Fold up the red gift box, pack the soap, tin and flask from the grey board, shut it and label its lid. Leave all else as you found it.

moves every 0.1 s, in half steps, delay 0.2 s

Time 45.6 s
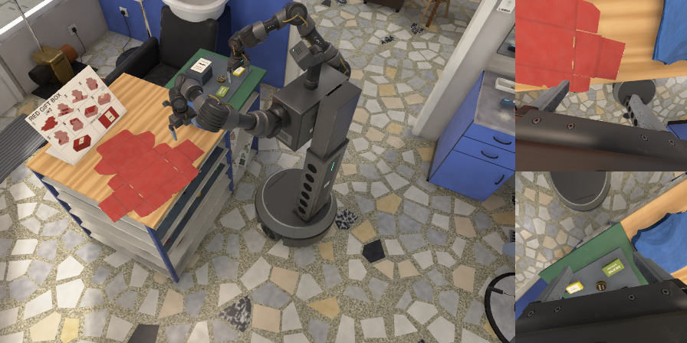C556 R476825621500600500429500430110e542741635 L416826525500600500571500570110e457748478

hold
R500498500 L500496500
R500490500e500490500 L500490500e500490500
R502478500e500478500 L500478500e500478500
R502466500e500466502 L502468500e498466500
R502458500e500458500 L502458500e500460500
R500450500e500454498 L502450500e502452500
R500442500e503450495 L500442500e505448503
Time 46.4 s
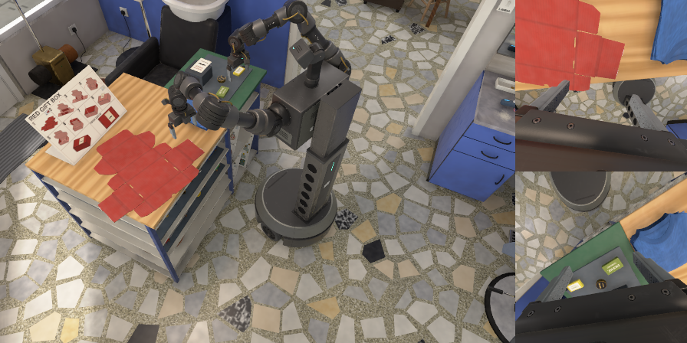C556 R476821621500600500429500430110e543737635 L416823525500600500571500570110e457744478

R500448500e503452497 L500446500e503450503
R500452500e500454498 L500452500e500454500
R500456500e500456502 L502456500e498456500
R500456500e500454502 L500456500e500456500
R500456500e500454500 L500454500e500454500
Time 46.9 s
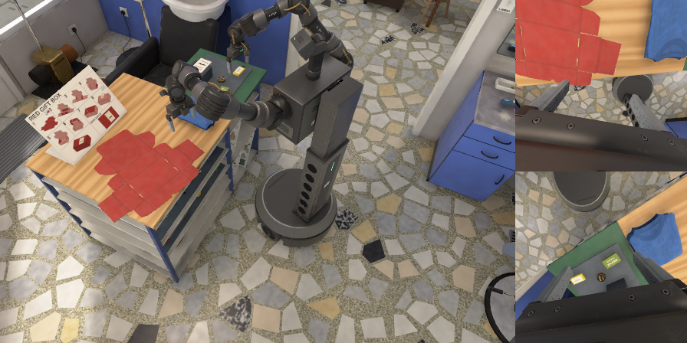C556 R476809621500600500429500430110e543726634 L416811525500600500571500570110e458732478

R502452500e500452500 L500452500e500452500
R502450500e500452500 L502452500e500454500
R502454500e500454502 L502454500e500456500
R500454502e500454500 L500454500e500456500
R500458500e500456500 L500458500e498456500
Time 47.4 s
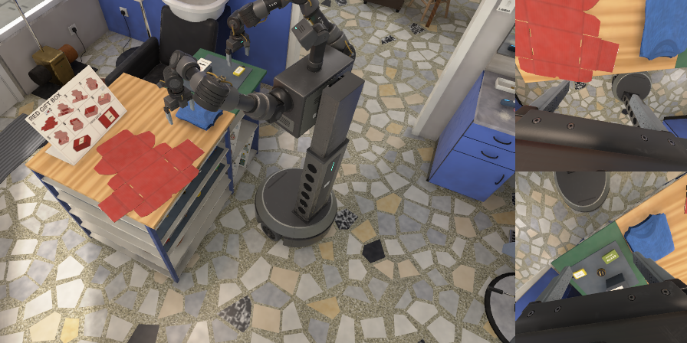C556 R476796621500600500429500430110e543714634 L416798525500600500571500570110e458720478

R500456500e500456500 L500456500e500456500
R500456500e500456500 L502456500e500456500
R500456500e500456500 L502454500e500456500
R502454500e500454500 L502454500e500454500
R502454500e500454500 L500454500e500454500
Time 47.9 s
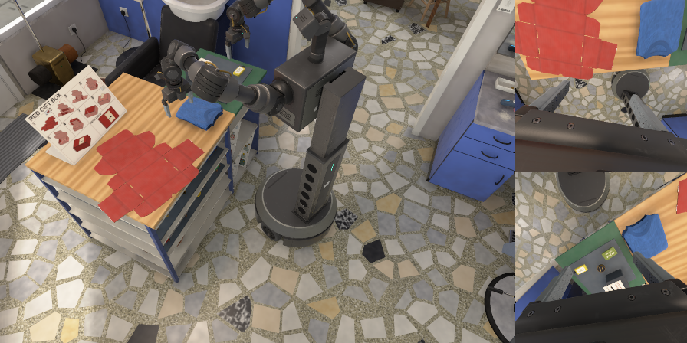C556 R476786621500600500429500430110e543703634 L416788525500600500571500570110e458709478

R500456500e500454502 L500456500e500454500
R500456500e500456500 L500456500e498456500
R500456500e500456500 L500456500e500456500
R500460500e500458502 L500460502e498458500
R500468500e497462505 L502468500e495462497
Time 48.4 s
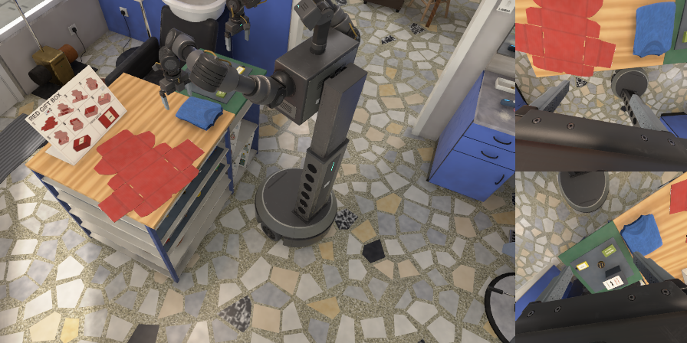C556 R476774621500600500429500430110e543691634 L416775525500600500571500570110e458698478

R502480500e497474505 L502480500e495476497
hold
hold
hold
hold
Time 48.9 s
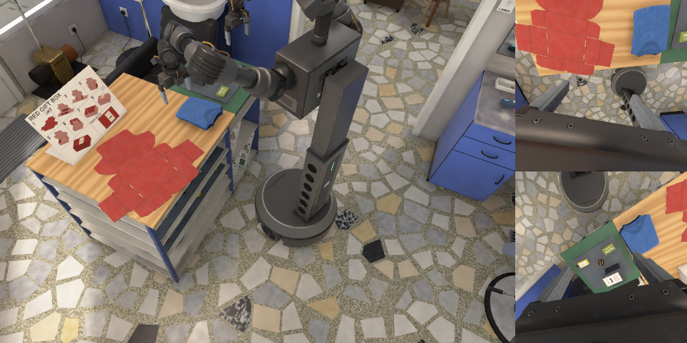C556 R476767621500600500429500430110e542684635 L416769525500600500571500570110e457690478

hold
hold
B500500503
B500500508
B500500515
B500500522
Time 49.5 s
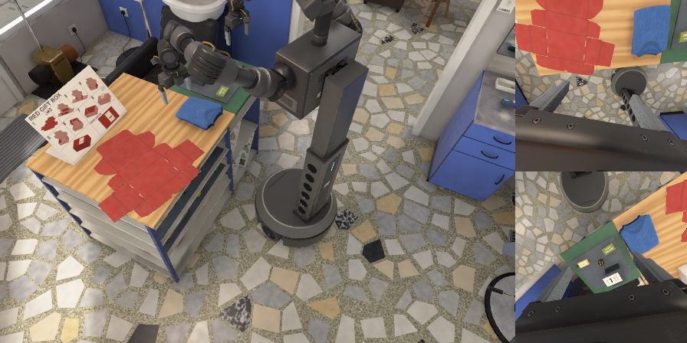C556 R476767621500600500429500429110e542684635 L416769524500600500571500571110e457691478

B500500528
L501498496 B500500534
R499498498 B500500539
B500500545
B500500550
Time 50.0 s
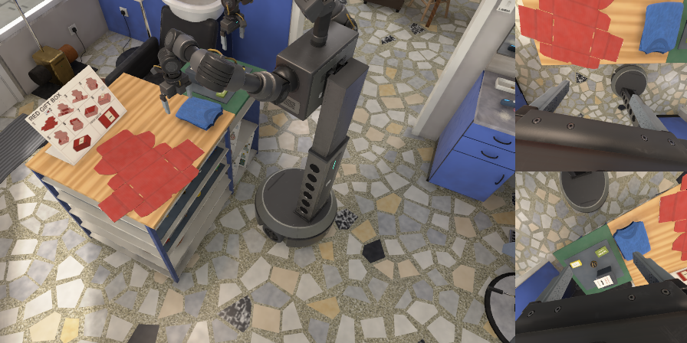C556 R471767612500600500436500423110e536684632 L420769510500600500564500577110e464690469

L500500498 B500500555
B500500561
B500500565
R502500499 B500500570
B500500573
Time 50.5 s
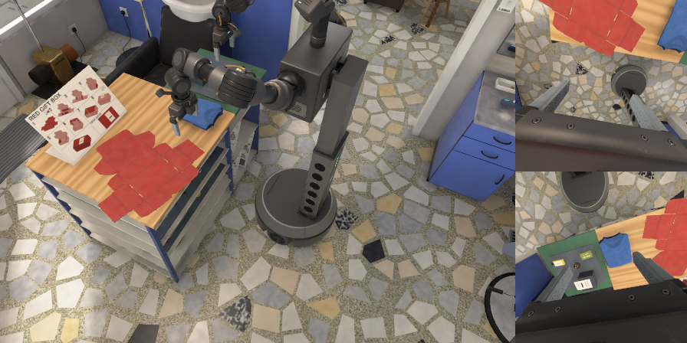C556 R462767591500600500452500412110e523684624 L432769481500600500548500588110e483691450

B500500576
B500500579
B500500581
L504498501 B500500585
B500500587
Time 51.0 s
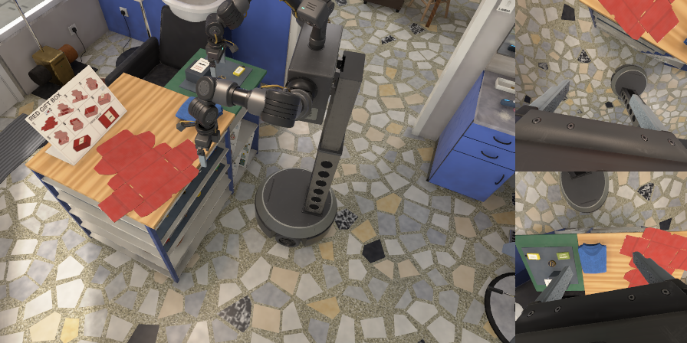C556 R457767564500600500475500403110e507684609 L454769450500600500525500597110e514691431

B500500589
R502498499 L502500499 B500500589
B500500591
B500500590
B500500589
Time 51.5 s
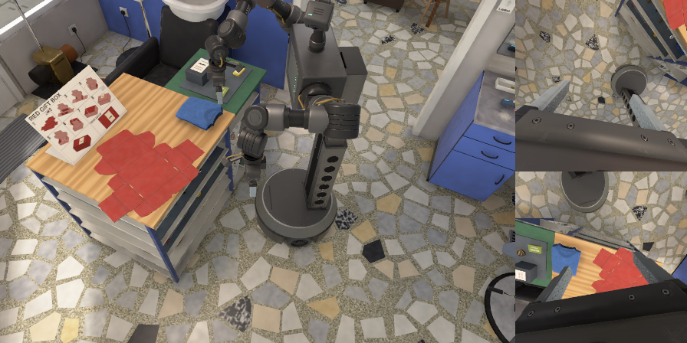C556 R462767524500600500509500400110e494684587 L498769417500600500491500600110e556691419

B500500590
B500500588
B500500586
R500500502 B500500584
B500500582
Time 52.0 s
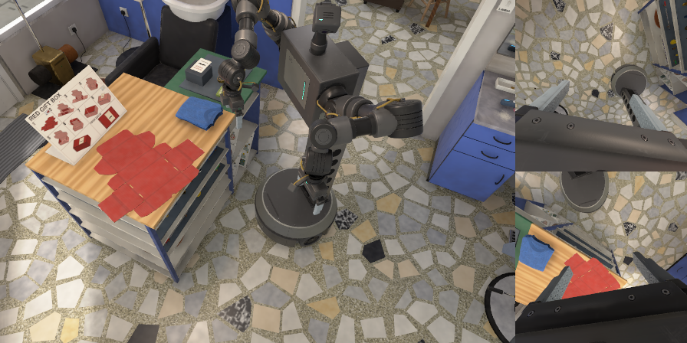C556 R478767491500600500540500408110e489684561 L546769401500600500460500592110e601691422

B500500579
B500500577
B500500572
L498498501 B500500567
B500500564
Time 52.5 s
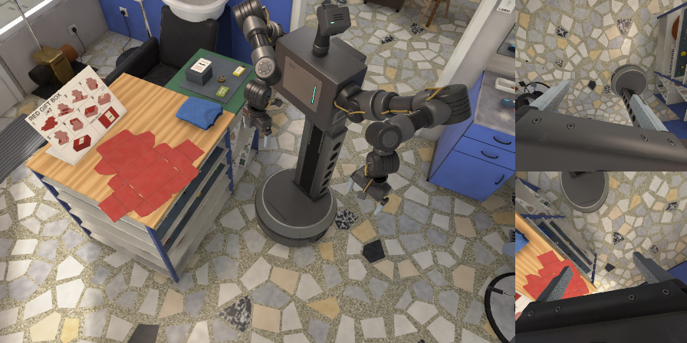C556 R498767469500600500563500422110e491684537 L588769400500600500437500578110e639691436

B500500559
R498500501 B500500554
B500500548
R498500501 B500500543
L498500500 B500500537
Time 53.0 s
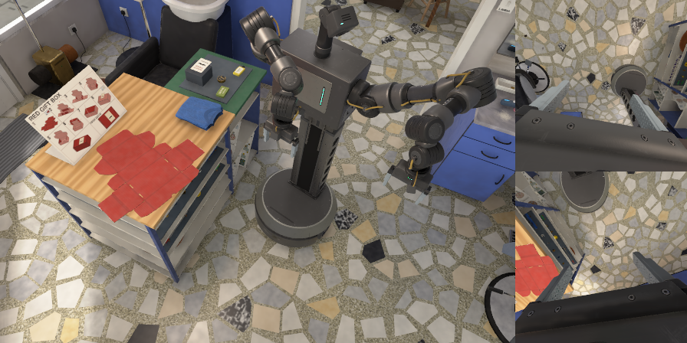C556 R521767455500600500580500439110e498684520 L625769409500600500421500561110e664691454

B500500532
B500500525
L496500501 B500500519
R498500501 B500500513
R496500501 B500500507
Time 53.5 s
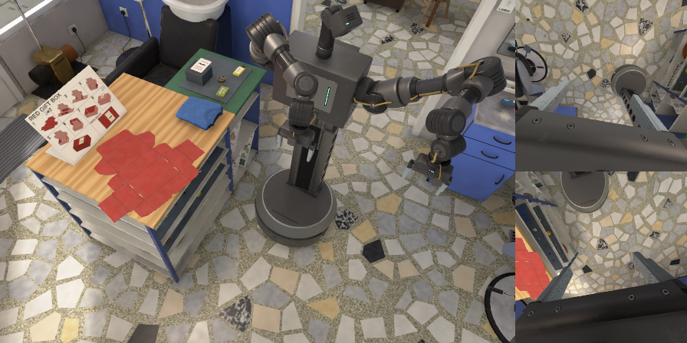C556 R533767450500600500586500449110e503684510 L642769416500600500414500551110e676691467

L498498500
hold
hold
hold
hold
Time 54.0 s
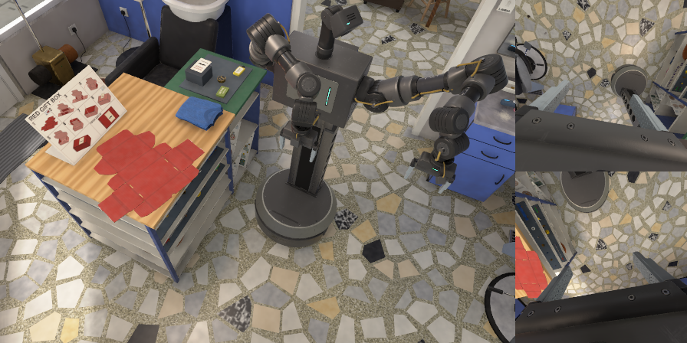C556 R535767449500600500587500451110e504684509 L644769417500600500413500549110e678690469

hold
B505500500
B512500501
B522500502
B530500503
B538500503
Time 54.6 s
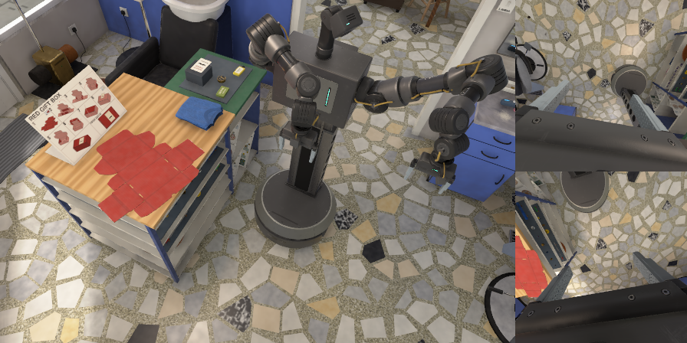C556 R534767448500600500587500451110e503684507 L644768416499600500413500549110e677690468

B545500503
B552500504
B559500505
B563500505
B568500505
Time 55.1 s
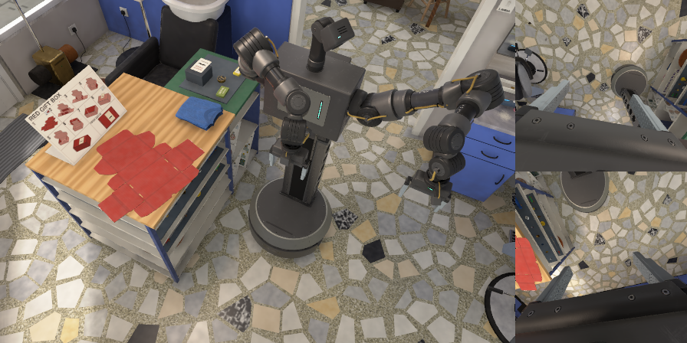C556 R525767429500600500587500452110e494684489 L635769398500600500413500549110e668690451

B571500505
B574501506
B575501506
B574500504
B574500503
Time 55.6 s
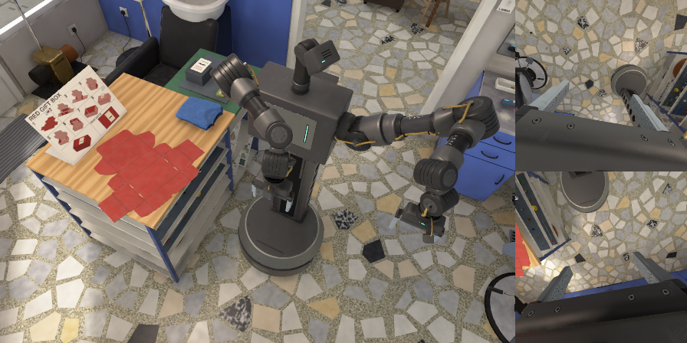C556 R510767397500600500588500453110e478684456 L620769369500600500412500547110e653690422

B573500505
B569501506
B565500504
B559500504
B555500503
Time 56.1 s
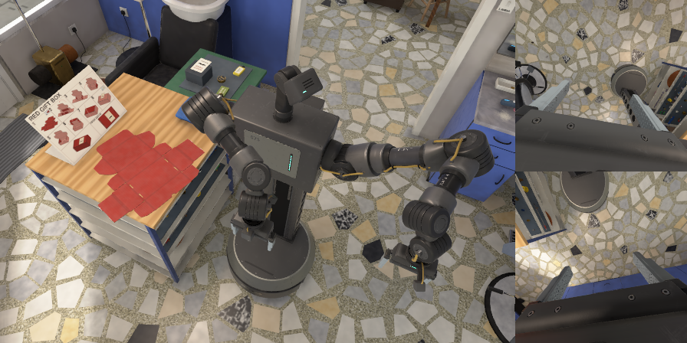C556 R493768360500600500589500455110e461684422 L604769333500600500411500545110e637690390

B548500504
B541500503
B533500503
B525500502
B516500501
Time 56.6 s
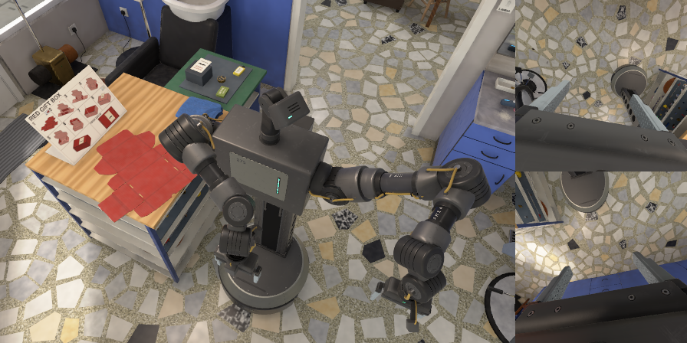C556 R484768338500600500590500456110e450684397 L594769313500600500410500544110e626690367

B508500500
B502500497
B500500491
B499500484
B500500476
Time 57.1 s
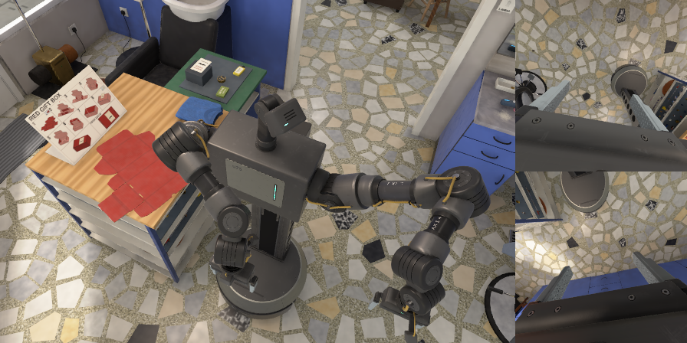C556 R481767332500600500590500456110e447684390 L592769306500600500410500544110e623690361

R495502497 L495500497 B500500469
L495500497 B500500461
R496500501 B500500456
B500500449
B500500443
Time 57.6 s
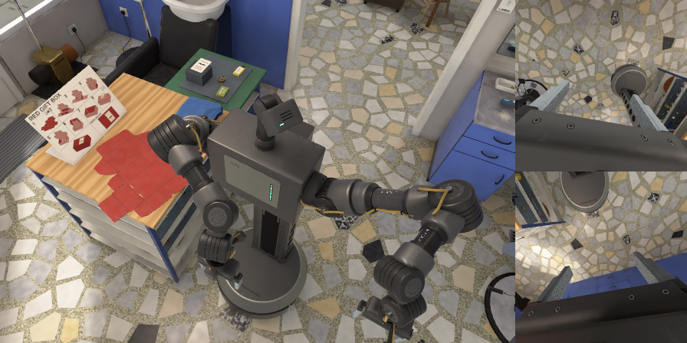C556 R469768335500600500585500447110e442684396 L577769298500600500415500553110e615690351

R498500501 B500500438
L496500499 B500500434
B500500429
B500500423
B500500421
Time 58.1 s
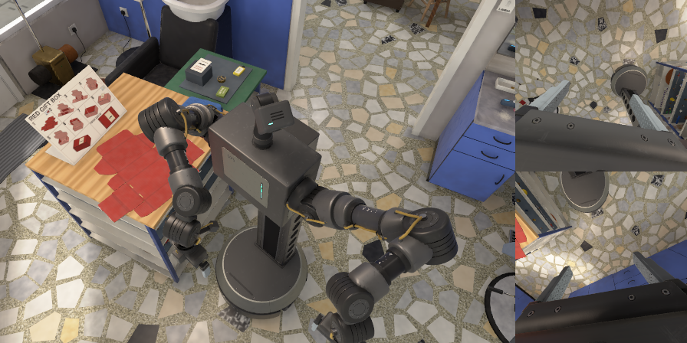C556 R447767347500600500571500430110e434684411 L544769287500600500429500570110e594690331

L499498504 B500500417
B500500415
B500500413
R500500502 B500500411
B500500411
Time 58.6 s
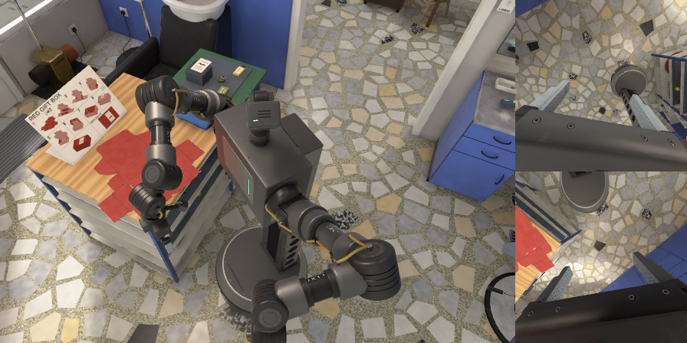C556 R422767370500600500548500412110e428684434 L497769284500600500452500588110e558690312

L500498502 B500500412
B500500413
B500500414
B500500415
B500500416
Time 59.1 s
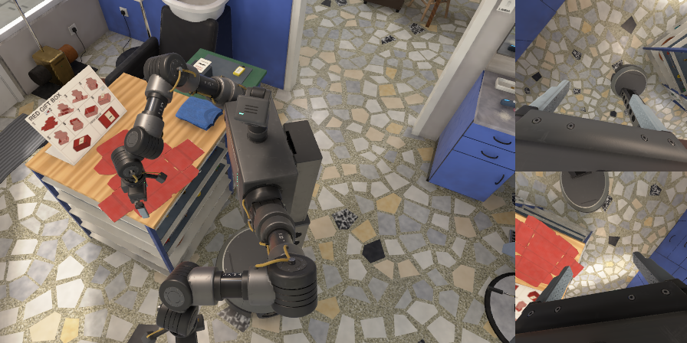C556 R403768401500600500518500402110e429684460 L448769296500600500482500598110e515690304

B500500421
B500500425
B500500429
B500500434
B500500439
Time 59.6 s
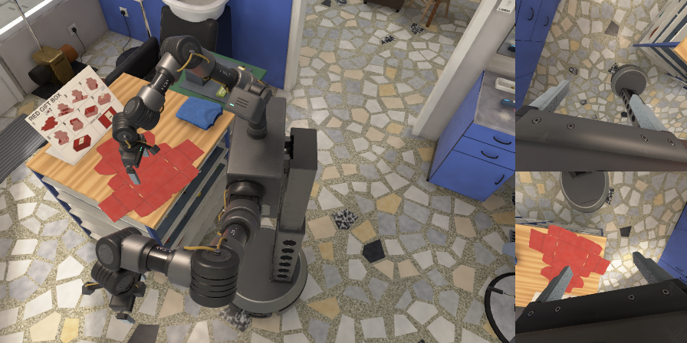C556 R396768433500600500489500401110e438684483 L409769320500600500511500599110e474690308

L502500499 B500500444
B500500451
R500498498 B500500458
L502500499 B500500464
B500500471
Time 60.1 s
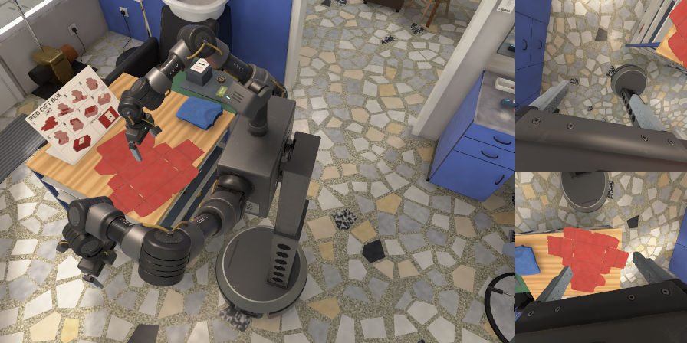C556 R397767457500600500469500405110e449684498 L387769343500600500531500595110e447690319

B500500478
R500500498 B500500485
L503500497 B500500493
hold
hold
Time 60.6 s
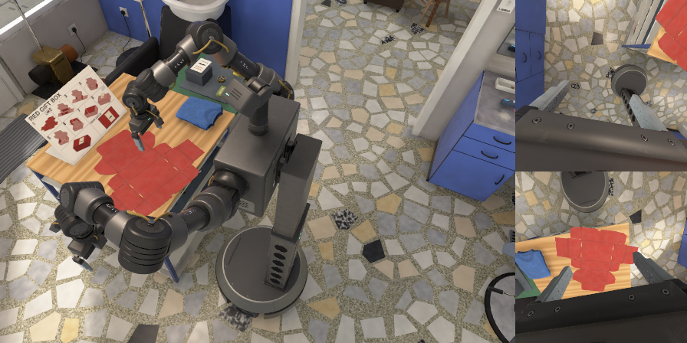C556 R398767466500600500461500408110e454684503 L379769354500600500539500592110e435690326

hold
L500498502
hold
hold
hold
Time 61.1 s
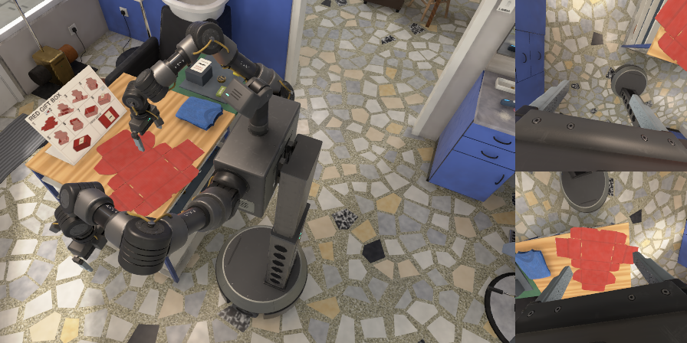C556 R398767466500600500461500408110e454684503 L379769354500600500539500592110e435691326

hold
R490536508489536504460 L488550507525530500460e497536469
R479570520476570507460 L476600515551558502460e487590431
R469592528468590507460 L468632521564572509460
R465588525467592502460 L467634527562572517460
R470584522466592498460 L473630535560568526460
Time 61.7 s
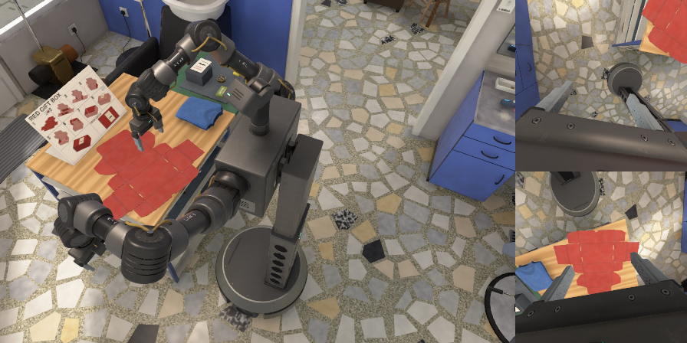C556 R398771467498600496448495415102e450688512 L378774355501599510550491586099e434698320

R476580523466592496460 L484624541558564534467e487640452
R479576526466590494460 L493620548553558543500e491624469
R478576526465590492463 L498620553552554549500e490612481
R475576527464590487500 L500618560549550553500e484602490
R474576525464590485500 L505616565544544556500
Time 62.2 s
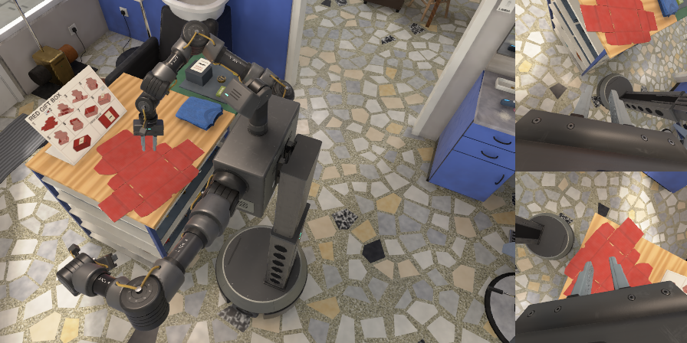C556 R389795473484595472403480489023e440710539 L372810364504579562594476525030e429733305

R474574523465588483500 L513610569542538559500
R478572524463588481500 L522604573539536561500
R478570526464588479500e503588540 L531600579536532564500
R477570527464588479500e505584532 L536594584534528566500
R477570527464588479500e506582526 L543588588532524565500
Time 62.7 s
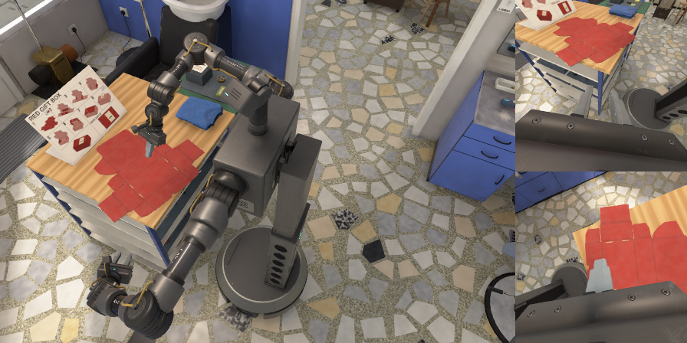C556 R383814479469587462424501565000e438734554 L374838381502550587596522485030e425762305

R477570527464588479500 L546582591530522567500
R477572527464588479500 L555576597527520568500
R479572528466588480500 L561566601527518570500
R479570528466588480500 L566558602527516570500
R479570528466588480500 L570550603527514570500
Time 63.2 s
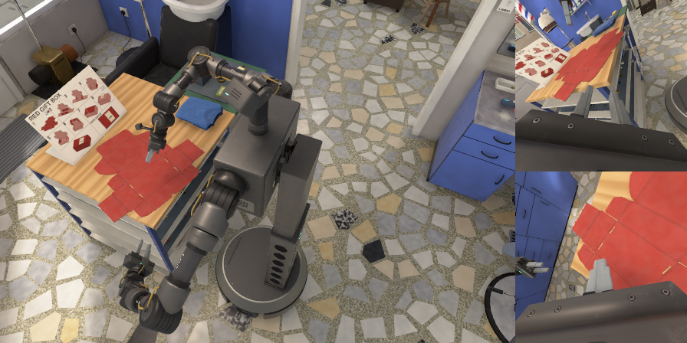C556 R378830485457583463484533593000e440755561 L383858400500527596569570480030e426792314

R479572530466588480500 L577542602527512570500
R479572530466590480500e505570481 L576534596525510568500
R479572530467592482500e504566476 L551520563516506545500
R481568528473586485500 L521506525
R490544518482556490500
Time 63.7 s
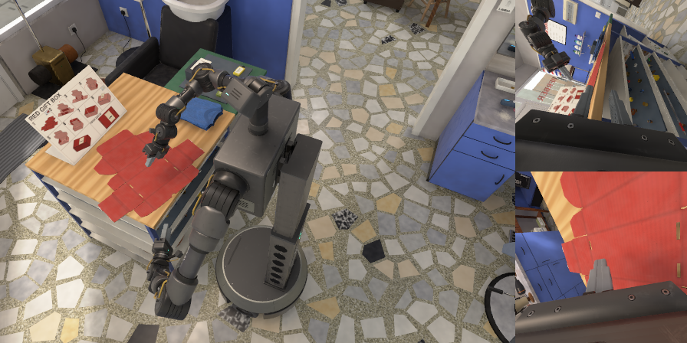C556 R372850493448582477562555557000e442775559 L402872428504502600508600497030e429814329

R497516505 L500500498500500500500
hold
hold
hold
hold
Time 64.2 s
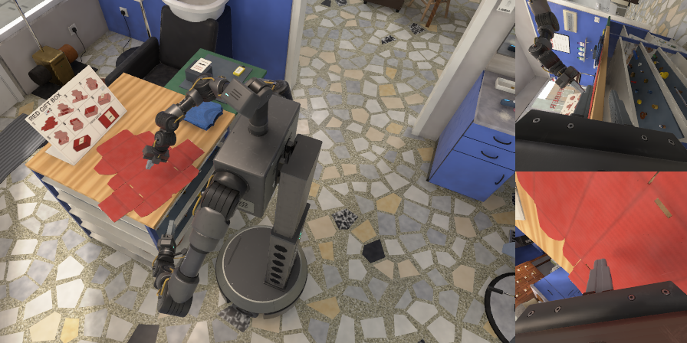C556 R369859497447584487582554519000e443784555 L405873432505500600500600500030e430817331

R500524498
R503548497
R503554497
R500540500
R500528500
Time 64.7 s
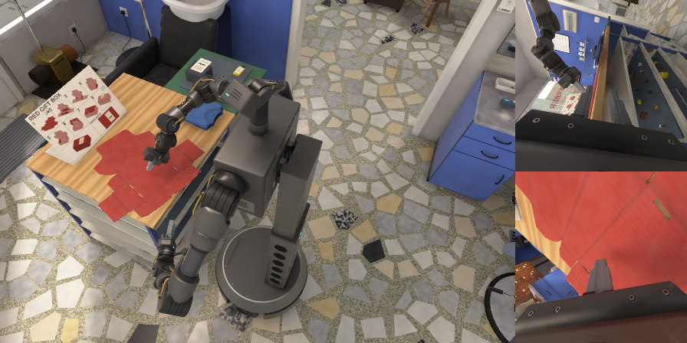C556 R369863497447584487582554520000e443786554 L405873432505500600500600500030e430817331

R502522499
R500510498501500502500
R504506499
R521506491
R540506481
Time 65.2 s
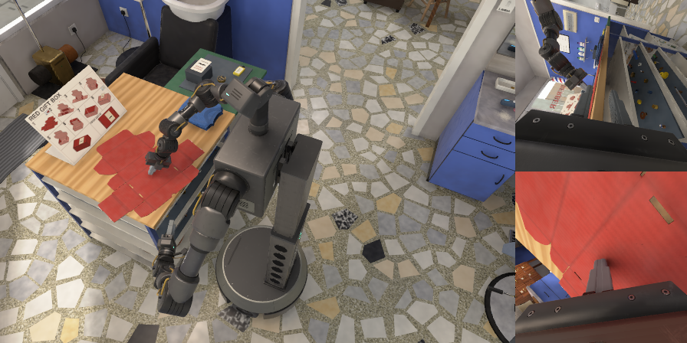C556 R369870497447584487581555520000e444790552 L405873432505500600500600500030e430816331

R553506474
R557506474e509508506
R555506474
R555506474
R553508474
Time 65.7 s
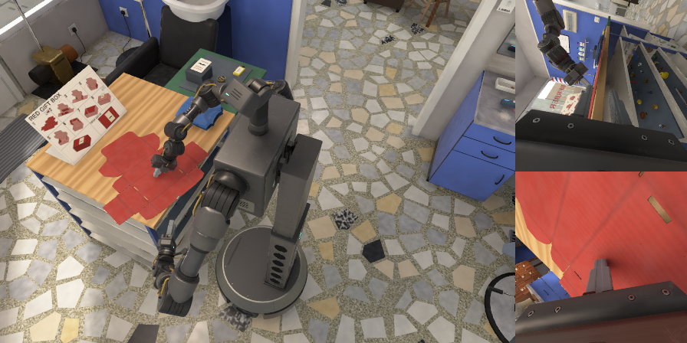C556 R376870493446583488581556520000e446792554 L405873432505500600500600500030e430816331

R555508474
R558506473
R553508474
R535508484
hold
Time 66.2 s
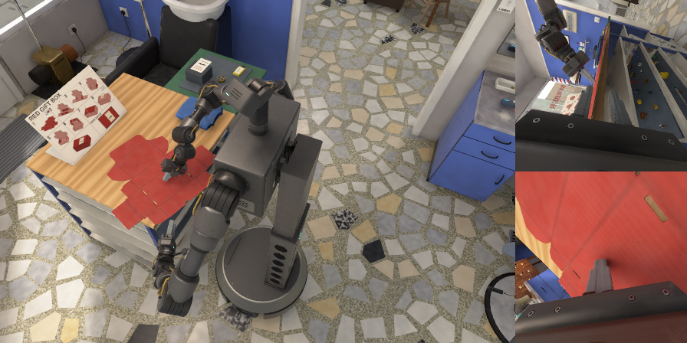C556 R390870486446583488581556520000e449795555 L405873432505500600500600500030e430816331

R507506497
R504506499
hold
L501498502
L509494523500502500500
L518492547
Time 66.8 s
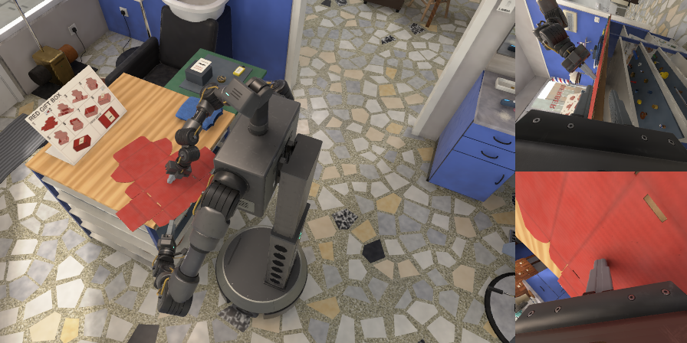C556 R394870484446583488581556520000e449797555 L405873432505500600500600500030e430816331

L517492566
L511498566
L504498546
L500500518
hold
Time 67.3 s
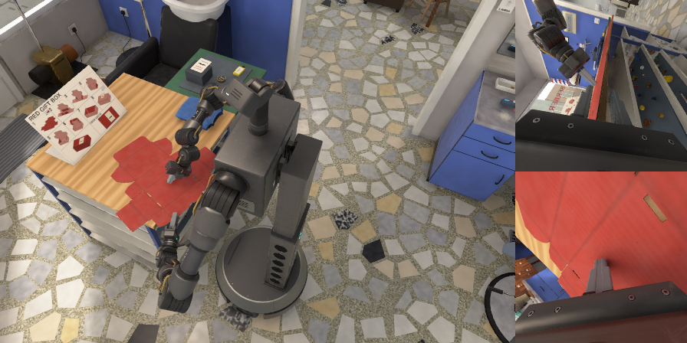C556 R394870484446583488581556520000e449797555 L408872443506500600500600500030e429820335

hold
hold
R504458501499500498540e483470502 L500500500500500500470
R503416505498496500540e480450514
R494410523489480512540
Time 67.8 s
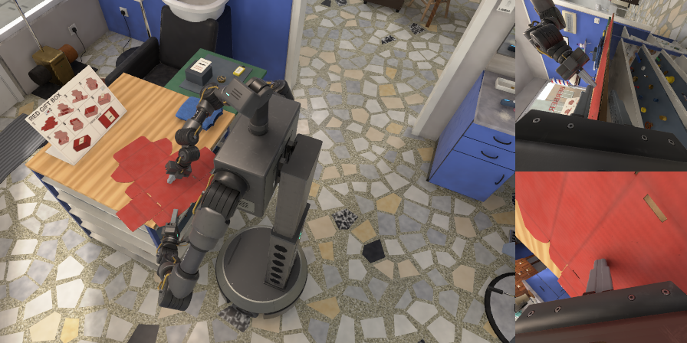C556 R394870484446583488581556520000e449797555 L408872445506500600500600500030e429821337

R493442546478464524527
R494458570469450534500
R491452582464442541500
R490446586462438547500 L504492499500498500500
R490444584460436548500 L511472488500494502500
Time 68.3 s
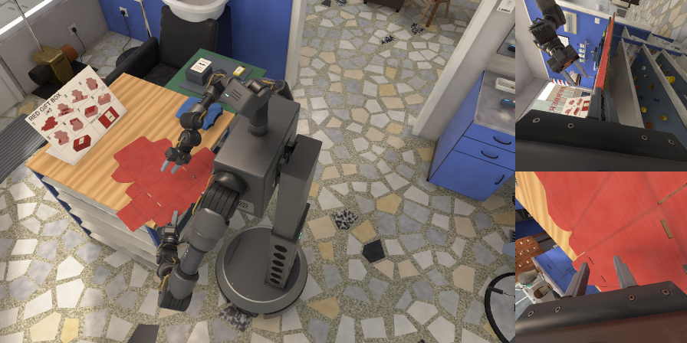C556 R394855491442574466569567528044e461790573 L408872445506500600500600500003e429821337

R495446583462436549500 L520454478501488504500
R499446584462438547500 L527450473504484507500
R503450585463442543500 L531454474508482510500
R505452585464442541500 L533458473509482512500
R505456581466444539500 L534462471511480513500
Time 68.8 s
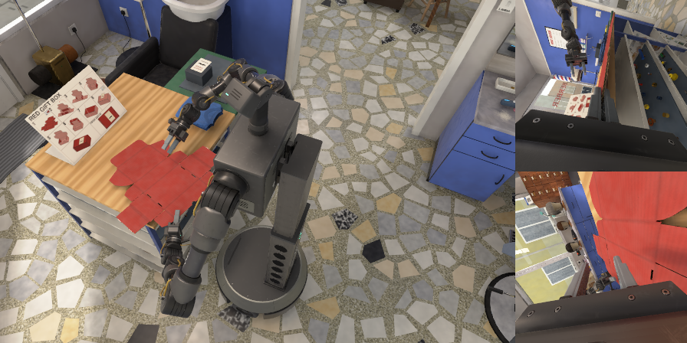C556 R392842512453533418521594526044e480789587 L411865442498500600497600500003e433817329

R503486548477460527500 L534464471513478515500
R502524509489482512500 L536466471515478516500
R500550482 L528474478512484511500
R501554480
R497540487500500500500
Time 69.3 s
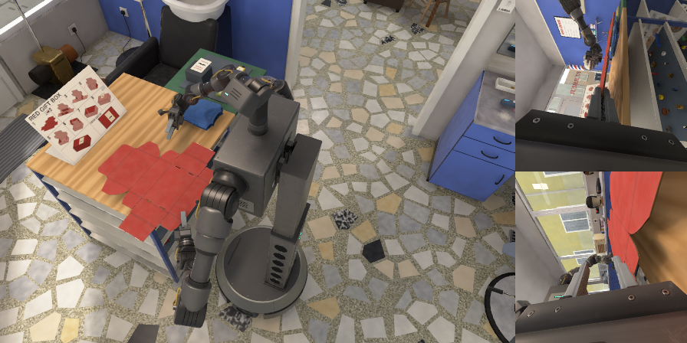C556 R393837527482504402489599506044e468792578 L420855435480491598485599506003e445814321

hold
hold
L502498500501500502500
hold
hold
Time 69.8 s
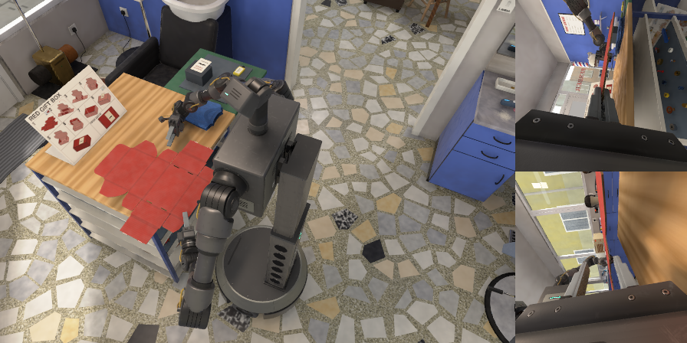C556 R392845525482503402489599505044e465797573 L421854434477488597484598508003e448815321

R497508479497500493486
R494516457495500486500
R493518443493500484500
R491514442496502489500 L500500498
R491508442
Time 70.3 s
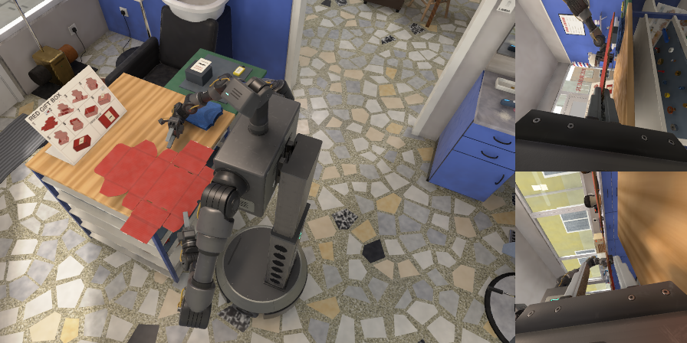C556 R392846521482502402493600504044e464798571 L421854434477488597483598508003e448815321

R490504446499500498500
R494500466
R497500487
hold
hold
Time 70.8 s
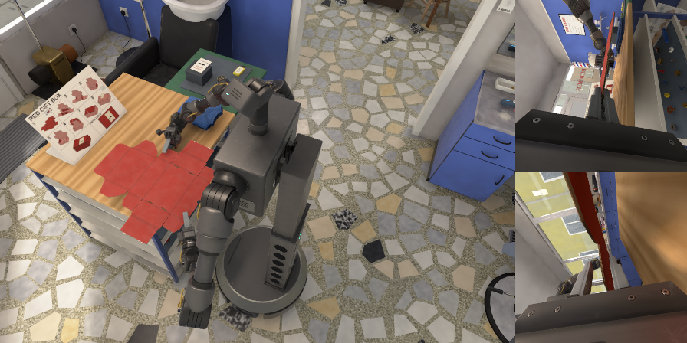C556 R390848508482501402499600501030e462802566 L421854434477488597483598509003e448815321

hold
hold
R500500500502500500470
hold
R500500500500500500500
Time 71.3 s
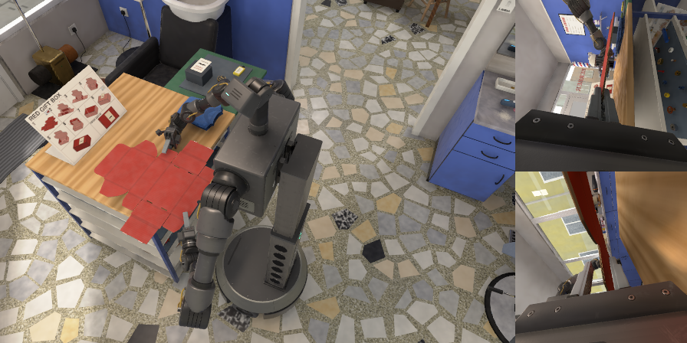C556 R390848508482501402499600502030e462802567 L421854434477488597483598509003e448815321

hold
hold
hold
hold
hold
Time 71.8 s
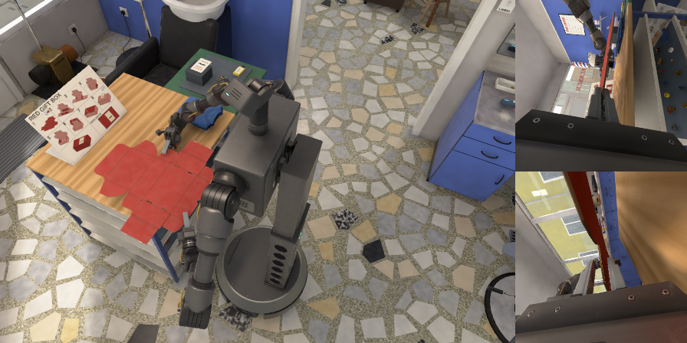C556 R390848508482502402499600502024e462802567 L421854434477488597483598509003e448815321

hold
hold
R502492500505500512500
R502482499516500535500
R507472497526500553500
R509470496531498561500
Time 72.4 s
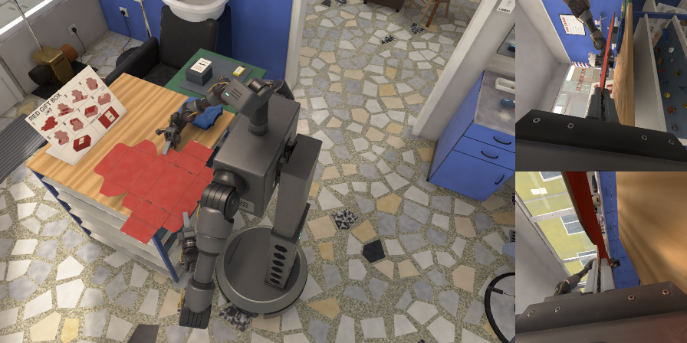C556 R390848508482502402496600503002e463801567 L421854434477487597483598509003e448815321

R514470493535498568500
R519470490538496575500
R523474489541496578500 L500498502500500498500
R526482488543496580500 L497498503499500494500
R526498488543496580500 L495502505492500482500
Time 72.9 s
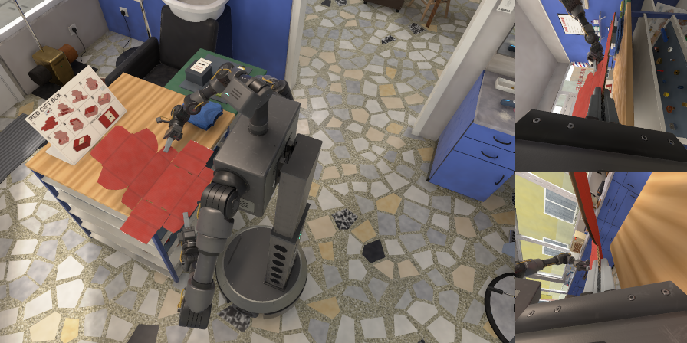C556 R392840506474518405442576530002e467788579 L421854433477488597483598508003e448814320

R524518487541496579500e508470516 L488508505485500466500
R517536490540496575500 L481514510476500453500
R510550492537496570500 L476516513472500444500e458468488
R503558495530496556500 L472520516467500439500
R496560499520496538500 L470524515466500436500
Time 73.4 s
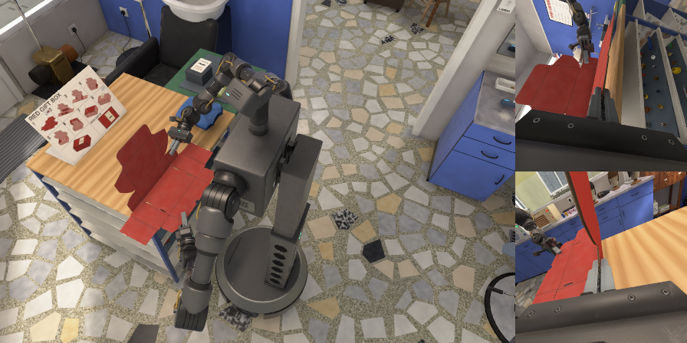C556 R398841504460527412412517545002e471779586 L420856434477502597503600498003e445811318

R489556502509498521500 L468524515467500441500
R485550503504498511500 L468522515469498448500
R485538501 L474518512475498457500
R490526500 L481514510481498469500
R494514499499498498500 L488510505488500481500
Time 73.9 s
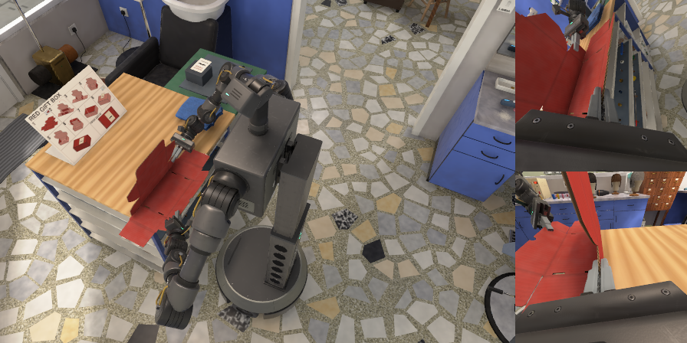C556 R396856505452527417412482544002e470788582 L412861438488538592553580473003e432805319

hold
hold
hold
R503496480496490491540 L500502502
R507490463494484480540
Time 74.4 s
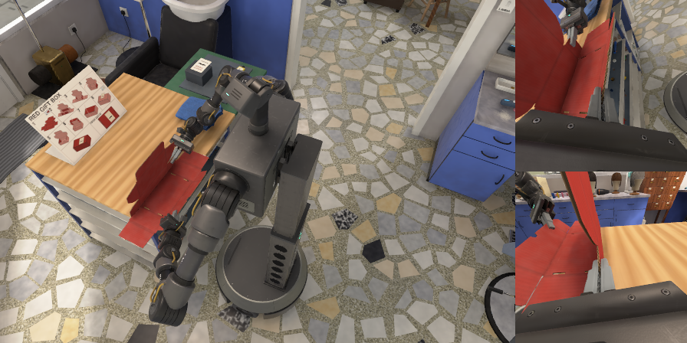C556 R395859505453527416412482544002e469791580 L410862439493545589562572469003e427804321

R512484447492478473540
R513484452491480475540 L499502504498500500500
R523492462493486484536
R534498469
R540508479
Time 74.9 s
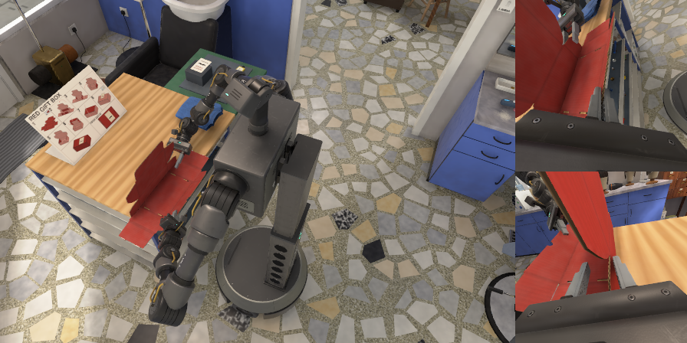C556 R397856497468529410406498533050e464788577 L410862439493545589562572468003e427804321

R542512479
R540520479
R529520482
R494502501
R454482522 L496500501497496495500
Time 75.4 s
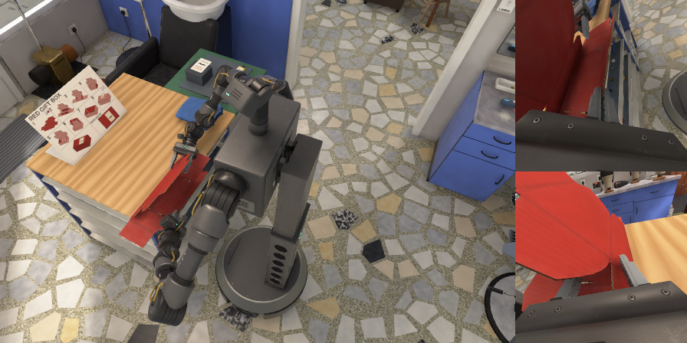C556 R405858492469529410405499532065e466789578 L410862439494545589562572468003e427804321

R426484536 L488496505488498474500
R419502538 L479492509475498451500
R421526537 L472488514468500435500
R434542538500500498500 L470490513465500432500
R470538548505502497500 L471496512465500430500
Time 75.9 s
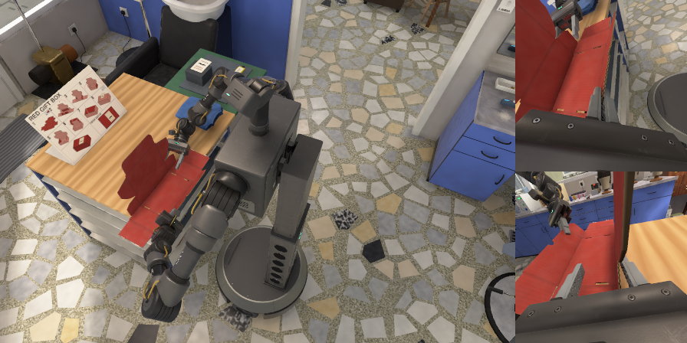C556 R395857497470529409405499532064e462790575 L408861440501552585572559463003e422803324

R506526563509506496500 L471502512465500430500
R531520571514508495500 L471508512465500432500
R538522566515508495500 L471512512465498432500
R525516543 L473518512463498430500
R507506514504502499500 L477520509467498439500e442490608
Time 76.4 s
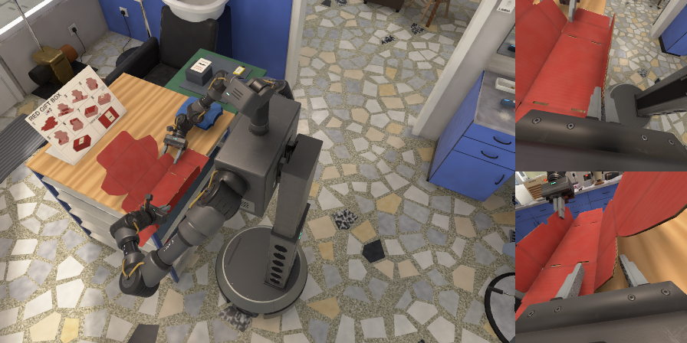C556 R390865510468534412406500534064e462793573 L401858444535564568589500454003e402800342

L496514499488500481500e478490534
L515508489512500527500
R502498499 L529502482526498555500
L531500481527498558500
L520502486518498537500
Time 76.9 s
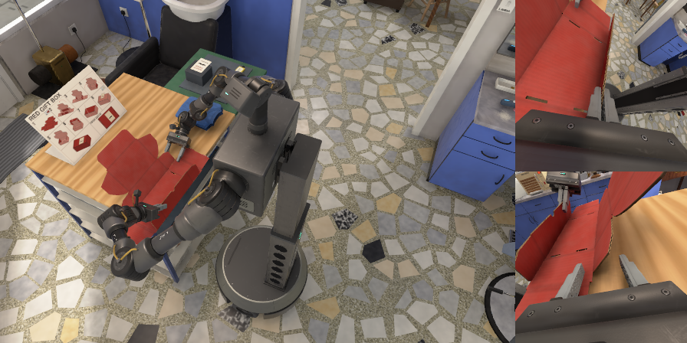C556 R393867515467539414407500536064e465790576 L398859445549562561586476455003e393799354

hold
hold
hold
hold
R527500488500502500472
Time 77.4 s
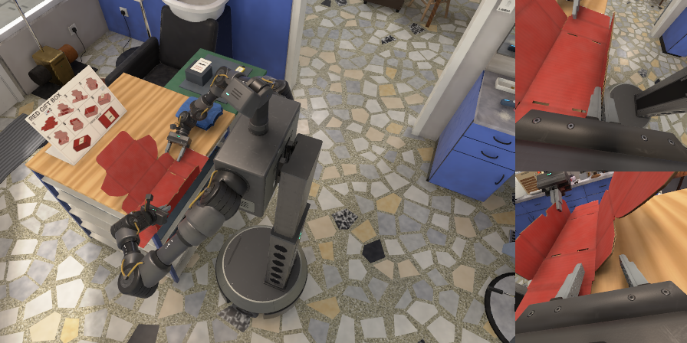C556 R393867516467539414407500536064e465790576 L401859443535564568589499455003e402799341

R551498475500504498500
R560494463507506497500
R544484453514506495500
R521474445518510492500
R497468442521512489500
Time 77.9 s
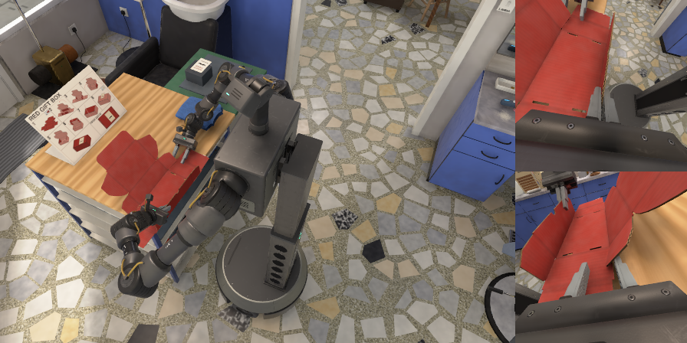C556 R401866512465541416408500539045e469788581 L401859443535564568589500455003e401799341

R479468442528514484500
R470470444533516481500
R466478445535516482500
R462490444533514481500
R457512447534514479500
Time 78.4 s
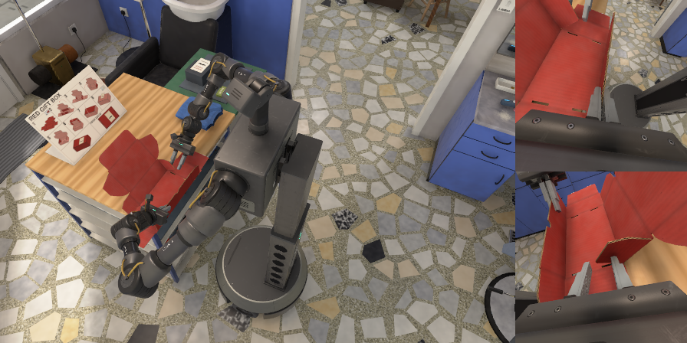C556 R400858497462564433413500550036e461775580 L401859444534564568589500455003e402799341

R451526454532516477500
R451536472525516481500
R454536487515514489500
R472526497507510496500
R492508500500504500500
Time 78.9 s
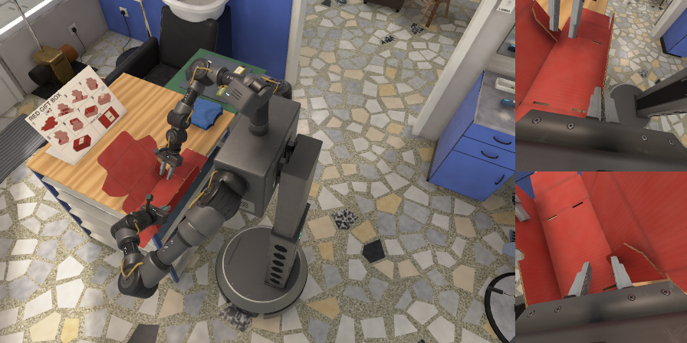C556 R390863486467584456421500561036e441767560 L401858443534564568589500455003e402799341

R522482509490492506500
R548462522480482514500
R558462540471480520500
R555474556468480521500
R547480571485482511500e580508580
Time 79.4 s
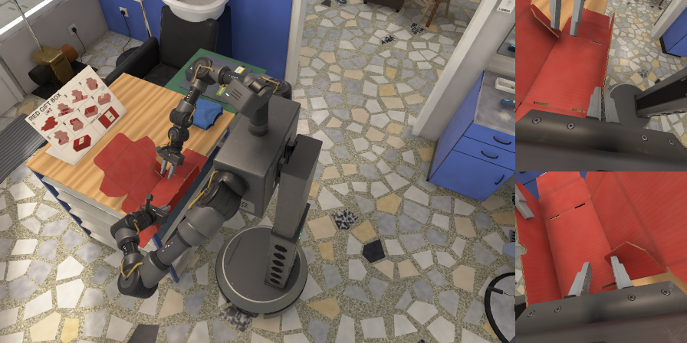C556 R393860488465579449418500557036e443768563 L401858443535564568589500455003e401799341

R543470570504484499500e553470556
R551444535510494494500
R564428499503508497500
R585448473498518501500
R596488467495522503500
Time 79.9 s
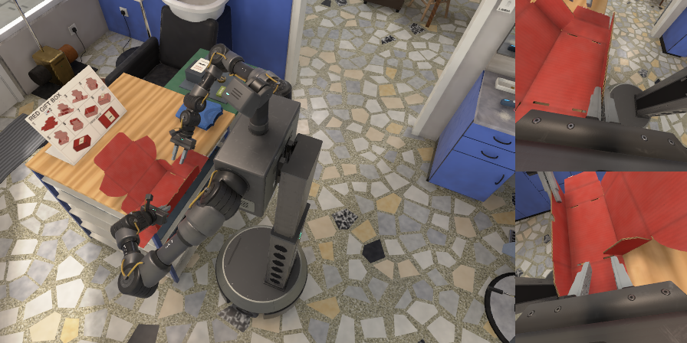C556 R405853502467574441412499548036e460765582 L401859443535564568589500455003e402799341

R590538468493522503500
R569566477496518501500e537584507
R522556501498504500500
R472524524502490499500
R439502525507476496500
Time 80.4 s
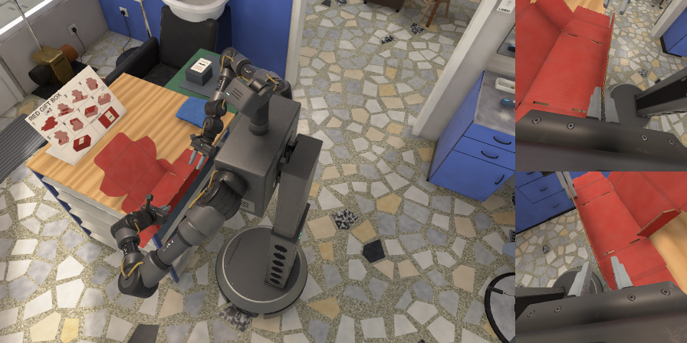C556 R427854495456571445422500562036e471774588 L401859443534565568589500455003e402799341

R430500508510468494500
R429498487510470494500
R436500468510474494500
R446498450512476495500
R461500439512474495500e421474426
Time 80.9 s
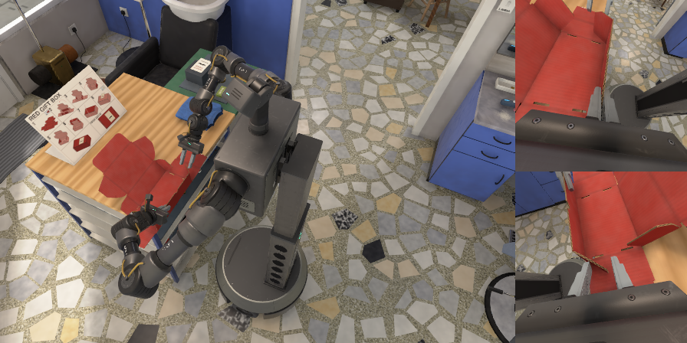C556 R413856497471576442410500544036e462768583 L401858444533564569590500456003e402799340

R481500432511472496500
R499500428511470498500
R513500437506468499500
R519500455502468500500
R514502477500478500500
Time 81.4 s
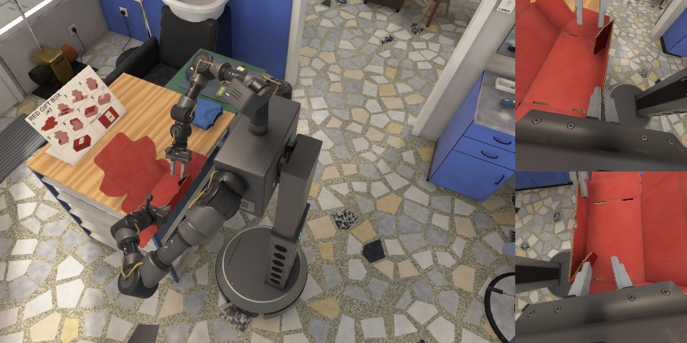C556 R407855481488582444402500521036e444762565 L401859443534564568589500455003e402799341

R504500499498496500500
R490500541496526499500
R483502582492550500500
R504502604489554504500
R531502594486542505500e594520596
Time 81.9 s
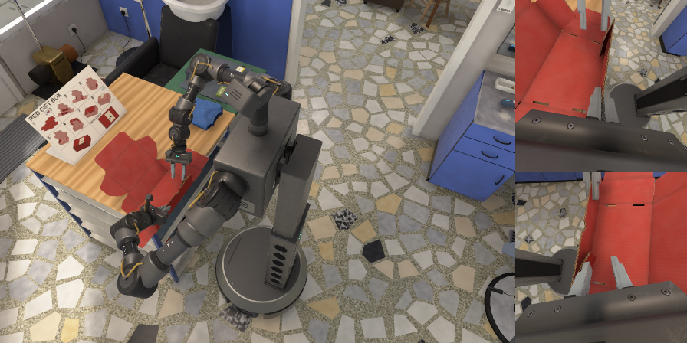C556 R408855481488581443402500520036e442762563 L401859443535564568589500454003e401799341

R531500559491524504500
R514500520
hold
hold
hold
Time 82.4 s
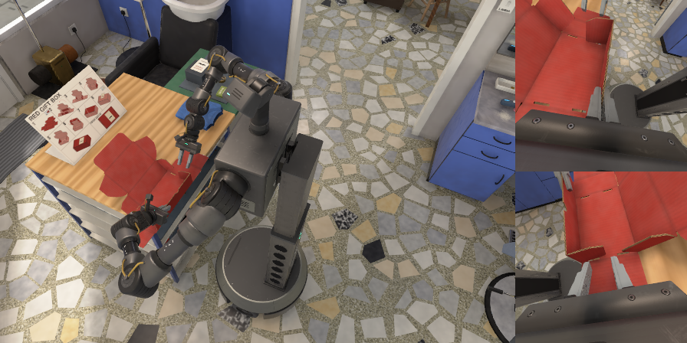C556 R412855497472576442410500544036e459766581 L401858444534564568589500455003e402799341

R500500502
hold
R498500501
R498500501
hold
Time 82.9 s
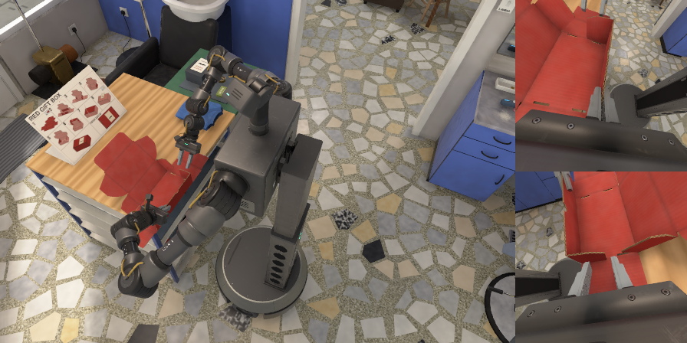C556 R412856497472577442410500543036e459766581 L401859444534564568589500455003e401799341

hold
hold
R528508529488504505500
R558512557479506511500e613546570
R580518578474510514500e651558581
R578514578474510514500e647544564
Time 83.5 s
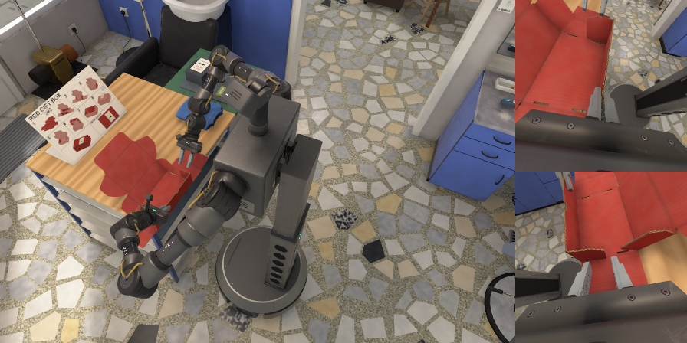C556 R413856498471575441410500544036e461767583 L401858443535564568589500455003e401799341

R579518576474510514500
R575516573474508514500 L500504498
R575516573476508513500 L498484500
R570516570476508513500 L496460501
R547532544481506512500 L493444504
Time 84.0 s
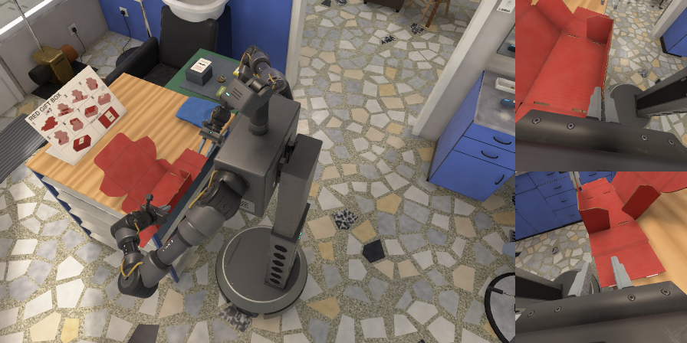C556 R434860519456554428414499551036e497777598 L401858444534564568589500455003e401799341

R515544508488502507500 L491446504
R483538467493500503500 L493466503
R468516443498500500500
R470476444505500497500 L498500500
R480440456512500495500e477460511
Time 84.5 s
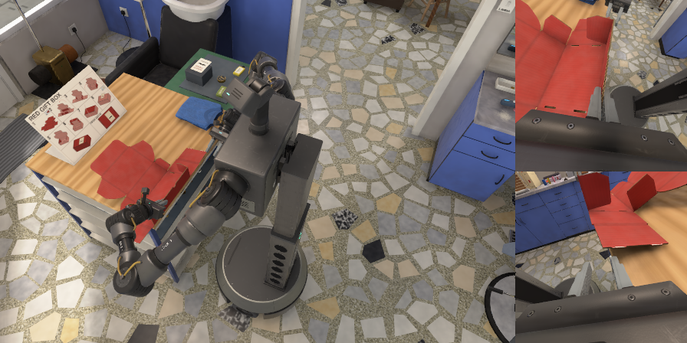C556 R440868523451542424416500554036e508785597 L400847444535564568589500455003e399794340

R484422463514500493500e476444515
R481424457512500491500 L502502500
R475432449510498492500 L502514500
R469434439510498494500 L505528503502498499500
R468442435510498494500 L509542496
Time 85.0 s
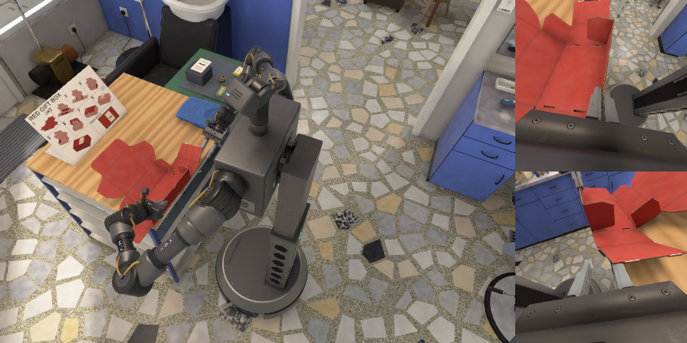C556 R435853512453551428416500555036e501778598 L400848444535565567589499454003e399794340

R465448430510500494500 L507542496
R464462428510500492500 L507542497
R460474425512500493500e393478458 L504538499
R461488423512498491500e384478444 L502526499
R461500423514500491500e383480431
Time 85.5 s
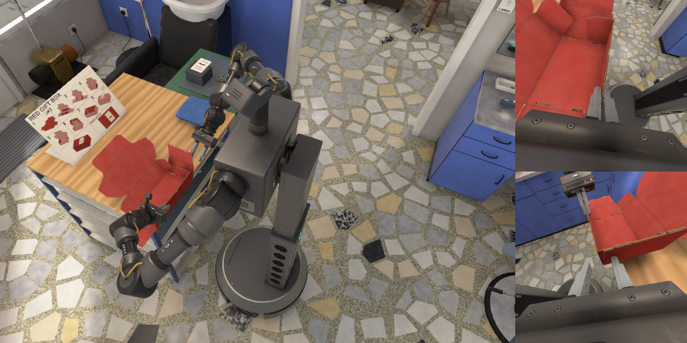C556 R426841495457560433416500554036e484772595 L401857444535564568589500455003e401798341

R462520425515500489500e387490420
R468530437514500491500e408498427
R492510490502500499500e484500488
R523476549490500506500
R548474593495500505500
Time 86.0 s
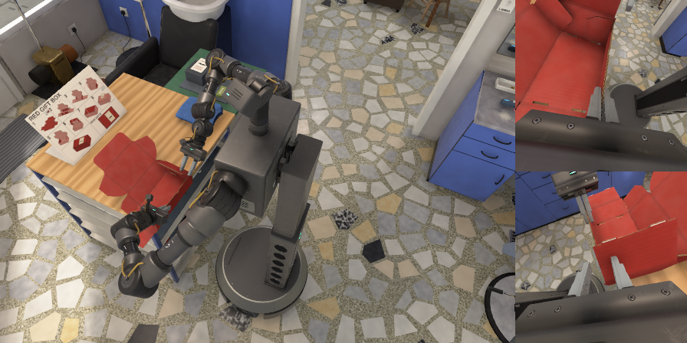C556 R418843478462571441416500554036e457769578 L401859443535564568589500454003e402799341

R560490592505500495500
R574502544520500486500
R575506485527498482500e444456466
R524514452531492483500e380442416
R460526452531488483500
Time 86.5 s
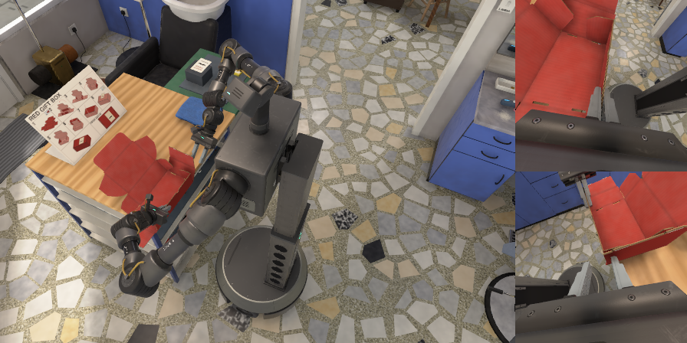C556 R432840493464574444416500554036e471764590 L401859444535564568589500455003e402799341

R421532453531486481500
R418534454531486483500
R441540461521492489500
R470548472
R488554481
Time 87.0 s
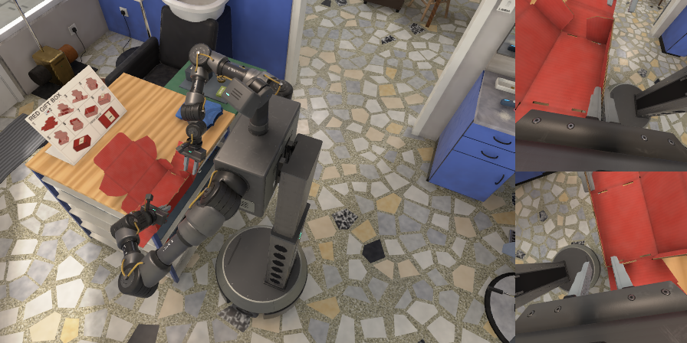C556 R423846482479589460411500546036e442751563 L401859444535564568589500454003e402799341

R490554483e489546477
R489554479e488544471
R487552478
R492532484
hold
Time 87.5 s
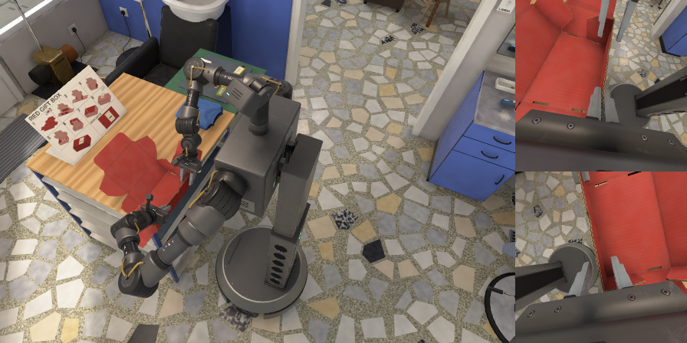C556 R418859476481591464411500545036e436760553 L401859444535564568589500454003e402799341

hold
R500500502
hold
hold
hold
R499500498
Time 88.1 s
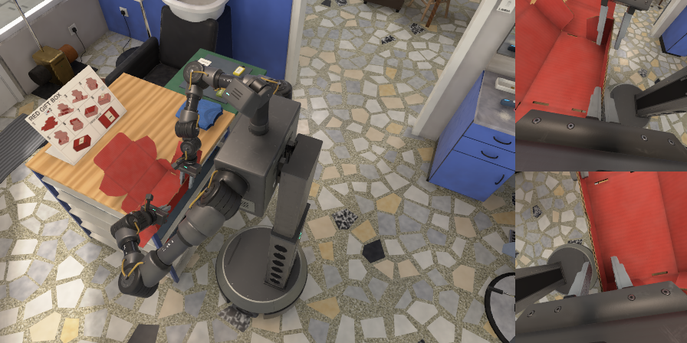C556 R417863474481591464411500545036e435764551 L401859444535564568589500454003e402799341

R497500497
hold
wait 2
R500502500500498500464
hold
hold
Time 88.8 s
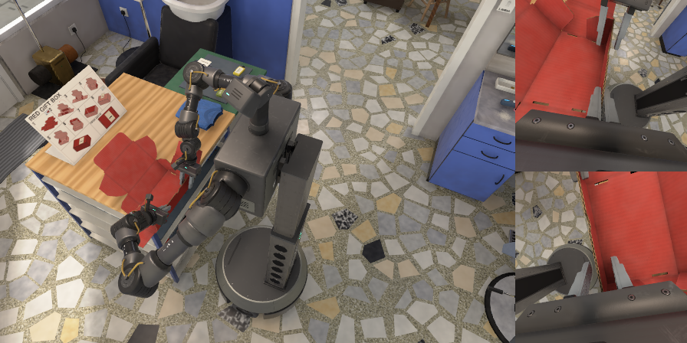C556 R417863474481591464411500545036e435764551 L401859444535564568589500454003e402799341

R498500500
hold
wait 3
L499506498498500500533
hold
hold
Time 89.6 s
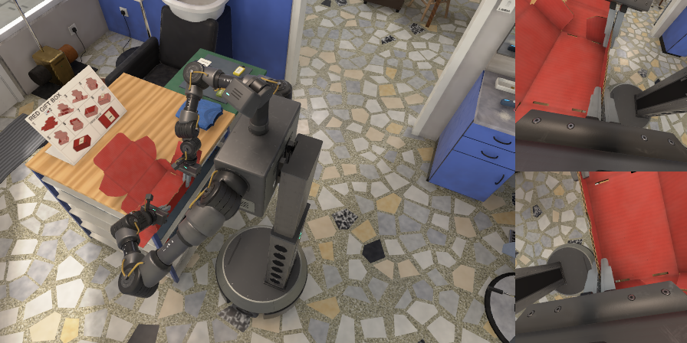C556 R417863474481591464411499545003e435764551 L401859444535564568589500455003e402799341

L500500500
hold
R500502500
L488500483498494501500
L468498451495482503500
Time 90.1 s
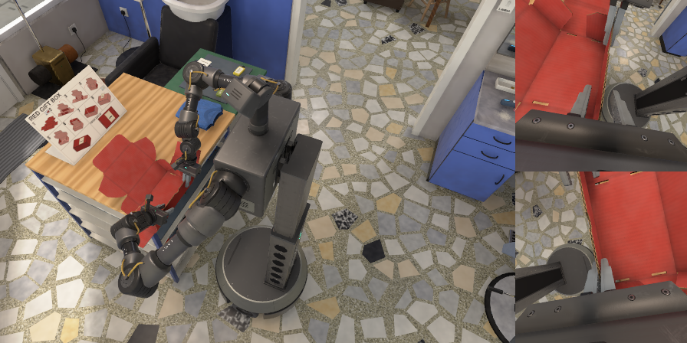C556 R417863474481591464411499545003e435764551 L401859443535565568589499455036e402799341

L452496423491474504500
L446496413490470506500
L445496438490482506500
L445500481491502504500
L447500526491520504500
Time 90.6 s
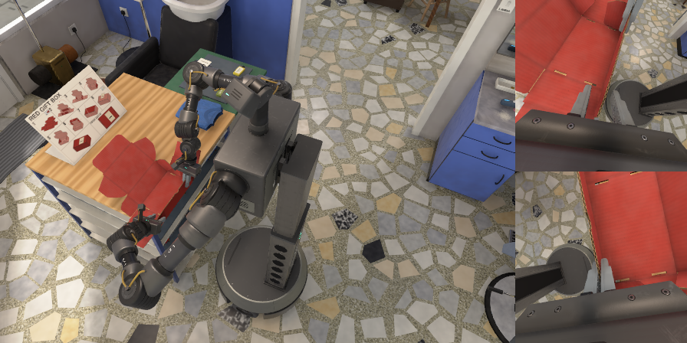C556 R416863474481591464411499545003e435764551 L392859429521570569596500471036e406793331

L455500551489530504500
L469498561489530504500e432498595
L486498567491526504500
L505500567490524506500
L522500565490524506500
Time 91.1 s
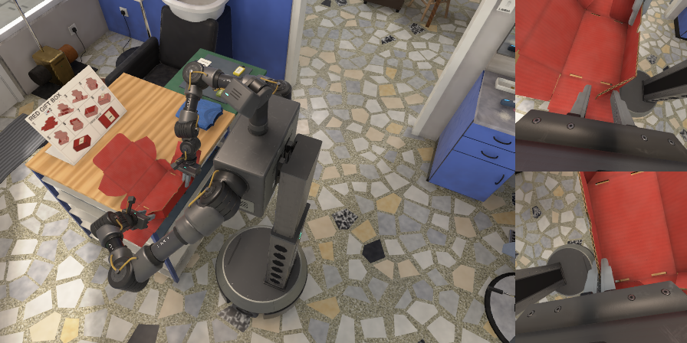C556 R416863474481591464411499546003e435764551 L381859436530576558589500454036e396792344

L538500556490526506500
L551500545492528506500
L556500532495530505500
L555500519497532503500e482486541
L537500507498526500500e483478527
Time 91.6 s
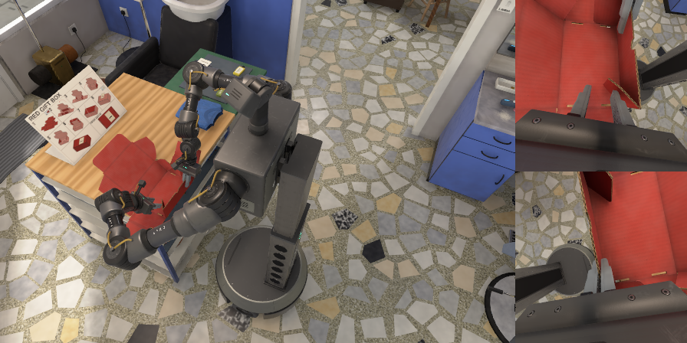C556 R416863474481591464411499545003e435764551 L389859450537581544576500435036e387793362

L518498500500514500500
L484500490502490499500
L440500478505462497500
L419500450508448494500
L430500422512450491500
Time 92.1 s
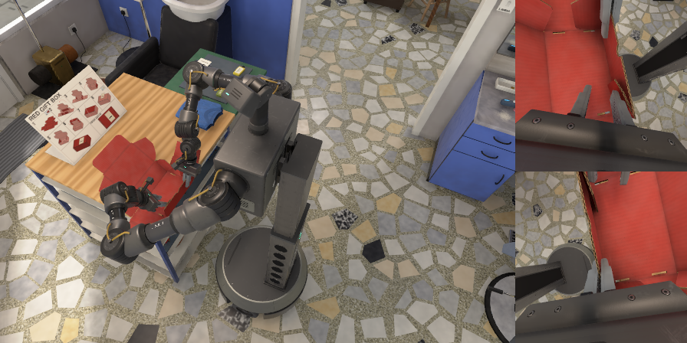C556 R417863474482591464410499544003e435764551 L393859450541582541570501429036e385790367

L443502411512466493500
L439502418507482496500
L430504440503496497500
L421506459503506497500
L426510485505516497500e458474566
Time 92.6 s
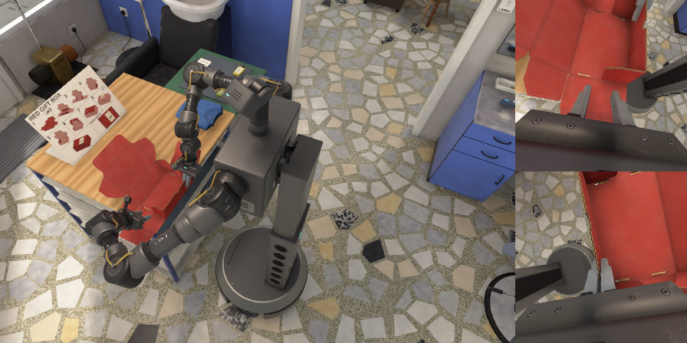C556 R417863474481591464411499545003e435764551 L378859434530576557588500453036e392789347

L430510508505524495500e439462611
L437508524505530495500e434454651
L444506528505528497500e446460666
L451506525502522499500e470474663
L456506520502518499500e491496650
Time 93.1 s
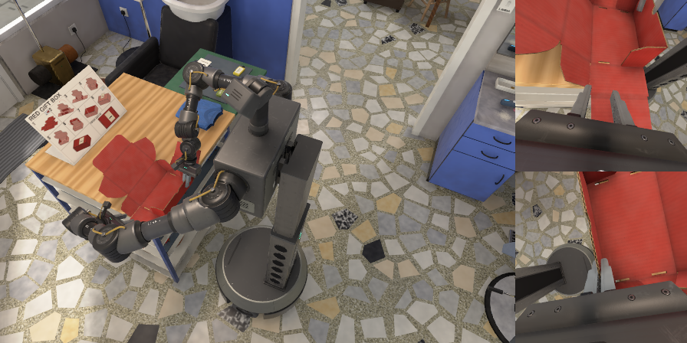C556 R417863474481591464411499545003e435764551 L358861431543571555579499439036e381781367

L455504518504518499500e507520627
L477516527502516500500
L507540541500510500500
L537544527
L561528496
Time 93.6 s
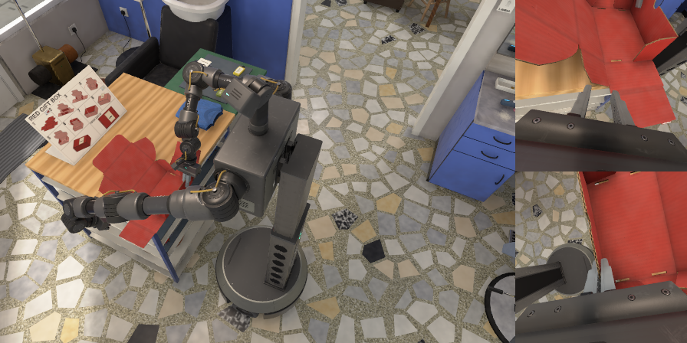C556 R416863474481591464410499545003e435764551 L349863437552570550569501427036e379782400

L566504474498498501500
L566494474496498501500
L558490481493496504500
L548482499490484506500e522510361
L539474517489466510500
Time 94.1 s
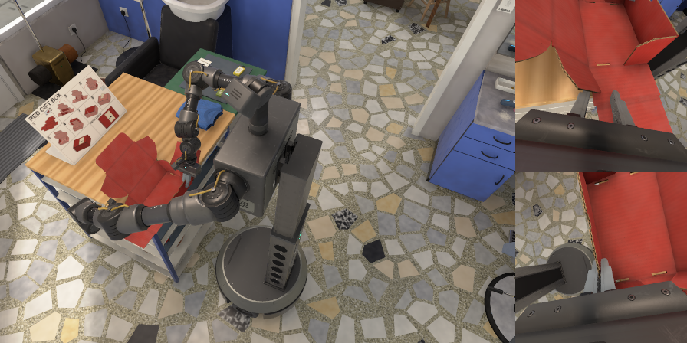C556 R417863474482591464410499544003e435764551 L363868436551571549570500428036e379783387

L535466535489456510500
L532462549492456506500
L530464563497460503500
L526474574498470501500
L520488579496478501500
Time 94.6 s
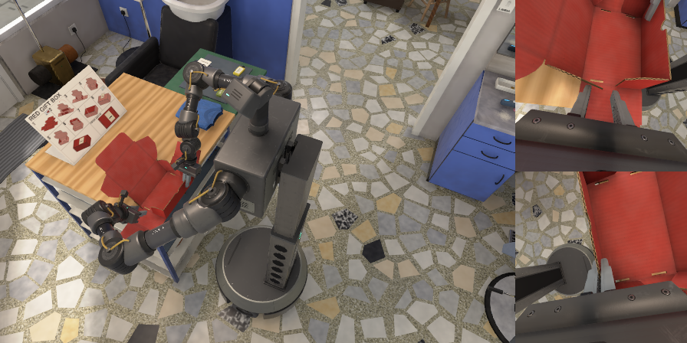C556 R417863474481591464411499545003e435764551 L372860442529579554588500452036e386787358

L515508577491482502500
L509528568489484504500
L497538555488486505500
L491538539489488504500
L491524520493492503500
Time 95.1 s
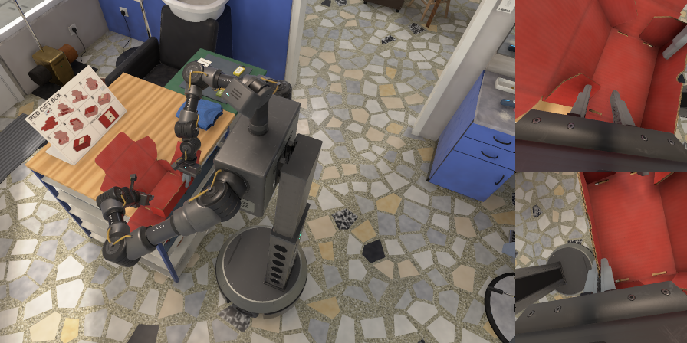C556 R416863474481591464411499545003e435764551 L376861460517583554595500470036e386792365

L498502500500498500500
L505474468509510498500
L507456442514518495500
L499462424515520495500
L490476420509520496500
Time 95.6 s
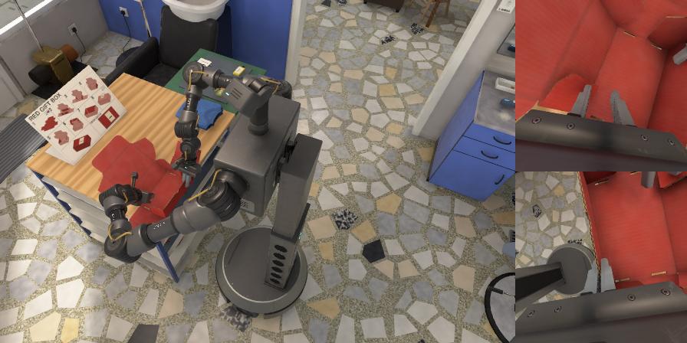C556 R416863474481591464411499545003e435764551 L375862460516583553596500470036e386794369

L478478421493520503500
L467466431479518509500
L460446452468510515500e468428515
L465440475468504515500e464424531
L477456493479500509500
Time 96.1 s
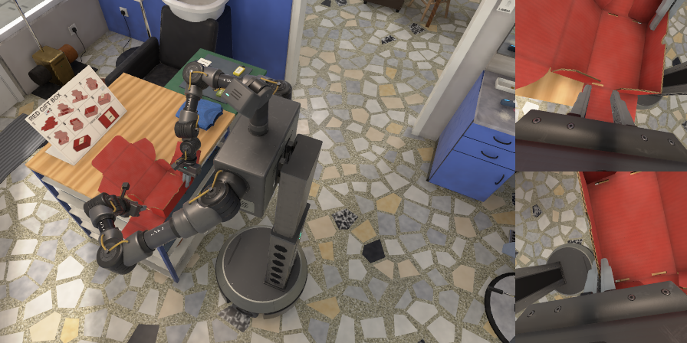C556 R416863474481591464411499545003e435764551 L371854442523585547590501455036e386785357

hold
hold
hold
L492502527479500509534e478474559
L486504552458500521500e460446624
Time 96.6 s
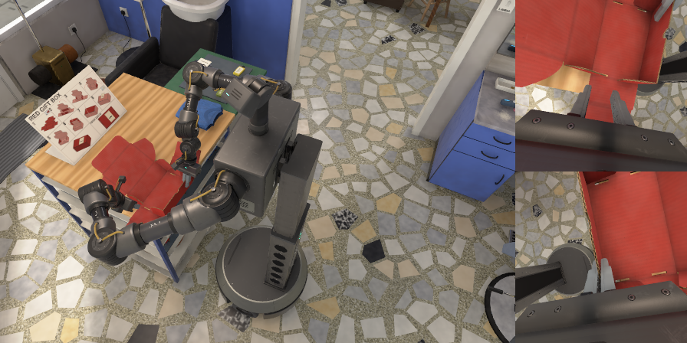C556 R416863474481591464411499545003e435764551 L367847439518591537589500455036e381775360

L480500569444500528500e458424677
L479504563447498526500e476426681
L485522540465498518500e492454630
L495542511e501482564
L515532487e500486508
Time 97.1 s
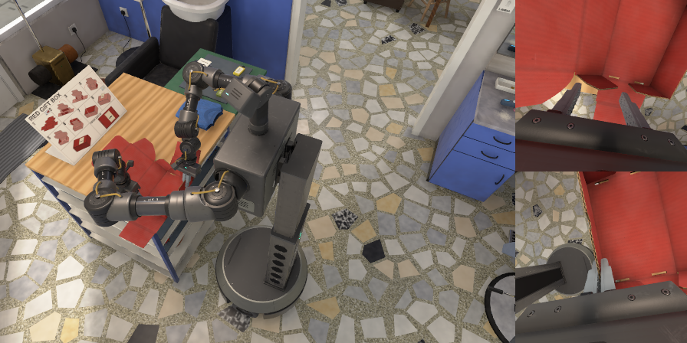C556 R416863474481591464410500545003e435764550 L363848452502600503590500456070e374763389

L532508477
L545492476
L551492475
L553500477
L551508477e499498485
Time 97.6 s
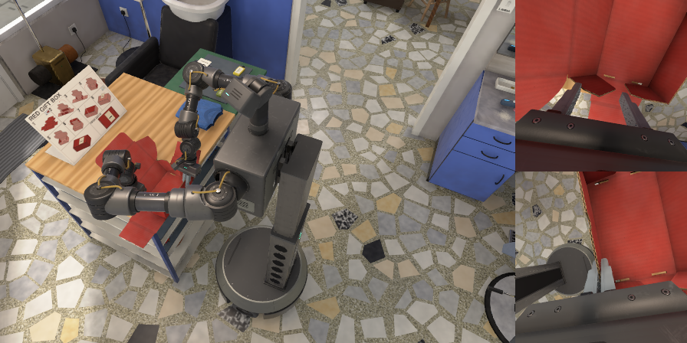C556 R416863474481591464411499545003e435764551 L369852449499600501590501456070e374759394

L549516477e499490494
L546522480
L535520498
L523516516
L517516516
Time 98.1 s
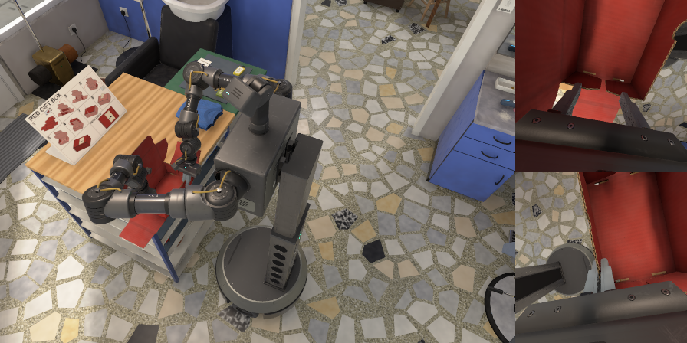C556 R417863474481591464410499544003e435764550 L381853443498600501590502456068e374757389

L510516509
hold
hold
R498502500500502500511
hold
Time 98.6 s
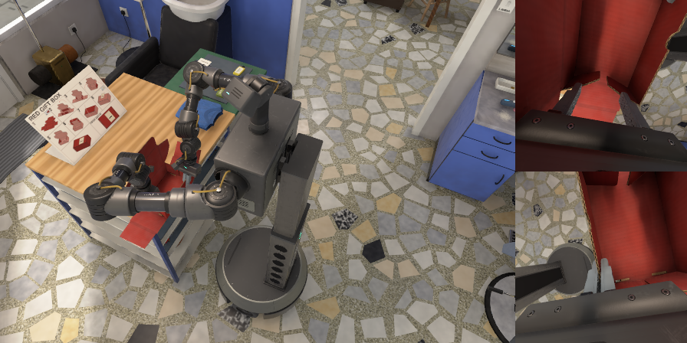C556 R417863474482591464410500544003e435764551 L383853446500600500590500456069e374758392

hold
hold
R500494502
R504470511
R509444523
R513426530
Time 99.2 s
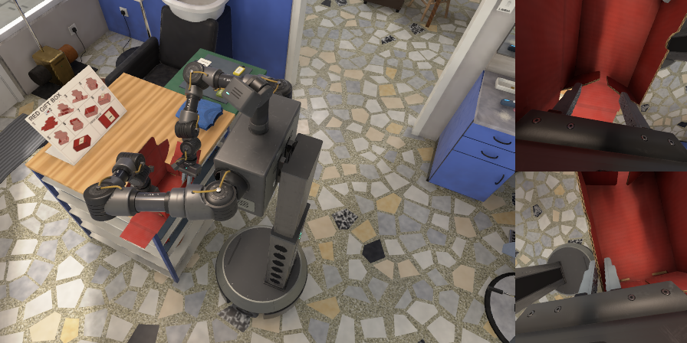C556 R417863474482591464410500545014e435764551 L383853446500600500590500456069e374758392

R515424532499504498500
R514414544488518489500
R517408557478532480500e565434591
R519410576468546472500
R523424588463556467500
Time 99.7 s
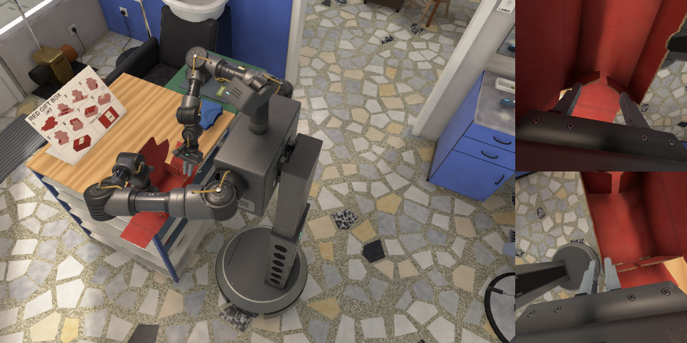C556 R420846481482591462413503549014e440750561 L383853446500600500590500456069e374758392

R525450594459562464500
R526478599458566461500
R524514600456564461500
R522544598458562461500e628560565
R520570589463556467500
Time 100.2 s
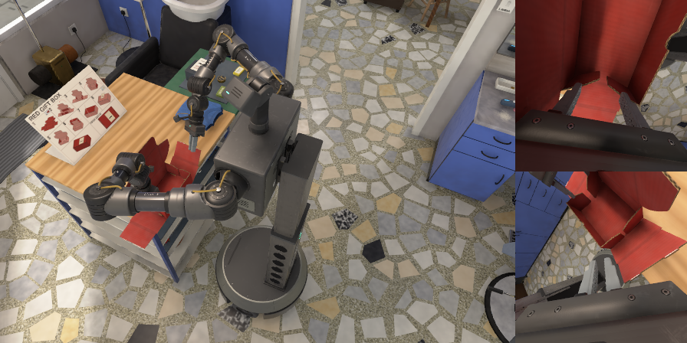C556 R426829503483580443450543576014e469745589 L383853446500600500590500456069e374758392

R516584580468552470500
R514596571471546473500
R511600566475542476500
R509604558478536480500
R506602545481530483500e513568489
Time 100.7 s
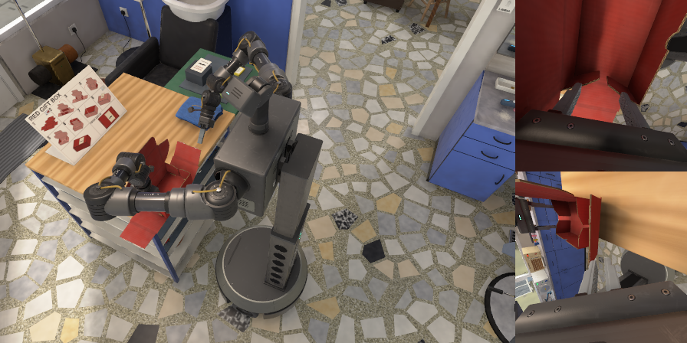C556 R431846525473566430504573568014e494762600 L383853446500600500590500456069e374758392

R497574512488520489500e493550486
R483538475
R476516455
R475506451
R480482462505508505500
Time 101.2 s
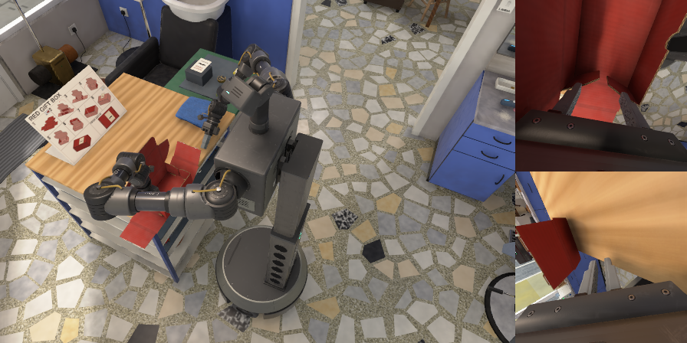C556 R431866531465560428526580554014e496776597 L383853446500600500590500456069e374758392

R484456472508516510500
R488444473511520513500
R484444465511520513500
R480448462511520513500e498492501
R480452462512520511500
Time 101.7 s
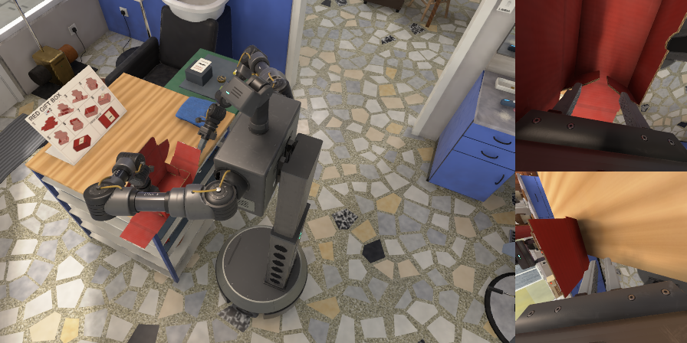C556 R427860522456561434527579556014e496777597 L383853446500600500590500456069e374758392

R488470474506512508500
R494488490
hold
R498500501500500500500
hold
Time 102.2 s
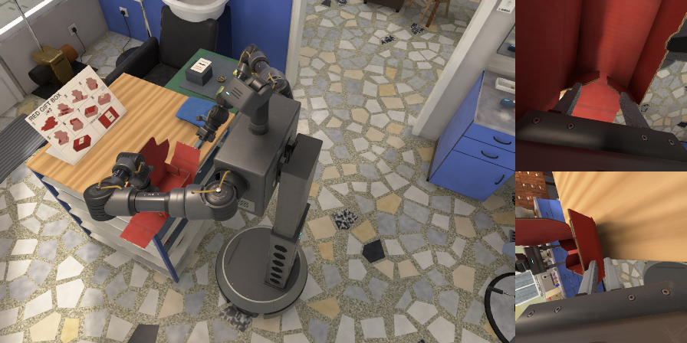C556 R424851515444562445528577558014e495776597 L383853446500600500590500456069e374758392

hold
R489498479500500500540
R481494459500500500540
R474488445500500500540
R472482446500500500530
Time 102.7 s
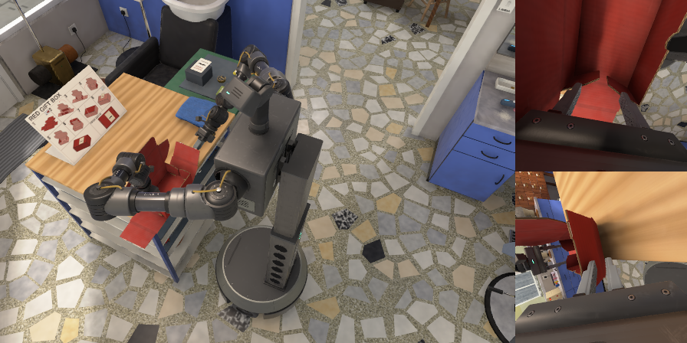C556 R423850513443561445527577558024e494776597 L383853446500600500590500456069e374758392

R472480446
R474482447
R474490445e441502472
R472500444e440508467
R472512444e445520462
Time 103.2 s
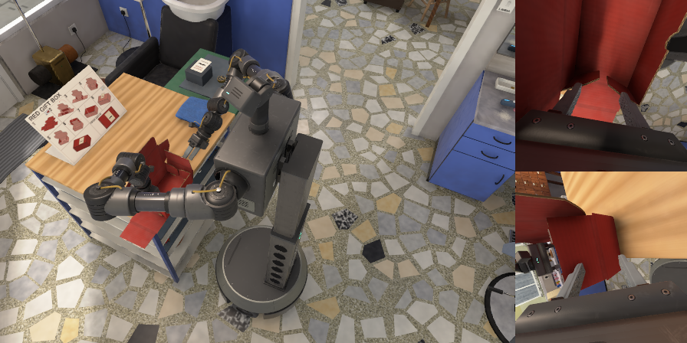C556 R416846499443562445527577558062e482779592 L383853446500600500590500456069e374758392

R473522450502500499500
R474530463514502495500
R473536475529506490500
R470542489542508489500
R465544500550510489500
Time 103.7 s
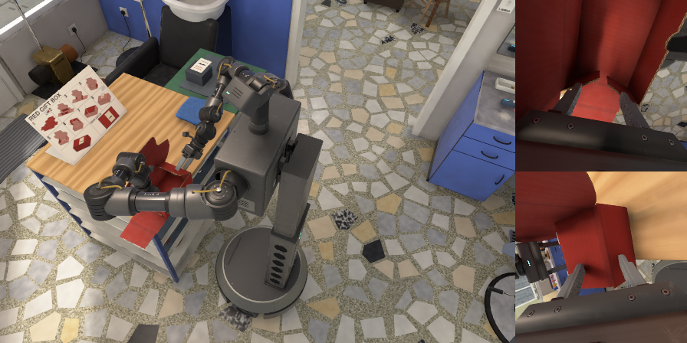C556 R410851488444565449529573562062e468782583 L383853446500600500590500456069e374758392

R461542507556510491500
R461536509558510491500
R463530510558508491500 L501514496500502500500
R466524513558506491500e417472347
R472520516558504489500e433478347
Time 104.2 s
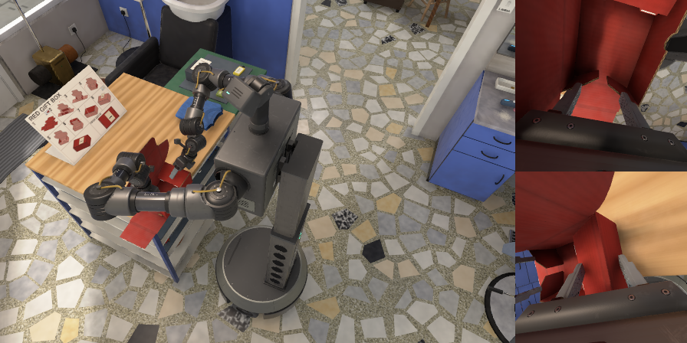C556 R403860488448584486540538583062e443774560 L383853446500600500590500456069e374758392

R479516520554504488500
R488510516537504492500
hold
R499502506504500499500
L502514499
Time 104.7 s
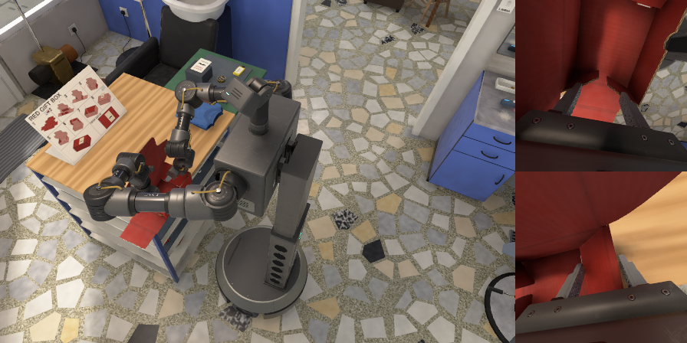C556 R397863491454586521544501590062e428769528 L383853446500600501590500456069e374758392

hold
R498500501500500498460
R501502506500500500460
R507502516500502500460
R509504521
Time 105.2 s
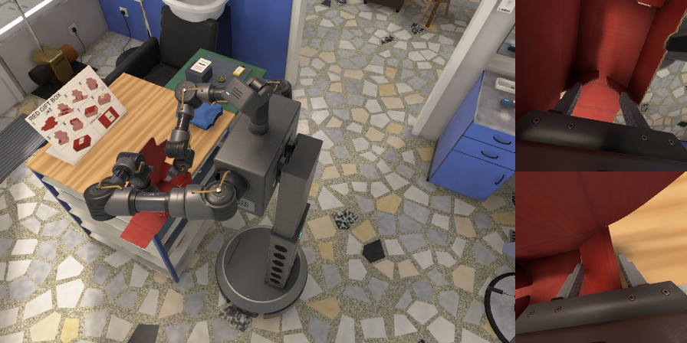C556 R397863491455587521543500590062e428769527 L383853446500600500590500456069e374758392

R509502523500500498460
R506502518500500500467
hold
hold
R500502508505500497500
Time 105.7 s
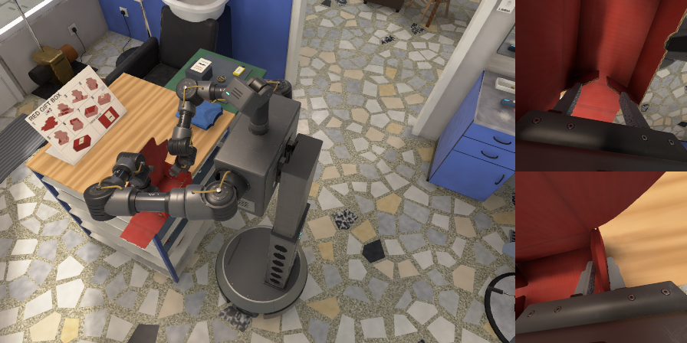C556 R399863494454586520543502590022e429769531 L383853446500600500590500456069e374758392

hold
hold
hold
hold
hold
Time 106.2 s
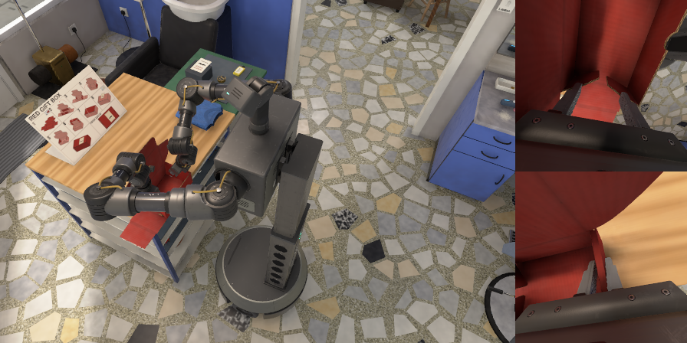C556 R400863495454586520543502590016e429769532 L383853446500600500590500456069e374758392

hold
hold
R498504501493500504500
R496504501482500508500
R496504499484500508500
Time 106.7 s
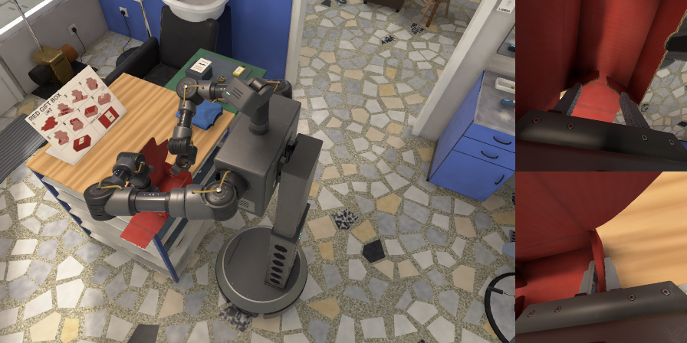C556 R400863495454586520543502590014e429769532 L383853446500600500590500456069e374758392

R496504499493500503500
R496506499507500496500
R496506501516500492500
R496506501514500493500
hold
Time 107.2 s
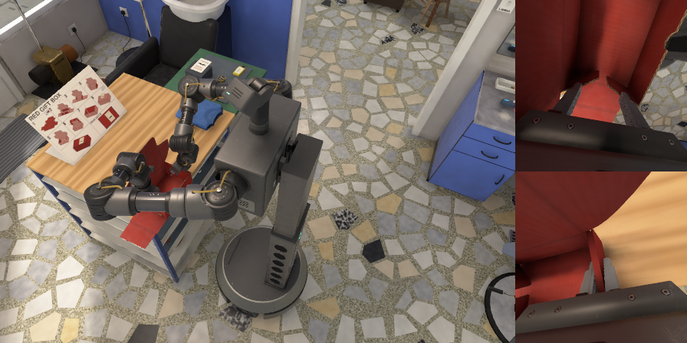C556 R400863495453586518543505590011e430770536 L383853446500600500590500456069e374758392

R496504499
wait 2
R496504499500500500507
R496506499
R496516499
R496526499
R496536499
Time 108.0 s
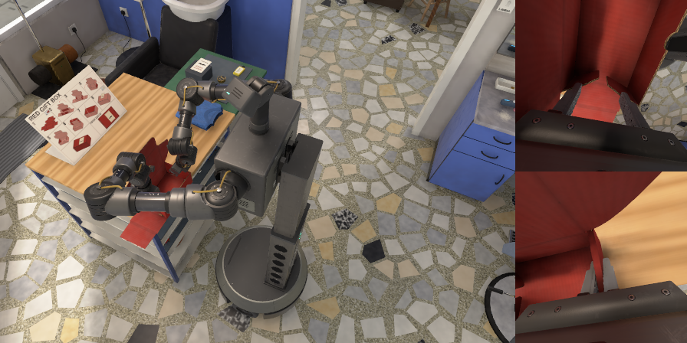C556 R400863496455586522543500590009e429769531 L383853446500600500590500456069e374758392

R496544499
R496538499500502500500
R494536501
R491538502505502505500
R491540502
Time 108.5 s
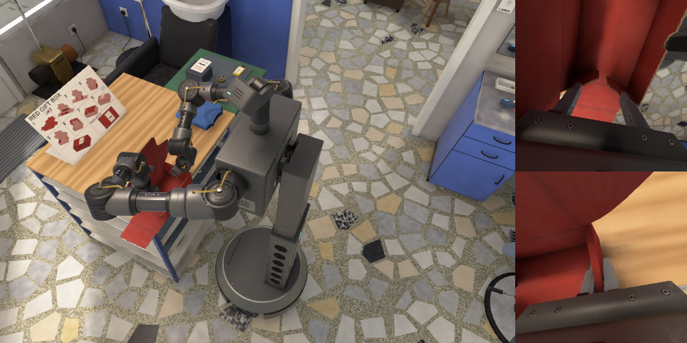C556 R400867495458588520543500590010e430772532 L383853446500600500590500456069e374758392

hold
R489534504506502510500 L497512495
R487516503503502507500 L493502484500500498500
R487498503500502502500 L489490469
R487494503500502502500 L488474464
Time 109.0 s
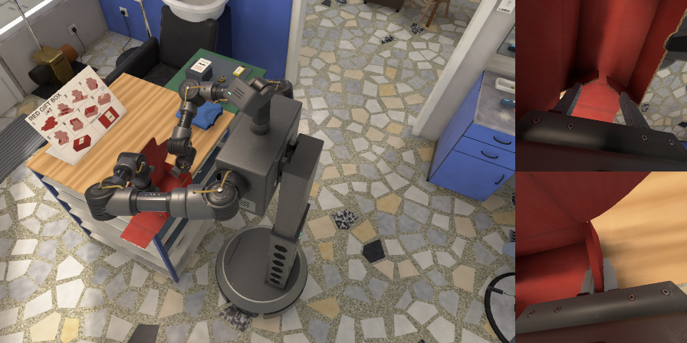C556 R401868495460590519543499590009e430772533 L383853446499600500590501456069e374758392

R494494501e497488497 L491460475500500500500
L501468488
hold
hold
hold
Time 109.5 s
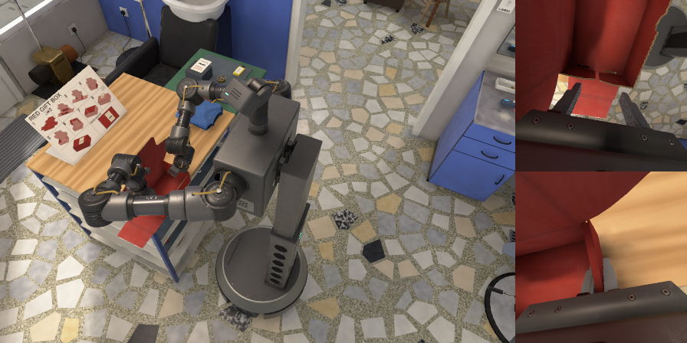C556 R399866495460590520544500590009e430770533 L382847439500600500590500456070e374754385

hold
hold
hold
hold
R502500500
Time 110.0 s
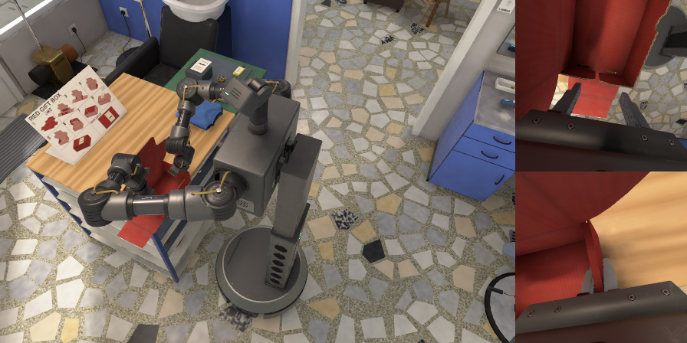C556 R399867495460590519544500590009e430770533 L381847440500600500590500456070e374754385

hold
hold
hold
R502500500500500500490 L486488472519526507460
L472478446536554513460
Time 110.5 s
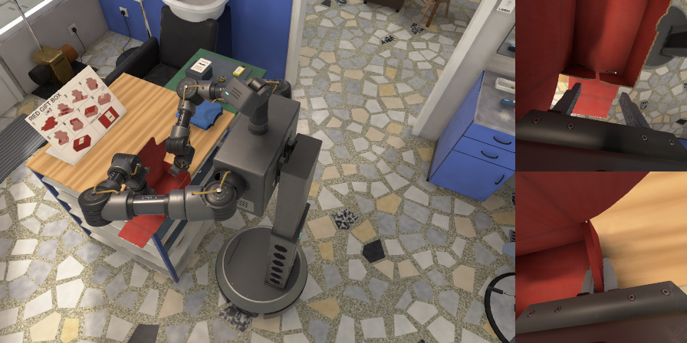C556 R400867495460590519544500590009e430770533 L381847440500600500590500456070e374754385

R501500496 L464480426547570517460
L466492424548572515460
L466504424550572516465e583526322
R499502504498500500500 L467514431549570518500e583520357
R501504506490500498500 L471526432549570518500e574524394
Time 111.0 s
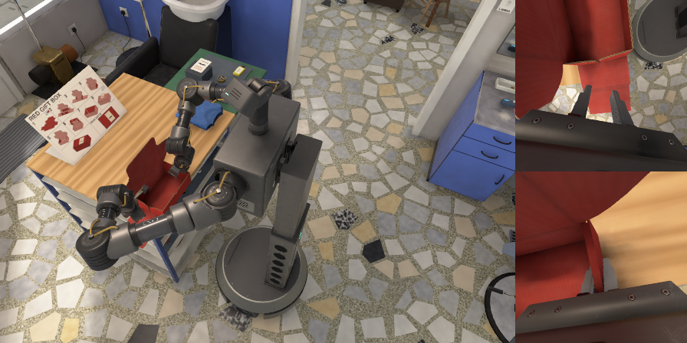C556 R400867495460590519543500590009e430770533 L375844426498595532559527424027e382756351

R501506506484500498500 L472540428547572517500
R499504504481500502500 L473552424547572517500
R500504502481500504500 L473564424547570517500
R500500502487500503500 L476574429545568517500
L482576438542562514500
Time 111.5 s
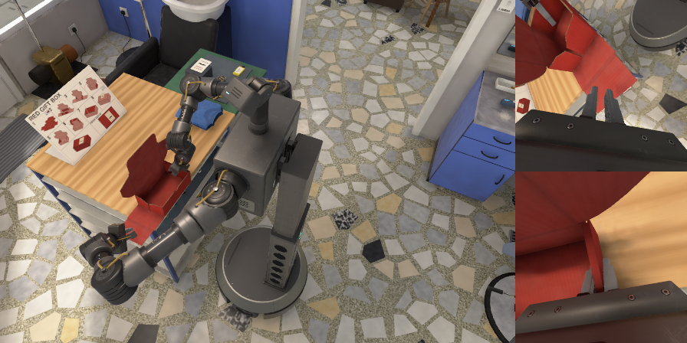C556 R400867496461591511543508590009e432771540 L367853408516575564503565424014e396762329

L497554477526538510500
R500500500500500502500 L512530517511516505500
L522512544
L524504547500498502500
R500500500502500499500 L520482538501492506500
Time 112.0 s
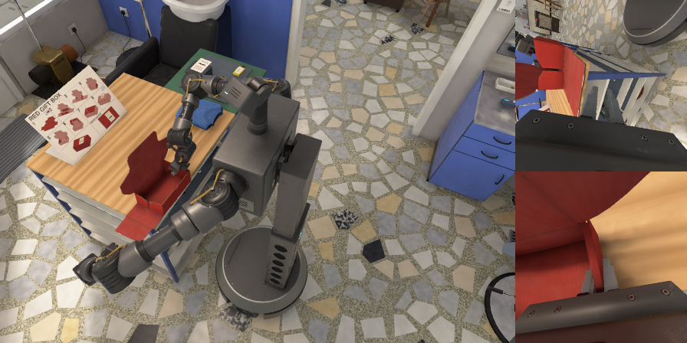C556 R400868496459591507543512589009e434771544 L366867401535560572474580446014e391774340

R498500500507500496500 L512456527501484513500
R499500498510500494500 L512444527503480515500
R500500498512500495500 L517444533504480517500
R500500498511502496500 L519446540504480517500
R498500500509502496500 L519450540503480515500e530476460
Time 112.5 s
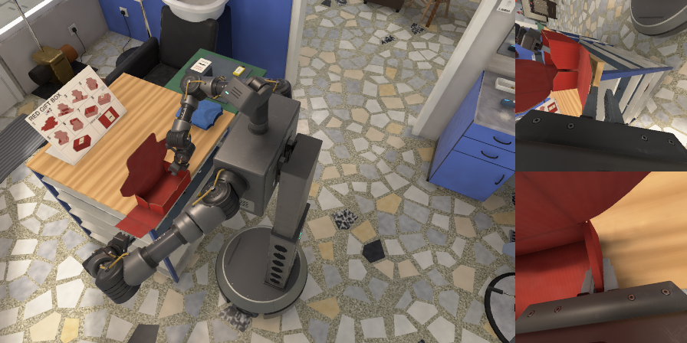C556 R400867496462592511543507590009e433771541 L370859410522562575473578444014e396771332

R499500498505502497500 L514468528502488509500
L505488512501494504500
hold
L500502500
hold
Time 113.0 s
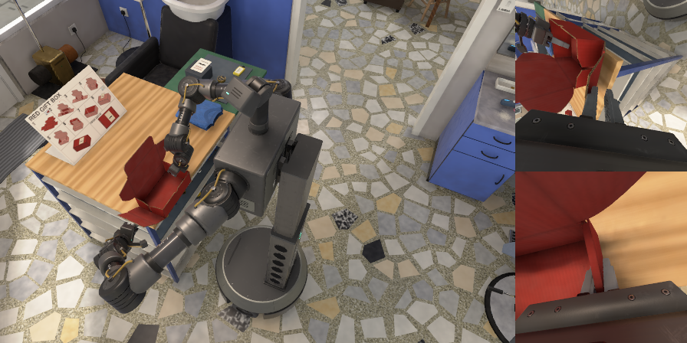C556 R400868496464592516543501590009e431771536 L373851416507562578472576441014e402767324

L510498511502500500540
L523498526502498500540
L532492540500496500540
L529484550500498500540
L526478555500500500533
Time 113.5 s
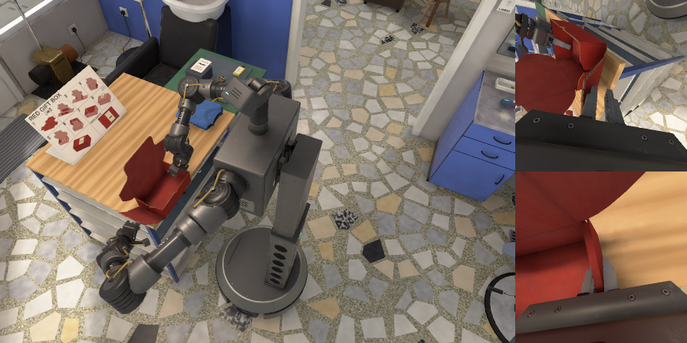C556 R399868496464592516543501590009e431771536 L376851419506562578473577442022e402767324

L524478555
L526484555
L526494555
L527506558
L526514555e474520539
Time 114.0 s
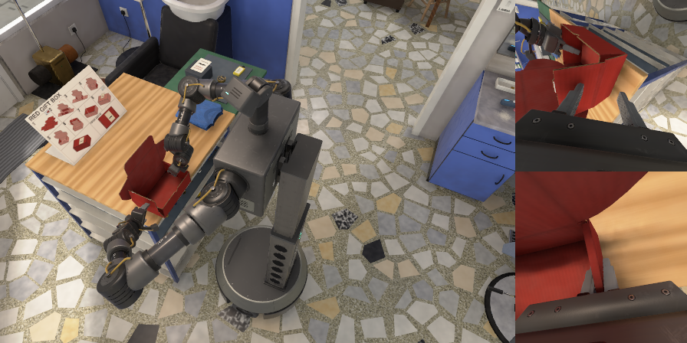C556 R399868496464592516543502590009e431771536 L381846431506562578473577441062e399769327

L521524550493500503500e471516543
L511532542483496510500e469510546
L498538534473494520500
L485542527463492528500
L476542523457490535500
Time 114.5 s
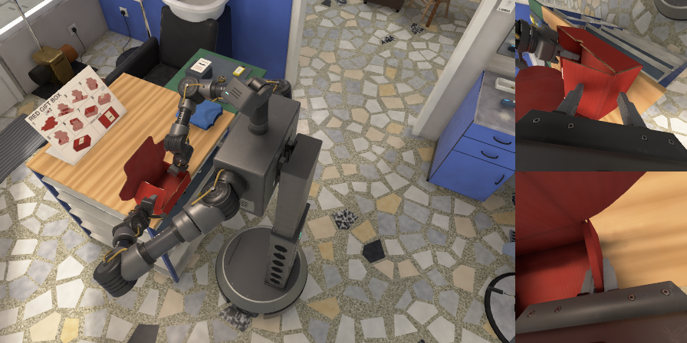C556 R399868496464592517544501590009e431771536 L387851444502567574471571436062e392773337

L470538522456488537500
L471532520456490539500
L471526518456494539500
L471522512454496538500
R502498500 L472520506452498536500e471484668
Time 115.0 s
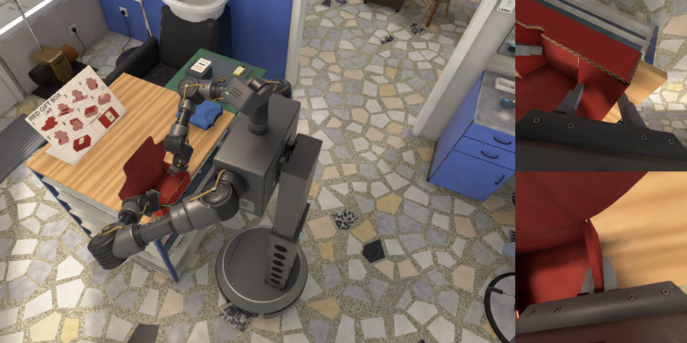C556 R399868496464592517544500590009e430771535 L381860450475585546461534414062e382774359

R502498500 L475512502463498528500
L484502500479498518500
hold
hold
hold
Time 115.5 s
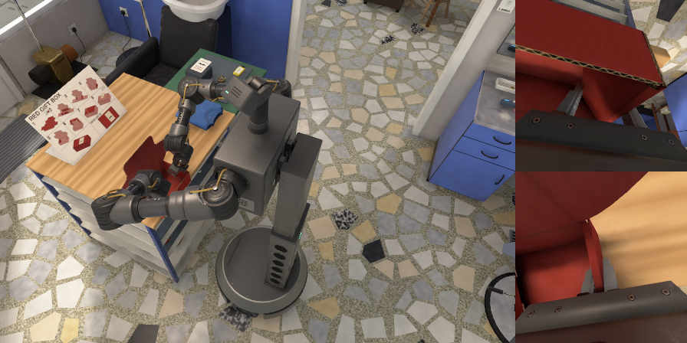C556 R400868496464592517544500590009e430771535 L377863452455586521458501409062e376772390

hold
L496502493498500500460
L492502484498500500460
L489502477500500500460
L489500475500500500460
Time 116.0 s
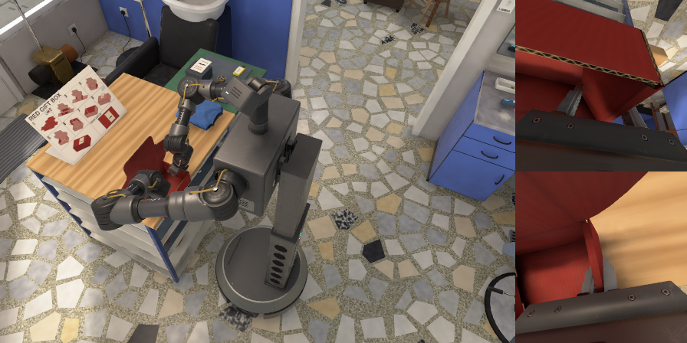C556 R400868496464592517544501590009e430771535 L376863450455587521458500409059e376772390

L493500484500500500463
hold
L497502493
hold
hold
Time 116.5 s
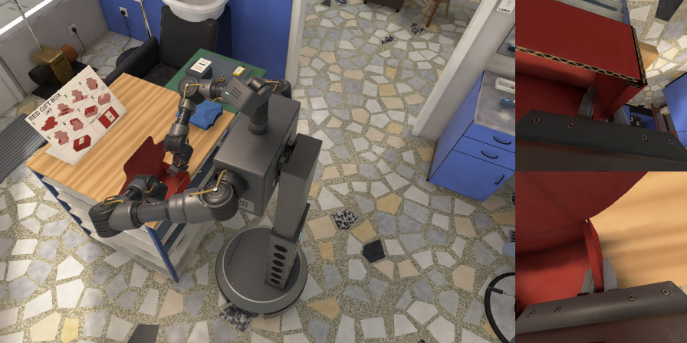C556 R399868495464592516543502590009e431771536 L375863448455587523458502409021e376772384

hold
hold
hold
hold
hold
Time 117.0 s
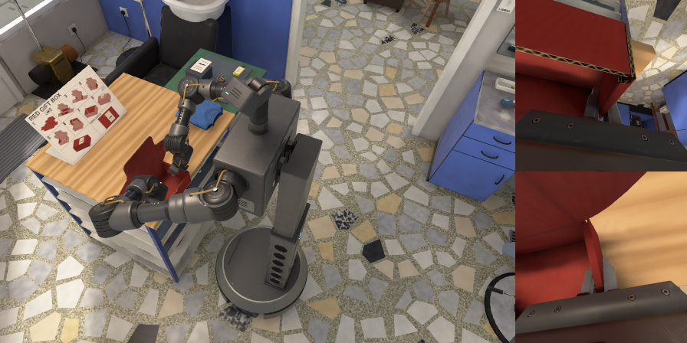C556 R399868496464592517543500590009e430770535 L374863447455587522458501409009e376772384

hold
L498500500500498500507
L500502500
L500512500
L500522498
L500530498
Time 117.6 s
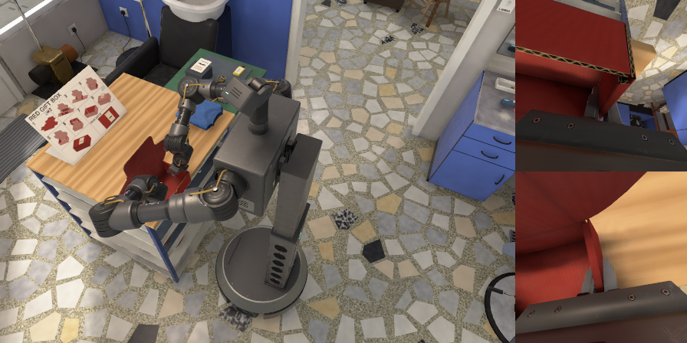C556 R399868496464592517543500590009e430771535 L374863447455586522458501409009e376772384

L499536498
L499536498498498501500
L496536499499498506507
L496538499
L494542499500498508500
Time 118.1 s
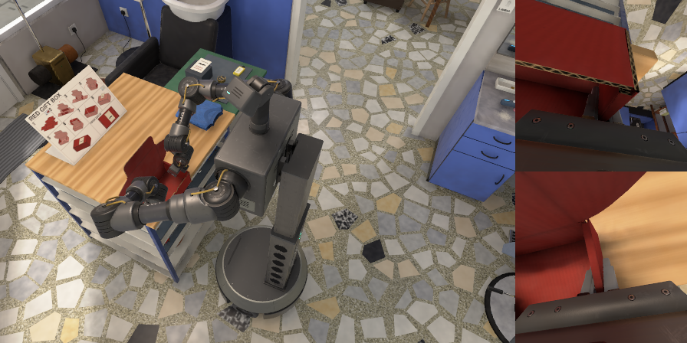C556 R400867496464592517544500590009e430771535 L375866447457588520458500409010e377774384

hold
L492536498
L492516500501498506500
L492498500500498500500
L491494502502498500500
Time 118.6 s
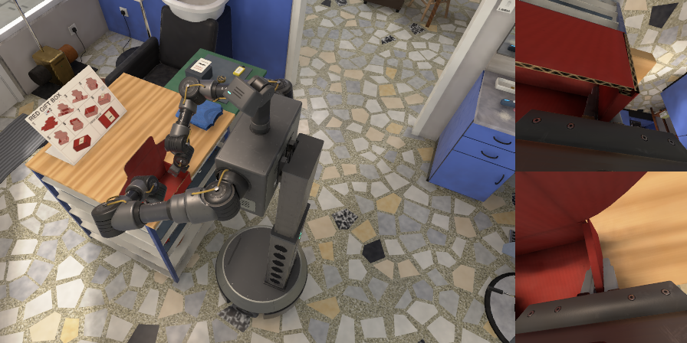C556 R400868496464592517544500590009e430771535 L375867447460590519457500410010e377774385

hold
hold
L500498500
hold
R500502498500498498519 L496500501500498502490
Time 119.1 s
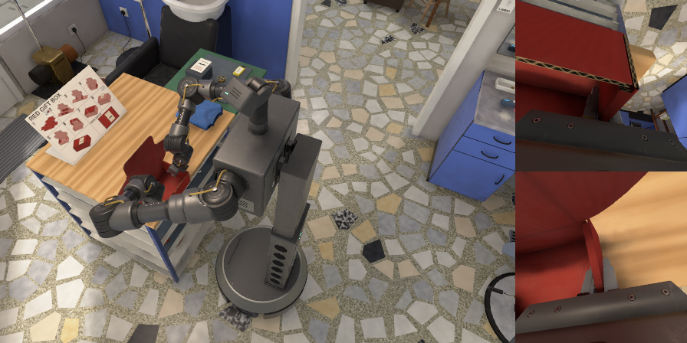C556 R399867496463591517544501590009e430771535 L375867447461590519457500409010e376773384

hold
R502500499 L498500500
hold
hold
hold
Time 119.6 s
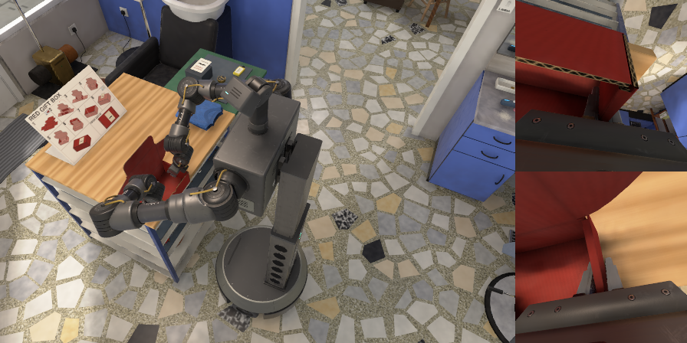C556 R399868496464591517544500590017e430771535 L374867447461590518457500410009e376773385

R502496500
R514466495
R526430486e486440490
R536406480e478398470
R539406484500500498500e482380465 L502496499e501502502
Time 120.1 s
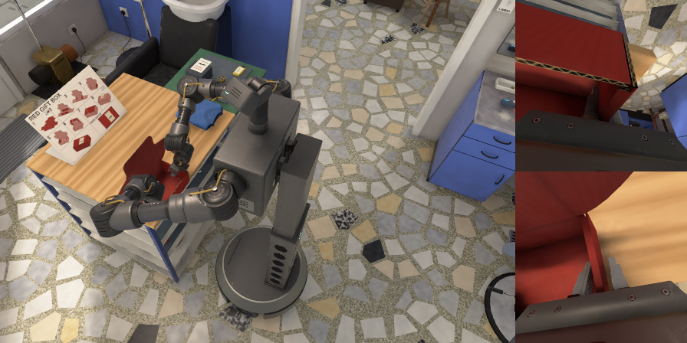C556 R400866495464592517543500590028e430769535 L374867447460590518458500409009e376773385

R542418514e496388489 L508480500e495480511
R548434548e509402521 L516460502500498500500
R558444569499500496500e521420550 L532450505500496500500
R564448569496498491500e531436571 L546454507500496500500
R568448561495496486500e538444583 L552458504500496500500
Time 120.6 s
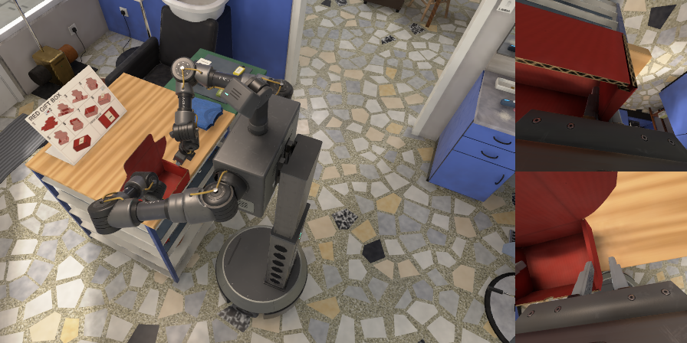C556 R411843498464592517543500590028e428744532 L376862446460590518459500409009e376770387

R570446553493496484500e546444583 L553460502500496500500e499450574
R572444552493496484500 L553460502500496500500e504432596
R571448550493496484500 L549462501500496500500e511420603
R549466536 L534474502498496500500e511446575
R523486518497498493500 Le508474537
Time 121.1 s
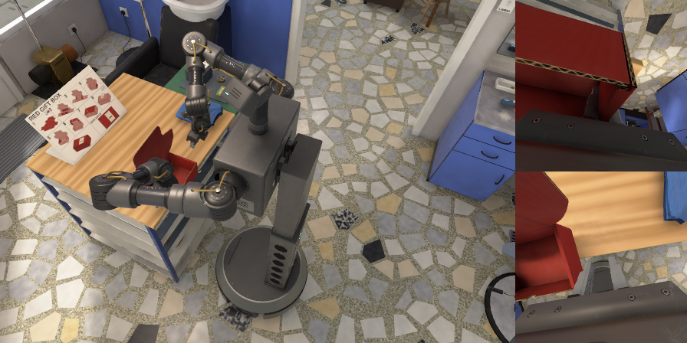C556 R428830513474596511540500592028e438729552 L389851447459590517462501407009e375759402

hold
R495502495500500498500
hold
hold
hold
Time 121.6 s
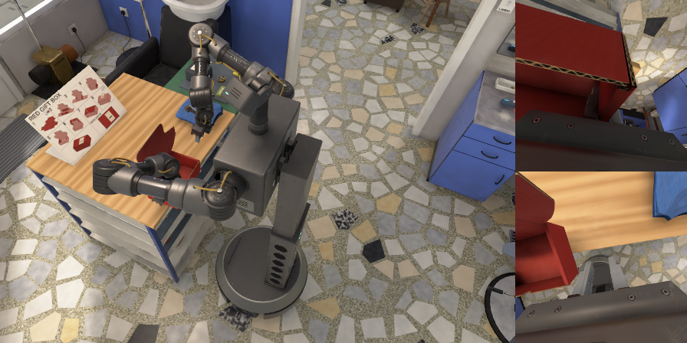C556 R433827516478597509539500592028e444724559 L392849447459590516463500407009e377752412

hold
R501500502 L504498501
L504500501
hold
hold
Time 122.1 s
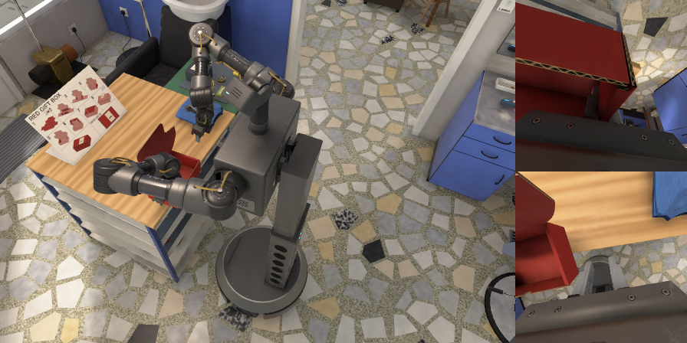C556 R433826516478597509539500592028e444724559 L392849448459590516463500407009e377752412

hold
B500500502
B500500506
B500500513
B500500520
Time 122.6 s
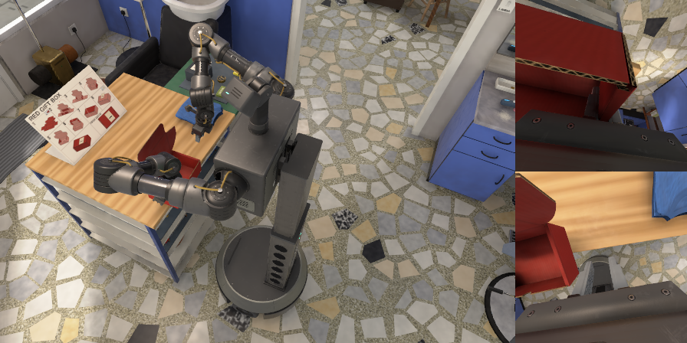C556 R433826516477597509539500592028e444724559 L393849448459590515464499407009e377752413

L500498498 B500500527
B500500533
B500500539
R499500498 B500500545
L500500498 B500500551
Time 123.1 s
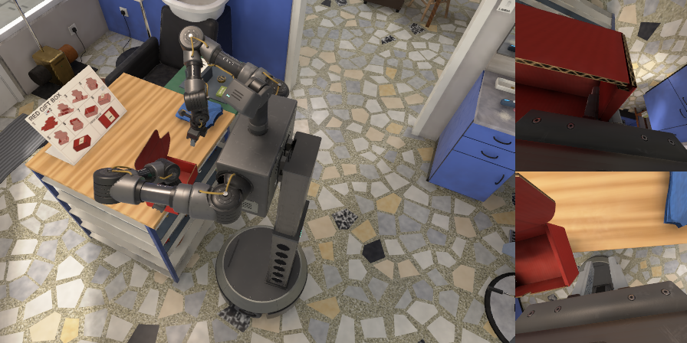C556 R427827509477597507530500595028e435724554 L392849437458590512472499404009e380752403

B500500556
B500500561
L500498498502500500500 B500500566
B500500570
B500500574
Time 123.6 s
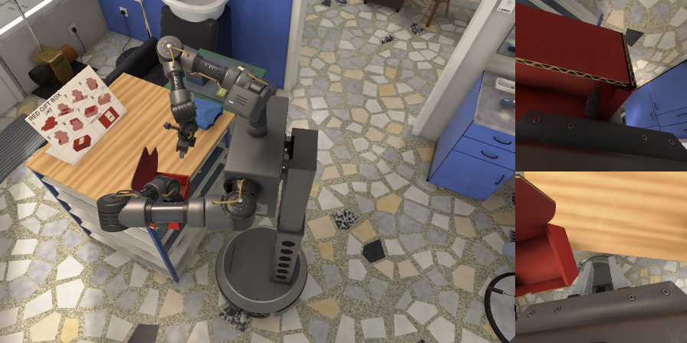C556 R415827491476597502511500599028e415724538 L396849414456590503491500400009e389752379

B500500578
B500500581
L502500500 B500500584
B500500585
B500500588
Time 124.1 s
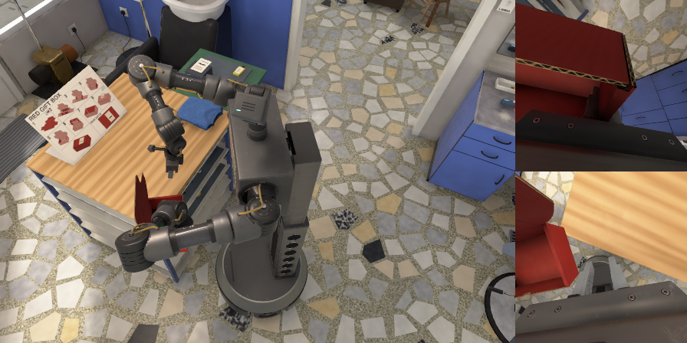C556 R405827463476597496483500599028e393724509 L408849383457590492519500402009e411752348

B500500589
B500500590
R502500499 B500500589
B500500590
B500500588
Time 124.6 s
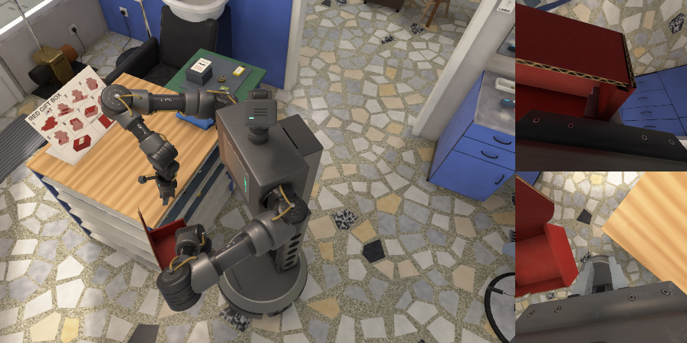C556 R404827429479597489454500589028e379724469 L431849354462590479549500413009e445752322

B500500588
B500500585
B500500584
B500500580
B500500577
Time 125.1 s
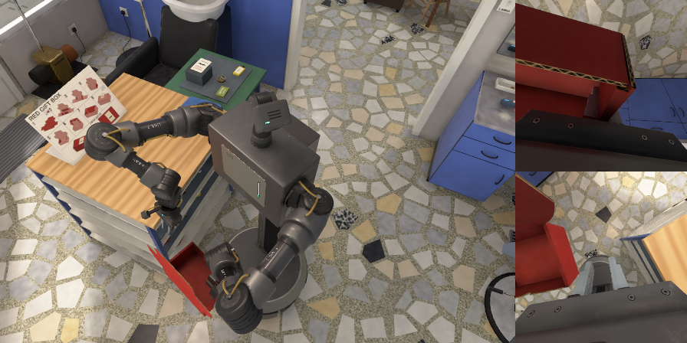C556 R412827399483597483430500572028e377724426 L459849336469590469571500430009e486752308

R500498502 B500500574
B500500569
B500500564
B500500560
B500500555
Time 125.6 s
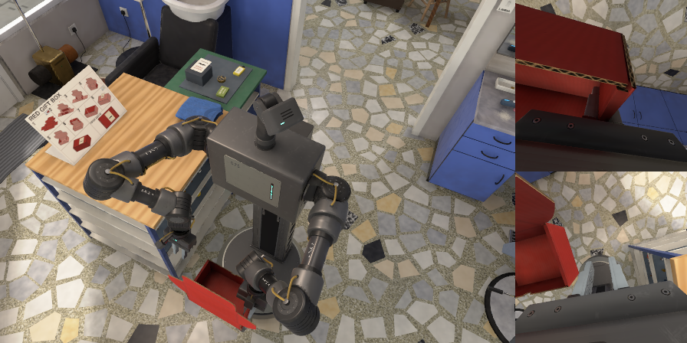C556 R427826374488597479414500550028e386724391 L490849326479590461588500452009e523752306

B500500548
B500500543
R498500501 L498498501 B500500536
B500500531
B500500524
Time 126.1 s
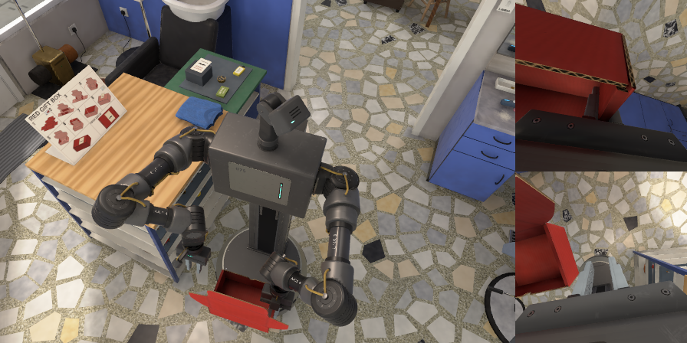C556 R443826359492597477405500532028e398724368 L514849324487590458596500471009e549752311

L498500500 B500500519
R500500502 B500500511
B499500505
L498498501 B495500501
R498500501 B488500500
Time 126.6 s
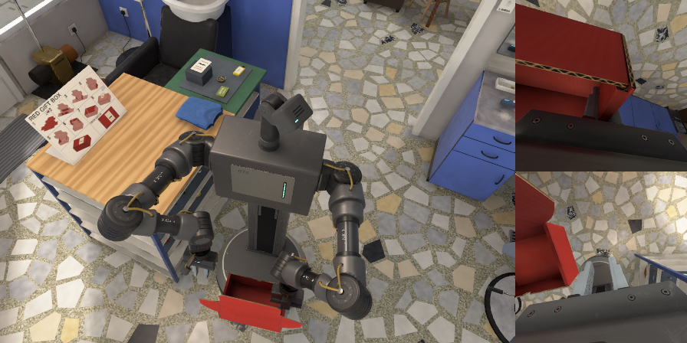C556 R448827355494597476403500525028e404724359 L522849325490590457597500477009e559752314

B478500499
B468500499
B459500499
B451500499
B444500500
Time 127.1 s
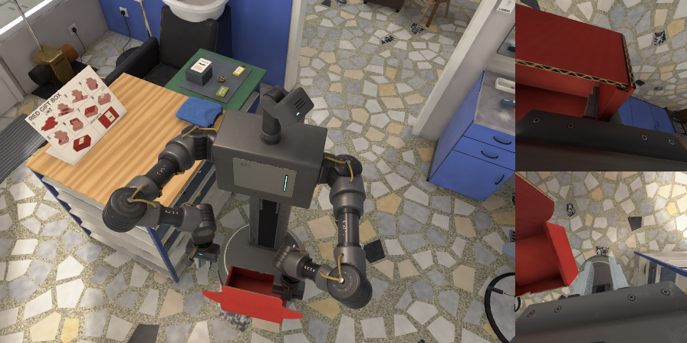C556 R451827364494597477403500525028e406724367 L524849334490590457597500478009e561752323

B439500500
B435500500
B431500499
B428500499
B427500499
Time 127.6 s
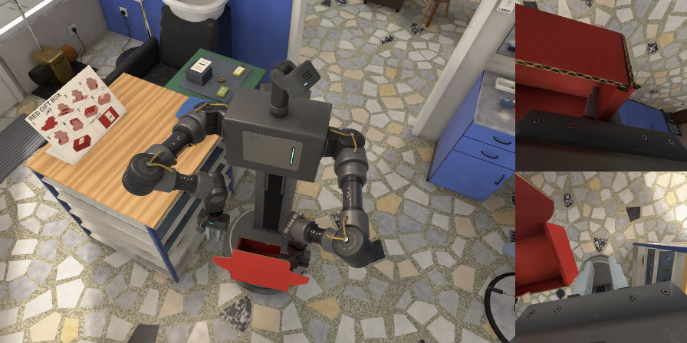C556 R458827395494597477403500525028e414724396 L532849364490590457597500477009e568752351

B426500499
B430500500
B432500500
B437500500
B442500499
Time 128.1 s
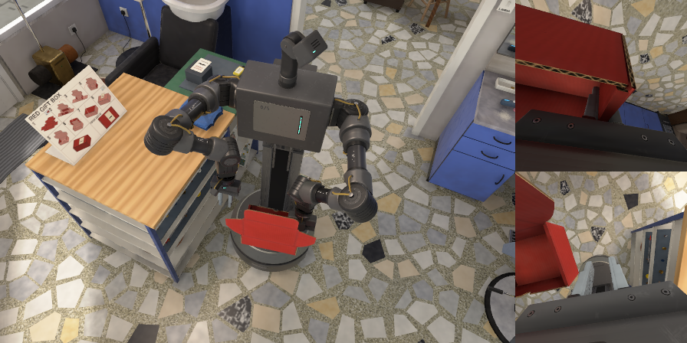C556 R468826432494597476403500525028e423724432 L541849401490590457597500477009e578752387

B448500499
B456500499
B465500500
B473500500
B483500500
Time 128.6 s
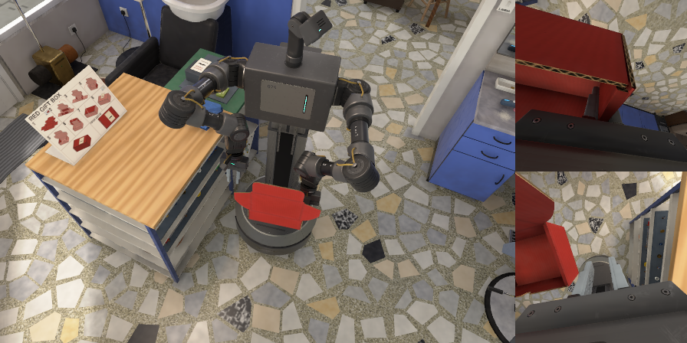C556 R475826458494597476403500526028e430724460 L548849428490590457597500477009e585752415

B492500500
B499500496
B501500489
B501500478
B500500469
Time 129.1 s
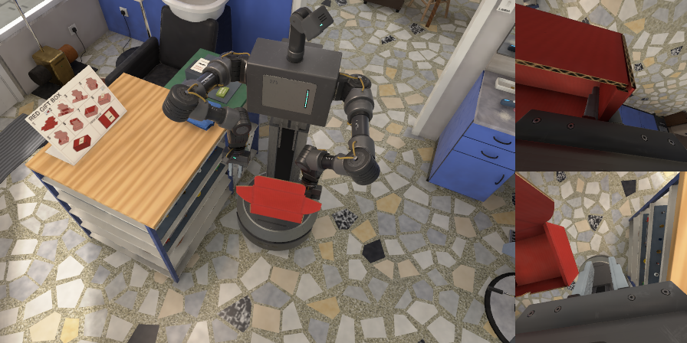C556 R476826464494597476403500526028e432724469 L549849433490590457597500476009e586752423

L497498503 B499500459
R497498505 B499500451
B500500444
B501500437
L498500500 B500500431
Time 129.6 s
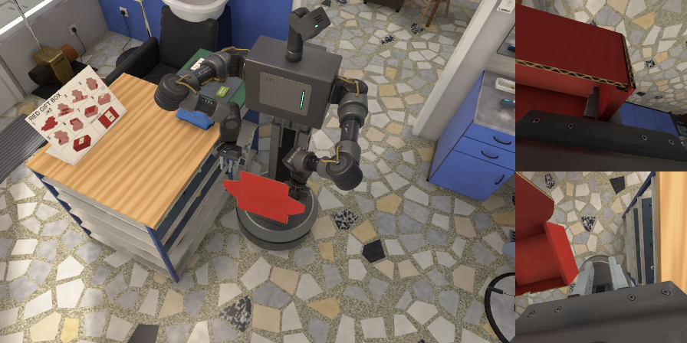C556 R464826474491597477408500539028e423724482 L533849433484590459593500464009e571752418

B500500424
L497498503500502500500 B500500421
B500500417
R500500502 L500498502 B500500416
B500500415
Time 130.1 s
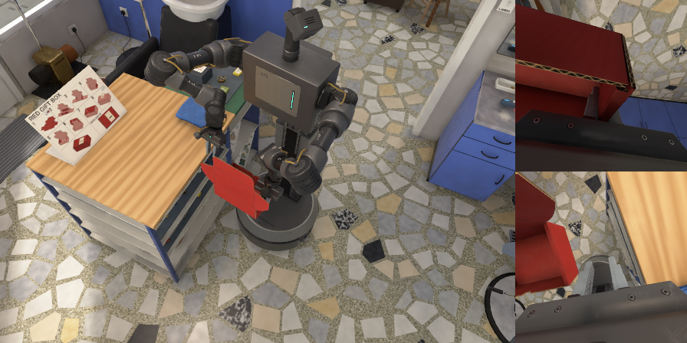C556 R447826496485597481421500562028e409724513 L502849438474590465580500440009e536752414

B500500415
B500500415
R501500502500502500500 B500500418
B500500419
B500500424
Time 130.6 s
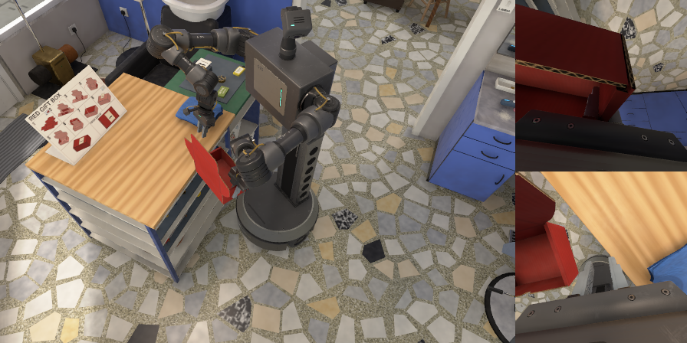C556 R434827526480597486443500582028e404724554 L470849455464590474558500419009e495752421

B500500431
B500500436
R500498498 L502500499 B500500443
B500500450
B500500459
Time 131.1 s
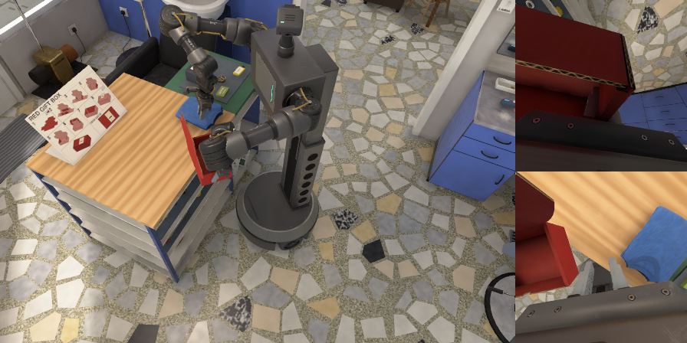C556 R431827551477597491465500594028e409724589 L449849474459590483537500407009e463752437

B500500469
R501500496 B500500477
L503498497 B500500487
R501500496500498500500 L503498497502498500500
hold
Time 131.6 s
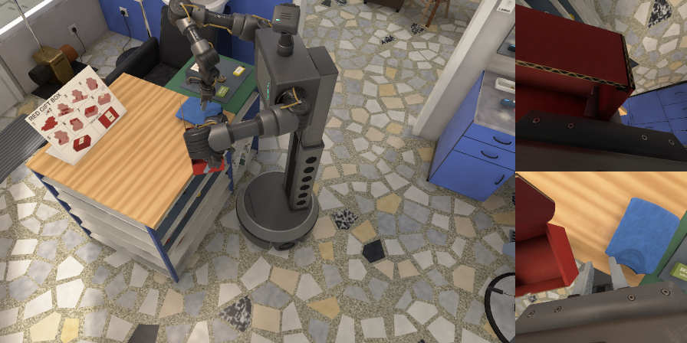C556 R432827566476597494479500598028e416724607 L439849487457590489524500403009e448752448

hold
hold
hold
R468502540500492500540 L474508512
R438504578500482500540 L447516524
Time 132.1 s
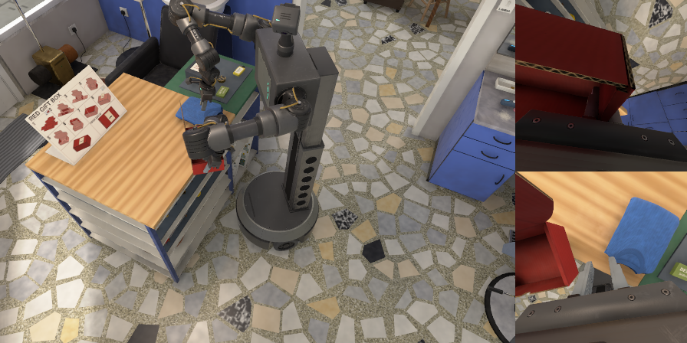C556 R433827566476597494478500598028e417724608 L439849487457590490524500403009e447752449

R426508612500478500540 L430522535500502500500
R437512621500478500532e539530682 L429520539
R450514624500478500500e558530674 L430518535502502500500
R463510621500478500500 L433520530502502500500
R475510622500478500500 L434520528
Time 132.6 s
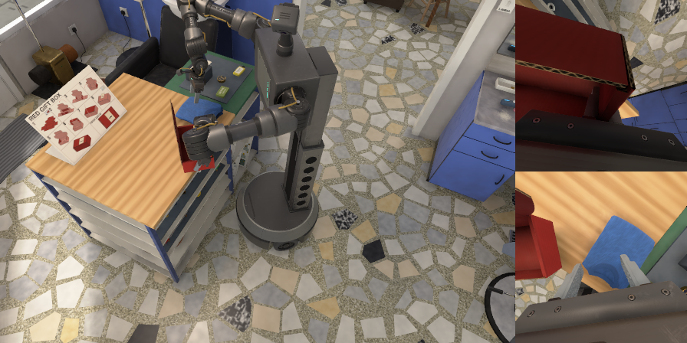C556 R419829588478597491464500593071e420730641 L425854494458590489523499403009e447755450

R485514626502478500500 L433520531
R494518630500478500500e609552629 L431520533500502500500
R504518630500478500500e617552614 L430520535
R519518628500478500500 L433520531
R531518622502478500500 L438520528502502500500
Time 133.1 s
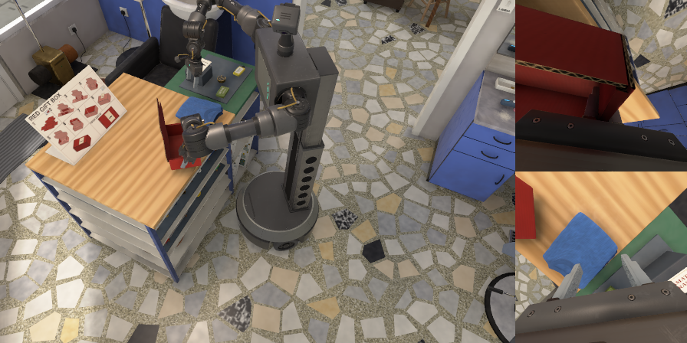C556 R414832619480597487447501585071e442740679 L408859501458590490522499402009e445760457

R542520619502478500500 L452520522
R549522614502478500500 L468522513
R562524613502478500500 L486524507
R571526607502478500500 L495522503
R581526599500480500500e630546523 L502514500
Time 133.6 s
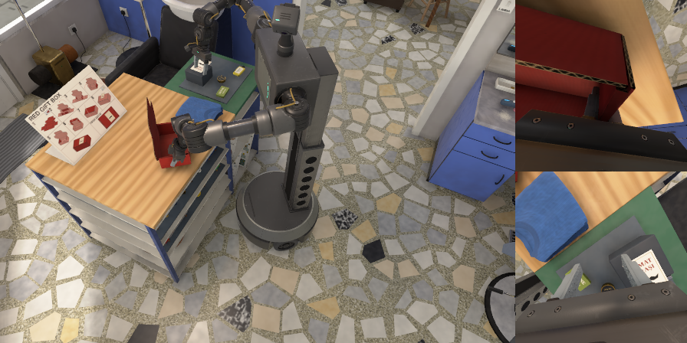C556 R423837650483597484432500574071e475752699 L396865507459591491521499402009e443765466

R590528591500478500500e626536513
R596528582500478500500e618520505
R601530577502478500500e615510498 Le499496506
R608532566502478500500e613508492
R610532555502478500500e608510484
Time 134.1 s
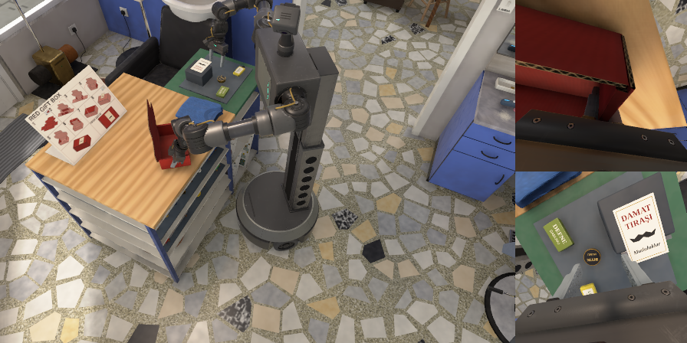C556 R445844674486597481420500560071e507761705 L396867507459591491521500402009e443768467

R619536544502478499500e604508479
R614534531500480498500e594502477
R574522515500488500500
R530508505
hold
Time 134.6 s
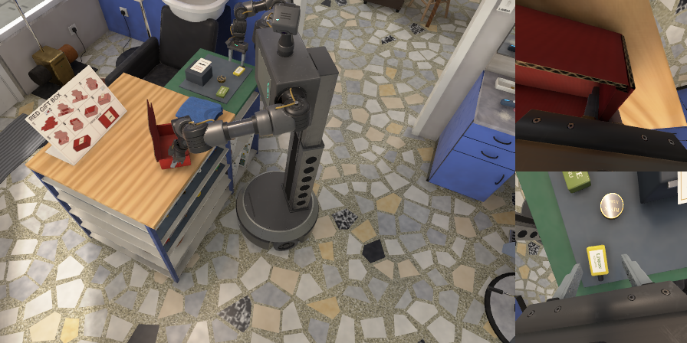C556 R473853685490597479411500545071e534763701 L396867507458591491521500402009e443767467

hold
hold
R502500500 L500498500498500501500
R502504500 L500500500498500501519
R501528502500510498500
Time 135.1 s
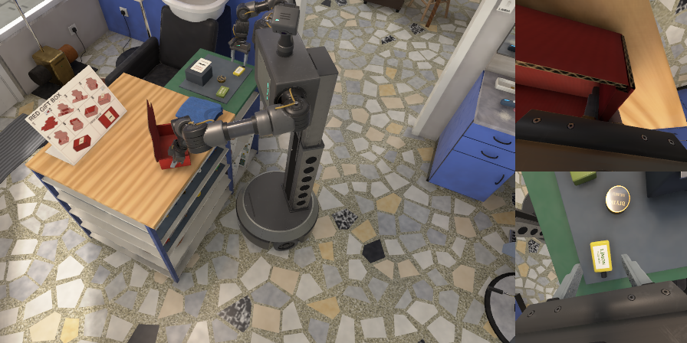C556 R474853686490597479410500544071e537762700 L396867507459591491521500402009e443767467

R499552504500518498500 L502496499500500500500
R501564504500516500500e497536495 L518464504
R501558502e497534495 L533428508
R504544501e495526497 L543406510
R504530499e494516499 L543408508
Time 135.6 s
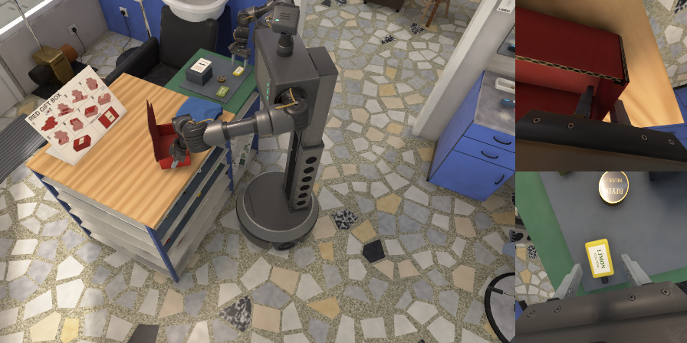C556 R474862686489597480414501551071e536766700 L397865507458591491521499402028e443765467

R500514498e496510499 L528442504
L510476500
R498500500
hold
hold
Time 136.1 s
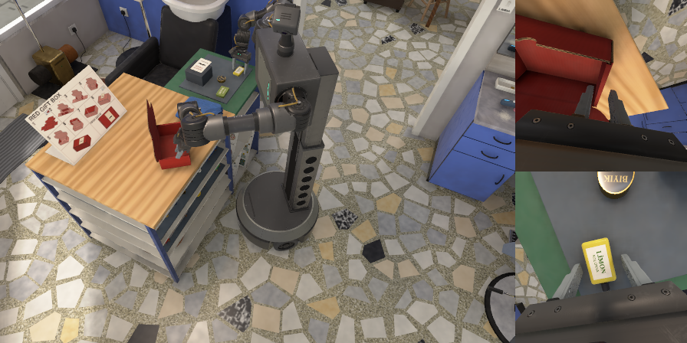C556 R474869686488597481415500552071e535770699 L404848509458590491520499402028e442754464

hold
hold
R500500498 L500500498
R499500496 L499500496
hold
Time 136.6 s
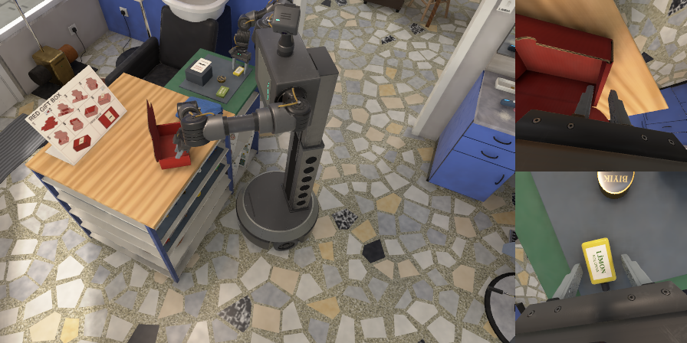C556 R474869686488597481415500552071e536770699 L404848509458590491520499402028e442753464

R500498498
hold
hold
R500500500500500500470 L499496469527478488500
R500494500 L496490439553454476500
R500458498 L490484422569442469500
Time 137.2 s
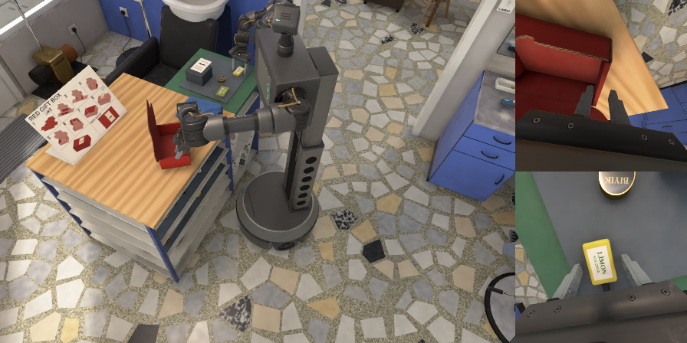C556 R474869686488597481415500552071e536770699 L404848508458590491520499402028e443753464

R495418488e510464502 L490484430571442469500e566524361
R467412466500506500500e486468509 L487480441570442471500e568530385
R432424441500514500500e448482519 L483478451571442469500e568538405
R412440422500518498500e414486525 L478478462571442469500
R406446410500518498500e394488524 L473478465569442469500
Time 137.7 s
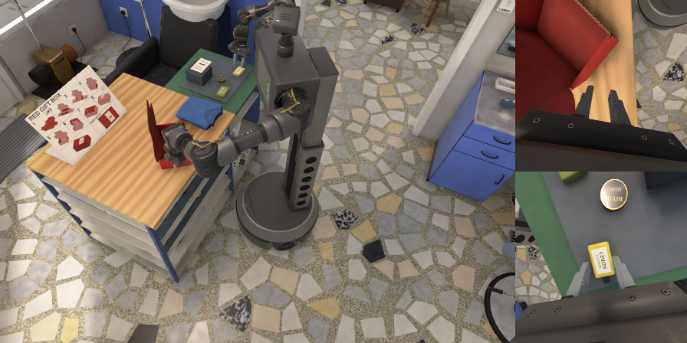C556 R472856683488597481415500553041e536765700 L402845493477594526564535431028e456758432

R410448403500518500500e380482519 L472476469569442469500
R415450400500518500500e368480512 L471474473568444471500
R418456396498520500500 L470474479570442471500
R418460396498520500500 L464472485568442471500
R419468392498520500500 L461474493569442469500
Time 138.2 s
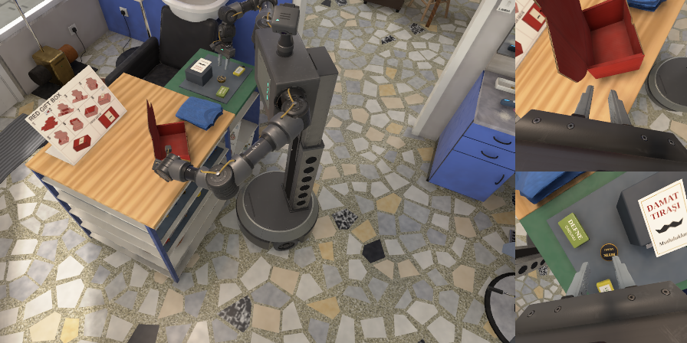C556 R450843661485598484424500566041e510761705 L396839485476571566593536496028e470771418

R419470390500520500500 L462476497566446472500
R424476388500522500500 L476486498543464481500
R429480385500522502500
R431486383500520502500e345458400
R431490381498520500500e357462384
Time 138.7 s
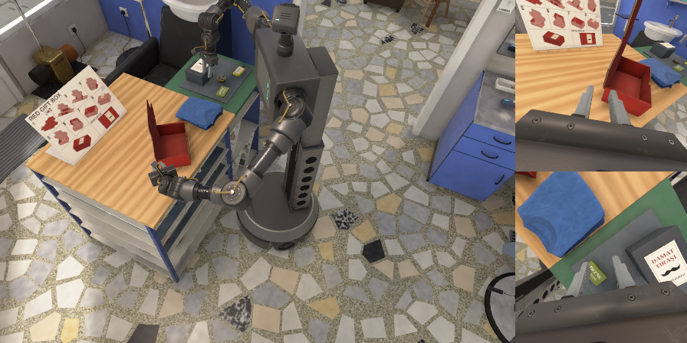C556 R430834634483598486437500578041e467750696 L388833483455539580587501549028e481788415

R436496380498520500500e375470378 L500500502
R439502377500522500500
R443506374500520502500
R447512375500520502500
R450518373500520502500
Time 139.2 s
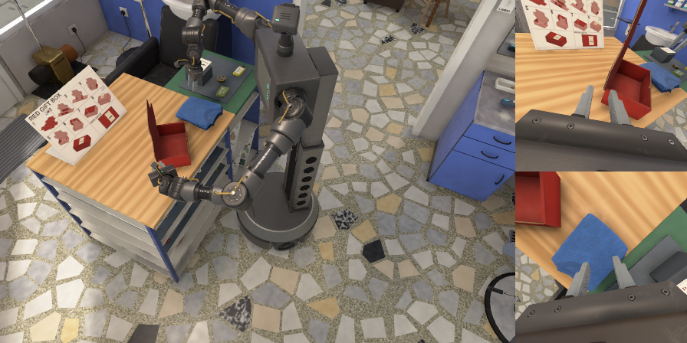C556 R413833604481598489452500588041e432742667 L387832483454538580587500550028e481789415

R452522374500520500500e443508357
R456526374500520500500
R460530373500520500500
R466538375500518502500
R472548382498516501500
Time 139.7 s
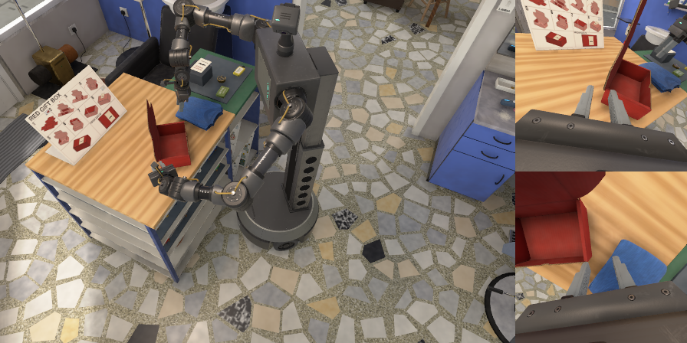C556 R401837572479598493468500595041e415743632 L387833483454538580587500550028e481789415

R481562426498510501500
R486574472
R489580502e503554486
R492578506e504552491
R495574503e505548487
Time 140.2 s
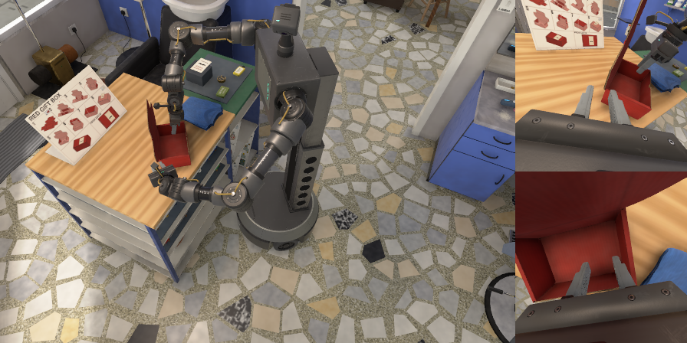C556 R395849549478598495479500598041e413755606 L387833483454538580587500550028e481789415

R498568500
R497548497
R500530500
R500514502
R501504502500500500500
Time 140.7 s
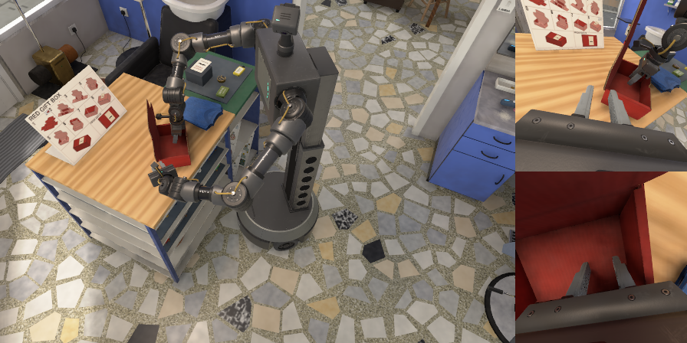C556 R393868549478597495479500598041e414767604 L387833483454538580587500550028e481789415

hold
hold
hold
hold
R500500502
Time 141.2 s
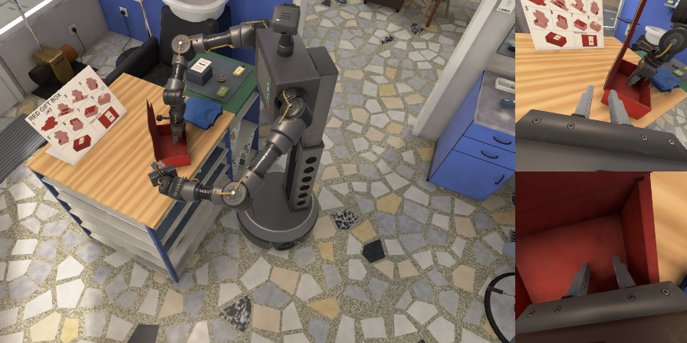C556 R393870549478597495479500598041e414768603 L387832483454538580587500550028e481789415

L500500502
R498500501 L500500502
hold
hold
hold
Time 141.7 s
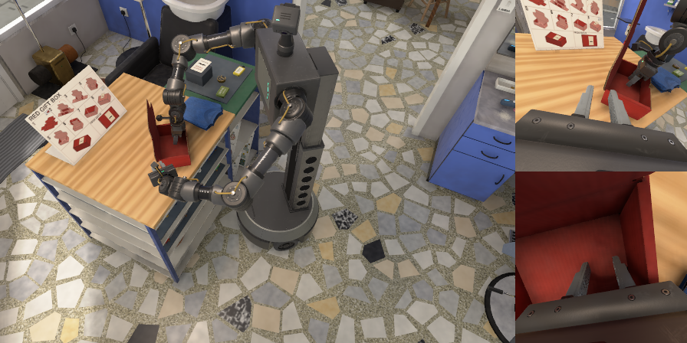C556 R393870550478597495479500598041e414768603 L387833483454538580587500550028e481789415

R504458501500500500517
R506416501
R508386502
R514388511
R514416555500496500500
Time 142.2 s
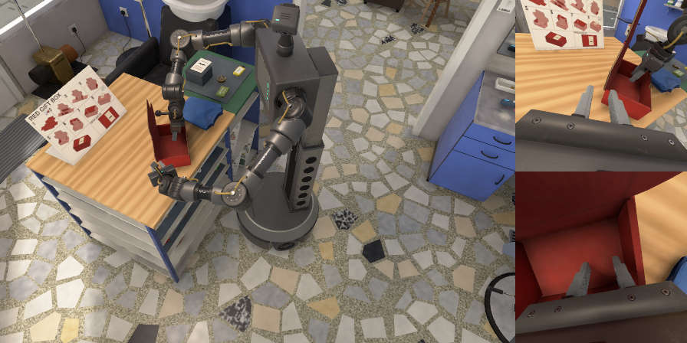C556 R393860550478597495479500598041e413763605 L387833483454538580587500550028e481789415

R513452604500490498500e504454606
R513474637500486498500
R516480639500484500500
R523484639500484500500
R528484632500484500500
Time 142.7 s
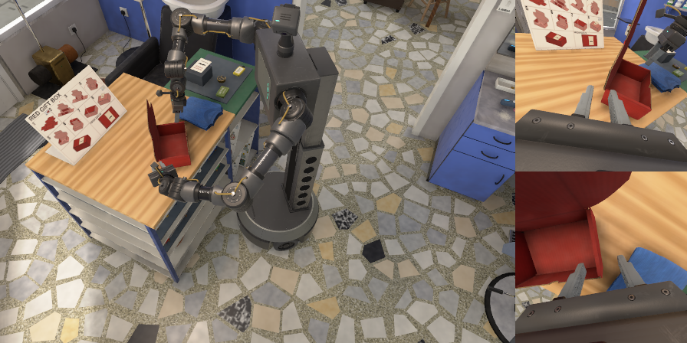C556 R397844570478597493472500596058e414749625 L387833483454538580587500550028e481789415

R537486632502484499500e560488637
R541486631502484499500e572488632
R547488630500484500500e586494631
R552492627500482500500
R559494625500482500500
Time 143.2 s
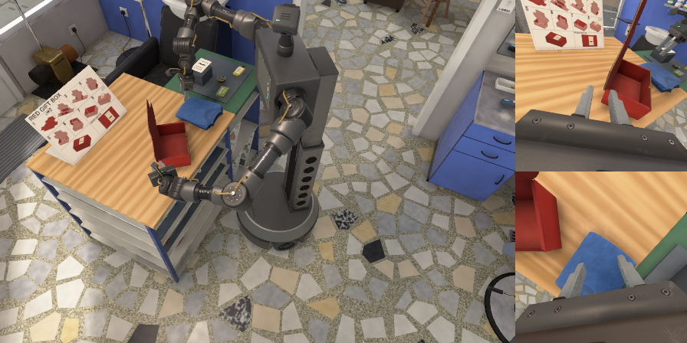C556 R404840600479597491460500592058e427745660 L387833483454538580587500550028e481789415

R564496622500482498500
R573498618500480498500
R576500614500478500500
R583506612500478500500
R585510608500478500500
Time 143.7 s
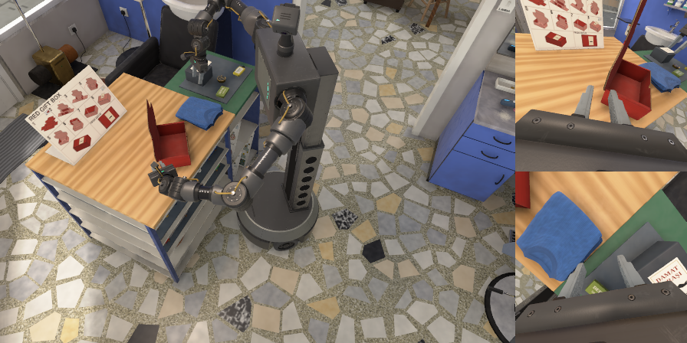C556 R421839634482597487444500583058e457749690 L387833483454538580587500550028e481789415

R591514604502478500500
R594518598502478500500e664540526
R597522595500478498500e656542510
R600526591500476498500e650534498
R603530588500476500500e637520487
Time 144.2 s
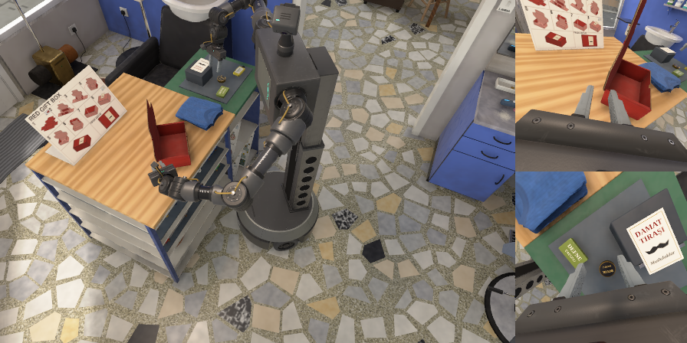C556 R443842660484597484429500571058e498758705 L387833483454538580587500550028e481789415

R605536584502476500500e628516479
R604540582502478500500e611508475
R597540576500478500500e588502476
R564528550e553498484
R526510521e518498494
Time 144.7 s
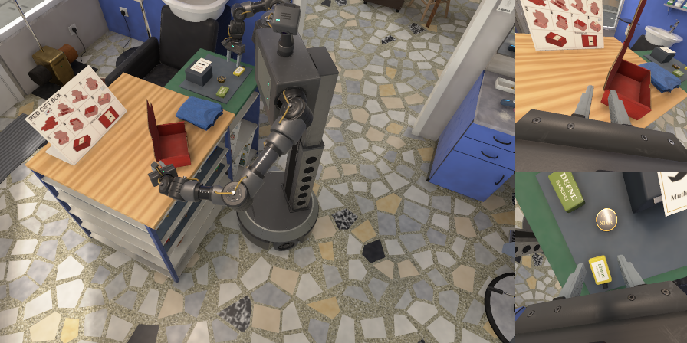C556 R466849679487597481418500557058e532764701 L387832483454538580587500550028e481789415

R501502502502498499500
hold
hold
R502526500500500500513
R503552503e492528498
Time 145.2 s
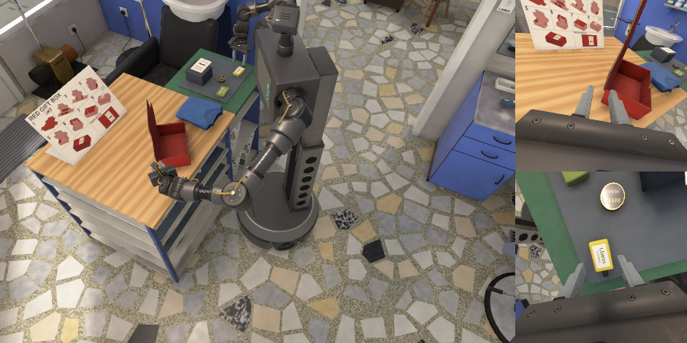C556 R474853686489597481414500552058e539763699 L387833483454538580587500550028e481789415

R501566502e490534498
R498560501e490532498
R500546500
R500530500
R500514498
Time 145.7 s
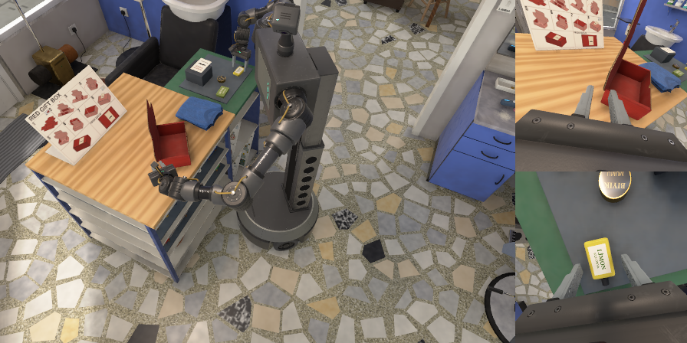C556 R475864686489597480414501552071e537769699 L387833483454538580587500550028e481789415

hold
R500500500
hold
hold
R500500500500500500470
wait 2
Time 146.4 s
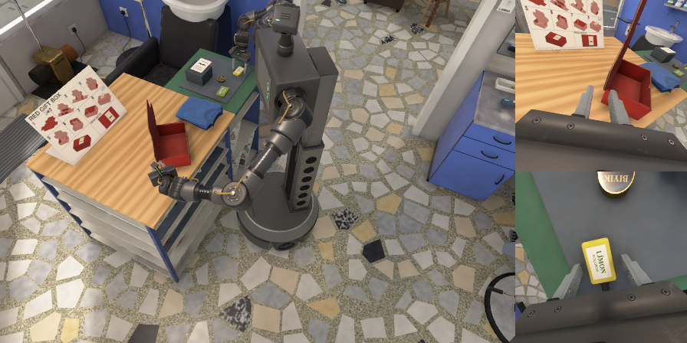C556 R474869686489597481414500552071e536771699 L387833483454538580587500550028e481789415

hold
R500500500500500500494
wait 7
R500460498
R495420495e516464502
R467408467500506500500
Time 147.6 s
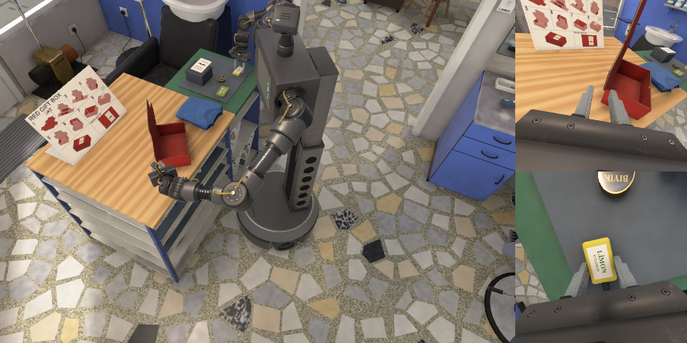C556 R474869686489597481414501552044e535771699 L387833483454538580587500550028e481789415

R433422437500514500500
R411436415500518500500e416488523
R406444410500518500500e396476525
R411450407500518500500e376468520
R417454400498518500500
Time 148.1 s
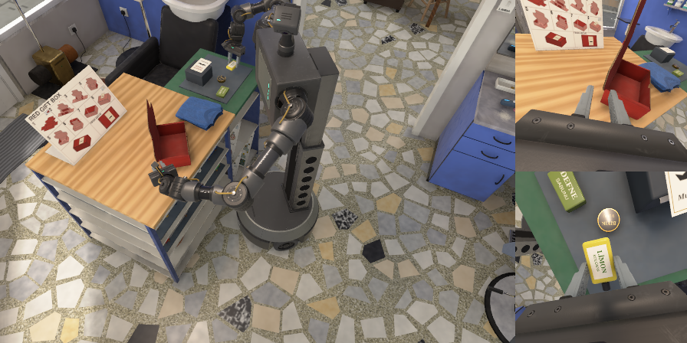C556 R464850676487598482419500558044e528764702 L388832483454538580587500550028e481789415

R418456394498520501500
R418460394500520502500
R419464392500520500500
R419470390500520500500
R422476387498522500500
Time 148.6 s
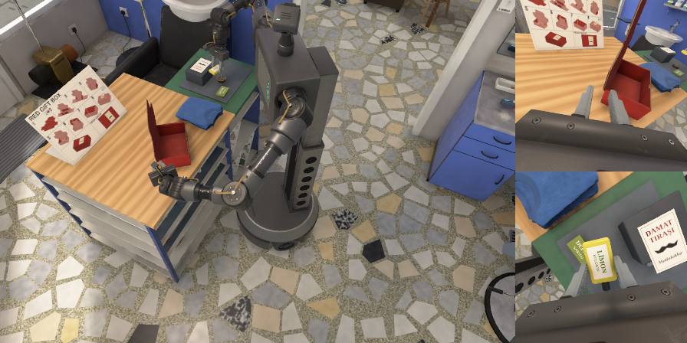C556 R442839651484597484429500570044e494756704 L387832483454538580587500550028e481789415

R427480384498522500500
R431484381500522500500
R434490380500520500500e354468386
R434496378500520502500e371472377
R437500376500520502500e385480368
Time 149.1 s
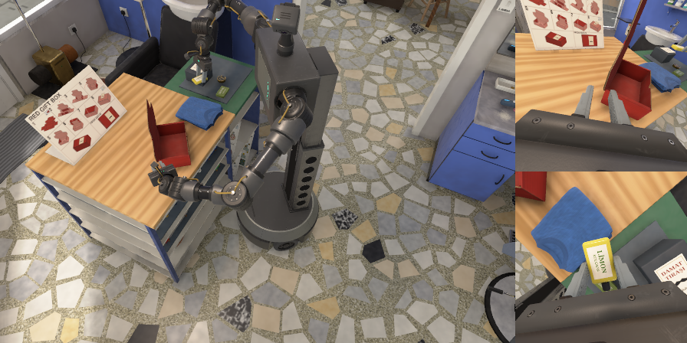C556 R423833623482598488443500582044e451747687 L387833483454538580587500550028e481789415

R443506374500520500500e399482361
R445514374500520500500e415486357
R448518373500520502500
R452520374500520502500
R457526371498520501500
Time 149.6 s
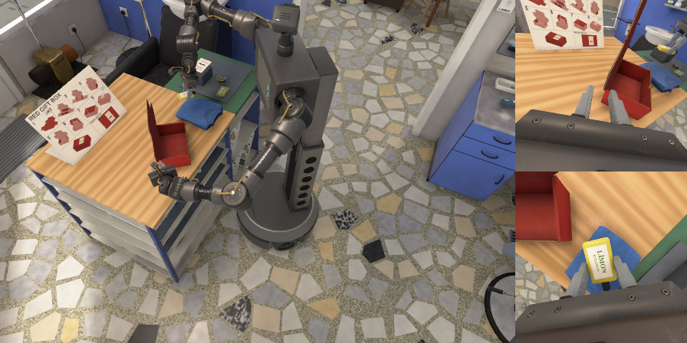C556 R408834592480598491458500591044e423742653 L387833483454538580587500550028e481789415

R460530373498520500500
R464540372500520500500
R470546382500518502500
R479562423
R487574470
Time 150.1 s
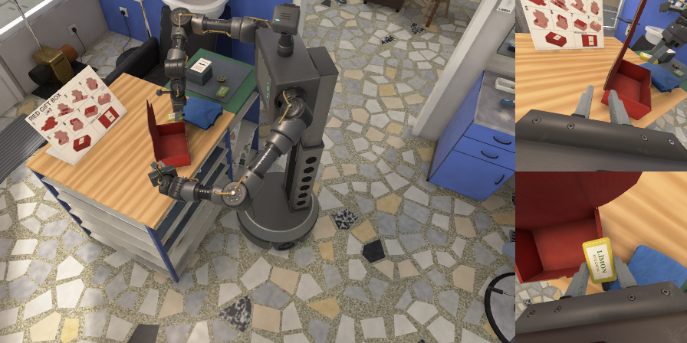C556 R398840563479598494473500596044e413748618 L387833483454538580587500550028e481789415

R492580500
R494580509
R495574505500500500500
R496566501
R498548500
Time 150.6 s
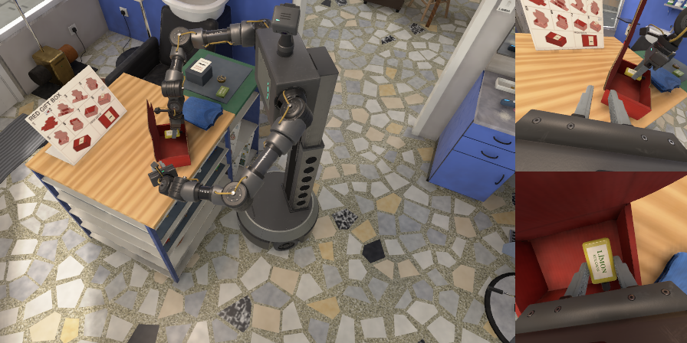C556 R393859550478597495479500598044e413762606 L387832483454538580587500550028e481789415

R500532500
R500514502
hold
hold
hold
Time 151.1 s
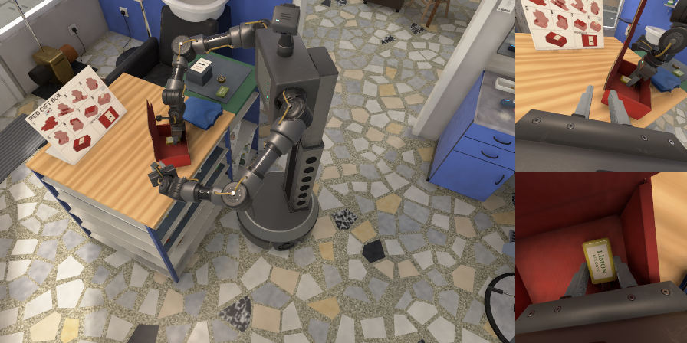C556 R393870549478597495479500598044e414770604 L387833483454538580587500550028e481789415

R500502500500500500510
R500502500500500500508
hold
hold
R500494500
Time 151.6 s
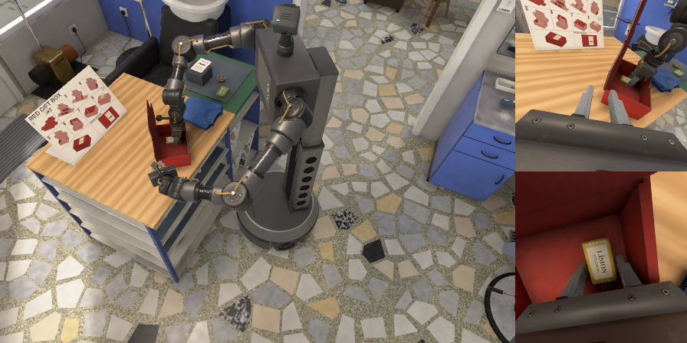C556 R393870550478597495479500598054e415770604 L387833483454538580587500550028e481789415

R500476500
R500454500
R504434501
R508422502
R509416504
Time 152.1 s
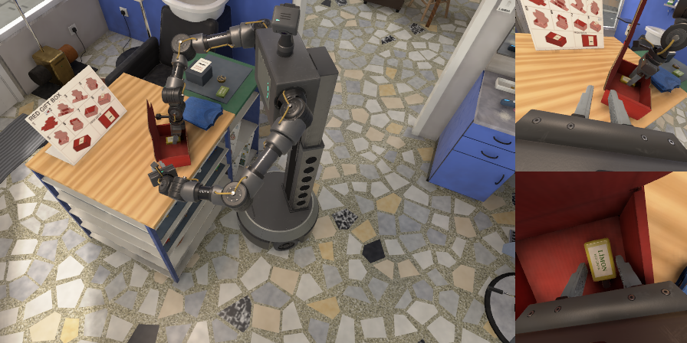C556 R393866549478597495479500598052e414767605 L387833483454538580587500550028e481789415

R512418511500502500500
R517442551499512496500
R525474596496522493500e502476595 Le502500500
R528490626494528490500
R531494631494530490500
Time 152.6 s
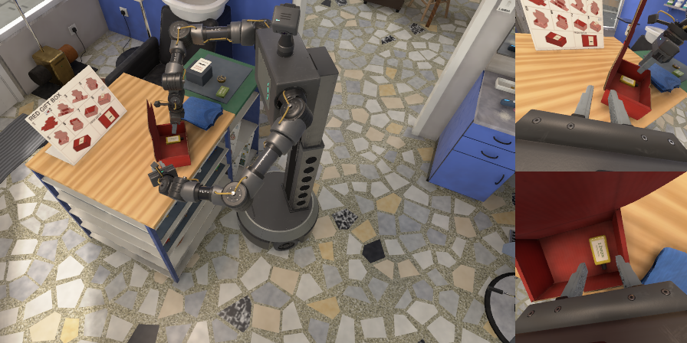C556 R395848551478597495480500598052e413755611 L387833483454538580587500550028e481789415

R533496629495532488500
R539496624495534488500
R544496619495536488500
R550496621493538486500e557494622
R554498620493540486500
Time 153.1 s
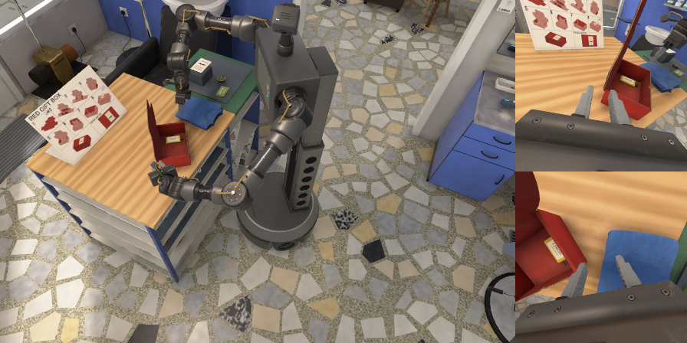C556 R403846584485599495509506599052e418753643 L387833483454538580587500550028e481789415

R556500618493540486500
R561502615493542486500
R564504612493544486500
R565506610491546486500
R566508610491548486500
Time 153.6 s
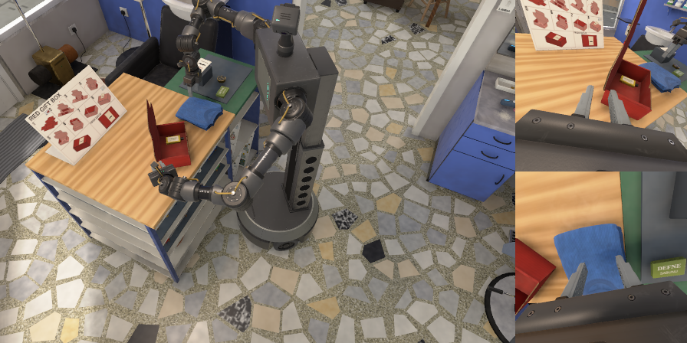C556 R415845611493599493539509592052e436753673 L387832483454538580587500550028e481789415

R568512611492550484500
R569516607492552484500
R569518607490554483500
R565520606490552483500
R564522605490552483500
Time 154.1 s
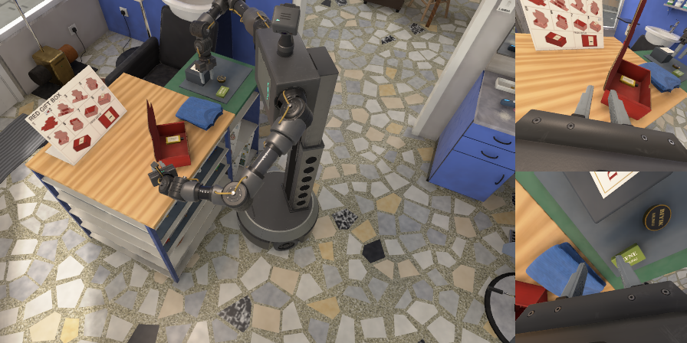C556 R433848642502599485577508563052e466755696 L387832483454538580587500550028e481789415

R556524602492548484500
R537518568496532491500
hold
hold
hold
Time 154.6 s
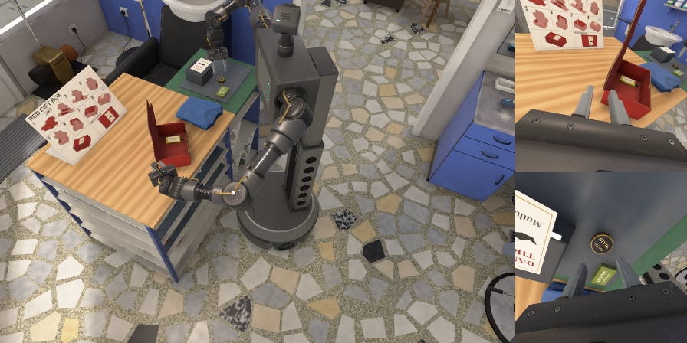C556 R448853666507597475596500527052e491754704 L387832483454538580587500550028e481789415

hold
hold
R502528499500500500524
R501554496
R501566496
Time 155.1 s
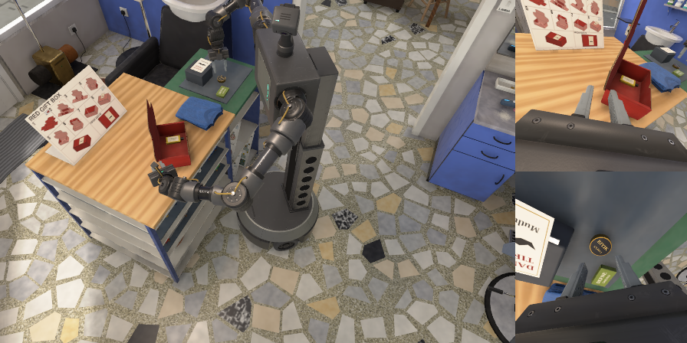C556 R448853666507597475597500526052e491754704 L387833483454538580587500550028e481789415

R498558500
R500546502
R502532500
hold
R502504500
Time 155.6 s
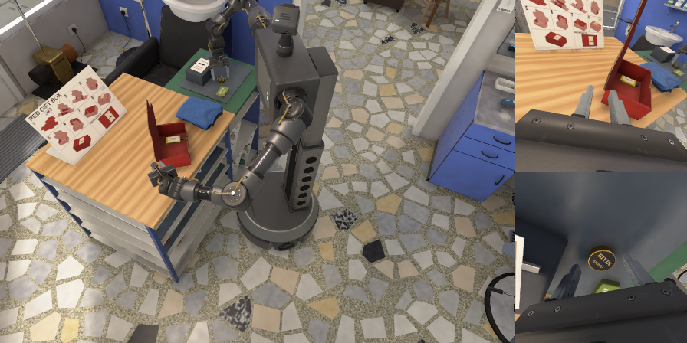C556 R448867666507597475597500526076e484756702 L387833483454538580587500550028e481789415

hold
R500500500
hold
R500500500500500500469
hold
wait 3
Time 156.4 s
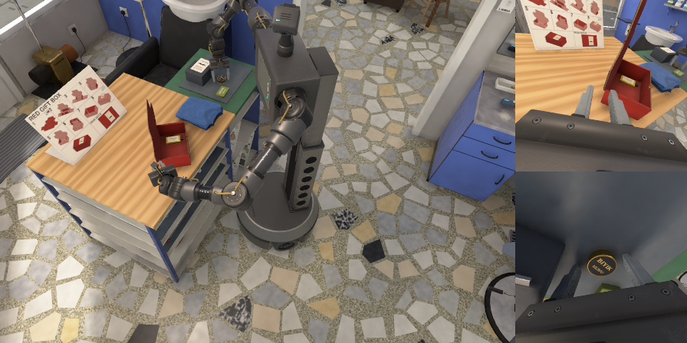C556 R448869666507597475597500526076e482757702 L387833483454538580587500550028e481789415

hold
hold
R500500500500500500496
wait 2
R500458500
R496422491
R482414453
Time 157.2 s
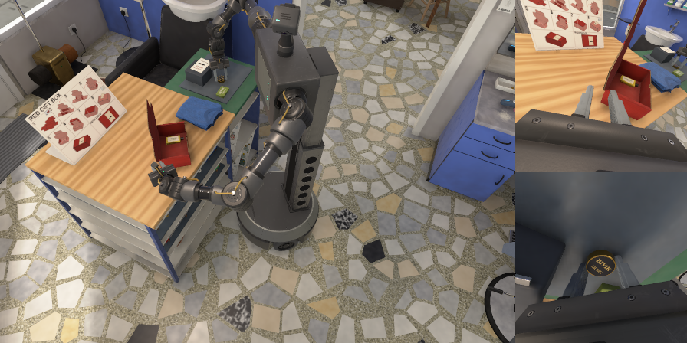C556 R448868666507597475597500526049e482757702 L387833483454538580587500550028e481789415

R468432408
R456448381499502498500
R452456374e406502472
R453462376e394496461
R455464376e385490448
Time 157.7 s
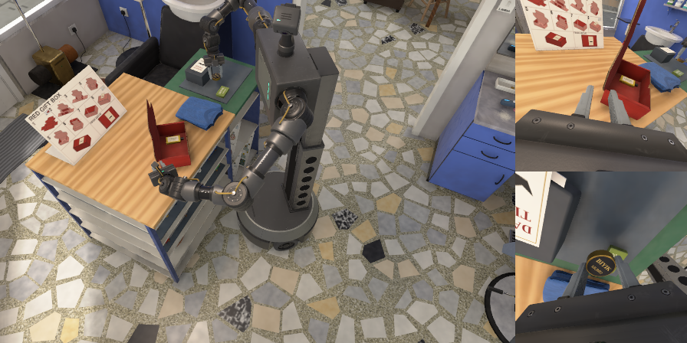C556 R441851648507597475597500525049e480755701 L387832483454538580587500550028e481789415

R458468375500502500500
R455470370
R453476370
R453480370
R453484370500502502500e399492396 Le500500500
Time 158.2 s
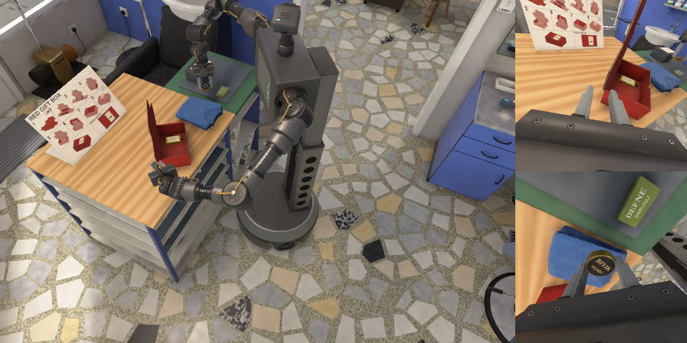C556 R430843616507597475597500524049e452754687 L387832483454538580587500550028e481789415

R454488372e407494390
R454492372498502501500e416494386
R452496372498502500500
R452502372
R452508372500502500500
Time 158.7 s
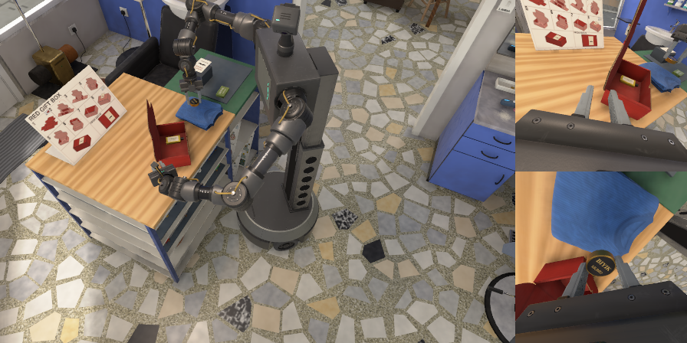C556 R418840584506597475597500523049e427753660 L387832483454538580587500550028e481789415

R454510372
R454514372500502502500
R454520372500502502500e477512369
R456530383e487514374
R467550422
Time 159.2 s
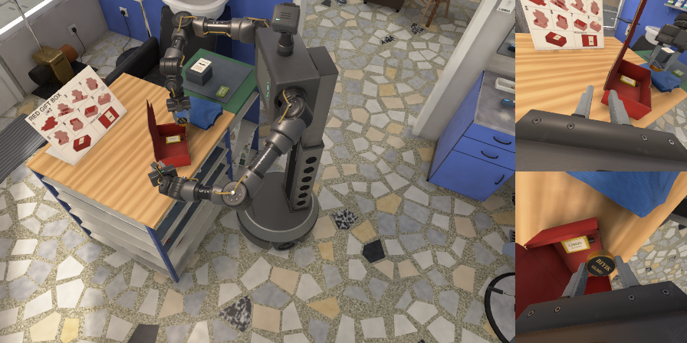C556 R406842551506597475598499521049e414755629 L387833483454538580587500550028e481789415

R482570471
R489580502
R492580508
R495574505
R496566499
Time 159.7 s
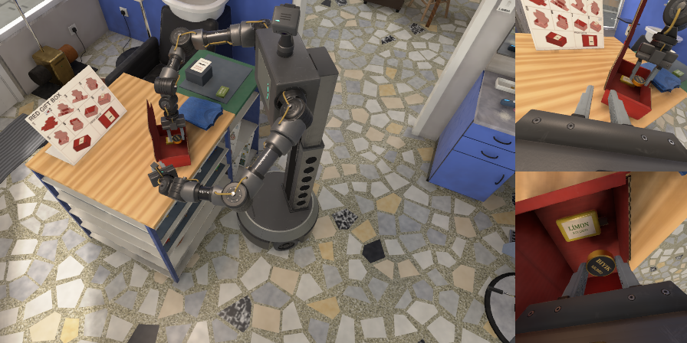C556 R400857538506597475598499521049e413763609 L387833483454538580587500550028e481789415

R498550500
R498532500
R500514502
hold
hold
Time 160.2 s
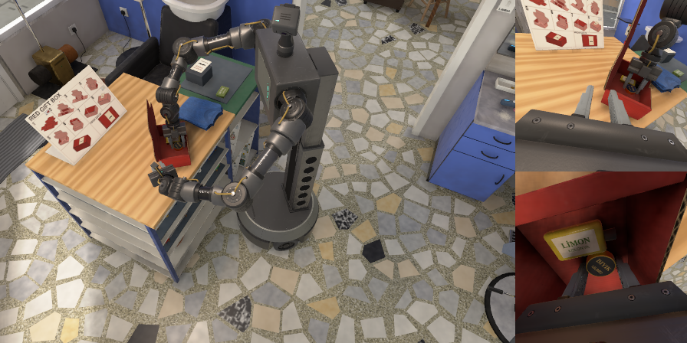C556 R399870538506597475598500521049e415773606 L387833483454538580587500550028e481789415

hold
R500500500500500500510
R500500500500500500508
hold
hold
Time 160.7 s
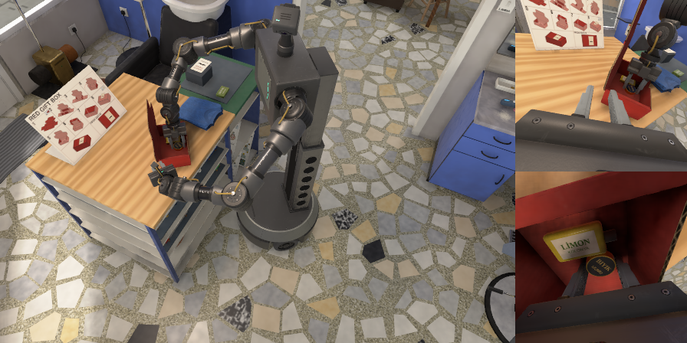C556 R399870538506597475598500521051e415774606 L387833483454538580587500550028e481789415

R502496500
R500478500
R500454500
R502432500e490450514
R508422502
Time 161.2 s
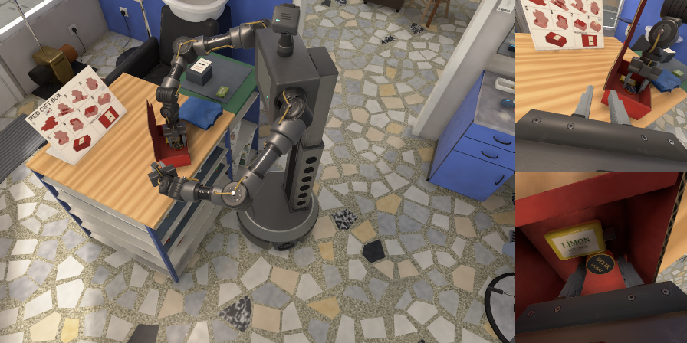C556 R399869538506597475598500521057e415773606 L387833483454538580587500550028e481789415

R510416502
R510420511500498500500
R506434553501478506500
R500456603501454513500
R501468634503440515500e509454611
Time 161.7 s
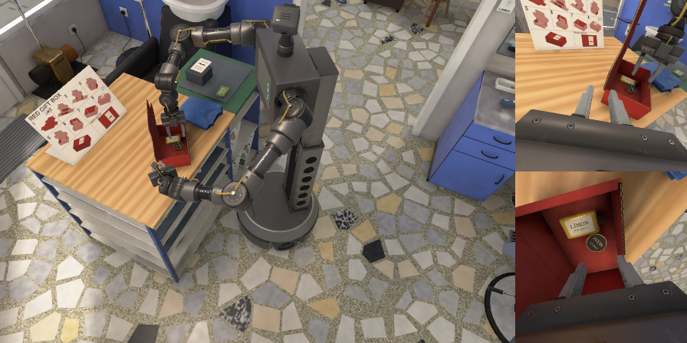C556 R401848539505597475597501522057e413760611 L387833483454538580587500550028e481789415

R508474642503436515500e518452615
R517478638502434517500e528460616
R524482633502432517500e536466615
R531486631504430517500e544474611
R539490632504428519500e553474613
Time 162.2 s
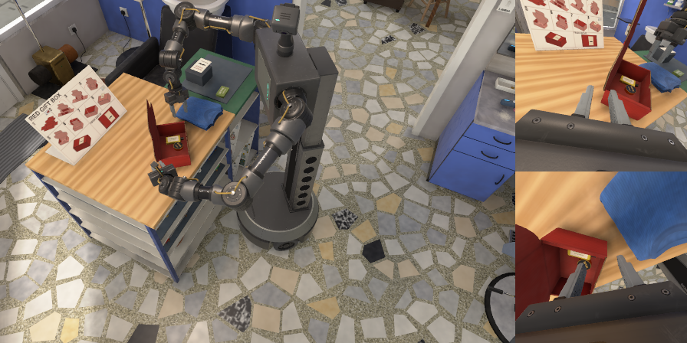C556 R403841572503598479572513568057e417749637 L387833483454538580587500550028e481789415

R548496628504428519500
R555498626503424521500
R564504620503420521500
R572510614503418521500
R581518608503416521500
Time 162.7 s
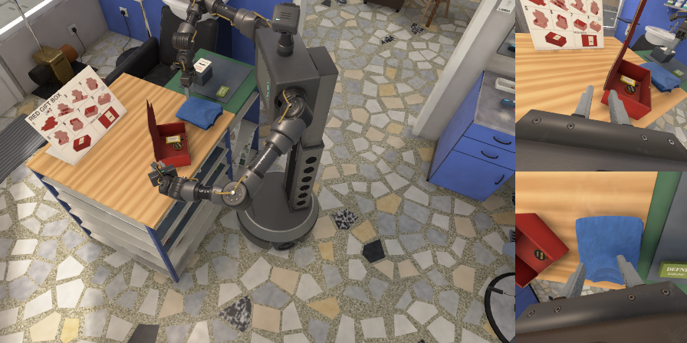C556 R413839601499598482522518596057e431744666 L387833483454538580587500550028e481789415

R588524599503414521500
R594530590503412523500
R600538581502410525500
R603546569505410524500
R598552556505412524500
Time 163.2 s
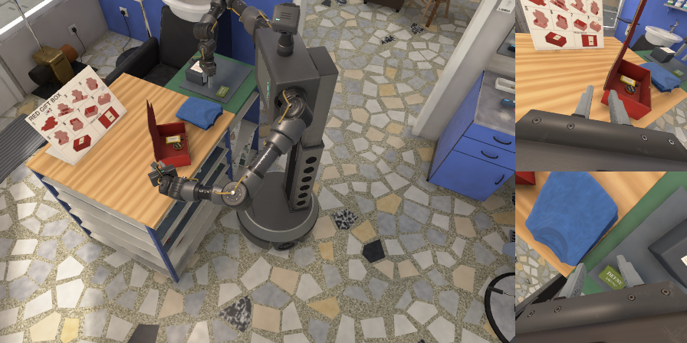C556 R433844627493598481449513585057e459751692 L387833483454538580587500550028e481789415

R564536534503440515500
R527516515501474506500
hold
hold
hold
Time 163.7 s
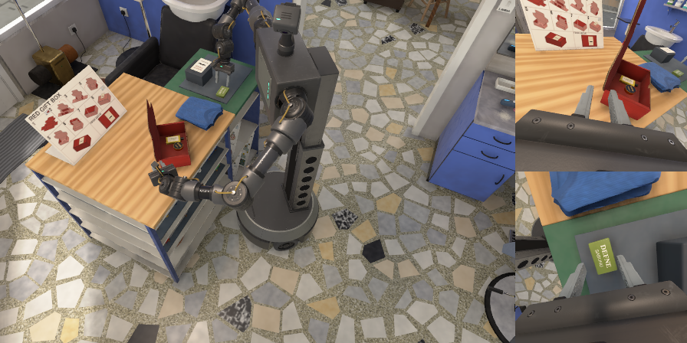C556 R452853639489597478410500544057e484756702 L387832483454538580587500550028e481789415

hold
R498526500500492500519
R494552499500486500500
R496566501
R498560501500496500500e472518487
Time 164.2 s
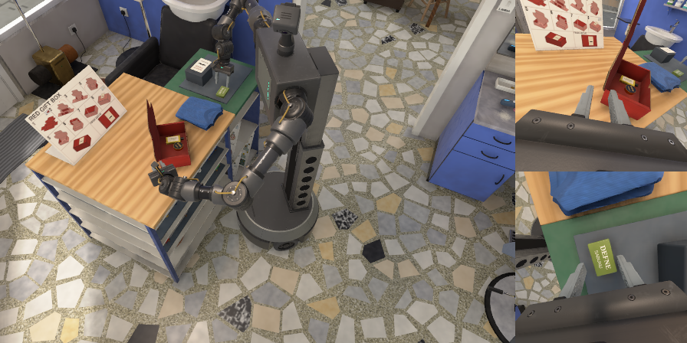C556 R452856639490597478409500541060e483756702 L388832483454538580587500550028e481789415

R500544500e485522492
R504530499e489518495
R500514500
R498504500
hold
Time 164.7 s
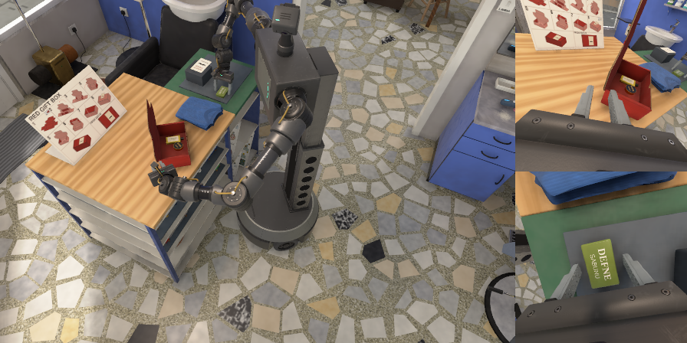C556 R451868639491597478407500538076e476760699 L387832483454538580587500550028e481789415

R500500500
hold
R502500500500500500470
hold
R500500500
hold
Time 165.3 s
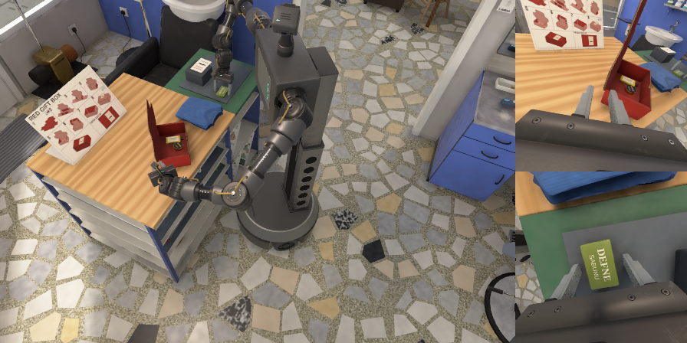C556 R451869639491597478407500538076e475760699 L387832483454538580587500550028e481789415

hold
hold
hold
R500500500500500500494
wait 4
R500458500
R493420494500502500500
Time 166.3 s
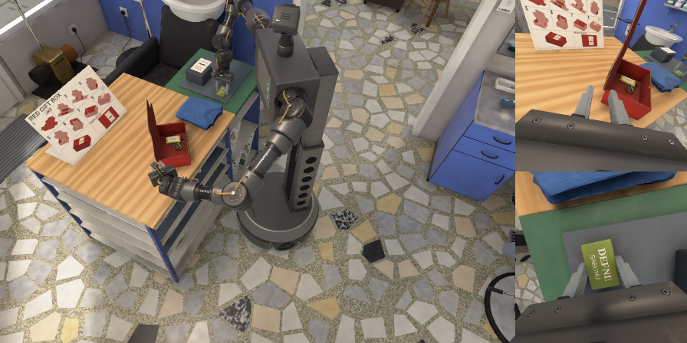C556 R451869639491597478407500538049e475760699 L387833483454538580587500550028e481789415

R461406472500514500500
R428422446500526500500
R401434425500534500500
R397448416500536500500
R400456409500536500500e367486421
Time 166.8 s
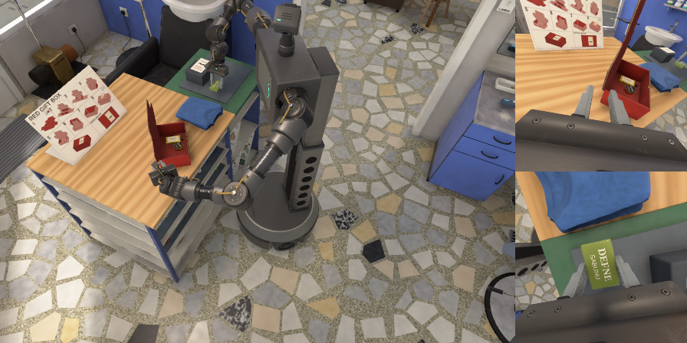C556 R442851632488597479413500548049e474757699 L388832483454538580587500550028e481789415

R410462401500534500500
R416466394500532500500
R424476388500532500500
R427482382500530500500
R434488378500530500500
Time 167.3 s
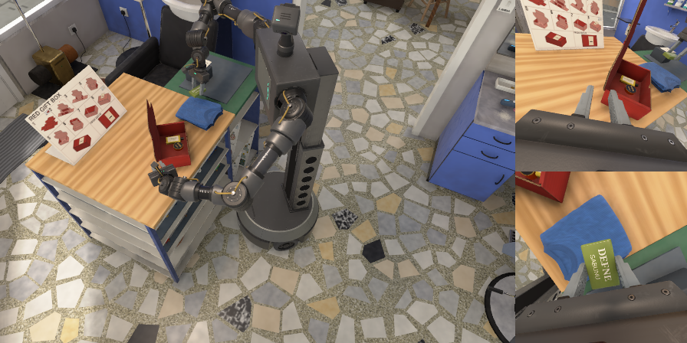C556 R418842608483597483430501572049e443755680 L387832483454538580587500550028e481789415

R443492376500528500500
R453496370500528502500
R461500368501526502500e441496350
R468502367501524502500e453496349
R474506365500524500500e467498351
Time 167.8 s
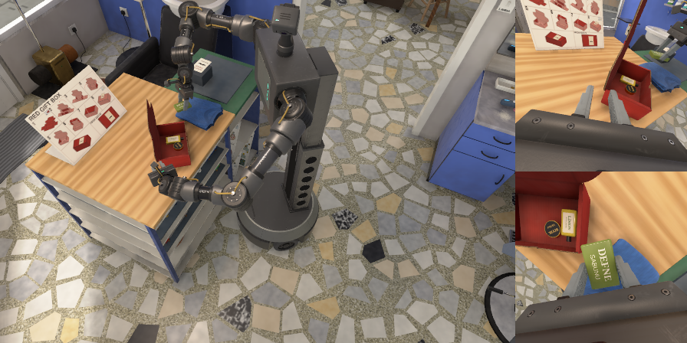C556 R403840577479597488450500587049e420753647 L387833483454538580587500550028e481789415

R481510364498524500500e480492349
R489510366500522502500e495490347
R495512363500522502500e508504346
R503518365500520502500e518516352
R503524373500518502500e529526367
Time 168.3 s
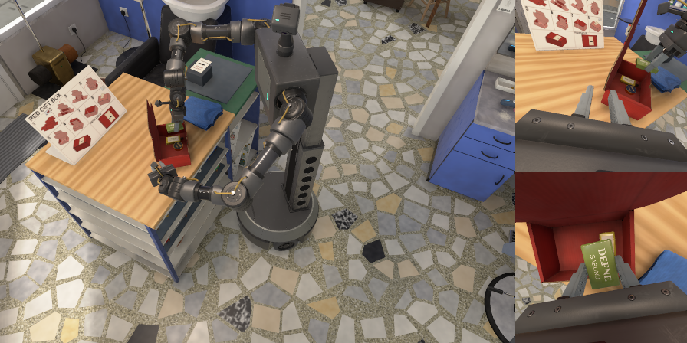C556 R398842543477597493469500595049e413751608 L387833483454538580587500550028e481789415

R501546418500512502500e525540411
R496568466e516550457
R494584501498500500500
R491576504
R493572503e511560498
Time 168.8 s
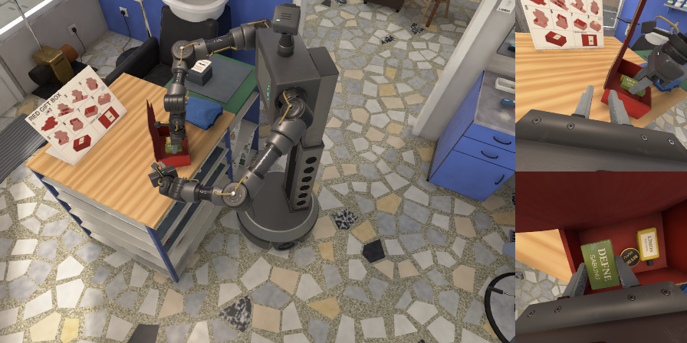C556 R398853522476597496480499598049e418759580 L388833483454538580587500550028e481789415

R498568500e512554493
R500548500e509538496
R498530501e506520493
R500514502e503508497
Re501506502
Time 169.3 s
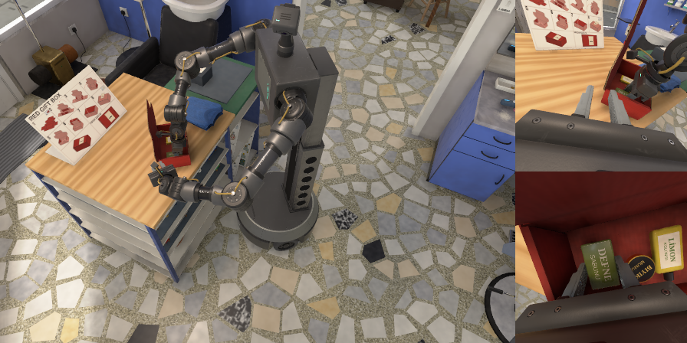C556 R397869522477597495479500598049e420772579 L387833483454538580587500550028e481789415

hold
hold
hold
R500500500500500500510
R500500500500500500508
hold
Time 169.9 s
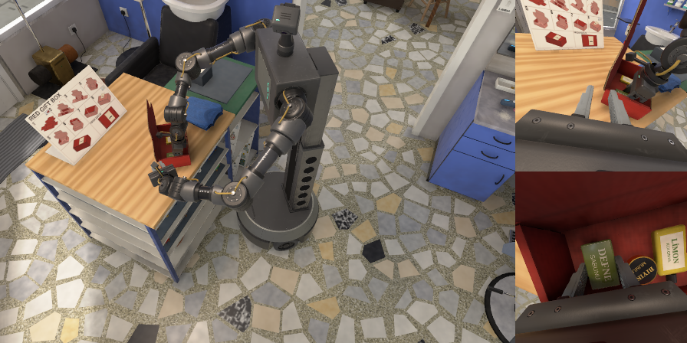C556 R397870522477597495479500598049e421774579 L387833483454538580587500550028e481789415

hold
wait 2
R500488502
R500466502
R502442500
R506428501
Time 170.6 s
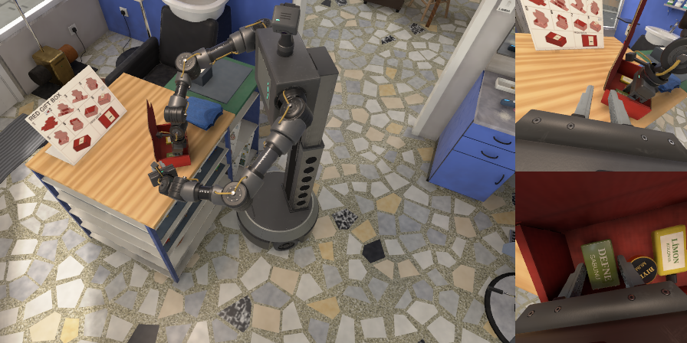C556 R397870522477597495479500598057e421773579 L387833483454538580587500550028e481789415

R510420502
R510414502
R516430526494510492500
R528456572479530477500e471482616
R533480613466548461500
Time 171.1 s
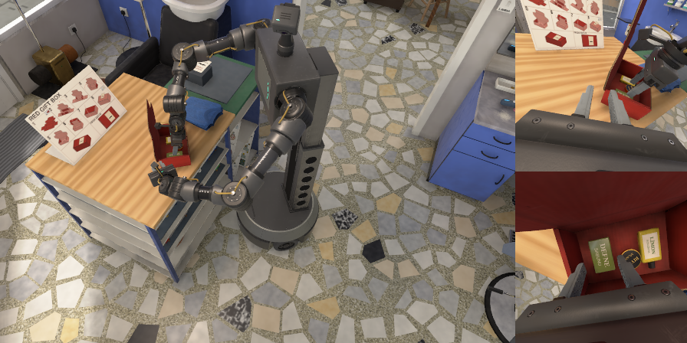C556 R398852522476597495479500598057e418762582 L387833483454538580587500550028e481789415

R525486627460558453500
R513486626455562448500
R503482618453564446500
R487480606451566445500
R472478592451566447500
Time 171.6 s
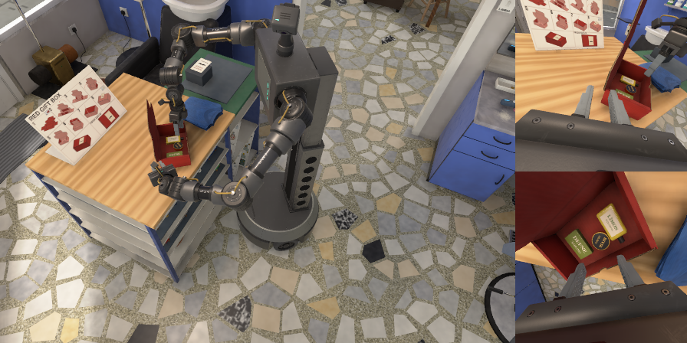C556 R404844546499596473521527594057e414764623 L387833484454538580587500550028e481789415

R454478584453566448500
R435476577451566445500
R419474565451566447500
R405474554453564448500
R389474542455564448500
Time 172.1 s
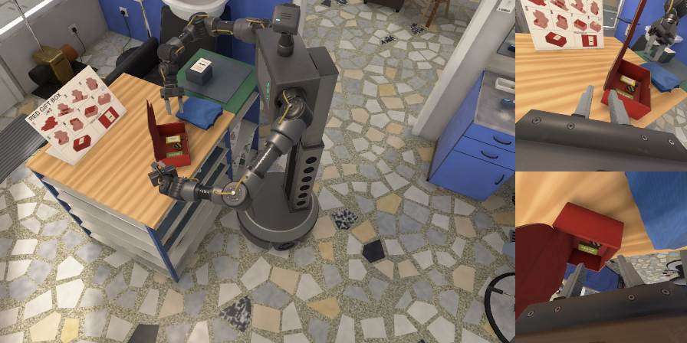C556 R396839569512572432580534550057e430775660 L387832483454538580587500550028e481789415

R374474528454562450500
R397482517466550463500
R443492507482526481500
R484498500495508495500
hold
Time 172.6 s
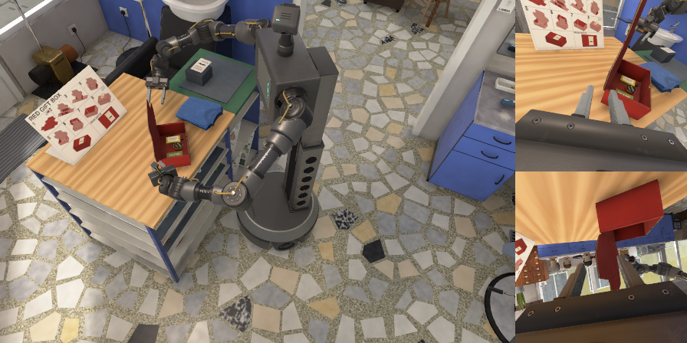C556 R369832579493539408600502493057e435785661 L387833483454538580587500550028e481789415

hold
hold
hold
hold
L500500498
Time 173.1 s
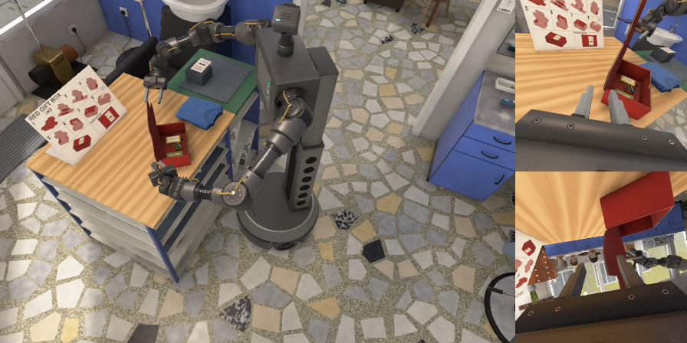C556 R367832579490537408599500490057e434786660 L387832483454538580587500550028e481789415

hold
hold
hold
R502500484500500498471 L494498517
R505498468 L488496532502500499500
R507498452500500498500e495504488 L485496546
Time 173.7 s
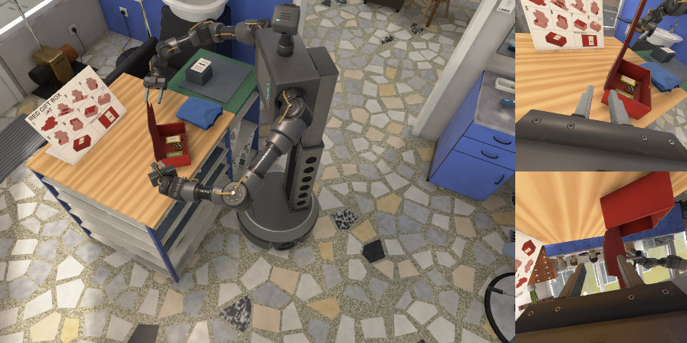C556 R367832579490538408599500490057e434786660 L387833483454538580587500550028e481789415

R506500448 L484500550500500498500
R507500446 L485500554
R506500448500504500500 L486500550500496500500
R504502464500526500500 L490502533500474500500
R503502486502550500500 L497502514498450500500e546542488
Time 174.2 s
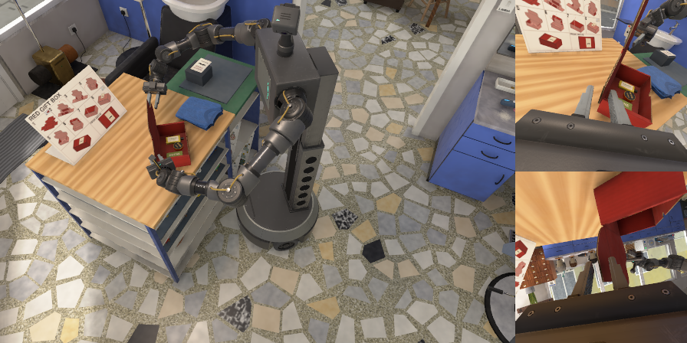C556 R368832569491538408599499489028e433787657 L384832494455538581587499549028e476791421

R509498504501566502500 L508498502498434500500e557550485
R515492506500570502500 L516492502500432502500e550554497
R524496502498568501500 L523496507500434502500e541562516
R530498495500560500500 L525498516500440502497e527562533
R541500481500542500497 L531502536500458500500
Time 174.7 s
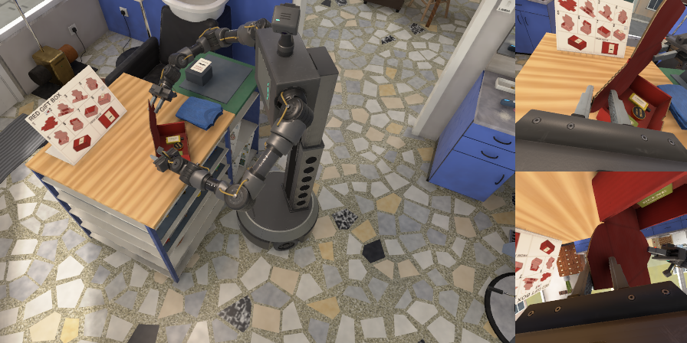C556 R370832564456539419587499452029e445798665 L384832498427539556561499579029e484801420

R548500464500526500500 L531502552502472500508
R539500450500524502500 L514498563500474500500
R524500444500528500500 L498500561500472500500
R510502459500522500500 L492500541500480500500
R507500481500508500500 L500500518
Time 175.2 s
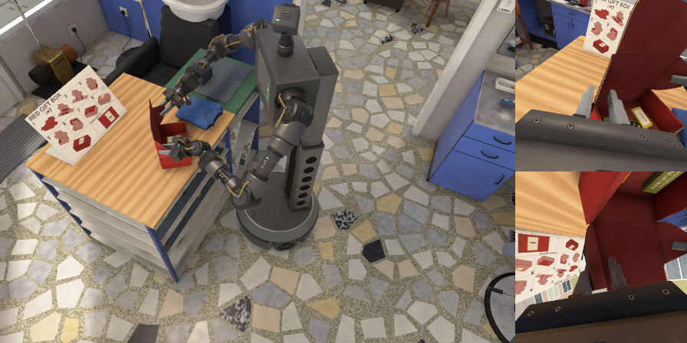C556 R379832559430539440565500424027e452810661 L390832506412538526528499596028e487814431

R519492508500494500500 L521494497500506502500
R534484529500484500500e505462557 L544484486500514502500
R544476541500480500500e511448575 L558476479500518500500
R541476545500478502500e513440575 L555474476500524502500
R509484541495460503500e506430569 L522482466503540505500
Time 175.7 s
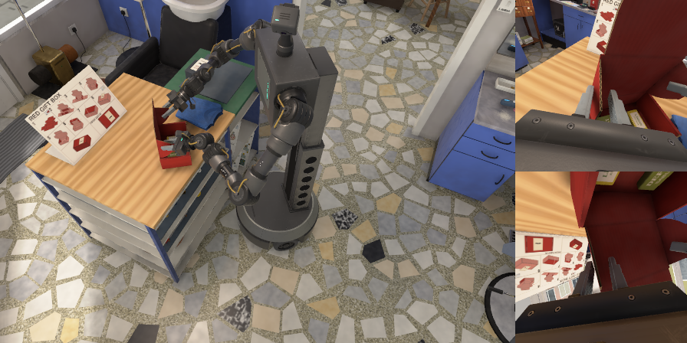C556 R383830558426539444560499420026e454813660 L393831509410538521523499597027e488818435

R473498535491440504500e490428553 L488496456506560508500
R451504536487428501500 L470506446509572506500
R450508539487426501500 L470510444511574505500
R453504542487428503500 L473504442511574507500
R462502540487434503500 L480500446509568506500
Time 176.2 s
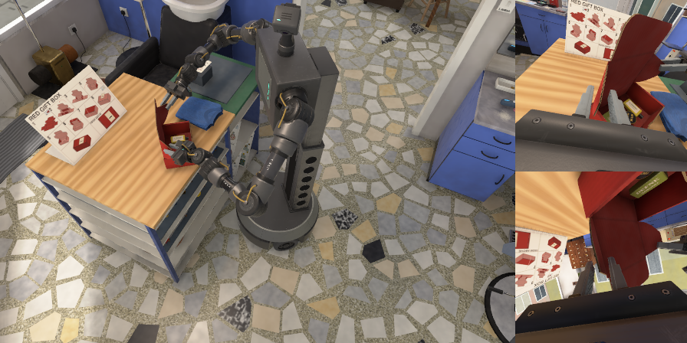C556 R383828567453534419586498449026e454797674 L397827501423533555558498581027e494803415

R467498533489442502500e409446431 L482500453509560506500
R468500530489448502500e399432415 L484502455509554506500
R465500527491452502500e399430390 L481502460507548506500
R455500506493464503500e409454363 L460498476505534503500
R443496480497476503500e429484341 L439498498503522503500
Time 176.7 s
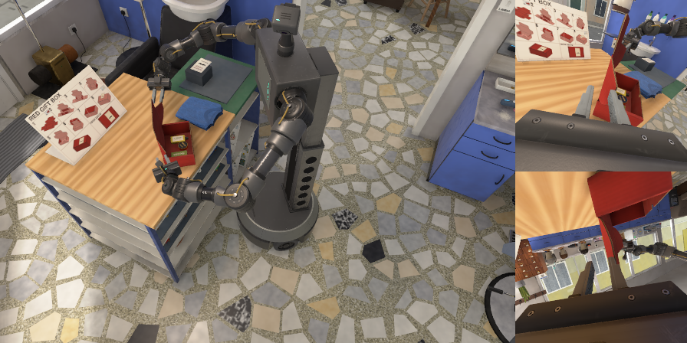C556 R374828577502524403600497501026e434785661 L392829488463524590592497538027e481790416

R457498471500488502500e458502375 L447498508501512502500
R480500481e484508437
hold
hold
L502498500
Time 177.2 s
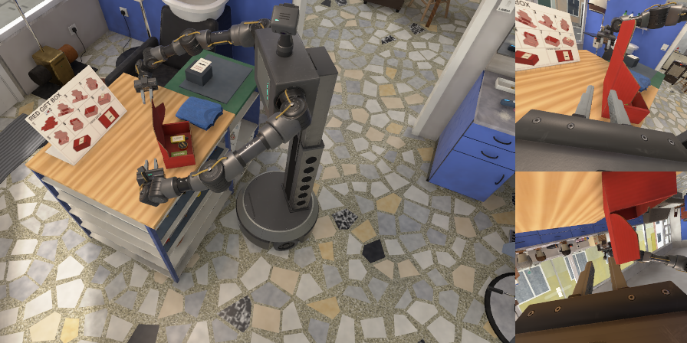C556 R363828575520521404598498520026e420780632 L382829486480520596598499520027e460782434

hold
hold
R500500500500498500500 L496500501
hold
L500500500
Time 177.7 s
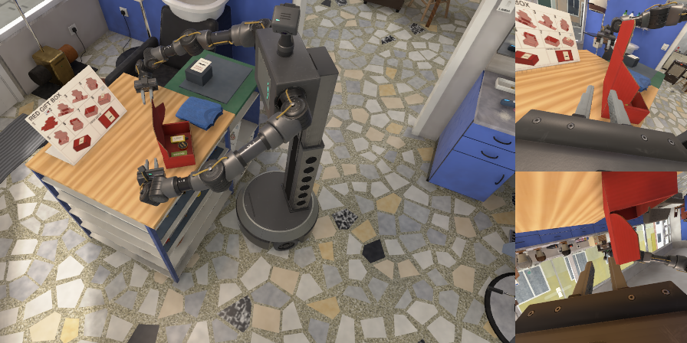C556 R364828575520521404598498520026e420780632 L382828486480520596598499521027e461782434

hold
hold
hold
R519502480500502500538 L510500527500502500537
R540502462500502498500 L519498550500502498500
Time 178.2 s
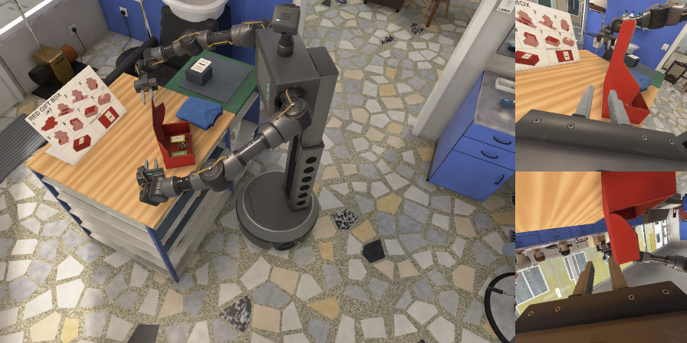C556 R364828575521521404598498521026e419780631 L382828486480520596598499521027e460782434

R548498462 L524498555
R542498471 L524498545
R539498474 L526498539
R540500470 L526500537e522512476
R537498466 L521500542
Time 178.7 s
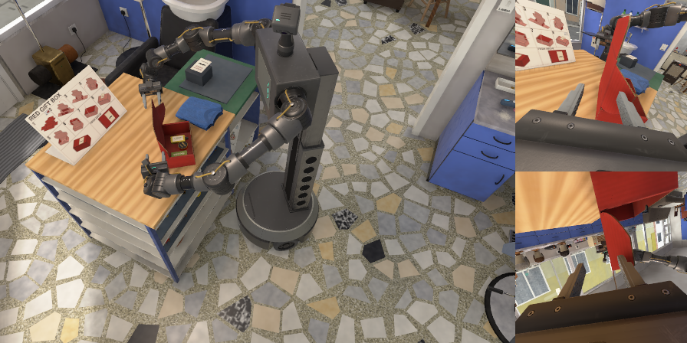C556 R371828568520521404598498520064e423780642 L386828496481521596598498520064e463785431

R532498460 L514498546
R523498456 L504498552
R514500456 L497500549
R507500469 L495500532
hold
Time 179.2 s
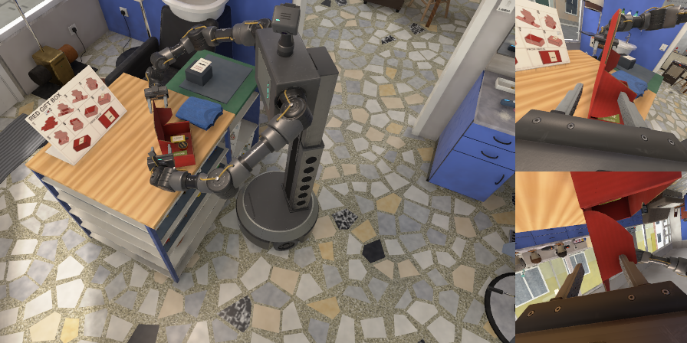C556 R380828559520521404598498520064e426784647 L390828506481521596598498520064e467788429

hold
R502498499
hold
R500500492500502502460 L496500507500500502460
R499500479499502504460 L492500519499500504460
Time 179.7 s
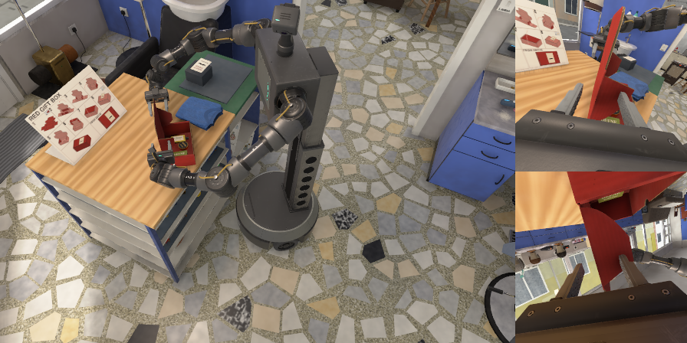C556 R380828555520521404598498520064e426785646 L389828510481520596598498520064e465789431

R499500469499500504460 L487500530499500504460
R500500467499500506500 L484500531499500506460
R498502473499500504460 L488502524499500504460
R499502485500502502465 L493502513
R507502497498502510500 L506502508498500510500
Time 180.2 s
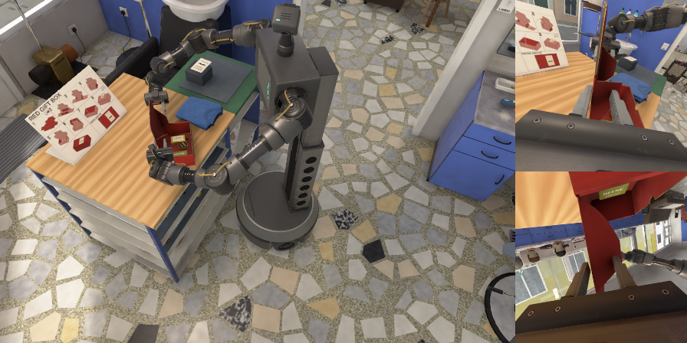C556 R380828551520521404598500520042e426786643 L388828514481520596598500519033e463789435

R522502503496500526500 L519502507494500525500
R534506506493500539500 L531506507491498539500
R535508506491502545500 L535508508491498545500
R535512506489502545500 L535512508491498545500
R532514505490502543500 L533514508491498545500
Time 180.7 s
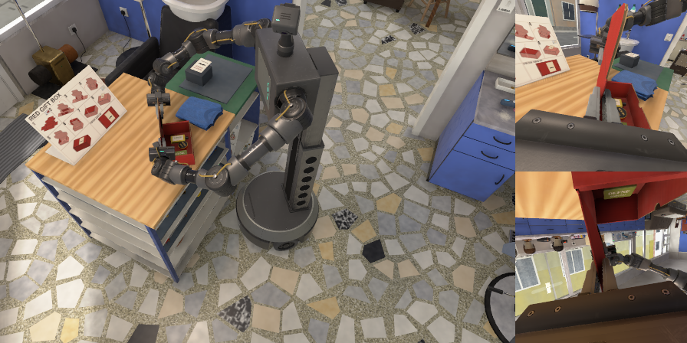C556 R383828549517521404597513520007e428788648 L389828517480521596598513518006e466791432

R532516505489500545500e527514533 L531518507491498545500
R532520505490500543500e524512528 L531520507492498543500
R532522505490502543500 L529522507494498544500
R530524505490502543500 L529524507494500544500
R522518503492500533500 L521520505496500534500
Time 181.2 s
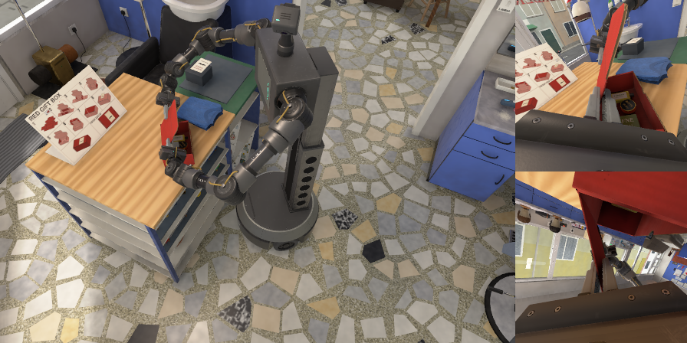C556 R392832551509518402583554517007e435792657 L398832518471518594583554515006e474795426

R512510501494500517500 L511512505498498518500
hold
hold
L500500500502500500500
hold
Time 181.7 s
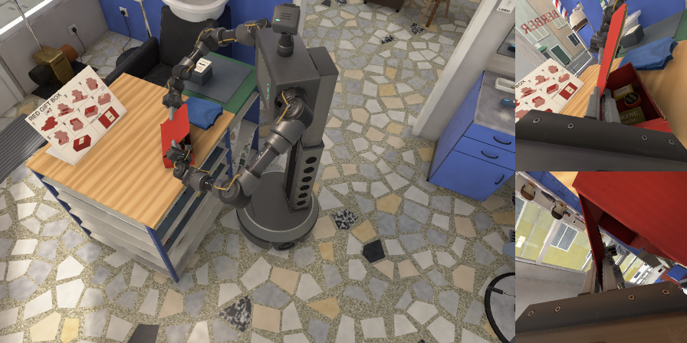C556 R396836552505515401568572514007e439794660 L403836519467515593568572512006e478799424

hold
R500498498498500500521
hold
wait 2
R499500506
R497496530
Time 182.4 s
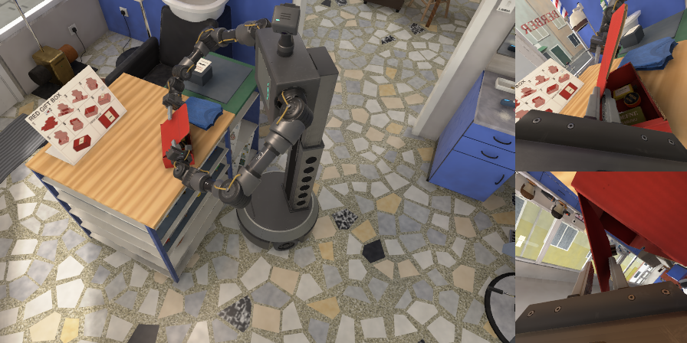C556 R396836552505515401568572514028e439794660 L402836519467515593568572513006e478799424

R496492561
R496488577
R499480576501498502500
R505444546510490517500
R516406510522478536500
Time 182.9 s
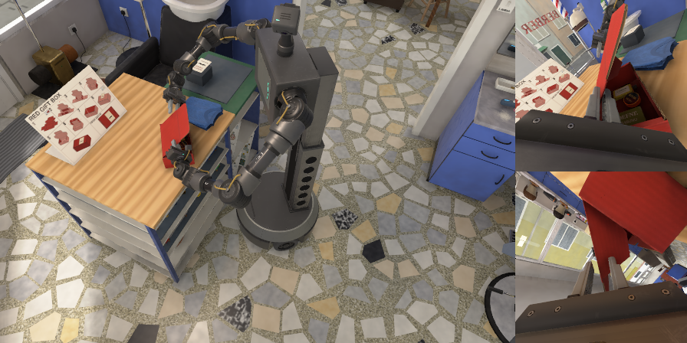C556 R396834563505515401568572514028e442792666 L402836519467515593568572513006e478799424

R527388471533468551500
R537400447538462558500
R543428422541460563500
R545462404539462563500e426418423
R545494389536466556500e423434398
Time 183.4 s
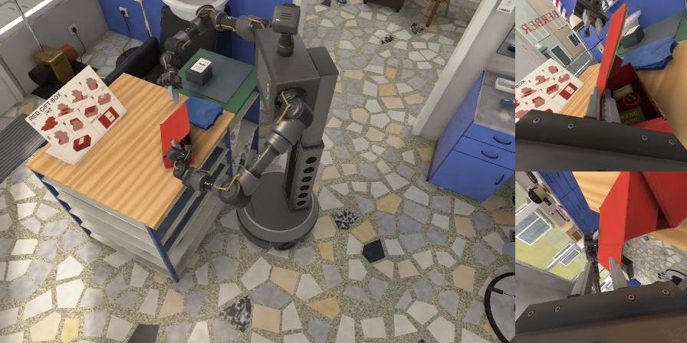C556 R402812561516540410532584543028e437771671 L402836519467515593568572513006e478799424

R538514392530472546500
R526516426520482529500
R511508470
hold
L500502502
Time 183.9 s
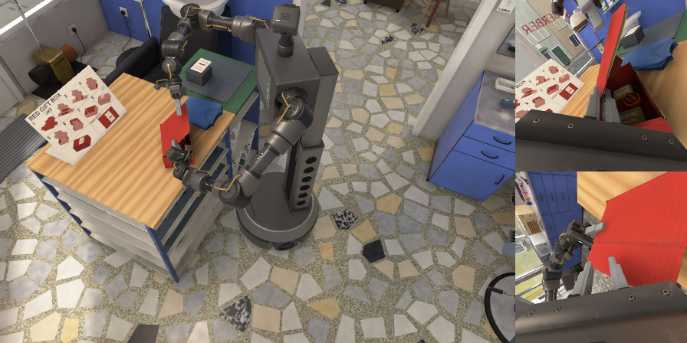C556 R410812538514567427487574566028e421757649 L403836519467514593568572513006e478799424

hold
hold
hold
R499500498
R499500498
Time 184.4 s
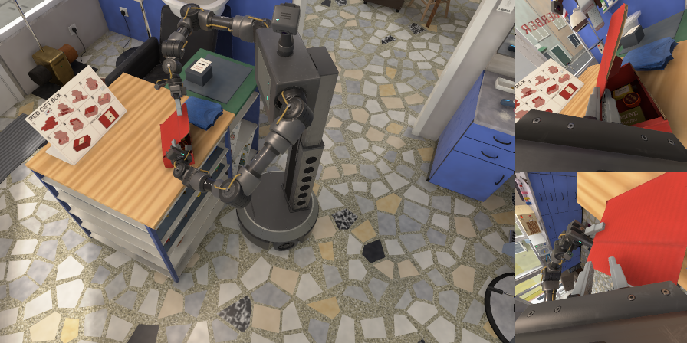C556 R410812538514567427487574566028e421757648 L402836519467515593568572513006e478799424

hold
hold
hold
R510510502500498500472
R519520507
R525530508497502503500
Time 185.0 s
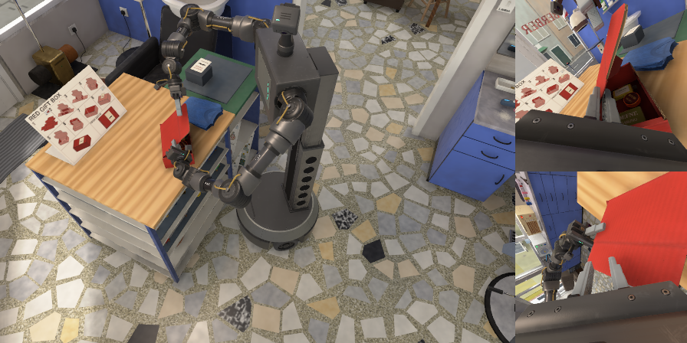C556 R410812538514567427488574566028e420757648 L402836519467515593568572513006e478799424

R527530506492508508500
R530536505489514512500
R528540504489518512500
R523546506490520514500
R516550504490520514500
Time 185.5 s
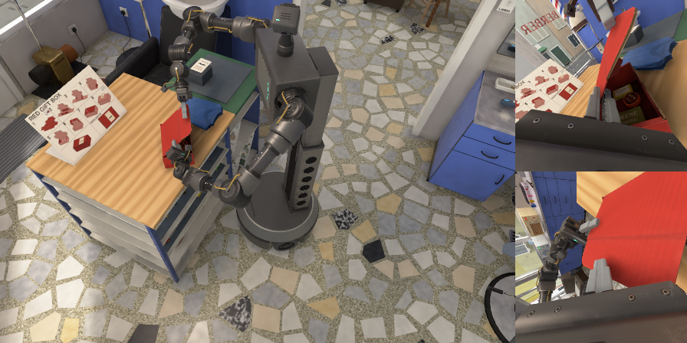C556 R416818539508564424487576563000e423764653 L403836519467515593568573512006e478799424

R508554502492522515500
R500556500492524517500
R490556498493526519500
R481554495494526517500e527568498
R468550495496526516500e523562489
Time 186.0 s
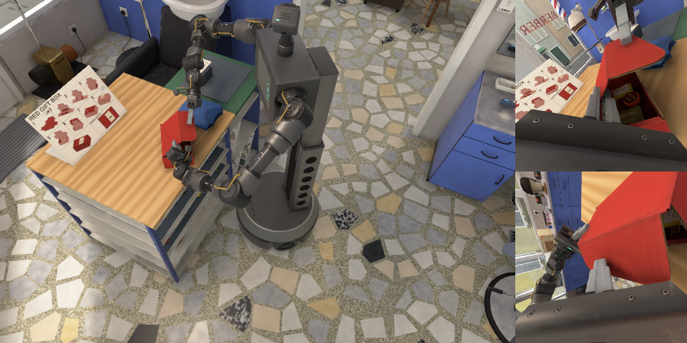C556 R418830540484557419488580559000e430779658 L403837519467515593567573511007e478799424

R465546494497522514500e518554486
R472530496500514510500e511536488
hold
hold
hold
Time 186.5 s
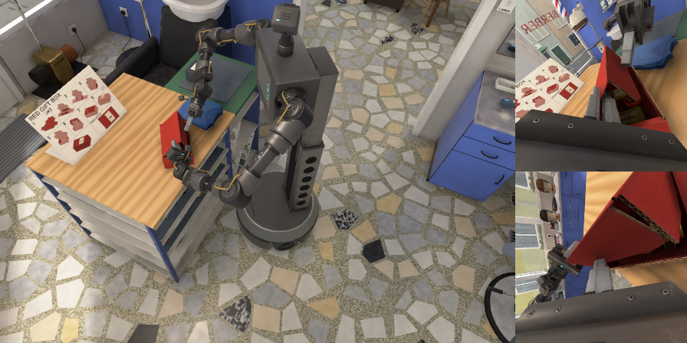C556 R412840539462550422488581557000e436793657 L402836519466515593568573513006e478799424

R502518500 L508508502499500512500
R504530501 L516516504496500524500e509508498
R506534499 L518522504495500530500
R504528499 L518524504495502530500
R504526501500500500500 L518526504495502532500
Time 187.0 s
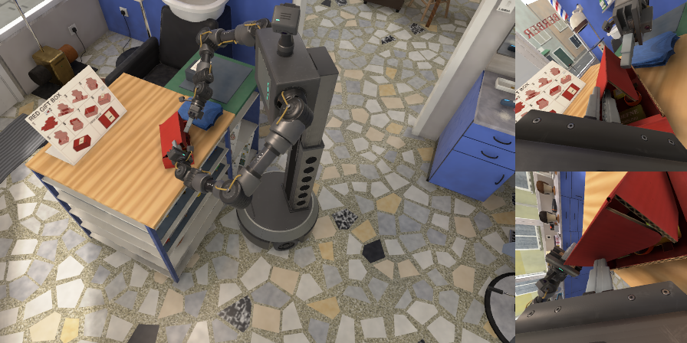C556 R413842539462550422488581558000e437795657 L403837519465514593561578512006e479800424

R506520501 L516526504495502530500
R519494505 L512520503495502519500
R528462504
R518440504
R500434498500498500500
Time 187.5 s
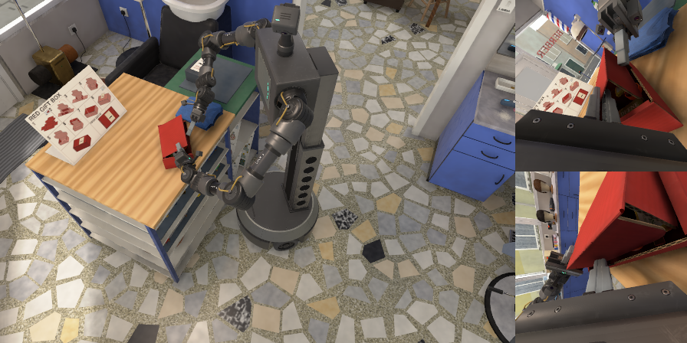C556 R415847539462550422488581558000e439798657 L406843520462509592541591508006e481804425

R483440492509492496500
R472452489521484491500
R458470488537474482500e414368439
R449490490546468478500e417366417
R452506495537478482500e446416432
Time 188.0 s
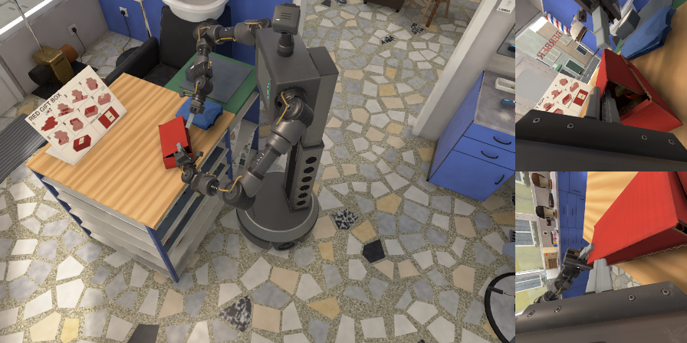C556 R415833539467555423487577562000e431785656 L407843520462509592540591508006e481804425

R467522498e478472462
R482532500505498497500e497512487
R487530501e501518494 L500502500
R494520499
hold
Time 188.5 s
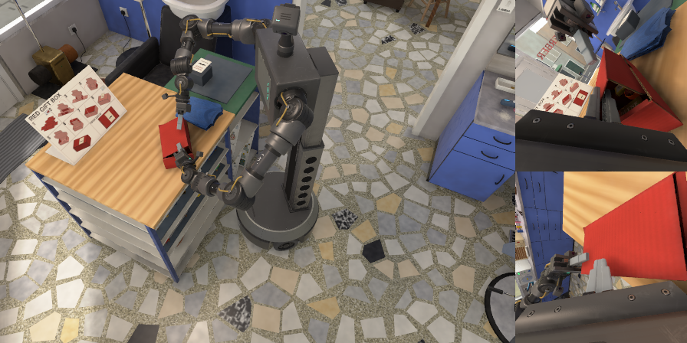C556 R405835537485574435484563576000e420769643 L407843520463509592540591508006e481804425

hold
hold
hold
hold
R500500502
hold
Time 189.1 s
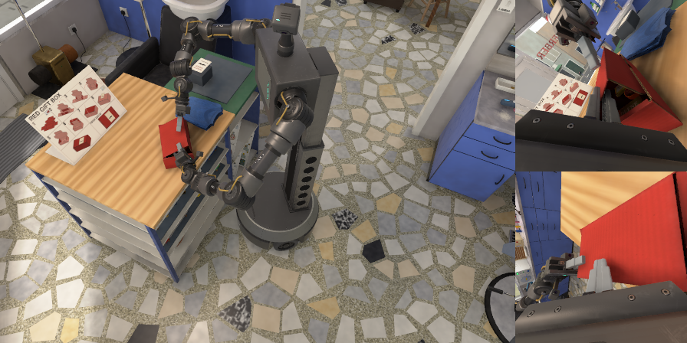C556 R405838537485574435484563576000e420771643 L407843520462509592540591508006e481803425

R501500502
hold
R500500502
hold
hold
L500502498500500498512
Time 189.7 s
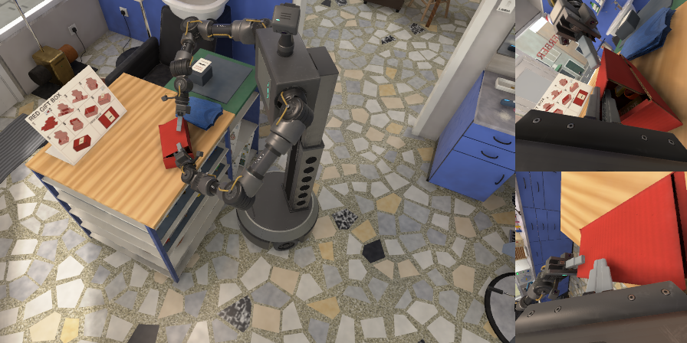C556 R405838537485574435484563576000e421771643 L407843520462509592540591508006e481803425

hold
hold
hold
L506496483
L517494453
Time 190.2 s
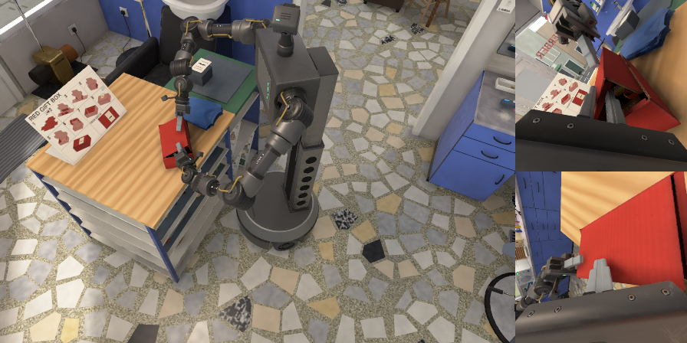C556 R404838537485574435484563576000e421771643 L407843520463509592541591508018e482804425

L528492426
L534492416
R504508501500498500500 L530494435
R509520504500494500500 L516496467
R511530507500492500500
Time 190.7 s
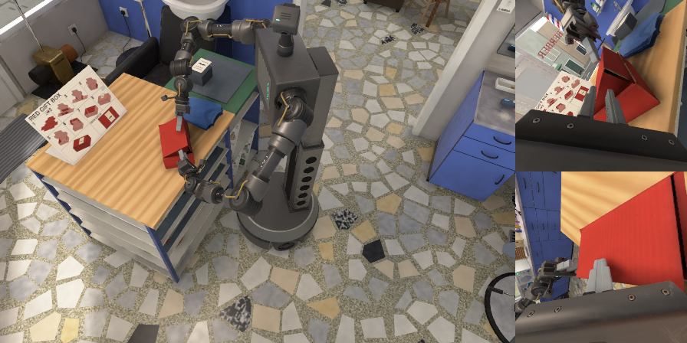C556 R404838537485574435484563576000e421771643 L412842506462509592541591508018e488800417

R511534507 L498500501
R509536504
R510534502
R508530502
R506520501
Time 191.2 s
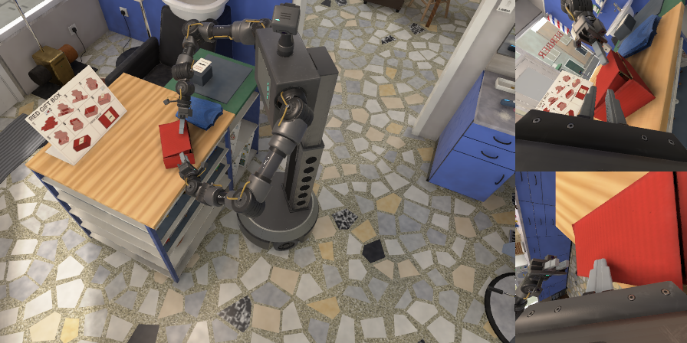C556 R407845538487574434481563575000e422775644 L413841504463509592541591508018e491799414

R504516501
R502512500
R502510500
hold
R502486500
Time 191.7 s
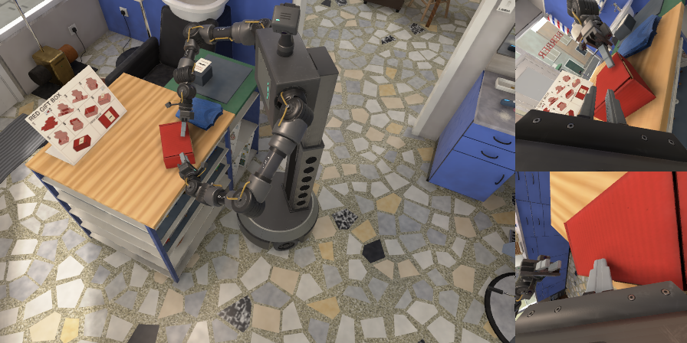C556 R408849539487574434481563575000e423779644 L413841504463509592541591508018e491799414

R500456500
R498430500
R500420500e486442505
R502438500
R500468500
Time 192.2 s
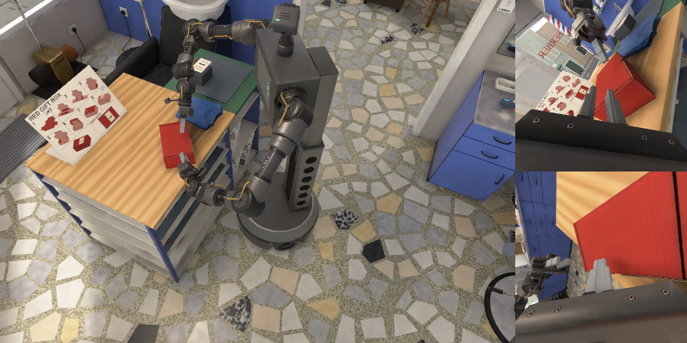C556 R408841539487574434481563575000e422775645 L413841504463509592541591508018e491799414

hold
hold
hold
hold
L504500499
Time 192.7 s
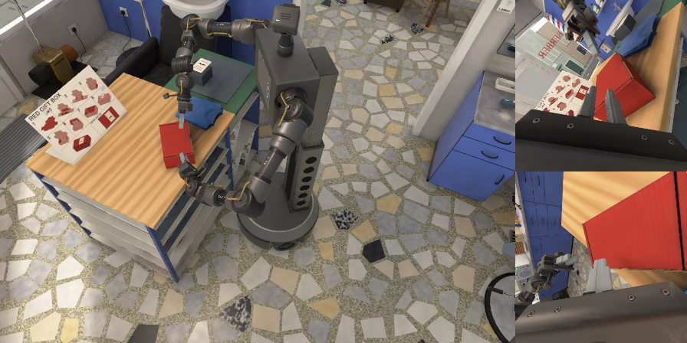C556 R408835539487574434481563575000e421769645 L413841504463509592541591508018e491799414

hold
hold
hold
R465486537494504501524 L500500500500500500518
R431474574485510501500
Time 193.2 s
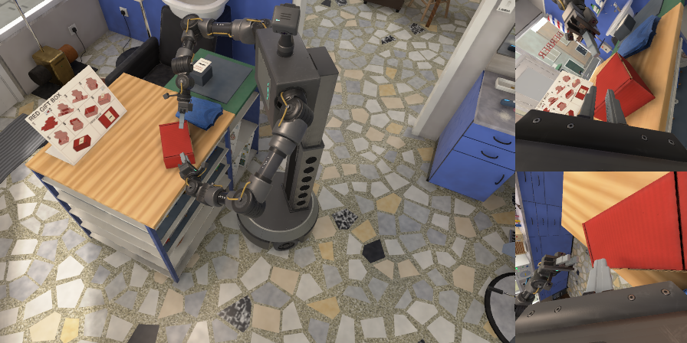C556 R408835539487574434481563575000e421769645 L414841503463509592541591508018e491799414

R414470603481512502500 L501498502
R425474610481512502500 L498496508497498495500
R432476615481512502500 L479490526485486468500
R440480615482512500500e561490582 L459482544472472438500e451444499
R449482620481512502500e563490574 L450476554464462419500e419422514
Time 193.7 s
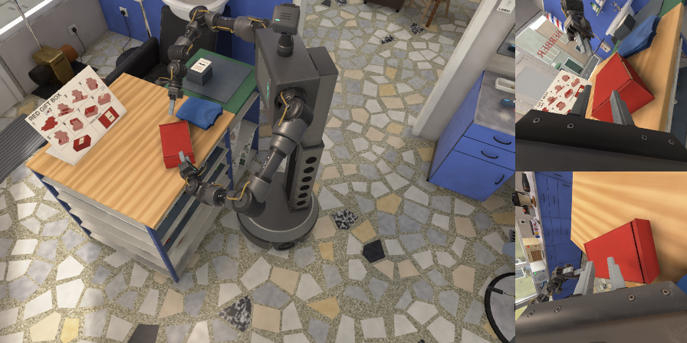C556 R392829559481566427486572568024e430768662 L413841504462512592544590507036e491799414

R454484625481512502500e564492569 L454478557462460415500
R463488631481512502500e567492565 L456476557461460415500
R471490631481512502500 L456472555461460415500
R482492629481510502500 L459472550460460417500
R490492629482510500500 L466472548463462421500
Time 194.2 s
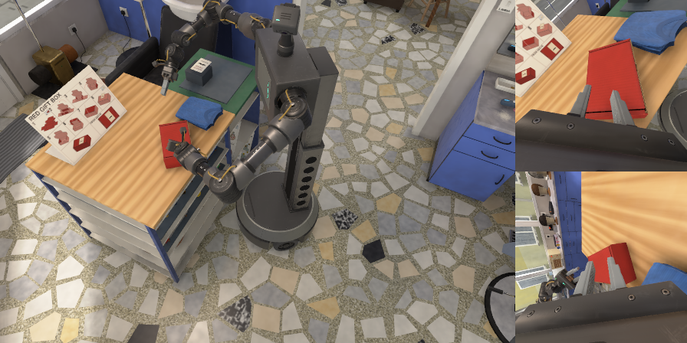C556 R381825586474554420492581558024e445766681 L403836517461559571587549507036e470781421

R498494631482512500500 L480478532474474445500
R508496633481512502500
R517498629481512502500
R526498623481512502500
R535502621481512502500 L501500496
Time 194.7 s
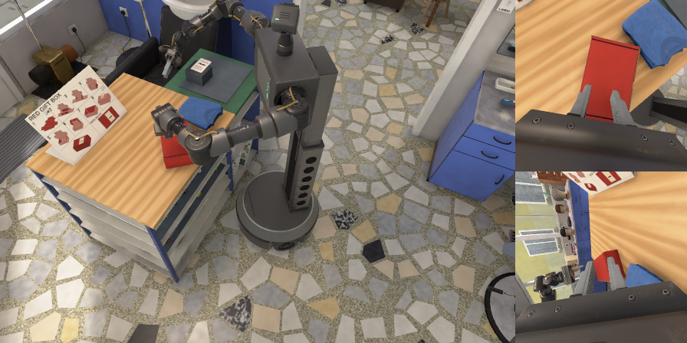C556 R379824623464539415496590543024e461765692 L396831526486588545597503524036e447762449

R540506625481512502500
R547510622482512500500
R553512617482512500500
R558512604483510502500
R559510590483510502500
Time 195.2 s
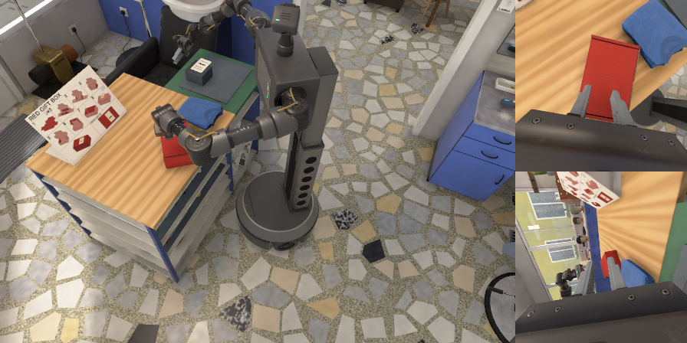C556 R389825654455525414499596529024e474764698 L396831526486588545597504524036e447762449

R557512573485508501500
R550512557485506501500e513590478
R543512545487506501500e520594476
R540512540489506502500e530588476
R542512541489506502500e545574482
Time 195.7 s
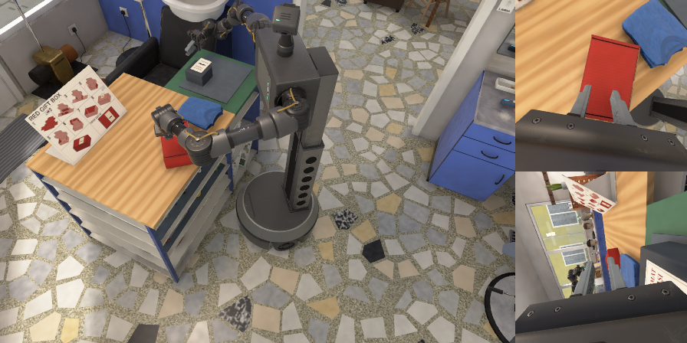C556 R403827675449515415500598518024e479778697 L396831526486588545597504524036e447762449

R549512544487508501500e557562487
R556512548485508501500e562550490
R562514552487508501500
R575518555485508501500
R589526558484510500500
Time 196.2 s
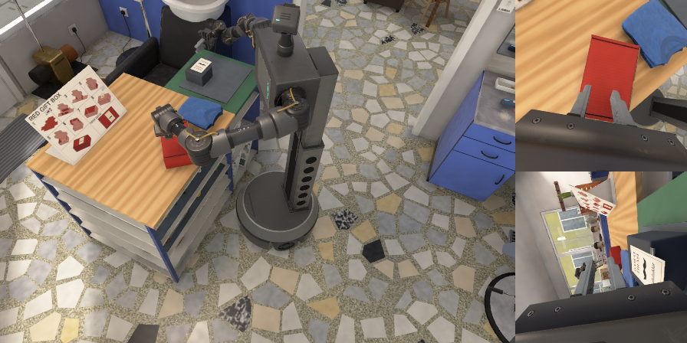C556 R415830686445508417500600509024e490795693 L396831526486588545597504523036e447762449

R569520539487508501500
R531508516493504503500
hold
hold
hold
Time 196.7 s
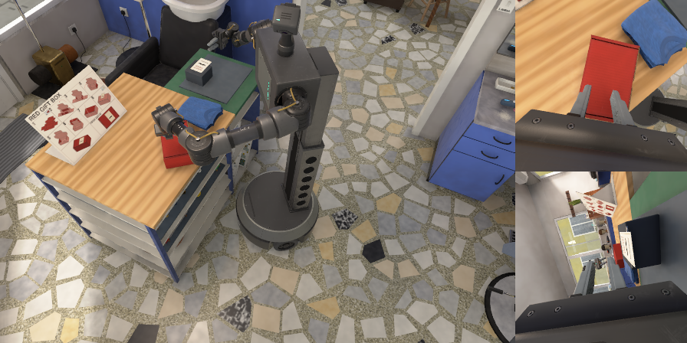C556 R430835696440500420500600500024e502804689 L397831526486588545597504523036e447762450

hold
hold
L502498500
hold
hold
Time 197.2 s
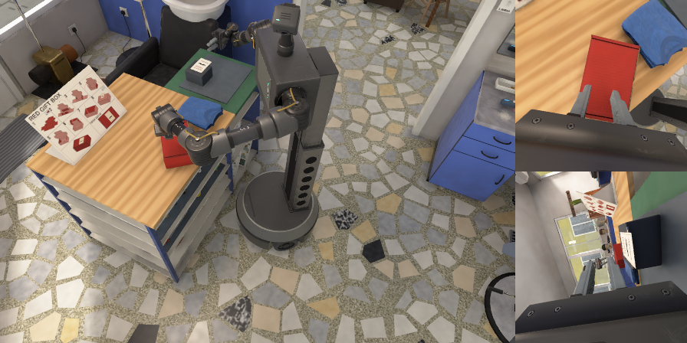C556 R429834696440500420500600500024e502804689 L397831526486588545597504523036e447762450

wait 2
R504524499500502500500e497508495
R506550499e493518486
R509566498500504500500e488526481
R507562497500504500500e488522483
R498552491e489516487
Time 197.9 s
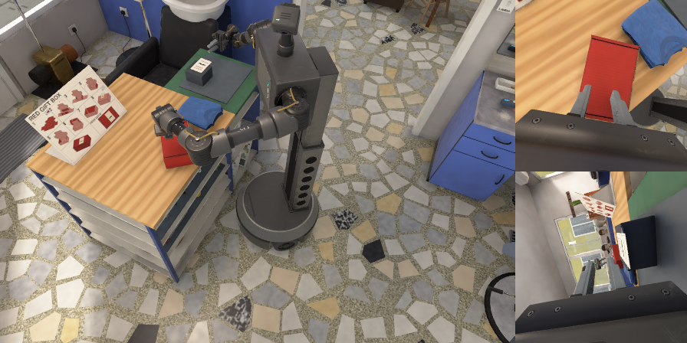C556 R430839696439500421500600500024e501806688 L397831526486588545597504523036e447762450

R488540483e488512491
R476522472e493506494
R472510463e502500499
R473500465e505496503
R482498473e503496503
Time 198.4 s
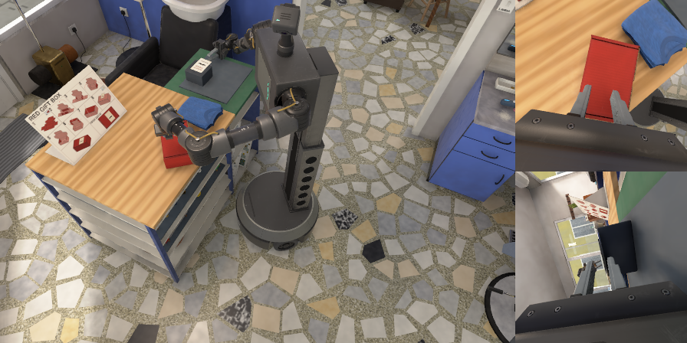C556 R428851692438499422500600499024e498810685 L397831526486588545597504523036e447762449

R489498485
hold
hold
hold
hold
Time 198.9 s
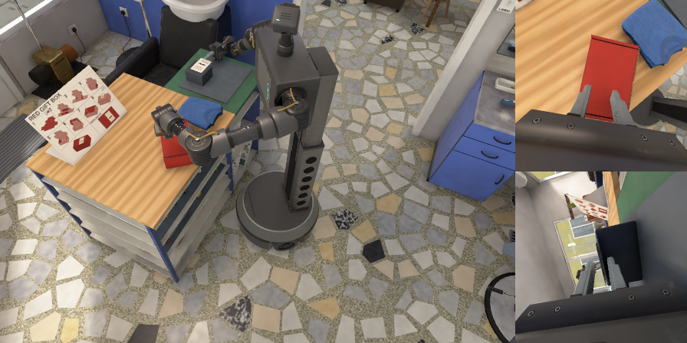C556 R424851687438500422500600500024e498810685 L397831526486588545597504524036e447762449

hold
R502500500
hold
R502500500
hold
hold
hold
R500498500500500500476
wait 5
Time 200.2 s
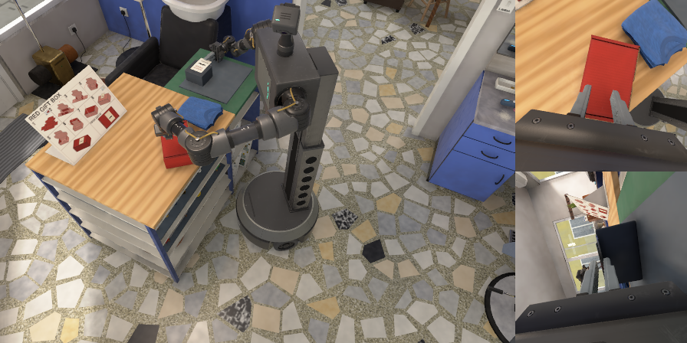C556 R424851687438500422500600500004e498809685 L397831526486588545597504523036e447762449

R500492498
R500480498
R500466500
R502452500
R502440500
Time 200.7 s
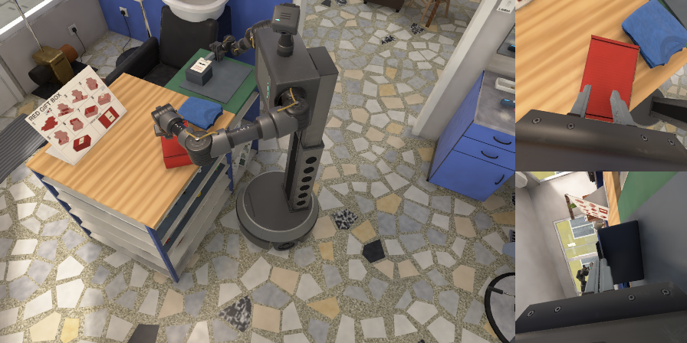C556 R424849687438500422500600500000e500808686 L397831526486588545597504523036e447762450

R502432499500500500500
R496440474500504500500
R488460429500510500500
R484478392500516500500
R486488376500522498500
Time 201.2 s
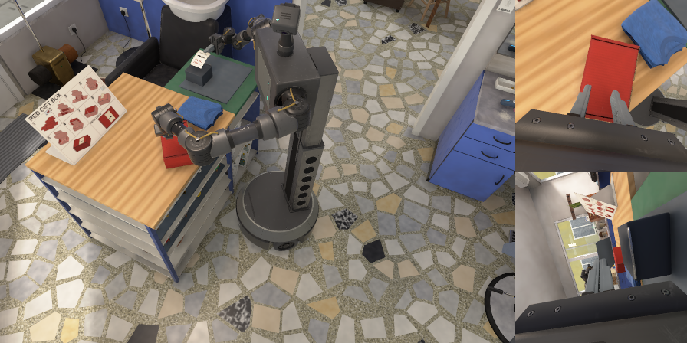C556 R424835686437500422500600500000e505794695 L397831526486588545597504523036e447762450

R487494372501524496500
R486496369503522497500
R486496369502520499500
R484496367502520499500
R484498367502522499500
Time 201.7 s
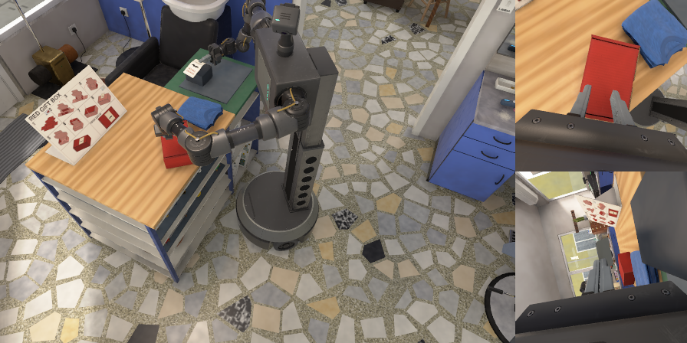C556 R420832656425502434502600500000e497772702 L396831526486588545597503524036e447762449

R484500367502522499500
R484502367502520499500
R485502365502520499500
R484502367502520499500
R484504367502520499500
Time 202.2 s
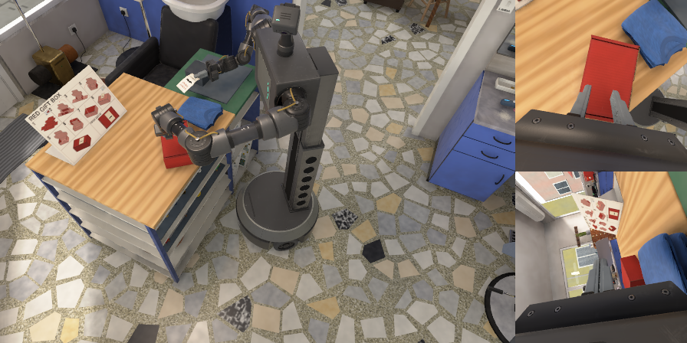C556 R416832627414503449503600501000e502789698 L397831526486588545597504523036e447762450

R483506362502520499500
R483506364502520499500
R483508364502520499500e511630316 L498500510
R484510367502520499500e508608302 L492502535
R485512371500520498500e509580297 L486504560
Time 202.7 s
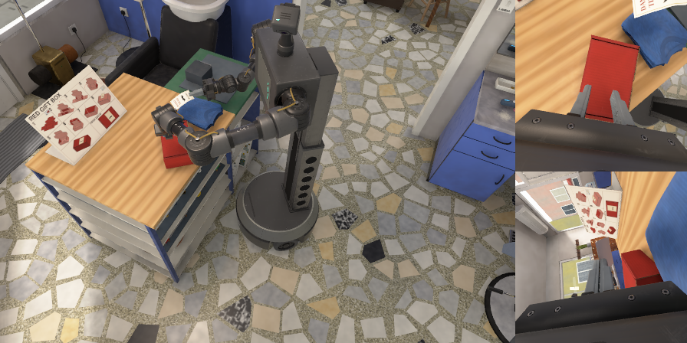C556 R412833591406506467505600502000e509827667 L397831526486588545597504523036e447762450

R485514373501522496500e511556295 L483504574
R485516371501522496500e505530298 L484502566
R487518372502522499500 L492502535
R492516387502518499500 L498500510
R495508433
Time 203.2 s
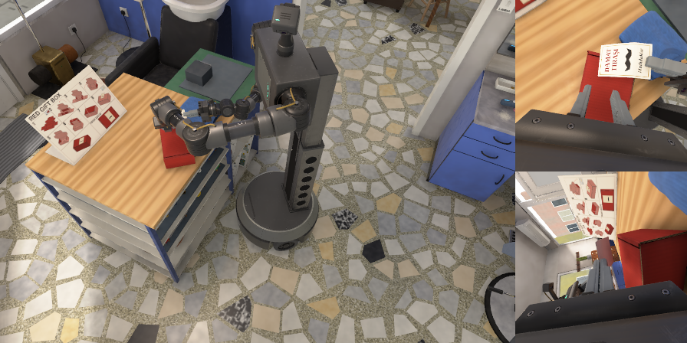C556 R408836562402508483508600502000e511846617 L394832538486588545597503523036e443762462

hold
hold
hold
hold
R501500496
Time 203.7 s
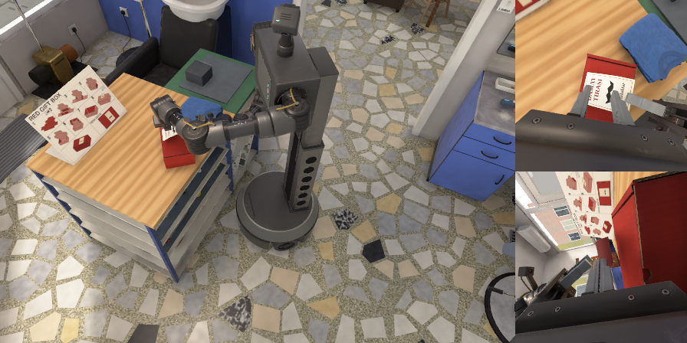C556 R406838543401509493509600503000e511845596 L393832540486588545597503524036e443762463

hold
R499502496 L499500496
hold
hold
hold
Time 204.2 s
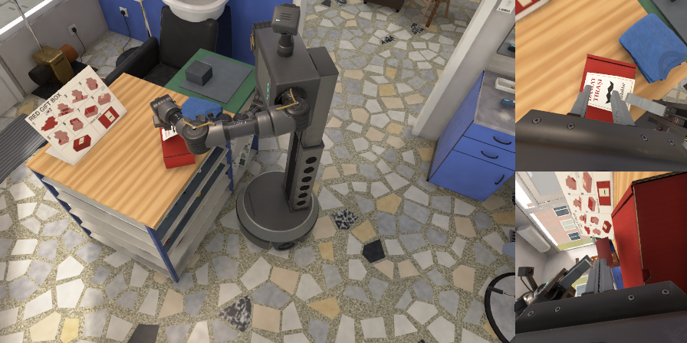C556 R406838543401509493509600502000e511845596 L393832540486588545597504523036e443762463

R502502499 L500504498
R506516499 L500518500
R511532498 L498536500
R512538501500502500500 L498546501
R510534500 L498548500
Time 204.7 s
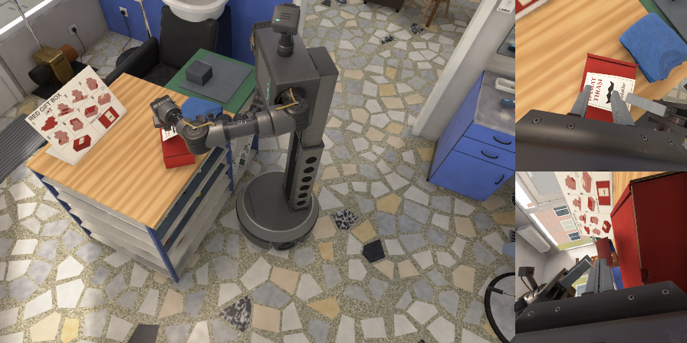C556 R407840543401509493509600502000e511845596 L393833540486588545597504524036e443763463

R506530501 L498548500
R504528501 L498550500
L500546500
R502506500 L500538500
L498530500
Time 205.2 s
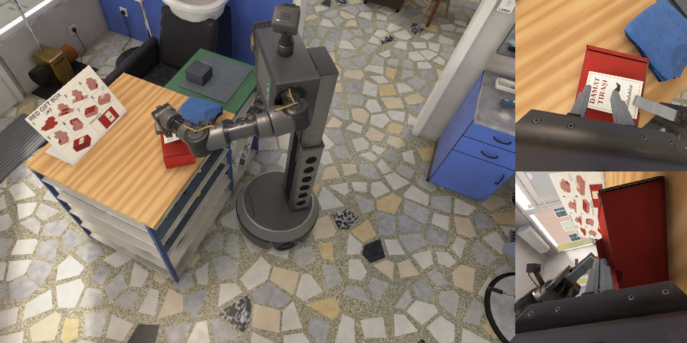C556 R409847543401509494509600502000e513845597 L392844540486588545597503523036e444770466

L500524500
R500496500 L500520500
hold
hold
hold
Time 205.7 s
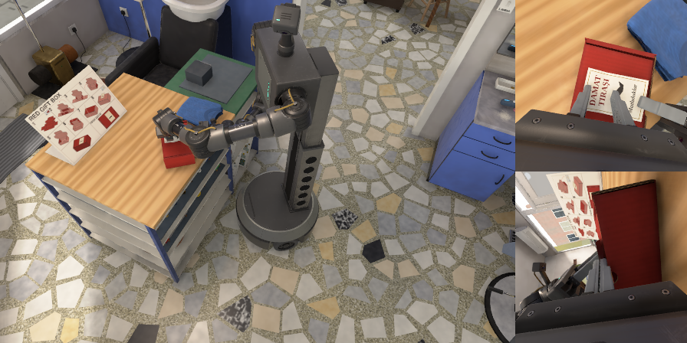C556 R409850543401510494510599503000e513845597 L392850540486588546597503523036e445773467

R500494500497500503512
hold
hold
hold
R502500500
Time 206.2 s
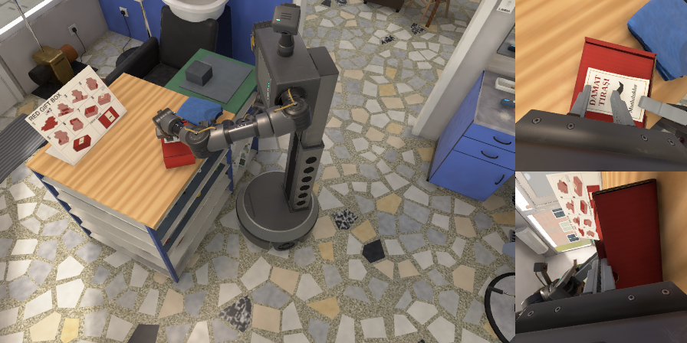C556 R409849543401510494510599502003e513845597 L392851540487588546597502523036e445774467

R506496501
R514494501
R528496503
R552488504
R583468507
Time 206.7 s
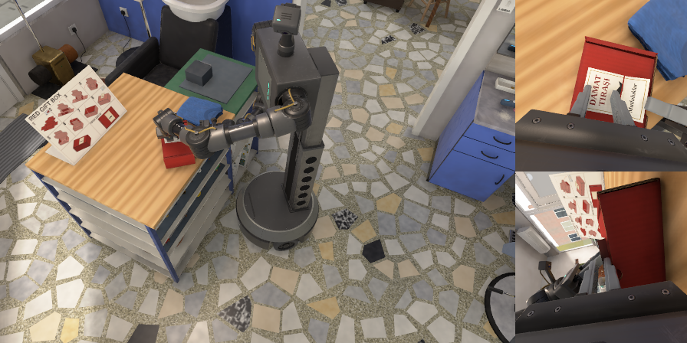C556 R410847543401509494509600502013e514845598 L392851539486588545597503523036e445774467

R579464506 L500502502
R544478504 L503482503e495480495
L515476506e497480485
L529484507
L534510506
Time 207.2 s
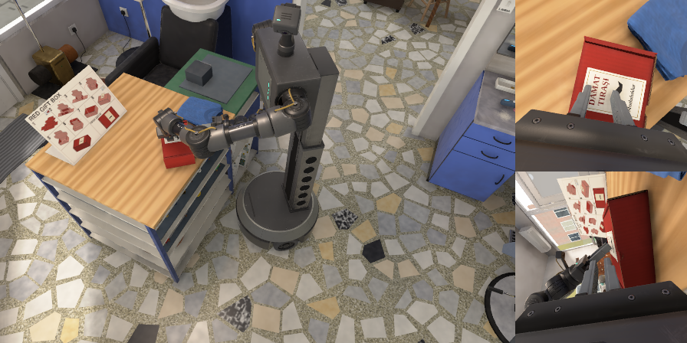C556 R426842544401509494509600502013e527844600 L393850540486588545597503523036e444773467

L519526505
L506528501
L500518500
L502502500
L504482501
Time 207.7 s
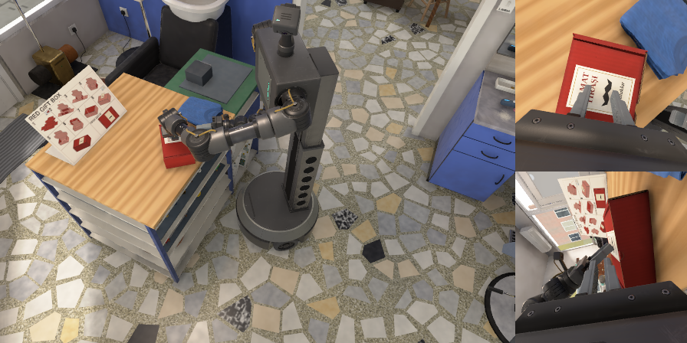C556 R426842544401509494509600502013e527844600 L398851541486588545597504524036e445774464

L516476504498500500500
L531482507
L535508508
L519528505
R500500500 L504530501
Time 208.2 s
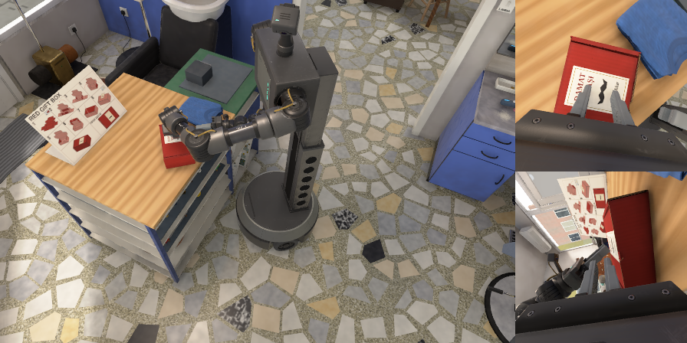C556 R425842544401509494509600502013e527844600 L401848542486588545597504524036e445773462

L500518502
L500492502
L501458502
L501422502
L504406501e491438488
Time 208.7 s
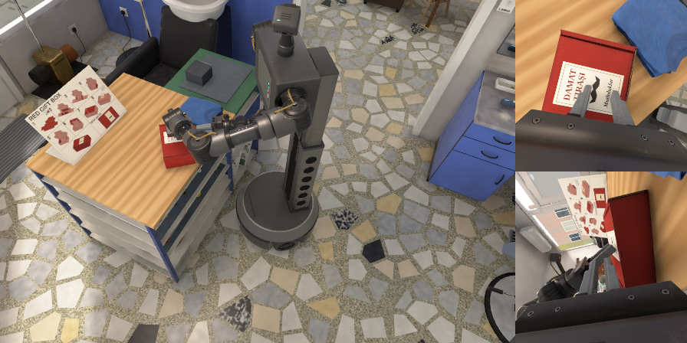C556 R426842544401509494509600502013e527844600 L403851542486588545597503524036e446776461

L504422499
L502460500
hold
hold
L498500500
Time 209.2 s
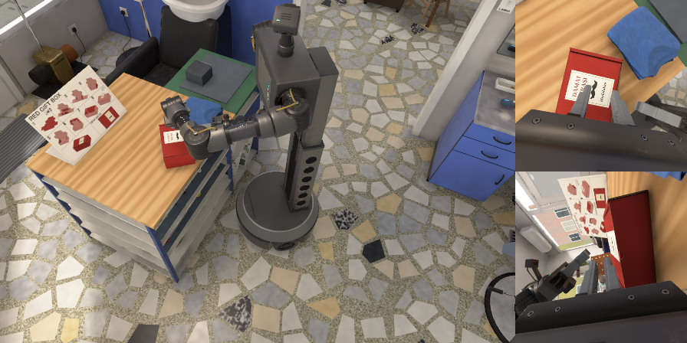C556 R426842544401509494509600502013e527844600 L404834542486588545597504524036e445765459

hold
hold
R501500502 L500500502
R501500504 L499500504
hold
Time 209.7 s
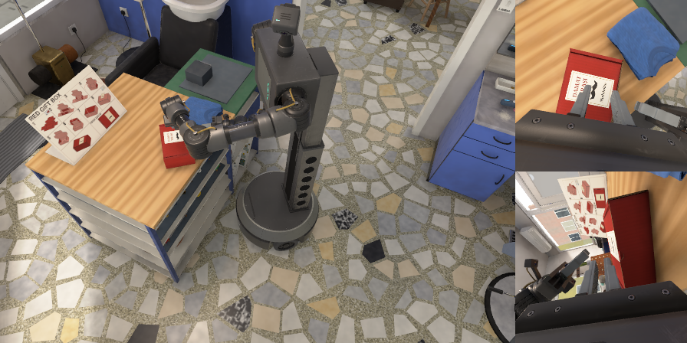C556 R426842544401509494509600502013e527844600 L404834542486588545597503524036e444765459

hold
hold
R500476537502500500540 L517474465500500500534
R499452574502500500540 L531450431
R500438597500500500540e501502576 L537436412
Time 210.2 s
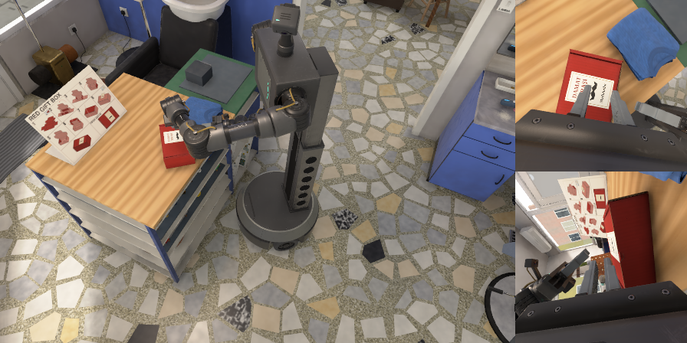C556 R426842545401509494509600502013e527844600 L404834543486588545597503524036e444765460

R502440589500500500540 L538442418
R498460559500500500539 L525460444
R498484524
hold
hold
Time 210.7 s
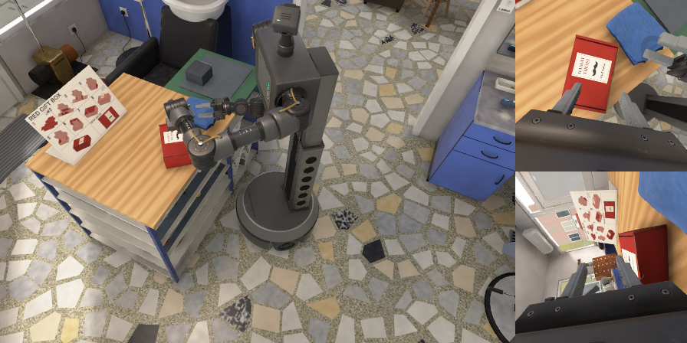C556 R426829563401509494509600502060e528844614 L411821526485588545597504524070e450758442

hold
hold
hold
hold
hold
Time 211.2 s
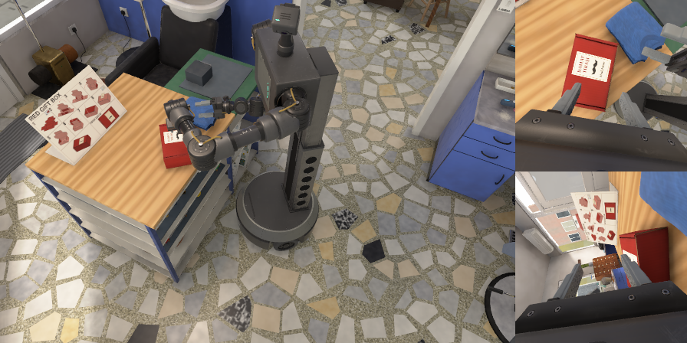C556 R426829564401509494509600502070e528844615 L411821526486588545597503524070e450758441

hold
R500500500
R498500500
hold
hold
hold
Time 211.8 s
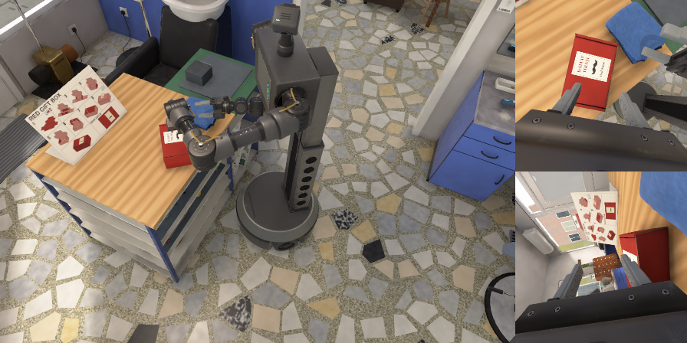C556 R425829564401509494509600502070e528844615 L411821526486588545597503524070e450758441

hold
hold
hold
hold
hold
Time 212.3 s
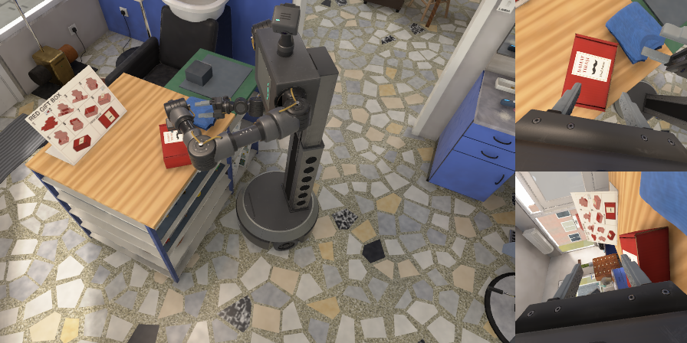C556 R425829564401509494509600502070e527844615 L411821526486588545597503524070e450758441

hold
hold
hold
hold
hold
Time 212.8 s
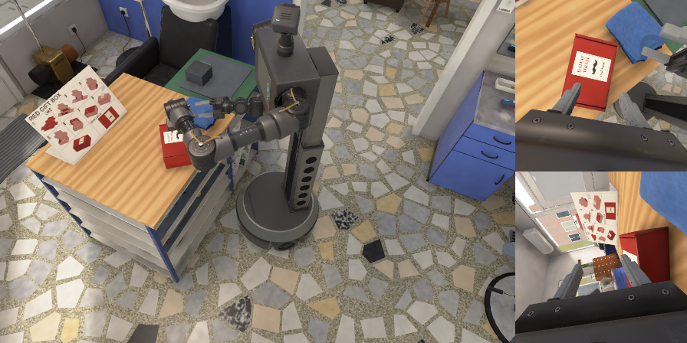C556 R425829564401509494509600502070e527844615 L411821526486588545597503524070e450758441

done
